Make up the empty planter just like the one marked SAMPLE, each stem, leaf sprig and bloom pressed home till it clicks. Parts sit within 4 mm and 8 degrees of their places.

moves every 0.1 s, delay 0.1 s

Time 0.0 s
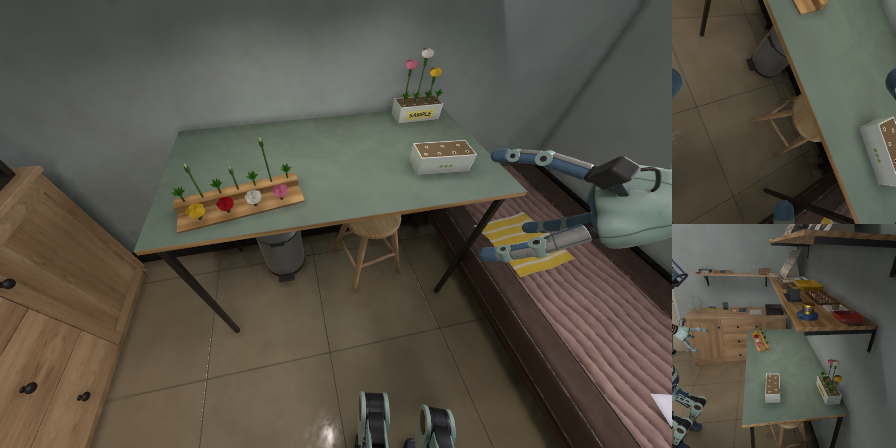C550 R567565313444565551559487580142t500418647i571541647m429541647e540505223

hold
B504501500
B513504500
B525508500
B538511500
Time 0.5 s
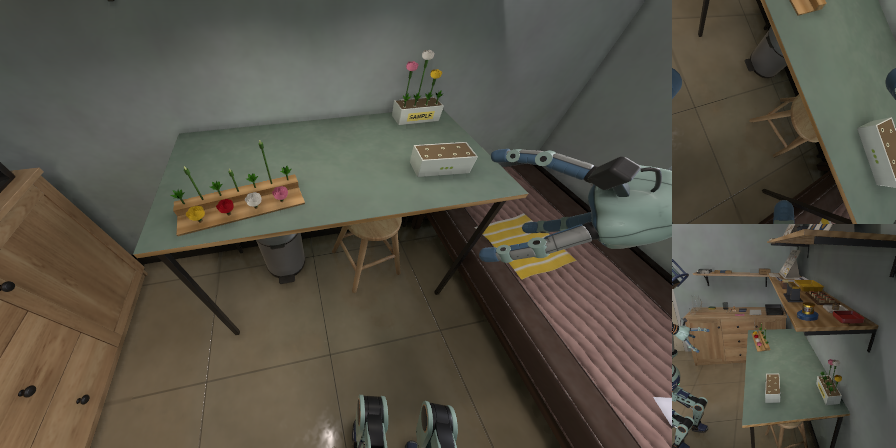C550 R567565314444565552559487580142t500418647i571541647m429541647e540505223

B548514500
B554516500
B559518500
B559518500
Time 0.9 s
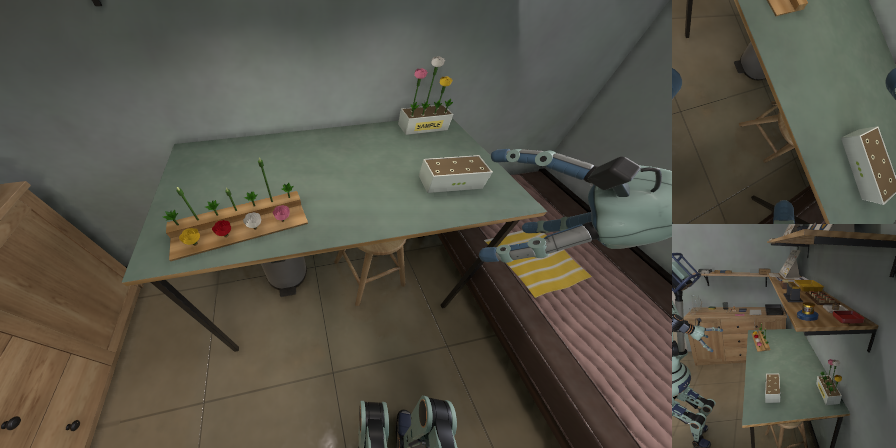C550 R567565313444565551559487580142t500418647i571541647m429541647e541505220

B557517500
B551515501
B544513501
B535510500
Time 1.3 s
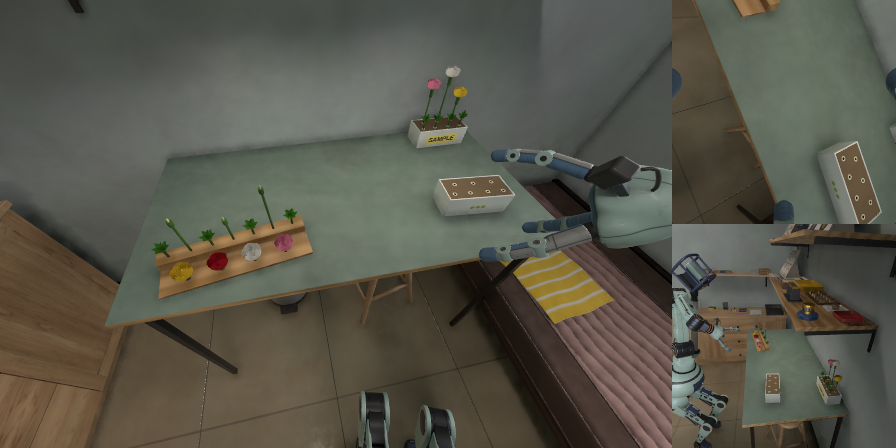C550 R567565313444565551559487580142t500418647i571541647m429541647e540505223

B523507500
B510503500
hold
hold
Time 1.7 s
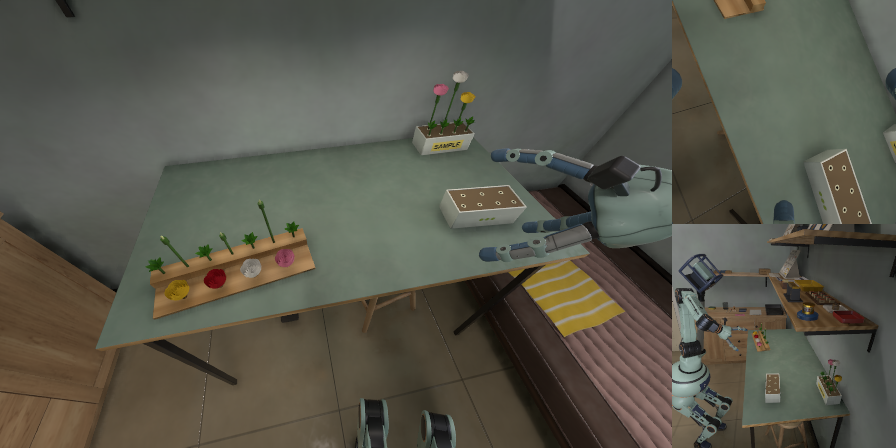C550 R567565313444565551559487580142t500418647i571541647m429541647e540505223

hold
hold
hold
hold
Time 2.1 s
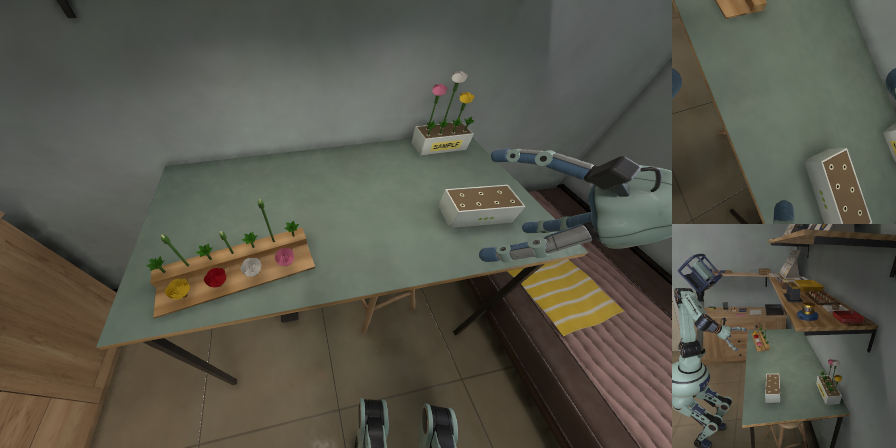C550 R567565313444565551559487580142t500418647i571541647m429541647e540505223

hold
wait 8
R496504507t500503500i497498500m503498500
R492508514500499499500t500512500i490494500m510494500
R487511521500499497500i490494500m510494500
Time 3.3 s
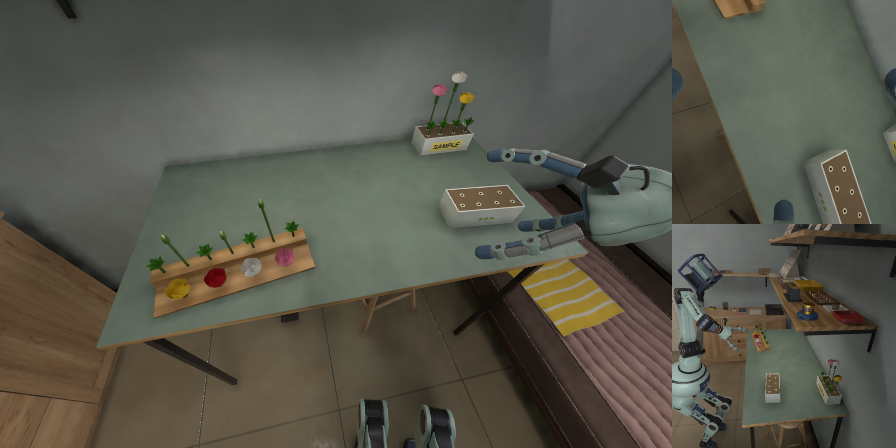C550 R566566316444565551558487580142t500420647i569540647m431540647e541505223

R480514526500499496500t500510499i491495499m509495499
R469516525499498495500t500507499i491495499m509495499
R460516521499498494500t500506500i490495500m510495500
R454513515500498493500t500505500i489494500m511494500
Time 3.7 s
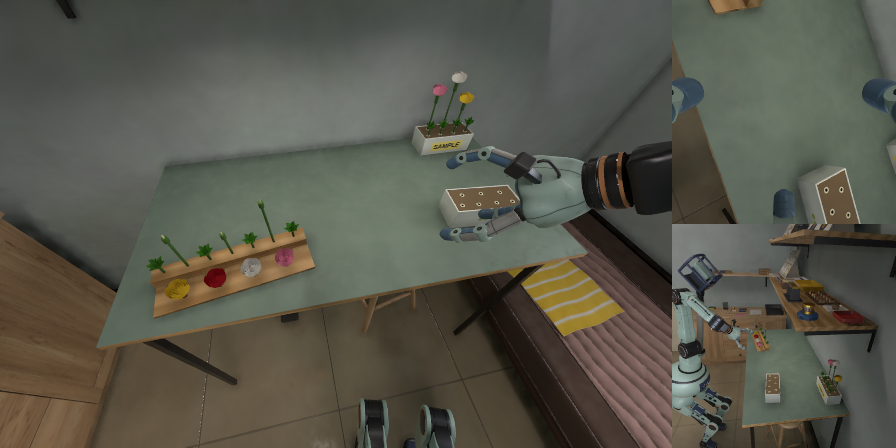C550 R555573326447570548555485582114t500434646i556532646m444532646e547504223

R450510508500498493500t500506500i489494500m511494500
R449508503500497493500t500507500i490494500m510494500
R449508501499497493500t500508500i490494500m510494500
R448508501499497492500t500509500i490494500m510494500
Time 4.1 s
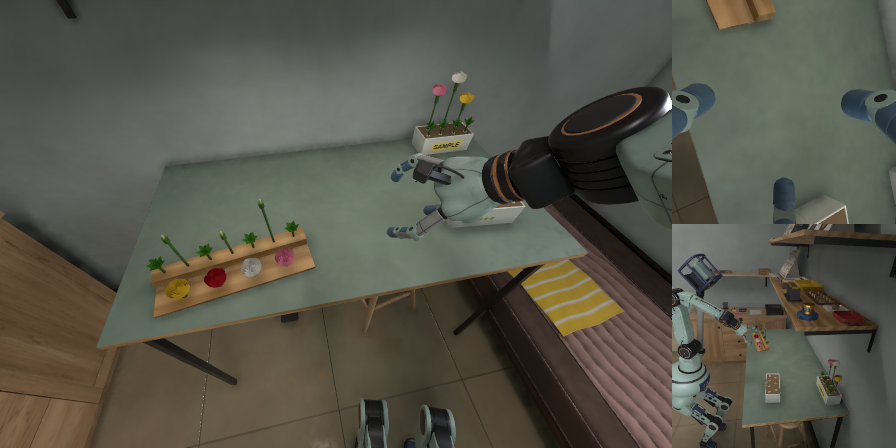C550 R533578329454576546550480584090t500441646i543525647m456525647e555504218

R447507500499497492500t500509500i490494500m510494500
R447507500500497492500t500509500i490494500m510494500
R447508501500496492500t500511500i490494500m510494500
R447508502499496492500t500512500i490494500m510494500
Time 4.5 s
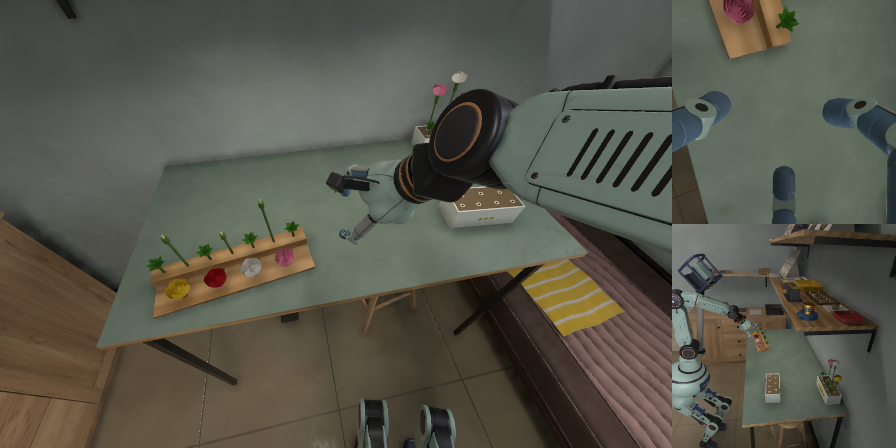C550 R511581329462582543543475587065t500452646i532519647m468519647e563504223

R447509503499496492500t500512500i496497500m504497500
R447510504499496493500t500512500i496497500m504497500
R449510504499497493500t500512500i497498500m503498500
R449510504499497493500t500502499i494497498m506497498
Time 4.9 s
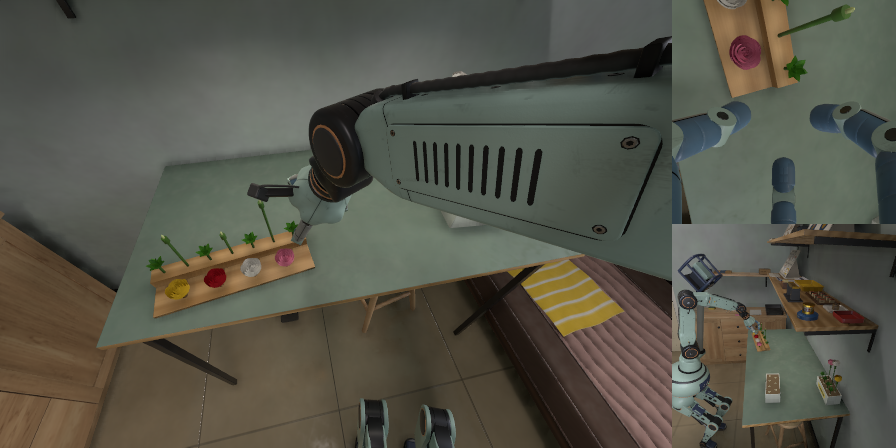C550 R488586331471587539535471589044t500467647i525514647m475514647e560505239

R449510504499497493500t500510496i483491493m517491493
R449510504499497493500t500503499i496498499m504498499
R448510504500497493500t500512497i490494496m510494496
R449510503500497494500t500499503i508505504m492505504
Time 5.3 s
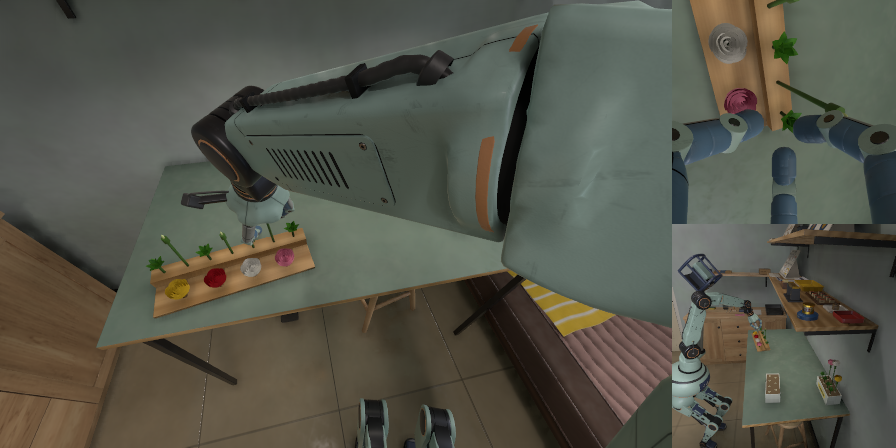C550 R466590332480591537527469591023t500476644i515509643m485509643e545510253

R451510503499497495500
R456512503499498496500
R463513504500498497500i504502501
R475512504501499498500t500499500m498501500
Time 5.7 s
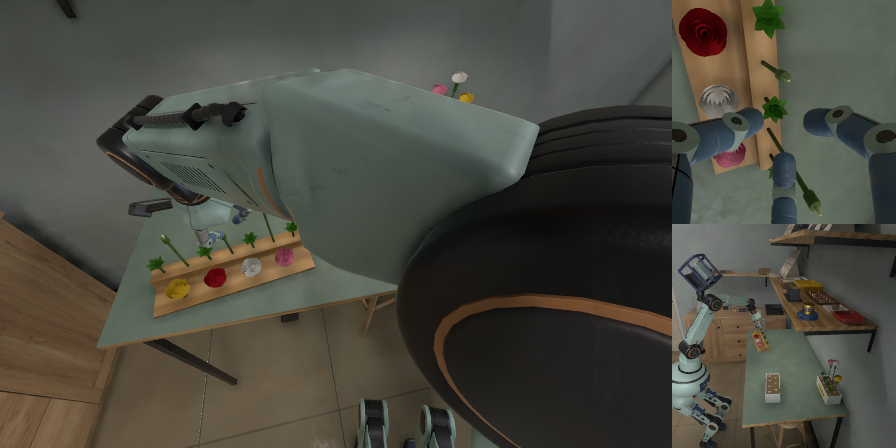C550 R446595334487593535522468592033t500475647i521512647m479512647e526518263

R485511504500499499500
R493507503
R498503501
hold
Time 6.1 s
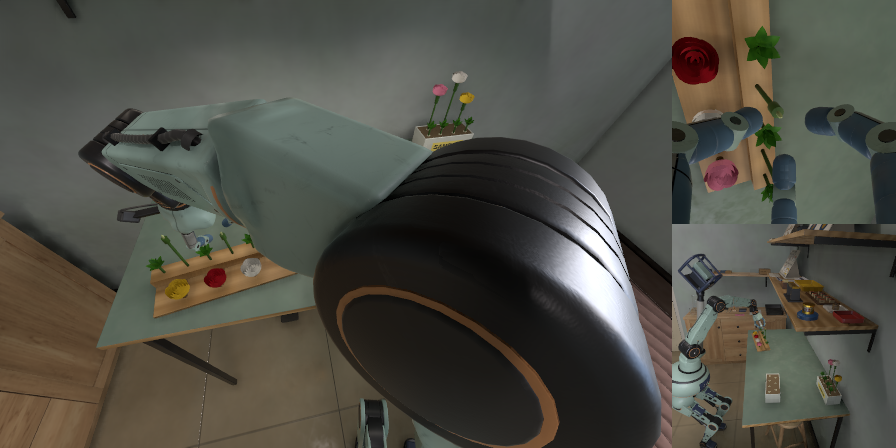C550 R440599335488593535520468593035t500474647i522513647m478513646e519524266

hold
hold
R501511502t500506500i496498500m504498500
R502522503
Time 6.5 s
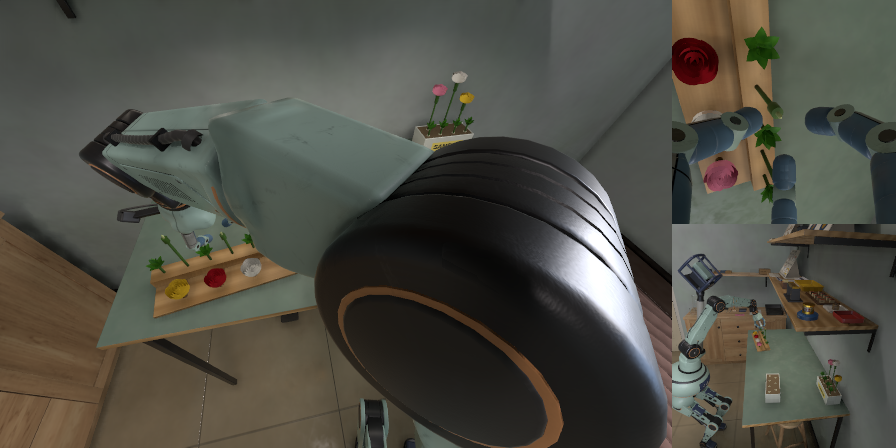C550 R440599335487593535520468593036t500474647i522513647m478513646e519524266

R502525505t500506500i496498500m504497500
R500523506t500506500i496497500m504497500
R499517504t500506500i496497500m504497500
R499510503t500506500i496497500m504498500
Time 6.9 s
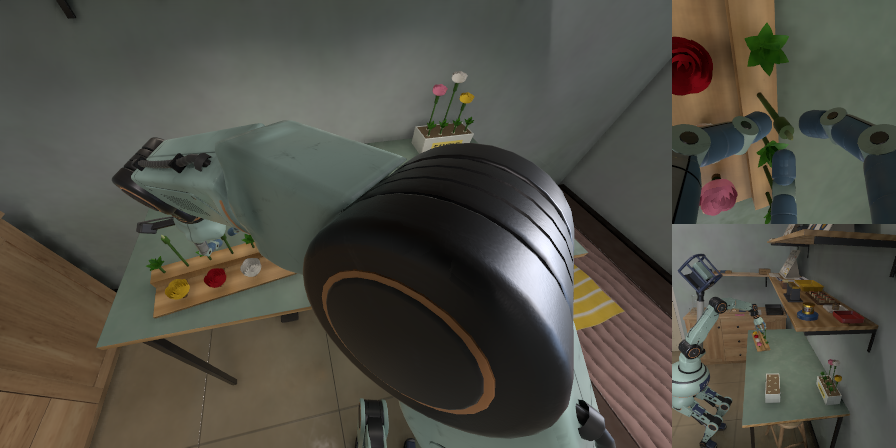C550 R440609337487593535520468593023t500482647i517510647m482510647e517526268

R500504502t500506500i495498500m504498500
Rt500506500i495498500m504498500
Rt500506500i495498500m504498500
Rt500506500i495497500m504497500
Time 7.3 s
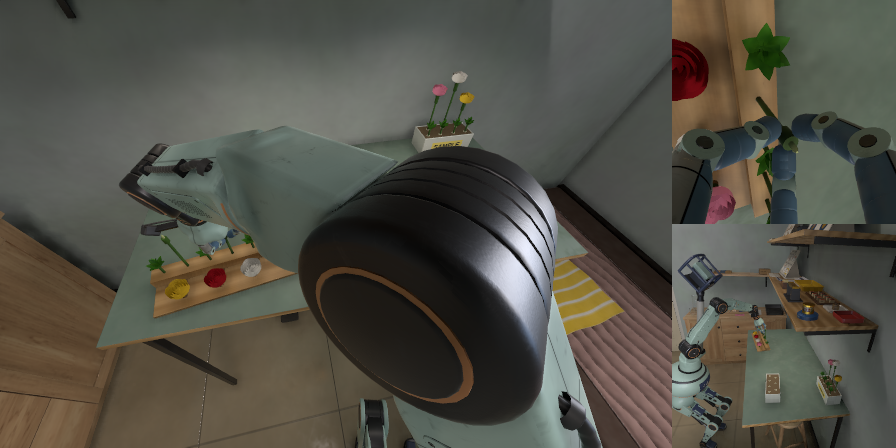C550 R440611338487593535520468593011t500490647i512507647m487508647e516527269

Rt500502499i498498499m502499499
Rt500511493i486491491m514492492
R500499500t500520486i475485480m525486481
R500496500t500526482i469482473m531482474
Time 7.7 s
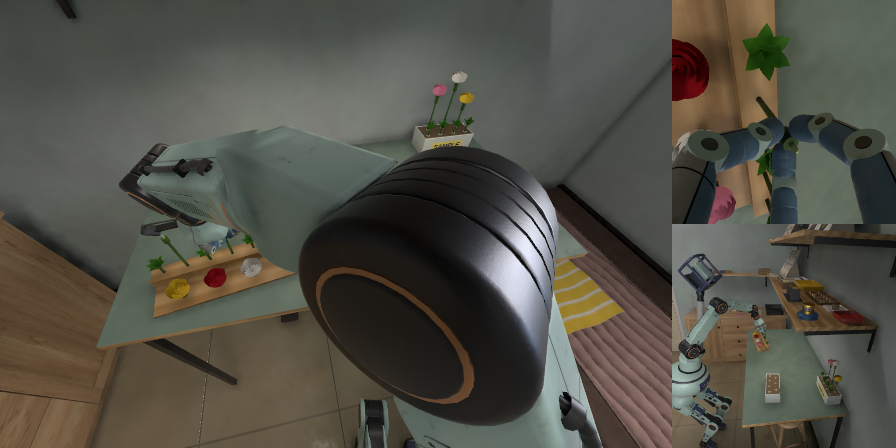C550 R440611338487593535520468593007t500492647i511506647m488507647e516527269

R500490500i470483475
R500486500t500521486i472485478m527483478
R500481500t500516491i478489485m522486485
R500479500
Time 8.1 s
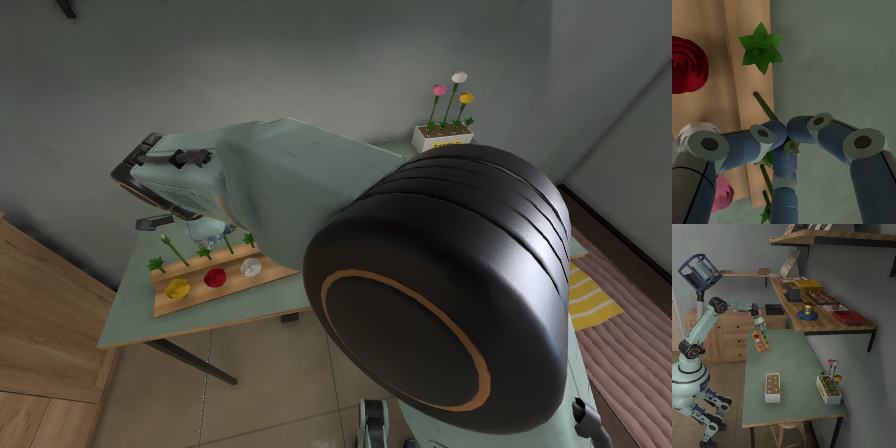C550 R440606338487593535520468593005t500493645i510505646m489507646e517526268

R500486500
Rt500516490m522487484
hold
hold
R504494496
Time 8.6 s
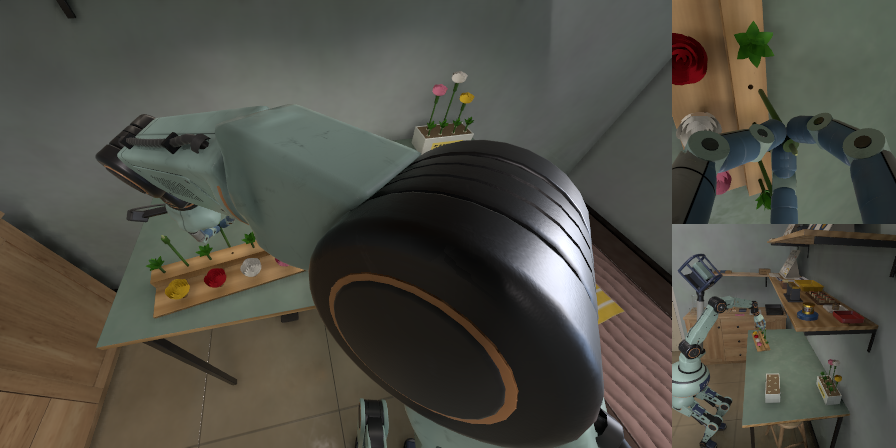C550 R440602338487593535520468593005t500493646i510505646m489507646e518525267

R510488490i477490485m522486484
R520485484500501500500
R530485480500502500500
R540485480500502499500t500517489i476489483m524486482
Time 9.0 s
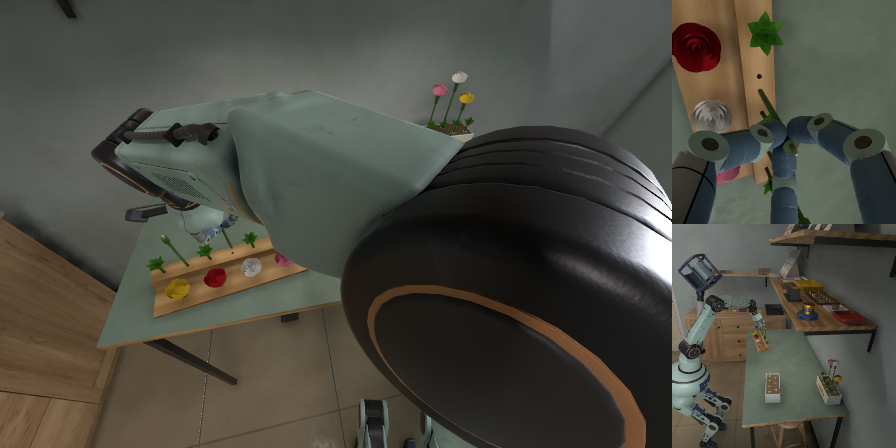C550 R445597334487593535521468592005t500493646i510506646m489507646e523520264

R548486482499503499500
R552489490499503499500t500519487i473488480m527484479
R553492498499503499500t500521486i471486477m529482476
R553494506498503499500t500522485i469485475m530482474
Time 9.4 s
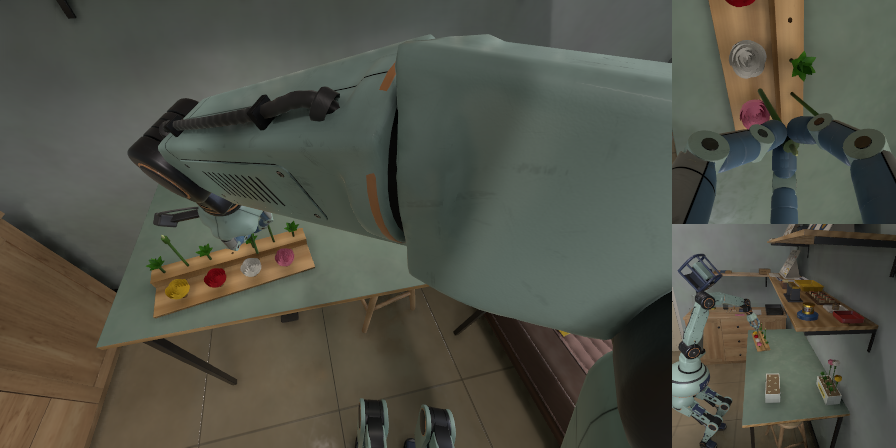C550 R465592327489593536524467591005t500493645i510506646m489507646e539511255

R553496513499503499500
R553498517499504499500i470486476
R552499520499504499500
R551499522499504499500
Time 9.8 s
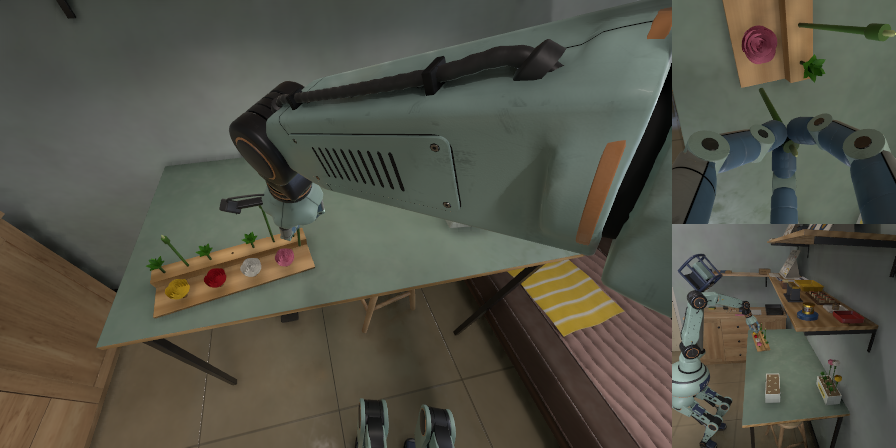C550 R488590332491593535528469591004t500494645i510506646m489507646e551508249

R551500523500504499500
R551501524500504498500
R550500524500504498500
R551500524499504499500
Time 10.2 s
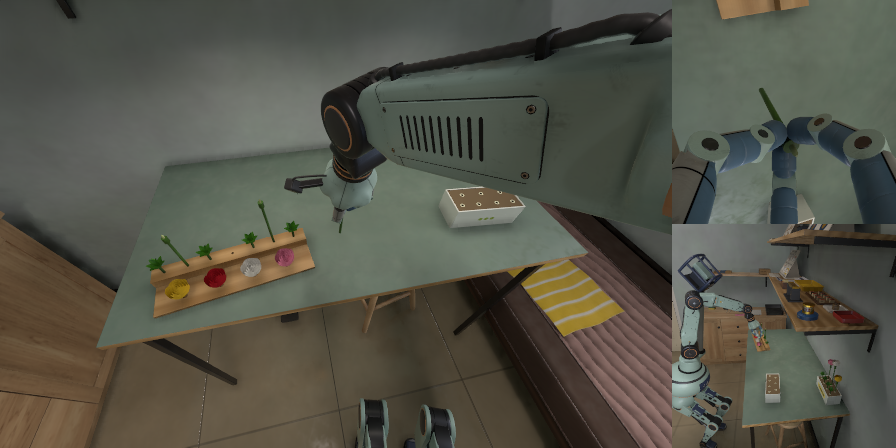C550 R510590341493594534533469589004t500494645i510506646m489507646e555507247

R551500523499504499500
R552500522500504499500
R551500521500504499500
R552500520500504498500
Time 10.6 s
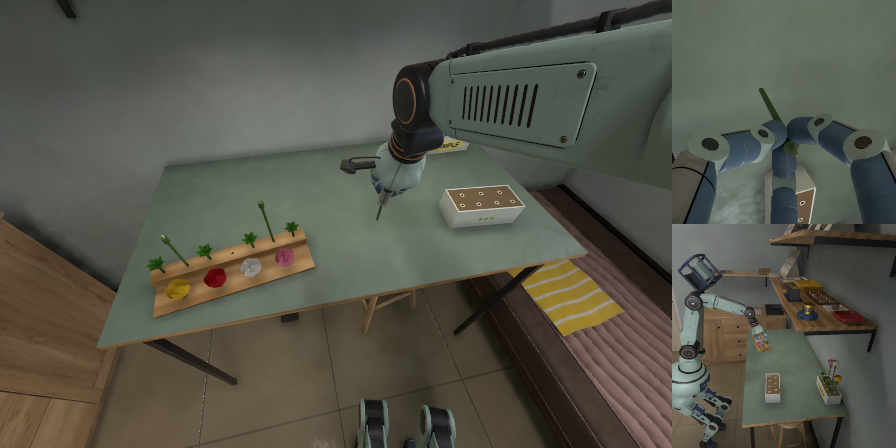C550 R533590351495594534538471588004t500494645i510506646m489507646e556508249

R552500519500504498500
R552500519500504499500
R552499519500504499500t500516489i477486481m523488482
R553499518499503499500t500517488i477483480m524486481
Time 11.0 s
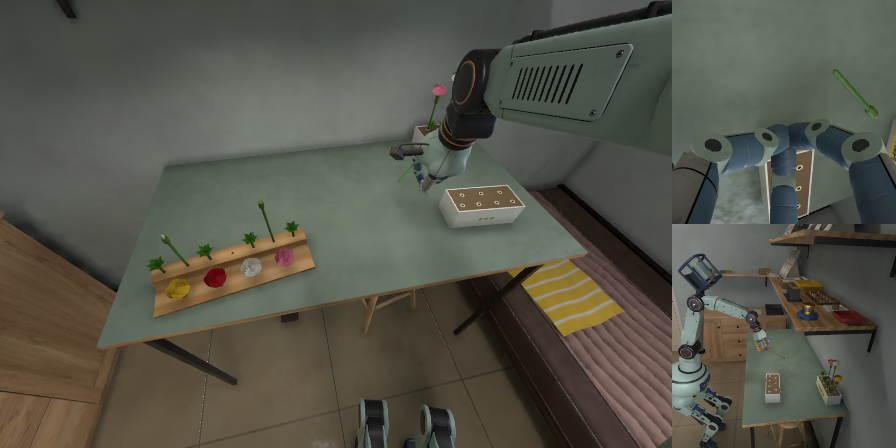C550 R556590360498594533542471586000t500498643i505506644m493504643e558510255

R553499518500503499500t500498503i501498502m499501503
R552499518500504499500m499500503
R552499519500504499500t500499503i500498502m501500502
R551499520500503499500i496497500m504498500
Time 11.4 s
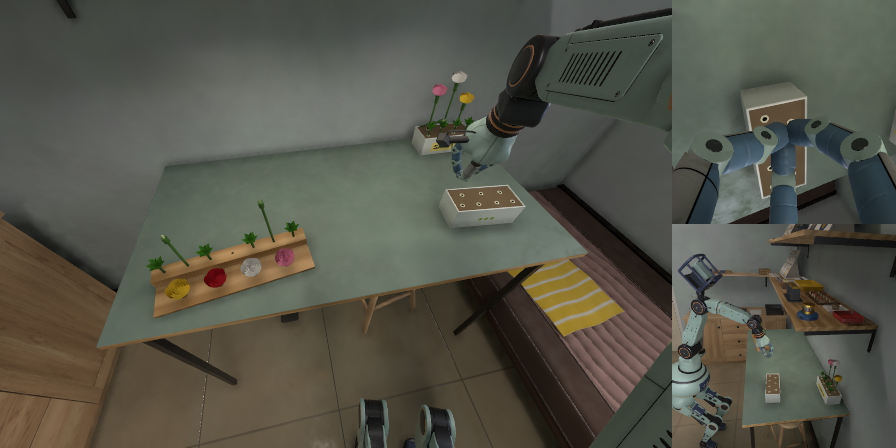C550 R579589368500595532546472584001t500495646i508505646m490505646e563514264

R551500520500503498500i495497499m506498499
R536500513t500502499
R514500505t500505497i493496496m506497496
Rm506497496
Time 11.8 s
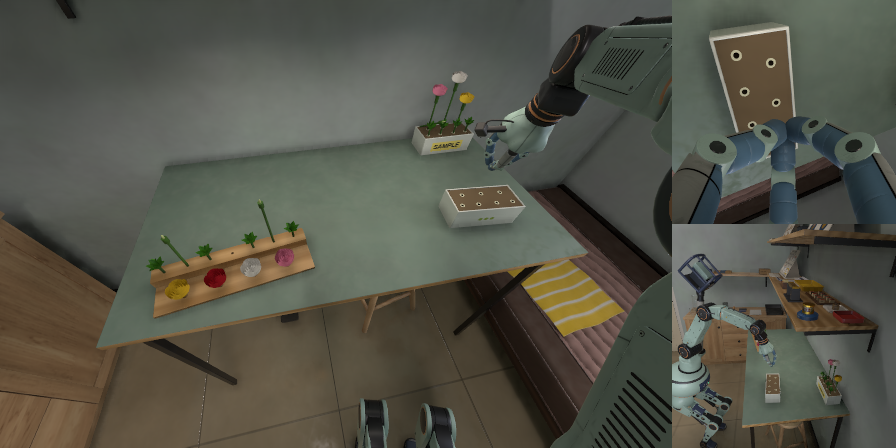C550 R598589375502595531549472582000t500494647i508505648m491504648e570520274

hold
R500500500500500500500 B504500500
B514500500
Rt500504498 B528499500
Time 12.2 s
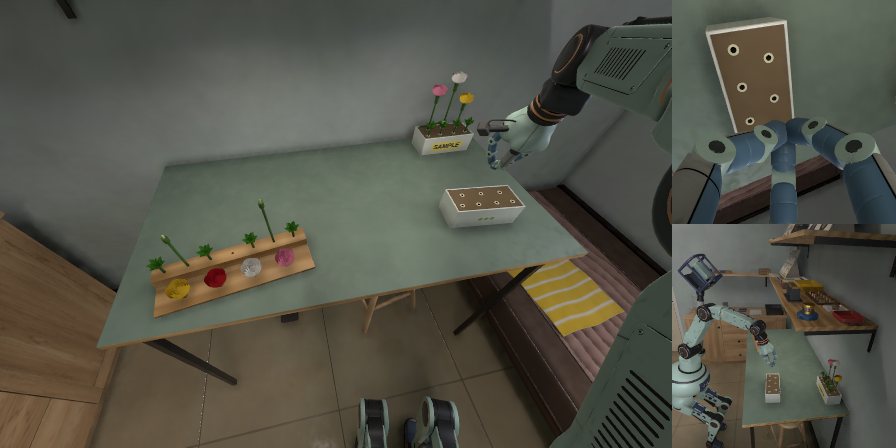C550 R600589376503595532549471582000t500495647i507505648m492504647e570521274

Ri495497497m505498497 B541499500
B552499500
Rt500503498 B558499501
R500501501 B560499501
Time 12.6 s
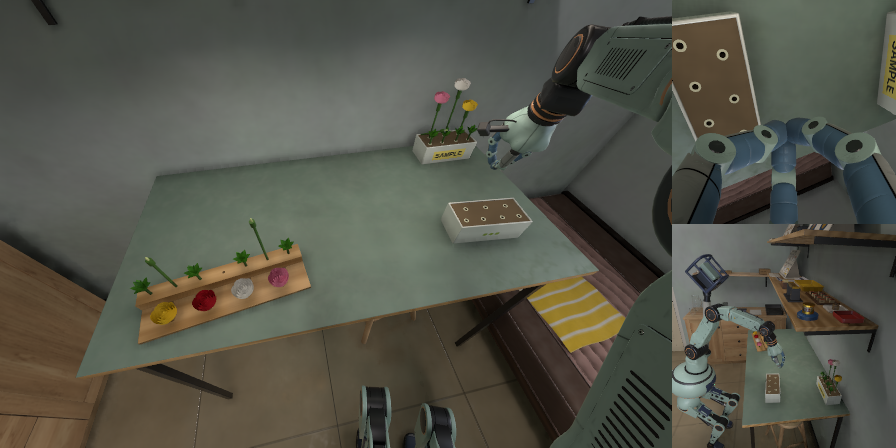C550 R599589376503595532549471582000t500495647i507505648m492504647e570521277

B557499500
Ri495497497 B550499500
B539499500
B526499500
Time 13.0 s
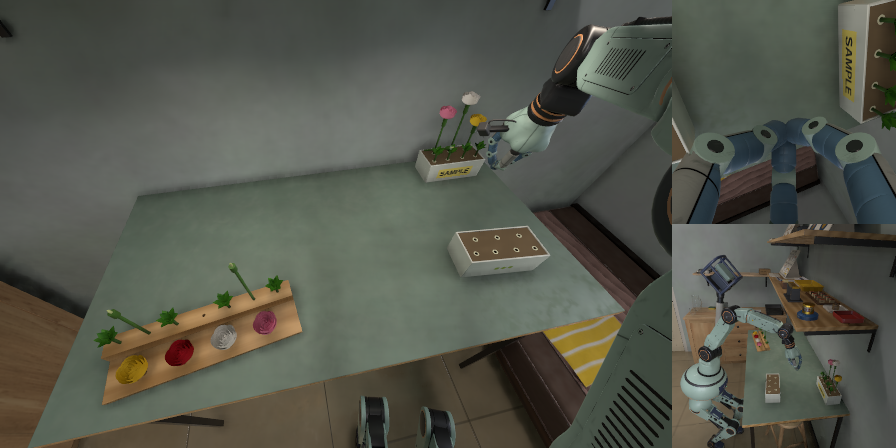C550 R600589375503595532549471582000t500495646i507505647m492505647e570521273

B512500500
Rt500503498i495498497
hold
Ri496498497
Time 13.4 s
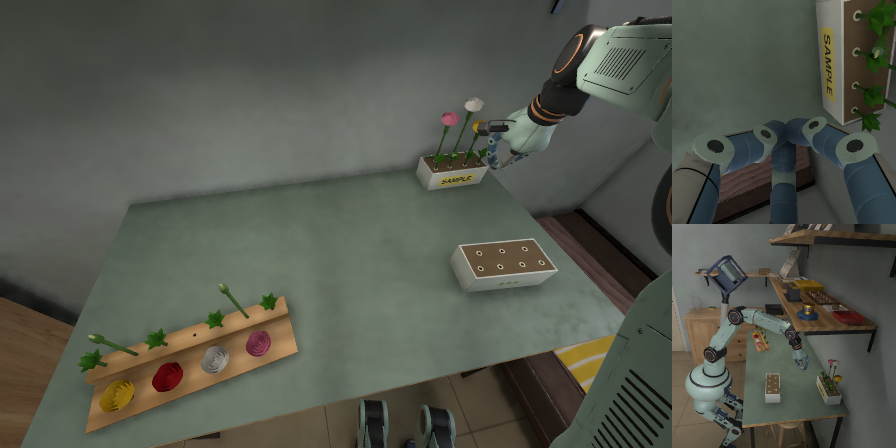C550 R599589375502595531549471582000t500495646i507505647m492505647e570521273

hold
Rm504498498
Rt500502499
hold
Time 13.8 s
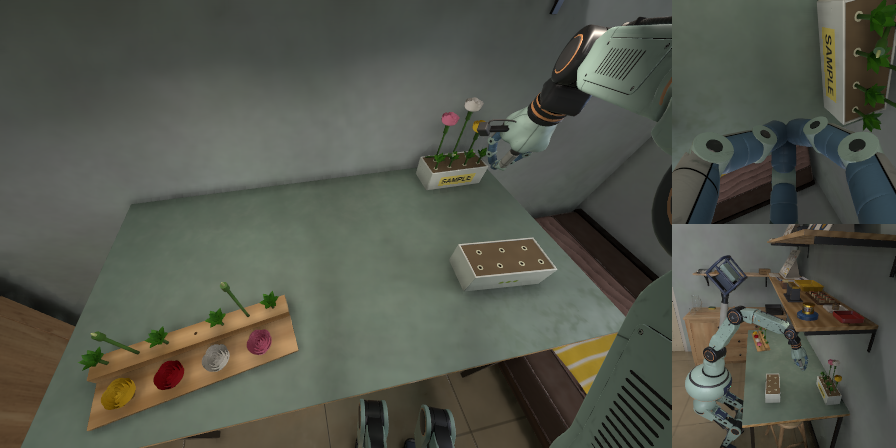C550 R600589376503595532549471582000t500495646i507505647m492504647e570521274

Rm504499498
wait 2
R499501504501498500500t500497500i500500499m500501499
R498503510502496500500t500486500i509506500m491506500
R497504515503492501500t500480500i517510500m484510500
R497504518505489501500t500479500i517510501m484509501
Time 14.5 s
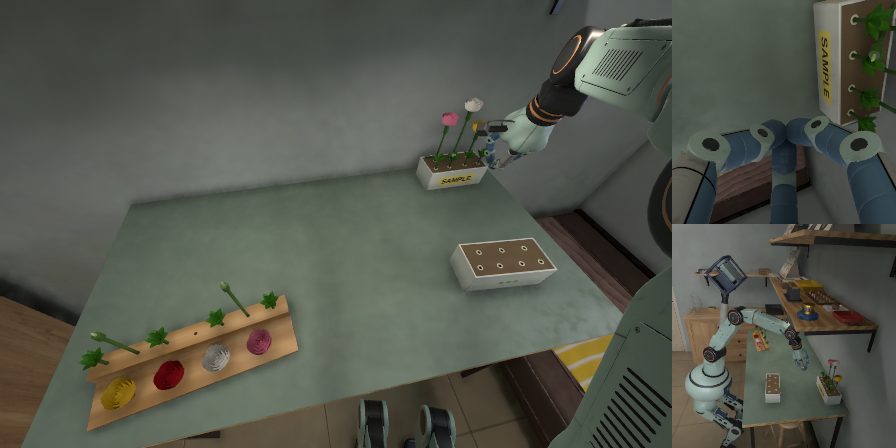C550 R599589378502594533547470583004t500491646i509506646m491506646e570521275

R498504520506486501500t500487500
R497504520507484502500i505502500
R497504520508483502500t500499501
R498504520508483502500
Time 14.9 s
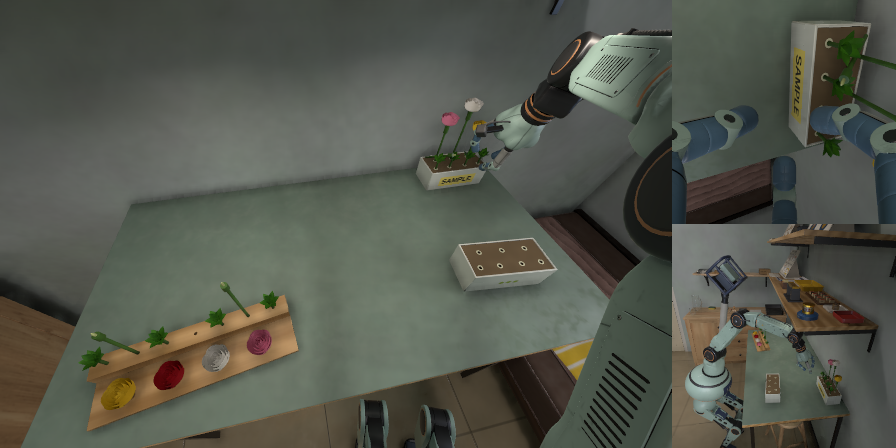C550 R597591386492591540530464588042t500471646i525516647m475515647e573525280

R497504519508483502500t500501500
R497505519508483501500m501499500
R497504520508484501500t500501500i499499500
R497504521508484502500
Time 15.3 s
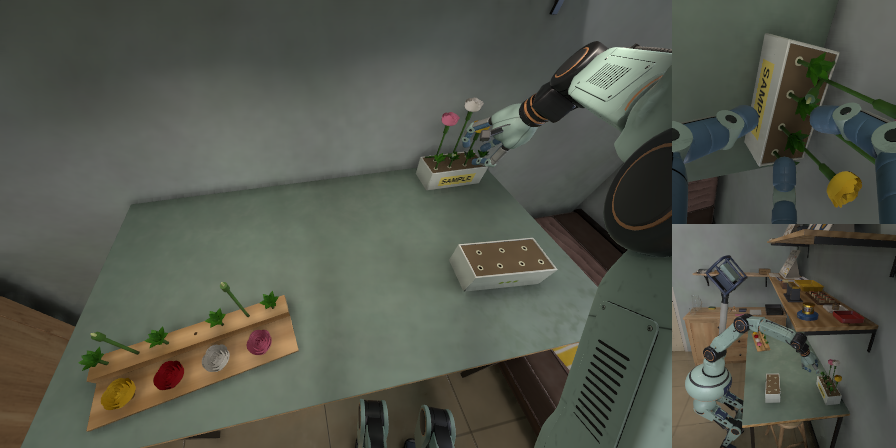C550 R596593395479586546508454589042t500471647i525515647m475515647e577531285

R497505520507485502500
R497506519506487502500
R496507515505490501500
R496508512503493501500
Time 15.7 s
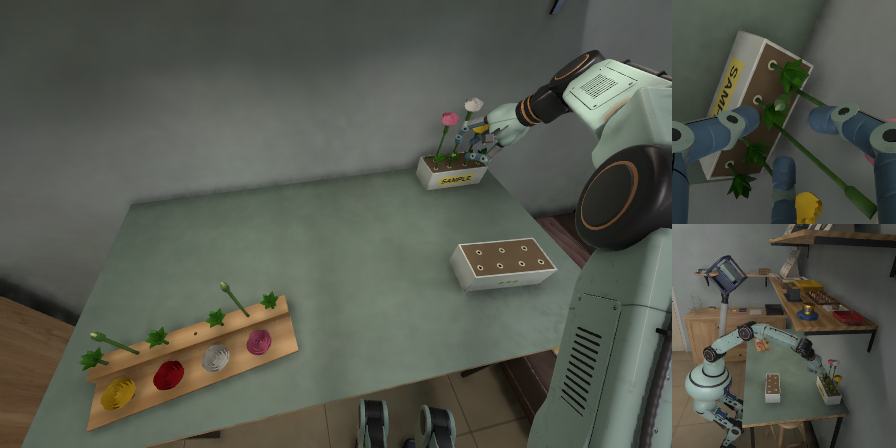C550 R594595404466581549490445583040t500472647i524514647m476514647e582541293

R497505507
R499503502501499500500
R500500500
hold
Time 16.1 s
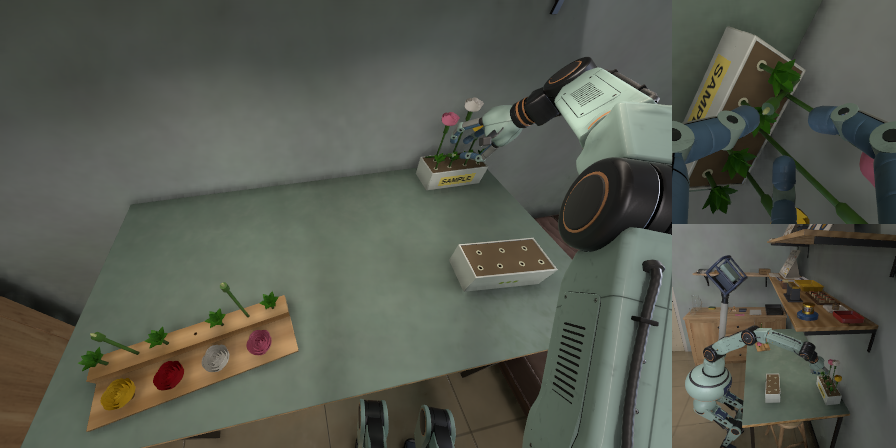C550 R593597407462579549484443581040t500472647i524514647m476514647e583546296

Rt500498500i503501500m498501500
R499505502
R497511503t500498500i502501500
R495513505
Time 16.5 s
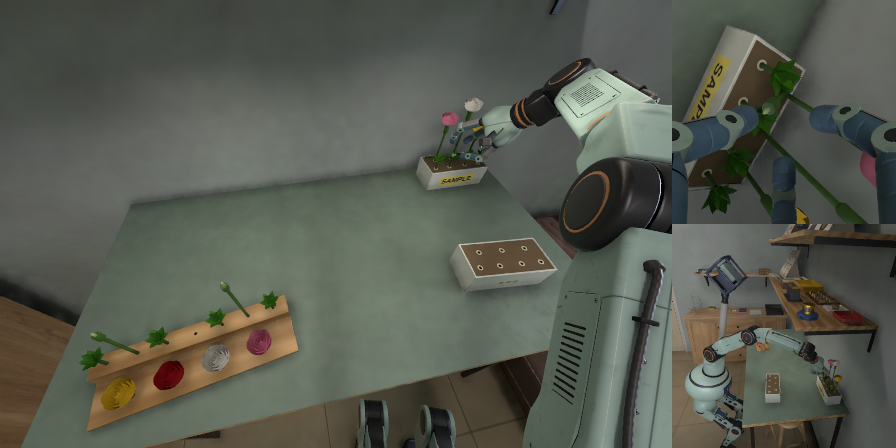C550 R593598407462579549484443580043t500471647i526515647m475515647e583547296

R494511507
R495509507
R496506506
R496504504
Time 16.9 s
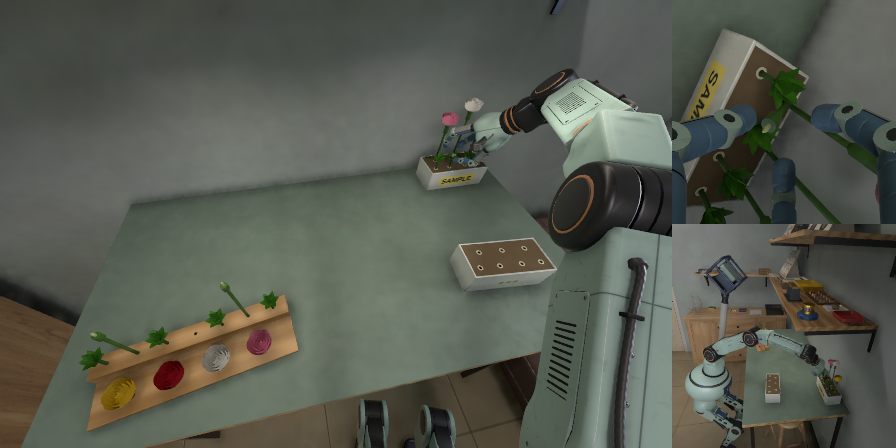C550 R590602410462579549484443580044t500470647i526515647m474515647e583549298

R497503503
R499502502
R500501501
hold
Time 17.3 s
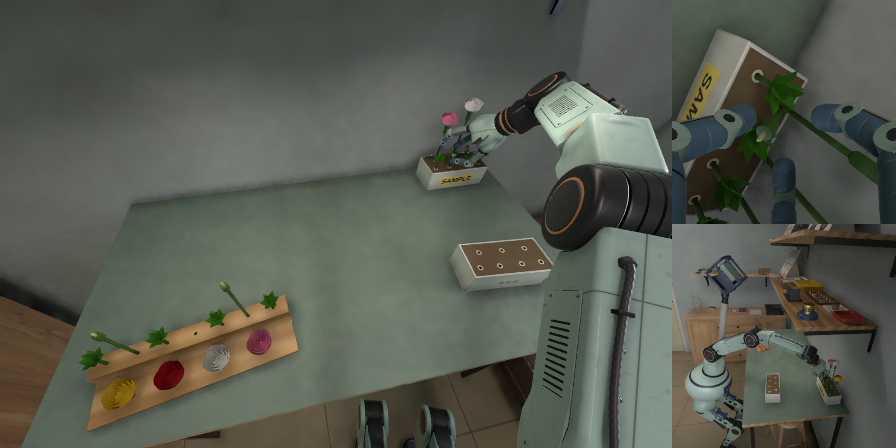C550 R589604411462579549484443580044t500470647i526515647m474515647e583551300

hold
Rt500506500i496498500m505497500
hold
Rt500506500i496498500m505497500
Rt500506500i496497500m505497500
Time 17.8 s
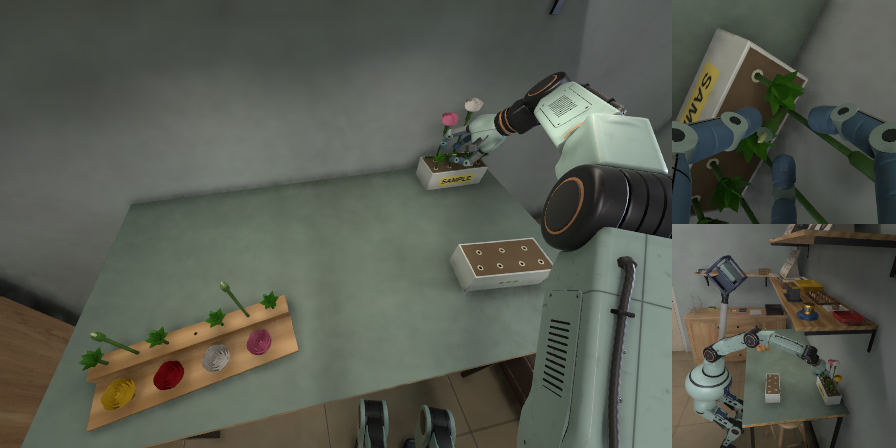C550 R589604411462579549484443580038t500474647i524514647m477513647e583551300

Rt500506500i496497500m505497500
Rt500506500i496497500m505497500
Rt500506500i495498500m506497500
Rt500506500i495498500m506497500
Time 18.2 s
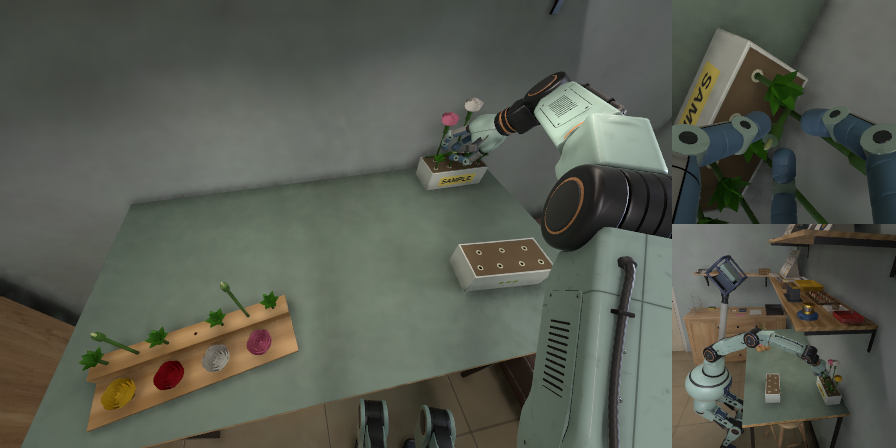C550 R589604411462579549484443580024t500482647i519511647m483510647e583551300

Rt500506500i495498500m506497499
Rt500506500i496497500m506496499
Rt500501499i496497500m501499499
Rt500500499i495497500
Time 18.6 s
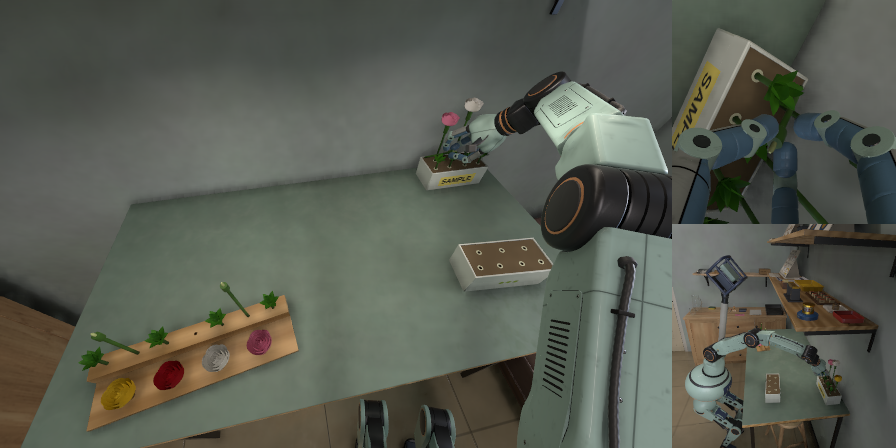C550 R589604412462579549484443580014t500487648i514509647m488508647e583551300

Ri495497500
Ri495497500
Ri495497500
Ri495497500
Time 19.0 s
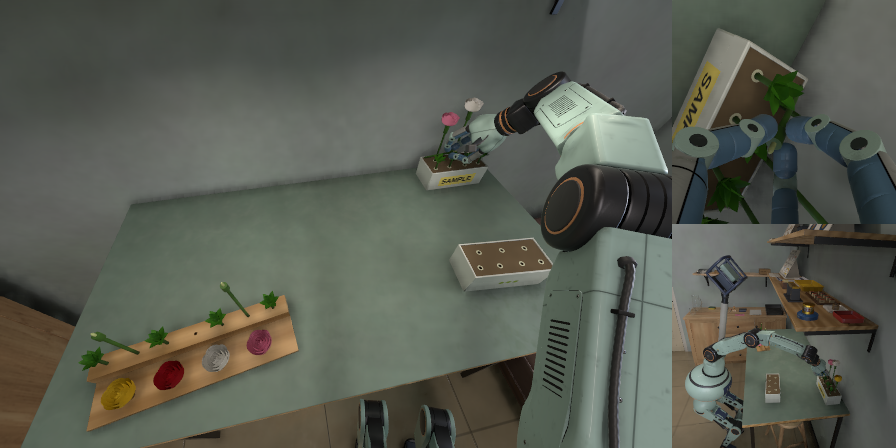C550 R589604412462579549484443580010t500486647i509505647m487508647e583551300

Rt500503499i497498498m503497498
Rt500507497i493496495m508494496
Rt500511495i490494492m513491493
Rt500511494i490494492m513491492
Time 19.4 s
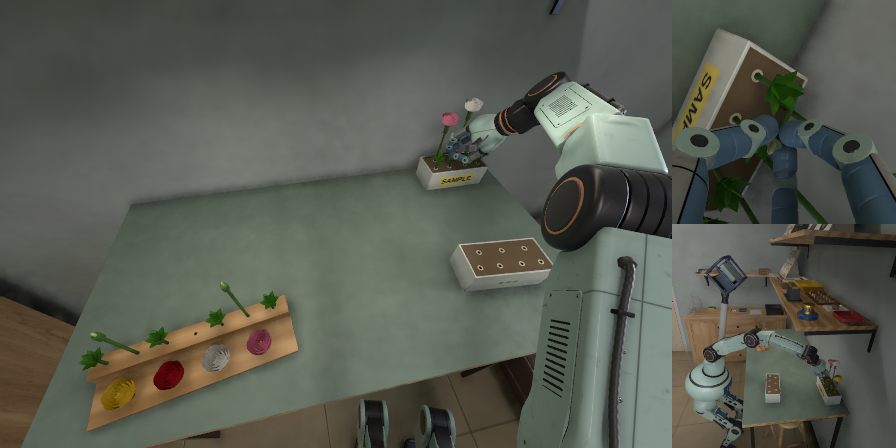C550 R589604412462579549484443580006t500487647i505502646m488508646e583551300

Rt500509496i492496495m511492494
Rt500507496i495498497m508493495
Rt500507497i496498498m507493496
hold
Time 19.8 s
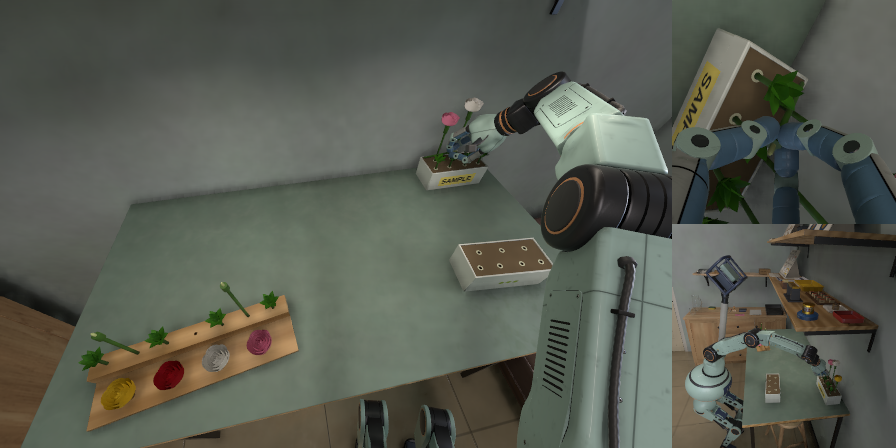C550 R589604412462579549484443580003t500488646i503502644m490508646e583551300

Ri496497497
Rt500496499i503502500m501500500
hold
Rt500496499i503502500
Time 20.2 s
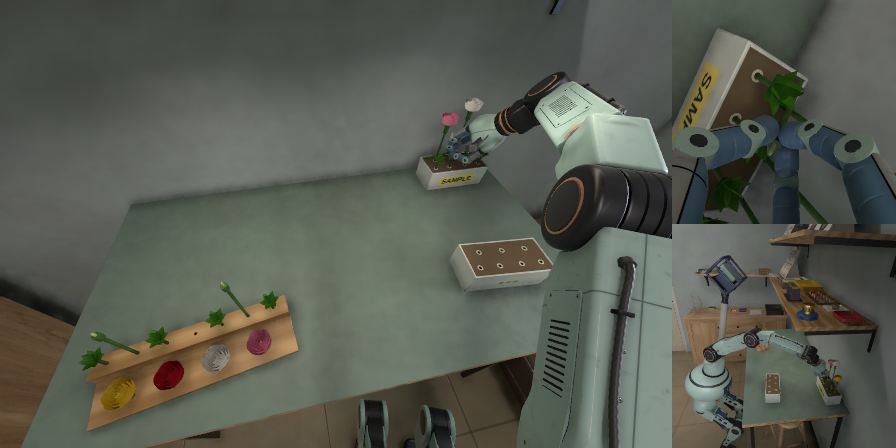C550 R589604412462579549484443580006t500486646i504503644m490508646e583551300

Rt500495499i504502501m501499499
Rt500495499i504502501m500499499
Rt500494500m499499500
Rt500492501i503502501
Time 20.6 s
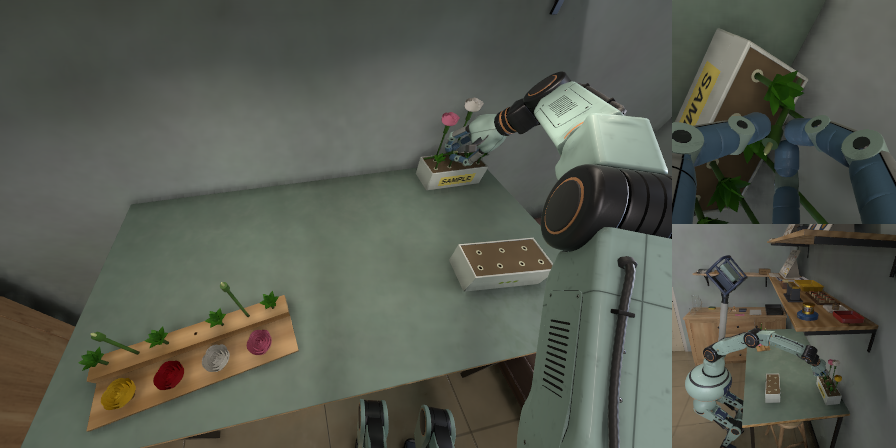C550 R589604412462579549484443580012t500480645i509505645m491508645e583551300

Rt500491502m498500501
hold
hold
hold
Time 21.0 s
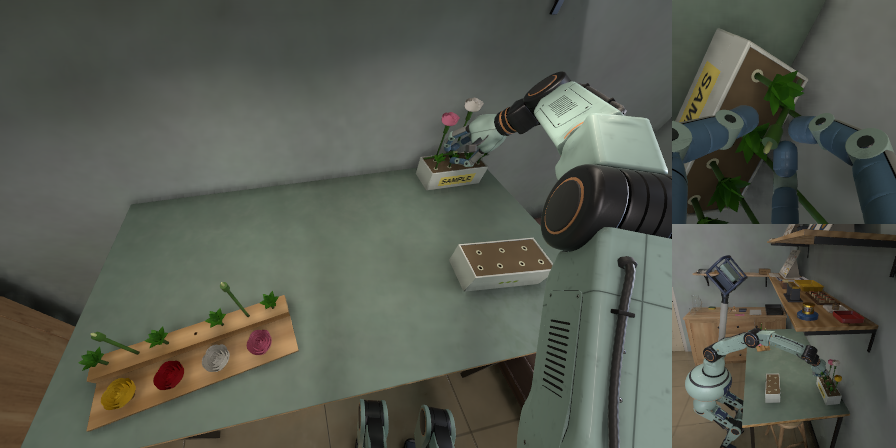C550 R589604412462579549484443580020t500471646i511506646m489507646e583551300

R501501501499499503500
R503502502498499507500i501500501
R504503503498500509500m499499500
R504502502499500509500
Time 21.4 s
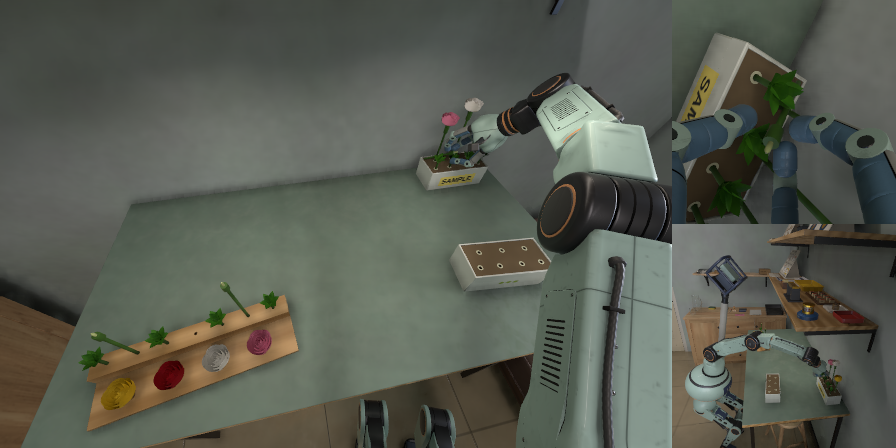C550 R590604412457577547488443581021t500470647i511507647m489507646e584555301

hold
hold
Rm498500501
hold
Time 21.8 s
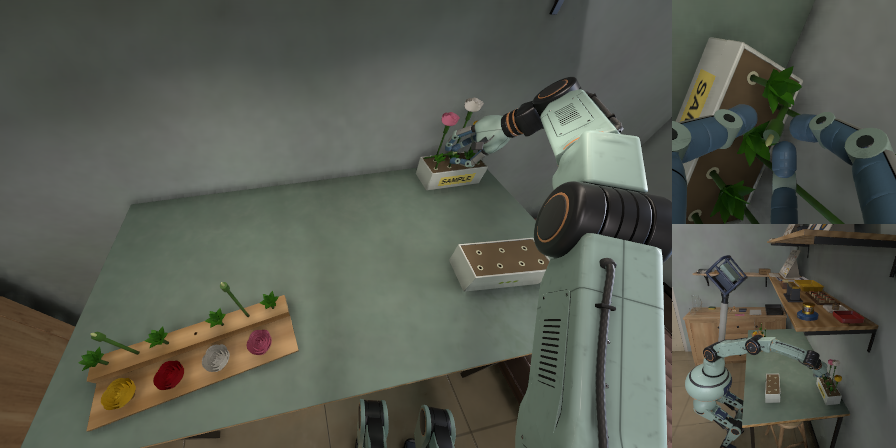C550 R590604412452575547491443582022t500470647i512507647m489507646e587560303

Rm498499502
R500501501499500500500m497499502
hold
Rm496499501
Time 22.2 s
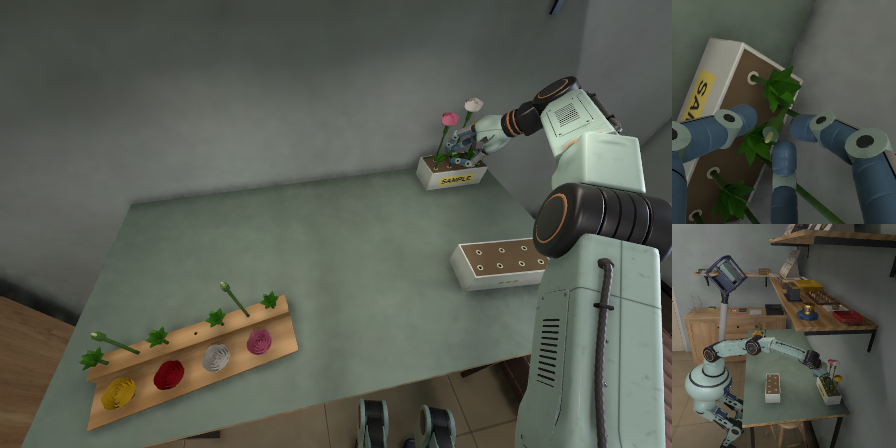C550 R590604412452575546491444582022t500470647i512507647m489507647e587561303

hold
R499502501m495499500
R498503502
Rm495499500
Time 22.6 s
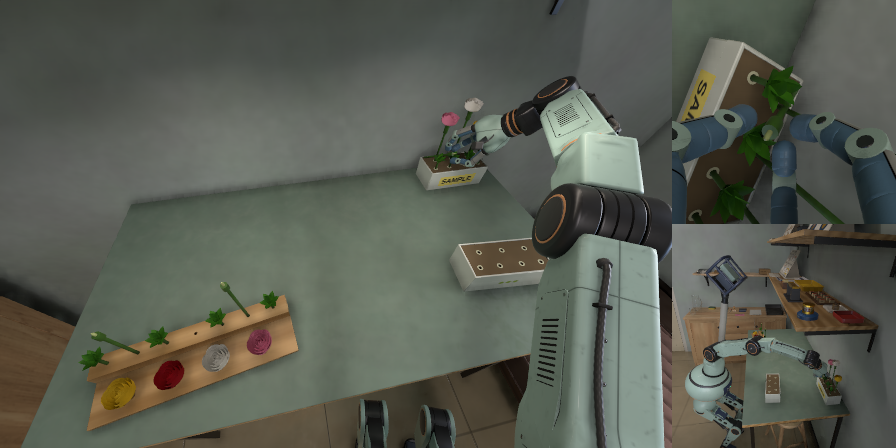C550 R590604413452575546491444582021t500470647i512507647m489506646e588561303

R499503501
Rm494499502
Rm496498502
Rt500505500i497498500m498498501
Rt500503502
Rt500503502
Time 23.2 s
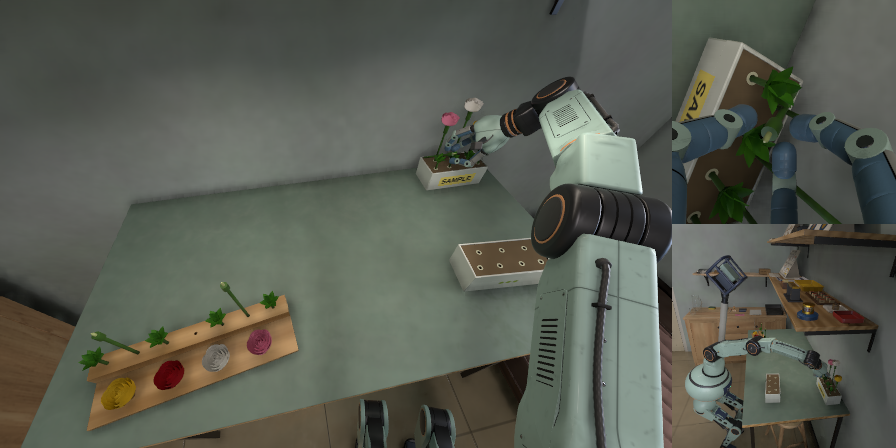C550 R590605413452575546491444582021t500471647i511506647m489507645e587561304

Rt500504501
Rt500504501
Rt500504501
Rt500504501
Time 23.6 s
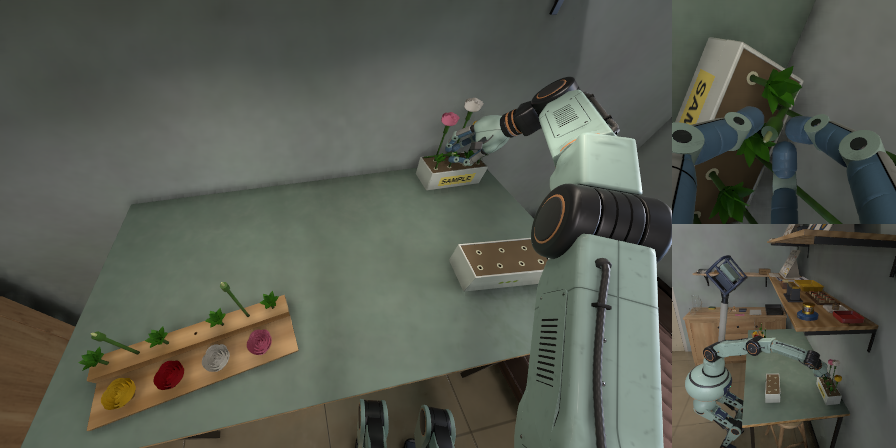C550 R590605413452575546491444582015t500476649i509505647m489507645e587561303

Rt500505501
hold
Rt500506500
Rt500509498m498497501
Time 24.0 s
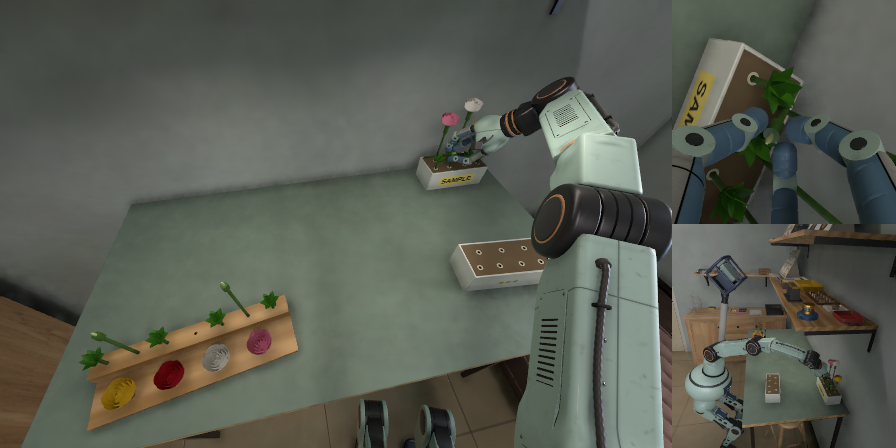C550 R590605413452575546491444582014t500478650i509505647m489507645e587561304

Rt500511496
hold
hold
R501500501t500507498
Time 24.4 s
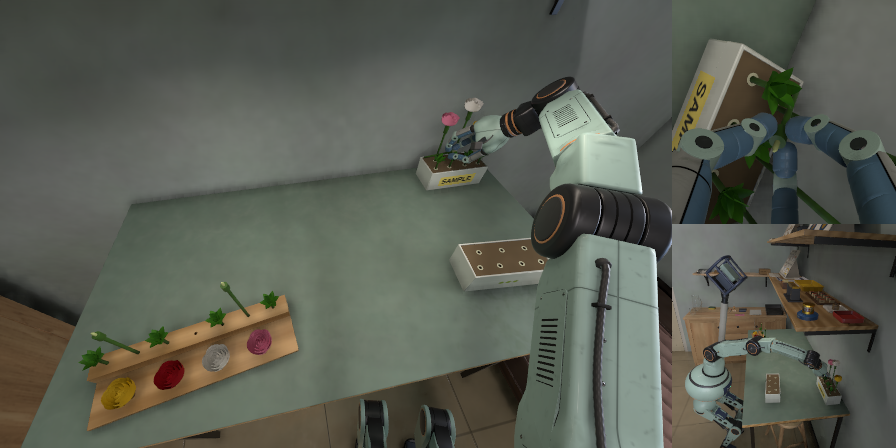C550 R590605413452575546491444582009t500486649i509505647m489508646e587561304

R501498501t500509497
R502496499t500511496
R503493498t500512494
R503490497t500511494m501497500
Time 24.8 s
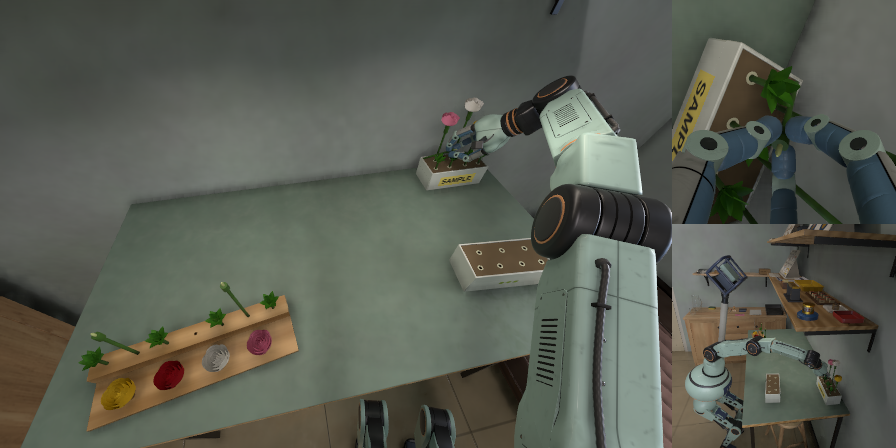C550 R590604412452575546491444582008t500490648i509505647m485508648e588561303

R503490497t500510494m501497500
R503493498t500506496m501496500
Rt500502499m501497500
R500500500t500497502m501498500
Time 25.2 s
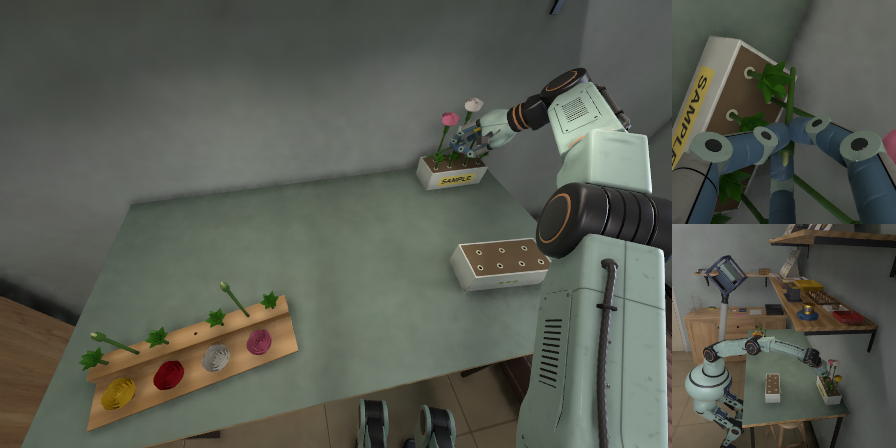C550 R592600411452575546491444582007t500497644i509506647m481508650e588560303

hold
Rt500495502
R501498500t500494502m500499500
R502495499t500494502m499498500
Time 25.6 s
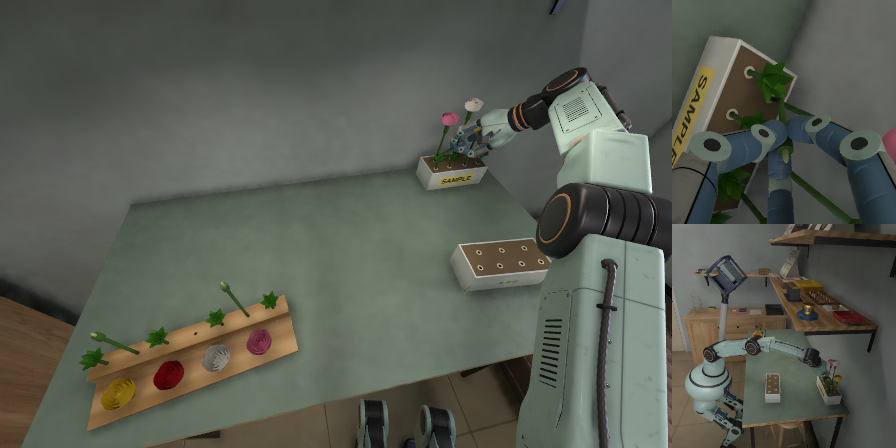C550 R592600411452575546491444582009t500494646i510505647m480507650e588560303

R504490498t500498501
R506486497t500502499
R507484494t500504499
R508483490
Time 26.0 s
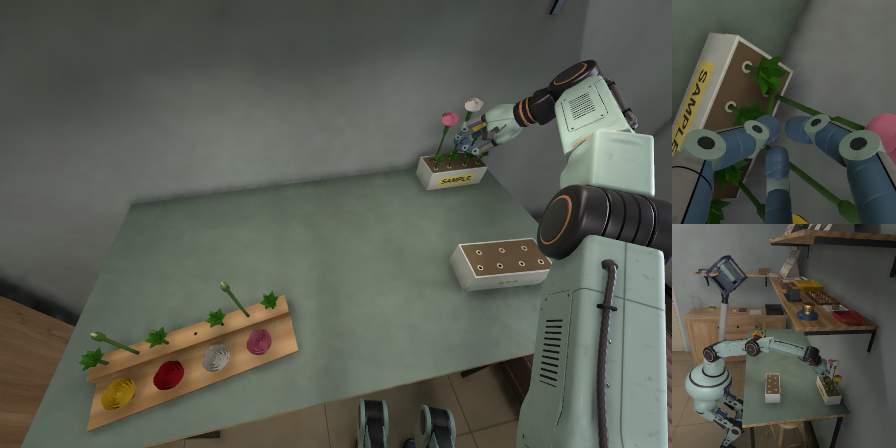C550 R593597411452575546491444582013t500488648i509505647m480506650e589562303

R509482483
R510485475500499498500
R510487467499498493500
R509491461497498487500
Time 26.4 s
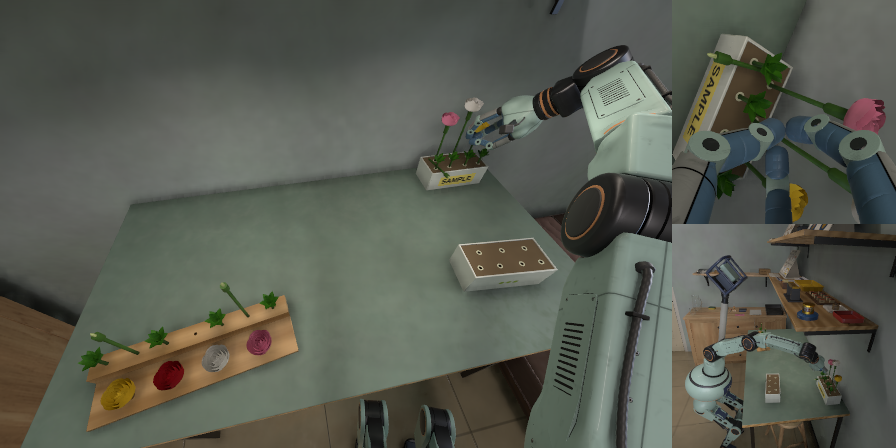C550 R597589403453575546490444582010t500492647i509505647m480505650e589550297

R508494456496497484500
R507497454496497483500
R507499453496497482500
R508499452496496482500
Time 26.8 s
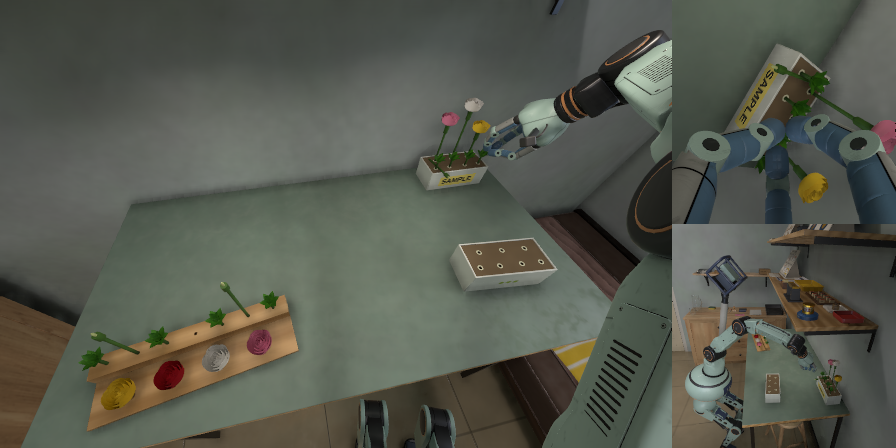C550 R601587385468585542476450583010t500492647i509505647m480505650e582530282

R509499453496496482500
R510500454496497482500
R510501454495497482500
R510502455495497482500
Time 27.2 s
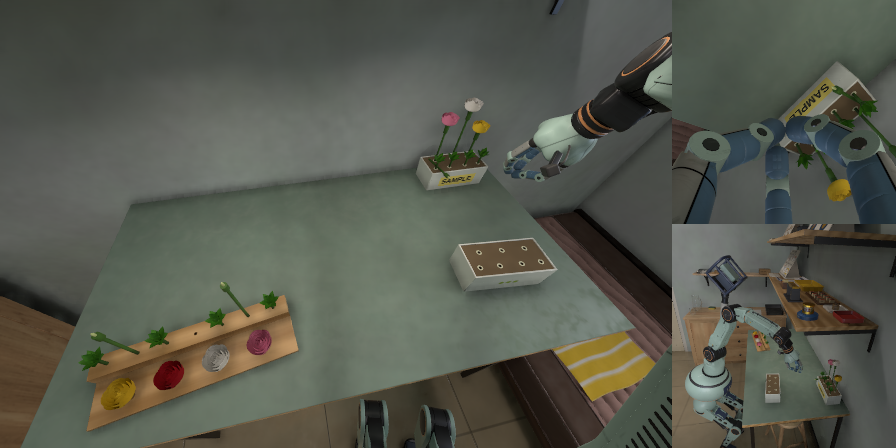C550 R606587364490592537460462583010t500492647i509505647m480505650e572516265

R510503457496497483500
R510505458496497484500
R509508465497498486500
R508510472497498488500
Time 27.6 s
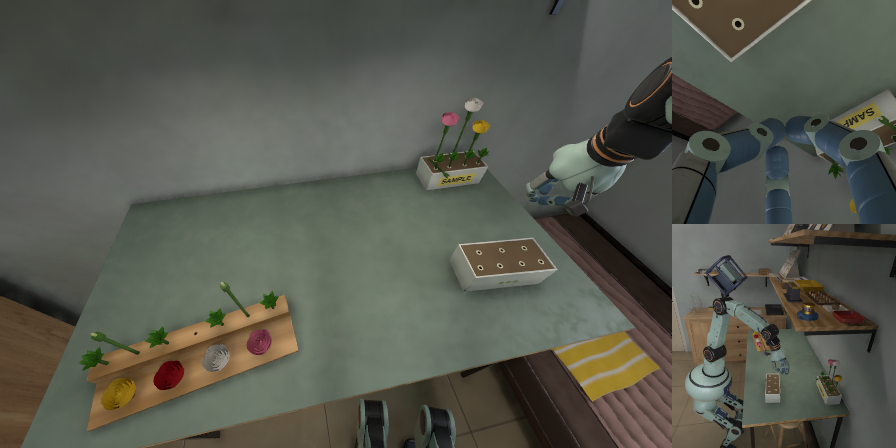C550 R610588347509594533449476583010t500492647i509505647m480505650e563508250

R506510480498499492500
R504508486499500496500
R502505492
hold
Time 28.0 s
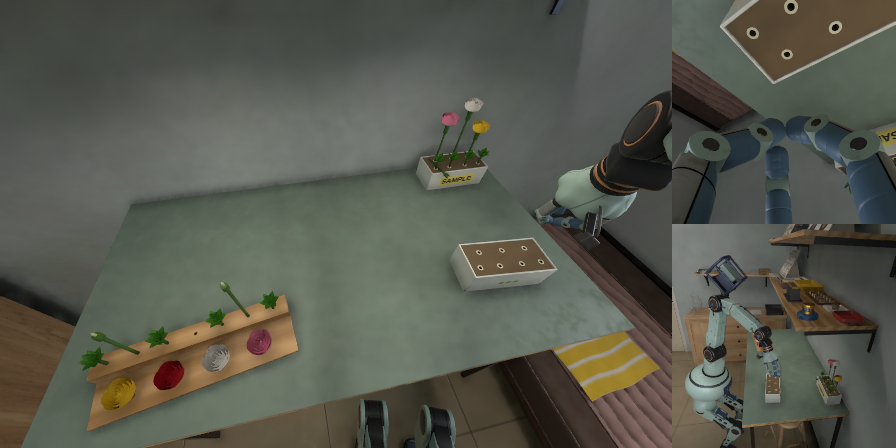C550 R614592335522592531444486582010t500492647i509505647m480505650e560506244

hold
hold
R498503507501501502500t500490500i507504500m504504497
R495506515503501505500t500482500i513508500m498508497
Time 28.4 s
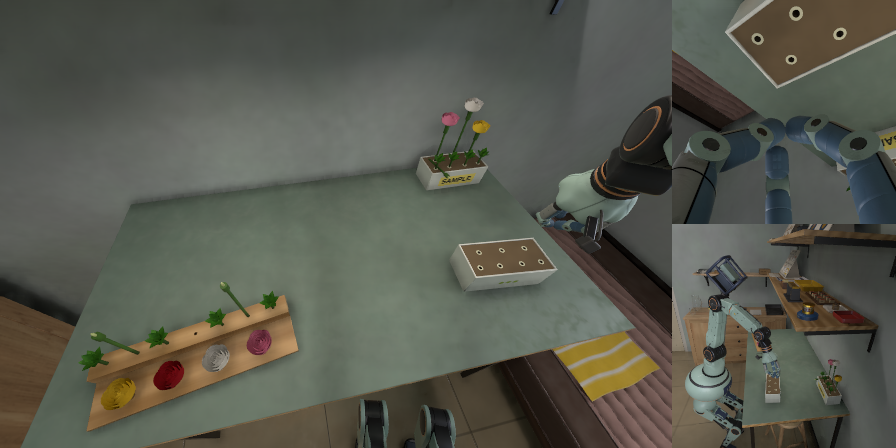C550 R614593334523592530444487582010t500492647i509505647m480505650e560506243

R492509521506502508500m497507497
R491511524508503510500
R490511526510503512500
R490511527512503514500
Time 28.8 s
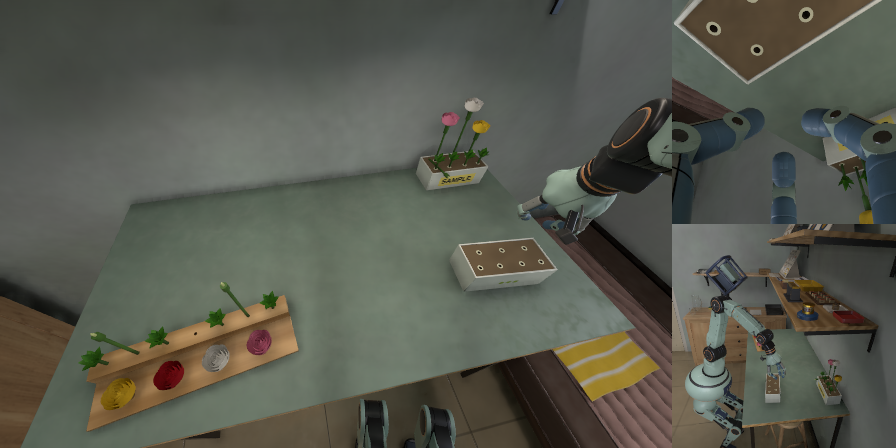C550 R611597342514592537449475582033t500475647i521512647m479512647e562508249

R491511525512504515500
R491511524512504516500
R491510524513504516500
R491510523513504515500
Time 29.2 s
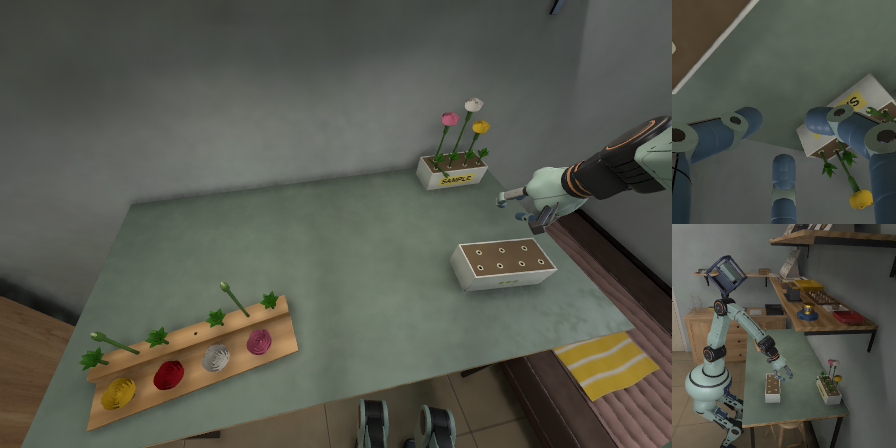C550 R607601353499587549460454580035t500474647i522513647m478513646e567510255

R491510523512504515500
R492510523512504515500
R492511523513504515500
R491511523513504515500
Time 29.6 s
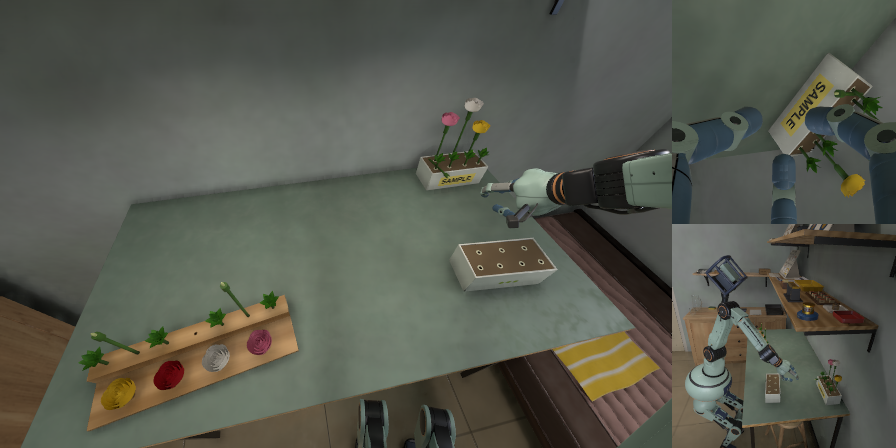C550 R601605365483573566480432570036t500474647i522513647m478513646e571514262

R490511524512504515500
R490512525512504516500
R489512526513504516500
R489512527513504515500
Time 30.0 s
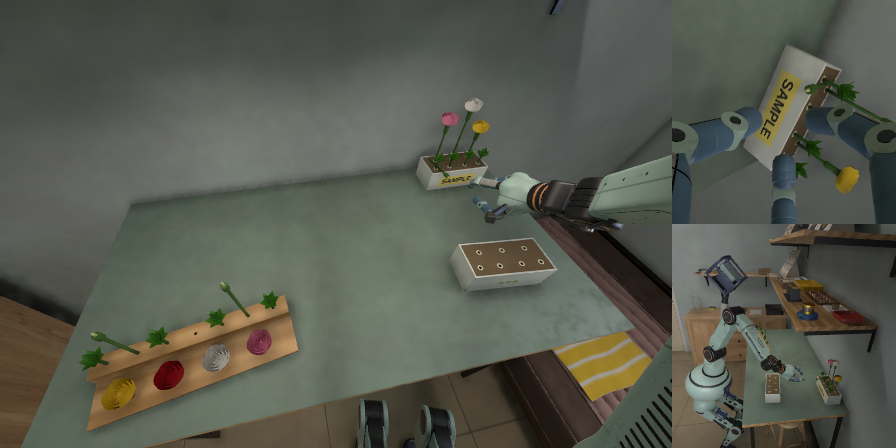C550 R597610376473555579502418558036t500474647i522513647m478513646e577520271

R490512526511504513500
R490512525510503511500
R492509522507502508500
R493507517504501505500
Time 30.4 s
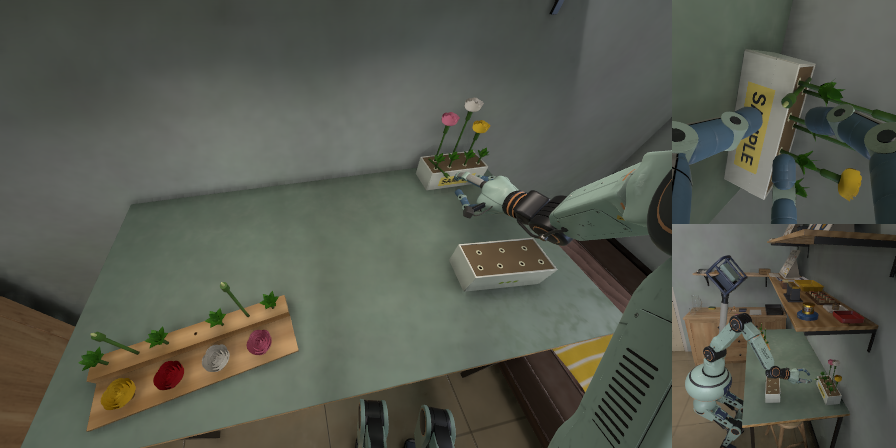C550 R592614387468536588521412543036t500474647i522513647m478513646e581529281

R496503509
R499501503
hold
hold
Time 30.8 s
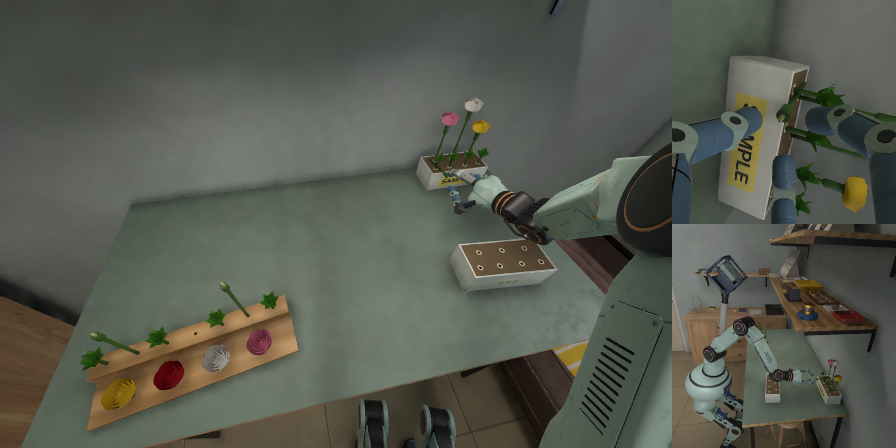C550 R591616392468531589525412540036t500474647i522513647m478513646e582533285

R497502507t500506499i495497499m504498500
R495504514
R494506516t500506500i495497500m504498500
R495505515501501500500t500504500i496497500m504498500
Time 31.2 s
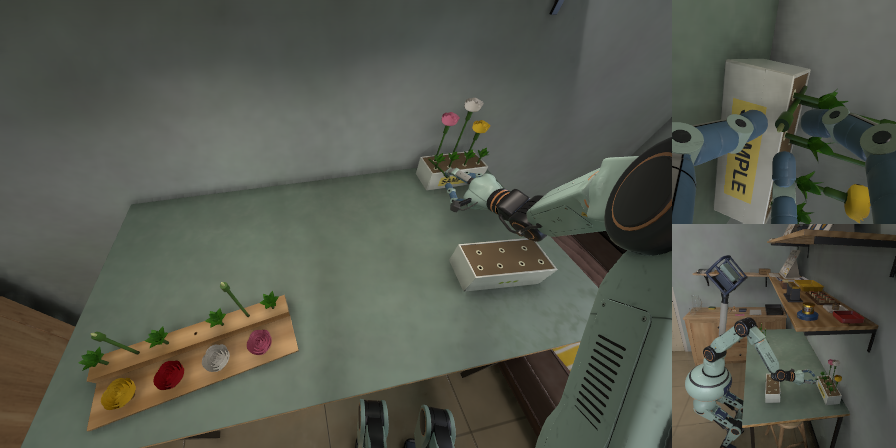C550 R589617395467531589525412540029t500478646i519511647m480512647e582534287

R496504511t500504500i496498500m504497500
R497502506500500500500t500505500i495497500m504497500
R499500503t500504500i495497500m504497500
Rt500504500i495497500m504498500
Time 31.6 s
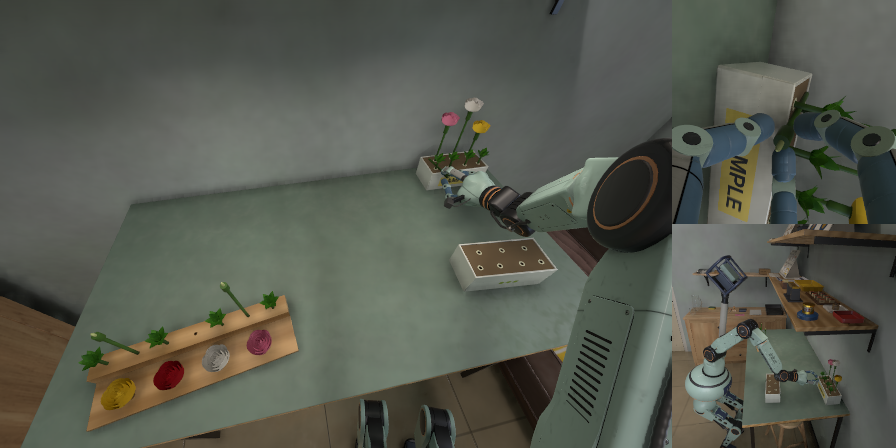C550 R588619400468531590526412540018t500483646i515508647m484509647e581537290

Rt500505500i495497500m505498500
Ri495497500m505498500
Rt500501500i499499499m501499499
Rt500504498i494496496m506496496
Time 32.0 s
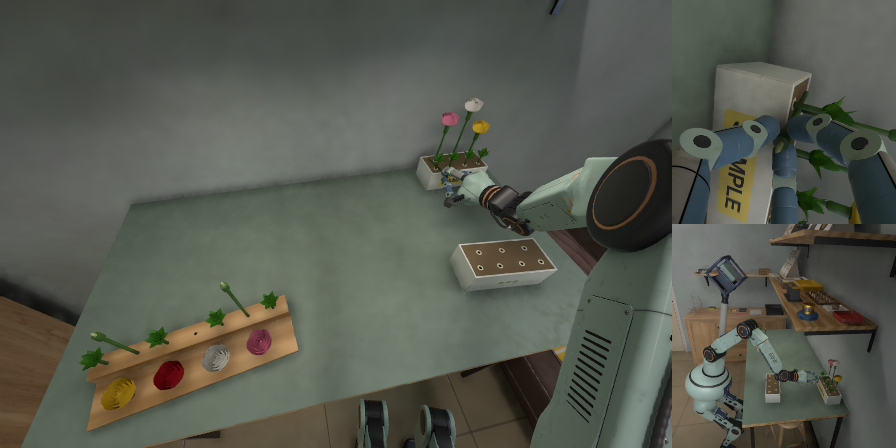C550 R588619400468531590526412540009t500488647i510506648m488507648e581537290

Rt500508495i489494492m511493493
Rt500511494i485492491m514492492
R501500498i486493492
R502499495t500509495
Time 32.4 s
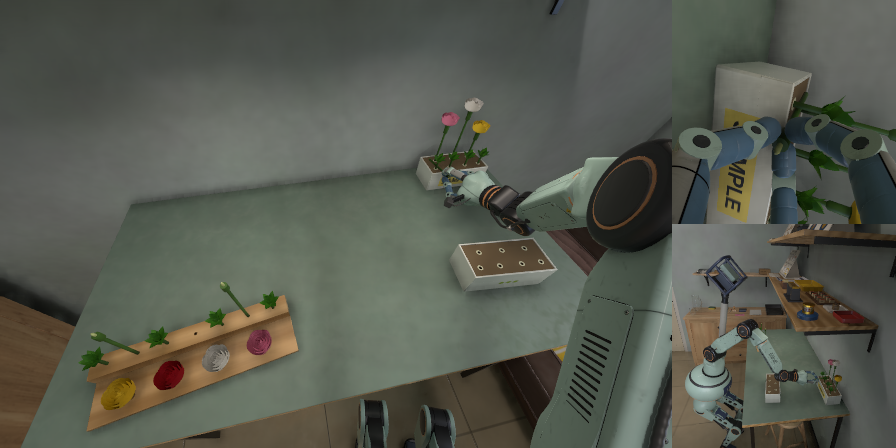C550 R588619400468531590526412540007t500489646i509505646m488507646e581537290

R503498490i488494493m514492492
R504498486
R503498490
hold
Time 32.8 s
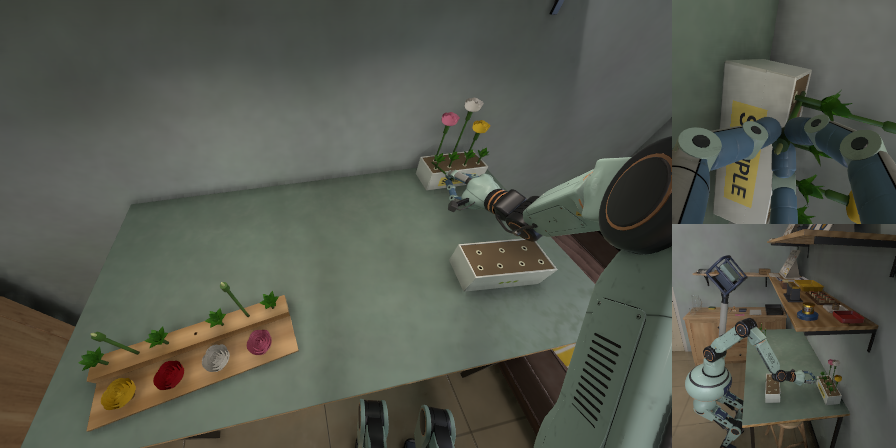C550 R589618396468531590526412539007t500489646i508505646m488507646e581535288

hold
R503499494
R506497486
R509495477
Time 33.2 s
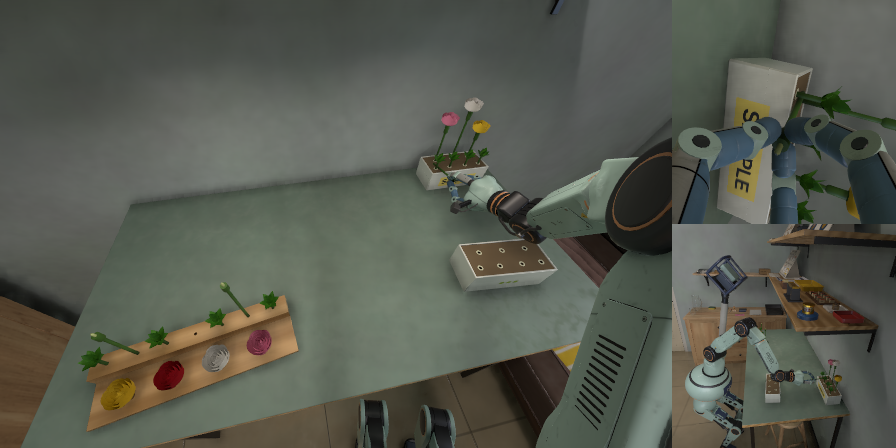C550 R590618394468531590526412540007t500489646i508505646m488507646e582534287

R511495471
R511495471
R509495477
R505497487
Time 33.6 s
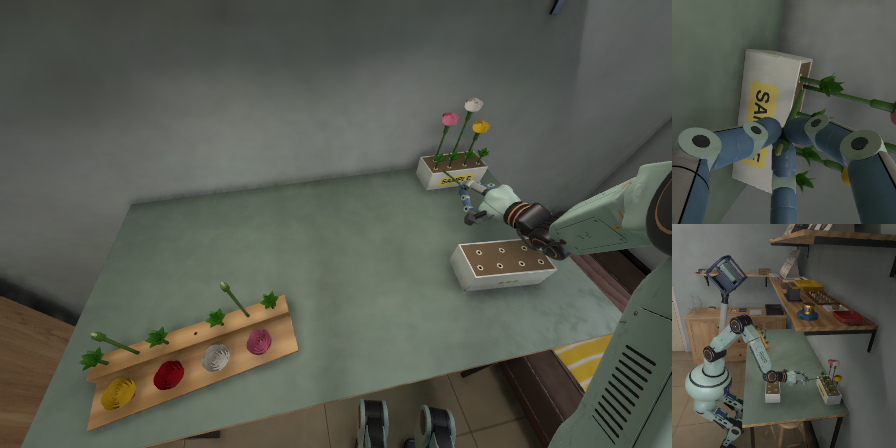C550 R595615382468531590526412539007t500489646i508505646m488507646e583530281

R502500496
R500500500
hold
R500499499
R502497495499499499500
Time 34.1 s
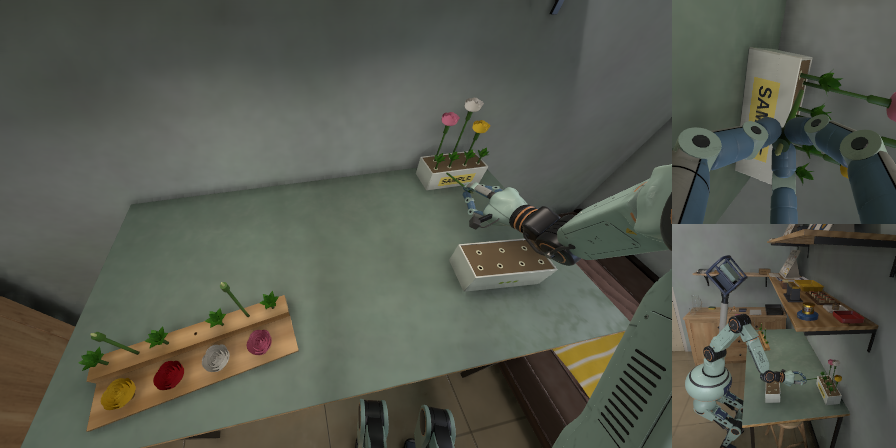C550 R595615380468531590526412540007t500489646i508505646m488507646e583528279

R504494490497498497500
R506492487494497495500
R507490485492495492500
R507489484490494490500
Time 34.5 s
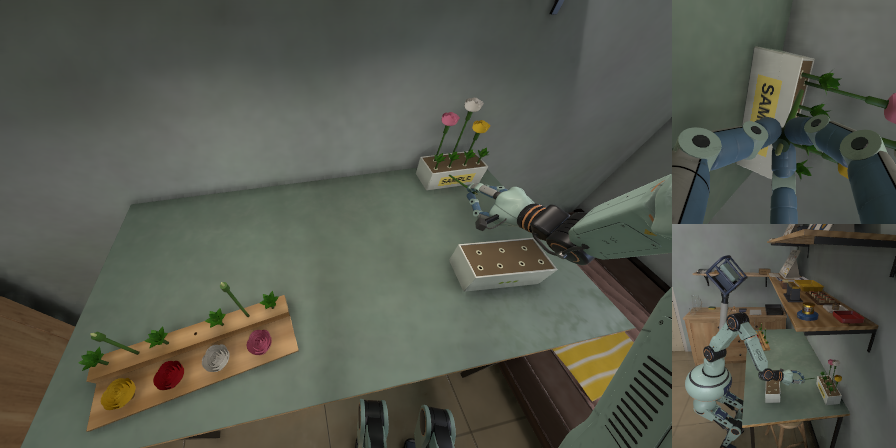C550 R597613376467536587521413544007t500489646i508505646m488507646e582525276

R507489484488493489500
R508489485488493488500
R507489486488493488500
R506489487488493488500
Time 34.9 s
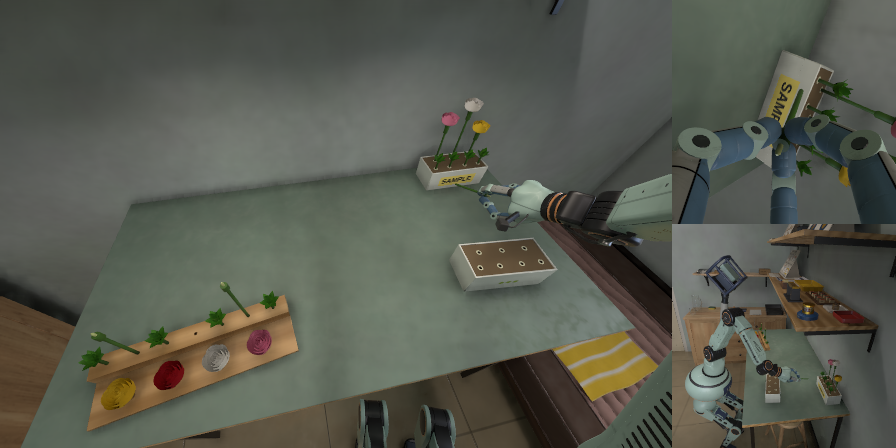C550 R600609370466553578505418557007t500489646i508505646m488507646e579519269

R506490487488493488500
R506491488488493488500
R505491488488493488500
R505491488487493488500
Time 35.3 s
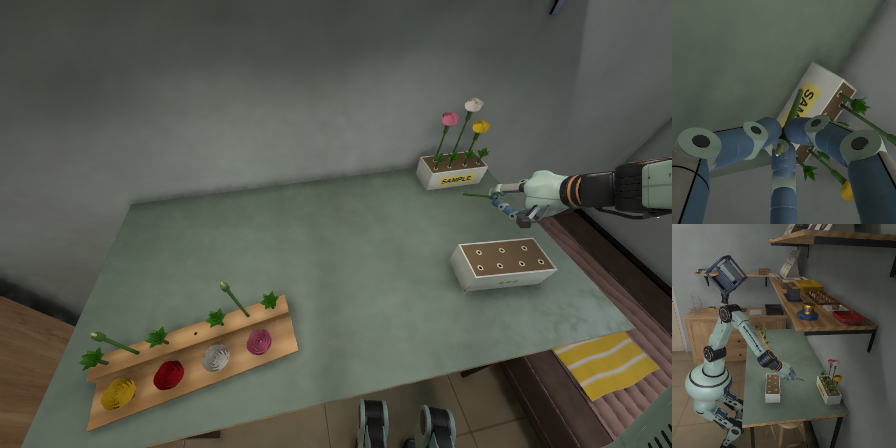C550 R603605363471573562481432571007t500489646i508505646m488507646e575516264

R505491488488493488500
R505492488488493488500
R505492488487493489500
R505492488488493489500
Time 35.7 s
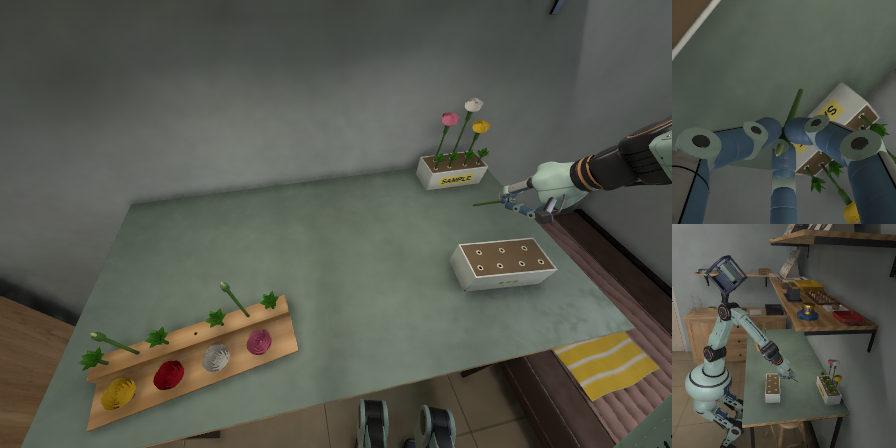C550 R605602357478586547465448578007t500489646i508505646m488507646e573514262

R505492488488493488500i488495493m514491491
R504492488488493488500
R504492487487493488500
R505492486487493488500
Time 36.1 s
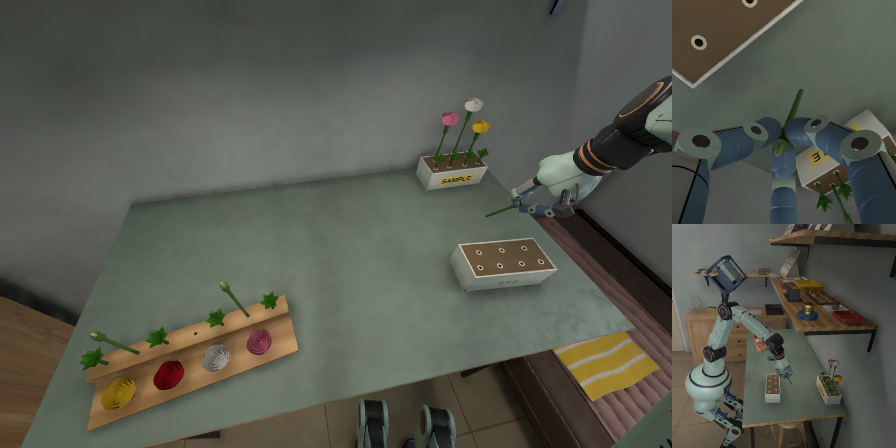C550 R608598351492596527448473581007t500489646i508505646m488506646e571514262

R506491486488493488500
R506491486488494489500
R506491485488494489500
R506493485489494490500
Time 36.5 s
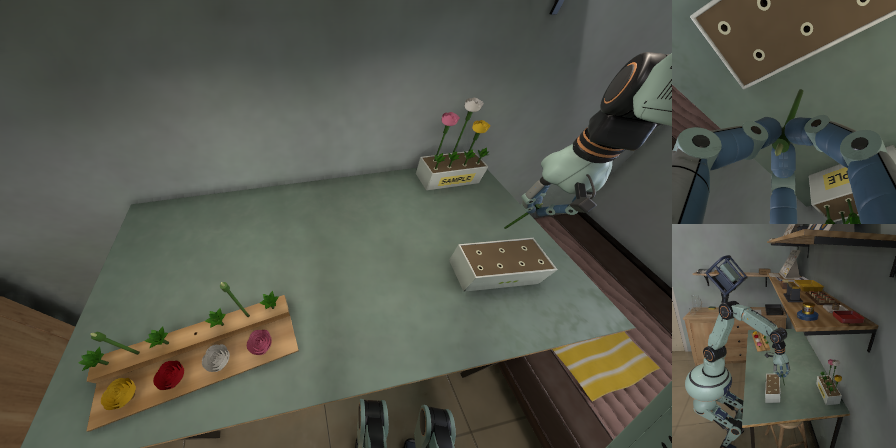C550 R611594344508599509437498578007t500489646i508505646m488506646e569514262

R506495485491495491500
R504501488494496493500
R503505492496497496500
R501505496497499498500
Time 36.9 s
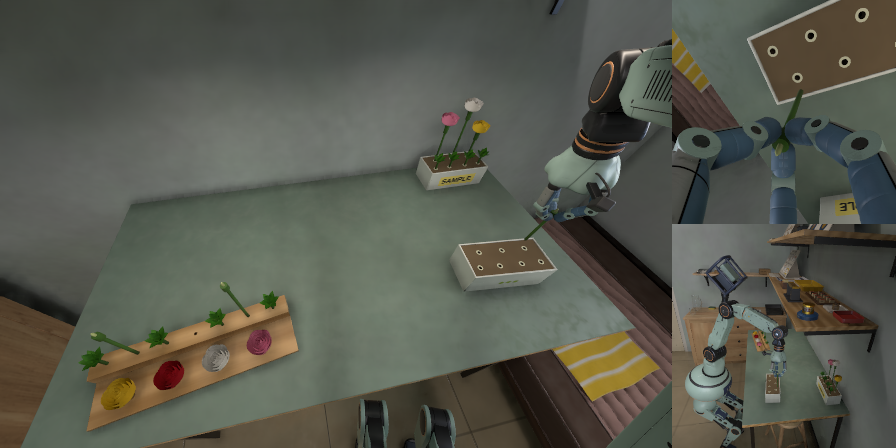C550 R614592337521598497432517572007t500489646i508505646m488506646e567513261

hold
hold
hold
R500504500
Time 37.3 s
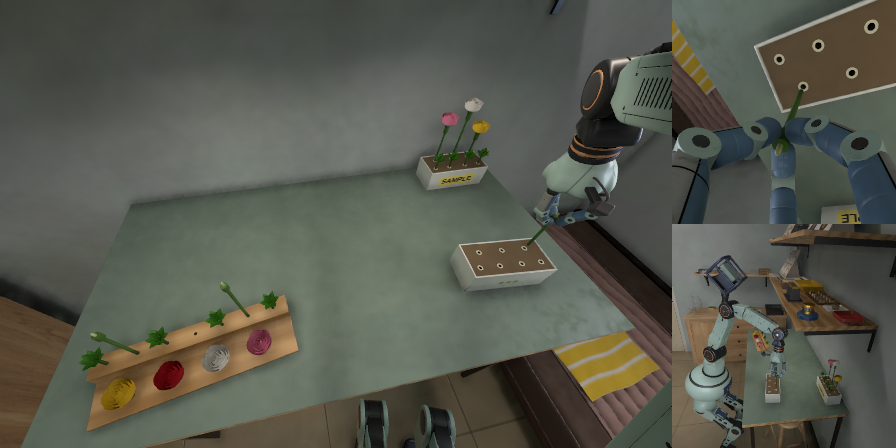C550 R615593336523597495432520570007t500489646i508505646m488506646e567513261

R500509500
R500510500
R500508500
R500505500
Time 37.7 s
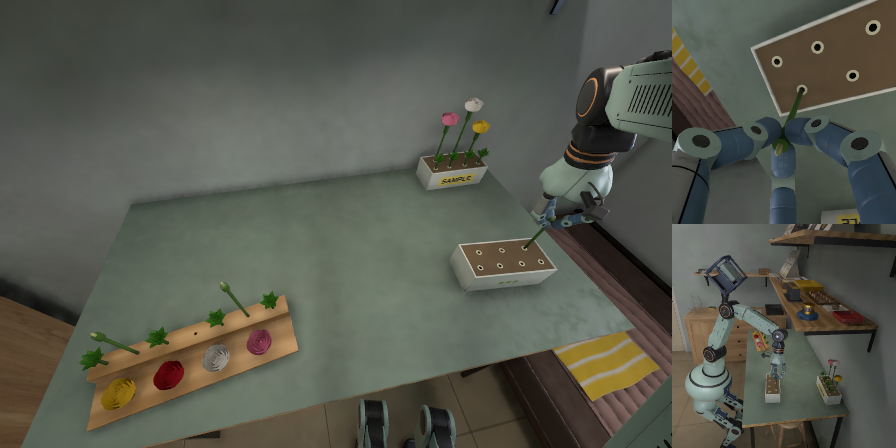C550 R615596336523597495432520570007t500489646i508505646m488506646e567513262

hold
hold
hold
R500505500t499515492i481491488m521488485
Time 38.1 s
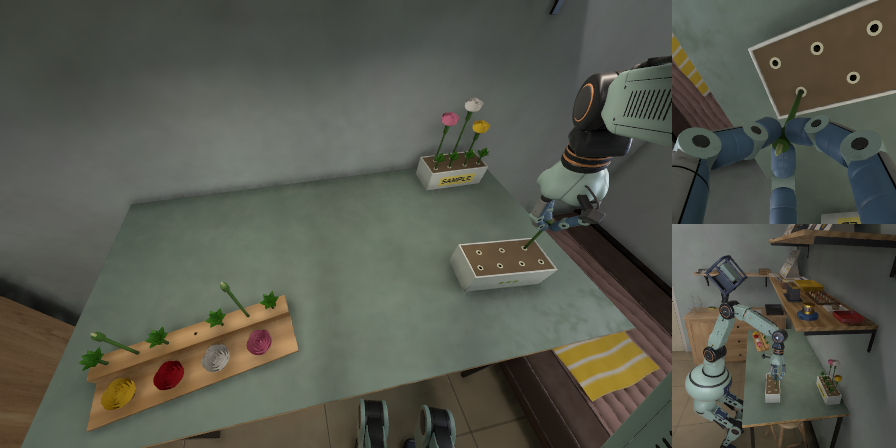C550 R615598336523597495432520570007t500489646i508505646m488506646e568514262

R500511500t499520487i475487481m528484478
R500512500t499521487
R500511500t499520488i475487481m528484478
R500510500t499520488
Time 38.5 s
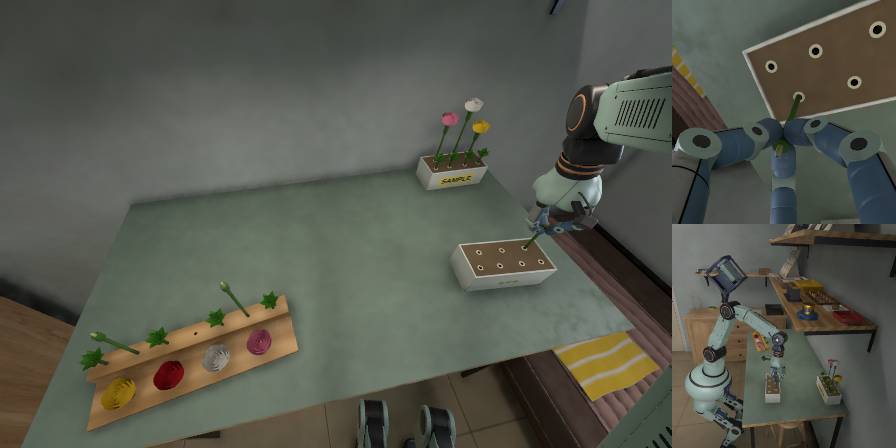C550 R615602336522597495432520570005t500490645i507505645m489506646e568514263

R500510500t499520488
R500511500
R500511500i475486480m527485480
hold
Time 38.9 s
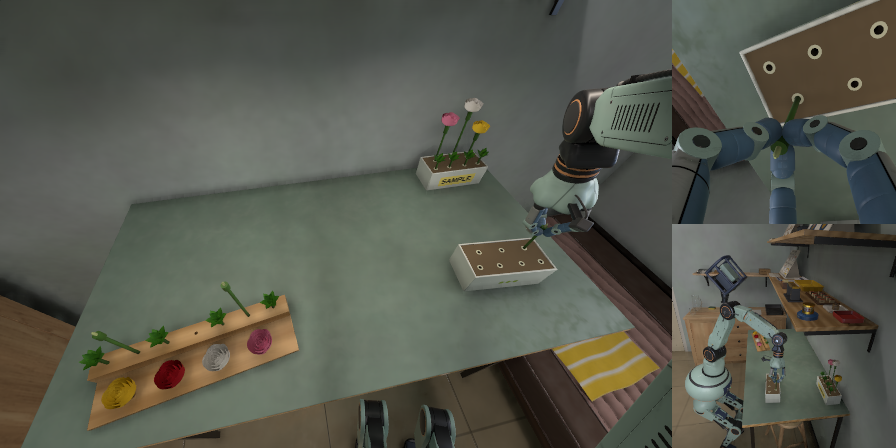C550 R615603337523597496432519571005t500490645i507504645m488506645e568514264

hold
R501505500
R501501500
R500498500
R500496500
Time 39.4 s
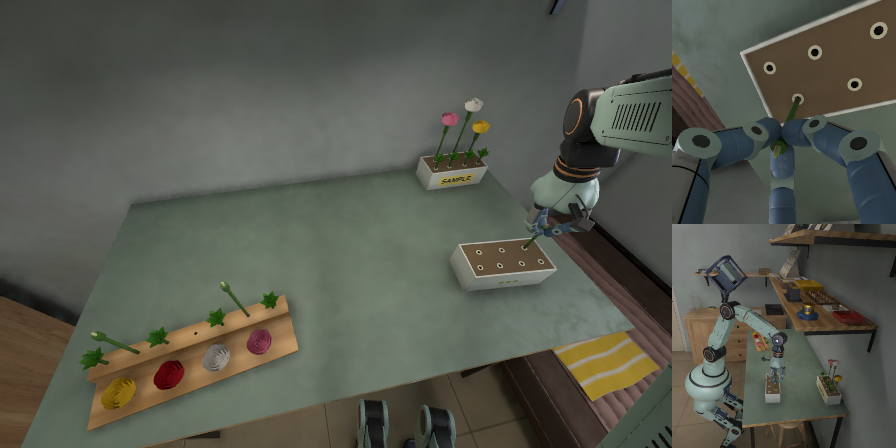C550 R614602336523597495432520570005t500489646i507503645m488505645e568514264

hold
R500496500
hold
Ri474485479
Rt500516491i480488485m521488486
R500497501t500505497i493496496m508495496
R500498501t500499500i501501500m499500500
Rt500497500i502502500m497502500
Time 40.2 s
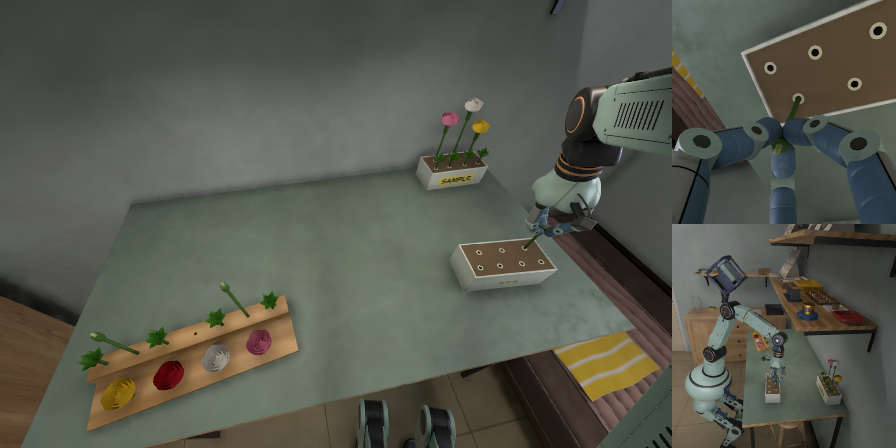C550 R615602336522597495432519570006t500489646i508504646m488506646e568514263

R499498500t500496499i504502499m496503499
R496492500t500487500i513508500m488507500
R490486500t500486500i513508500m491505500
R478481499501501501500t500491501i510506501m494504501
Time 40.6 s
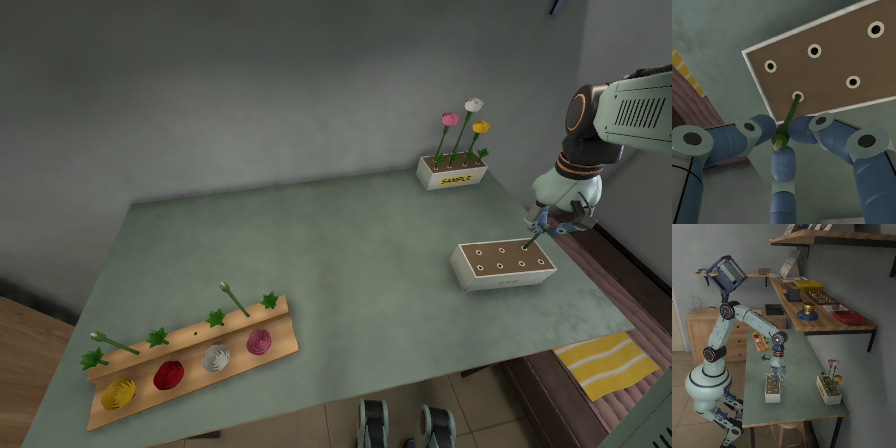C550 R614601336523597495432519570014t500485646i511506645m485508646e567514263

R467481498501502502500
R456485496501504503500
R450490496501505504500
R446493496502505505500
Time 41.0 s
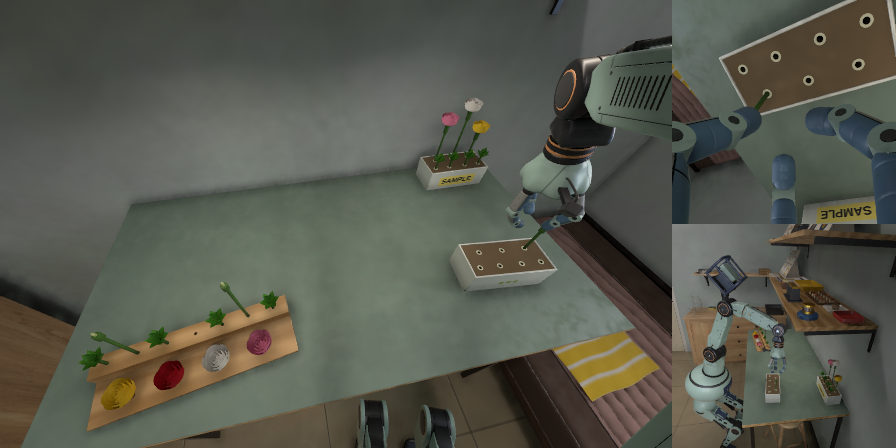C550 R603593336521598496433517572036t500473647i522513646m477513647e563511257

R444496495502505505500
R444498494502505505500
R446498495502506506500
R445498495502507506500
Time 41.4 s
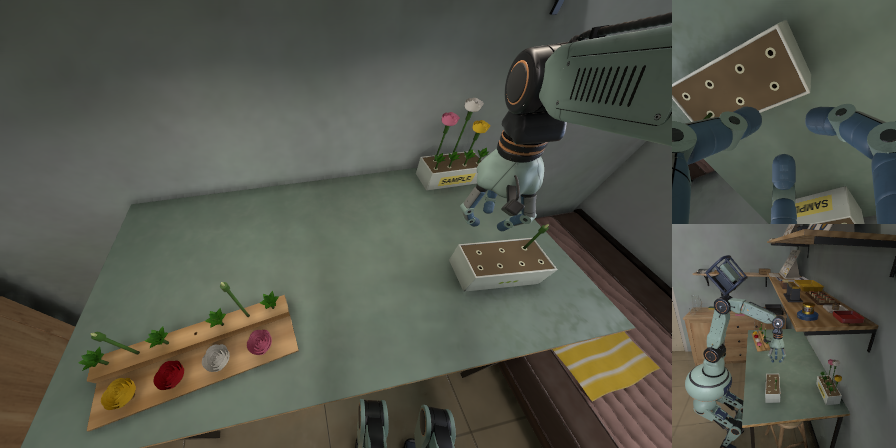C550 R576590333515599498439511578036t500474647i522513646m477513647e559508251

R444497495502507506500
R444497495502506507500
R445496495502506507500
R445496495502507507500
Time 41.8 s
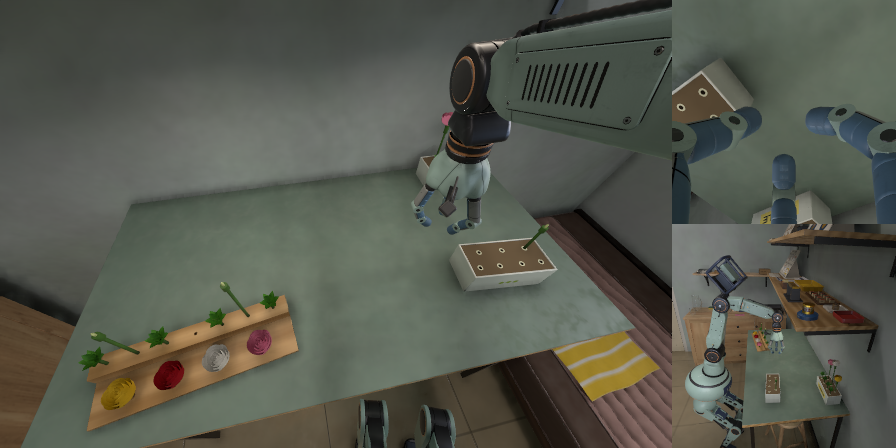C550 R552589331507600500446503584036t500474647i522513646m477513647e558507247

R444496495503507507500
R444496495503507507500
R445496495503507507500
R444497495502507507500
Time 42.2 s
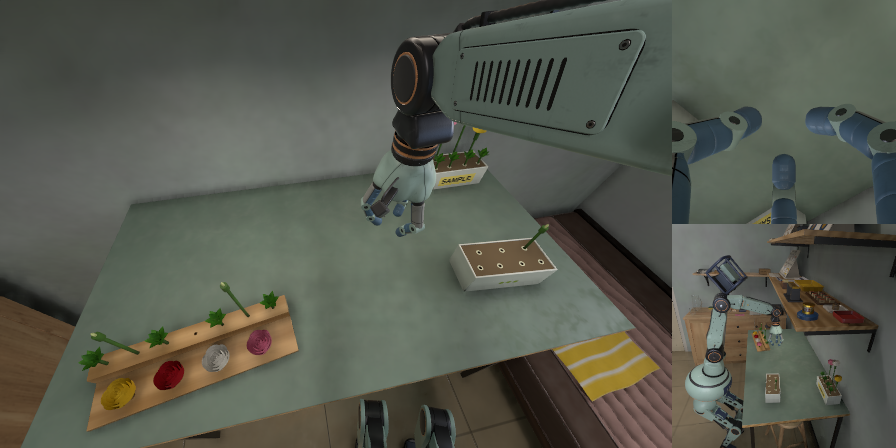C550 R528587329498600504455496589036t500474647i522513646m477513647e556507246

R444497495502507507500
R445497495503507507500
R444497495503507507500
R444498495502507507500
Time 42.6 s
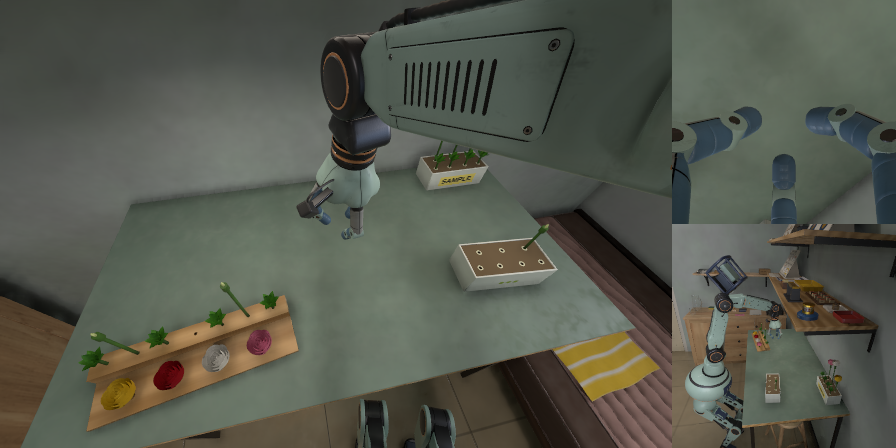C550 R504585327490599509466488593036t500474647i522513646m477513647e554508248

R443498496502507507500
R444498495503506506500
R444498495503506506500
R445498495502506506500
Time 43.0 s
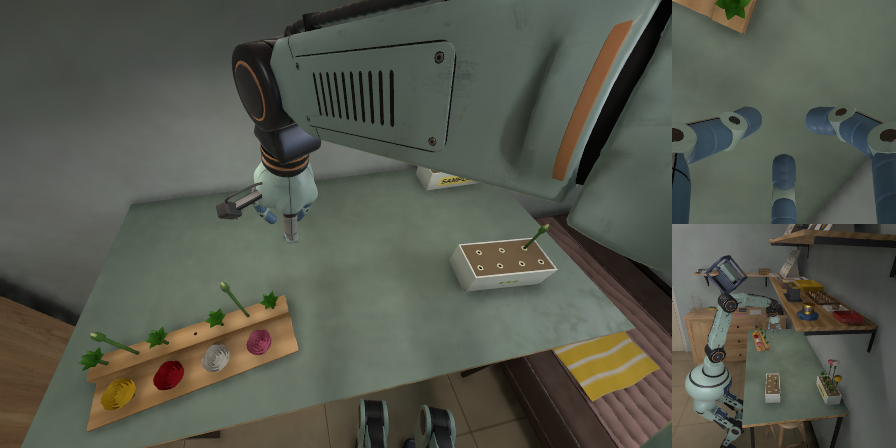C550 R479584324483598514476482596036t500474647i522513646m477513647e547509252

R444498495502506506500
R443498495502505505500
R446497495502504505500
R452498496502504504500
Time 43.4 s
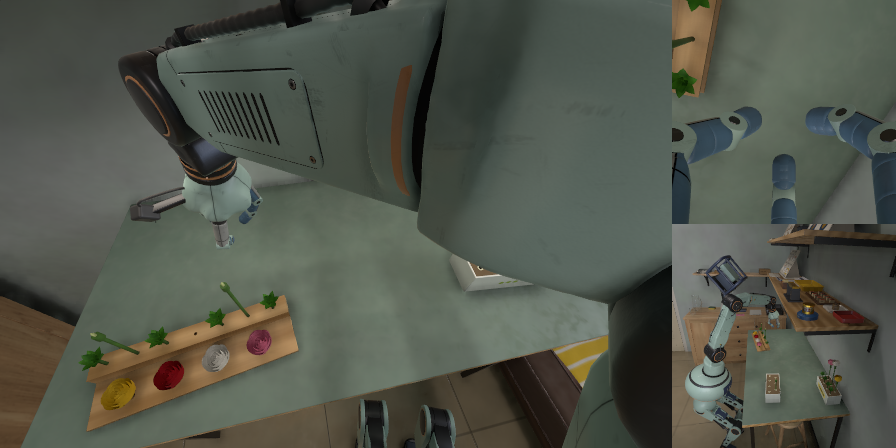C550 R455582322478596518486478597036t500474647i522513646m477513647e536513257

R458498496502503504500
R468498497501502503500
R479499498500502502500
R489500499
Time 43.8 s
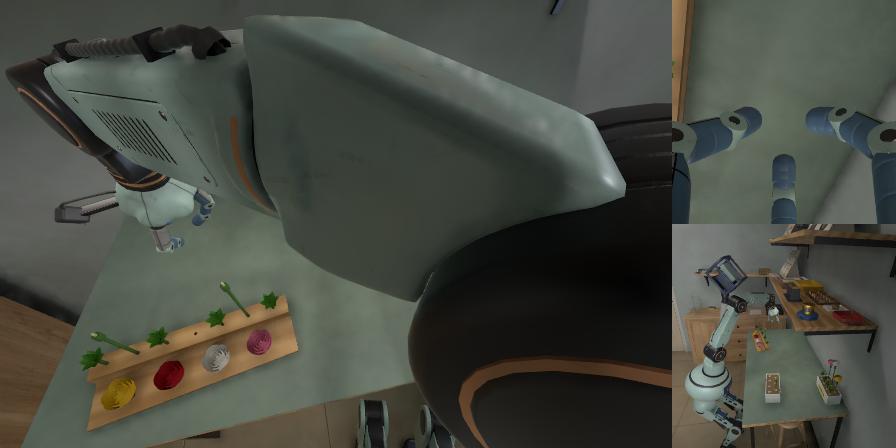C550 R438581321475594522492476597036t500474647i522513646m477513647e525518260

R496500500
hold
hold
B499500500
B492502500
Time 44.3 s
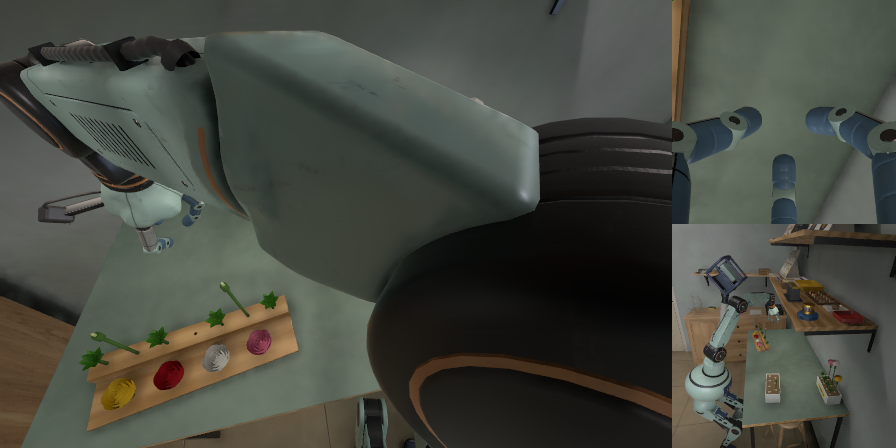C550 R433581320474594522493476597036t500474647i522513646m477513647e523519261

B480506500
B466510500
B454513500
B447515500
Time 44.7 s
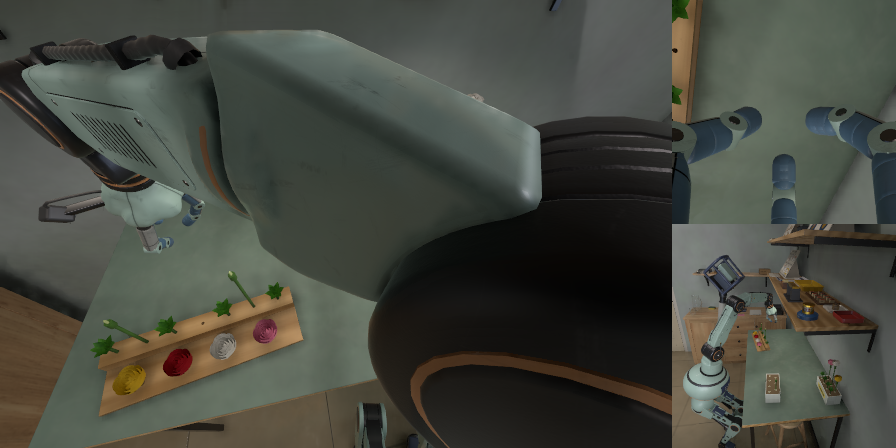C550 R433581320474594521493476597036t500474647i522513646m477513647e523519260

B443516500
B445515500
B449514499
B458511499
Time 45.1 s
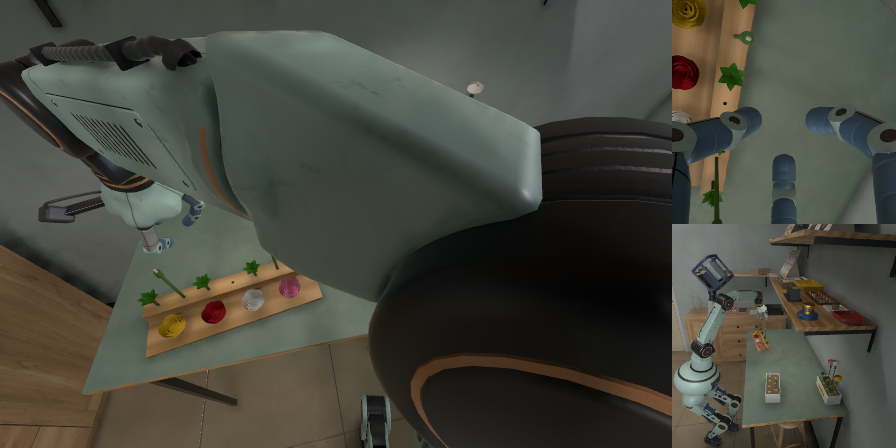C550 R433581320474594522493476597036t500474647i522513646m477513647e523519261

B470508500
R501500502 B485504500
R502500504500500500500
hold
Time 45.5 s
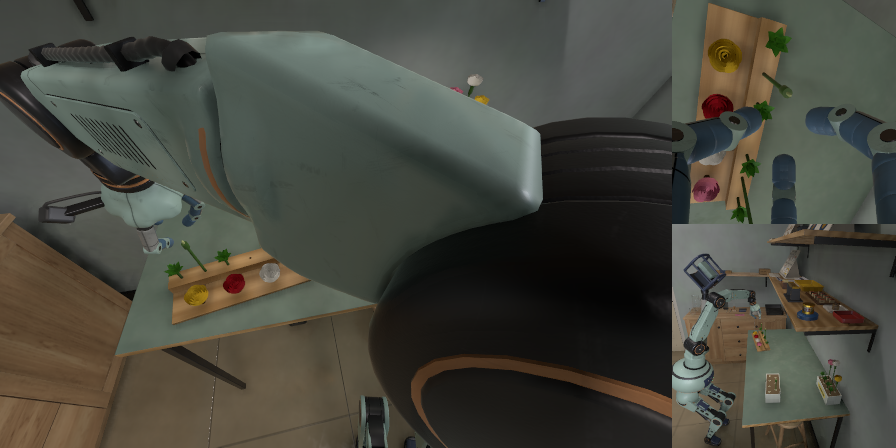C550 R433581321474594522493475597036t500474647i522513646m477513647e524519261

hold
hold
R499500499
hold
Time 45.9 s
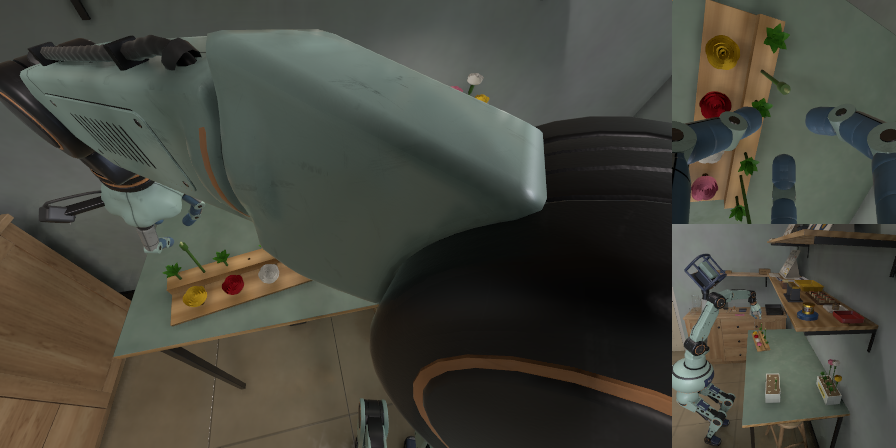C550 R434581320474594522493475597036t500474647i522513646m477513647e523519261

hold
R498505501500502500500
R496510501500505500500
R494514502500508500500
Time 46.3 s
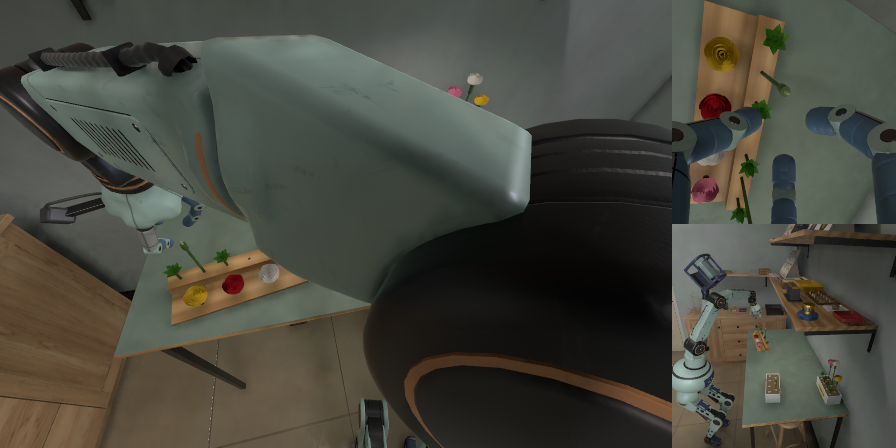C550 R433582321474594523495475597036t500474647i522513646m477513647e523519261

R494515502500511500500
R494515502500512500500
R494515502500511500500
R495514502500509500500
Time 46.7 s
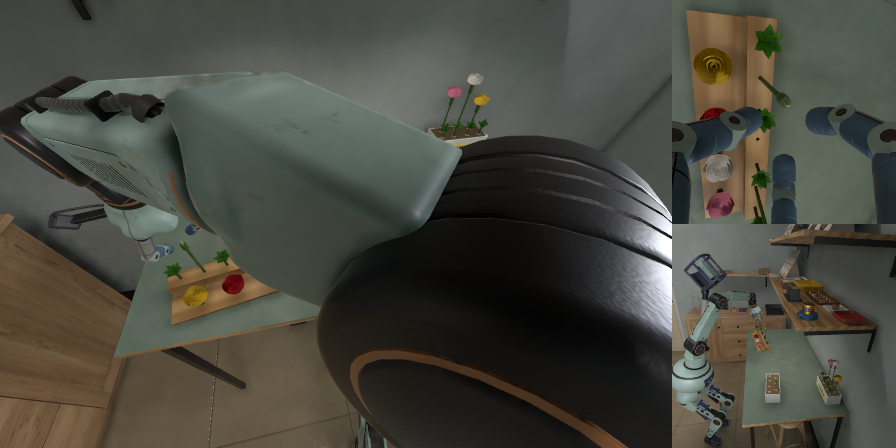C550 R430589322479594526511476596036t500474647i522513646m477513647e519521262

R497511502500506501500
R499507501
R500502501
hold
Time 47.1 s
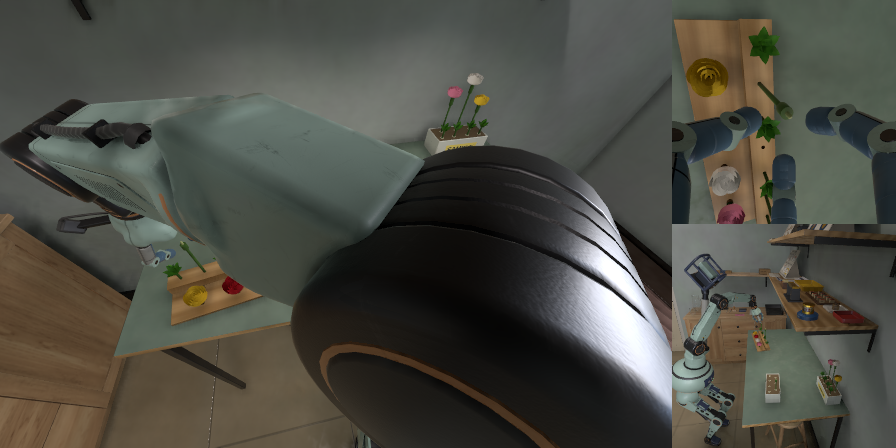C550 R429593322480594528518476595036t500474647i522513646m477513647e517523262

hold
R498508502t500505500i496498500m505497500
R496516505
R496519506t500505500
R497517505t500505500i496498500m505497500
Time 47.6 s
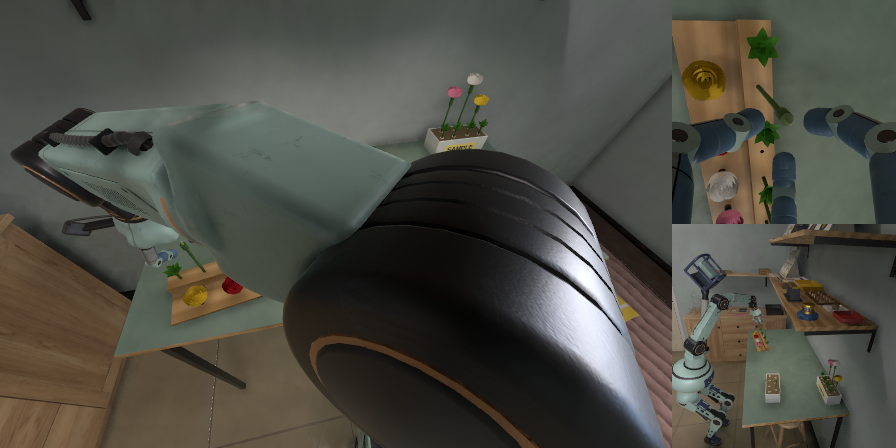C550 R428596324480594528518476595030t500477647i520512646m480511647e515524264

R498512503t500505500i496498500m505497500
R498508502t500505500m505497500
Rt500505500i496498500m505497500
Rt500505500i496498500m505497500
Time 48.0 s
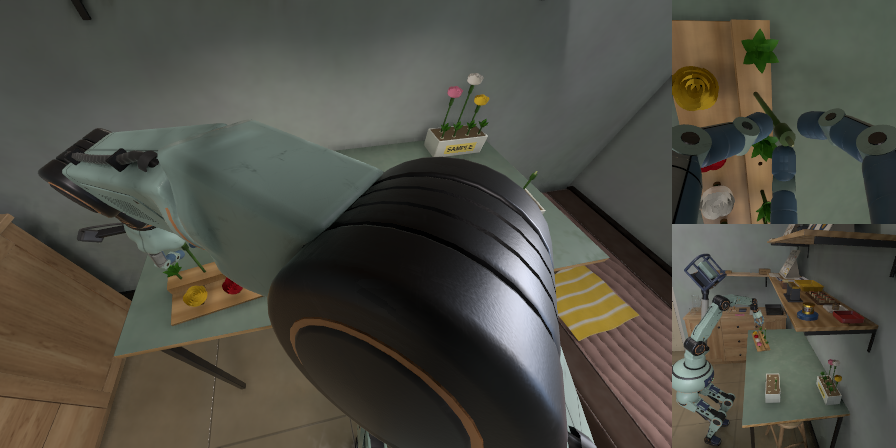C550 R427602325480594528518476595019t500483647i516510646m486508647e513526265

Rt500505500i496498500m505497500
Rt500505500i496497500m505497500
Rt500501499i499499499m502499498
Rt500505497i494496496m507496495
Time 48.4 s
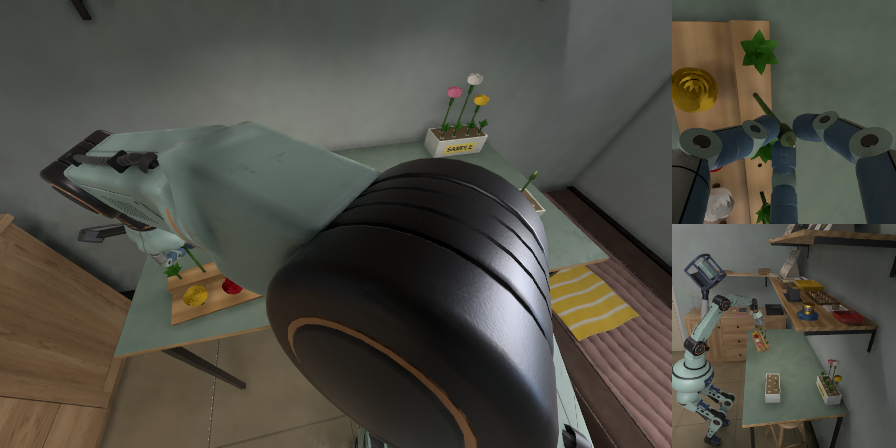C550 R427602325480594528518476595011t500487647i513508647m490506648e513526265

R500499500t500509495i489493493m512493492
R500496500t500511494i486492492m514492491
R500491500i487493493
R500486500m513493492
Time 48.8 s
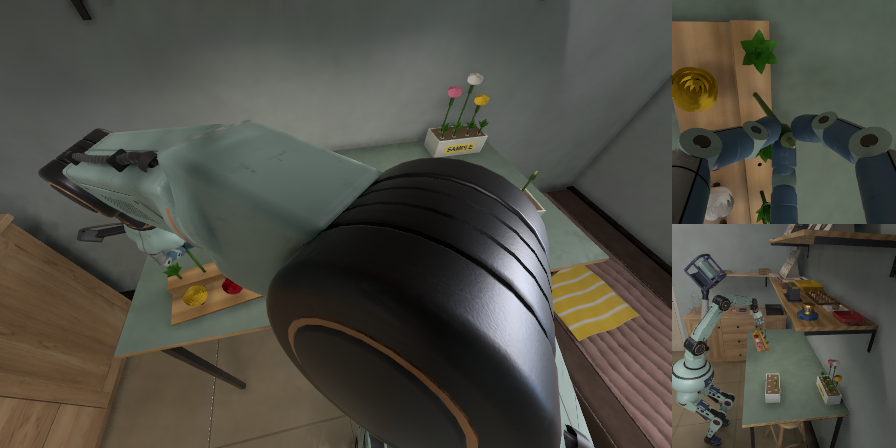C550 R427601325480594528518476595008t500489646i512507646m491505646e513526265

R500481500
R500480500
R500487500
R500495500
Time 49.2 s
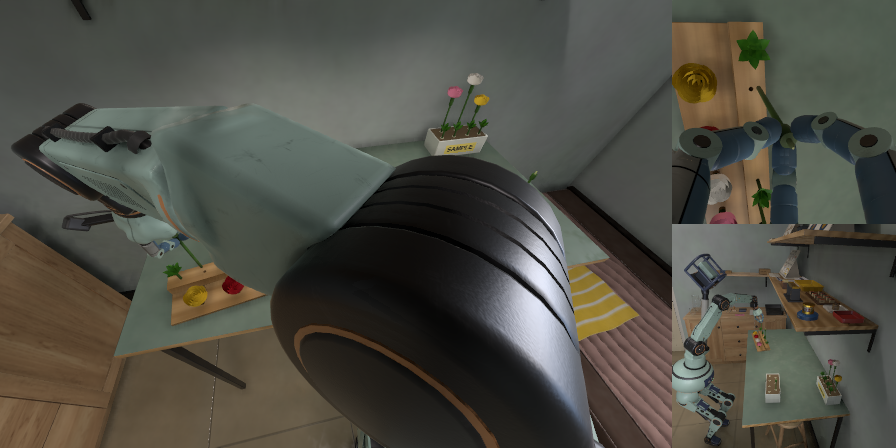C550 R427595325480594528518476595007t500489646i512507646m491505646e514525264

hold
hold
R503495506
R508491513501501500500
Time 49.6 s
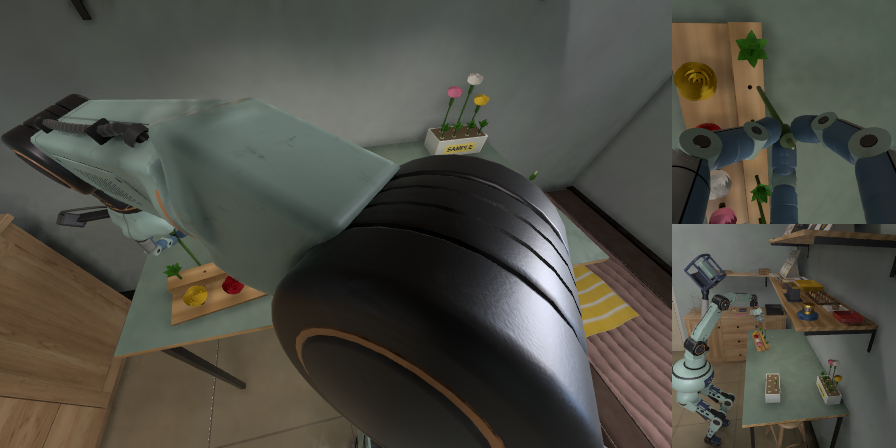C550 R427593325480594528518476595007t500489646i512507646m491505646e514525264

R516490522502502500500
R523490529502502501500
R530491534503502501500
R536493537503503501500
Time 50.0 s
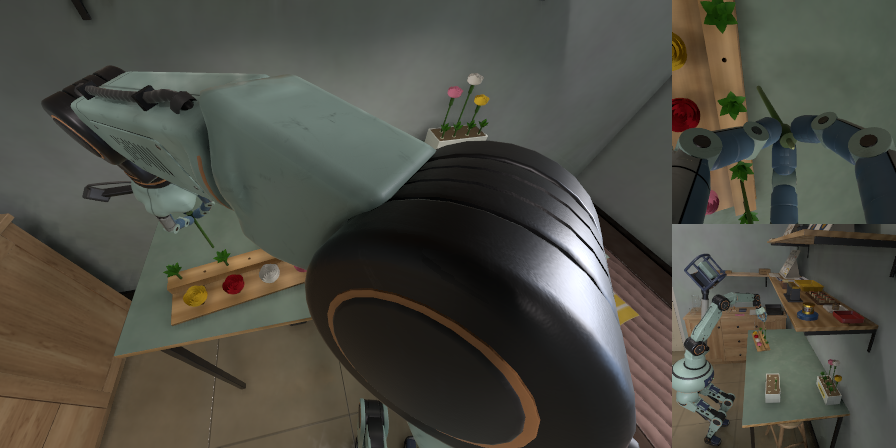C550 R435588336480593531521474594007t500489646i512507646m491505646e518524266

R540493534503504502500
R544495530504504502500
R548496524504504501500
R550496520504504501500
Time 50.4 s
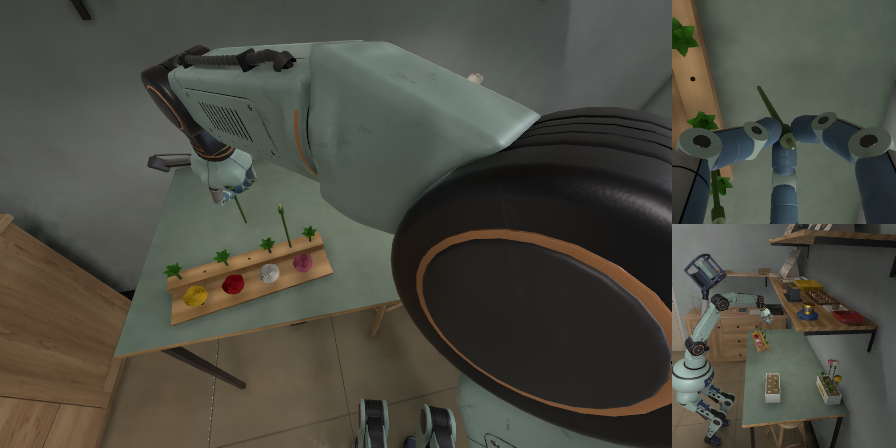C550 R454586350479591536527469591007t500489646i512507646m491505646e527521268

R551497516503505502500
R552498512503505502500
R553498509503505501500
R554498508502505501500
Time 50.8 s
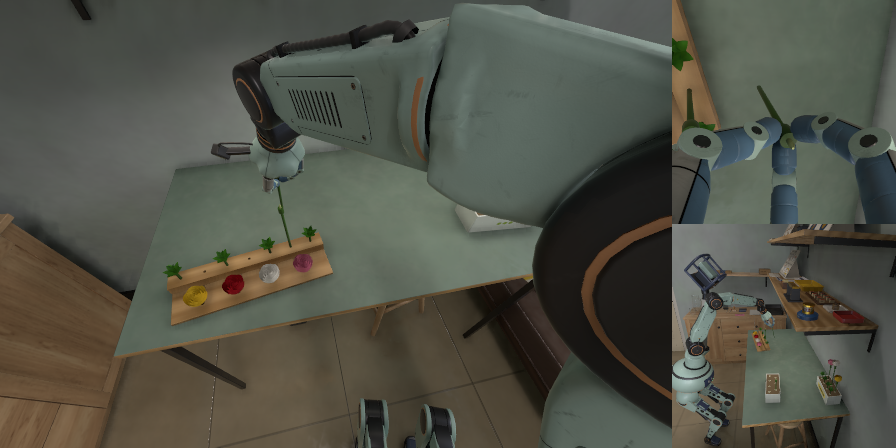C550 R473585357479588541533467588007t500489646i512507646m491505646e540515263

R554499507501505501500
R554499507501505501500
R553499506501505501500
R553499506500505500500
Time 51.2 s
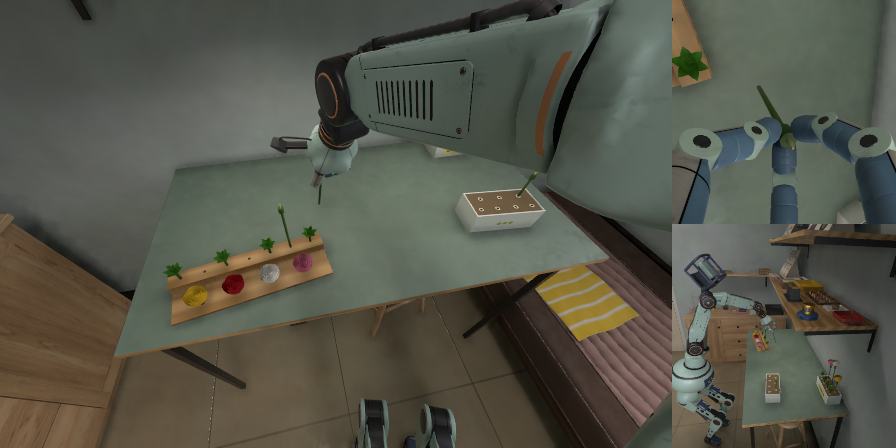C550 R497584360480587545540465585007t500489646i512507646m491505646e550511257

R554499507499505500500
R554499509498505500500
R554499509497505499500
R553499509497505499500
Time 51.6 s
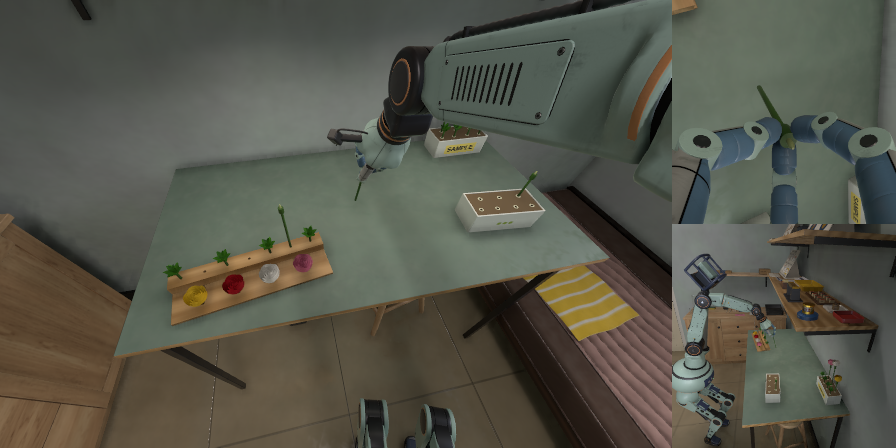C550 R521584363482587546546467582007t500489646i512507646m491505646e555509253

R553499510497505499500
R552499510496505499500
R552499510496505499500
R553498510496505498500
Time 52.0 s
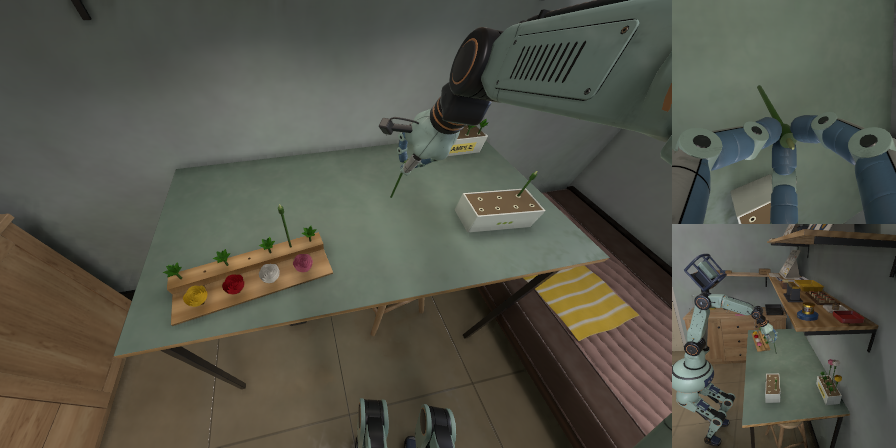C550 R547583368486590542553471580007t500489646i512507646m491505646e557510256

R554498509495505498500
R554498509495505498500
R553499510496504498500
R554499509496504498500
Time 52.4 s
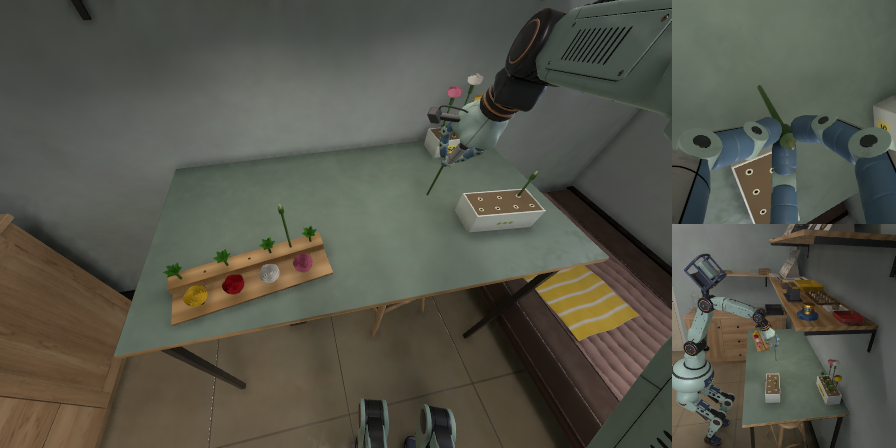C550 R570582372490593536558476578007t500489646i512507646m491505646e562513263

R554500509495504498500
R552501508496504497500
R546502507497503498500
R539503506497502498500
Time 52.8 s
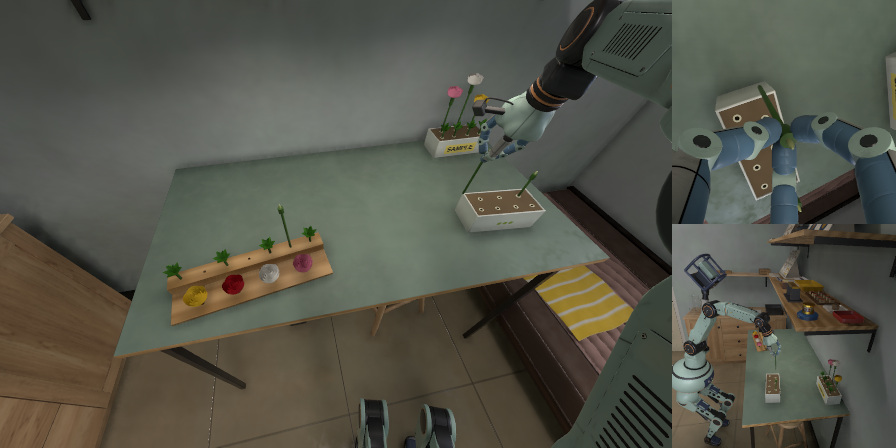C550 R591582375494595531561479577007t500489646i512507646m491505646e569520273

R529506505
R518508503499501499500i487493492m512493493
R509505501
hold
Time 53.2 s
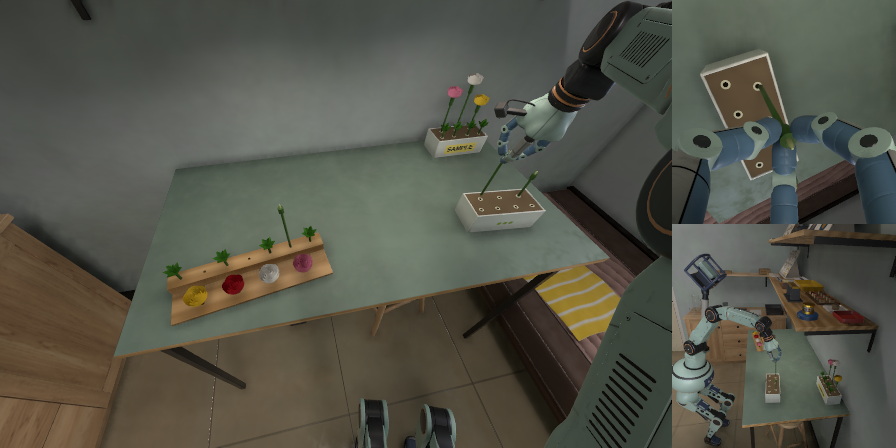C550 R605585377496596528562481576007t500489646i512507645m491505646e575525279

hold
hold
R498502501497500498500
R498503501494500496500
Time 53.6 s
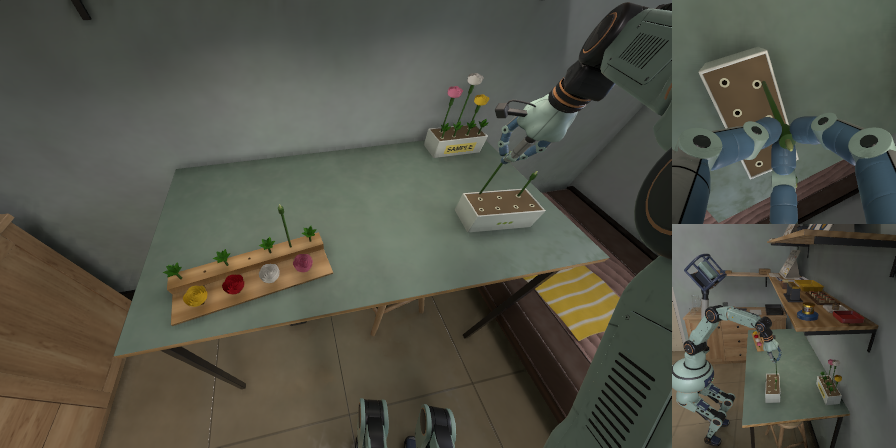C550 R605585377496596528562481576007t500489646i511507645m491505646e575525279

hold
R500501501
R500500500
hold
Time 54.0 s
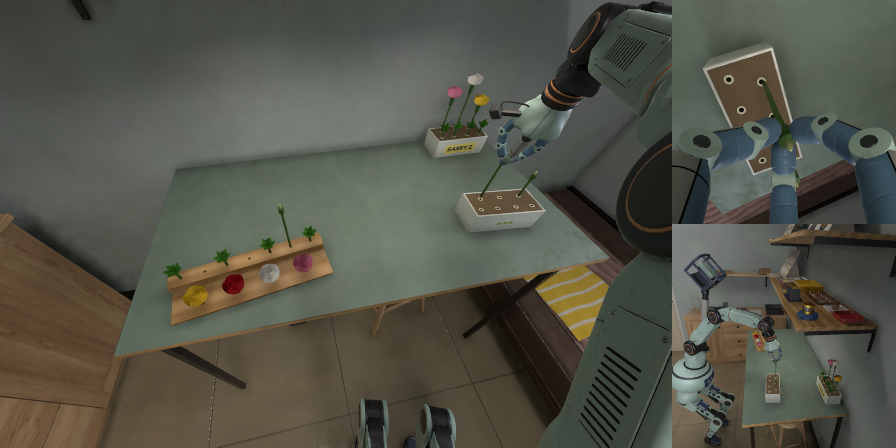C550 R605586377499597523562483577007t500489646i511507645m491505646e575527282

R500500500i489493494m513493493
R501502499
R501504498
R501506498
R500507499
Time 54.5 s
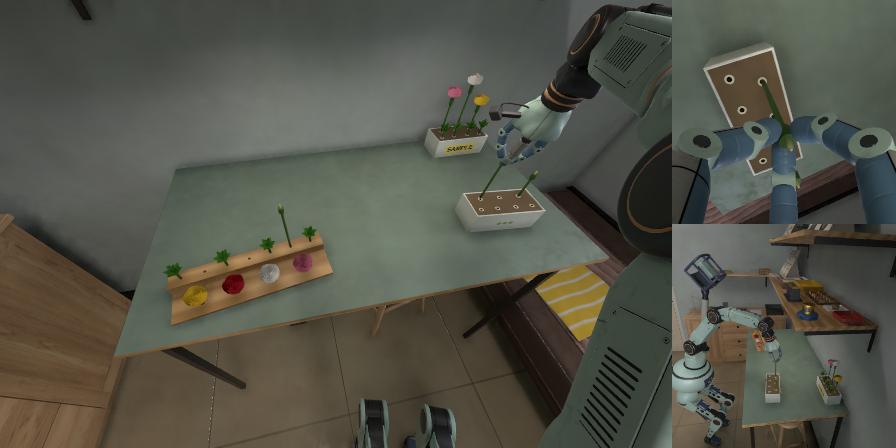C550 R605587377499597523561483577007t500489646i511507645m491505646e575527281

R500505500
hold
hold
hold
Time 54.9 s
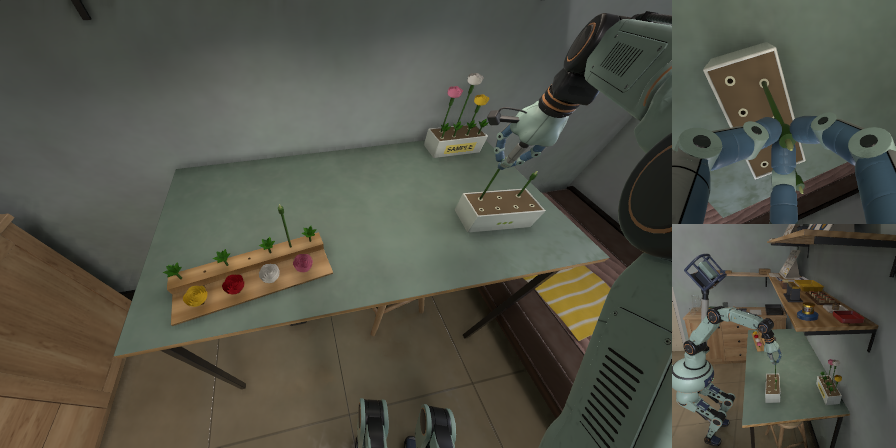C550 R605589377499597523561483577007t500489646i511507645m491505646e575527281

R500505500t500515492i481489488m520490486
R500511500t500520487i475485481m527486479
R500512500t500521487
R500511500i475485481
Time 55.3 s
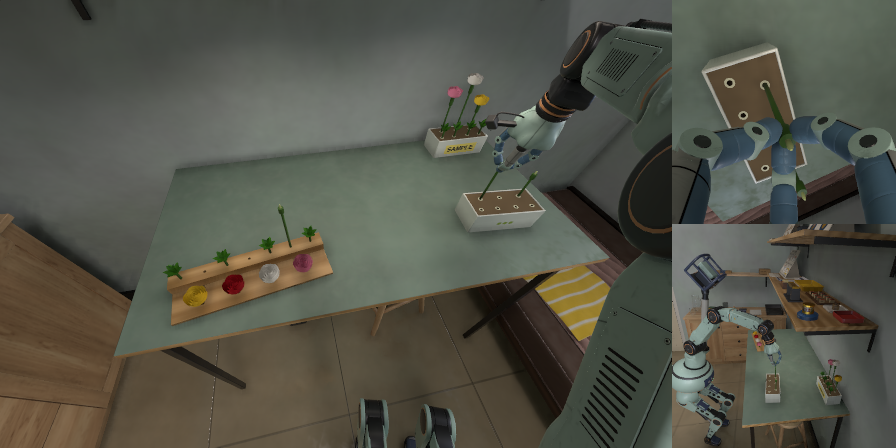C550 R605592377499597523562483577006t500490645i511507645m492505646e575527281

R500510500
R500510500
R500511501499500500500
hold
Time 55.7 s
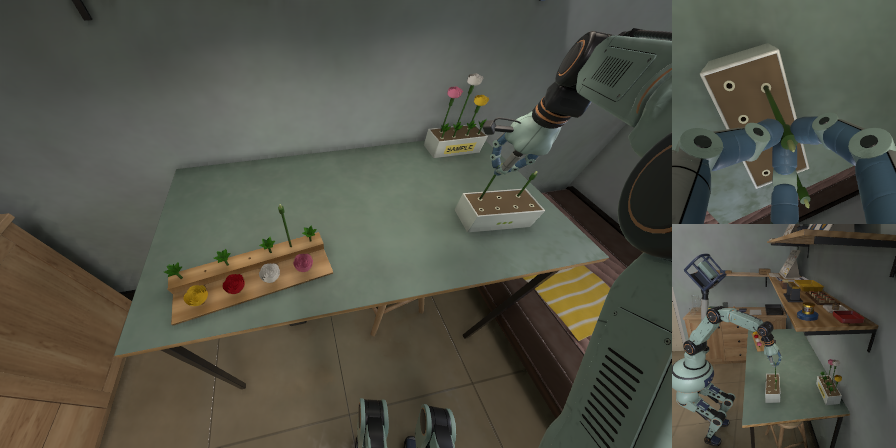C550 R605594377500597523562482577005t500491645i511508645m492505645e575527282

R501506500m525484479
R501501500
R500498500
R500496500
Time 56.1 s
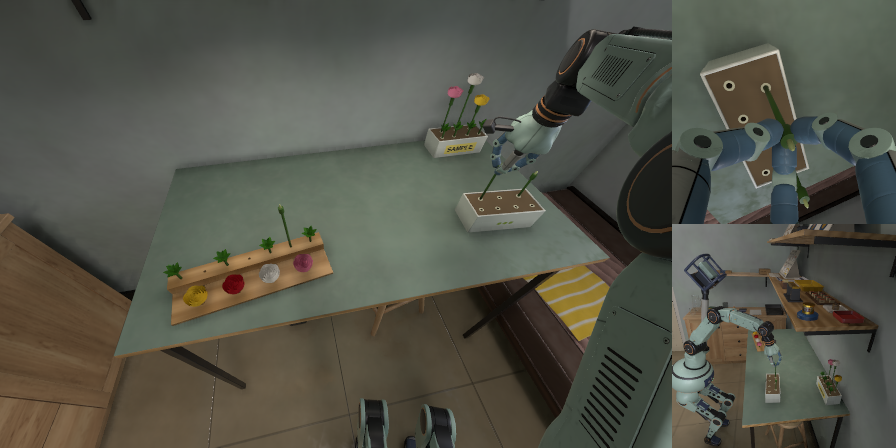C550 R605593377499597523562483577005t500490645i511508645m492505645e575527281

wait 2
Rt500516491i480488487m521489486
R500498499t500506497i493496496m507496496
Rt500499500i501500500m499500500
R500498499t500497500i502501500m498501500
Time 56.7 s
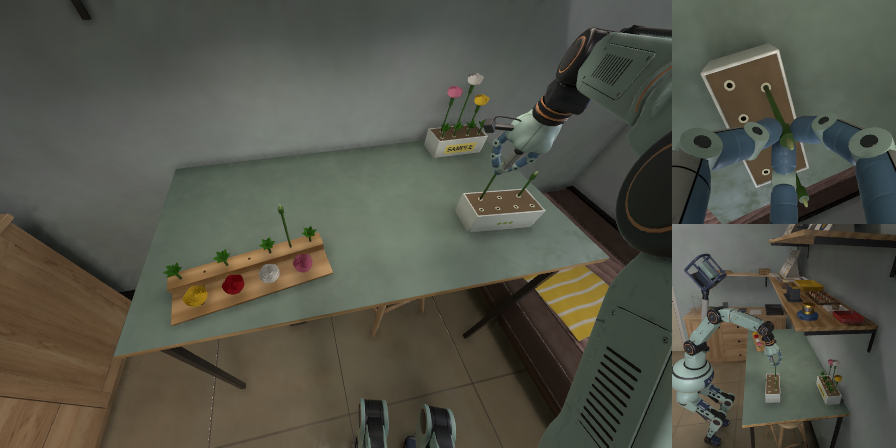C550 R605593377499598522561483577006t500490646i512507645m492505646e575527281

R499492497t500495499i504502499m496502499
R495484495t500486500i511506500m487508500
R485480491i513507500
R474481489t500491501i506503501
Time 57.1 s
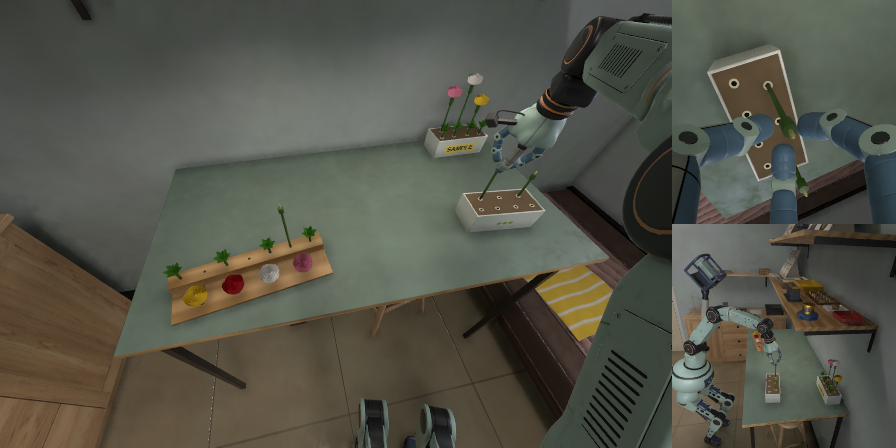C550 R603588375500597523562482577024t500480646i519511645m484509646e574526280

R462486487
R454492486i498499501
R450496486499501501500
R450499487
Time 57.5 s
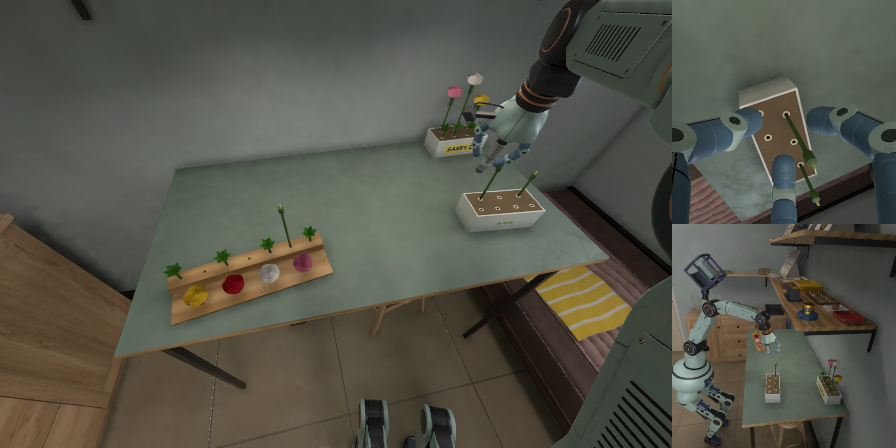C550 R586583369500597523562482577036t500474646i523513646m477513646e567519272

R450499487500500501500
R450498487
R450498486500500502500
R450498486
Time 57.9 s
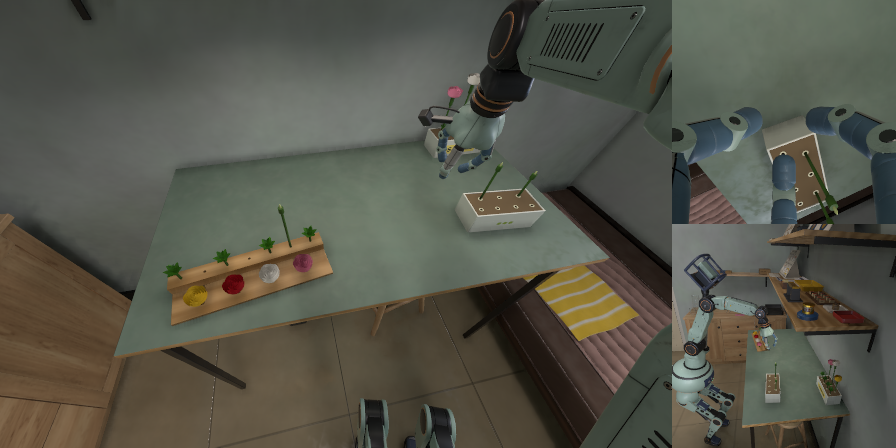C550 R564582364499597523562483576036t500474646i522513647m477513646e560514264

R450497486
R450497487499500501500
R450498487499500502500
R450498487
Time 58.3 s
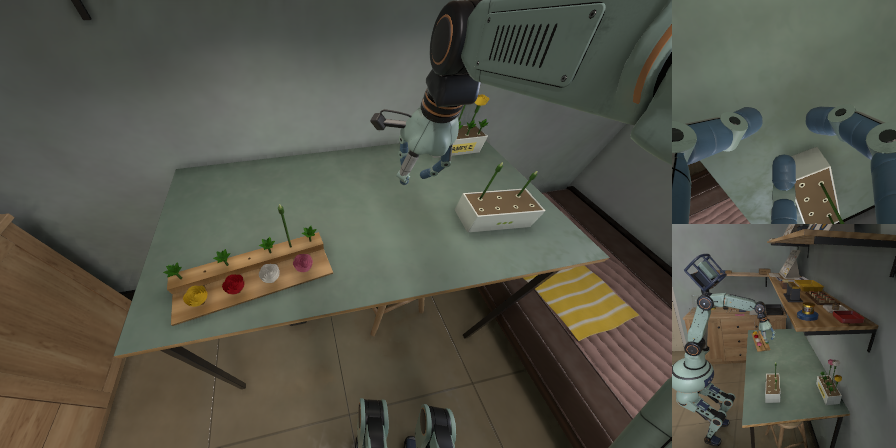C550 R544581358498597522563483576036t500474646i522513647m477513646e556511258

R451499486
R449499486
R450499487500500502500
R449499487
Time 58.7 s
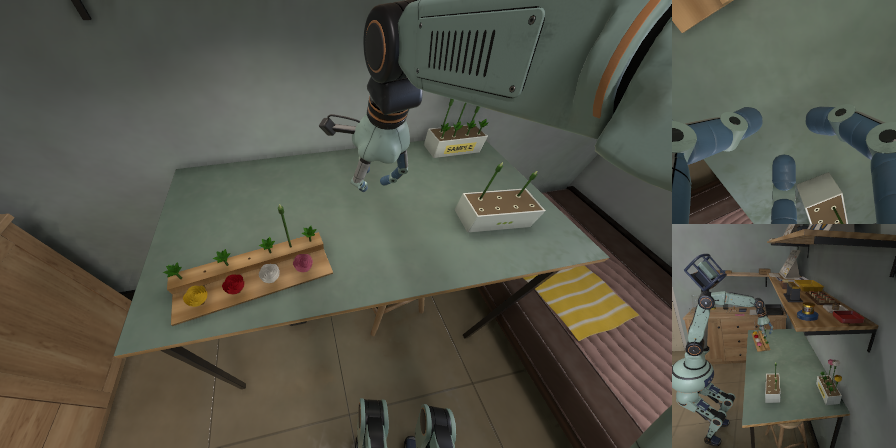C550 R520581351498597522563484576036t500474646i522513647m477513646e552510257

R449499487
R450499487499500501500
R450499487
R451500487500500502500
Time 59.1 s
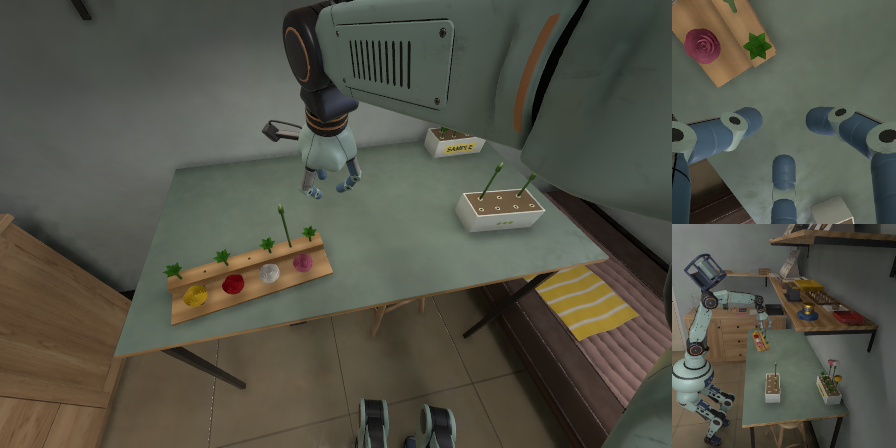C550 R497580345497598522563485576036t500474646i522513647m477513646e547512258

R456502488
R464504491
R474507495
R484510499
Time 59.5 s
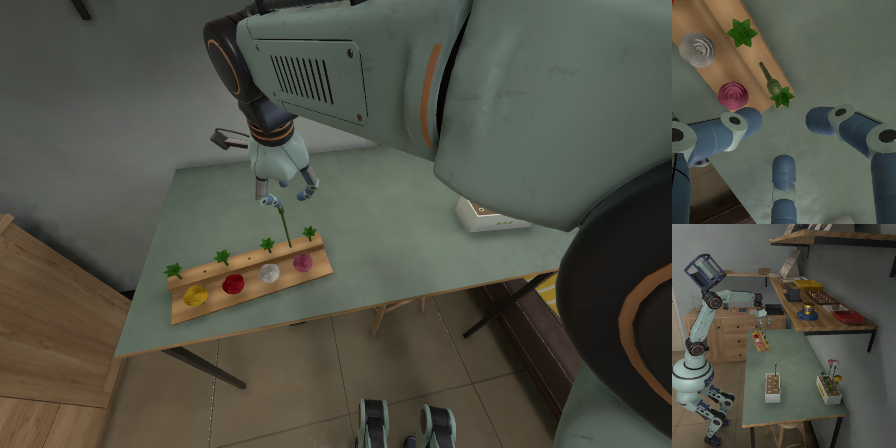C550 R479581341496597522564486576036t500474646i522513647m477513646e540514261

R493507500
hold
hold
hold
hold
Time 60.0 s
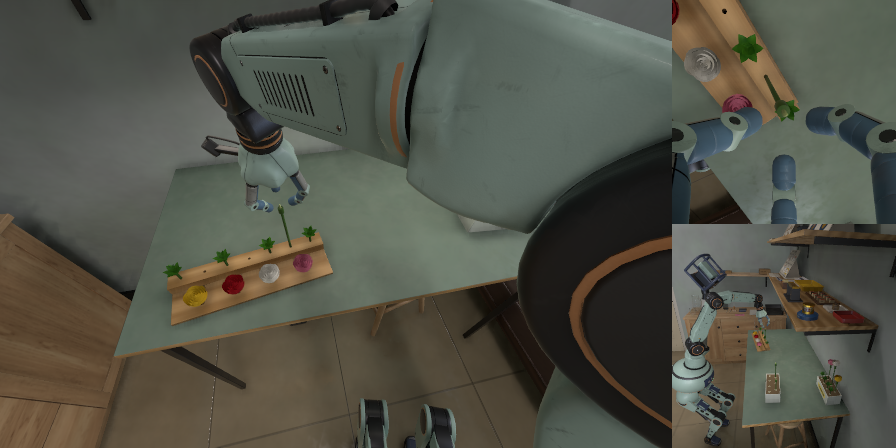C550 R476584341495597522564486576036t500474646i522513647m477513646e537515263

hold
R499508502t500504500i496497500m504498500
R498517503
R498520504t500504500i495497500m504498500
R499518504t500504500i495497500m504498500
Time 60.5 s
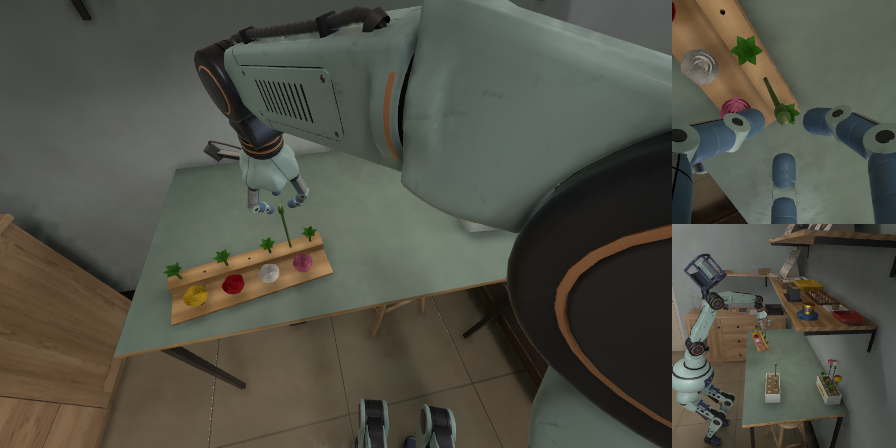C550 R476587341495597522564486576031t500477646i520511647m479512646e537516264

R499513503t500504500i495497500m504498500
R499508502t500504500i495497500m504498500
R500504500t500504500i495497500m504497500
Rt500504500i495497500m504497500
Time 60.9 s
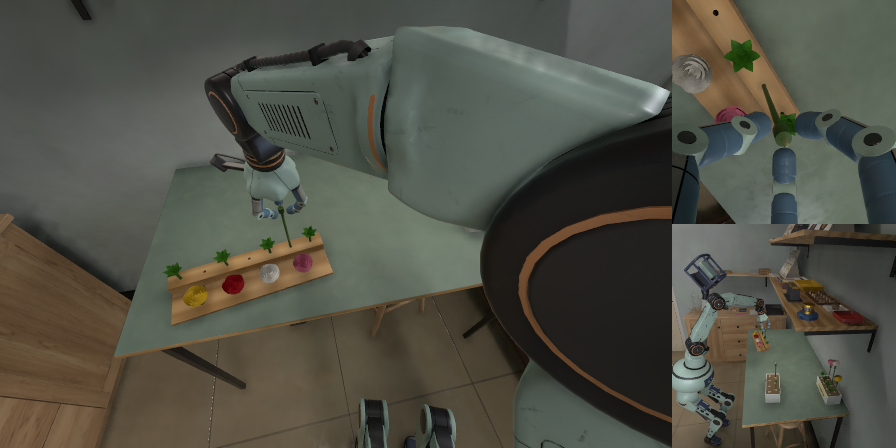C550 R476593343495597522564486576021t500481646i515509647m483510647e536517265

R500500500t500504500i495497499m504497500
Rt500504500i495497499m504498500
Rt500504500i495497500m504498500
Rt500501500i498499499m502499499
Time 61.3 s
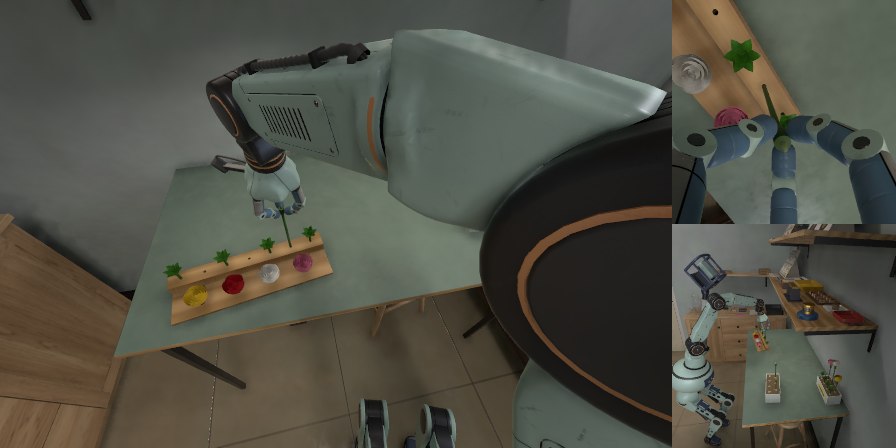C550 R476594343495597522564486576011t500486646i510506647m487507647e536517265

R500498500t500505497i493496495m507496495
R500496500t500509495i488493491m512493492
R500491500t500510494i487493491m514492492
R500486500m513493493
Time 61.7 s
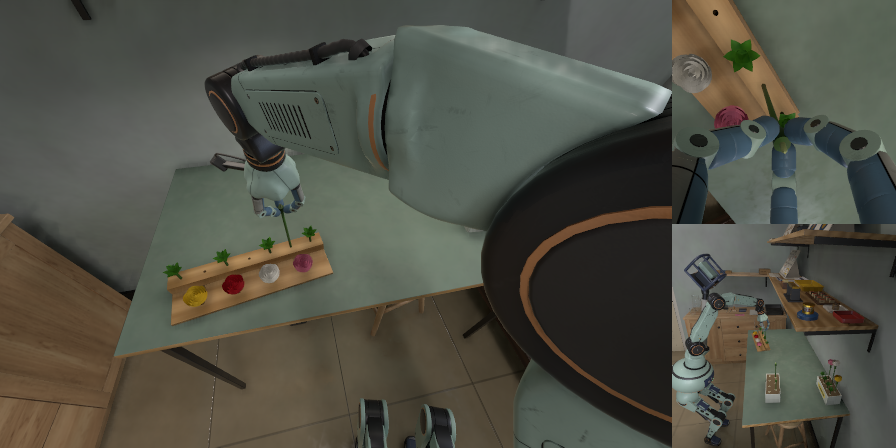C550 R476592343495597522564486576007t500487646i508504646m489506646e536517265

R500481500i488493493
R500480500m512492493
R500487500t500509496
R500495500
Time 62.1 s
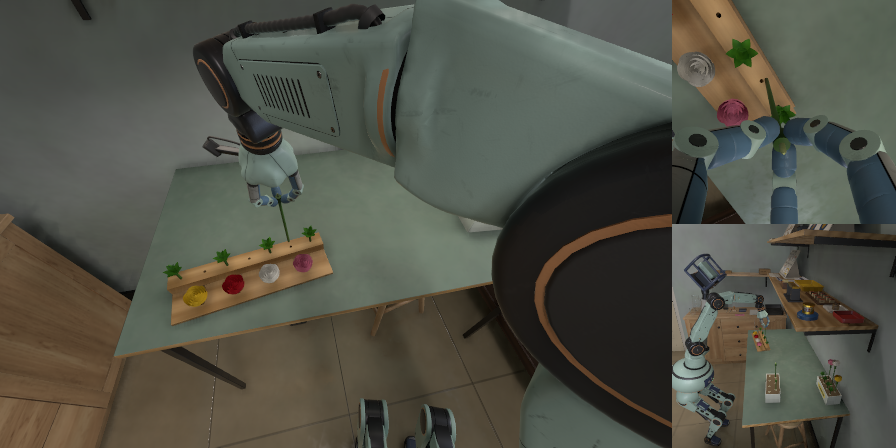C550 R476585343495597522564486576006t500488646i508504646m489506646e536516264

hold
hold
hold
R500495500e500495500
R500486500e499487499
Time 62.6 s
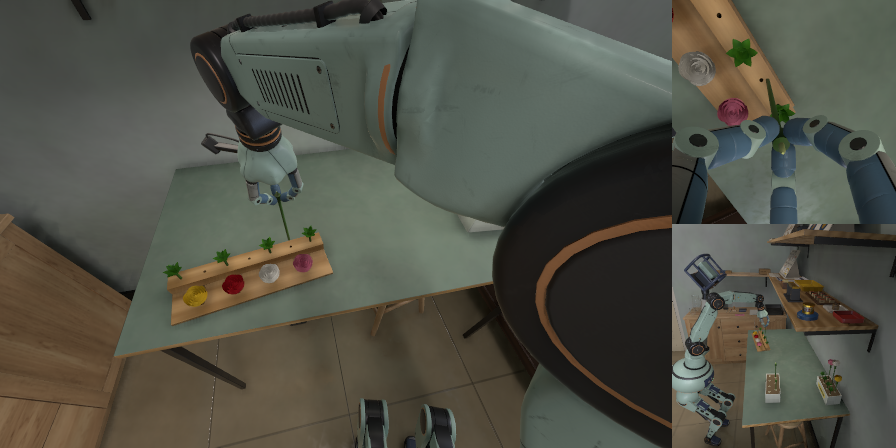C550 R476584343495597522564486576006t500487646i508504646m489506646e536516264

R500480500e499481499
R500480500e499479499
R500484500e499482500
R500492500e499490500
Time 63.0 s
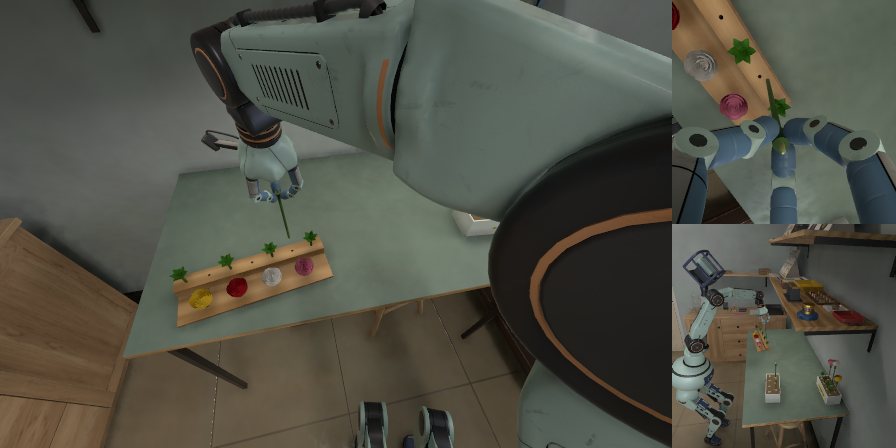C550 R476583344495597522564486576006t500487646i508504646m489506646e536515265

hold
R500500500
hold
hold
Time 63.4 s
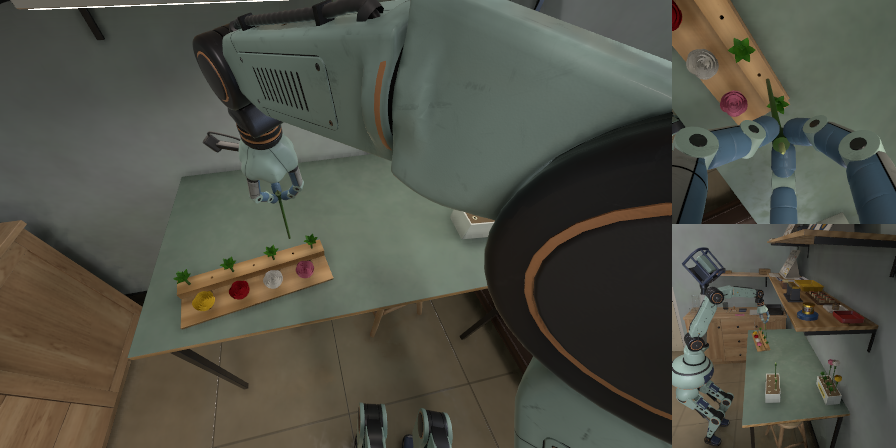C550 R476584344495597522564486576006t500487646i508504646m489506646e536516265

R506494501500501500500
R514489501
R525486503500502500500
R534486505499503500500
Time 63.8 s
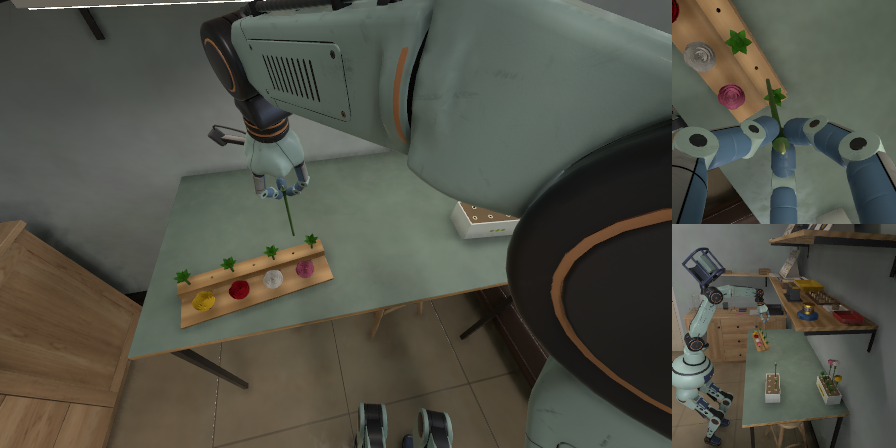C550 R480581344495597522564486575006t500487646i508504646m489506646e537515264

R543487507499503500500
R549488508499504500500
R551491508499505500500
R552494509499505499500
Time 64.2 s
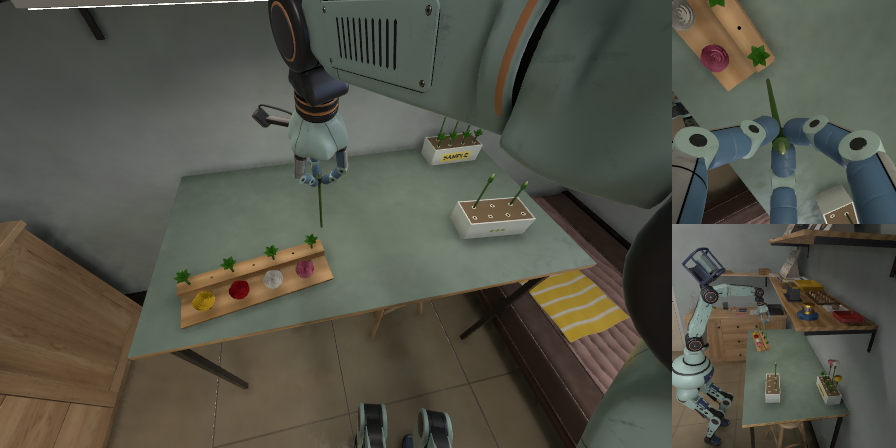C550 R499575348496598521569488572006t500487646i508504646m489506646e545512260

R552498509499505499500
R552500510499506500500
R552502511499506500500t500510495i489494494m512492493
R552504511499506499500
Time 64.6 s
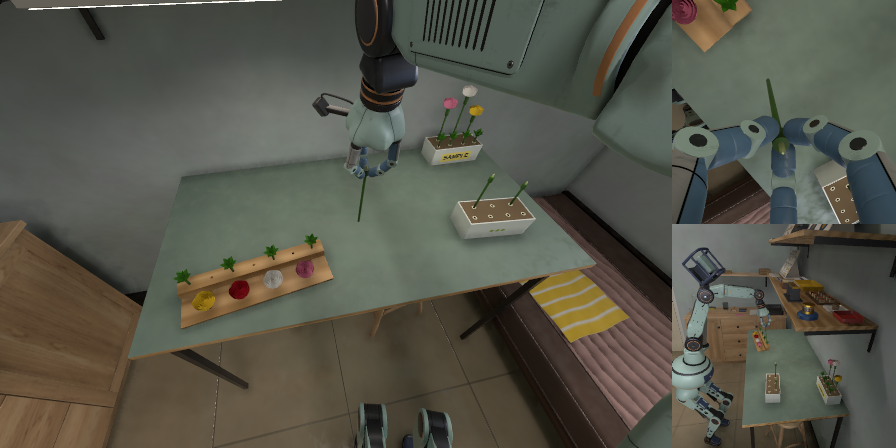C550 R519575351497598520573489567006t500487646i508504646m489506646e552510257

R551505510499506499500
R552506509499506499500
R553506508499506499500
R551506508499507499500
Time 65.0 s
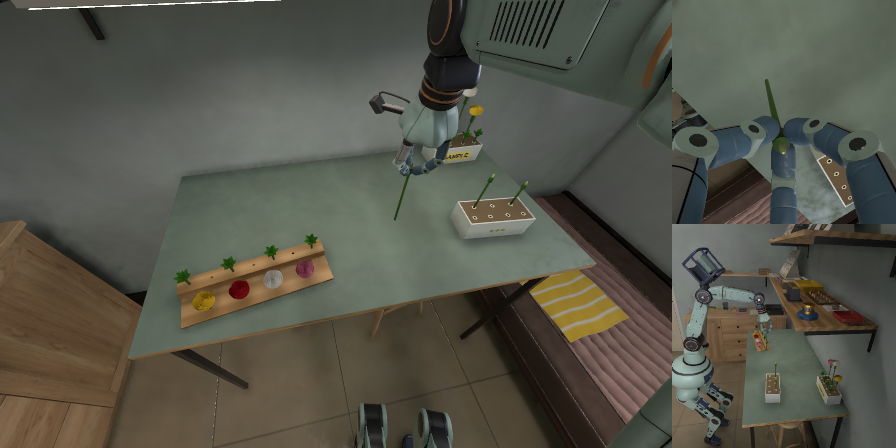C550 R542577356498598518579490560006t500487646i508504646m489506646e556511258

R551505507500507499500
R551505506499506500500
R552504507499506499500
R553504509499506499500
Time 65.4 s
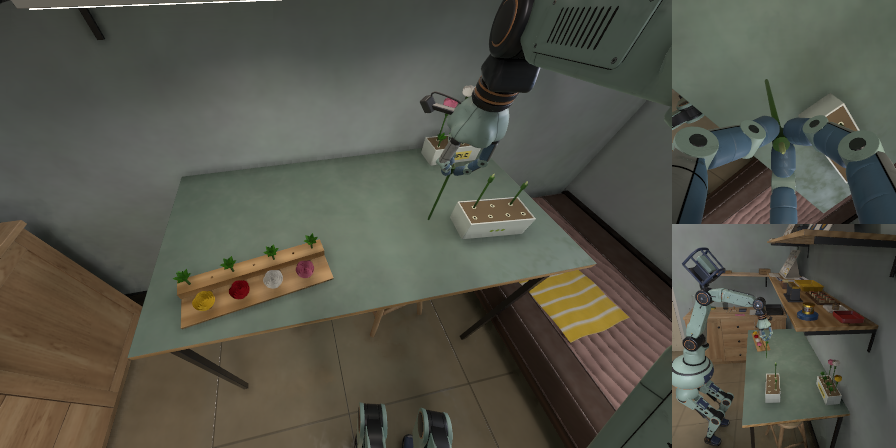C550 R568579359500599517585491551006t500487646i508504646m489506646e559512261

R551504511499505499500
R551503514499506499500
R549502517500506499500
R549503521500505500500
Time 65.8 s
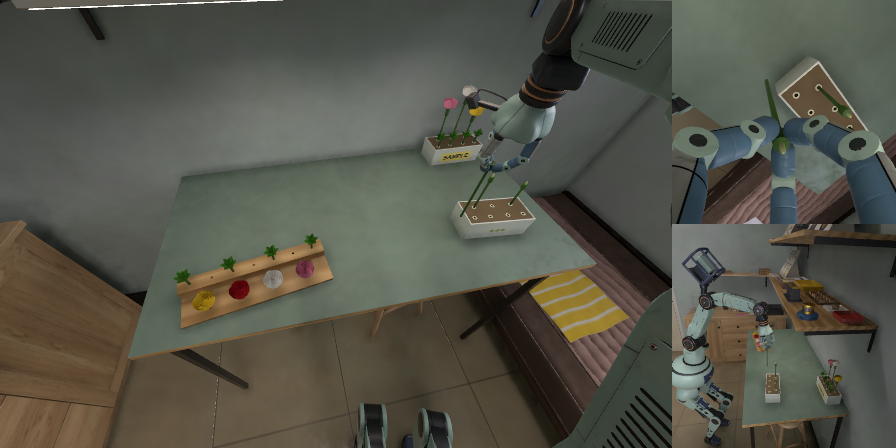C550 R590581364502599515589492544006t500487646i508504646m489506646e566516270

R547503524499504500500
R545504526499504499500
R539506525500504499500
R531507522500503499500
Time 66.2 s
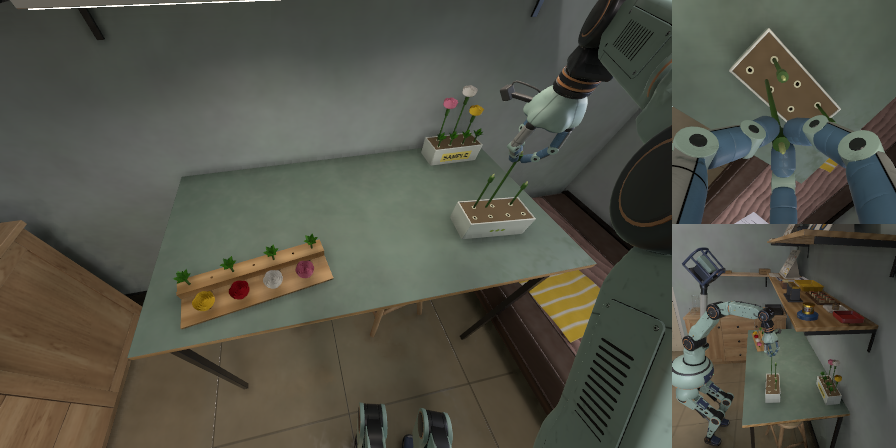C550 R610582375502599514592492538006t500487646i508504646m489506646e576529284

R522509517500502499500
R514510511
R506506505
hold
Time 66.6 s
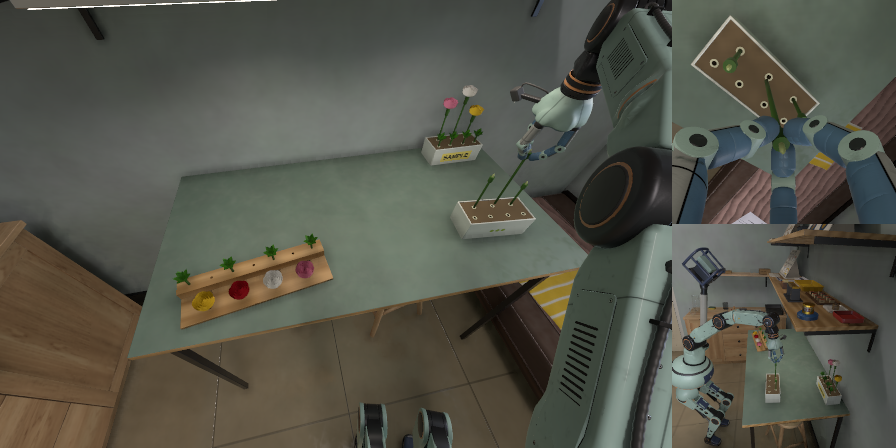C550 R618585381503599513593492536006t500487646i508504646m489506646e584542294

hold
hold
hold
R500500501
hold
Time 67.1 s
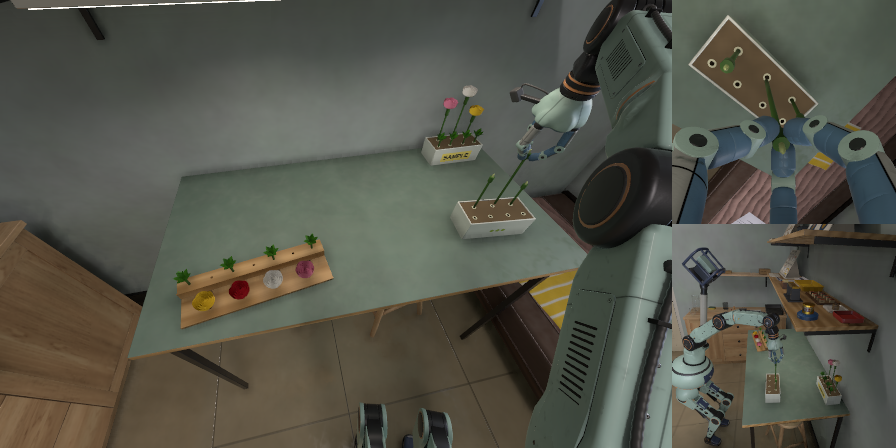C550 R619586381504599514593492536006t500487646i508504646m489506646e584542294

hold
hold
R500503501
R500507502
R500509501
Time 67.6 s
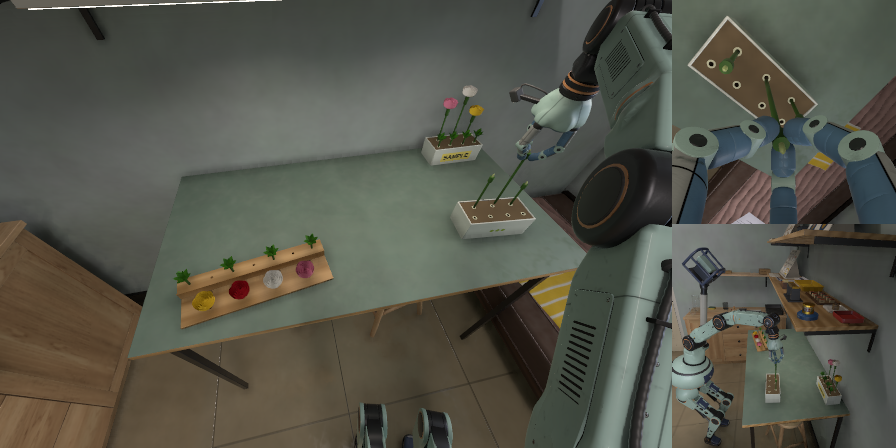C550 R619586381504599514593492536006t500487646i508504646m489506646e584543295

R500508500
R500504500
hold
hold
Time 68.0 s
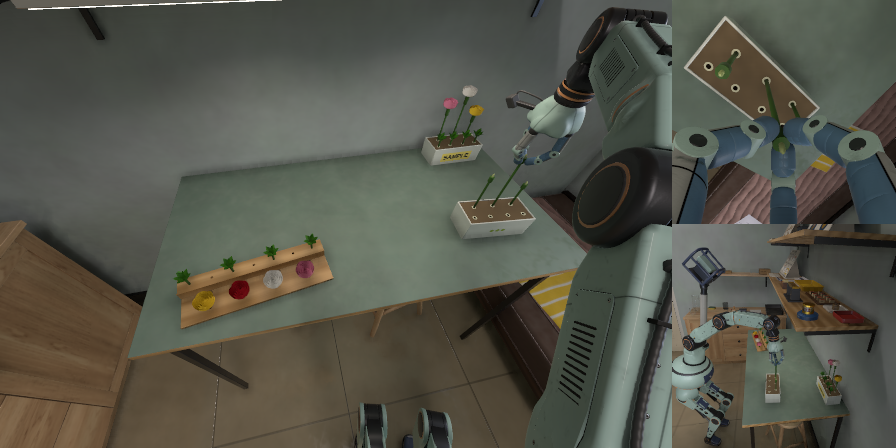C550 R619589382503599513593492536006t500487646i508504646m489506646e584542294

R500506500t499516491i483489488m518488488
R500511500t499522487i476486481m525484481
R500512500t499522486i476486480m525484480
R500510500t499522486
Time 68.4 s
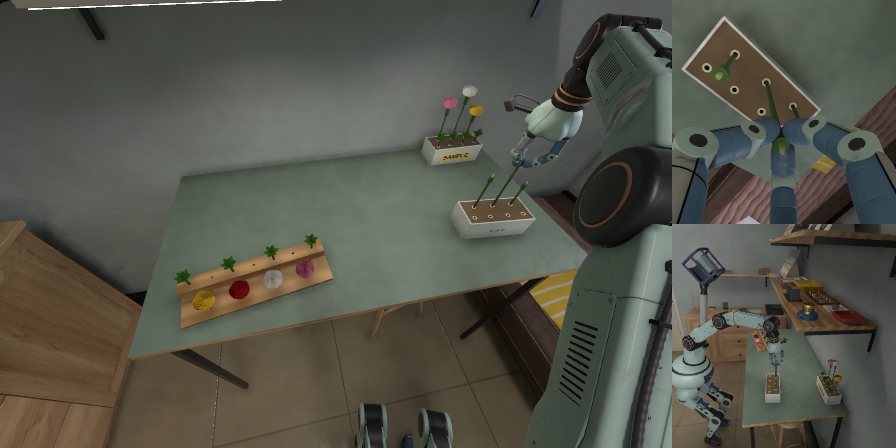C550 R619592382503599513593492536005t500488646i507504646m489506646e583542294

R500510500t499521486
R500510500t499521487i477486481
R500511501
hold
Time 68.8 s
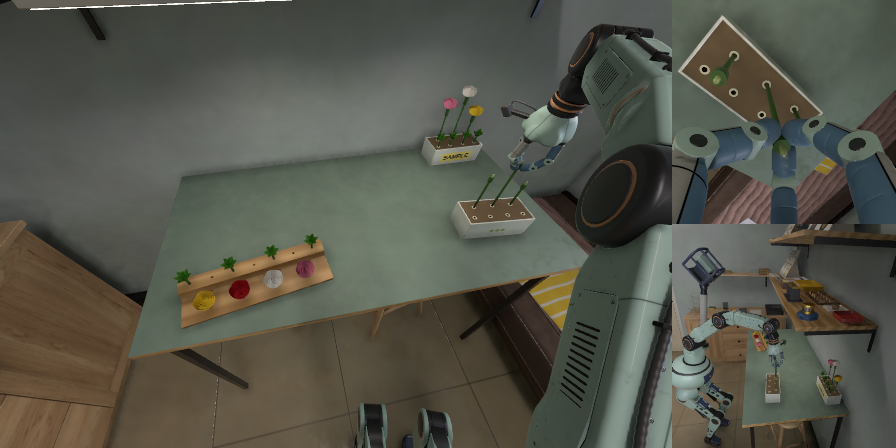C550 R619594382504599514593491536005t500489645i507503645m490506645e583541294

R501506502t500520488i475486480m526485480
R501501502
R501498501
R500496501
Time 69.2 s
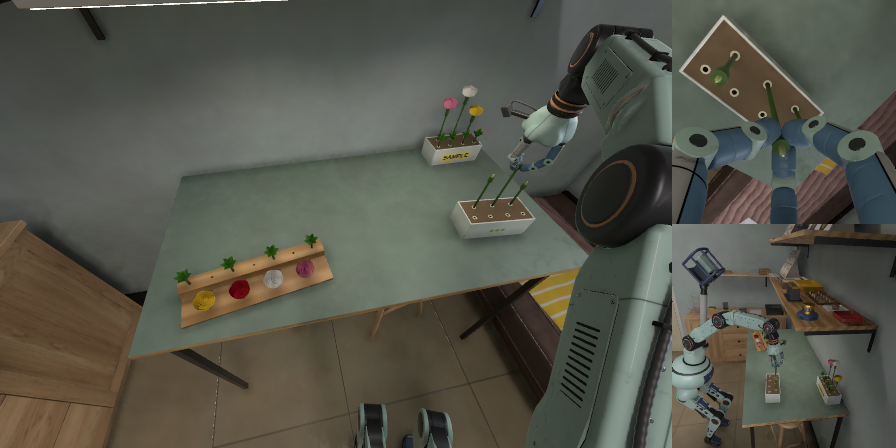C550 R619594382504599514593492536005t500488645i506503645m489506645e583541294

R500496501
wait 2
Rt500511494i487492491m514492491
R500498501t500500499i499500500m501500500
Rt500498500i502501500m498501500
R500497500t500496500i504502500m497502500
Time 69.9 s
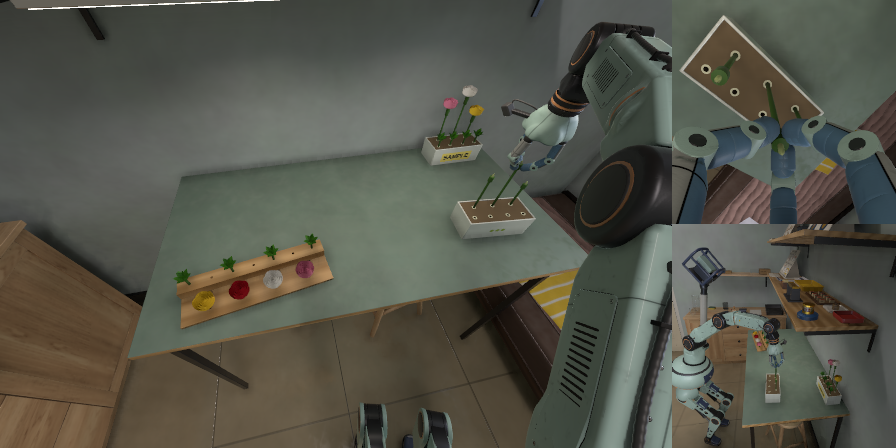C550 R619594382503599513593492536006t500487646i507503645m488506646e583541294

R498491499t500490500i513508500m492506500
R493485496t500478501i520512501m482511500
R480485491501499499500t500484500i518511501m485509500
R468489488502498498500t500491500m491506500
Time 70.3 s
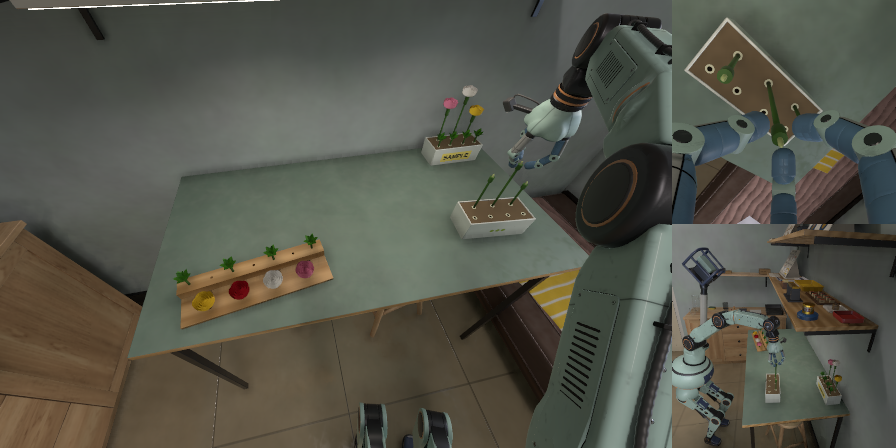C550 R617590381503599514593492536029t500476646i517510646m480511646e582540293

R456498485503496497500t500499500
R450507484504495495500
R447512483504494494500
R447513484504494494500
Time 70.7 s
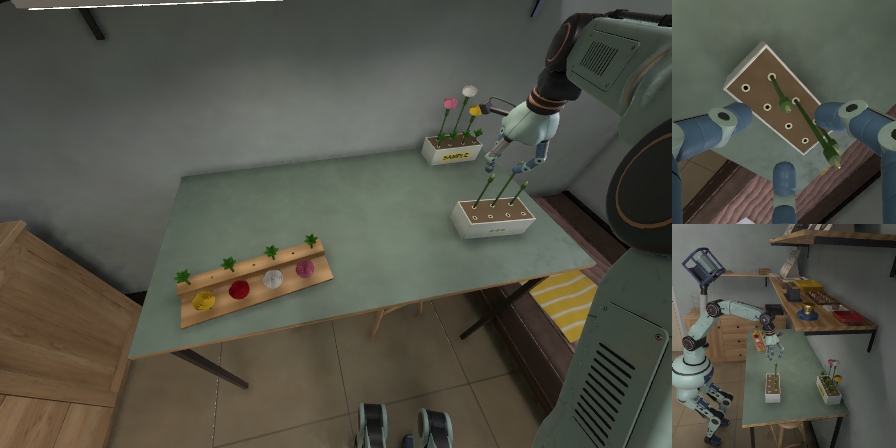C550 R603589376507598517591487540050t500467646i528516646m471517646e571524280

R448514484505493494500
R448514484505493494500
R448512484505493494500
R447512484505492494500
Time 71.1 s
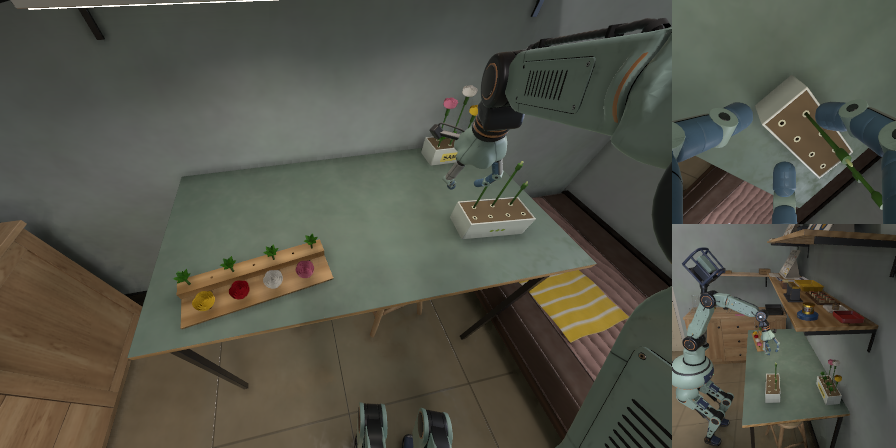C550 R580595369515595526585474547050t500467646i529517646m471517646e561515267

R447513483505492494500
R447513483505492493500
R447513484506492493500
R448514485505492493500
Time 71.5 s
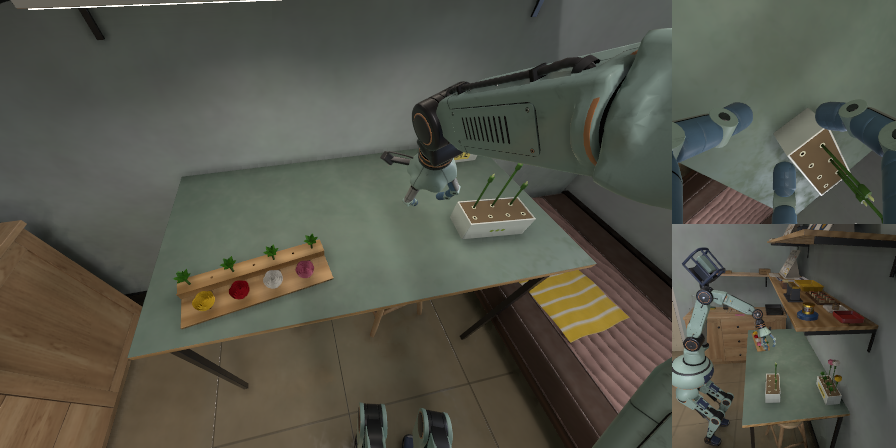C550 R554601361522590537574460554050t500467646i529517646m471517646e555511259

R447515484505492493500
R449515485505492494500
R448515484505493494500
R448516484505493494500
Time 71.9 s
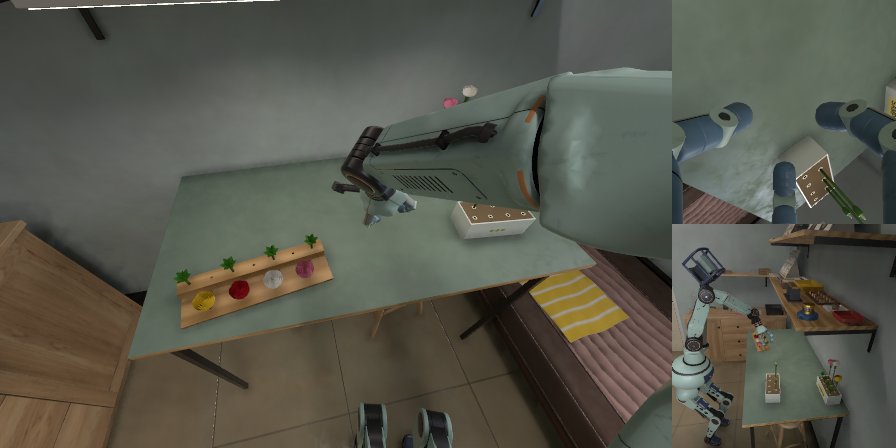C550 R532607355527584547562448558050t500467646i529517646m471517646e550511258

R448515484505493494500
R449515484505493494500
R449514484505493494500
R449514485504494495500
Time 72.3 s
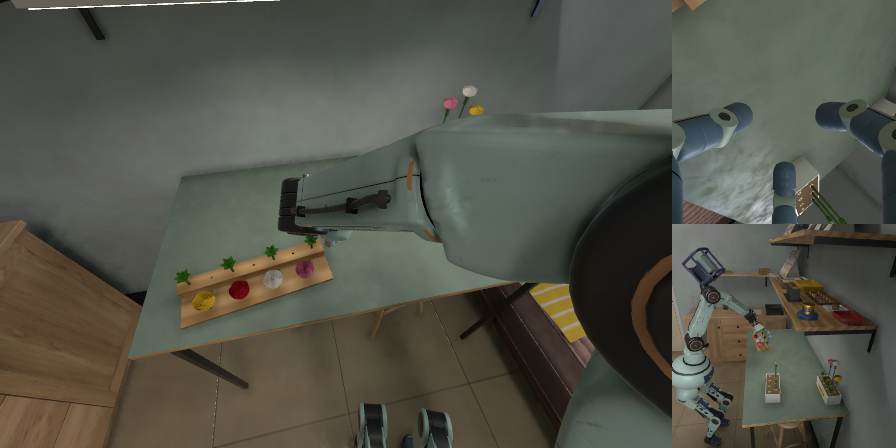C550 R509613348529577557550437560050t500467646i529517646m471517646e540514262

R455514488503495496500
R462515491502496497500
R475514497502497498500
R486513502
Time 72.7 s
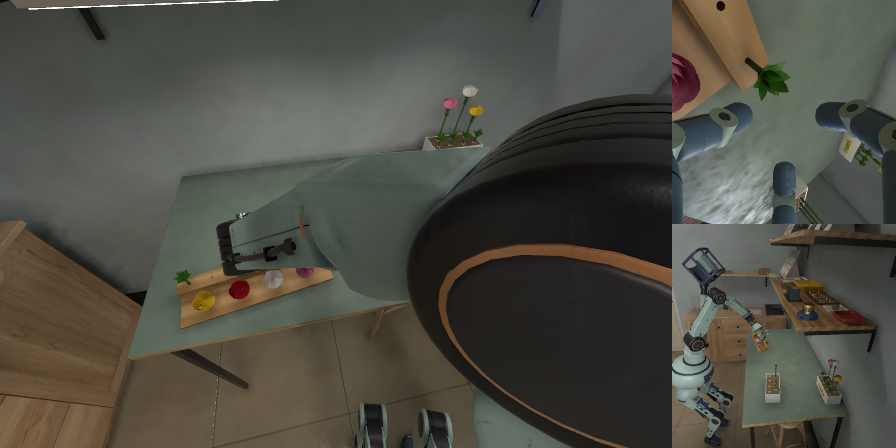C550 R489619343530572563541431560050t500467646i529517646m471517646e527519266

R494508503
hold
hold
hold
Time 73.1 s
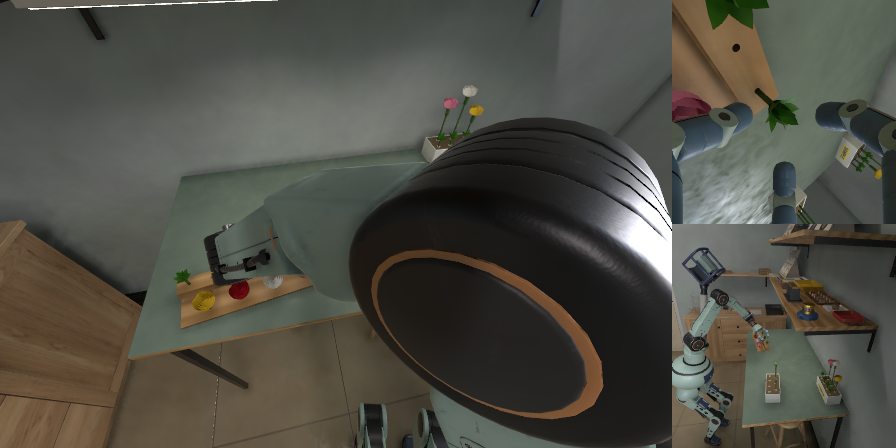C550 R485623343530571564540430559050t500467646i529517646m471517646e522522268

hold
R504509507t500504500i496498500m503498500
R507517514
R506516513t500504500
R504510508t500504500i496498500m503498500
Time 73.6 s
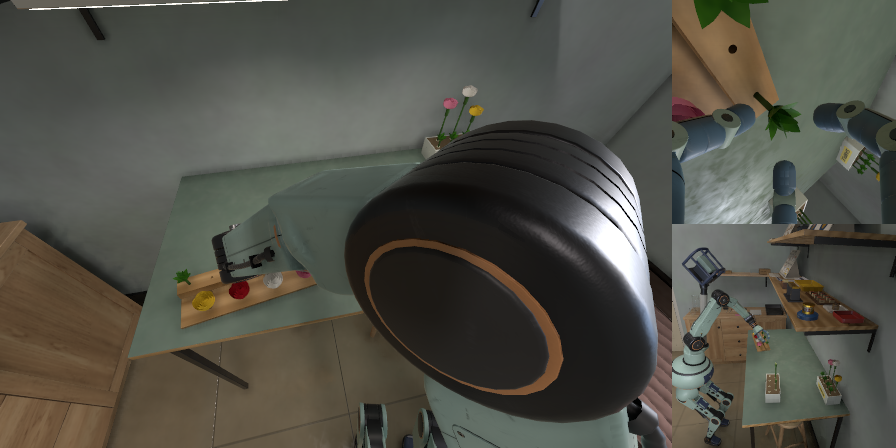C550 R487626346530571564540430559045t500470646i527515646m473516646e522524270

R502504503t500504500i496498500m503498500
Rt500504500i496498500
Rt500504500i496498500m503498500
Rt500504500i496498500m503498500
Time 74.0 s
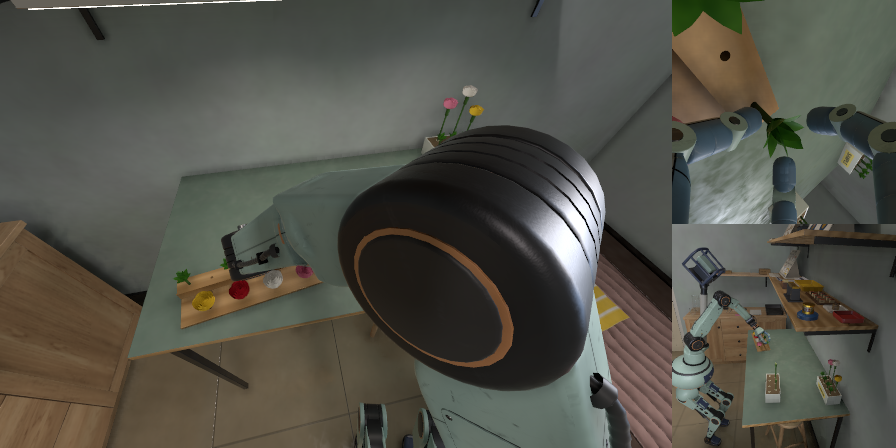C550 R488629349530571564540430559037t500474646i522513646m476514646e521525272

Rt500504500i496498500m503498500
Rt500504500i496497500m503498500
Rt500499500i501500500m503498500
Rt500501499i498498499m501499499
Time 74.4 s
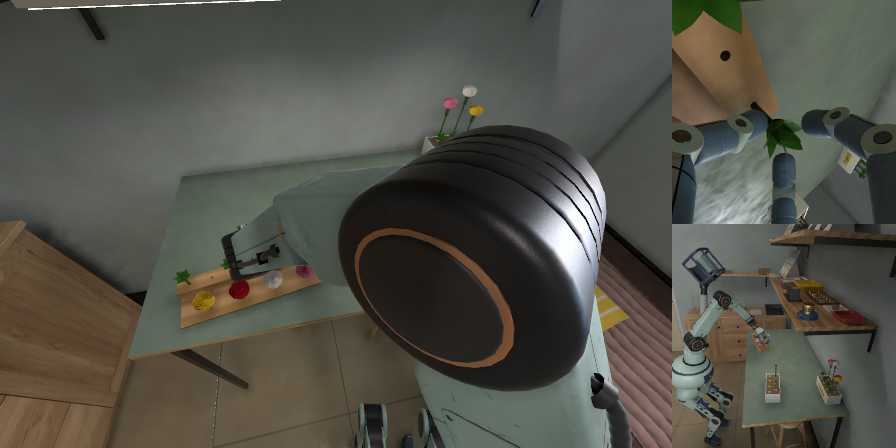C550 R488629348530571564540430559029t500478647i519512647m479512646e521525272

R500499500t500506497i493495496m506496497
R500496500t500510496i487492494m511494495
R500491500t500508498i490494496m509495497
R499486500t500507498
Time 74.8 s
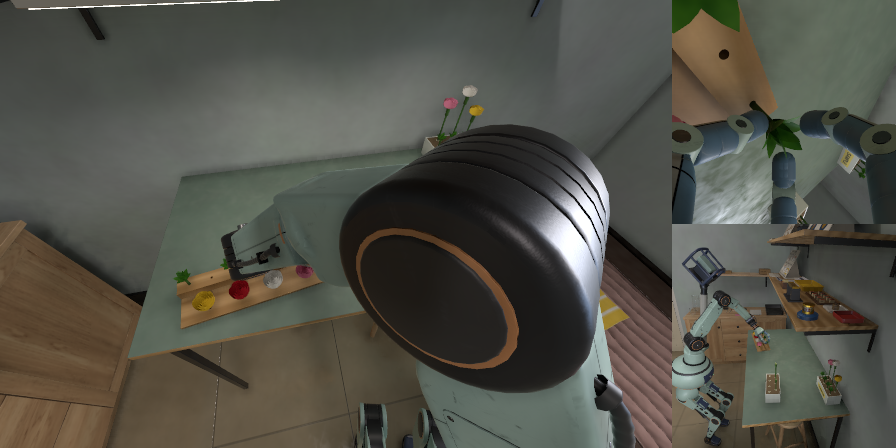C550 R488628348530571564540430559027t500479646i518511646m480511646e522525271

R499479500i492495496
R500476500t500507497
R500484500
hold
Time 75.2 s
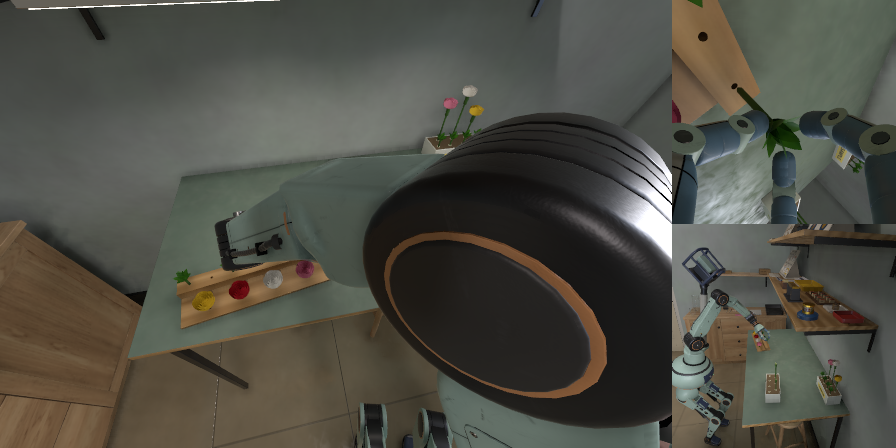C550 R488620348530571564540430559027t500479646i518511646m481511646e525522268

R500499501
hold
R501499500
R507497500
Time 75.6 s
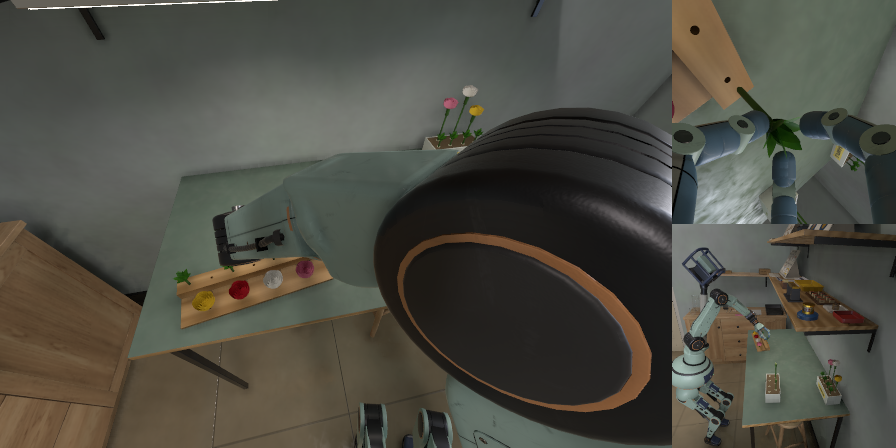C550 R488618349530571564540430559027t500479646i518511646m481511646e525521268

R515493501500499500500
R526492503499497500500
R536493505499497500500
R546494506499497501500
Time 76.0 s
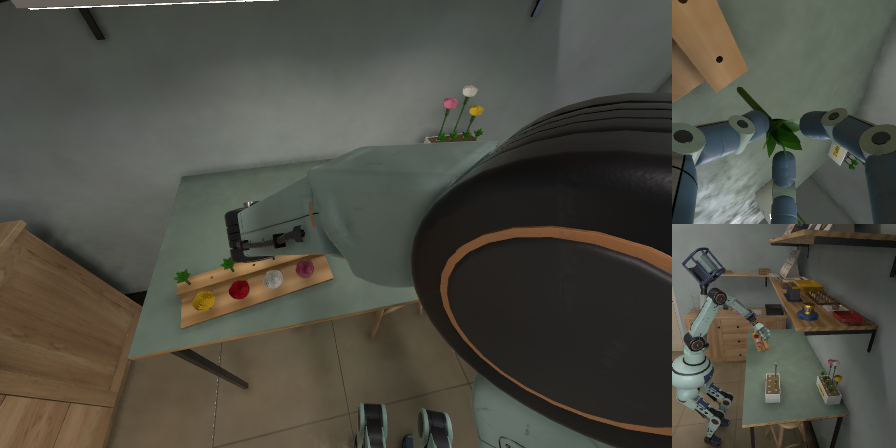C550 R494616349528571564538430561027t500479646i518511646m481511646e530518266

R551494506499497501500
R553495505500497501500
R553495505500497501500
R553495506500498501500
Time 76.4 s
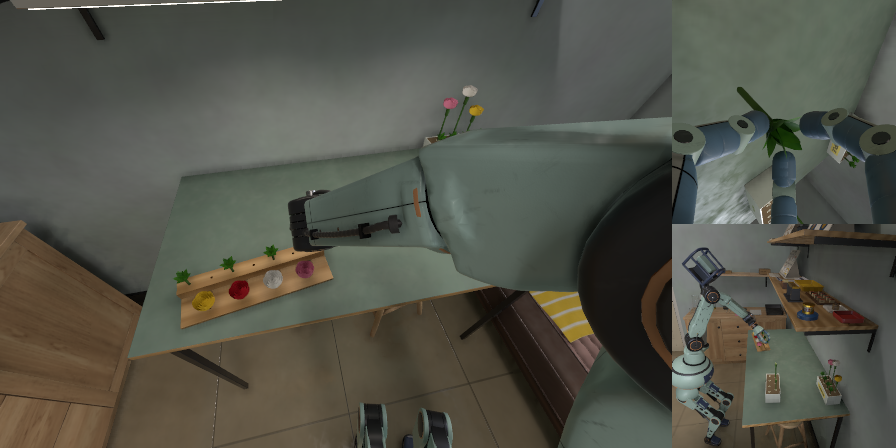C550 R515613352524572565537431563027t500479646i518511646m481511646e543513261

R553495506501499501500
R553494506
R552494506501500500500i493494497
R552494506501499500500
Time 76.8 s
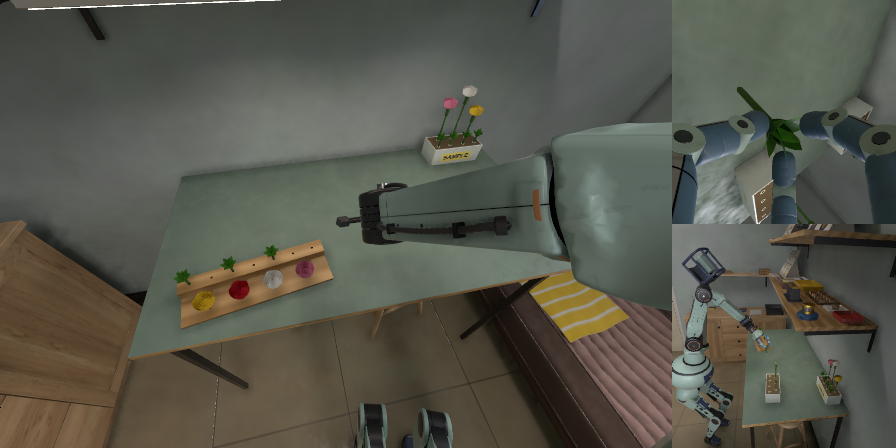C550 R538611355521572566536432563027t500479646i518511646m481511646e553509254

R553494506501499500500
R553495506
R552495506501500499500
R552495507
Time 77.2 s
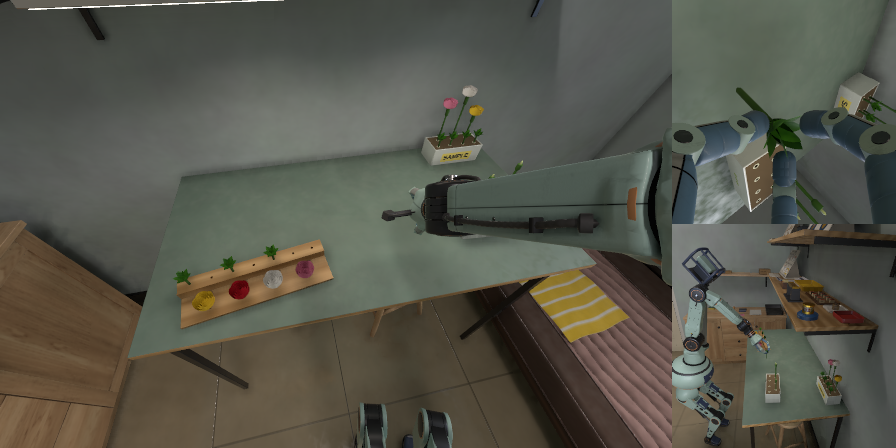C550 R559609357520572567536431563027t500479646i518511646m481511646e557508250

R550496506501499499500
R544497506
R535497505500499499500
R531498505
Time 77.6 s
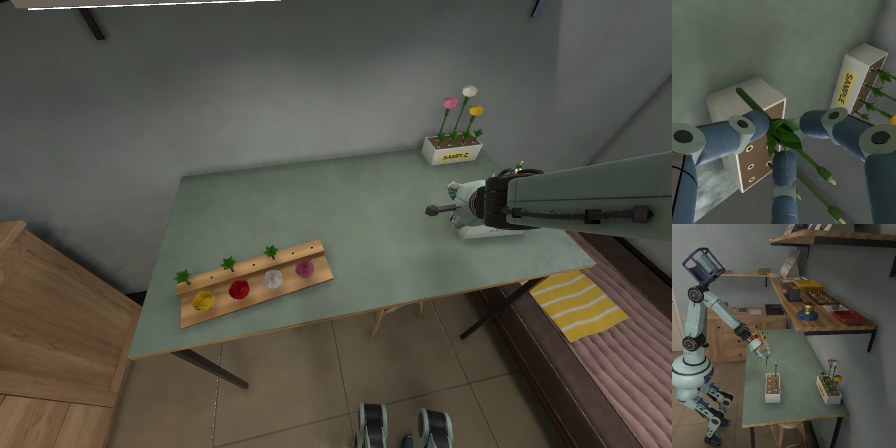C550 R583607360519570568534430563027t500479646i518511646m481511646e560508251

R536498506500499499500
R545499507499498498500
R552499509499497498500
R553499511499497499500t500508497i491494496m508495496
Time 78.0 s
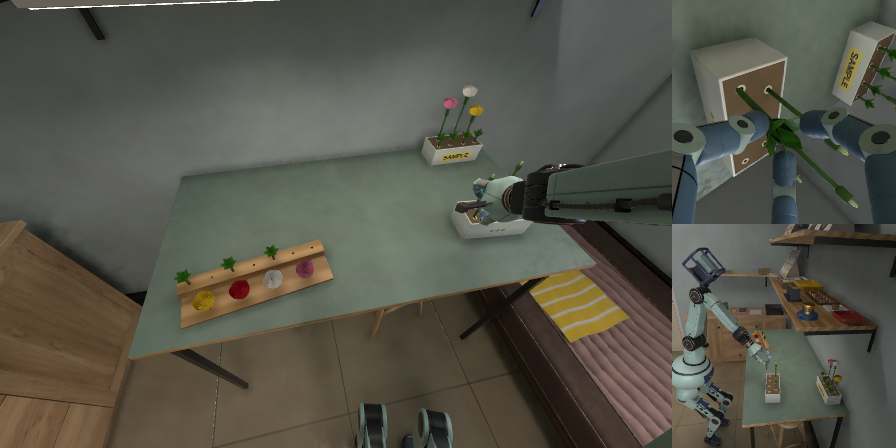C550 R599607363519570569531430564027t500479646i518511646m481511646e563510255

R552500512499496498500
R552501513500495498500
R548502513500495498500
R542504512500496498500t500509496i490493495m509494495
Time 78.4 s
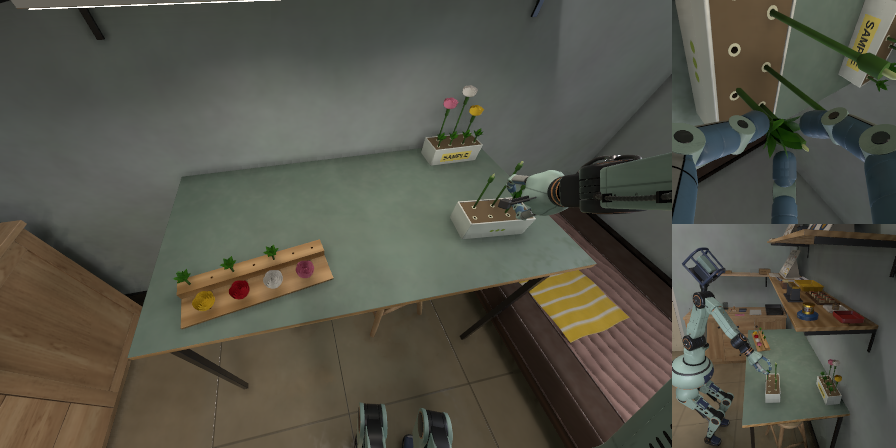C550 R622607368515571569526430567026t500479646i518511646m481511646e573515264

R531506510501497498500t500507497i492494496m507495496
R521508507501498498500
R511507504
R504504501
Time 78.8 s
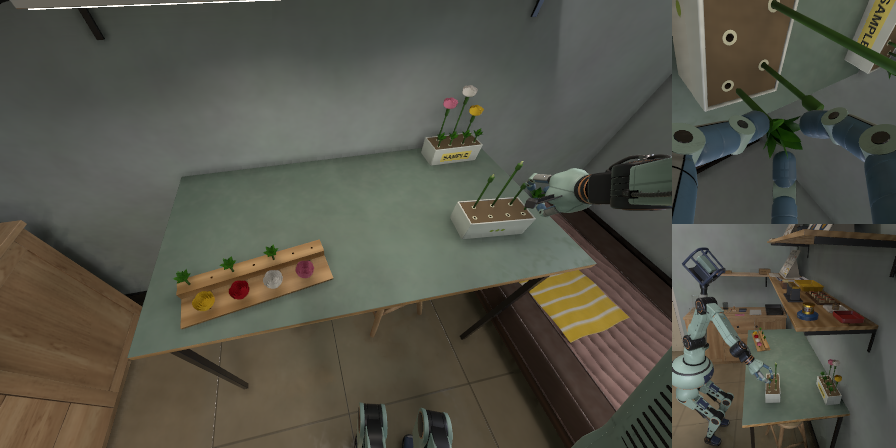C550 R636610372513571569520429568027t500479646i518511646m481511646e581521271

hold
hold
R500500500500499500500
R501504500500499502500
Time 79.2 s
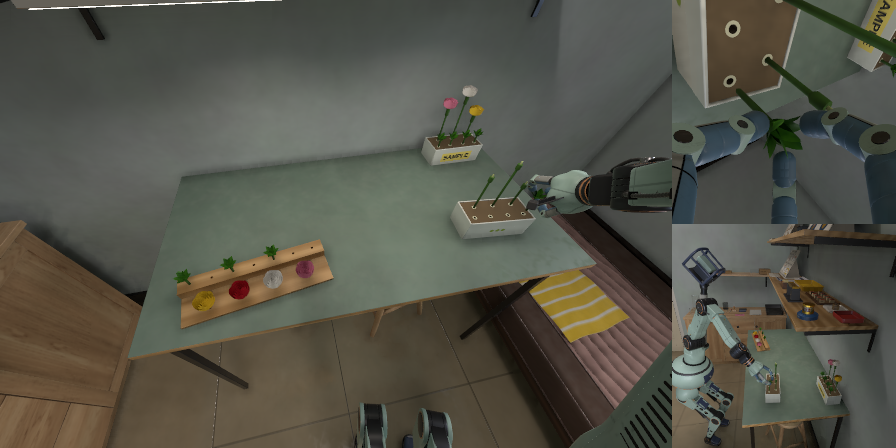C550 R638611372514570570520429568027t500479646i518511646m481511646e582521271

R501507500500500503500
R501509500
R500509500
R500506500
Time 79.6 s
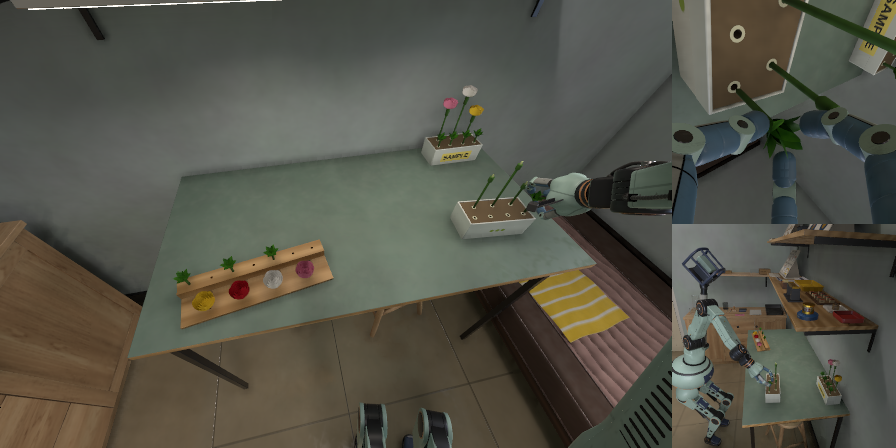C550 R638613372511571570521430568027t500479646i518511646m481511646e584522272

hold
hold
hold
R500505500t500512495i486491493m512492494
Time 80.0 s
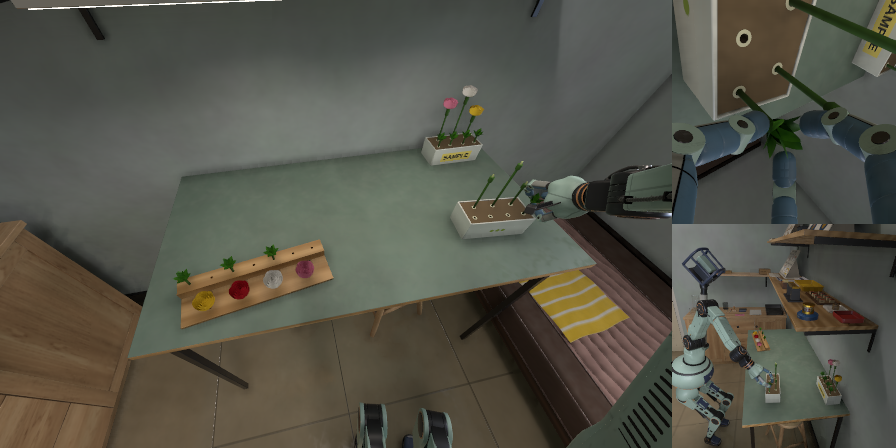C550 R638615372511571570521430568027t500479646i518511646m481511646e584523273

R500511500t500516492i480488488m518488490
R500512500t500517492m519488490
R500511500
R500510500i481487489
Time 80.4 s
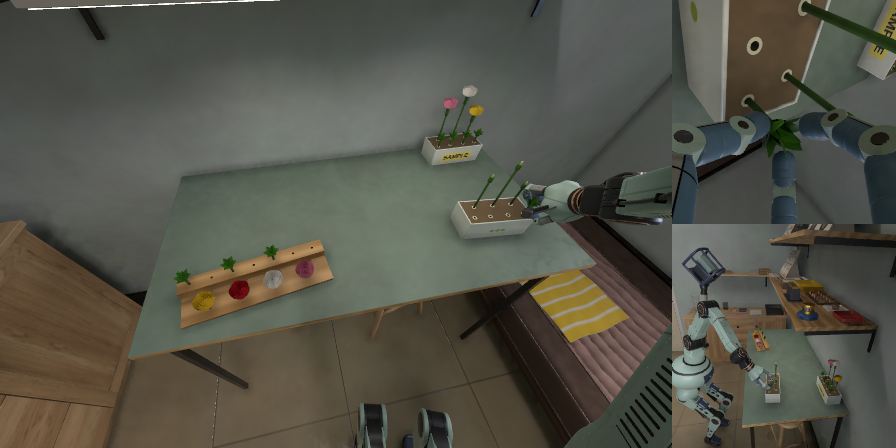C550 R638618372511571570521430568025t500480646i517511646m481511645e585524274

R500510500t500517492i480486488m520487489
R500510500t500518491i477483485m523484486
Rt500519490i474480482m525481483
R500504501t500519489i473479480m526480482
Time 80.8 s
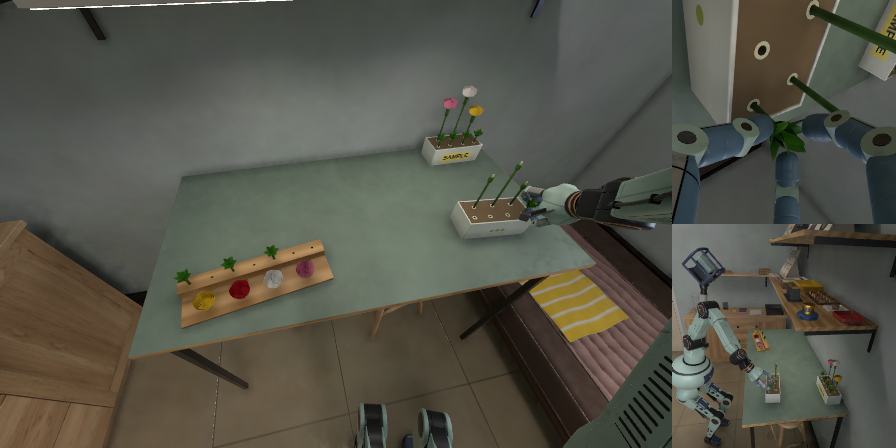C550 R638620372512570570521429567025t500483645i517513646m482514645e586525275

R500500501i472480480m526482482
R500497501t500520488
R500496501t500521488i473482481m526483483
R500496500
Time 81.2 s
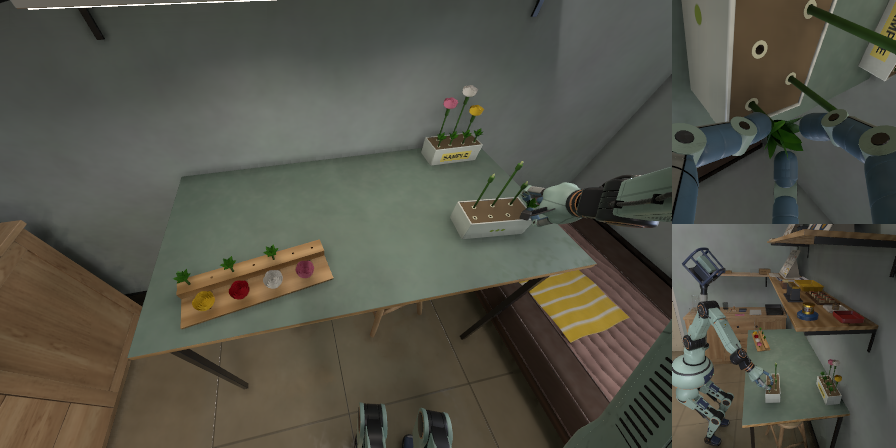C550 R638619372511571570521430568024t500481646i517511646m482511645e585524274

Ri473484482m525485484
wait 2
Rt500512494i486492492m514493493
R500498499t500501500i500500501m501500500
R500499499t500498500i502501500m498501500
R499499498t500497500i503503500m496502500
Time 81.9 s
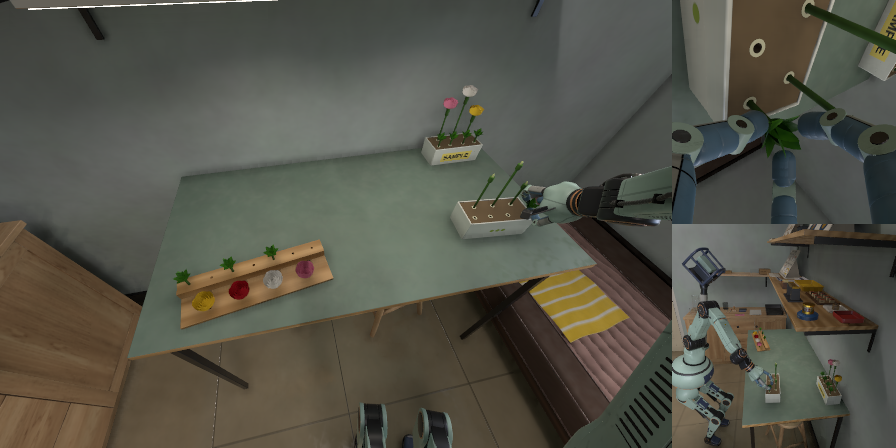C550 R638619372511571570521430568026t500478646i517510646m482510645e585524274

R497495494t500491499i510506499m490506500
R493490489t500489499i510506500m491505501
R482488484500498500500t500492500
R471489483500495500500
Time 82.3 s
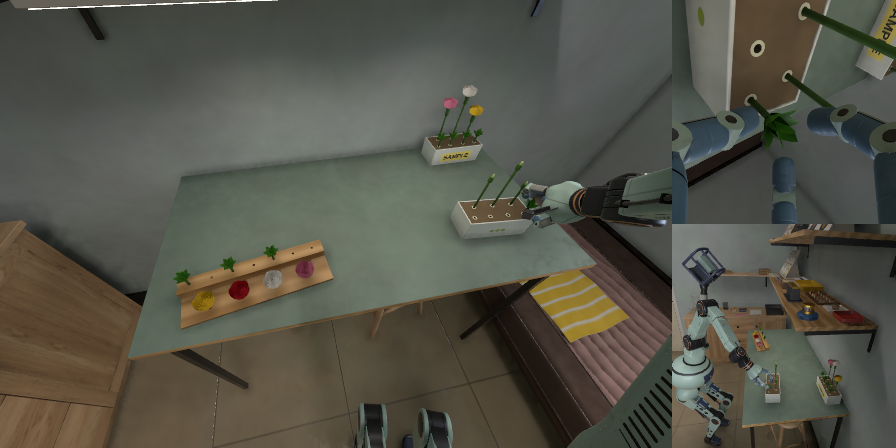C550 R636616370511571570521430568043t500470646i525515646m474515646e583522272

R460492484499493500500t500500501
R453496487499491500500
R449499490499490500500
R449502492500489500500
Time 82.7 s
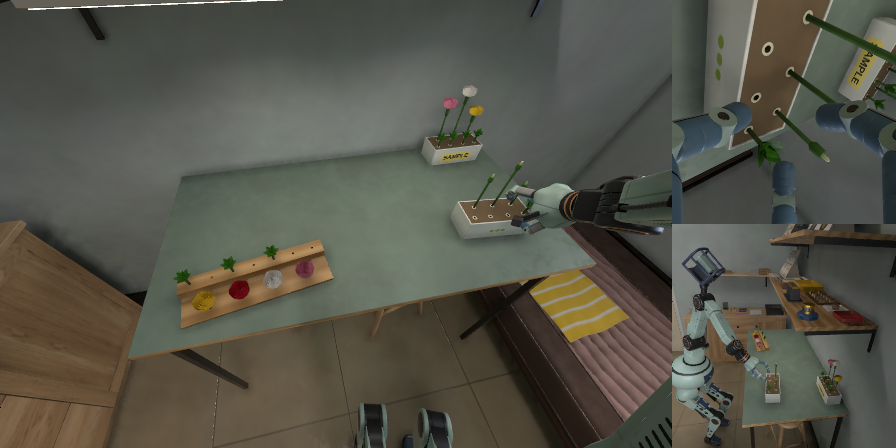C550 R620613363505571570514430570050t500466647i528517646m472516646e575515264

R449503492500488500500
R448502492499487500500
R449502492499487500500
R450502492500487500500
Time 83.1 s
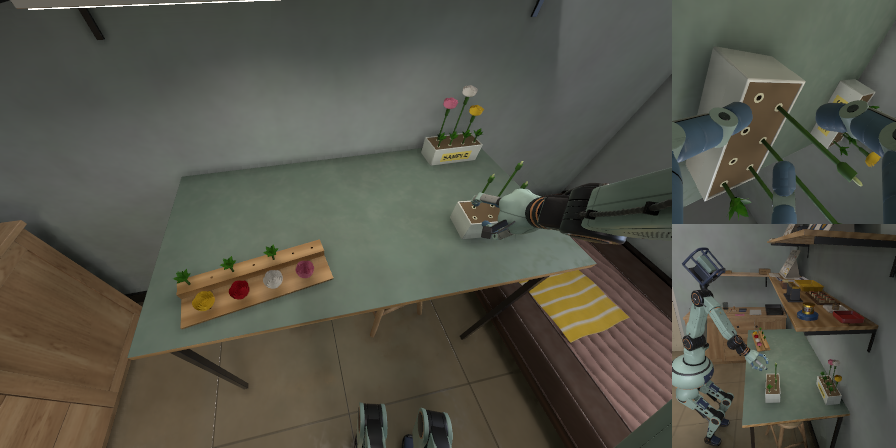C550 R600613360495571570503430571050t500467647i528517646m472516646e568512259

R449501492500486500500
R448501492499485500500
R449501491499485499500
R450501491500486499500
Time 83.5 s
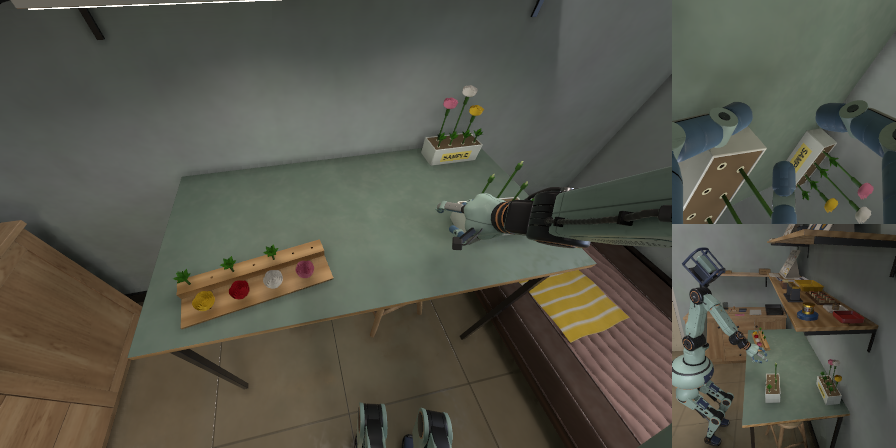C550 R574614356480572567486430571050t500467647i528517646m472516646e563510255

R448501491500485500500
R448501492499485500500
R450501492499485500500
R450501492499485500500
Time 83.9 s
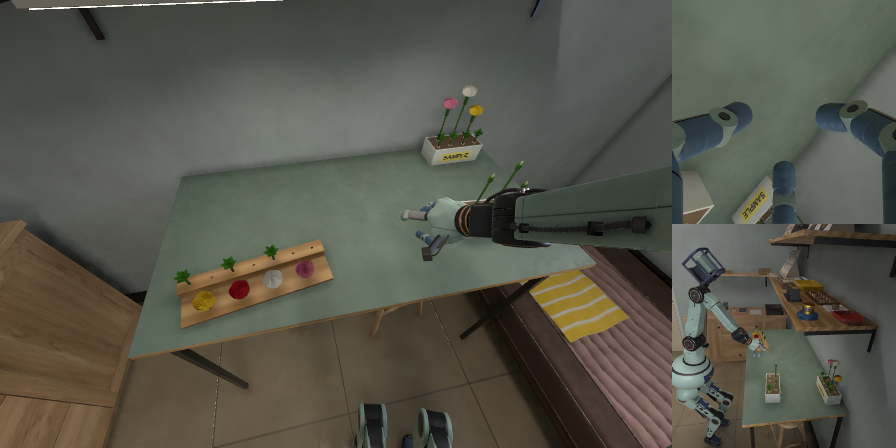C550 R554614352469572562472431567050t500467647i528517646m472516646e560508252

R449501492500485500500
R449502493500486500500
R449502492499486500500
R449502492499486500500
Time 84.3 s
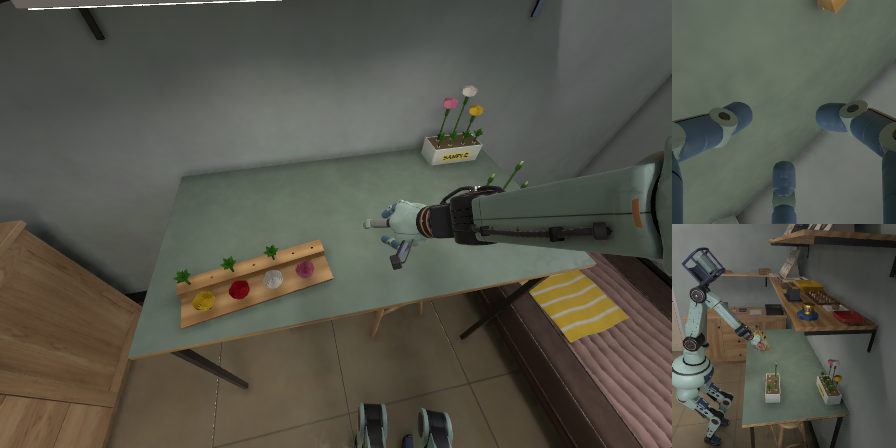C550 R528615348456573552456432559050t500467647i528517646m472516646e558509253

R450503492500487500500
R450503492500487500500
R449503491500488500500
R450504491499489500500
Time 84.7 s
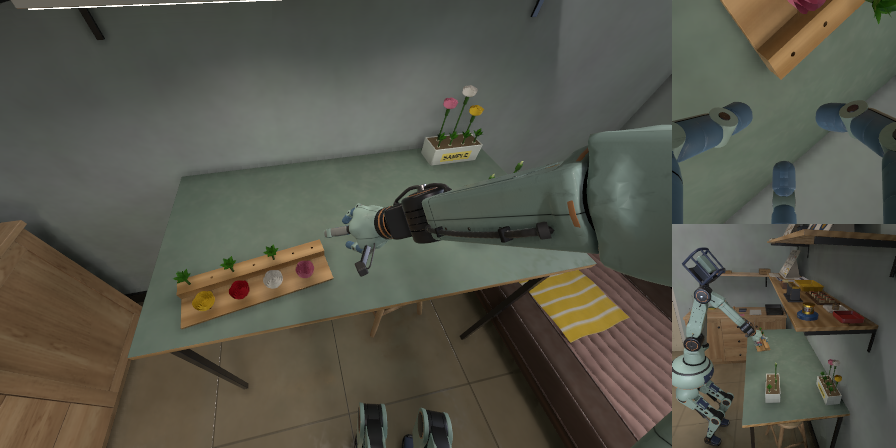C550 R508616344449574544446433550050t500467647i528517646m472516646e555510256

R449505491499489500500
R450506491500489500500
R455506493500491500500
R462507495500494500500
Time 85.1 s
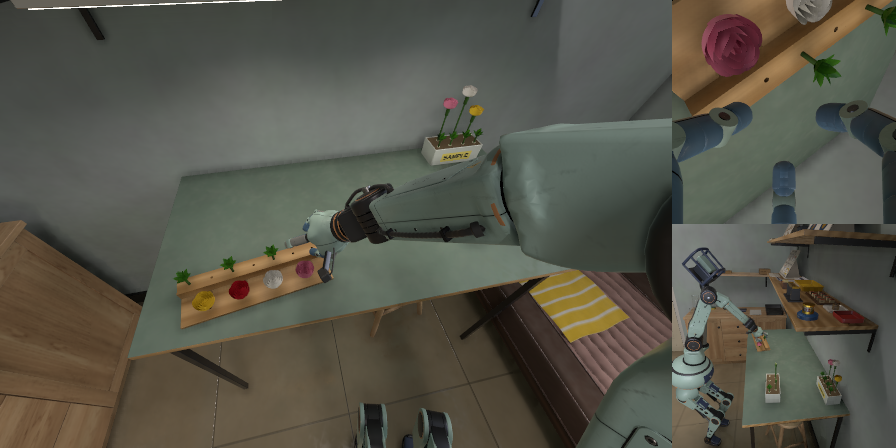C550 R483618339442575533437434540050t500467647i528517646m472516646e549513262

R472508498500496501500
R482508501500497501500
R491505501
R497502500
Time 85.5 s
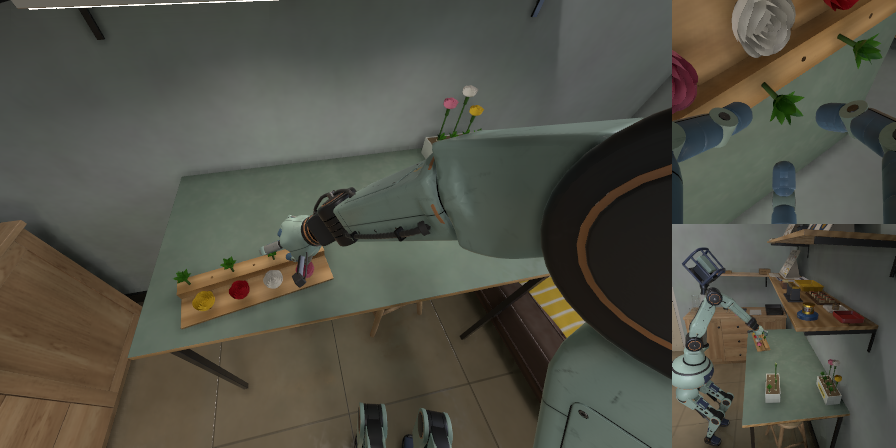C550 R470622338440575528434434535050t500467647i528517646m472516646e543516267

hold
hold
hold
hold
R493509503t500505500i497497501m503498501
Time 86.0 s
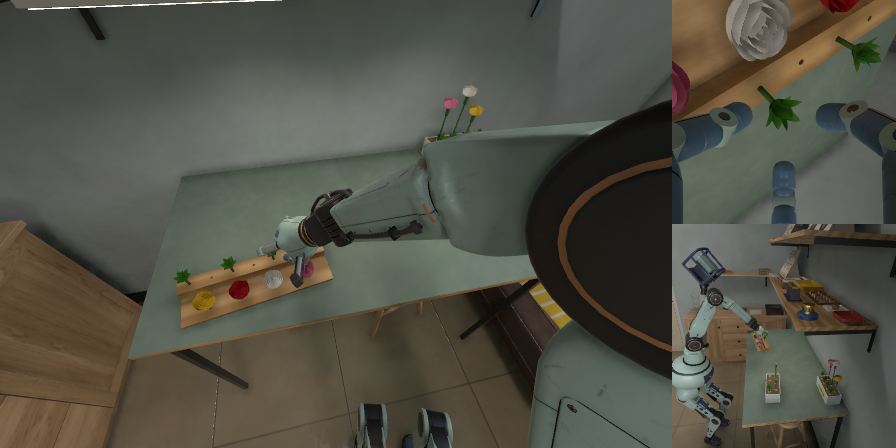C550 R469622338440575528434433535050t500467647i528517646m472516646e543516268

R486518506
R487517507t500505500i497497500m504498500
R492510504t500505500i495497500m505497500
R497503501t500505500i495497500m505497500
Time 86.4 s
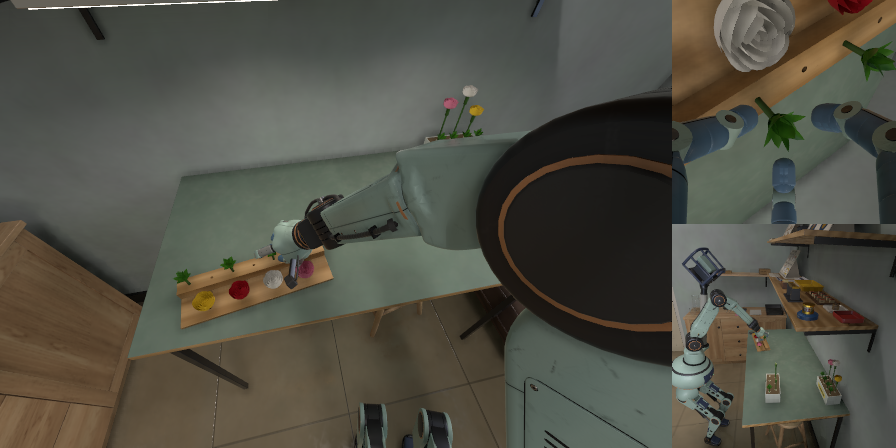C550 R466628340440575528434434535043t500471647i526515647m474515647e539520272

Rt500505500i495498500m505497500
Rt500505500i495498500m505497500
Rt500505500i495497500m505497500
Rt500505500i495497500m502499500
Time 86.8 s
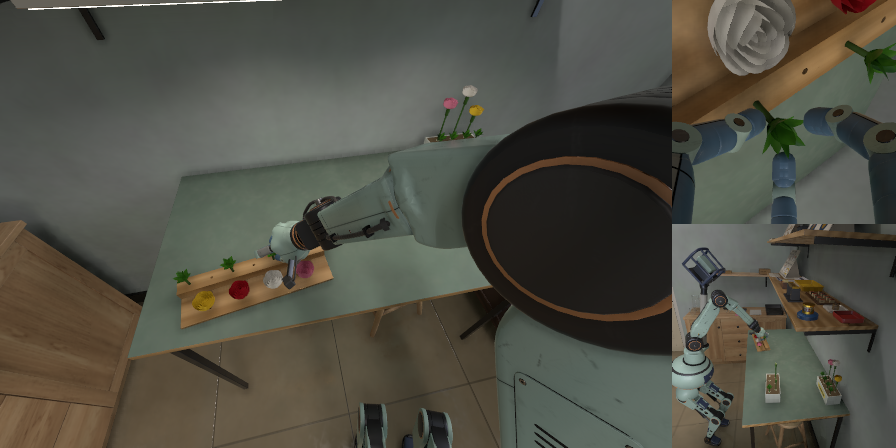C550 R465629340440575528434433535032t500477647i521512647m479512647e538520273

Rt500503499i496497498m505497498
Rt500507497i491494495m510494495
Rt500510495i486491492m515491492
R500498500t500511494
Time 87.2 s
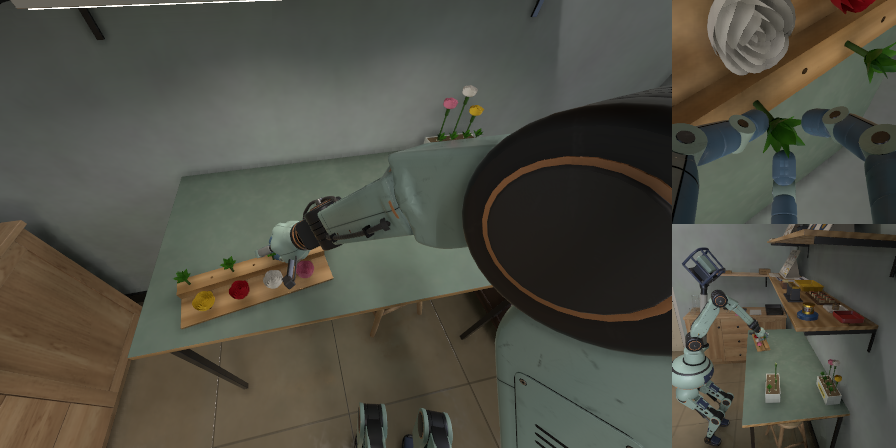C550 R465629340440575528434433535028t500479647i519511647m481511647e538520273

R500496500i487492493
R500491500
R500486500
R500479500
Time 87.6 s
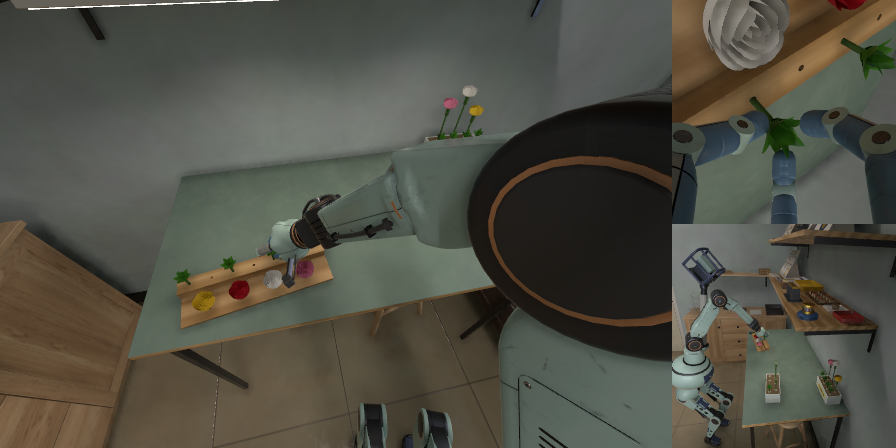C550 R464627340440574528434433535026t500479646i518511646m482511646e539519272

R501476500
R501484500
R500494500
hold
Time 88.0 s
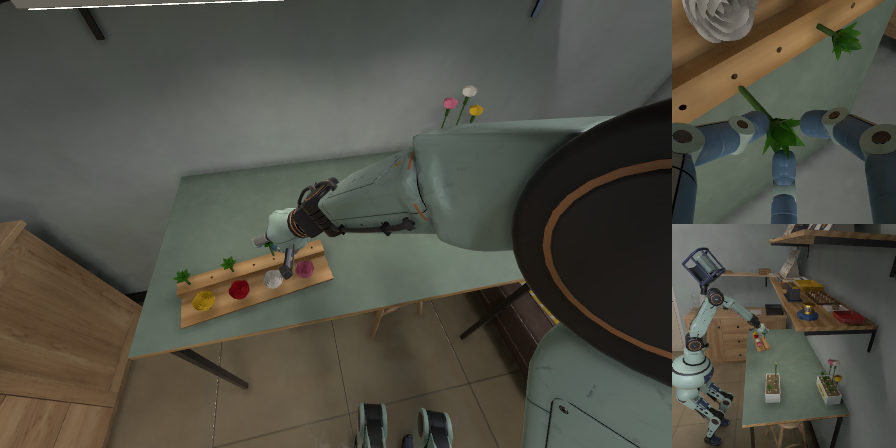C550 R465619341439574528434433535026t500479646i518511646m482511646e541516268

hold
R507496501
R516492502500501500500
R527492504500502500500
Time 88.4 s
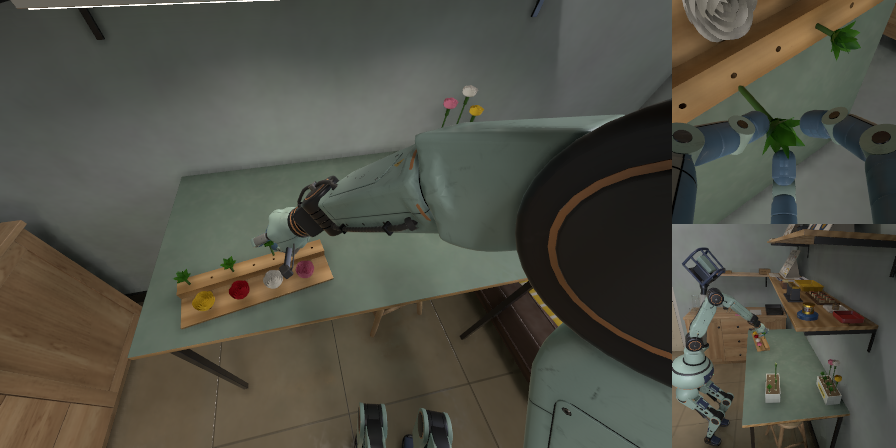C550 R465618340440575528434433535026t500479646i518511646m482511646e542516267

R536494505500503500500
R544494507500504500500
R550495508500505500500
R553496508500506500500
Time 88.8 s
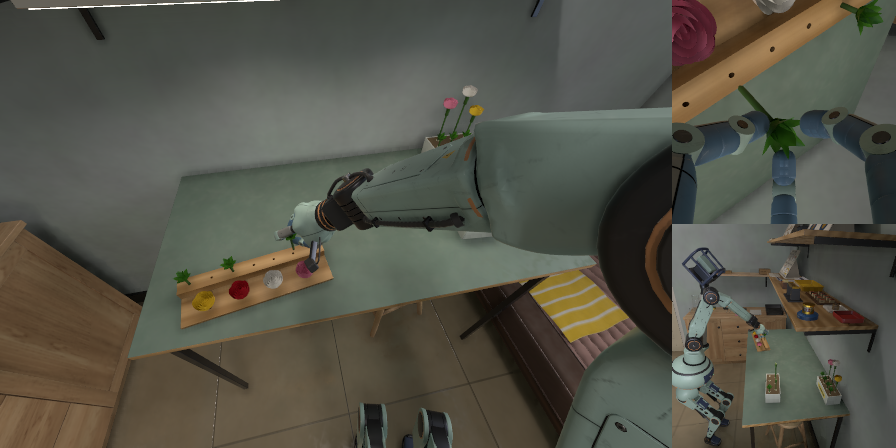C550 R478615343440574531436433537026t500479646i518511646m482511646e548513263

R554496508500506500500
R553496508500507500500
R553497508500507500500
R552497508500507500500
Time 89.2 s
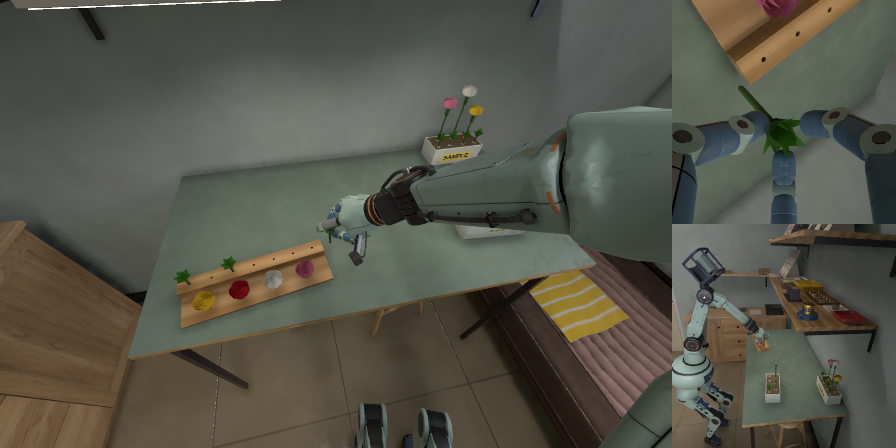C550 R504612347443574537440432543026t500479646i518511646m482511646e555511258

R553496508500507499500
R552496508500507499500
R552496508501508500500
R552497508501508500500
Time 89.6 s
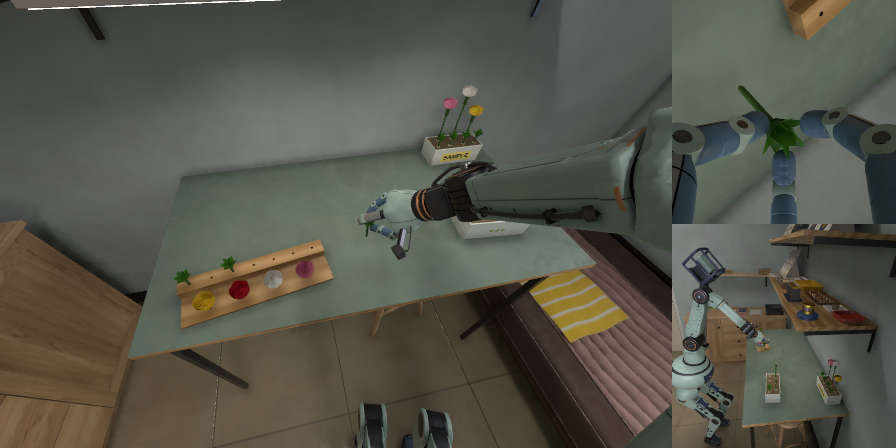C550 R524611350447573542444432548026t500479646i518511646m482511646e559510256

R553497508500508500500
R553497508500508500500
R552496508500508500500
R552497508500508500500
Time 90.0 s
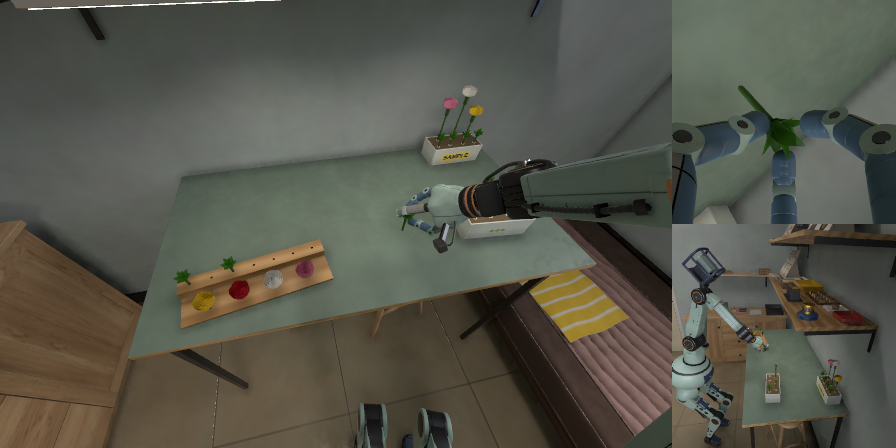C550 R551609354452573549452431554026t500479646i518511646m482511646e562510257

R552497508500508499500
R552498508500508499500
R551498509501507500500
R552498510501507500500
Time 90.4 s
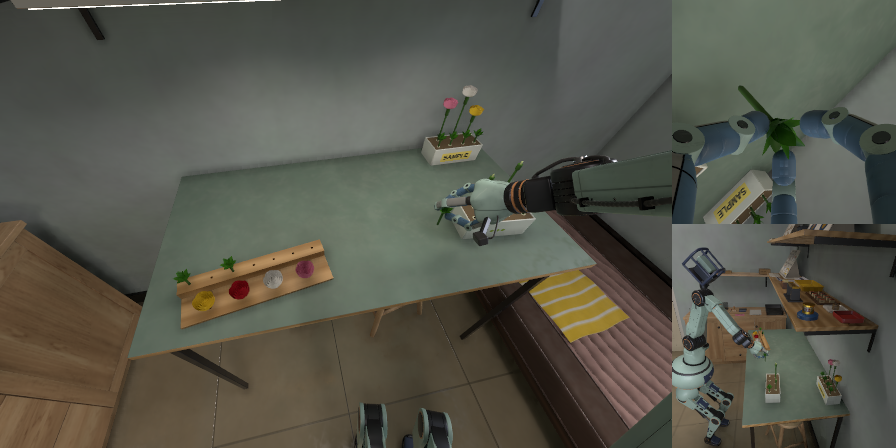C550 R571608357457573554458431559026t500479646i518511646m482511646e568512260

R552498511500507500500
R551499512500507500500
R552500513501507500500
R552501514501506500500
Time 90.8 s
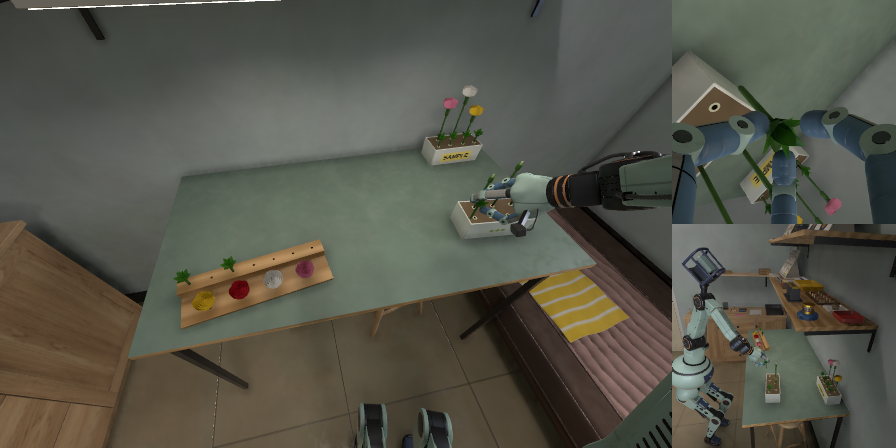C550 R594607362462572558464431563026t500479646i518511646m482511646e576516266

R550502515500505500500
R544504514500505500500
R537505512501504500500t500510496i488491493m513491493
R527507509501503499500
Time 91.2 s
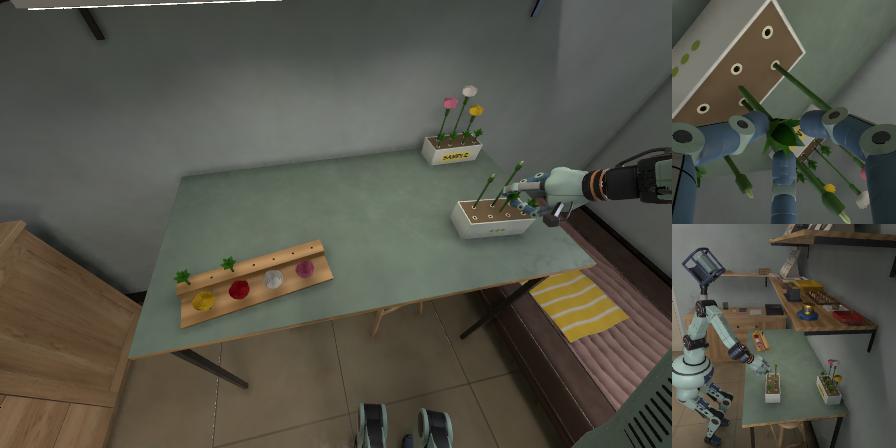C550 R618607369467572561470431566026t500479646i518511646m482511646e587524273

R517509506
R508506503
R502502501500501500500
R500500500
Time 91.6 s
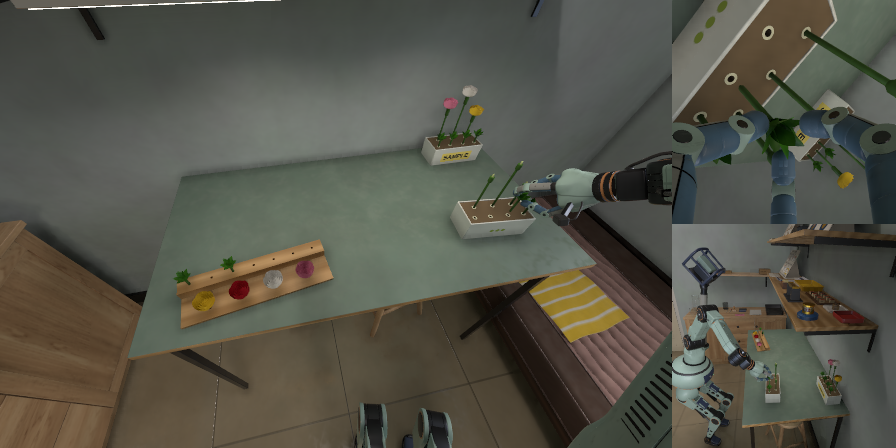C550 R627610371469572562472430566026t500479646i518511646m482510646e592528276

hold
R500501500
R500504499
R500508499
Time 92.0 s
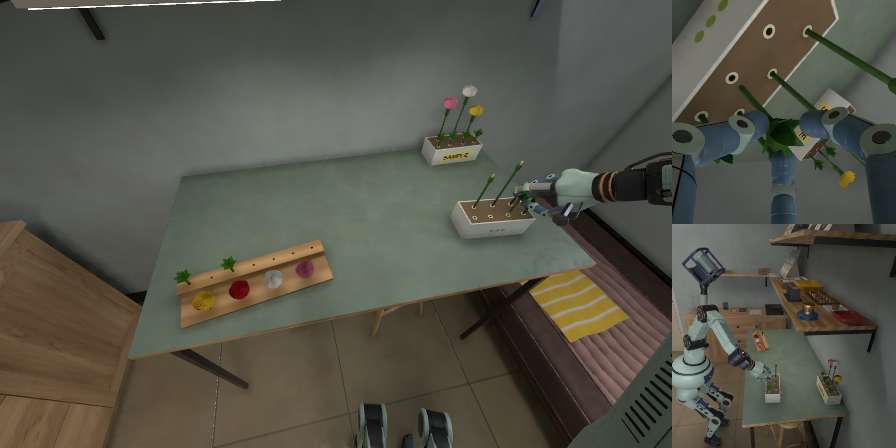C550 R627611371469572563472430566026t500479646i518511646m482510646e592528276

R501510499
R500510499
R500506500
hold
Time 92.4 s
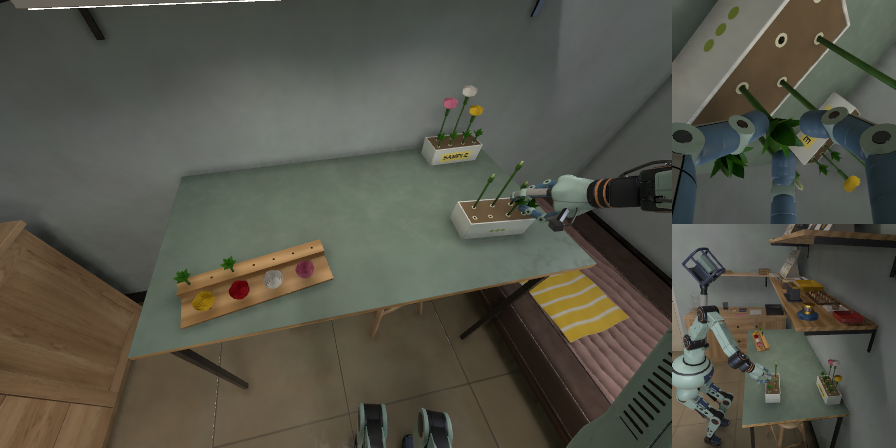C550 R627615371469572562472430566026t500479646i518511646m482510646e593529277

hold
hold
R500505500t500516493i481487489m520488488
R500510500t500523488i473483482m528483481
R500512500i473482481m528483480
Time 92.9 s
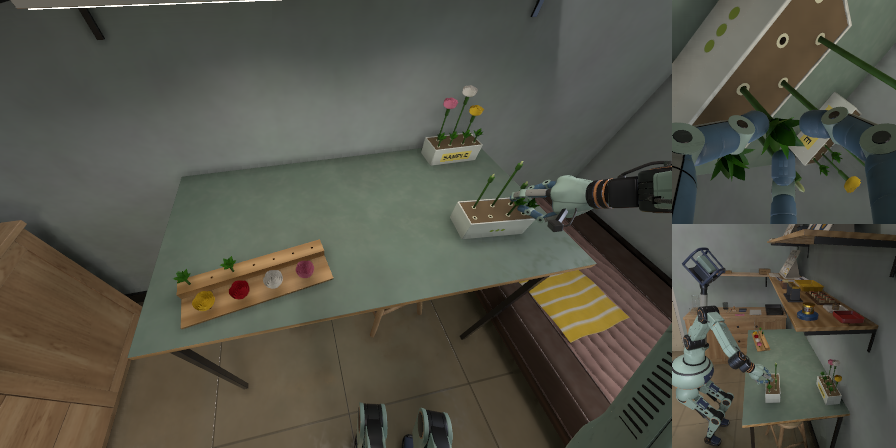C550 R627616371469572563472430566026t500479646i518510646m482510646e593530277

R500511500
R500510500t500523488
R500510499
R500511500
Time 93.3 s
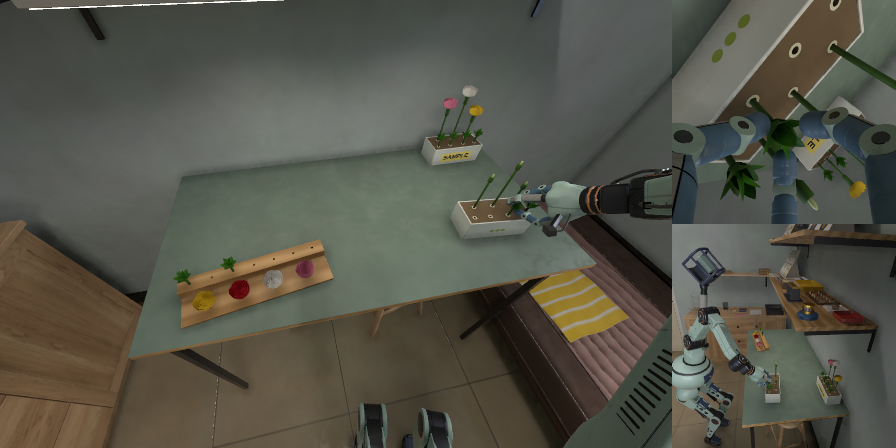C550 R627619371469571563472430566024t500481645i518511646m483511646e594531278

hold
R500505500i472481481m528481481
R500500500499500500500
R500498500
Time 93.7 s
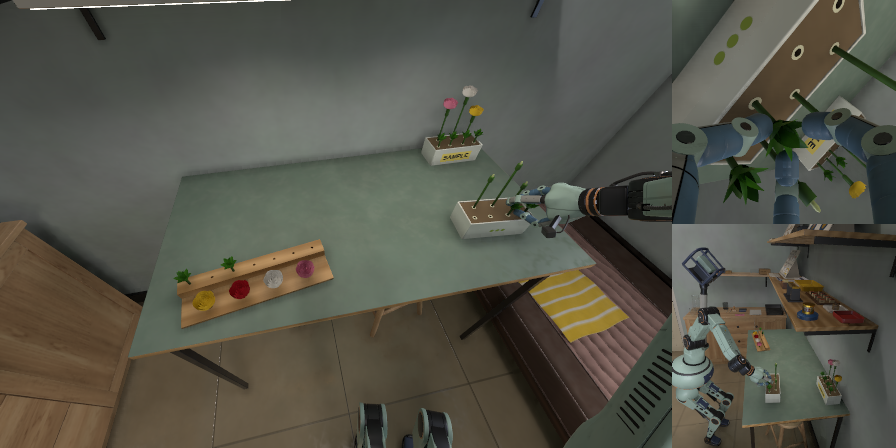C550 R627620371469571563472430565025t500482645i518513646m483512646e594531278

R500496500
hold
R501497500t500523487i472484481m527484481
hold
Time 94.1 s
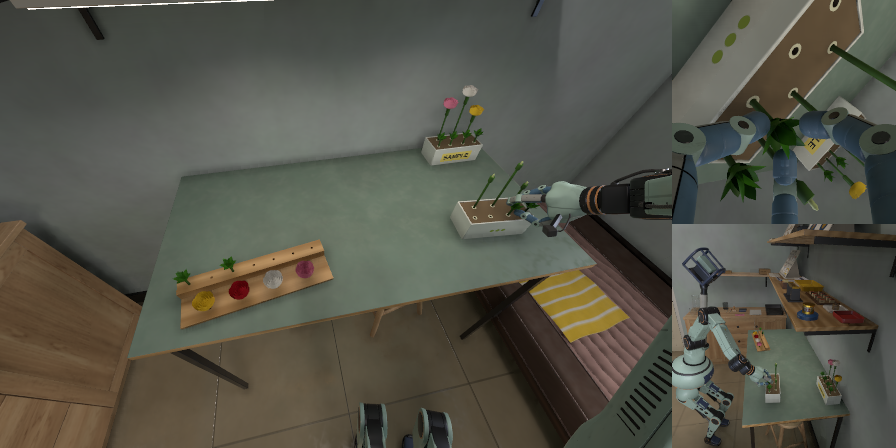C550 R627619371469572563472430566024t500480646i518511646m483510646e594531278

hold
Rt500512494i485492492m515492492
R501498499t500499500i500499500m500499500
R501499499t500498500i502501500m498501500
R500499498t500497500i503502500m497502500
R500494494t500491500i508505500m491506500
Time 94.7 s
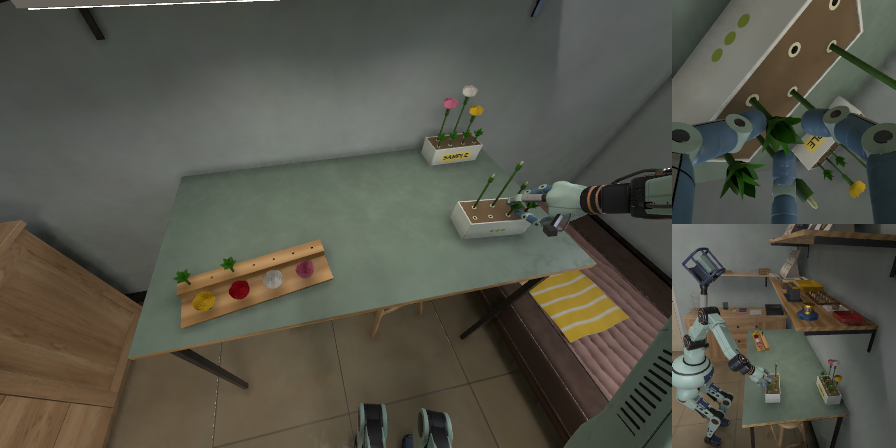C550 R627619371469572563472430566028t500477646i520511646m482511646e594531278

R498489488t500488500i509506500m490506500
R486487483500499500500t500491500i507504500
R472487482500497500500t500497500m496502500
R459491484500496500500
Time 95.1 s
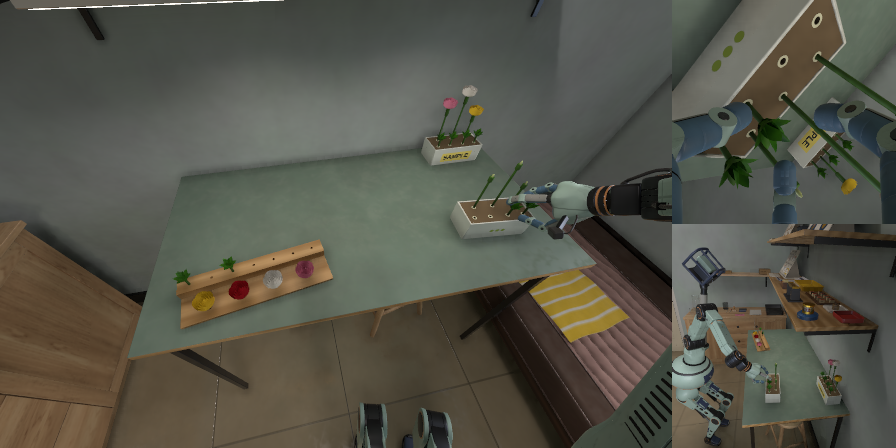C550 R625615366469571563472430566049t500466646i528516646m473516646e591527274

R452496486499495500500
R449499488499494500500
R448501490499493500500
R447502490499493500500
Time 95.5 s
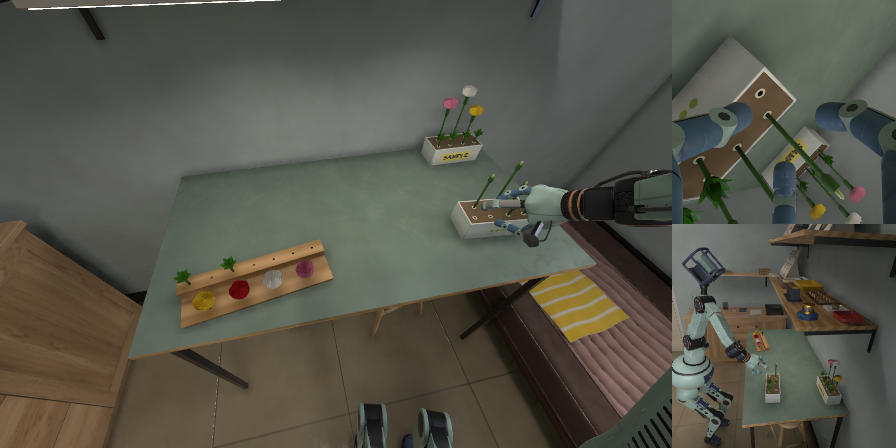C550 R602613359464572560466430563050t500467646i529517646m472517646e580518268

R448502490500493500500
R448501490500493500500m499500500
R447501490499492500500
R447501490499492500500
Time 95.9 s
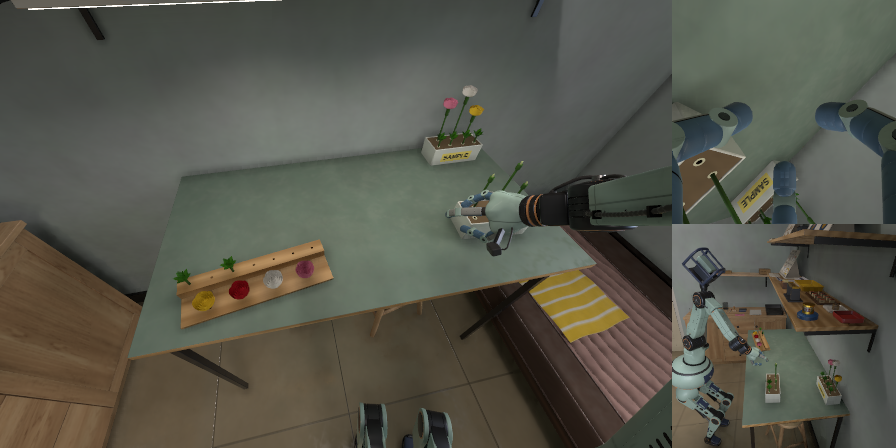C550 R578613355459572556459431560050t500467646i529517646m472517646e571514263

R449501490500492500500
R449501489500492500500
R447501489499492500500
R447501490499491501500
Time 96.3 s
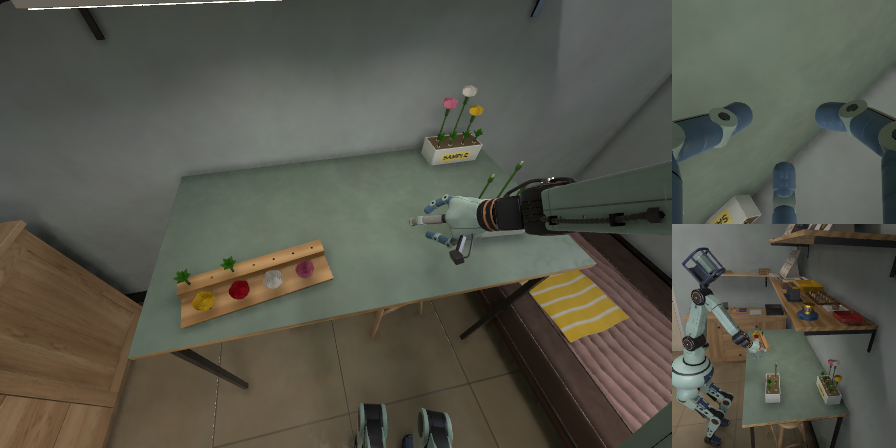C550 R558614351454573551453431556051t500467646i529517646m471517646e564511258

R448501490500491501500
R448502490500492500500
R449502490499492500500
R447502490499491500500
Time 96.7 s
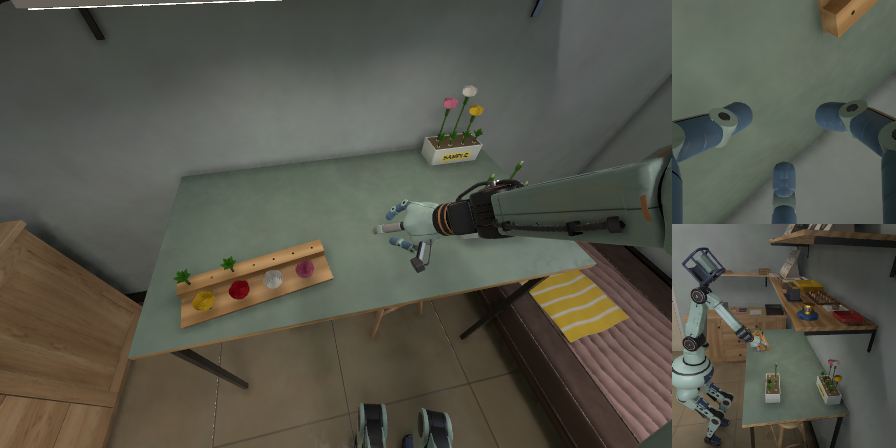C550 R535615346449573545446432550051t500467646i529517646m471517646e560509255

R448502491500492500500
R448502491500492500500
R447503490500492500500
R447503490499492501500
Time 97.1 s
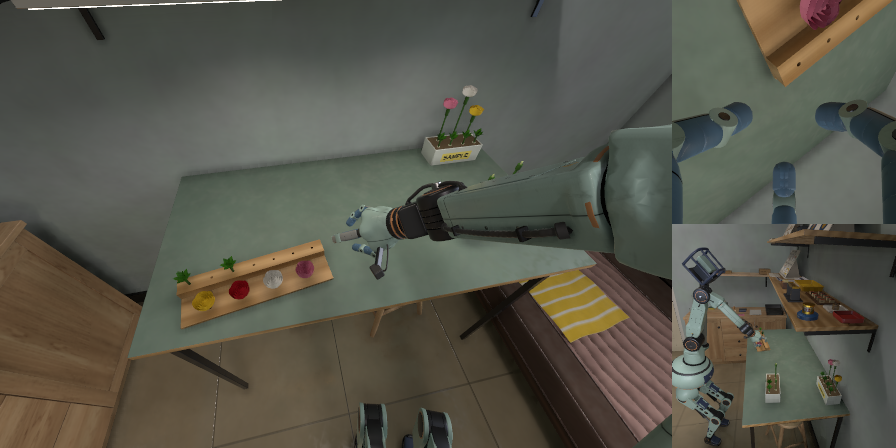C550 R509616341444574537439433542051t500467646i529517646m471517646e556510256

R449502491499492501500
R449502491500493500500
R448503491500493500500
R447503491500493500500
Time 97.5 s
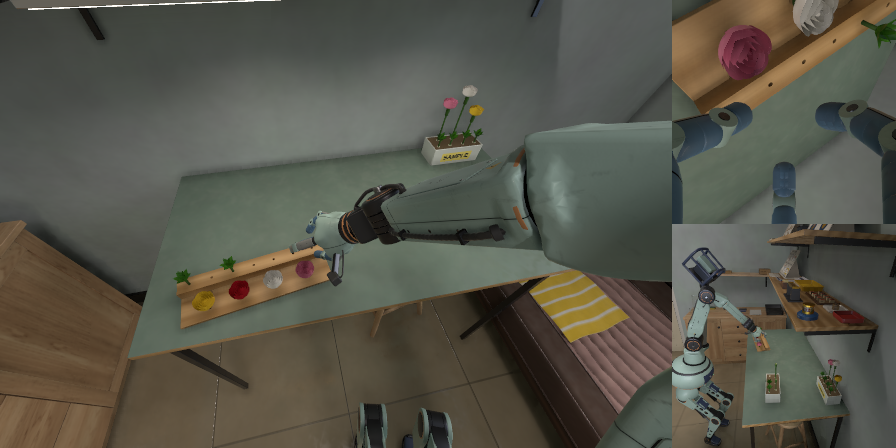C550 R486617336440574530435433536051t500467646i529517646m471517646e551511259

R447502491500493501500
R447503491500494501500
R448504491500495500500
R454505493500495500500
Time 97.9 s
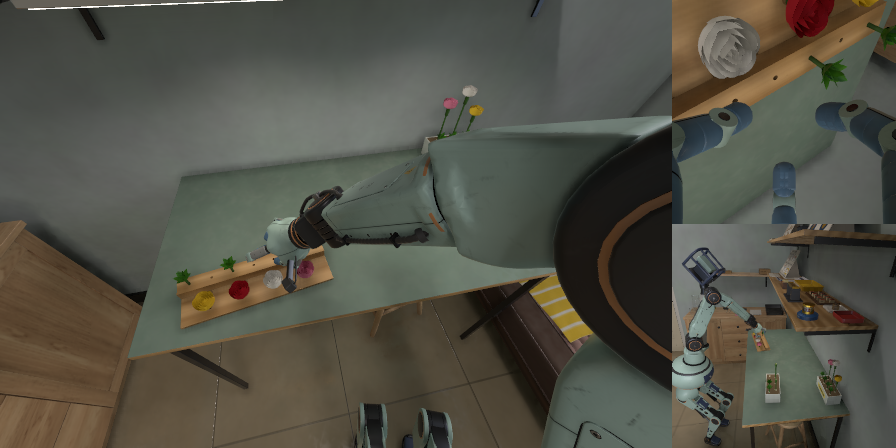C550 R462619332438575524432433530051t500467646i529517646m471517646e543514265

R462506495500496501500
R471508498
R481508500500499500500
R491504501500499500500
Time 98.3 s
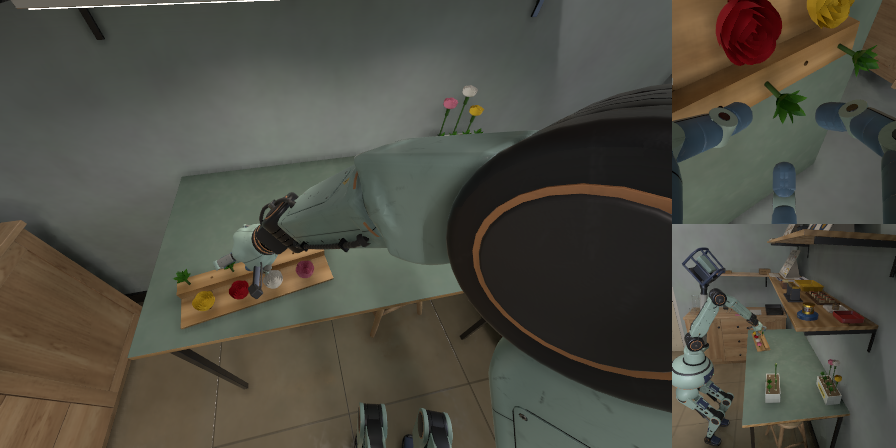C550 R447622330437575521430433527051t500467646i529517646m471517646e534519269

R497501500
hold
hold
R492509502t500505500i496498500m503498500
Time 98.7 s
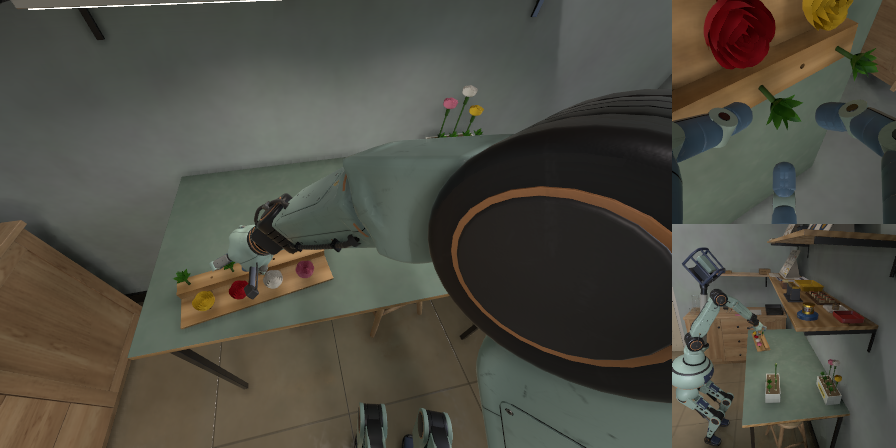C550 R445622330437575521430433526051t500467646i529517646m471517646e532520270

R485517504
R486516504t500505500m503498500
R492509502t500505500i496498500m503498500
R497503501t500505500i496498500m503498500
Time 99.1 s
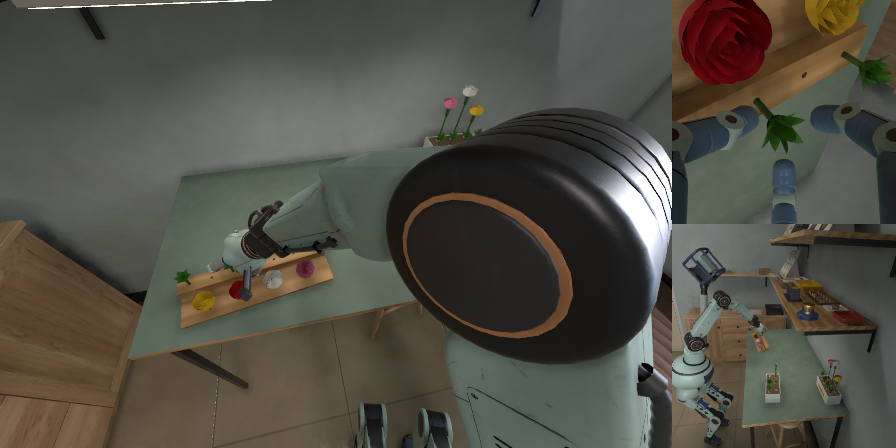C550 R441628331437575520430433526042t500472646i525515646m474515646e528524273

Rt500505500i497498500m503498500
R500501500t500505500i496498500m503498500
Rt500505500i497498500m503498500
Rt500505500i497498500m503498500
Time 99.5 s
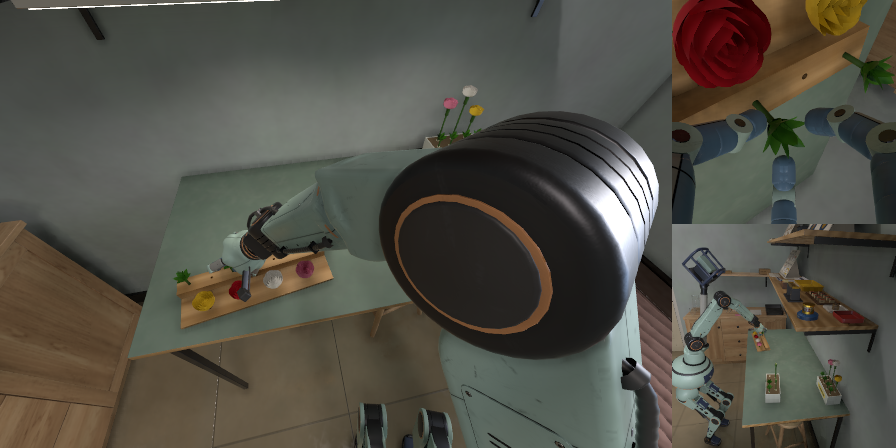C550 R440629332437575521430433526032t500478646i521513646m477513646e527524274

Rt500499500i501500500m503498500
Rt500499500m503498501
Rt500503499i498498499m501499500
R500498500t500508497i492495497m506497497
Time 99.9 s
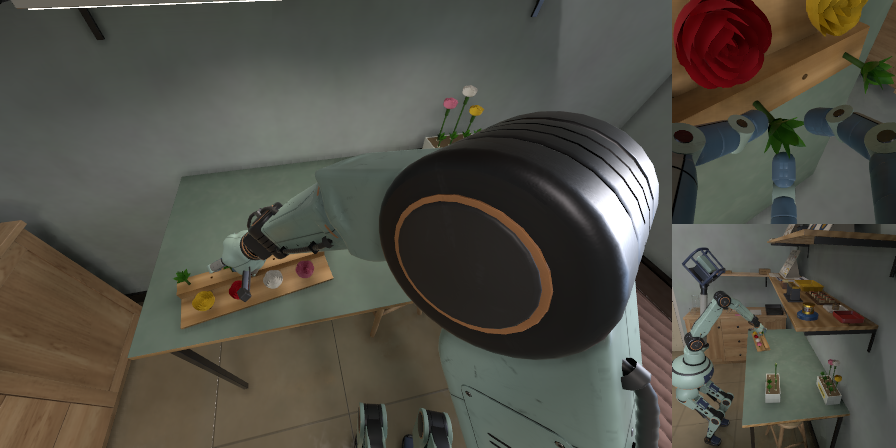C550 R440629332437574521430433526030t500479647i521512647m480512647e527524274

R500495500i491495496m507496496
R500491500t500508497i491495496m508495496
R500486500i491494496m508495496
R500479500
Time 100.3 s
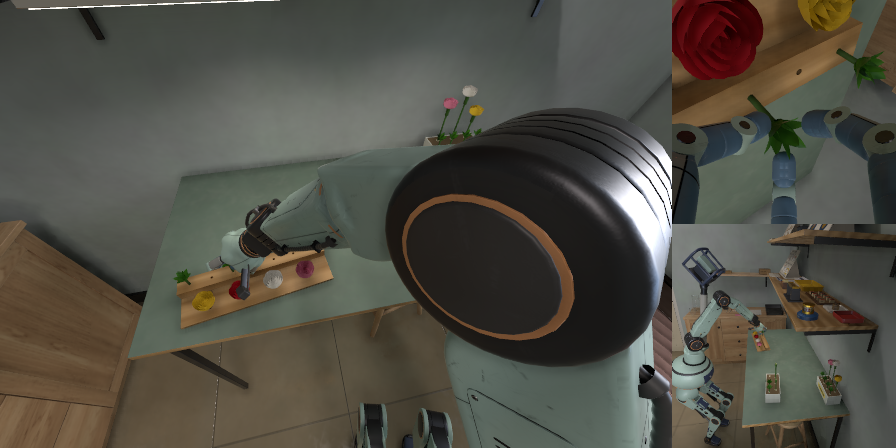C550 R440626332437574521430433526027t500481646i519512646m480511646e528523273

R500476500
R500485500
R500495500
hold
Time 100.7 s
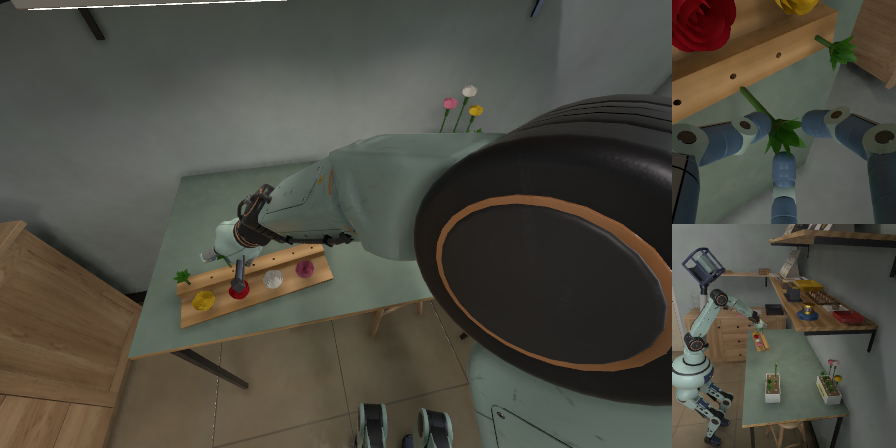C550 R440618332436574521430433526027t500481646i519512646m480511646e530521270

R500500500
R501499500
R507496502
R516493503500501500500
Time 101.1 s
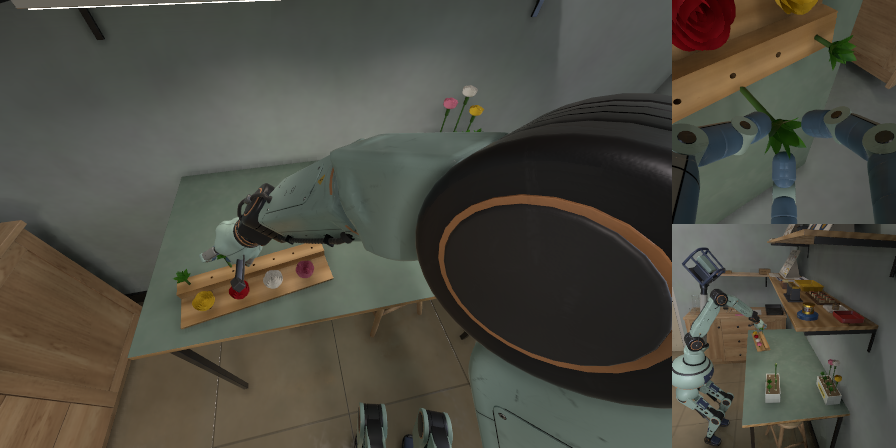C550 R440618332436574521430433526027t500481646i519512646m480511646e531520270

R527492505500503500500
R536494507500504500500
R545495509500505500500
R551496510500506500500
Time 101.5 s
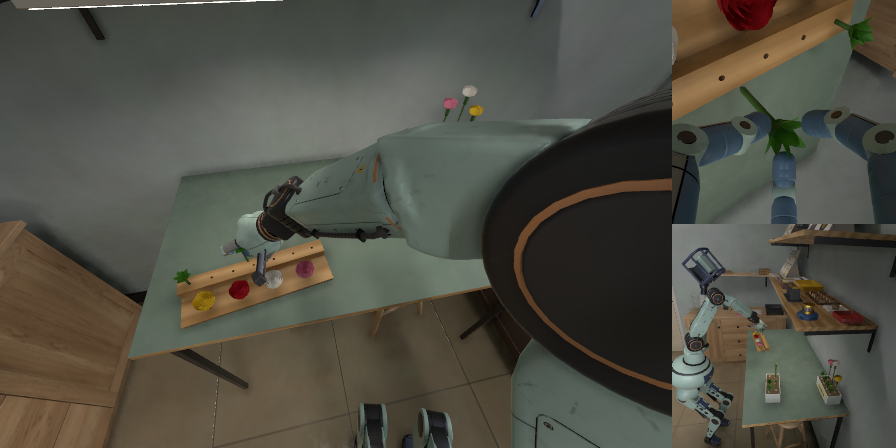C550 R454615334437574524432433529027t500481646i519512646m480511646e537517267

R552497510500507500500t500508497i490494496
R552497510500507500500t500509496i489493495m510494496
R552497511500507500500t500511495i488493494m511493495
R552498511500508500500i487492494m512493495
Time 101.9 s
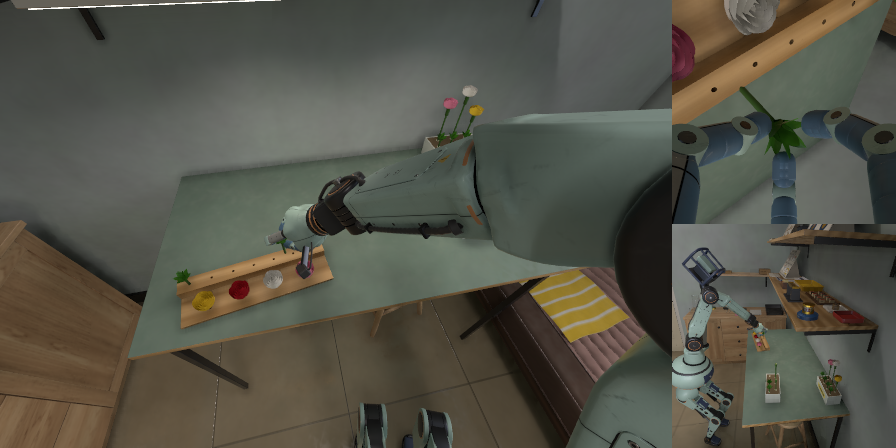C550 R477613339439574530436432536026t500481646i519512646m480511646e547513262

R552498510500509500500
R552497510500509500500
R552497511500509499500
R552497511500509499500
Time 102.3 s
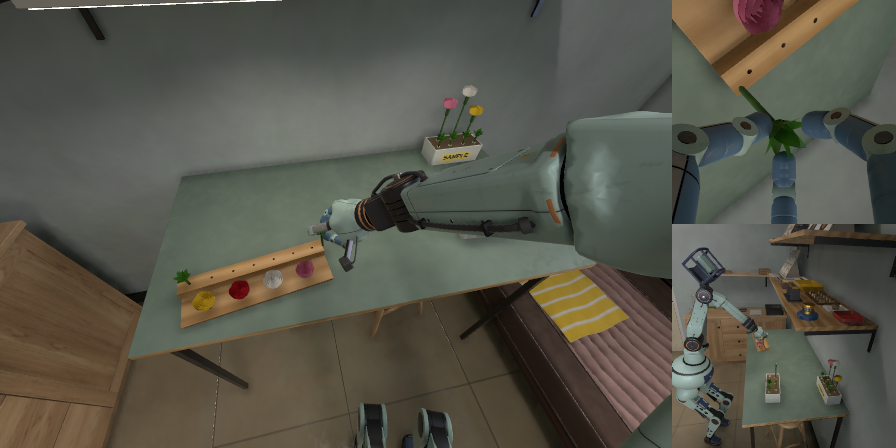C550 R500612344443573538442432544026t500482646i519512646m480511646e554510257

R552497510500509500500
R551497510500510500500
R552497510500510500500
R553497511500510500500
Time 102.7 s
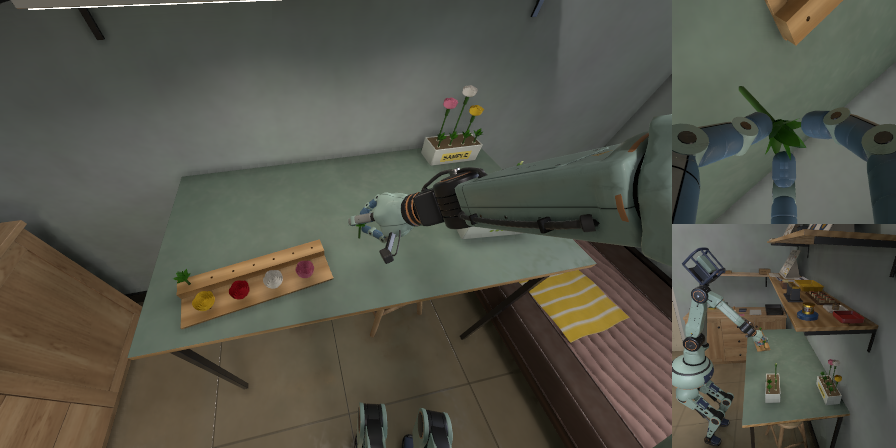C550 R523610349449573545449431552026t500482646i519512646m480511646e557509254

R552497511501509499500
R552497510501509499500
R552497510500510500500
R552497510500510500500
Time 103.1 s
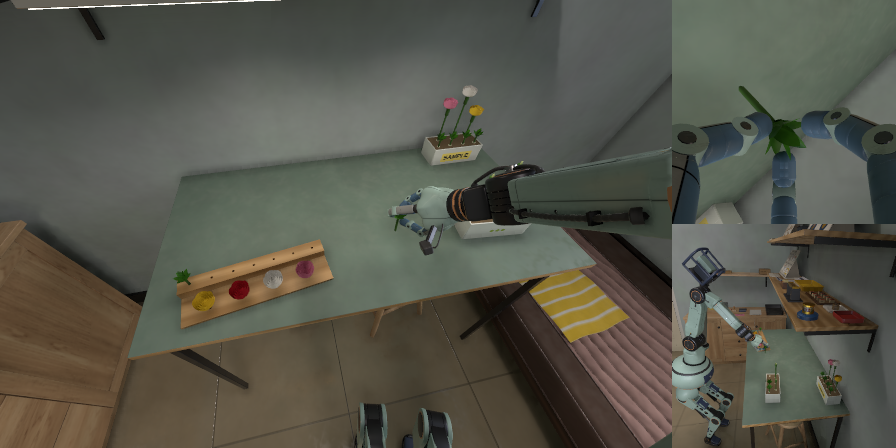C550 R546609353455572553456431557026t500482646i519512646m480511646e560509254

R552498511500509500500
R552498511500509500500
R552498512500509500500
R551498512500509500500
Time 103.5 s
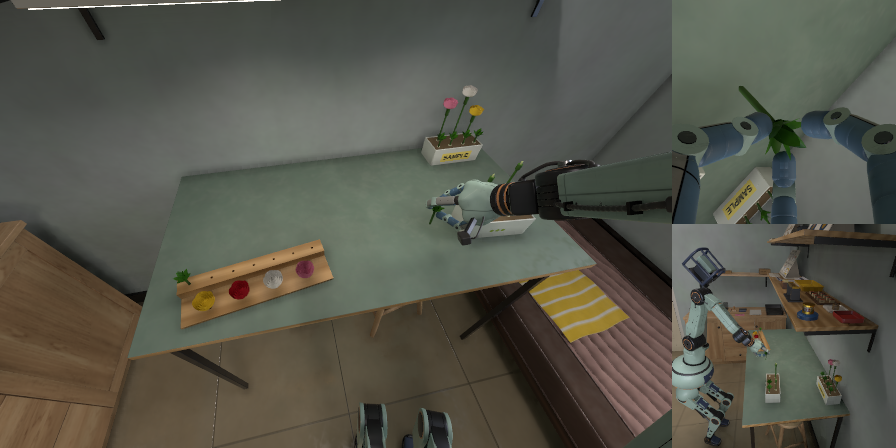C550 R569607358462572558465431563026t500482646i519512646m480511646e564511257

R551499513500508500500
R552499513501508499500
R551501513501508499500t499509496i489492494m511494495
R551502514500507500500t499510496i488491494m512493495
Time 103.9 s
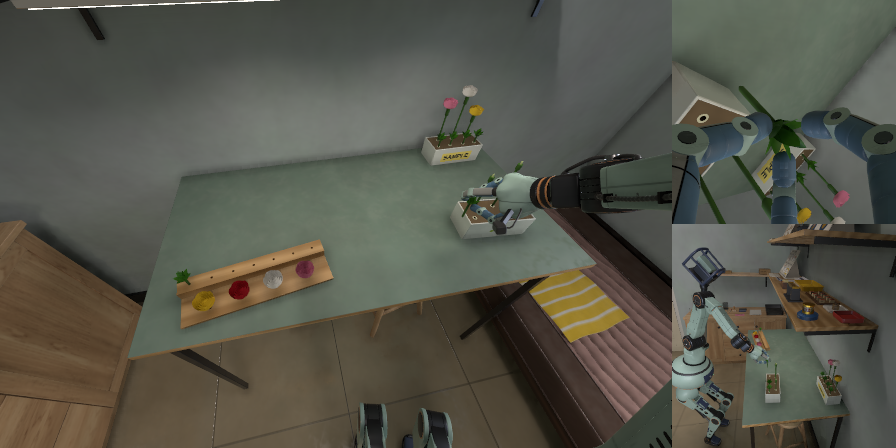C550 R592607364469572562473430566026t500482646i519512646m480511646e571514263

R545503513500505500500t499510496
R538505511501505500500t499509497i489493495m510494496
R527507508t499510496i488492494m511494495
R517509505500502499500t499511495m512493494
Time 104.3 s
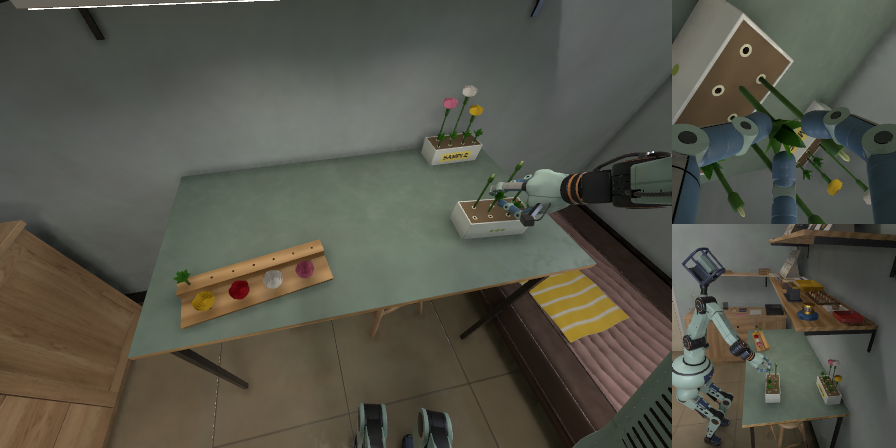C550 R611609369473571565478430568026t500482646i519512646m480511646e580519269

R508506502t499509496i489492495m510494495
Rt499507497i492494496m508495496
Rt499507497
Rt499507497
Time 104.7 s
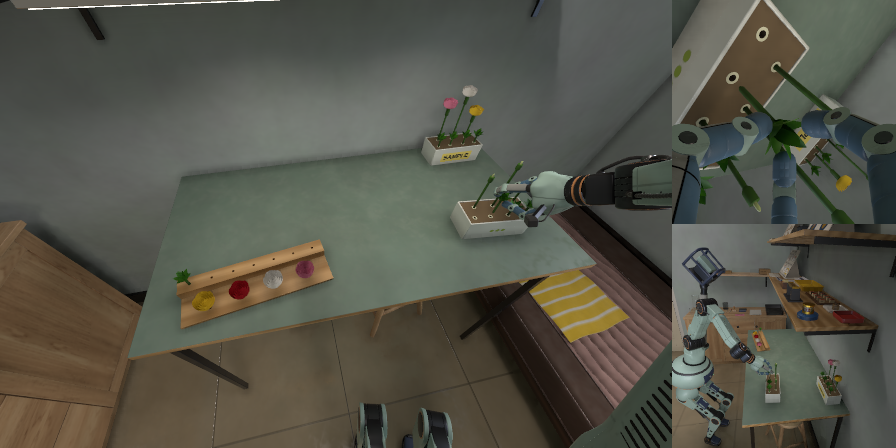C550 R614611370475572565478430568026t500482646i519512646m480512646e583522271

R500501500t499507497
R500504499
R499508499
R499510499
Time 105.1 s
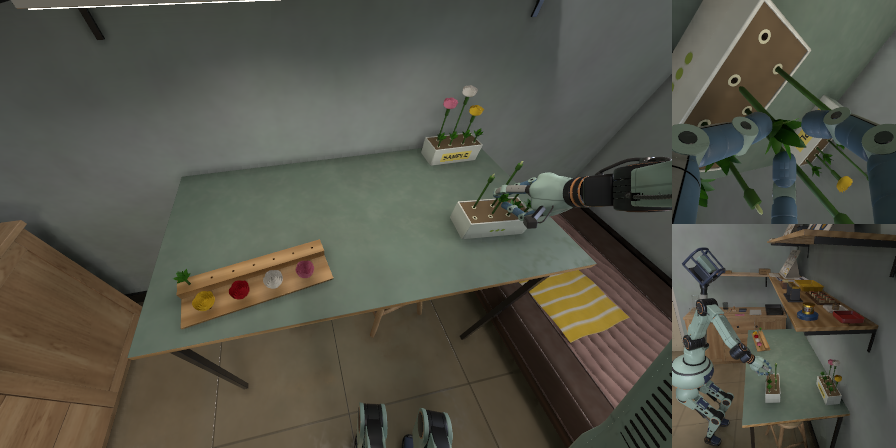C550 R614612370475572565478430568026t500482646i519512646m480512646e583522272

R500509500
R500506500
hold
hold
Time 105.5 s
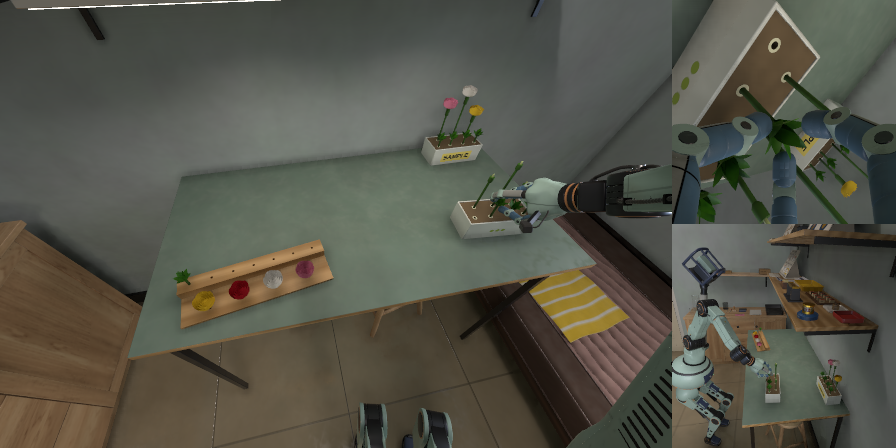C550 R614615369475572565478430568026t500482646i519512646m480512646e584523273

hold
R500505500t499512495i485490493m513492494
R500510500t499516492i480487488m519489490
R500512500t499517492i479487488
R500511500t499517492
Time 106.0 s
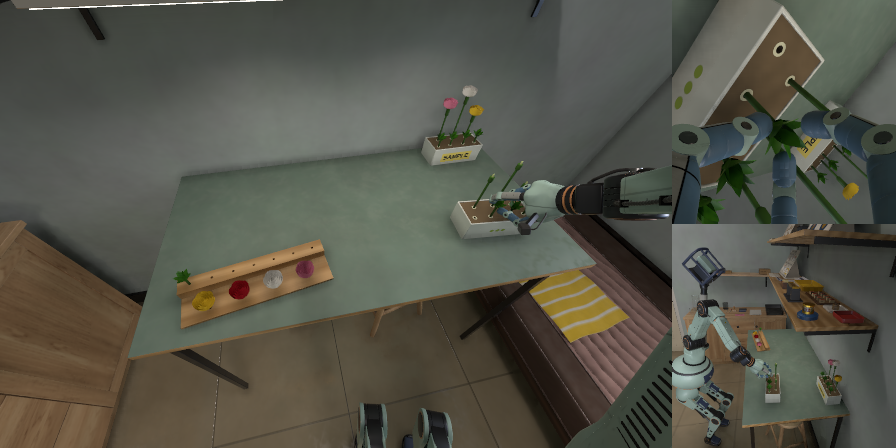C550 R614617369475572565478430568026t500482646i518512646m481512646e584523274

R500510500t499516492m519488490
R500510500t499516491i478485486m521486488
R500510501t499518490i476482484m524484486
R500509501t499519489i473480481m526481483
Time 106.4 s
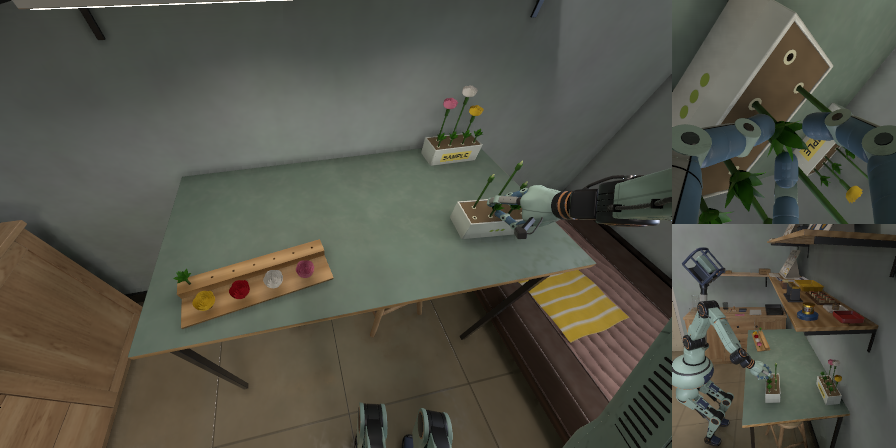C550 R614620370475571566478430568025t500484645i518514646m481513646e585524275

R500505501t500520488i472481481m527481481
R500500501
R500498501m527482482
R500496501
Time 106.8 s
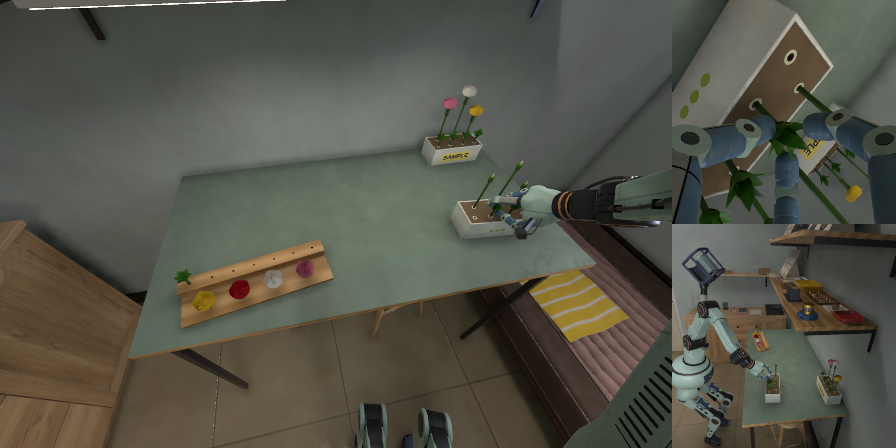C550 R614620369475571566478430568025t500484645i518513646m481513646e585524275

Rt500520489i475484484m524485485
R500497500t500522488i474484483m525485484
Rt500524486i473484482m526485483
hold
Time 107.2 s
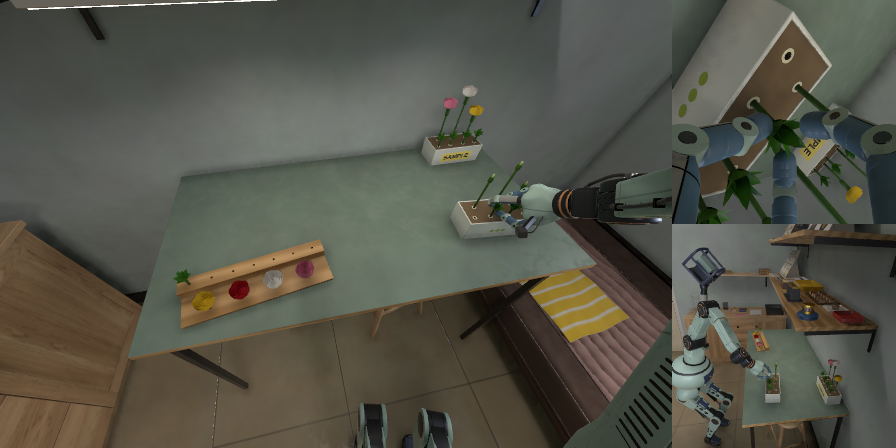C550 R614619369475572565478430568024t500482646i518511645m481511645e585524274

Rt500519490i479488488m520489488
Rt500507497i493496497m507496497
R501499500t500499500i501501500m499501500
Rt500497500i503502500m497502500
R500499499t500496500i504503500m496503500
R499495494t500487499i510506500m490506500
R495490488500500501500t500486500i508504501m493504501
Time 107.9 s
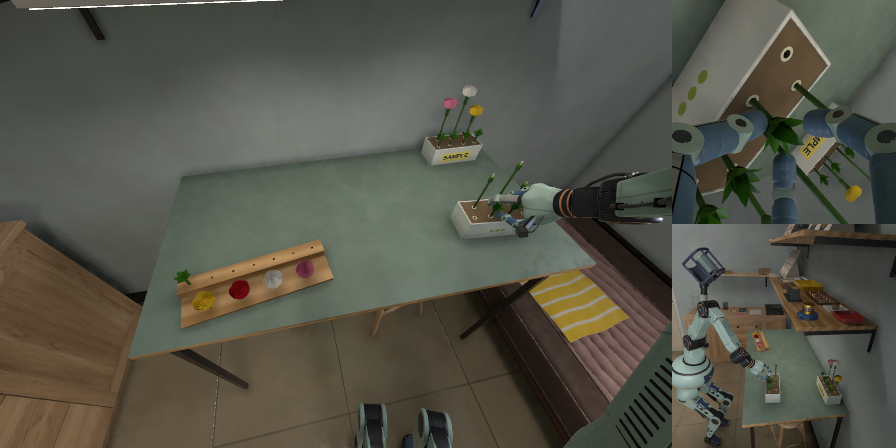C550 R614619369475572565478430568032t500477647i521513646m479513646e585524274

R483487484499501501500t500490500m495503501
R469487483498501501500t500498500
R456491486498501501500m499500500
R449496490498501501500m499500500
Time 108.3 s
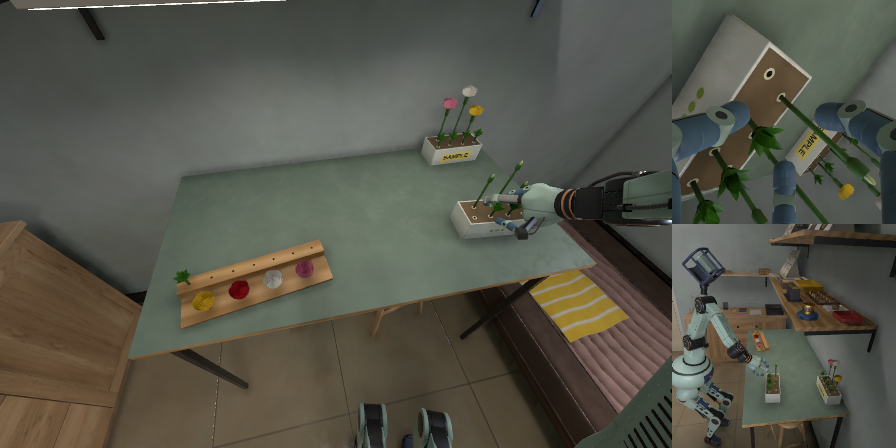C550 R607614363475572565480431569051t500465646i528516647m472517646e578518268

R446499492498500501500
R445500493498499501500
R444500493
R445501493499498501500
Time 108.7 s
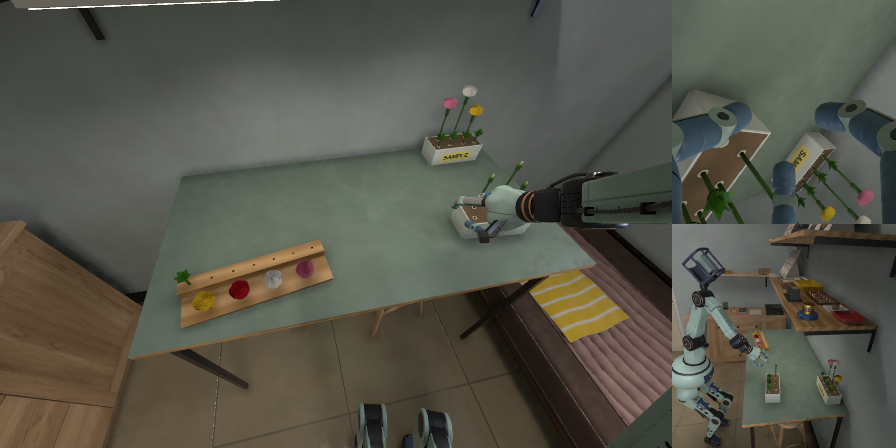C550 R584613359474573563481432571050t500466646i528516647m471517646e568512260

R446501493499498501500
R445501493499498501500
R445500492499497500500
R446500492500497500500
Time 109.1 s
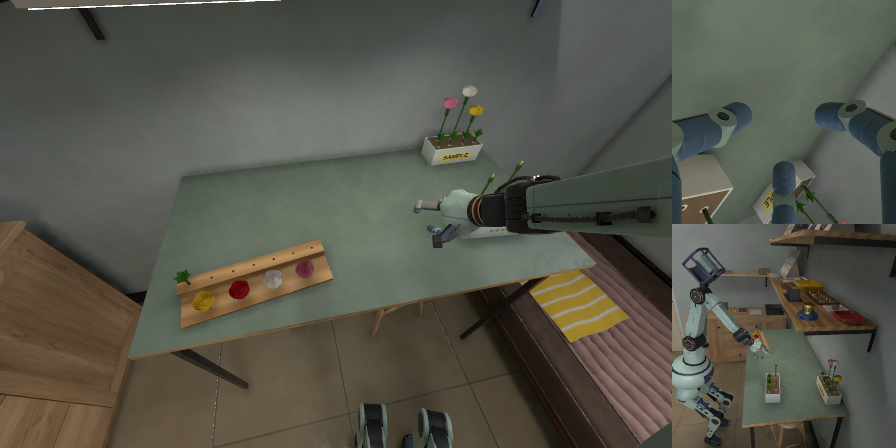C550 R559613356473574562480433572051t500466646i528516647m471517646e561509254

R446500491500497500500
R447499490499497500500
R447499489500496501500
R446499489500496501500
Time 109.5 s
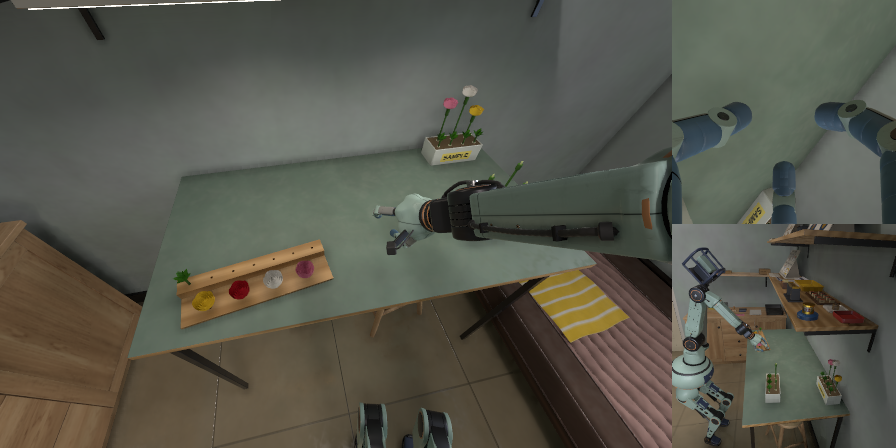C550 R535613352471575560477434571051t500466646i528516647m471517646e558508250

R446498488500496500500
R446498488500496500500
R446498487500496501500
R446497487500496501500
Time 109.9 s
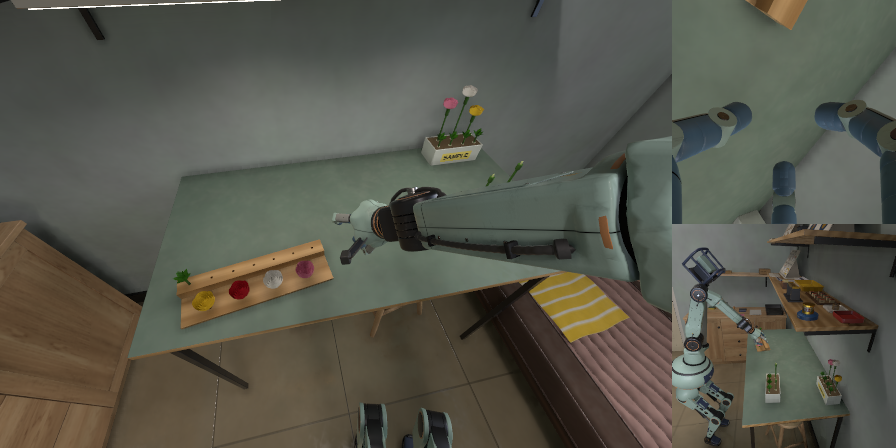C550 R512613347468574559473434570051t500466646i528516647m471517646e555508250

R447498486500497500500
R447498485500497500500
R447498484500497500500
R448500484
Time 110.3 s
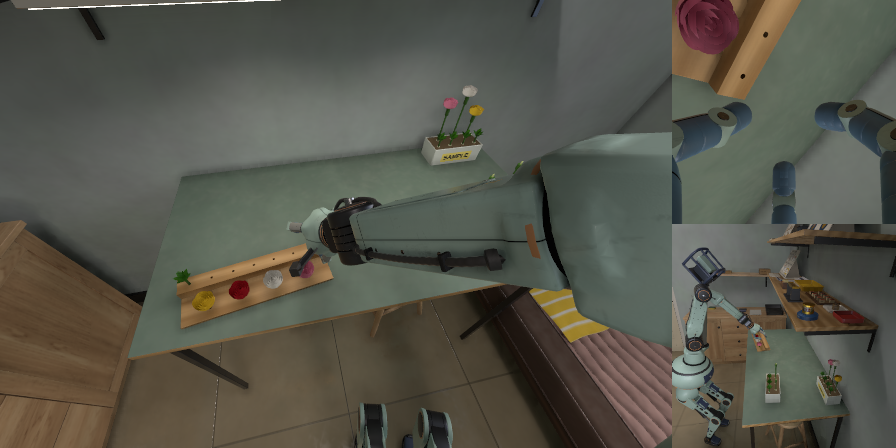C550 R488612341466574558470433568051t500466646i528516647m471517646e550509253

R448501484500498500500
R448502482500498500500
R448503480500499499500
R448504480
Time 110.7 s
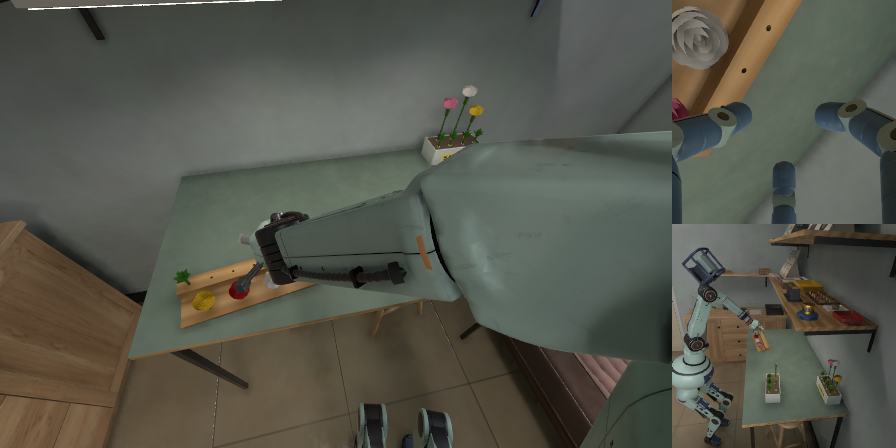C550 R465612333465575557468434568051t500466646i528516647m471517646e541511256

R448506480500500499500
R449508480
R449509481501501500500
R451509482501502500500
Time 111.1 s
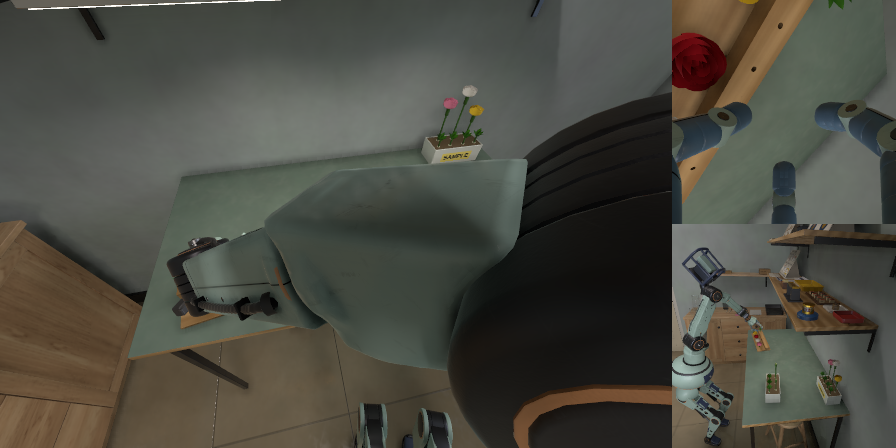C550 R442615324467575557467434568051t500466646i528516647m471517646e526516259

R455510484501502500500
R461511489501501500500
R472511495501501500500
R482510500
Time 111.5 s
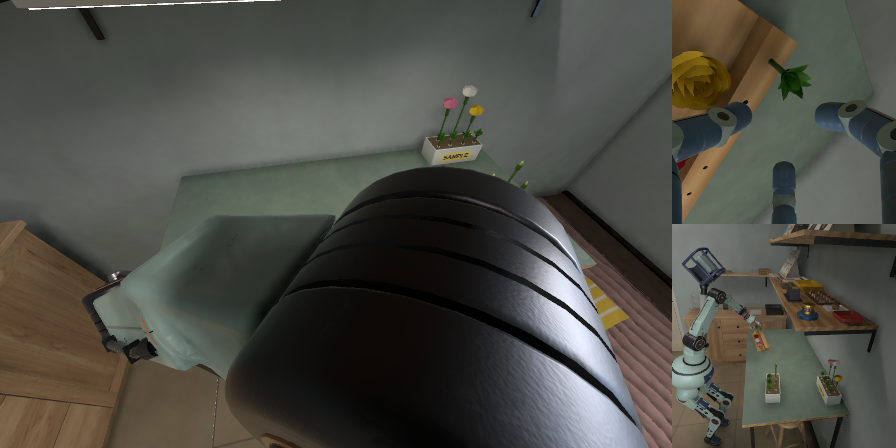C550 R423620318469575559468434568051t500466646i528516647m471517646e511524259

R491506501
hold
hold
hold
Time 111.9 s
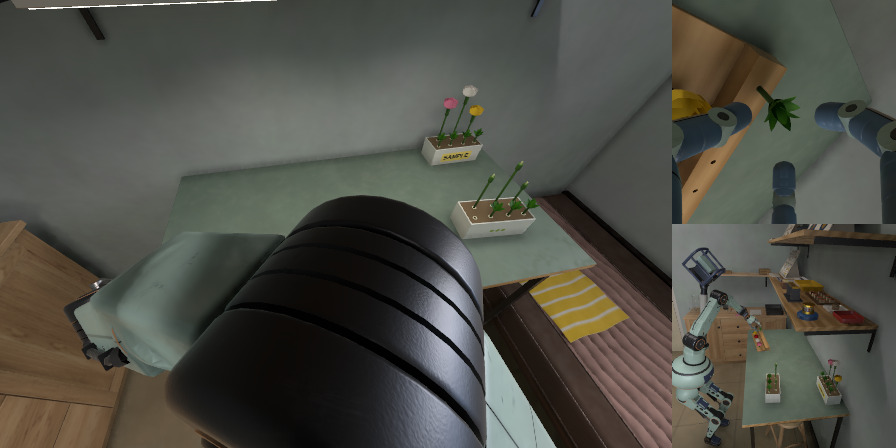C550 R418622317470574559469433568051t500466646i528516647m471517646e506527259

hold
R496510507t500504500i496497500m504498500
R493518513
R493517512t500504500i495497500m504498500
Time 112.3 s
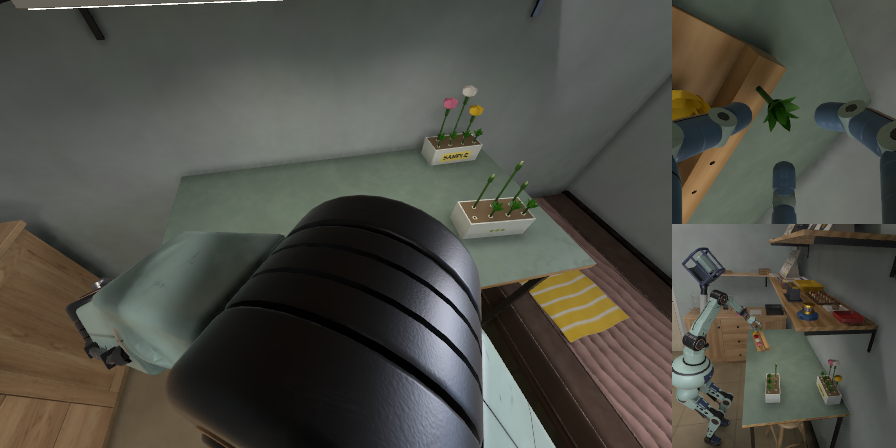C550 R417624319469574559469433568049t500467646i528516647m472516646e505528260

R496510507t500504500i495498500m504498500
R499504503t500504500i495498500m504498500
Rt500504500i495497500m504497500
Rt500504500i495497500m504497500
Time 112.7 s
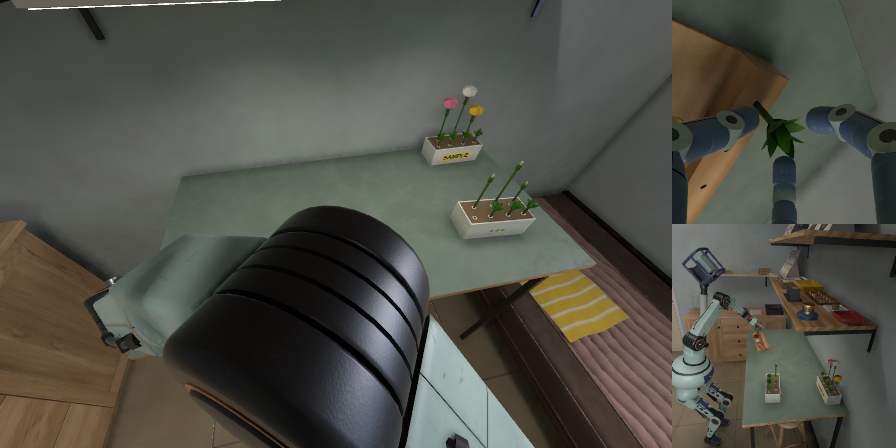C550 R415629322470574559469433568039t500472646i523513647m476514646e502532263

Rt500504500i495497500m504497500
Rt500504500i500500499m501499500
Rt500504501m500501500
Rt500501500i495497498m504498499
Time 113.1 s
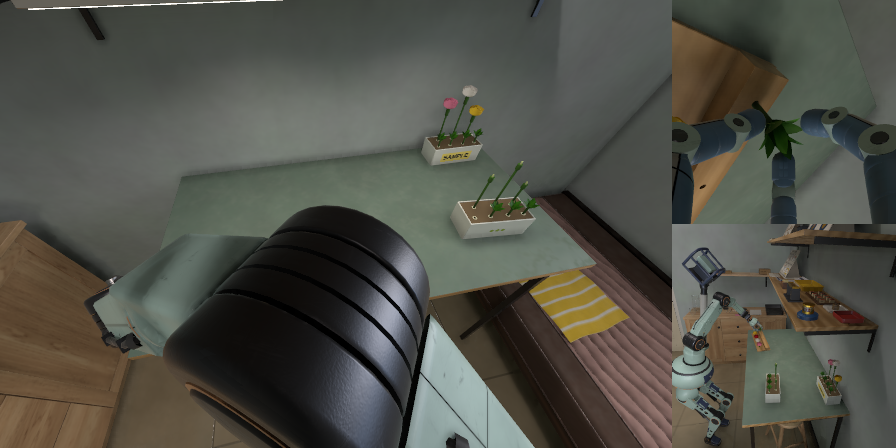C550 R415629322469574559469433568030t500477646i519511647m479512647e502532263

Rt500504498i489493496m510494496
R500498500t500505496i487492495m512492494
R500496500t500506497m511494495
R500491500t500507497i490495496
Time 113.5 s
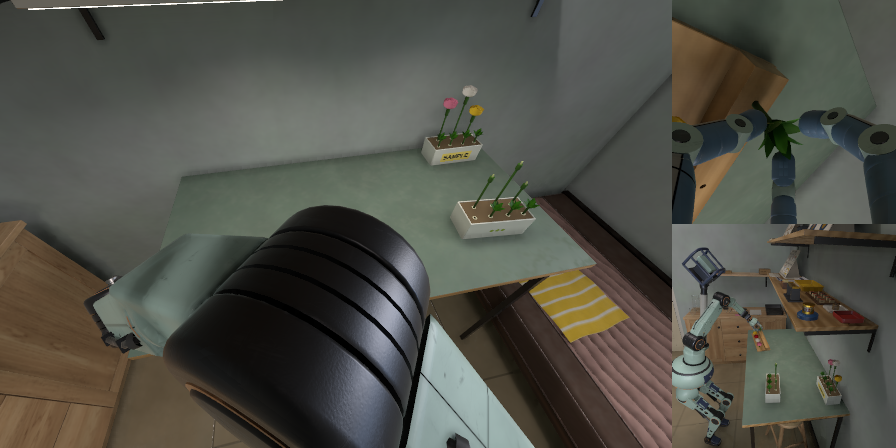C550 R415628322469574559469433568027t500477646i517510646m480510646e502532263

R500486500m510496496
R500479500
R500475500
R500483500
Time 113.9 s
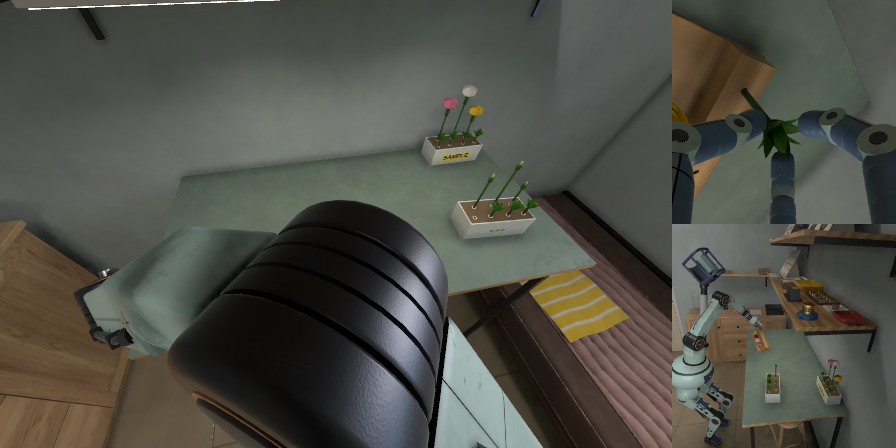C550 R415624322469574559469433568027t500477646i517510646m481510646e504530262

hold
hold
hold
R508497501
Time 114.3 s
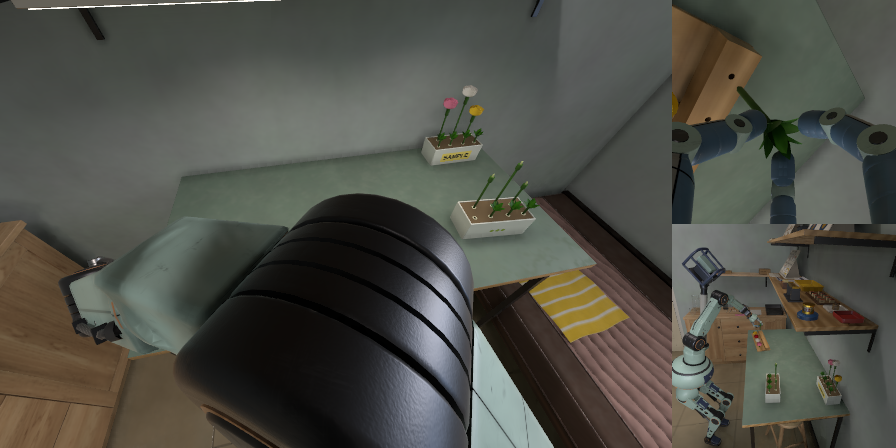C550 R415618322469574559469433568027t500477646i517510646m481510646e506528261

R517494503500499499500
R528493507499498499500
R537494510499498499500
R545495512500498499500
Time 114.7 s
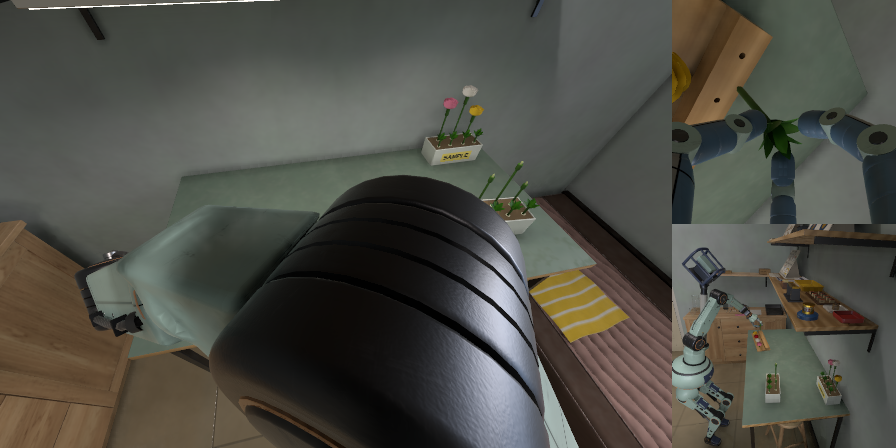C550 R422616324469575559467434567027t500478646i517510647m481510646e511524261

R550496514500498500500
R553497514499498500500
R552497514
R553498514499500500500t500508497i489494495m511495495
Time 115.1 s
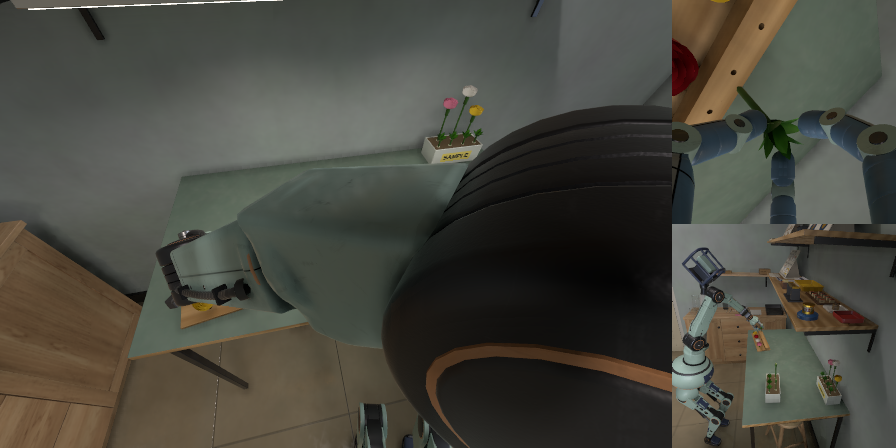C550 R443615329467575557465434567027t500478646i517510647m481510646e526517261

R552498513499500501500t500507497i491494496m509496496
R553497513
R553497514500501501500
R553497514500502501500
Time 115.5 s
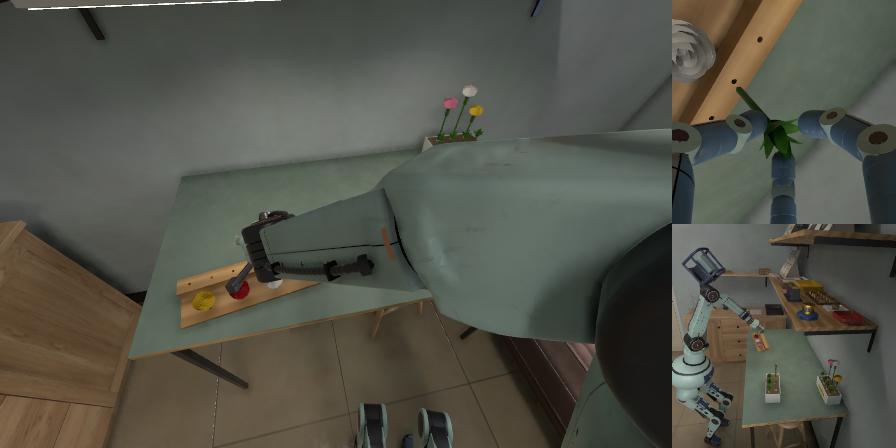C550 R463614335466575556465434567027t500478646i518510647m481511646e541512258

R553498513500502501500
R553498513500503501500
R552498513500503500500
R550498513501503500500i489494495m510494496
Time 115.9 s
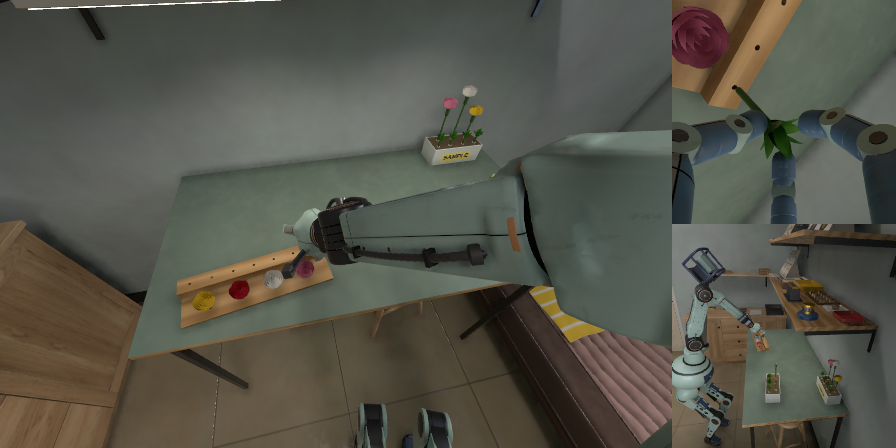C550 R490612341465574557469433568027t500478646i518510647m481511646e551509253

R551498513500504500500t500508497
R551498513500504500500t500509497i487493494m512493495
R551498513500504500500t500510496i486492493m514493493
R552498513500504500500
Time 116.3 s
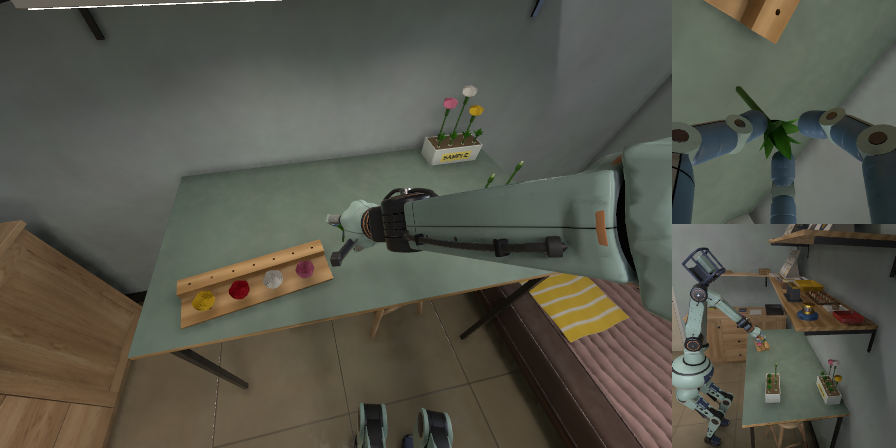C550 R512611347467573560473432568027t500478646i517510647m481510646e556507249

R552499514500504500500t500509496i488493494m512494494
R552499514500504499500t500507497i489494495m510494495
R553499513500504499500i491494496m509495496
R553499513500503500500t500506498
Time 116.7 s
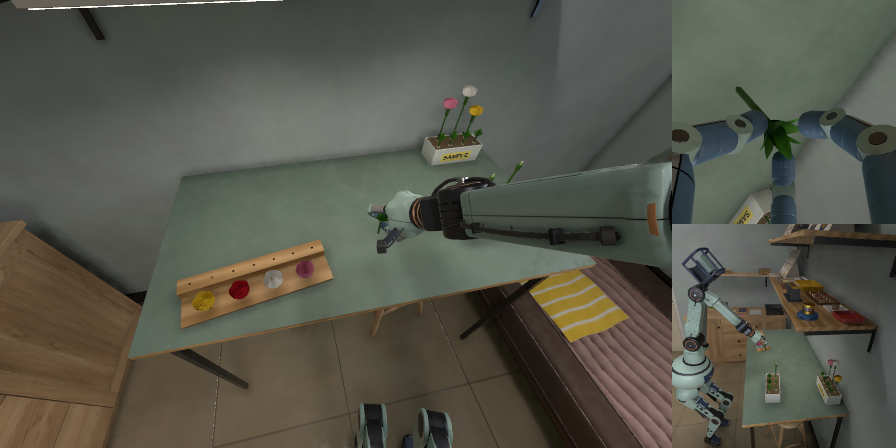C550 R535610353470573561477432570026t500478646i517510647m481511646e558508249

R552498513500503500500
R553498513501503499500
R552498512t500508497i489494495m511494496
R552498512500502499500t500507497i491495496m509495496
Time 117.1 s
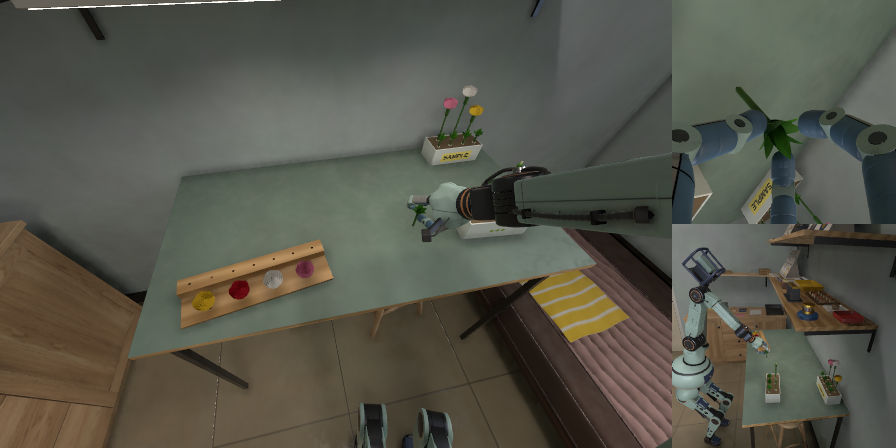C550 R559609359472573563480432570027t500478646i517510647m481510646e561509254

R552497513500502499500
R552498513501501499500i490494495m510495495
R552498512501500498500i491494496m509495496
R547500511501500498500
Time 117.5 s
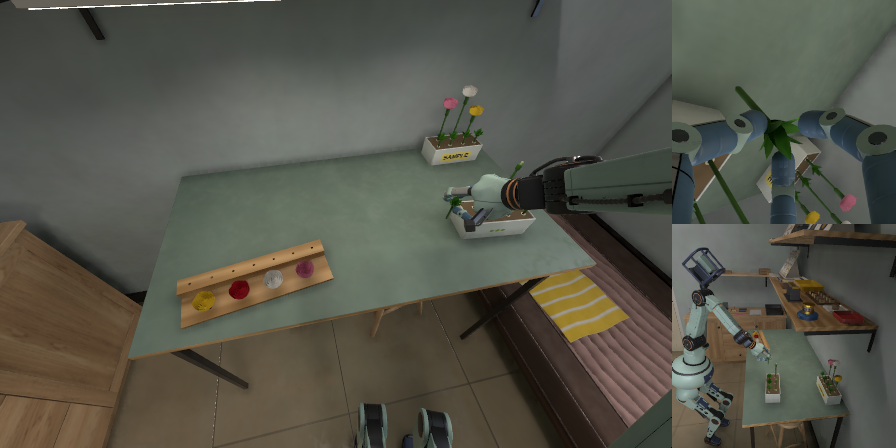C550 R582608364474573563480432570027t500478646i517510647m481511646e567512261

R541502510501500498500
R529505507
R519507505501500499500
R509505503
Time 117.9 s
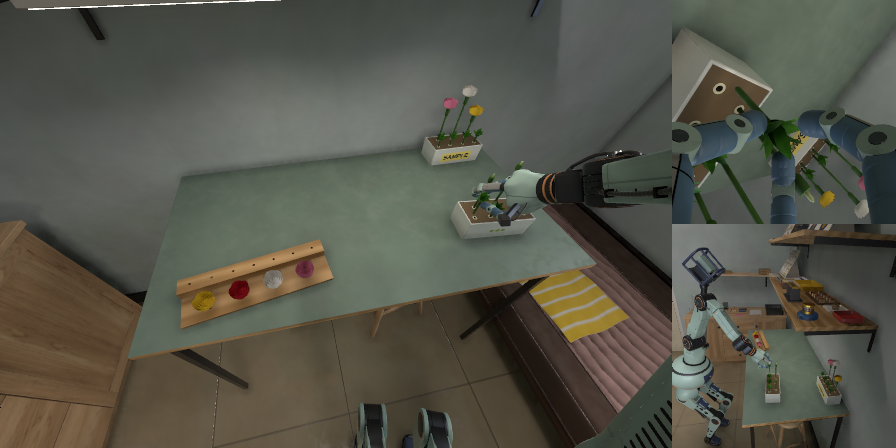C550 R598609368475573564478432570027t500478646i517510647m481510646e575517267

R503502501
hold
hold
R499504499
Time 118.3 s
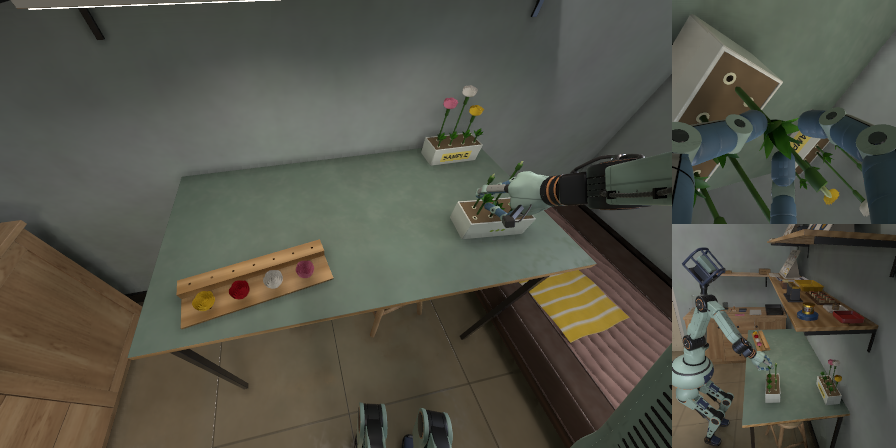C550 R602611369475573564478431569027t500478646i517510647m481510646e577518269

R499508499
R500510500
R500510500
hold
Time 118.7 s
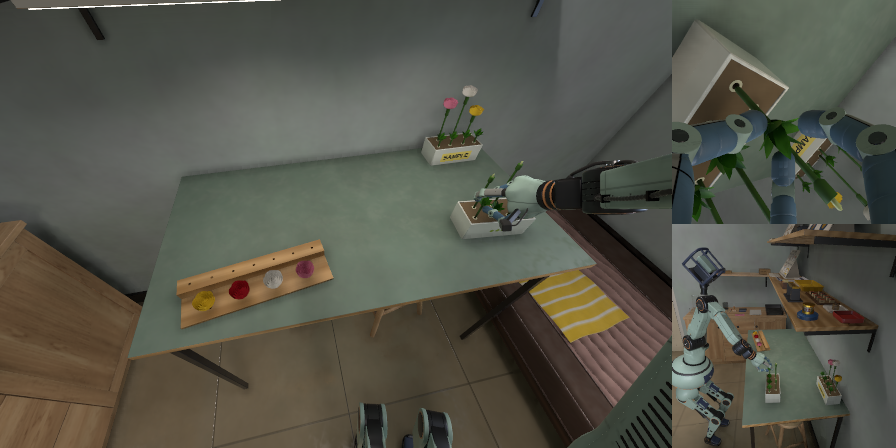C550 R602614369475572564478431569027t500478646i517510647m481510646e577519270

hold
hold
R500506500t500511495i485492492m515492493
R500511500t500516493i479488488m520488489
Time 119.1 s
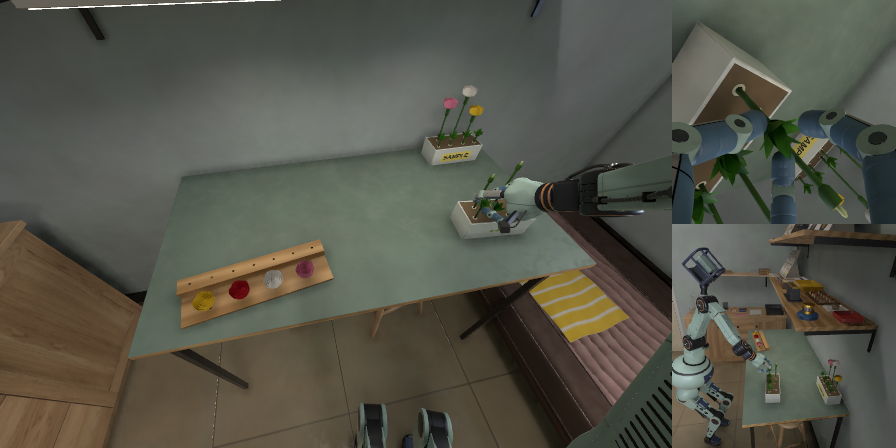C550 R602615369476572564478431569027t500478646i517510647m481510646e577519270

R500512500t500516492m521488488
R500510500
R500509500
R500510500t500516492i478486486m522487487
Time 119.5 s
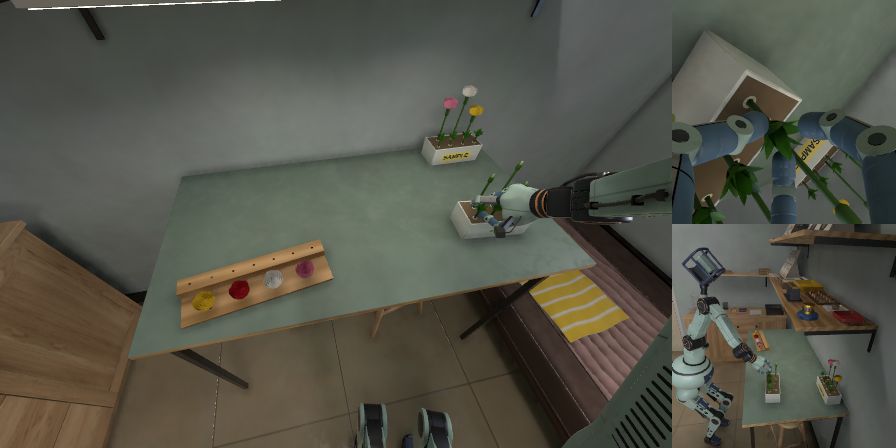C550 R602619369476572565478431569025t500479645i516511646m481511646e579521272

R500510500t500518492i476483484m524484485
R500509500t500518491i473480481m527481482
R500504500t500519491i471480479m529481481
R500500500t500519490
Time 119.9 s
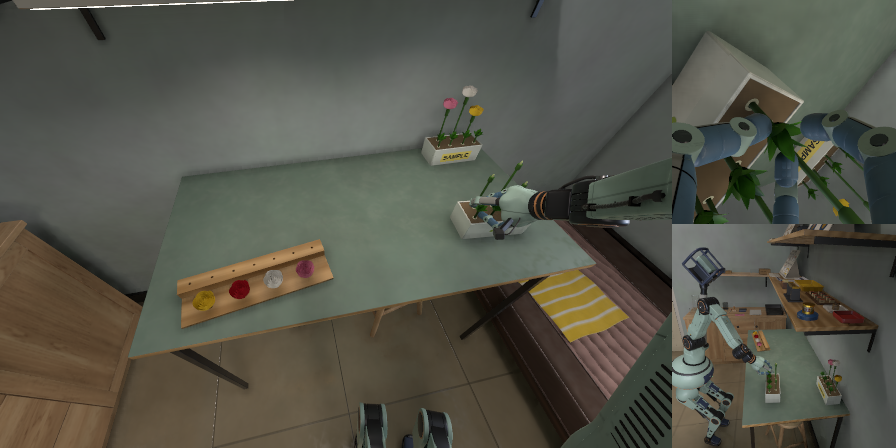C550 R602620369476572565478430568025t500482644i516513646m482513646e579521273

R500497501
R500496501
R500496500t500519490i474485483m525486485
Rt500521489i473485482m526486484
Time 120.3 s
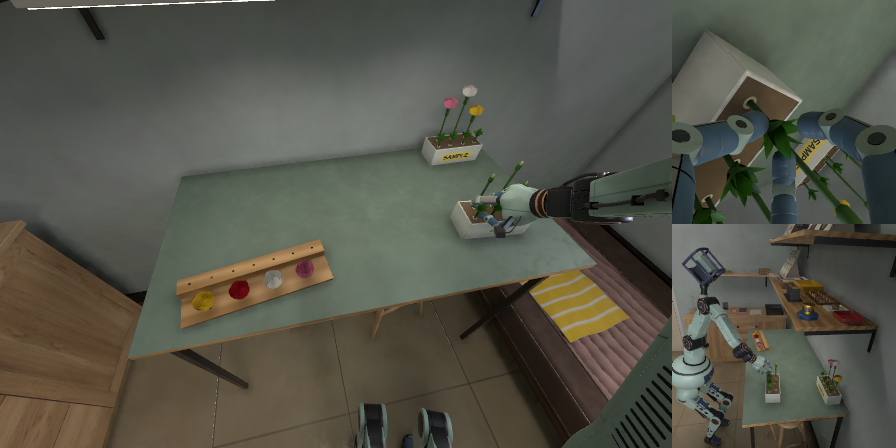C550 R602619369475573564478431569024t500479646i516510646m482510646e579521272

Rt500524487i472485480m527485482
hold
Rt500518491i478488487m521489488
R500498499t500506498i492496497m508496497
R500499499t500499500i501500500m499501500
Rt500497500i503502500m497502500
R500499499t500496500i504503500m496503500
R499495494t500485499i517510499m486508500
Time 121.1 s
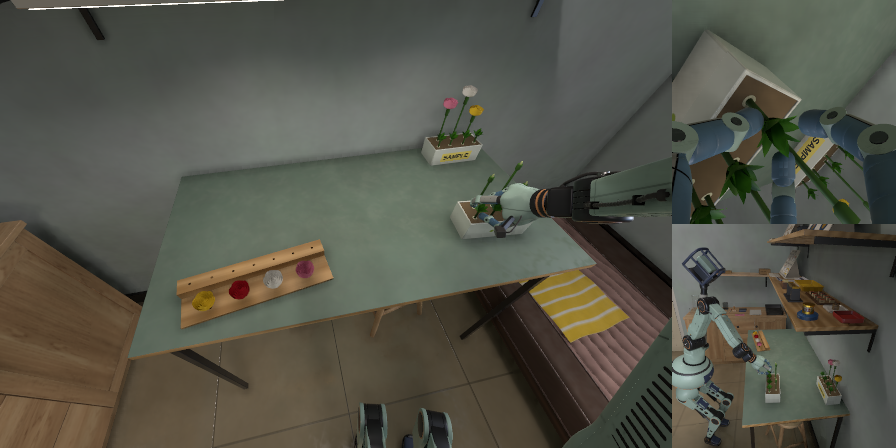C550 R602619369476572564478431569029t500475646i518510647m481511646e578520272

R495490488500499500500t500483500i514508500
R482487484500497499500t500490500
R469488483499496498500t500499500
R457491485499495497500m499501500
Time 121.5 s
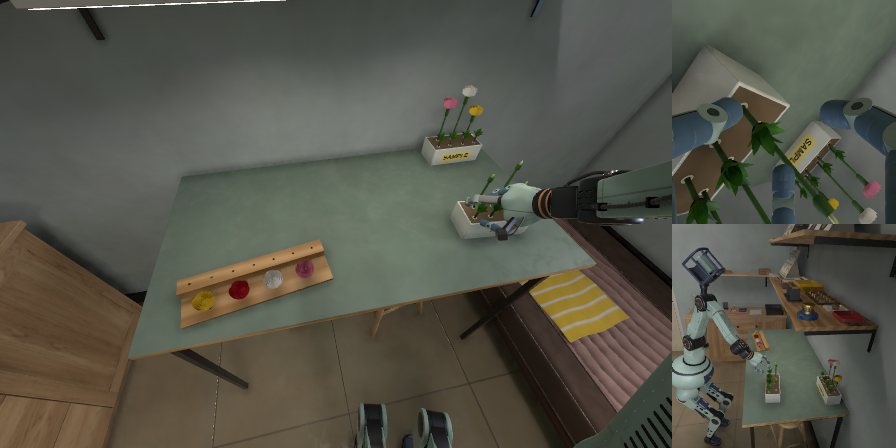C550 R597614364475573564475431568060t500460646i532518646m468518646e575517267

R449495488500494497500t500502500
R446498490501493497500
R445500491501492497500
R445501492500492497500
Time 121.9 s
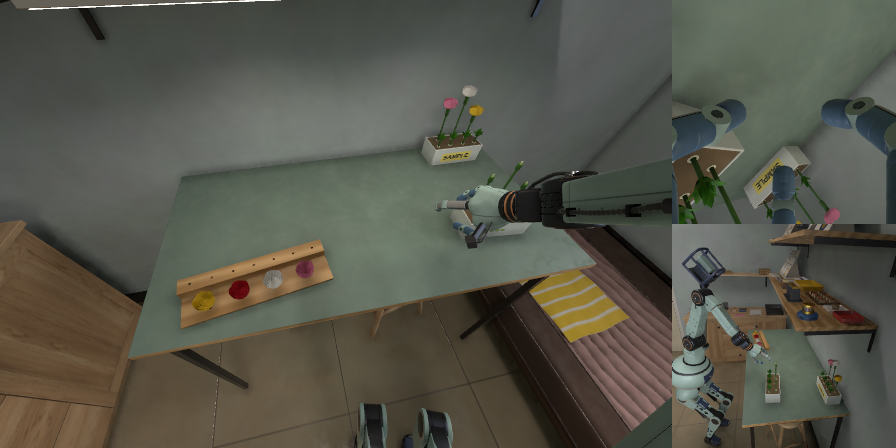C550 R575612358473574562466432565060t500462646i533519647m467519646e566511259

R445501492501492497500
R445502491501491496500
R446502491501491496500
R445502490502490496500
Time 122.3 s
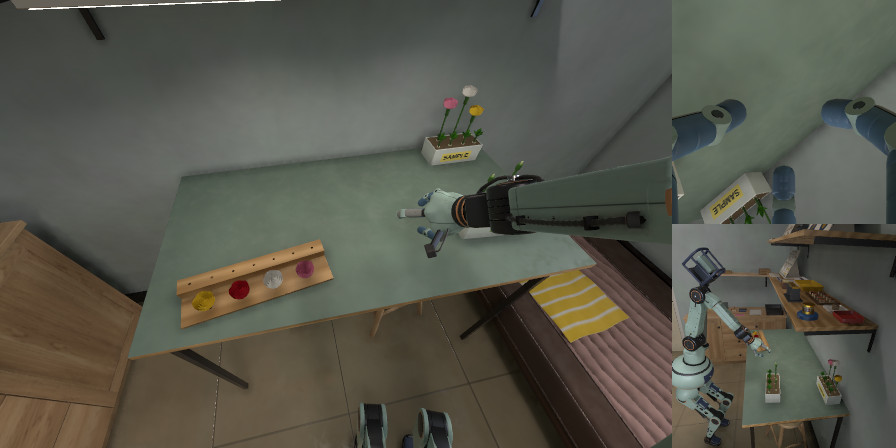C550 R550613354470575559454434559059t500462646i533519647m467519646e560509253

R446501489502490496500
R446501488502490496500
R446500488502490496500
R447500487502490496500
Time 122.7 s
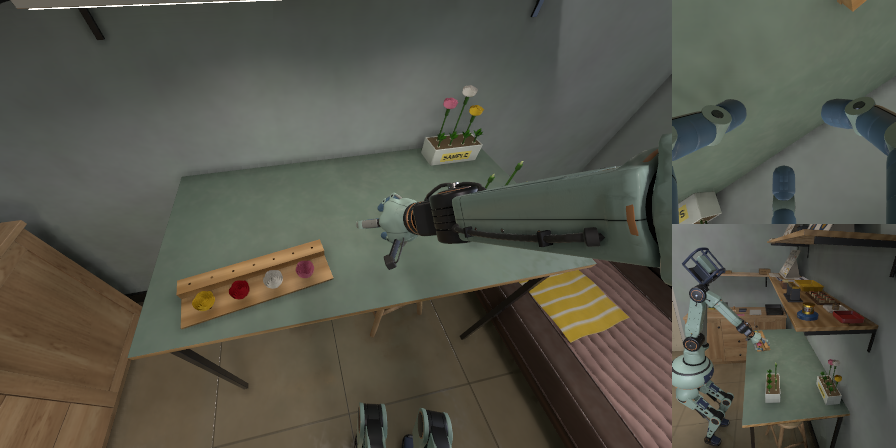C550 R526614350467575557441436550059t500462646i533519647m467519646e557508251

R446500487503490496500
R447500487503490497500
R447499487503490497500
R446499487503490497500
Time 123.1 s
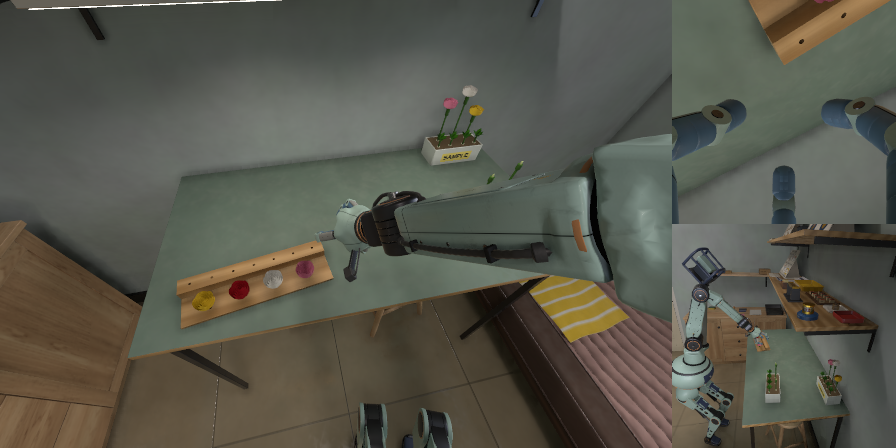C550 R502614344463575555431438538059t500462646i533519647m467519646e554508251

R446498488503490497500
R446498488503490497500
R446498488503491497500
R446498487503492497500
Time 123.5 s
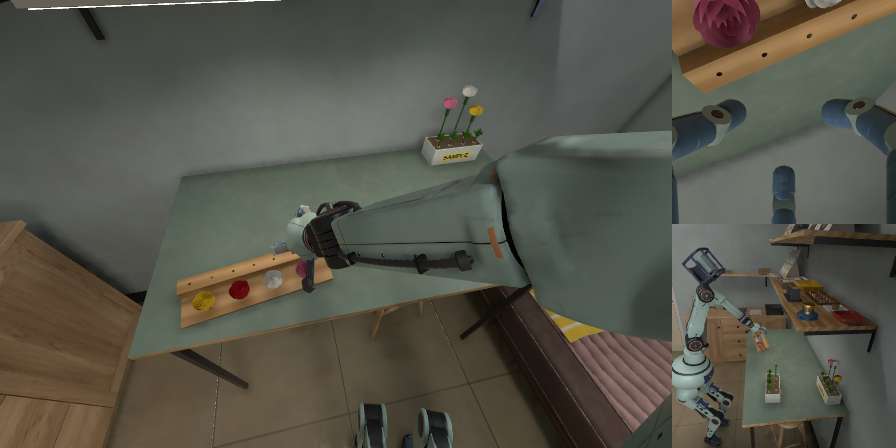C550 R478614338460574554423441524059t500462646i533519647m467519646e548510255

R447499486504492497500
R448500484504493497500
R448502481504493496500
R450505476504493494500
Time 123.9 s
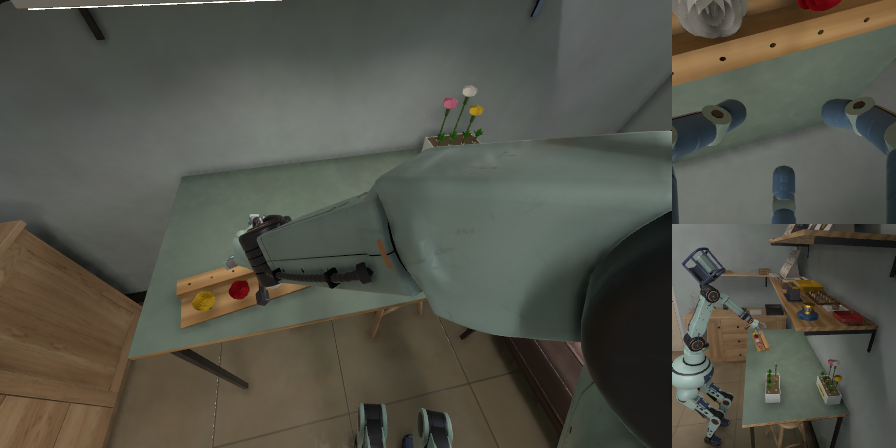C550 R455614331458574553418444512060t500462646i533519647m467519646e538513258

R454509472504494493500
R462515465504495491500
R470520460503495489500
R479522462503495489500
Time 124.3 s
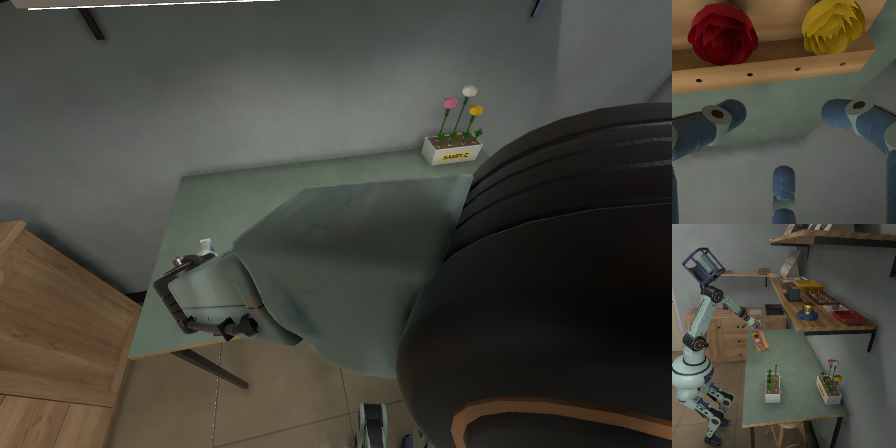C550 R437619317463576554411455502060t500462646i533519647m467519646e525517259

R488522468502496490500
R493520480501497492500
R496518490501498495500
R498511497
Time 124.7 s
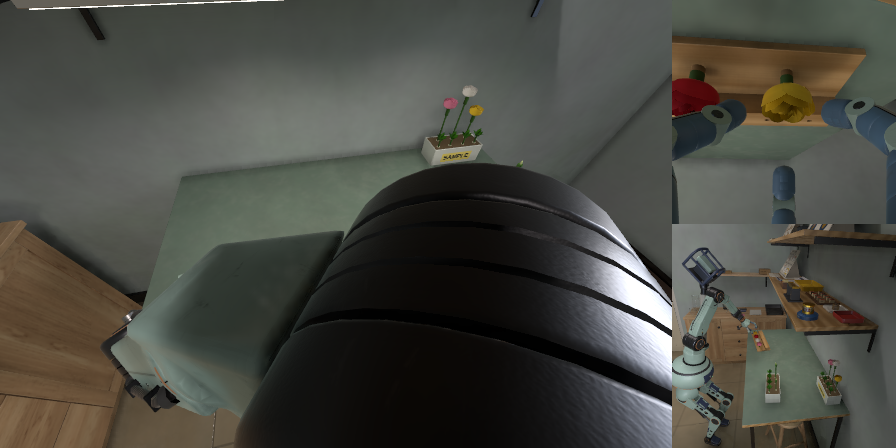C550 R432628306471579555405468496060t500462646i533519647m467519646e514521257

R499503499500499499500
hold
hold
R497510507t500504500i496498500m504498500
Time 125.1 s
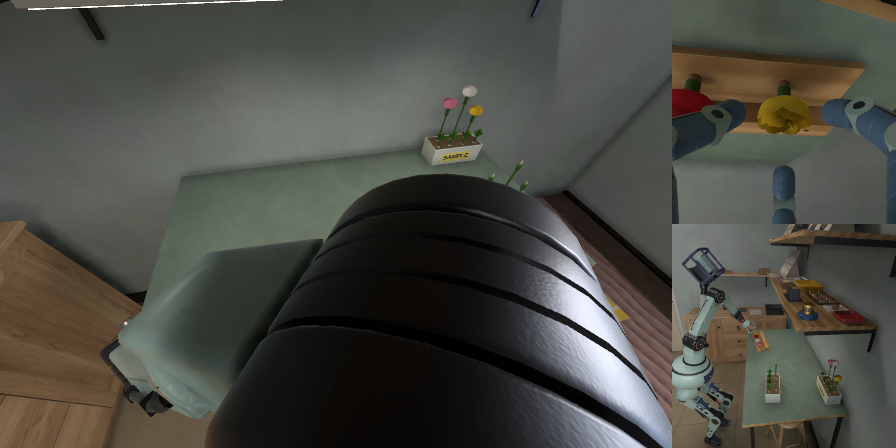C550 R432630305472579555405469495060t500462646i533519647m467519646e512522257

R495518512
R495517511t500504500i496498500
R496511508t500504500i496498500m504498500
R498505504t500504500i496498500m504498500
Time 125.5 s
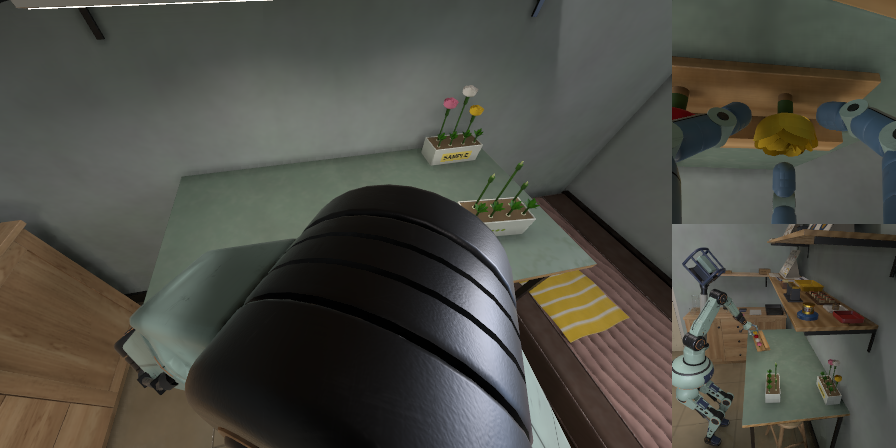C550 R430635309472579555405470495052t500466646i529517646m471517646e508526259

Rt500504500i496498500
Rt500504500i496497500m503498500
Rt500504500i496497500m503498500
Rt500504500i496497500m503498500
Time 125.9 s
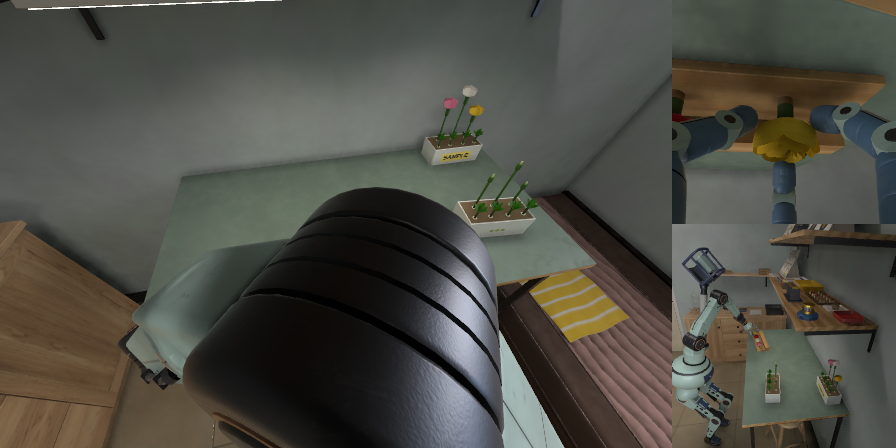C550 R429637310472579555405469495041t500472646i524514646m475515646e507527260

Rt500504500i496498500m504498500
R500498500t500504500i500501500m499500500
R500496500t500501500i496498499m503498499
R500491500t500504498i492495496m508496497
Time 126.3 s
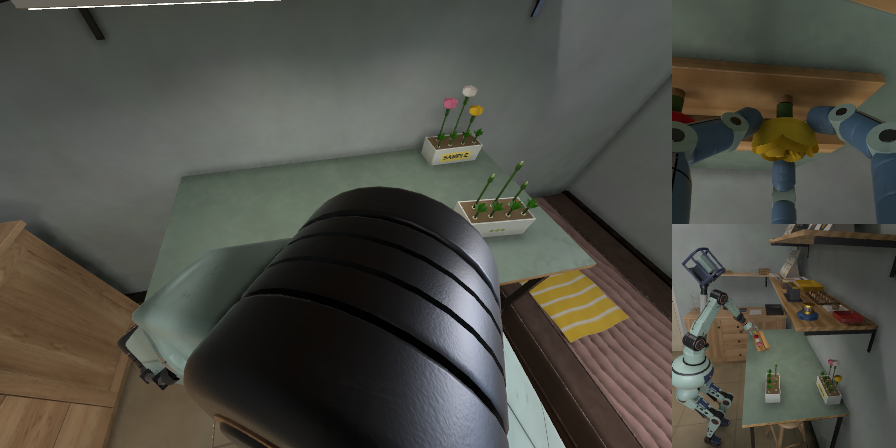C550 R429636310472579555405469495038t500474647i523513647m475514647e507526260

R500487500t500507497i487492494m513493495
R500485500i489493495
R500486500
R500491500i490495496
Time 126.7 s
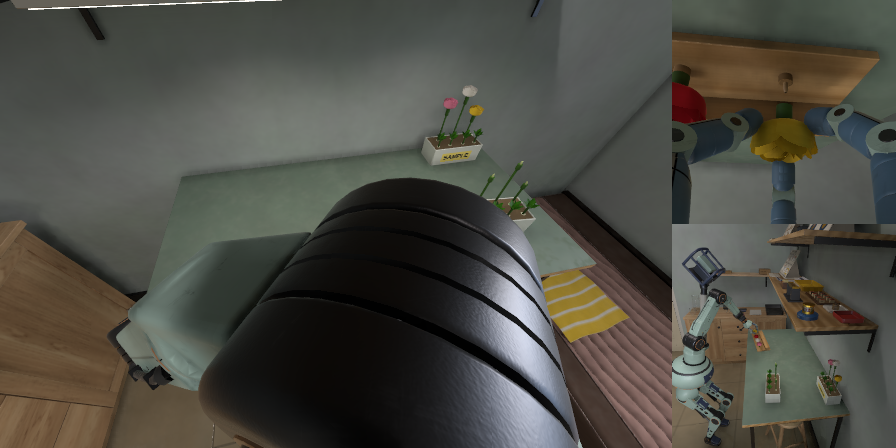C550 R430631310472579555405469495035t500475646i522512646m476513646e510524259

hold
hold
hold
R505494503500501500500
R511488508499502499500
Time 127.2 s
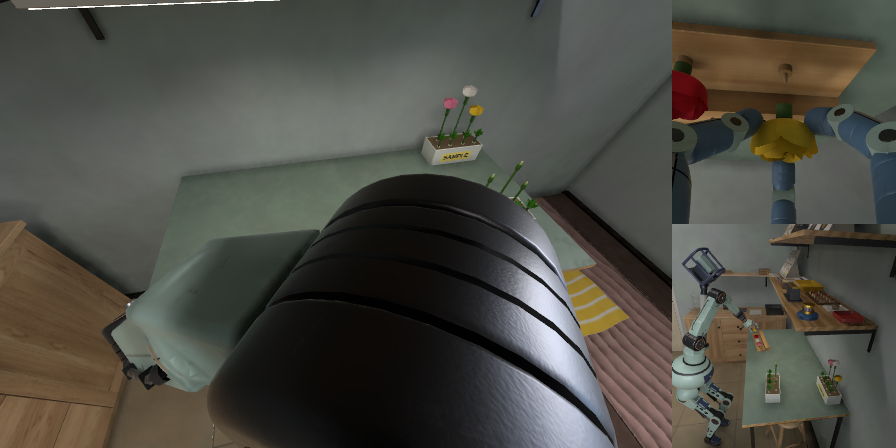C550 R430629310472579555405469495035t500475646i522512646m476513646e511523259

R520483514499502498500
R527480518499503498500
R535479522498504498500
R541480524497504498500
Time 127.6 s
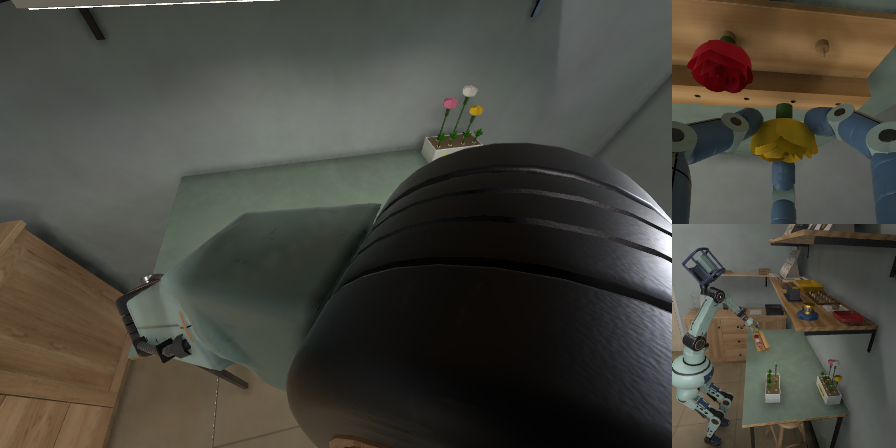C550 R438622316475580555404471498035t500475646i522512646m476513646e519519259

R544480525497505498500
R545483523497505497500
R547486522497505497500
R549488521497505497500
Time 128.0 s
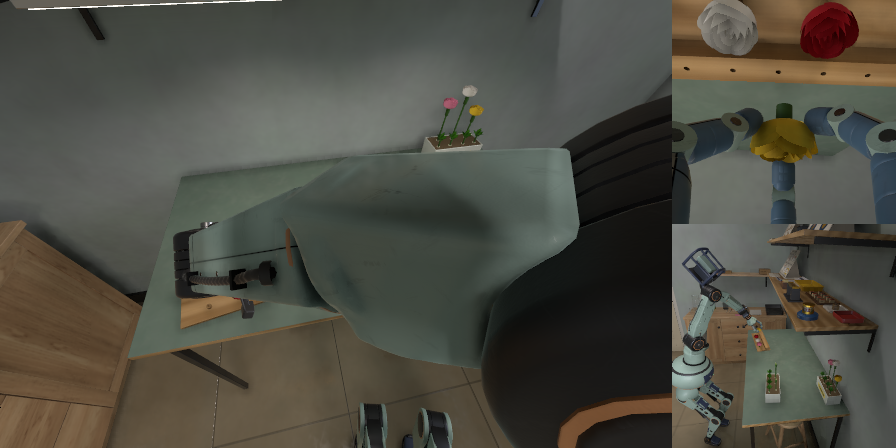C550 R457614326481583552404474506035t500475646i522512646m476513646e532514258

R550490518496506497500
R550492517496506498500
R551495515496506498500
R552497513496506498500
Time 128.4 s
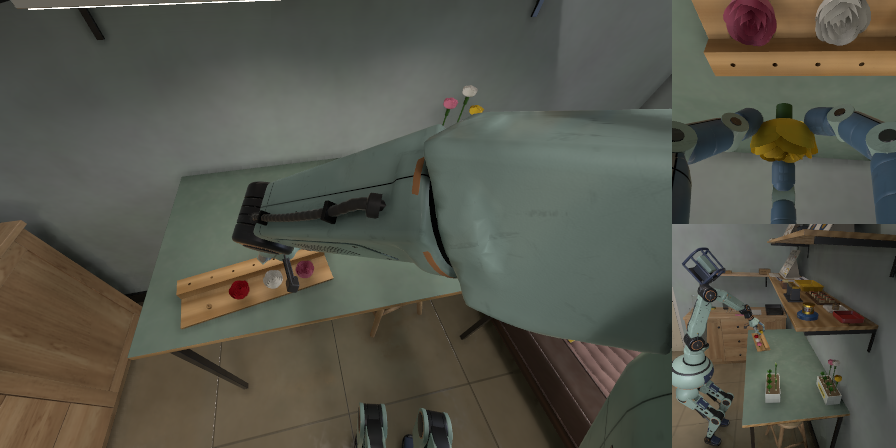C550 R479610334487586549404477515035t500475646i522512646m476513646e543511255

R553497511497507498500
R553498509497507498500
R553498508496507498500
R554498507496508499500
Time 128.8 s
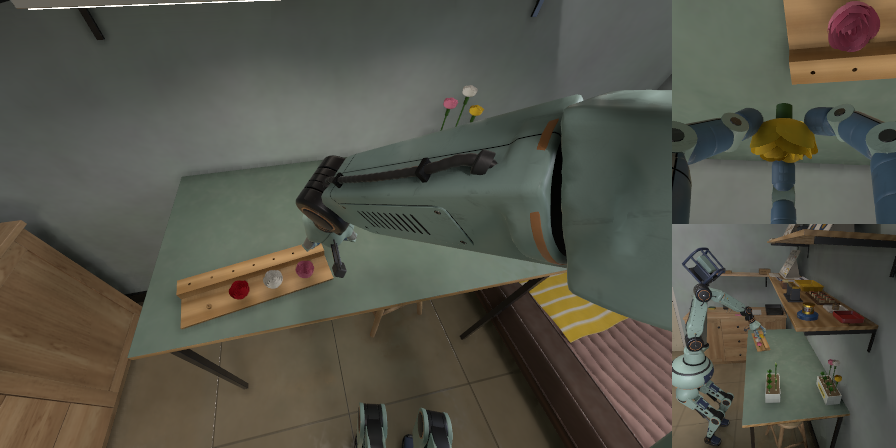C550 R502609339493589545405480525035t500475646i522512646m476513646e551508251

R554498506497508499500
R553498505498508499500
R554497504498508500500
R555496503499508500500
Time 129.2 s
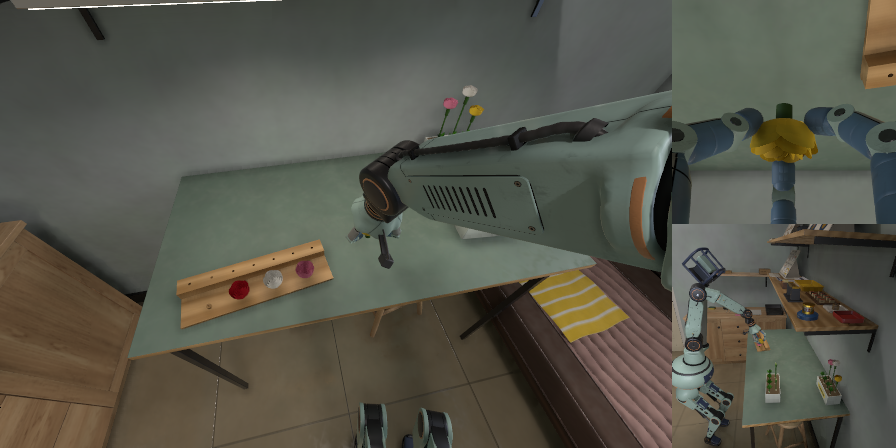C550 R526608341498591541409482536035t500475646i522512646m476513646e556507247

R555495503499509500500
R554494502500509500500
R553493503501509499500
R553493503501509499500
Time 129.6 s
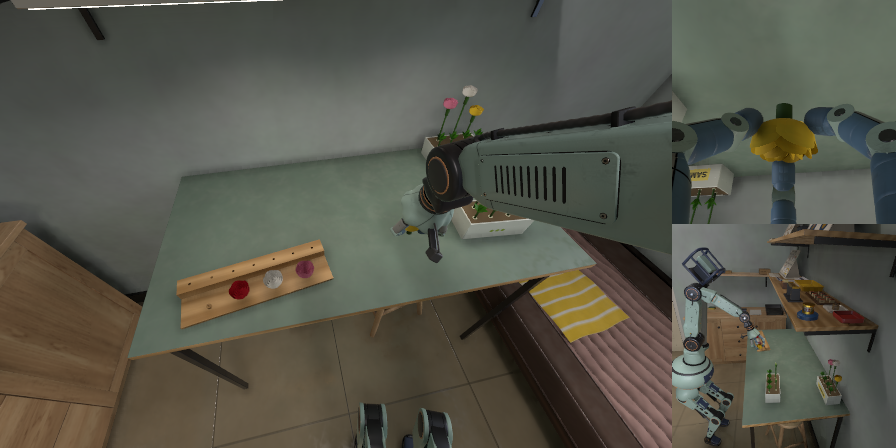C550 R550606343502592540414481548035t500475646i522512646m476513646e558506242

R554492504501509500500
R555492504502508500500
R553493505502508499500
R553493508503508499500
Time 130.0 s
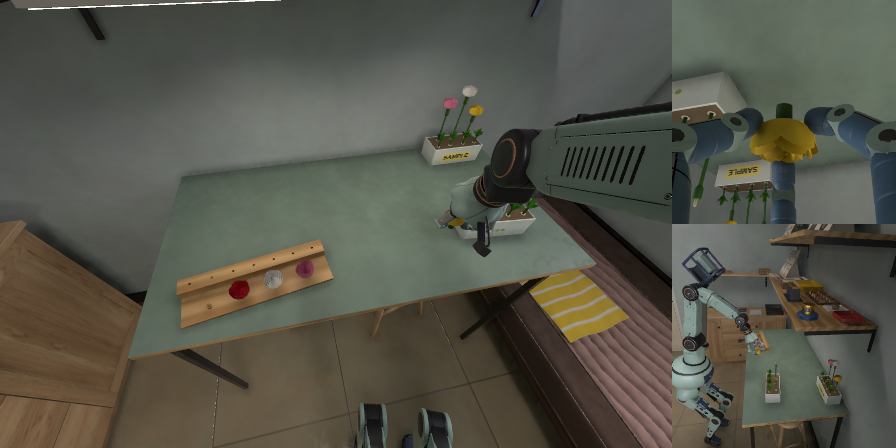C550 R573603344506591541421479557035t500475646i522512646m476513646e558506242

R552493511503506499500
R552493514504505499500
R551495518505504498500
R548496523505502498500
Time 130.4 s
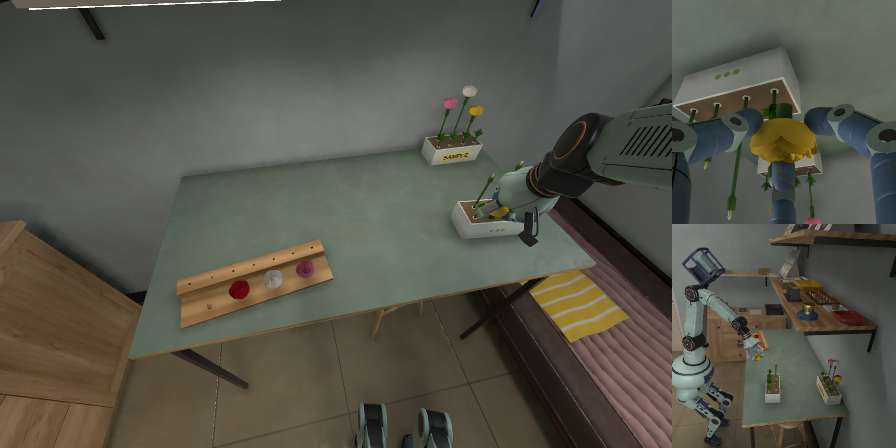C550 R596599349510589544427477564035t500475646i522512646m476513646e561507248

R545496529506500498500
R543497533507498498500
R539498536507497498500
R536499539508496497500
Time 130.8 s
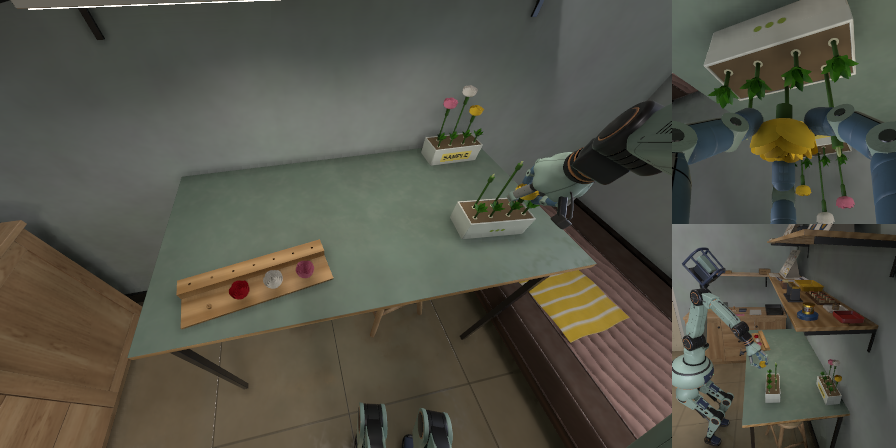C550 R614598359512585551427473562035t500475646i522512646m476513646e569512259

R530501537508496497500
R523503533507496497500
R515505525506497497500
R510507517505498498500t500508497i491496497
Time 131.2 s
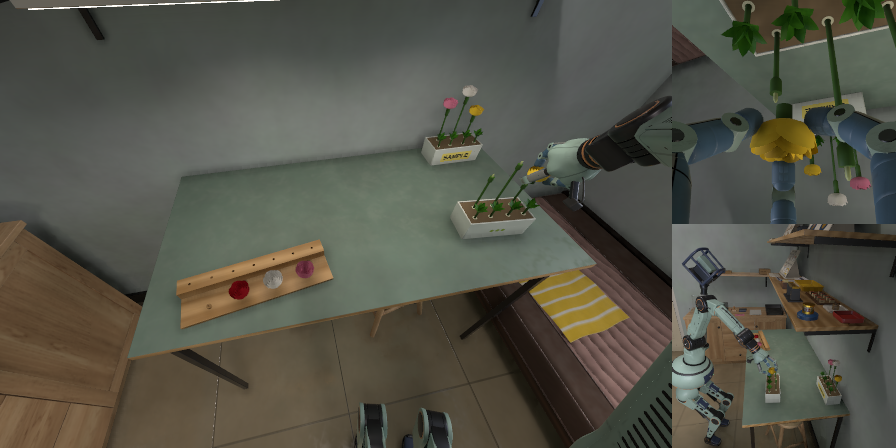C550 R630597377511579561422470554035t500475646i522512646m476513646e578519270

R504505509
hold
hold
R500500500
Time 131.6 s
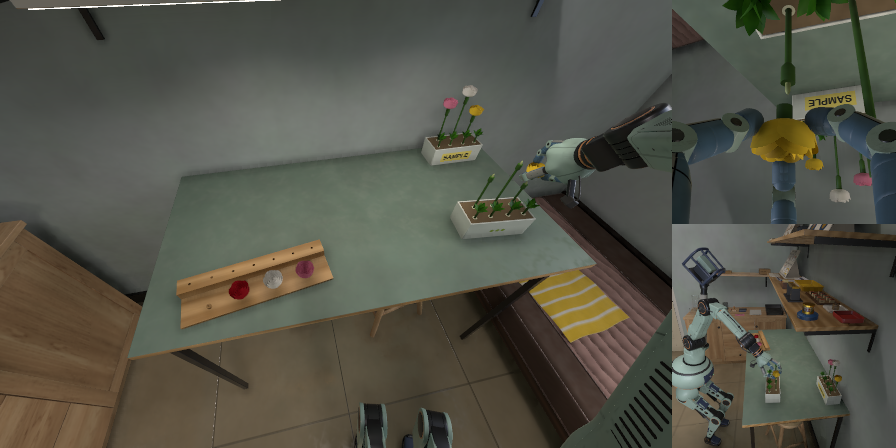C550 R633599381511576564420469551035t500475646i522513646m477513646e580522273

hold
R499503499
R498506499
R498507499
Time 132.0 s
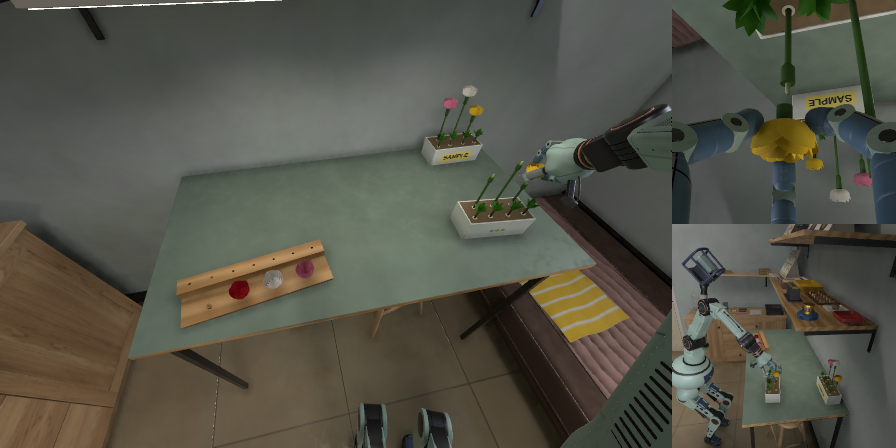C550 R633600381511576564420469551035t500475646i522513646m477513646e580522273

R499506500
R500506500
R500506500
R500504500
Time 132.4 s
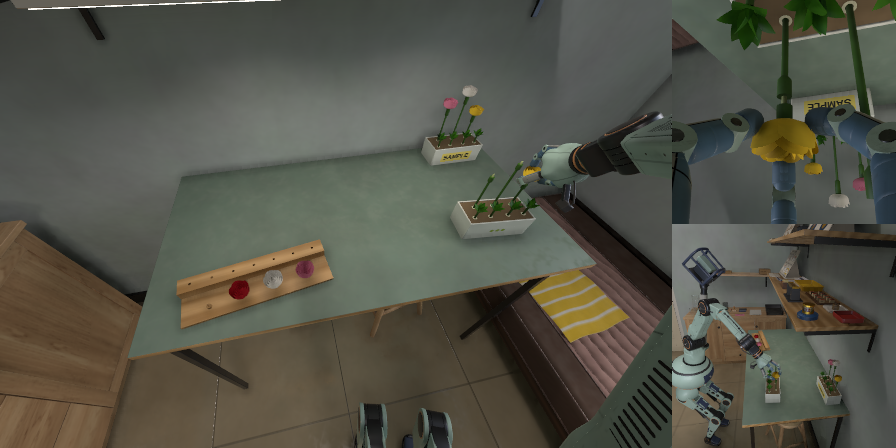C550 R632602381511576564420469551035t500475646i522513646m477513646e580522274

hold
hold
Rt500505498i493496498m509496497
Rt500502499i497499499m503499499
Rt500499500i501501500m499500500
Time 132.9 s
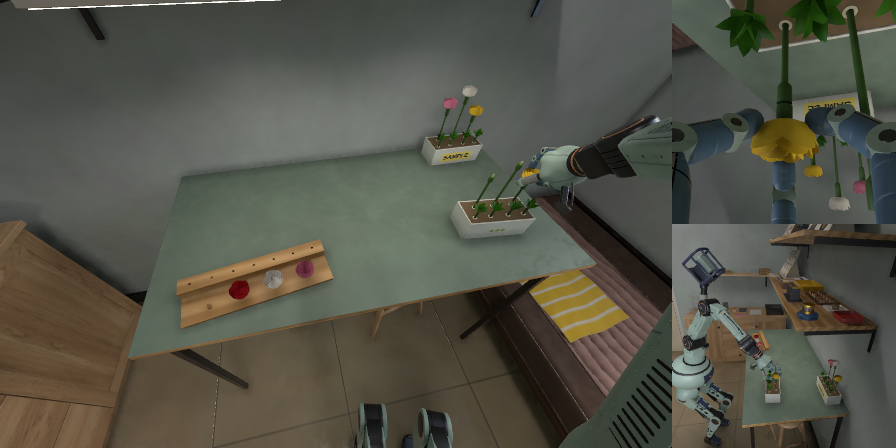C550 R632603381511576564420469551035t500475646i522513646m477514646e581523274

Rt500497500i503502500m497501500
Rt500495500i504502500m496502500
Rt500493500i505503500m495503500
Rt500495501m497502500
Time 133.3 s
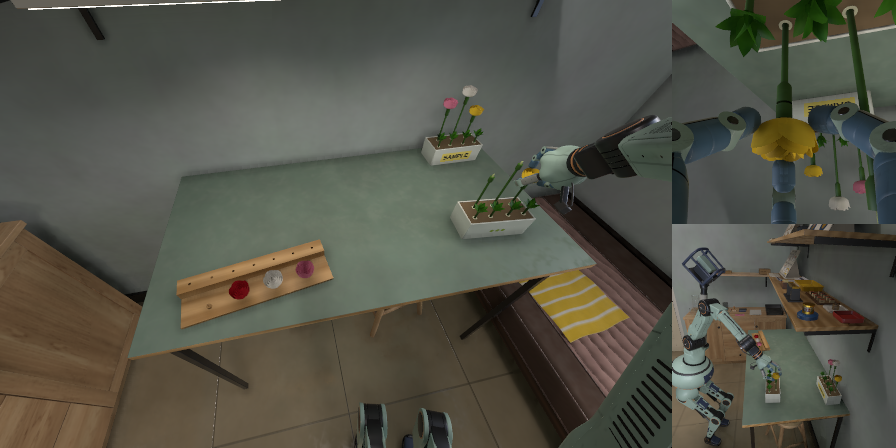C550 R632603381511576564420469551040t500473646i524514647m475515647e581522274

Rm499501500
R500500499
R500499494
R499497489
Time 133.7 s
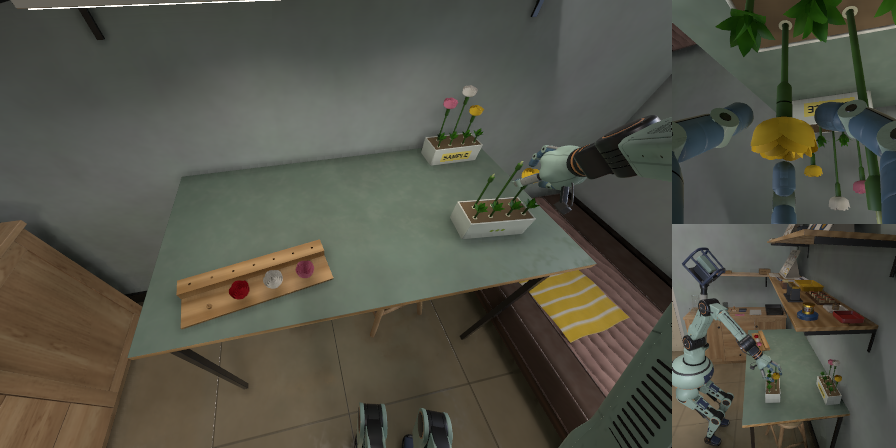C550 R632603381511576564420469551050t500467647i528516647m471517647e581522274

R498498486
R498502487
R498506491
R499509494
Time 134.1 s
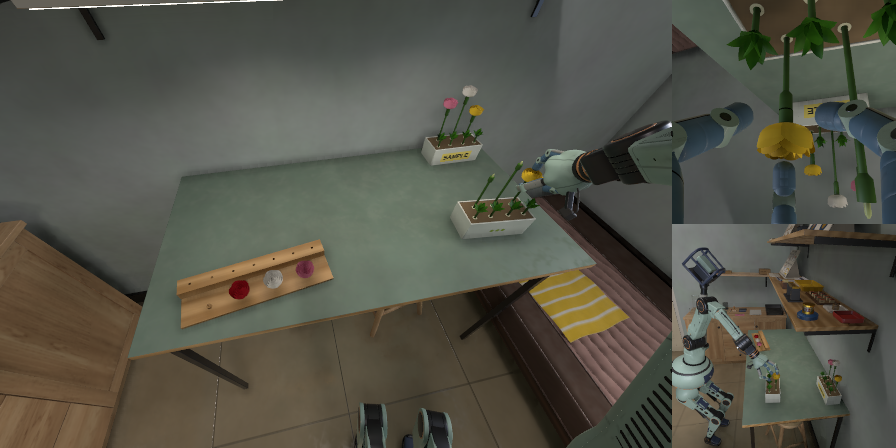C550 R632603376512576564420469551050t500467647i529516647m471517647e579520271

R499513493
R499516493499500500500m506497499
R499516494m510494499
R499514497m516490498
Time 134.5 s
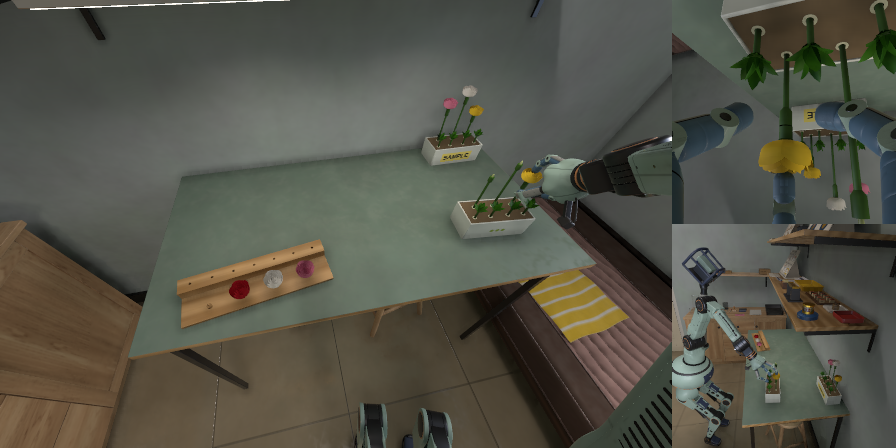C550 R631606373512575565420468551059t500467647i529516647m459524648e579519270

Rm521487498
Rm525485497
Rm528484495
Rm531483494
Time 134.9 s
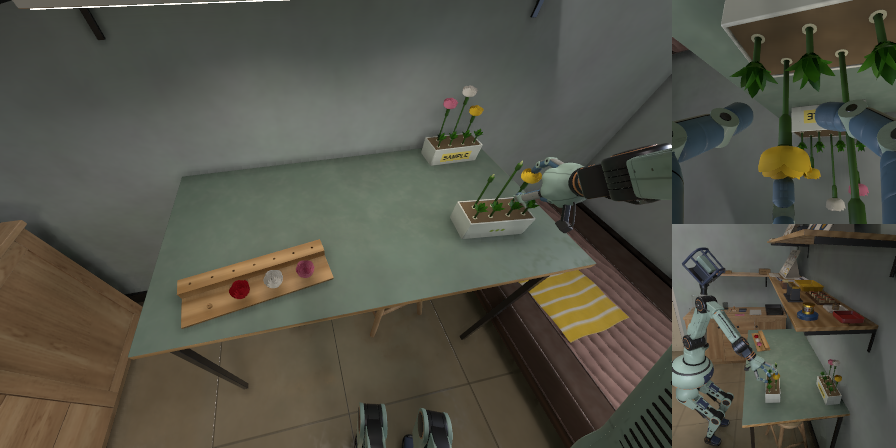C550 R631607372512574566420468551061t500467647i529516647m456525648e579519270

Rm533482493
Rm535481491
R500512499m536480490
Rm538479488
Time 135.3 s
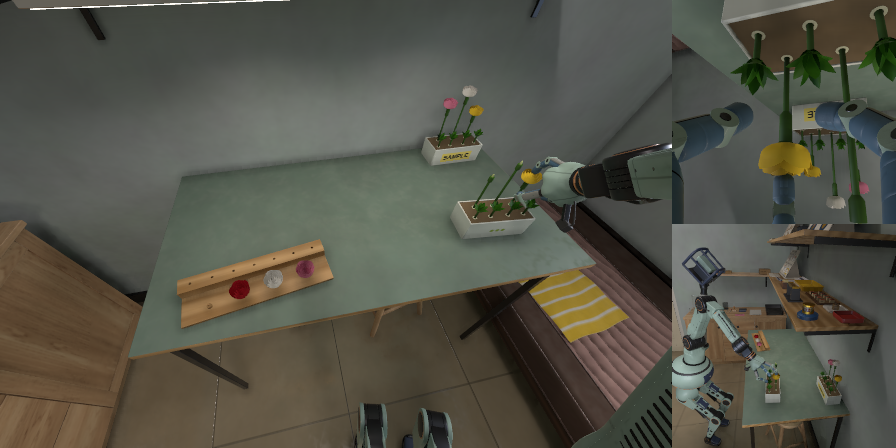C550 R631607372512573567420468550059t500467647i529516647m459524648e579519270

Rm539477487
Rt500497500i503502500m538478487
R500507502t500495500i504502500m537478486
R501499507i504502500m538478485
R502490511m536479484
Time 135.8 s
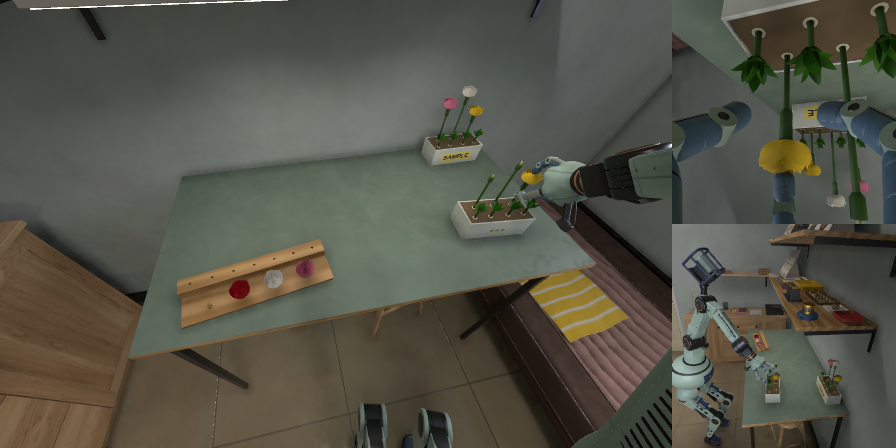C550 R631606373512573567420468550060t500465647i531518647m463521648e579519269

R502482512
R495478502498501501500m518489490
R484475488501502501500m492505505
R472478475503503501500m476514512
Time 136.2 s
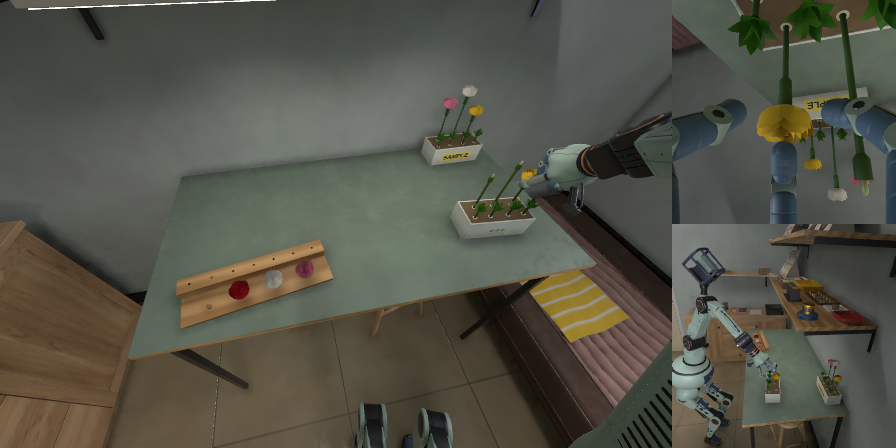C550 R631600376512575565420468551038t500462647i533519647m495503635e578518269

R463481468504504501500m473516512
R457487468504504501500m480511506
R453493471504503501500m490506502
R450500476504501502500
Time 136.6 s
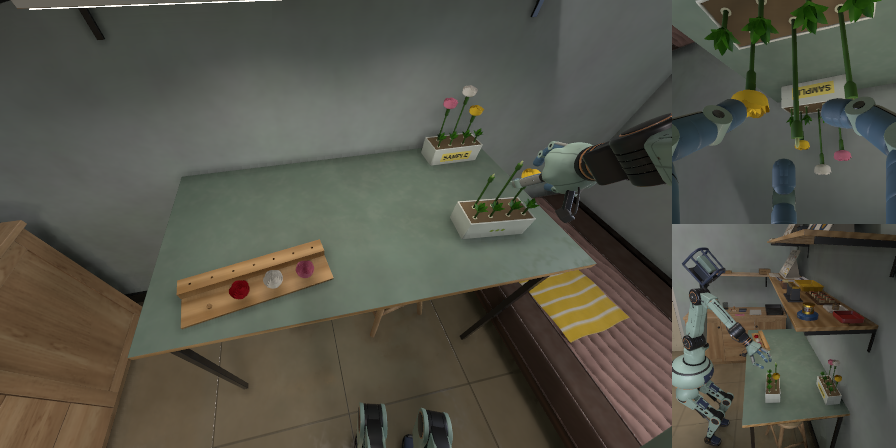C550 R619590366514572568423465554054t500462647i533519647m474515646e566509254

R448506482503498503500
R447510487501497503500
R447513491500496503500
R447515493500495503500
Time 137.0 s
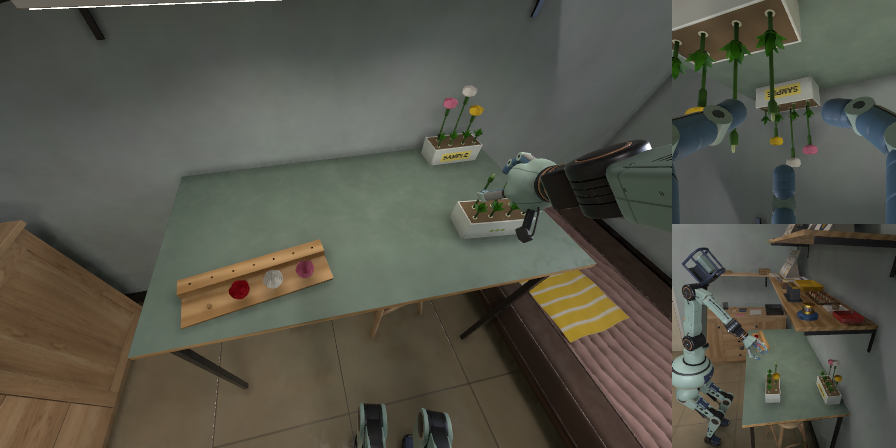C550 R593592355512569572425459552059t500462647i533519647m468519647e558506240

R447516495499494503500
R446516496499493503500
R446515497499493503500
R445513497500493502500
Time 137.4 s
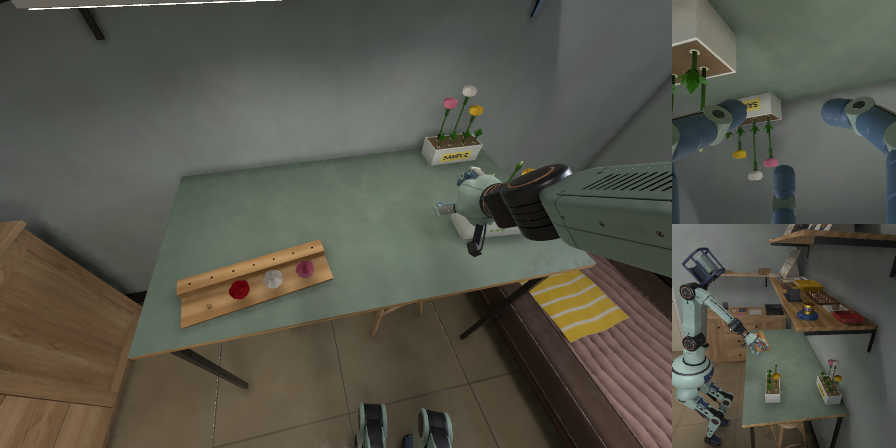C550 R570599353504569572422457546059t500462647i533519647m468519647e558505237

R445511497500493502500
R445509497499493502500
R444508496499492501500
R443507494499493501500
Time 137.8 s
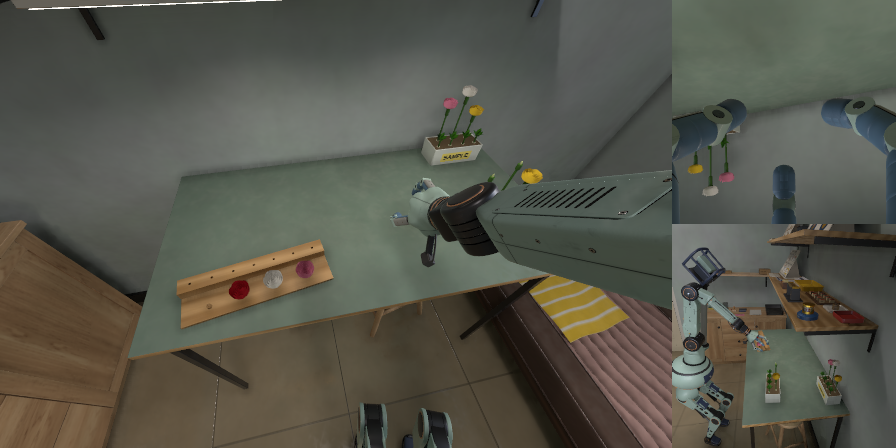C550 R546604351495569572420455538059t500462647i533519647m468519647e558505240

R445507493499493501500
R445509490499493500500
R447511486498493500500
R451514481498494499500
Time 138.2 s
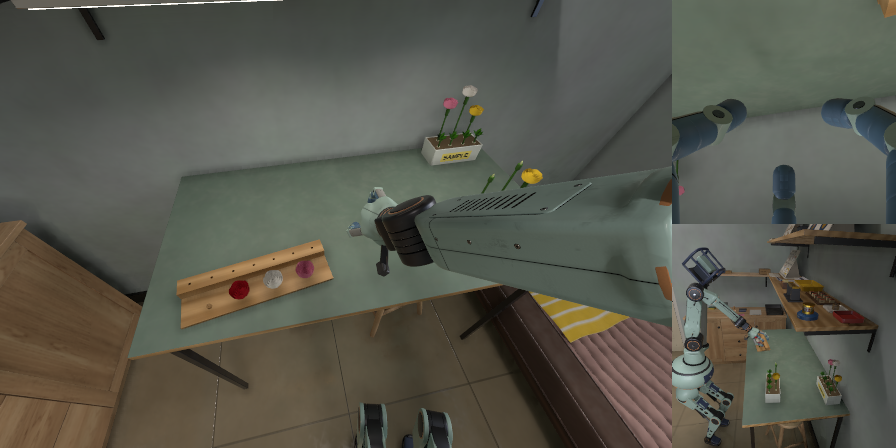C550 R521608348488570570416455531059t500462647i533519647m468519647e556506245

R454517476497494498500
R456521472496494497500
R460524470496494496500
R467526471496494495500
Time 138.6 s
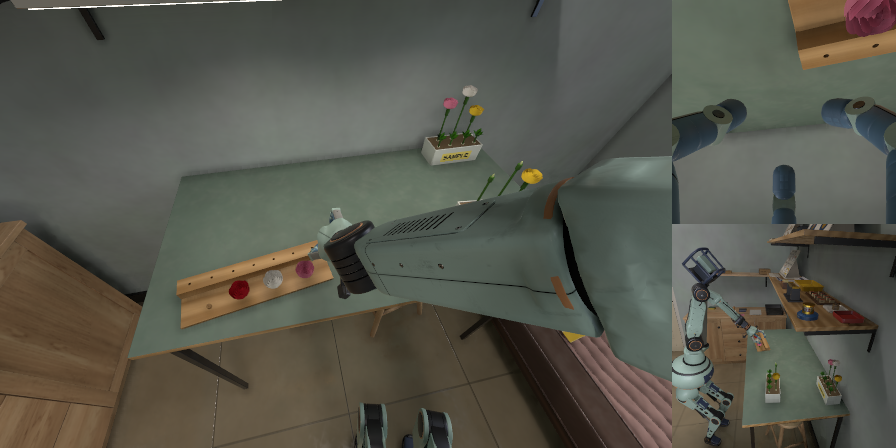C550 R501616337485574566412460526059t500462647i533519647m468519647e551508250

R473526474496495495500
R480523483497496496500
R486519492498497497500
R493512498
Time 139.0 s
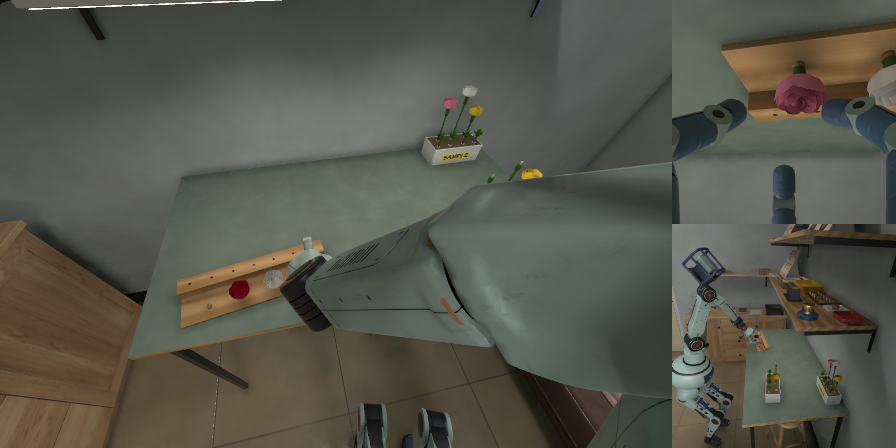C550 R490626327486578561408467522059t500462647i533519647m468519647e542511256

R498505500
hold
R500500500
Rt500502500i499499500m501499500
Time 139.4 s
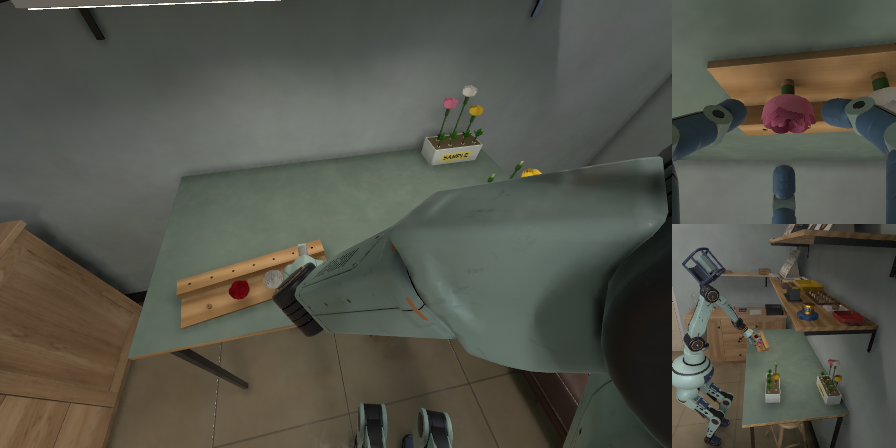C550 R487630326487579560407469520059t500462647i533519647m468519647e539512258

R498506504t500505500i495498500m504498500
R496515509t500505500
R495518511t500505500i495498500m504498500
R497514509t500505500i496497500m504497500
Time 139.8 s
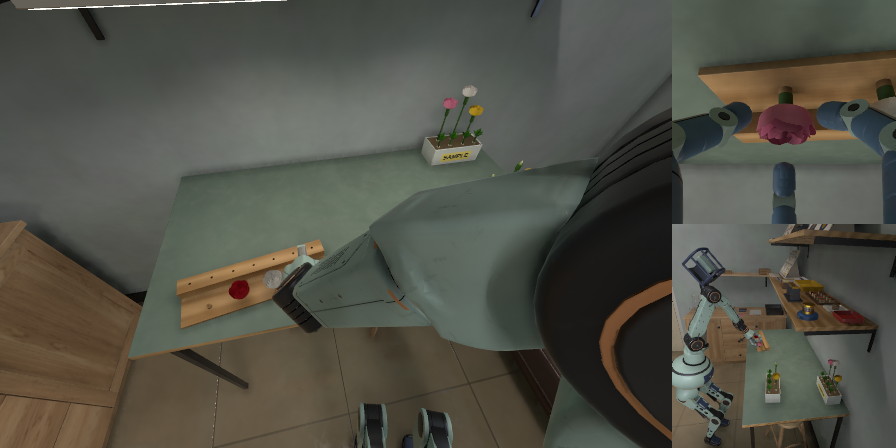C550 R486634328487579560407469520051t500467647i529517647m471517647e537514261

R499507505t500505500i496497500m504497500
Rt500505500i496497500m504497500
Rt500505500i495497500m504498500
Rt500505500i495497500m504498500
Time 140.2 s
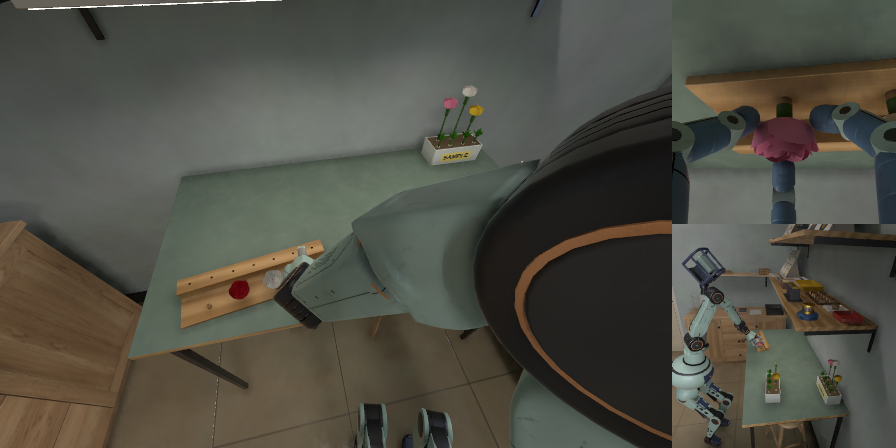C550 R485637330487579560407469520040t500473647i524514647m475514647e534516264

Rt500501500i495497500m500501500
Rt500503499i497498499m504498499
R500499500t500506498i493496497m508495497
R500497500t500507497i493496496m510494496
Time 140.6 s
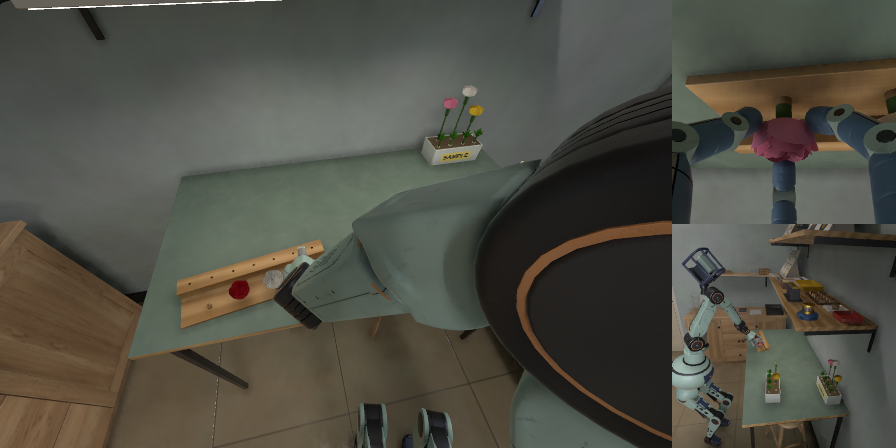C550 R485637330487579560407469520037t500474647i522513647m475514647e534516264

R500493500
R500488500
R500486500
R500485500
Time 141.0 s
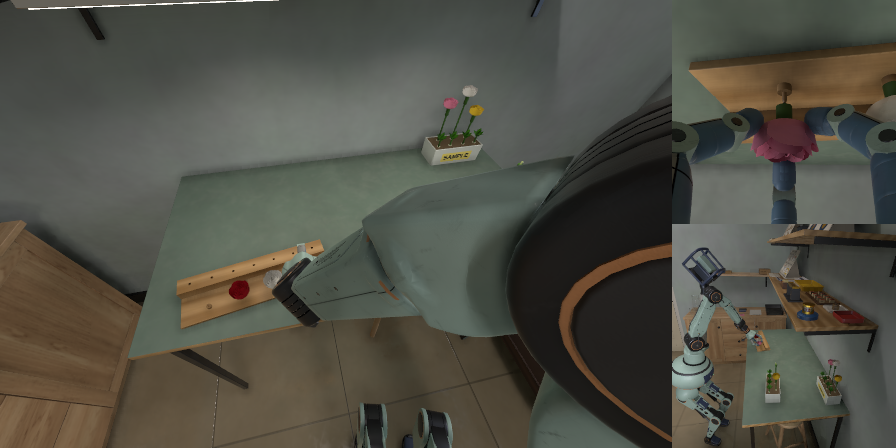C550 R485633330487579560407469520035t500475646i522512646m476514647e536515262

R499489500
Ri492497497m509494496
Rt500507498
hold
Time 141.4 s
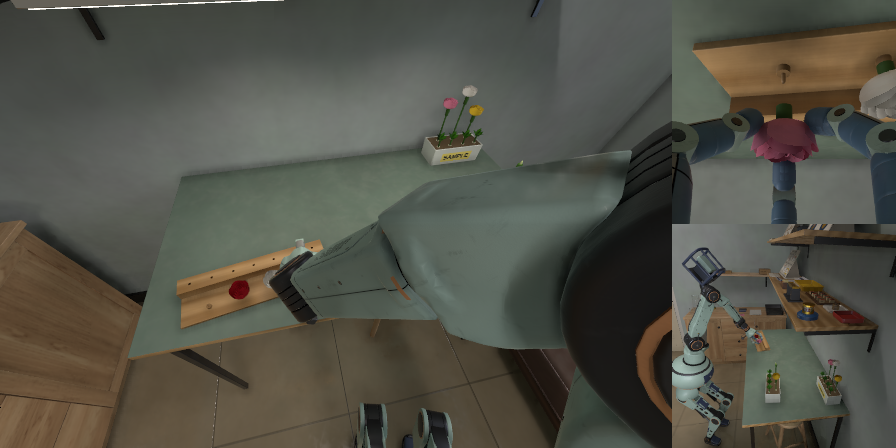C550 R485629330487579560407469520035t500475646i522512646m476514646e538513260

Ri491496497m509493496
R504497503t500507497m510493496
R510492507500501501500
R518488514500502502500t500508497
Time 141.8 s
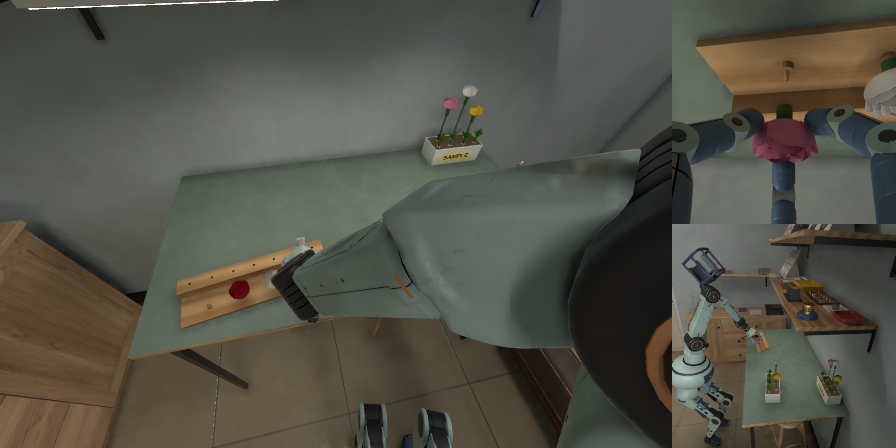C550 R486628331487579560407469520035t500475646i521512646m476513646e539513260

R527488520500503503500
R535488525501503504500i491495496m511493495
R541487528501504504500i490495496
R545485527501504504500
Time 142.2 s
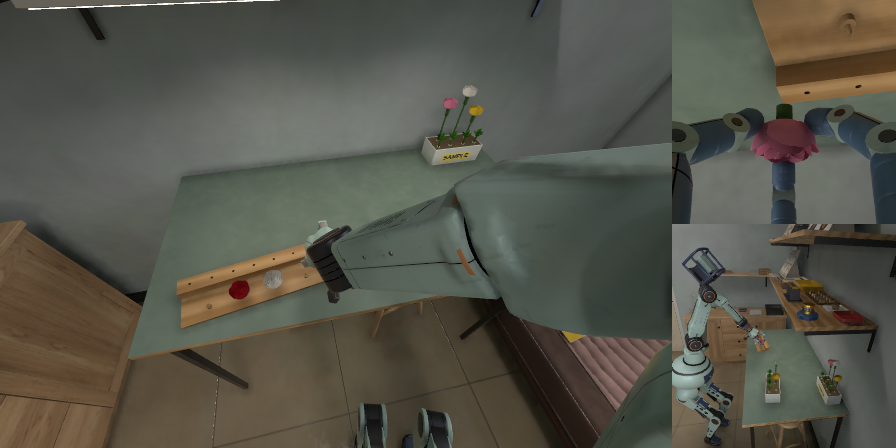C550 R499623340485578561410464524035t500475646i521512646m476513646e546511258

R548484525502503504500m512492495
R549484522502503503500
R550484518502503503500
R550483516502503502500
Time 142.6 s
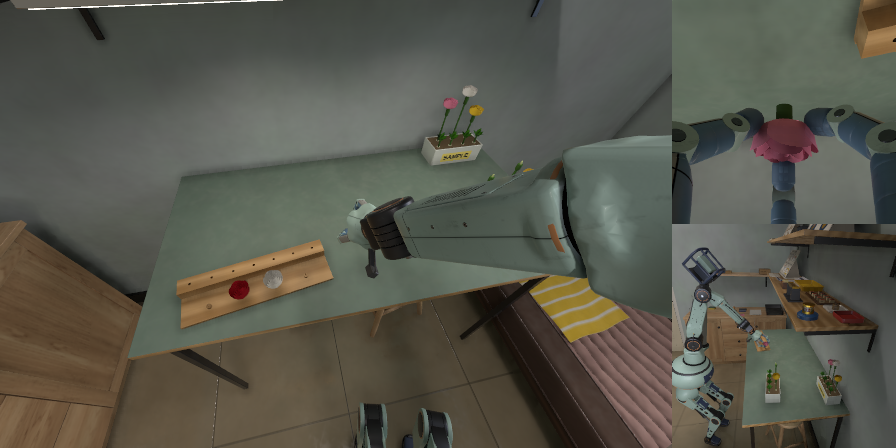C550 R517617350484576563413459527035t500475646i521512646m476513646e553509254

R549483514502503501500
R548483513501503500500
R549483514501503500500
R550484514
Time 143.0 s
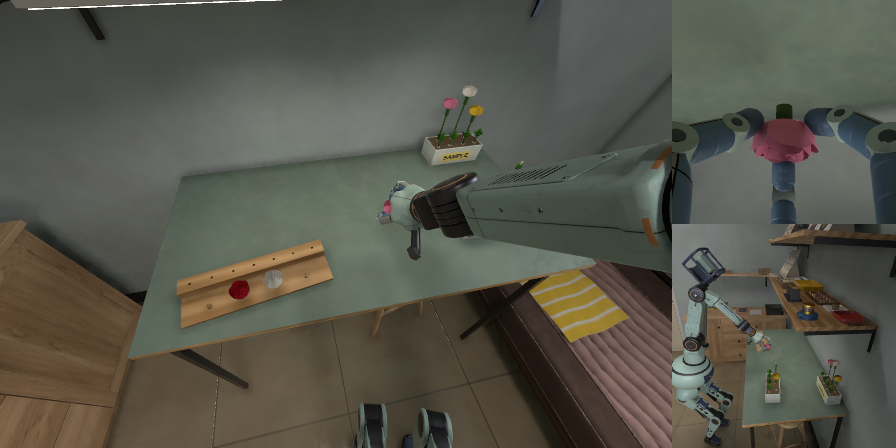C550 R541608357484574566415456529035t500475646i521512646m476513646e557508249

R551484516500502499500
R551485517500501498500
R550485517500500497500
R551483518500500497500
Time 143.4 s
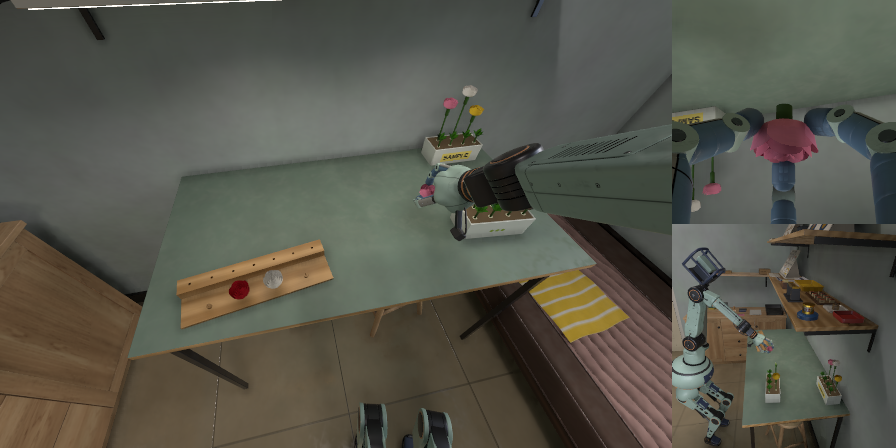C550 R564601364486574566415457530035t500475646i521512646m476513646e560508250

R549483518500500497500
R549483518500500497500
R550483517499500496500
R546485516499500495500
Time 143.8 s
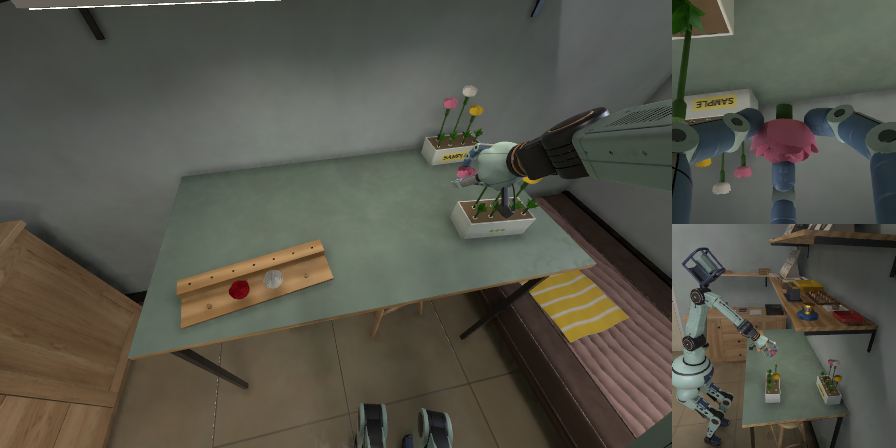C550 R586594372489575565413461530035t500475646i521512646m476513646e564510257

R541488514500499496500
R533494511500499496500
R523501507500500497500
R513504504
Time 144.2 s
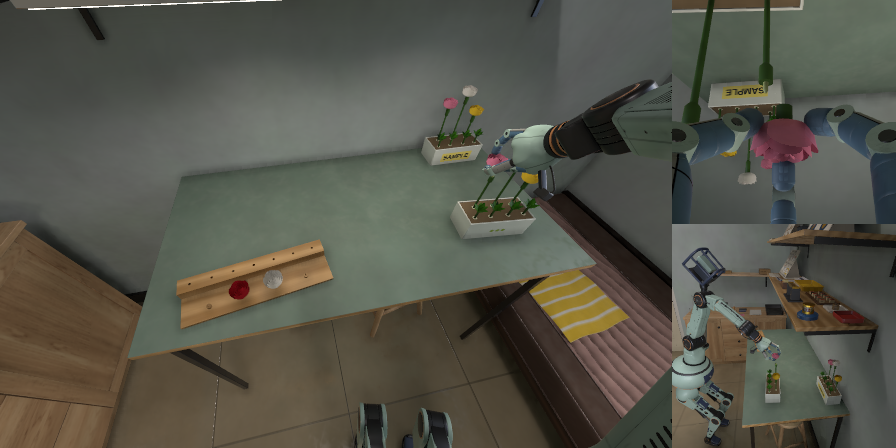C550 R602590377492576564410466529035t500475646i521512646m476513646e569514263

R505502502500500499500
hold
hold
R500503500
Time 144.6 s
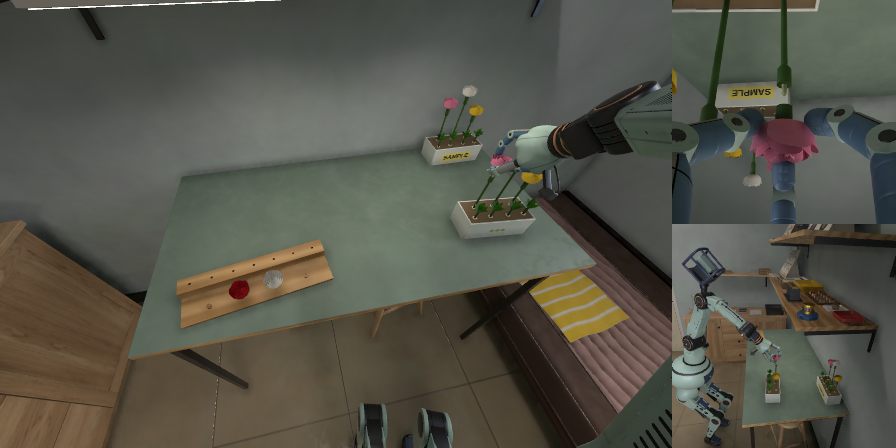C550 R605591378493576564410467529035t500475646i521512646m476513646e571515265

R500506499
R500506499
R500505500
R500506500
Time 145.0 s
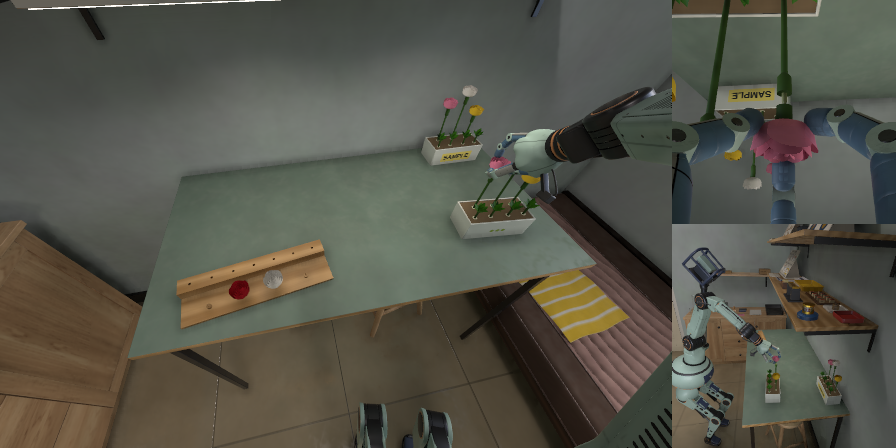C550 R605593378493576564410467529035t500475646i521512646m476513646e571515266

R500506500
R500504500i491496497
hold
hold
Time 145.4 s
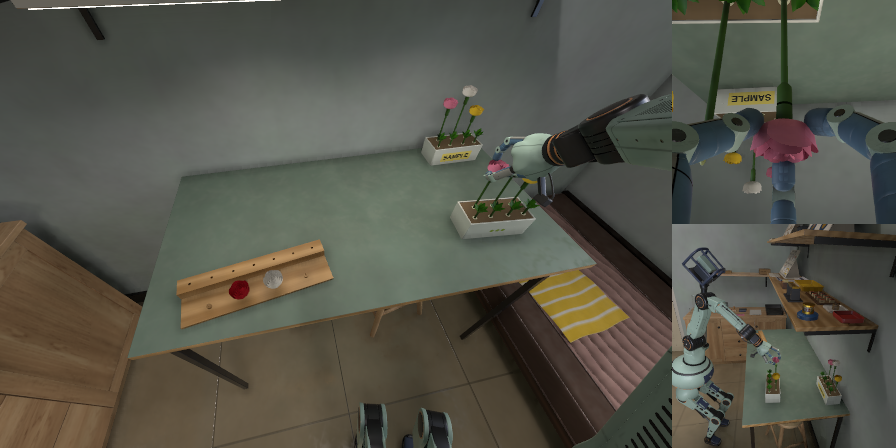C550 R605595378493576564410467529035t500475646i521512646m476513646e571516266

hold
Rt500504499i495498499m506496498
Rt500499500i499500500m501500500
Rt500498500i502501500m498501500
Rt500496500i504502500m496502500
Rt500493500i506503500m495503500
Ri505503500
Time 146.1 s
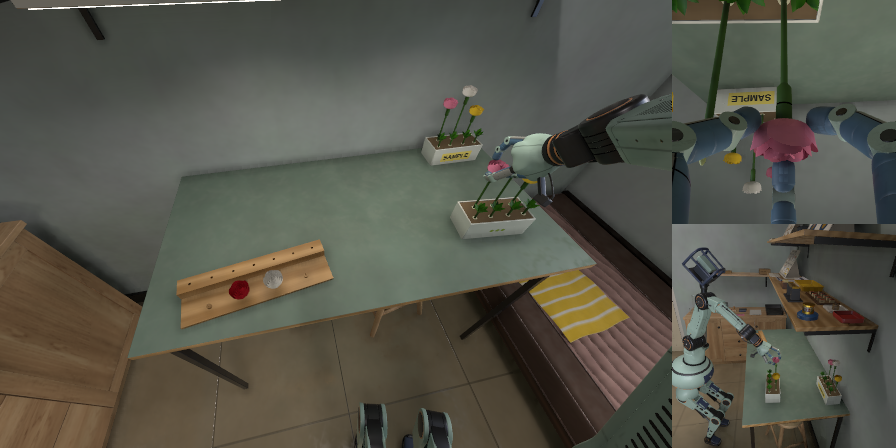C550 R605595378493576564410467529040t500473647i523513646m474515647e572516266

Rm499501500
Rt500499500
R501499497
R501497491
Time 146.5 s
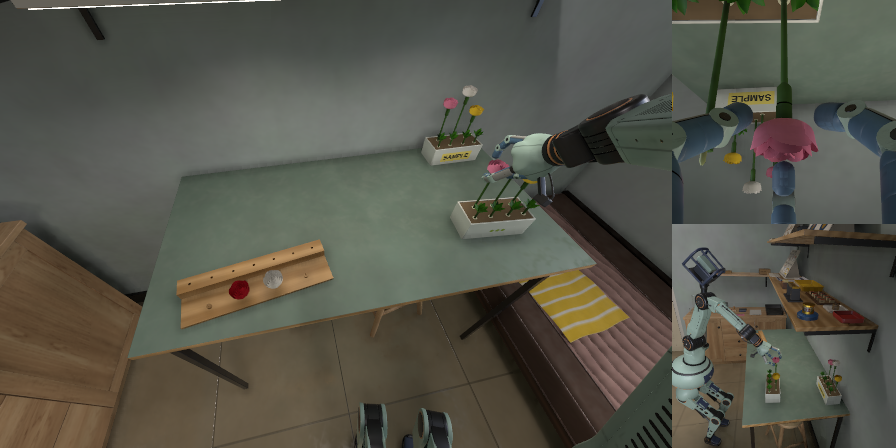C550 R605595378493576564410467529050t500467647i528516646m471517647e572516266

R501497487
R501500486
R501504488
R501508492
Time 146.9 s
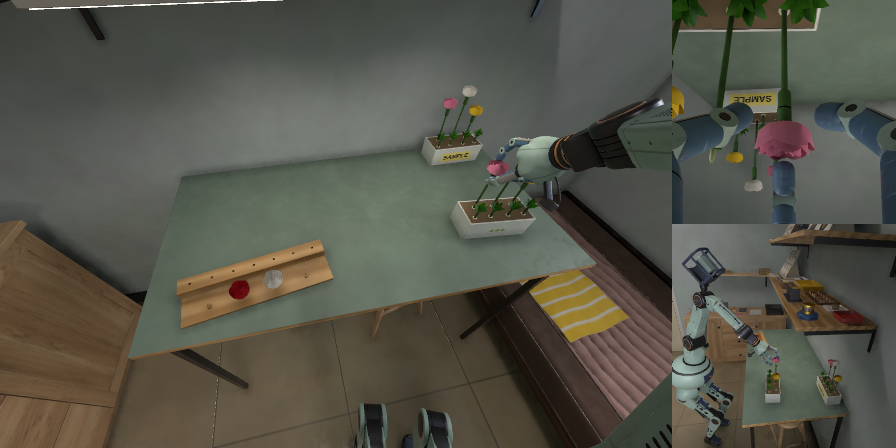C550 R605594374493576564410467529050t500467647i528516646m471516647e570514263

R501511494
R501515493
R501517493m508495499
R500515495m514492498
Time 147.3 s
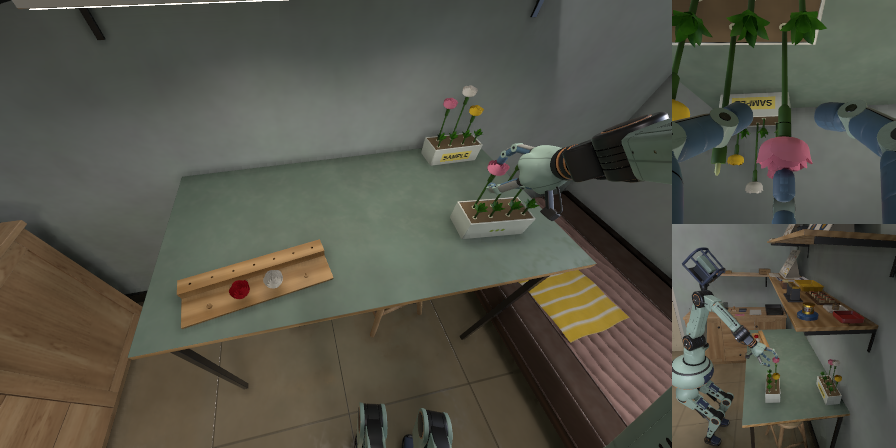C550 R606597370493575565410467529058t500467647i528516646m461523648e570513262

R500512498m520488497
Rm524486496
Rm528484495
Rm530482494
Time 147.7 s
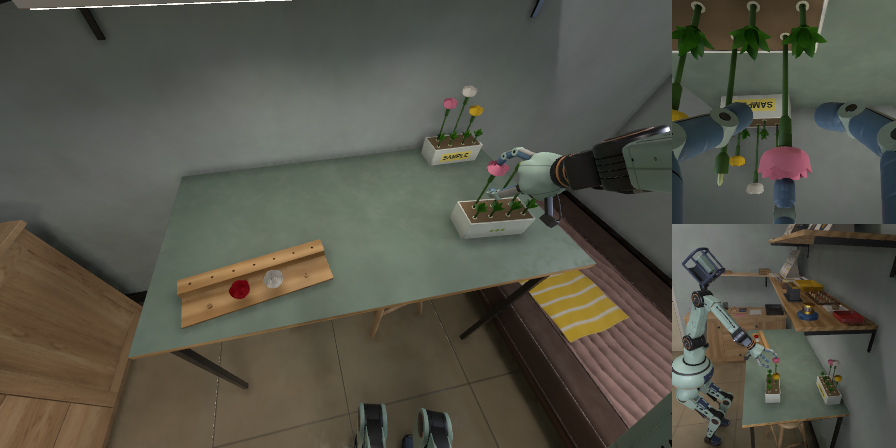C550 R606598369493574567410467528062t500467647i528516646m455526648e570513261

Rm533480493
Rm535479491
Rm537477490
Rm539476488
Rm541475486
Rm542474485
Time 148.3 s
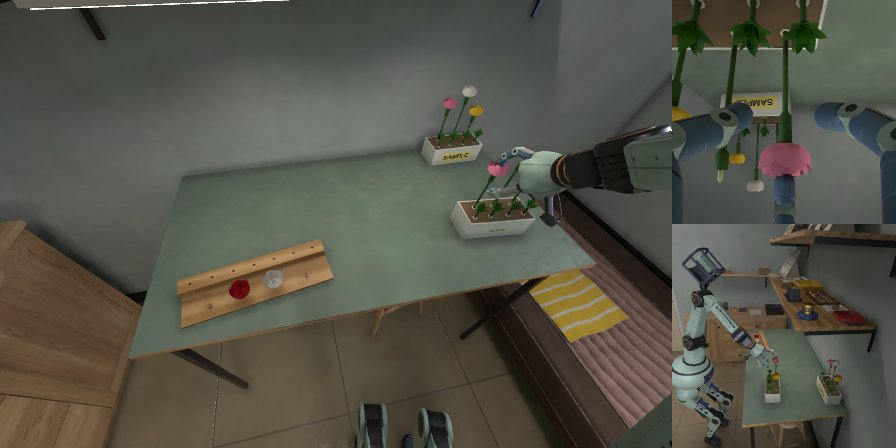C550 R606598369493574567410466528060t500467647i528516646m458525648e570513261

Rm543474483
Rm543474482
R499510500t500495500i505503500m539476484
R499502504m539476483
R499493509m538476483
R498484512
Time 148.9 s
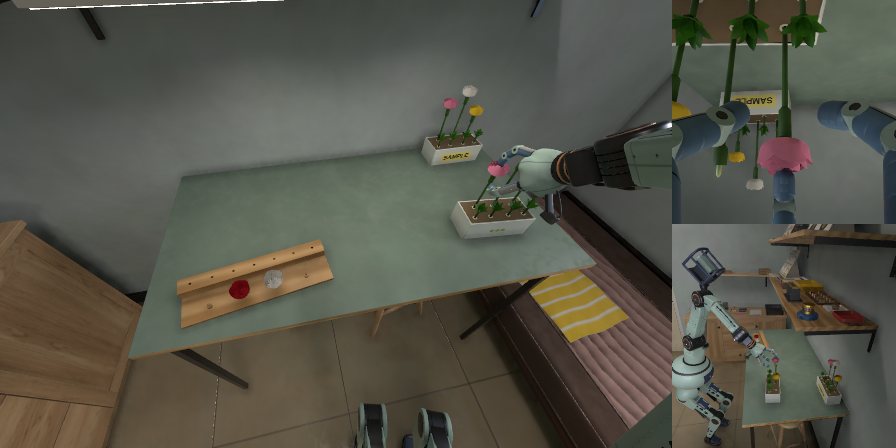C550 R606596370493574567410466528059t500463647i531518647m466520647e570513261

R495481509m523485487
R484485496498501501500m502499499
R472491482500501502500m478514512
R463498474501501503500m473517513
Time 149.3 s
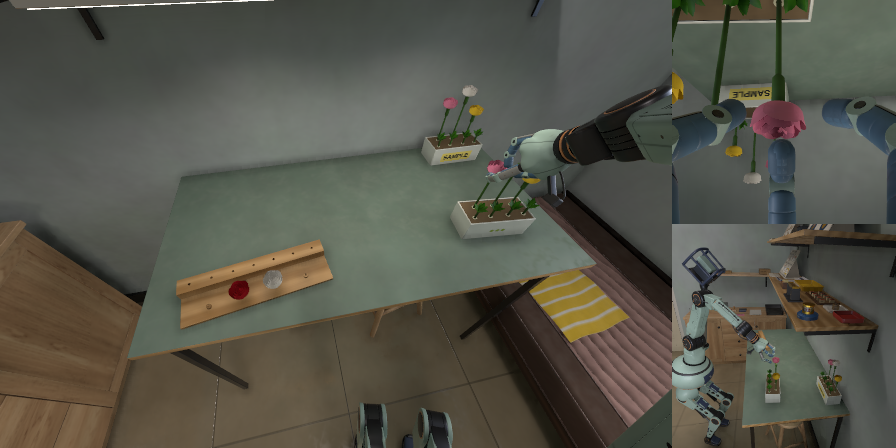C550 R602589372493576564410467530037t500462647i533519647m496500633e568512259

R458504473501501503500m477515509
R455508475501500503500m487508504
R453509477
R452510481501498502500
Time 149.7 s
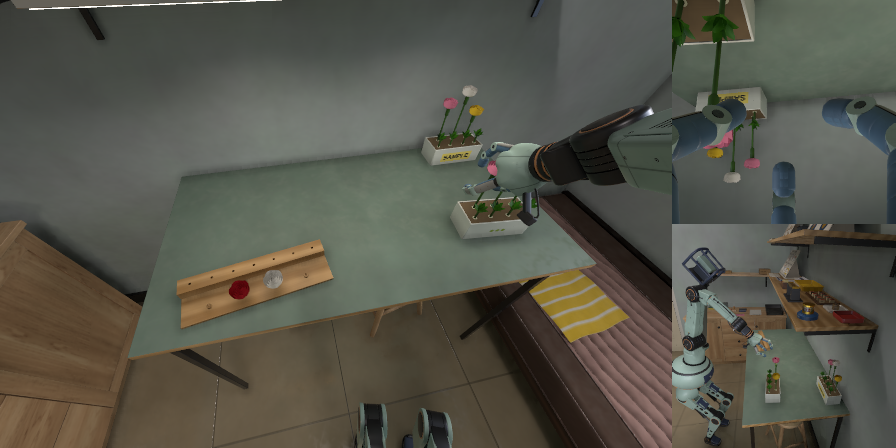C550 R584590361491574566412462530058t500462647i533519647m470517646e561507247

R452512484501497503500m499501500
R452513488500496503500
R451514490500495502500
R451514492500495502500
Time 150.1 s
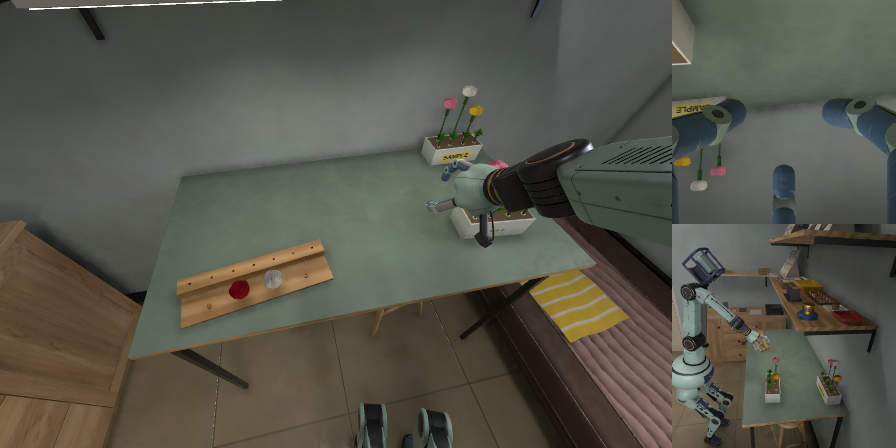C550 R563595354486573567413459527060t500462647i533519647m468519647e558505239

R451514492499494502500
R450514493499494502500
R451513494500494502500
R450513493500494502500
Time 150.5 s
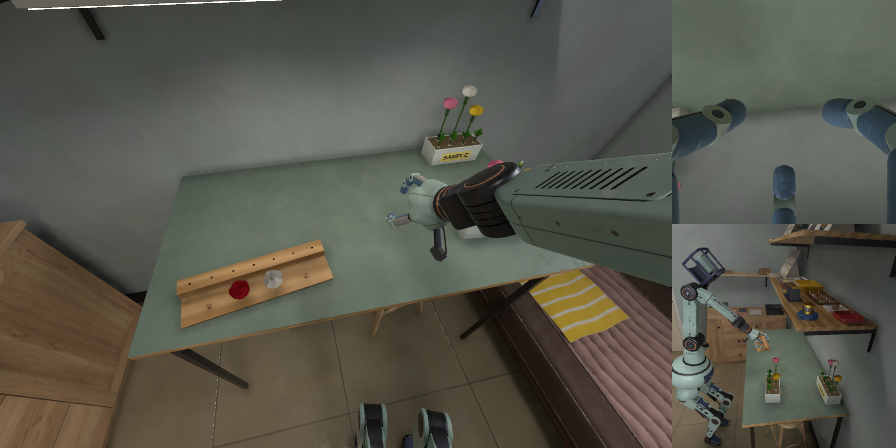C550 R544601351480573565412458521060t500462647i533519647m467519647e558505239

R450511493499494501500
R449510492499493501500
R450509491500494501500
R450509489500494500500
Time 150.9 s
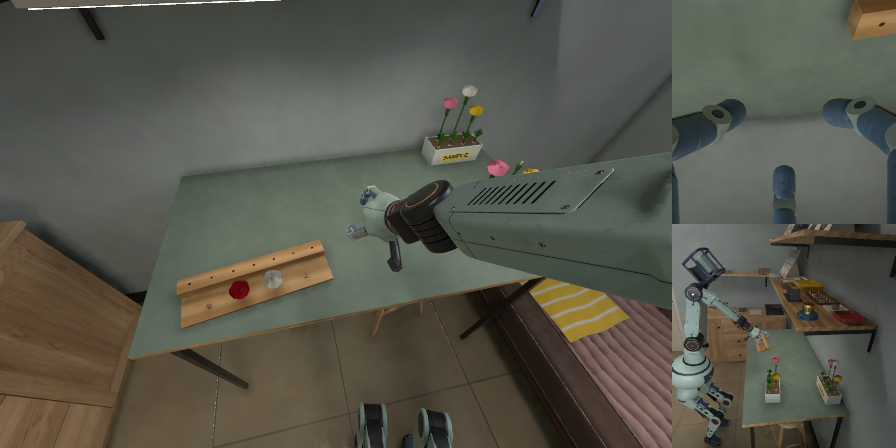C550 R519607347473573563411457512060t500462647i533519647m467519647e557506244

R449509487500494500500
R451509485500495499500
R452511481499495498500
R455513476499495497500
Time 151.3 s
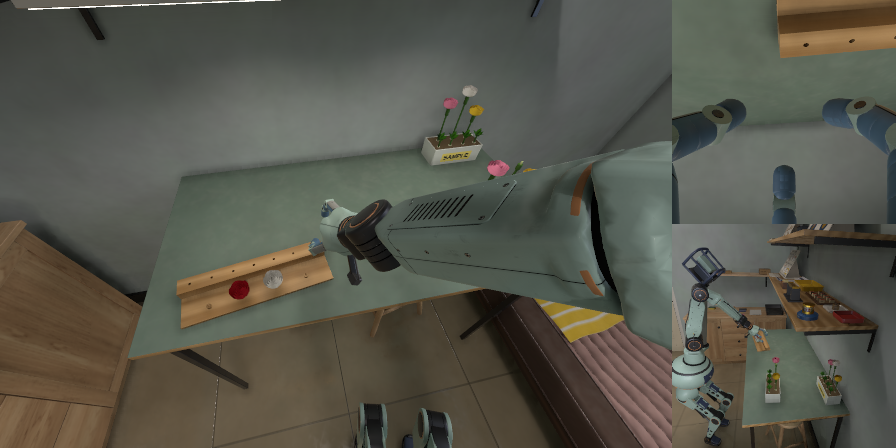C550 R498612341469573561410457505060t500462647i533519647m467519647e553508250

R458516473499495497500
R463519469499495496500
R468521468498495495500
R475521472498496495500
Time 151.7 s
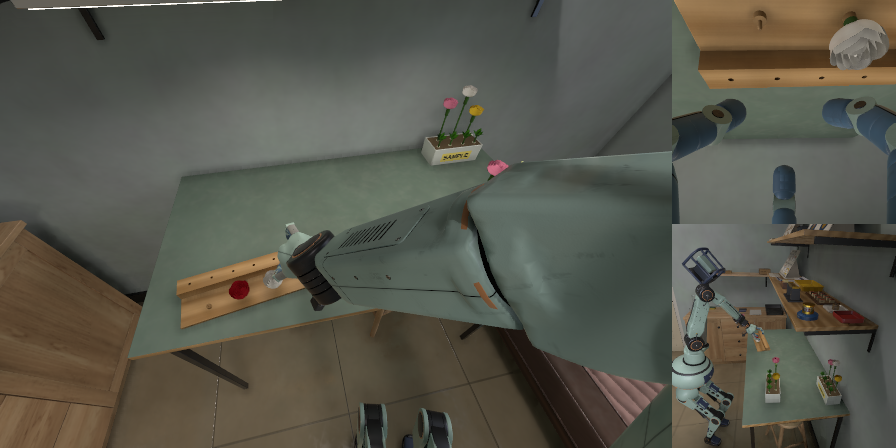C550 R479619329469576558407463499060t500462647i533519647m467519647e545510254

R480521477499497496500
R486518487500498497500
R491514495
R496507499499499500500
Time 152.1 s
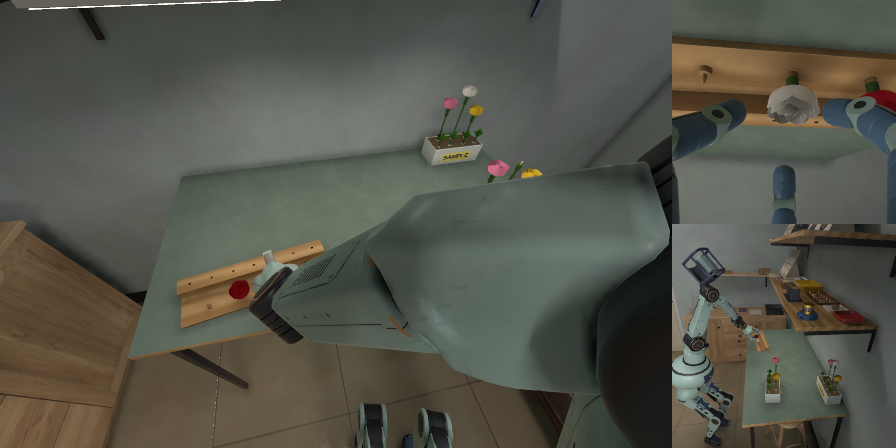C550 R470628319472578555405469496060t500462647i533519647m467519647e537513258

R499502500
hold
hold
R497509507t500505500i496498500m505497500
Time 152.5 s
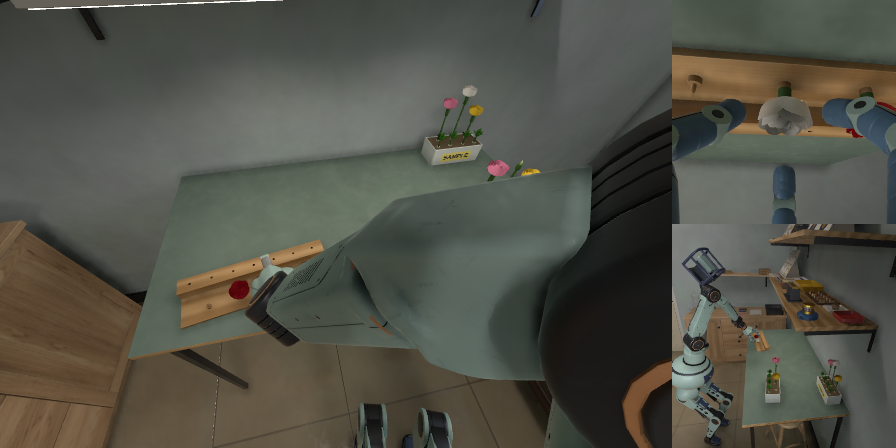C550 R469630319472579554405469495060t500462647i533519647m467519647e535513259

R494517512
R494517512t500505500i496498500
R496511507t500505500i496498500m505497500
R498505503t500505500i496498500m505497500
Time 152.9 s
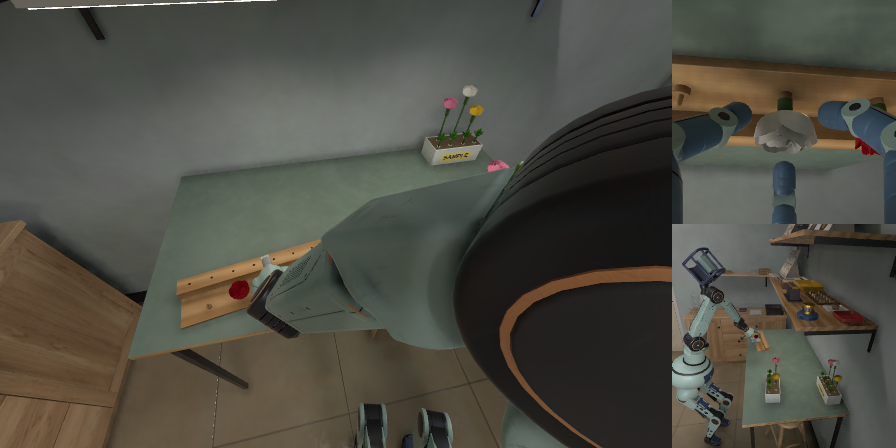C550 R467636323472579554405469495051t500467647i530517646m472517647e531517263

Rt500505500i496498500
Rt500505500i496497500m505497500
Rt500505500i496497500m502499500
Rt500505500i496497500m500500499
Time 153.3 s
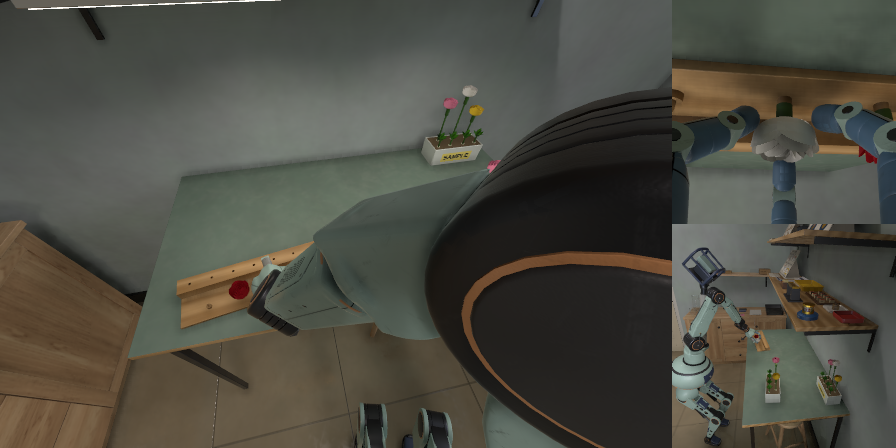C550 R467637324472579554405469495040t500473647i526515646m476514647e529518264

Rt500500499i496498500m500500499
R500498500t500503499i497498499m506496498
R500495500t500506497i493496496m511493496
R500491500t500507498i493496497
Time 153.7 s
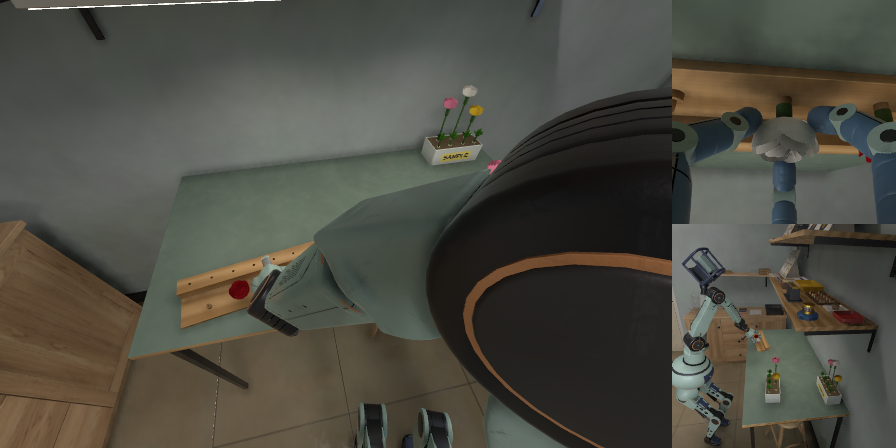C550 R467637324472579554405469495038t500474647i523514647m476514647e530517264

R500487500m509495497
R500485500
R500486500
R500492500
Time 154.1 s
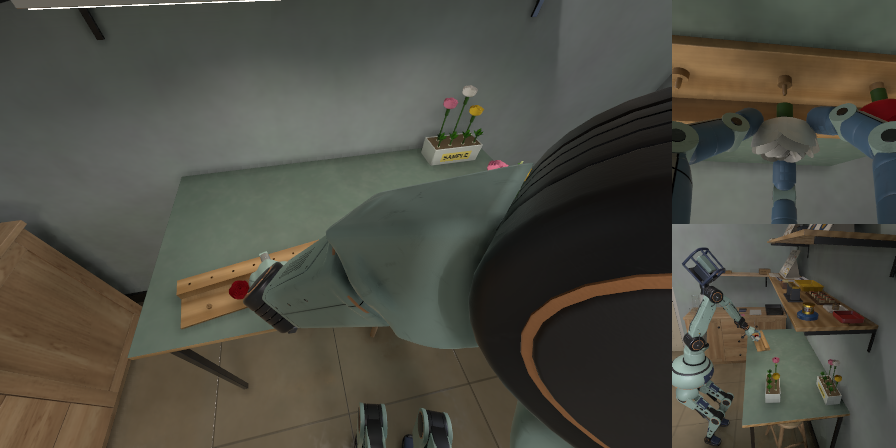C550 R467631324471579555405469495036t500475646i523513646m477514646e532515261

hold
hold
hold
R506495503
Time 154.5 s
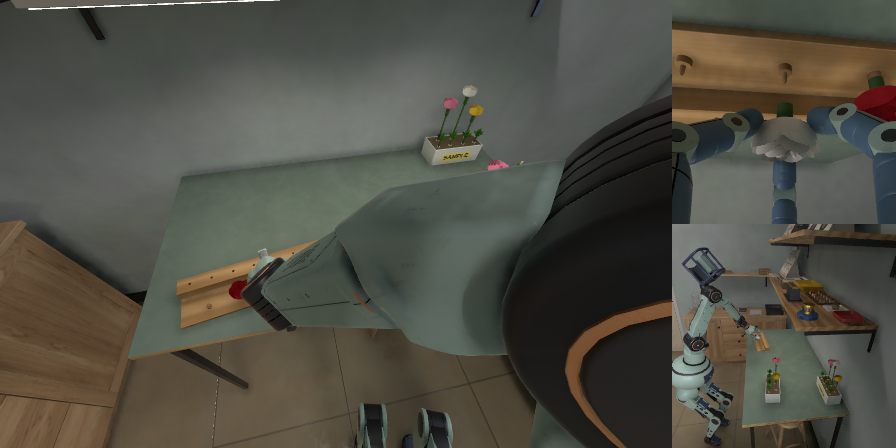C550 R467629324471579554405469495036t500475646i523513646m477514647e534515260

R513490507500502501500
R523486513500503503500
R530485519500504503500
R538484524500505504500
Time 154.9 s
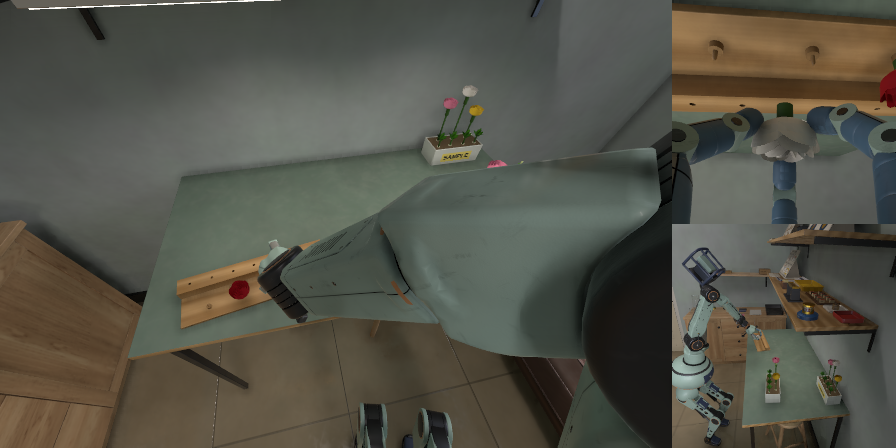C550 R474625328471578555406466498036t500475646i523513646m477514647e539513259

R543484525500505505500
R547483525500505504500
R547483524501506504500
R547483522501506504500
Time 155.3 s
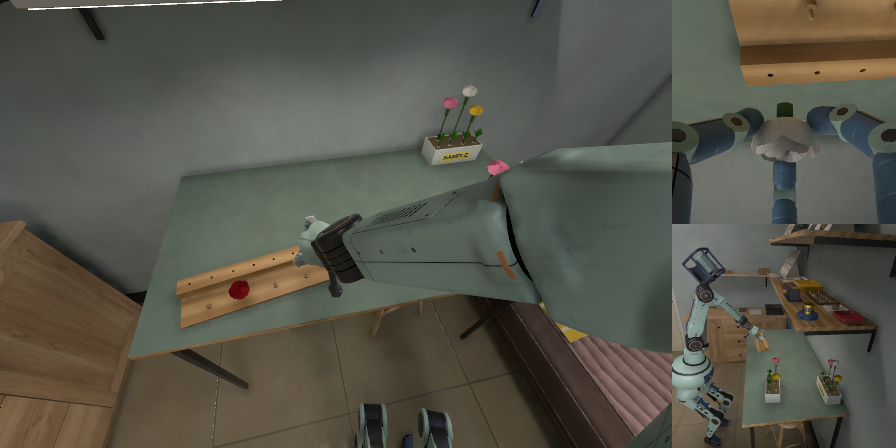C550 R490618338470576557408461504036t500475646i523513646m477514647e549509254

R548483520501506503500
R548483518502506502500
R549482517502505501500
R549482515501505501500t500507498i492496497m508493497
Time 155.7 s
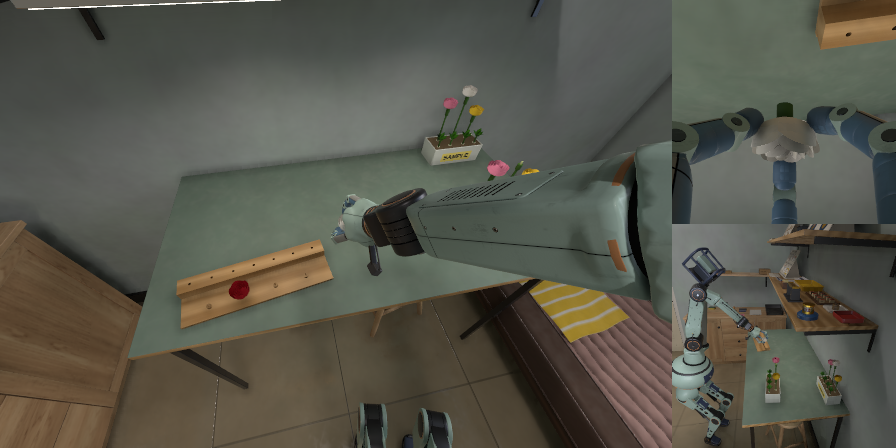C550 R514609348471573562411455511036t500475646i523513646m477514647e555507248

R550481514501506501500
R550482512501506500500
R550481512502505500500
R549481512501504499500
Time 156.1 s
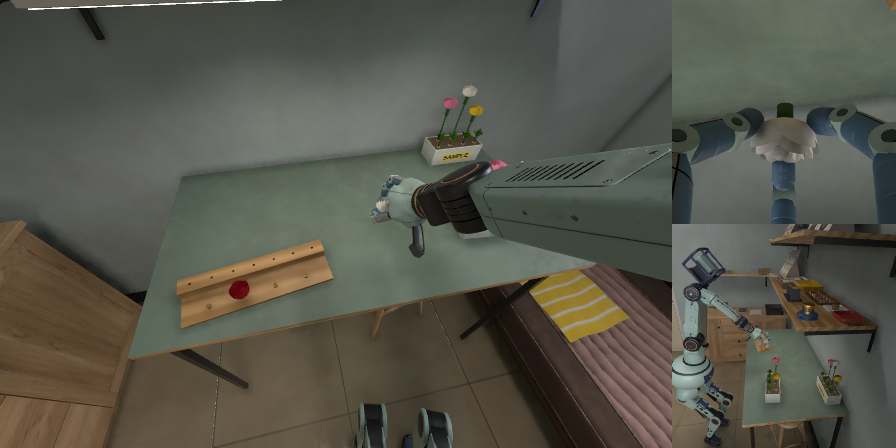C550 R536601354474572565413454517036t500475647i522514646m477513647e558506243

R550480513501504499500t500508497i492495497m511494496
R550480513501504498500i491494496m512493495
R549481513500504498500t500509496
R549482514500504497500i490494496
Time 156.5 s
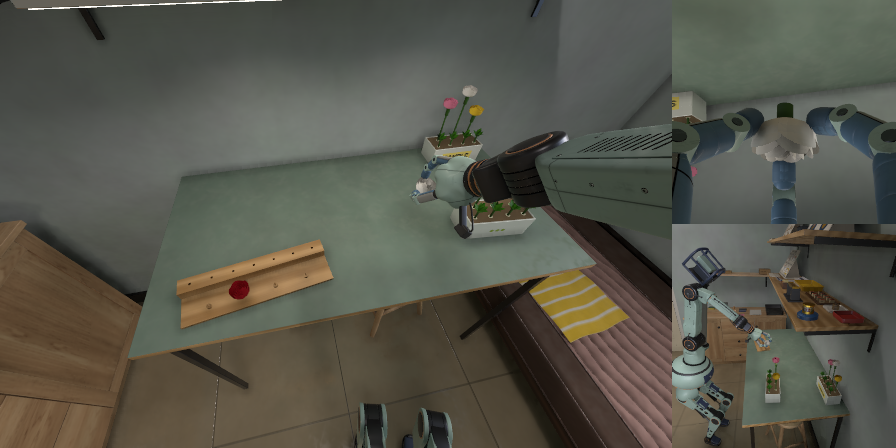C550 R558592359479571567413455521035t500475647i523513646m477513647e558506242

R550483514500504497500
R550484515499503497500
R550486515498502497500t500507498i492495497m510493496
R551488517498502497500t500508497i491494496m512493495
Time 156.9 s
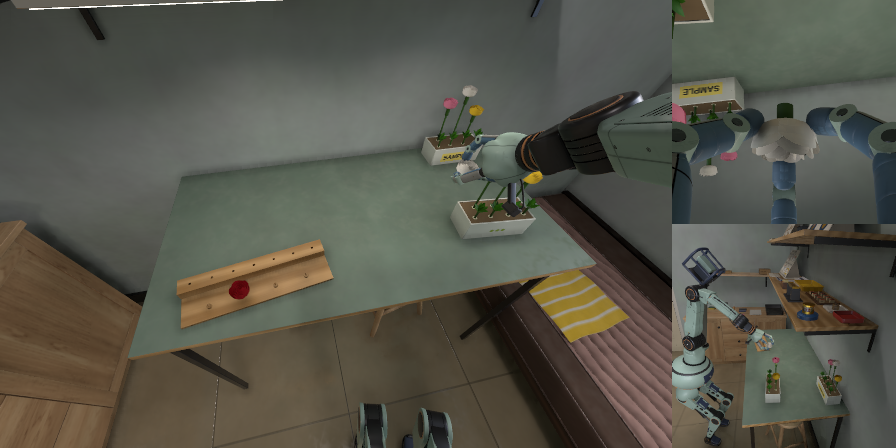C550 R580585366484573567413458525035t500476646i522513646m477513647e560507247

R551490518498502496500t500507498i492495497m510494496
R551492519498501496500t500507498i493495498m509494497
R551494519498501496500t500508497i492495497m510494496
R545497518498501496500t500507497i493496497m509494496
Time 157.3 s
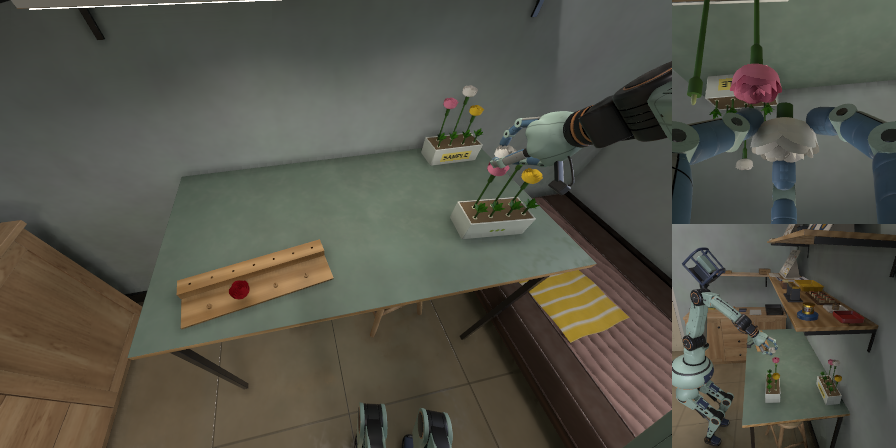C550 R603580373489576564411463528036t500475647i523513646m477513647e567511258

R538500516499501496500t500508497i492495497m510494496
R527503512i491494496m511493495
R517506508500500498500t500509497i490494496m512492495
R508505504t500507497i492495497m510493496
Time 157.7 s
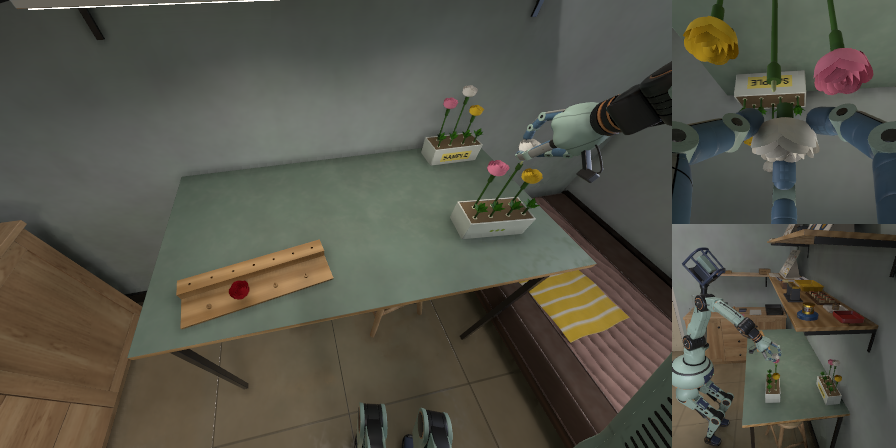C550 R617581379492578563410467529036t500475646i523513646m477513647e576517267

Rt500506498i494496498m508495497
hold
hold
R500502500
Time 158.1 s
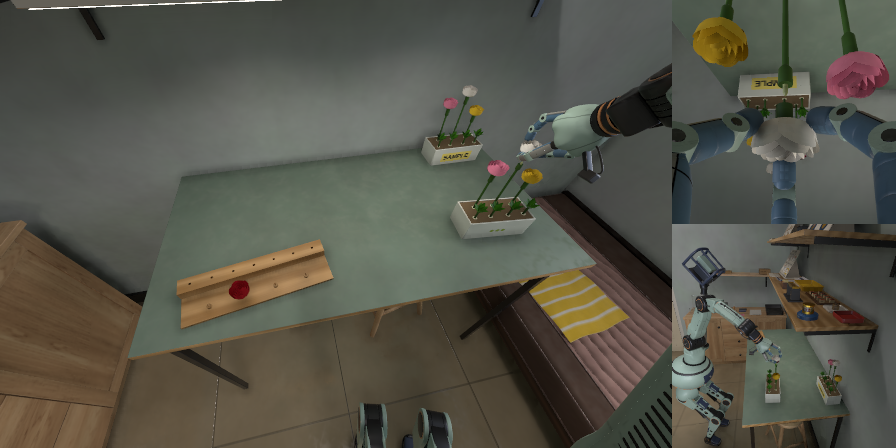C550 R619582380493578563410469529036t500475646i523513646m477513647e577518269

R500505500
R500506500
R500506500
R500506500
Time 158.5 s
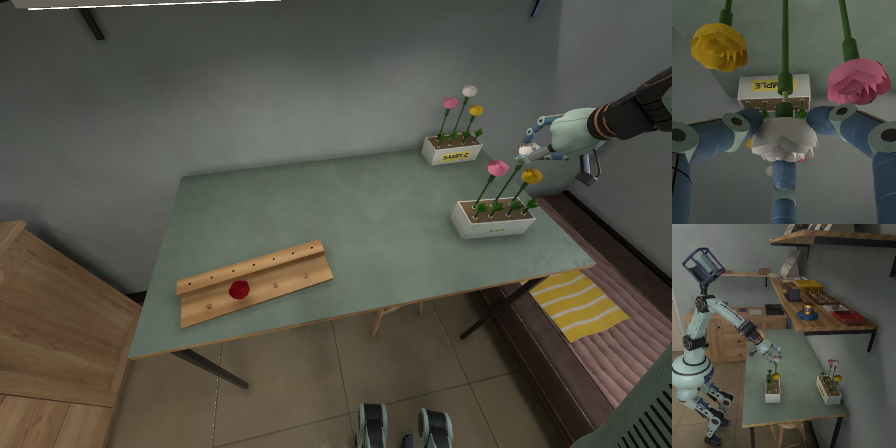C550 R619584380493578563410469529036t500475646i523513646m477513647e577518269

R500506500
hold
hold
hold
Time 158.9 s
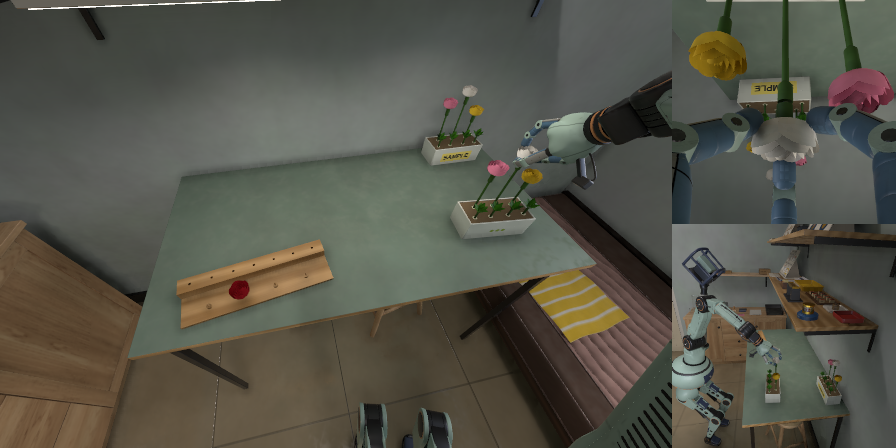C550 R619586380493578563410469529036t500475646i523513646m477513647e577518269

Rt500503499i496498499m504497499
Rt500501500i499500500m501500500
Rt500498500i502501500m498501500
Rt500496500i504502500m497502500
Rt500493500i506503500m495503500
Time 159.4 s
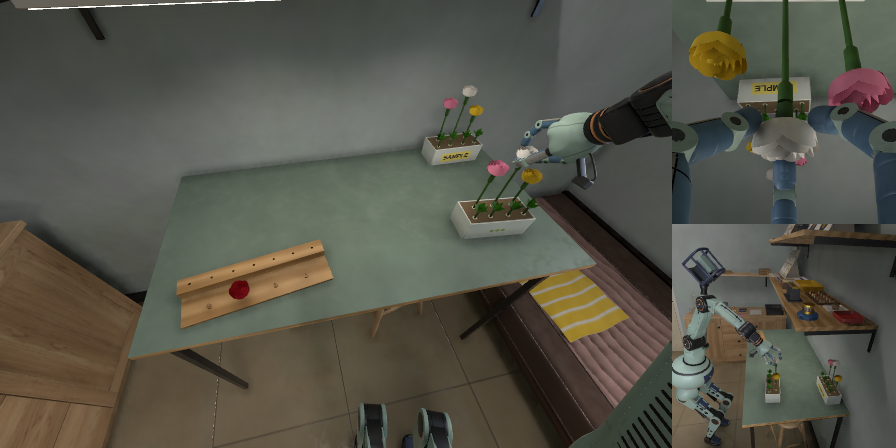C550 R619586380493578563410469529038t500474647i524514647m476514647e577518269

Rt500494500m495502499
Ri502501500m497501499
hold
R500499497
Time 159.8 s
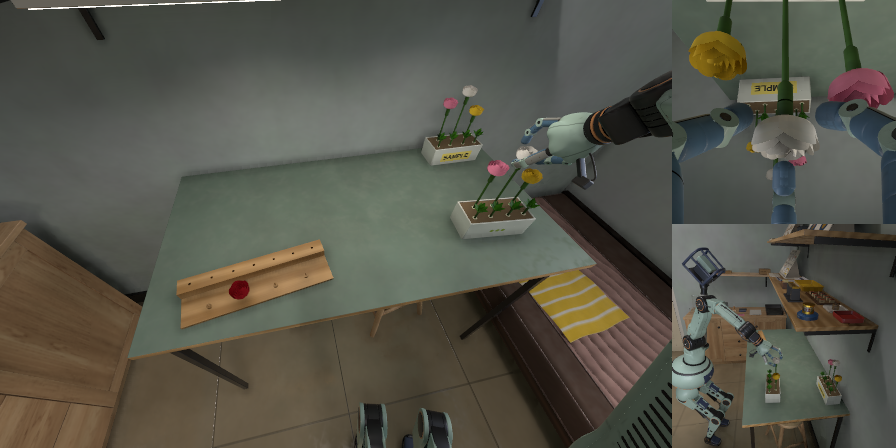C550 R619586380493578563410469529050t500467647i529516647m471516646e577518269

R501498490
R501498486
R501499485
R501504487
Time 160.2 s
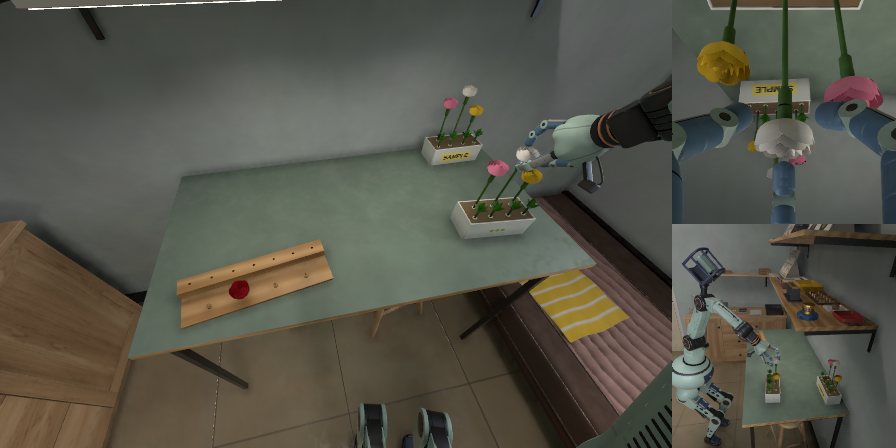C550 R619585376493578563410469529050t500467647i529516647m471516646e576517267

R501507492
R501511494
R501515493m503498500
R501516494m507496500
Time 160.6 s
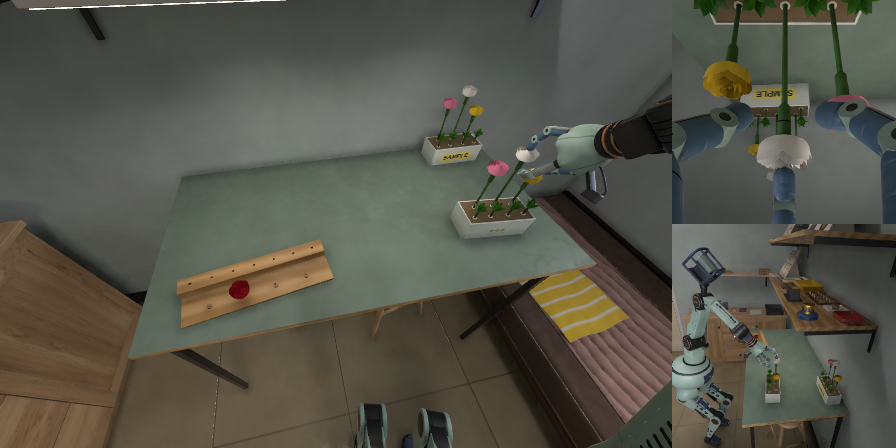C550 R620587372494577564410468529056t500467647i529516647m464521647e575515265

R501514496m513492499
R500512499m518489498
Rm523486497
Rm526484496
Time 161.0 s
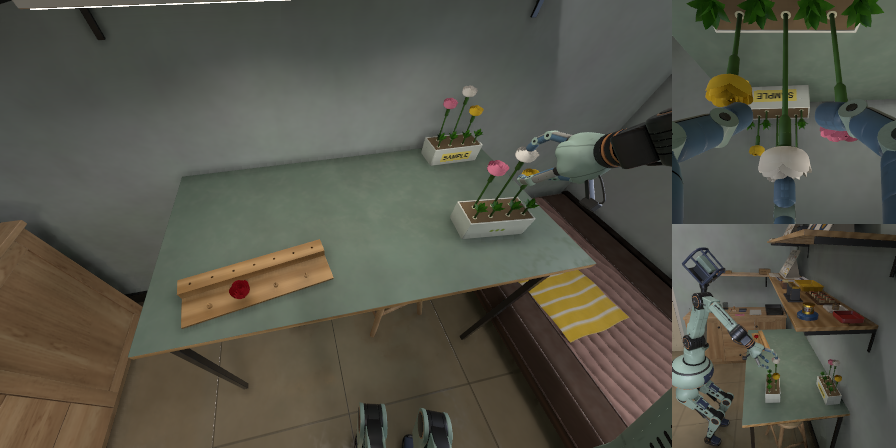C550 R620589370494576565410468529062t500467647i529516647m456526648e575515264

Rm529483495
R500510501m531481494
Rm533480492
Rm535479491
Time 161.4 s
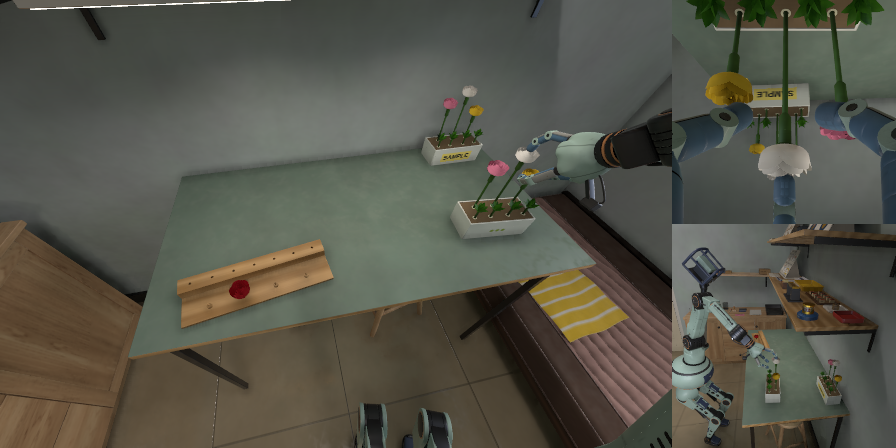C550 R620589370494575566410468528061t500467647i529516647m458525648e575515264

Rm536478489
Rm538477488
R500507503t500495500i504503500m535479488
R499499508m535478487
R499490512m534479486
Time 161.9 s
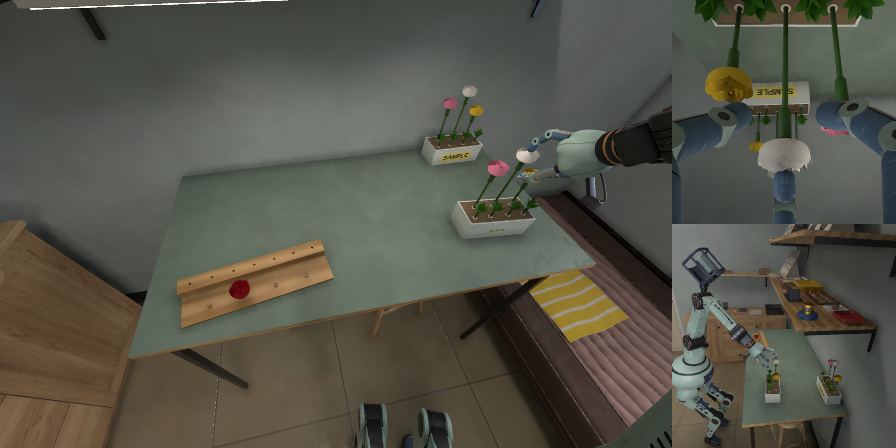C550 R620588371494575566410467528058t500465647i530517647m464521648e575515263

R499482513m529482486
R497478505m518489490
R494479491m491505505
R492483476499500500500m477514511
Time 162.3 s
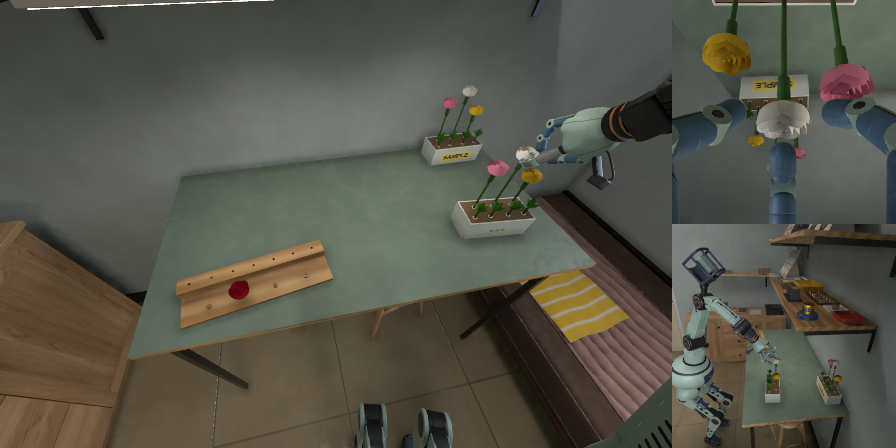C550 R619581375493577563410468529039t500462647i533519647m494503635e575516264

R490488466m476515510
R488490462499500500500m483511505
R487491461
R488491463498500500500
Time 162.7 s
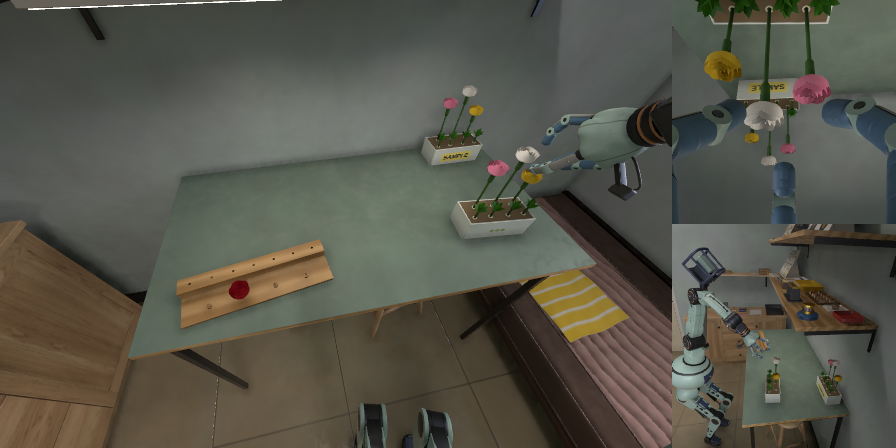C550 R614574359494578563410469530058t500462647i533519647m470518646e568510254

R489491467
R492491475
R494492484
R496494490
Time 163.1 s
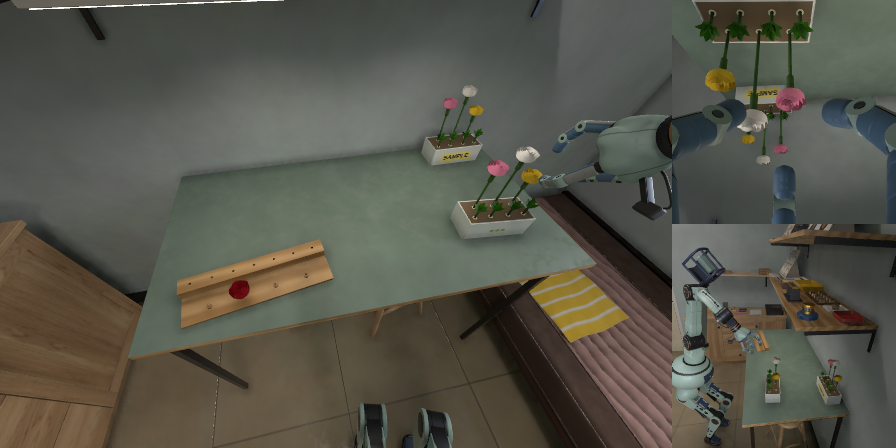C550 R610570346494578562410469530060t500462647i533519647m468519646e560506243

hold
hold
hold
hold
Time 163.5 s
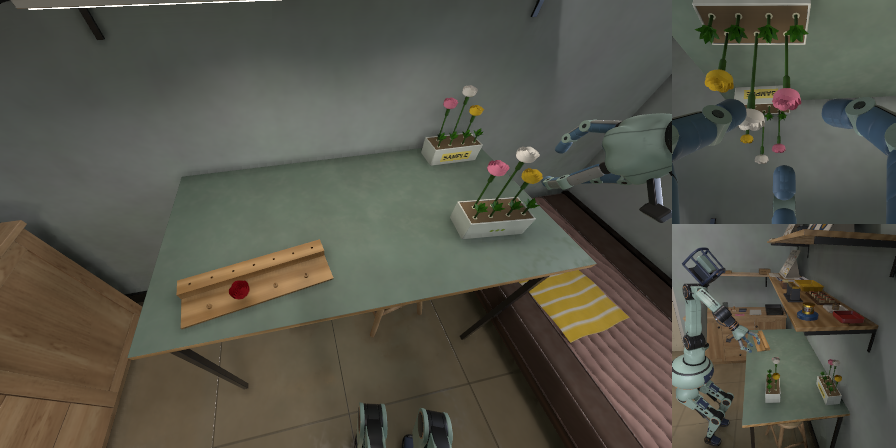C550 R609569345494579561410469530060t500462647i533519647m468519646e558506241

hold
hold
hold
hold
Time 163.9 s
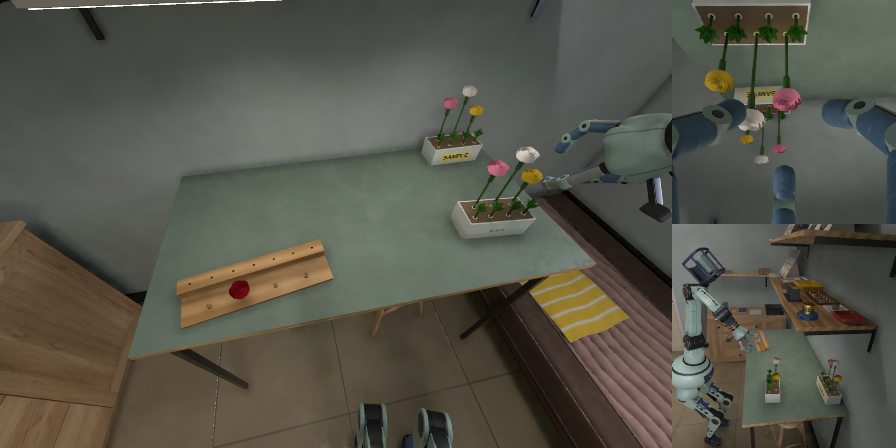C550 R609569345494579561410469530060t500462647i533519647m468519646e558506241

hold
hold
hold
hold
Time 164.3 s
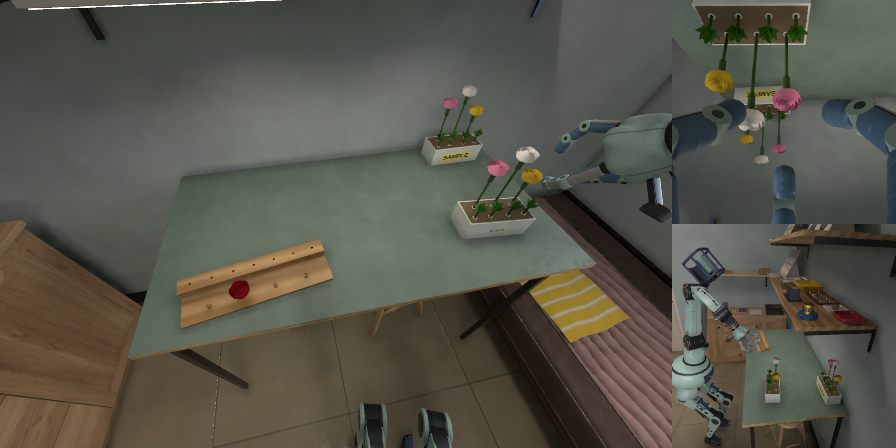C550 R609569345494579561410469530060t500462647i533519647m468519646e558506241

done
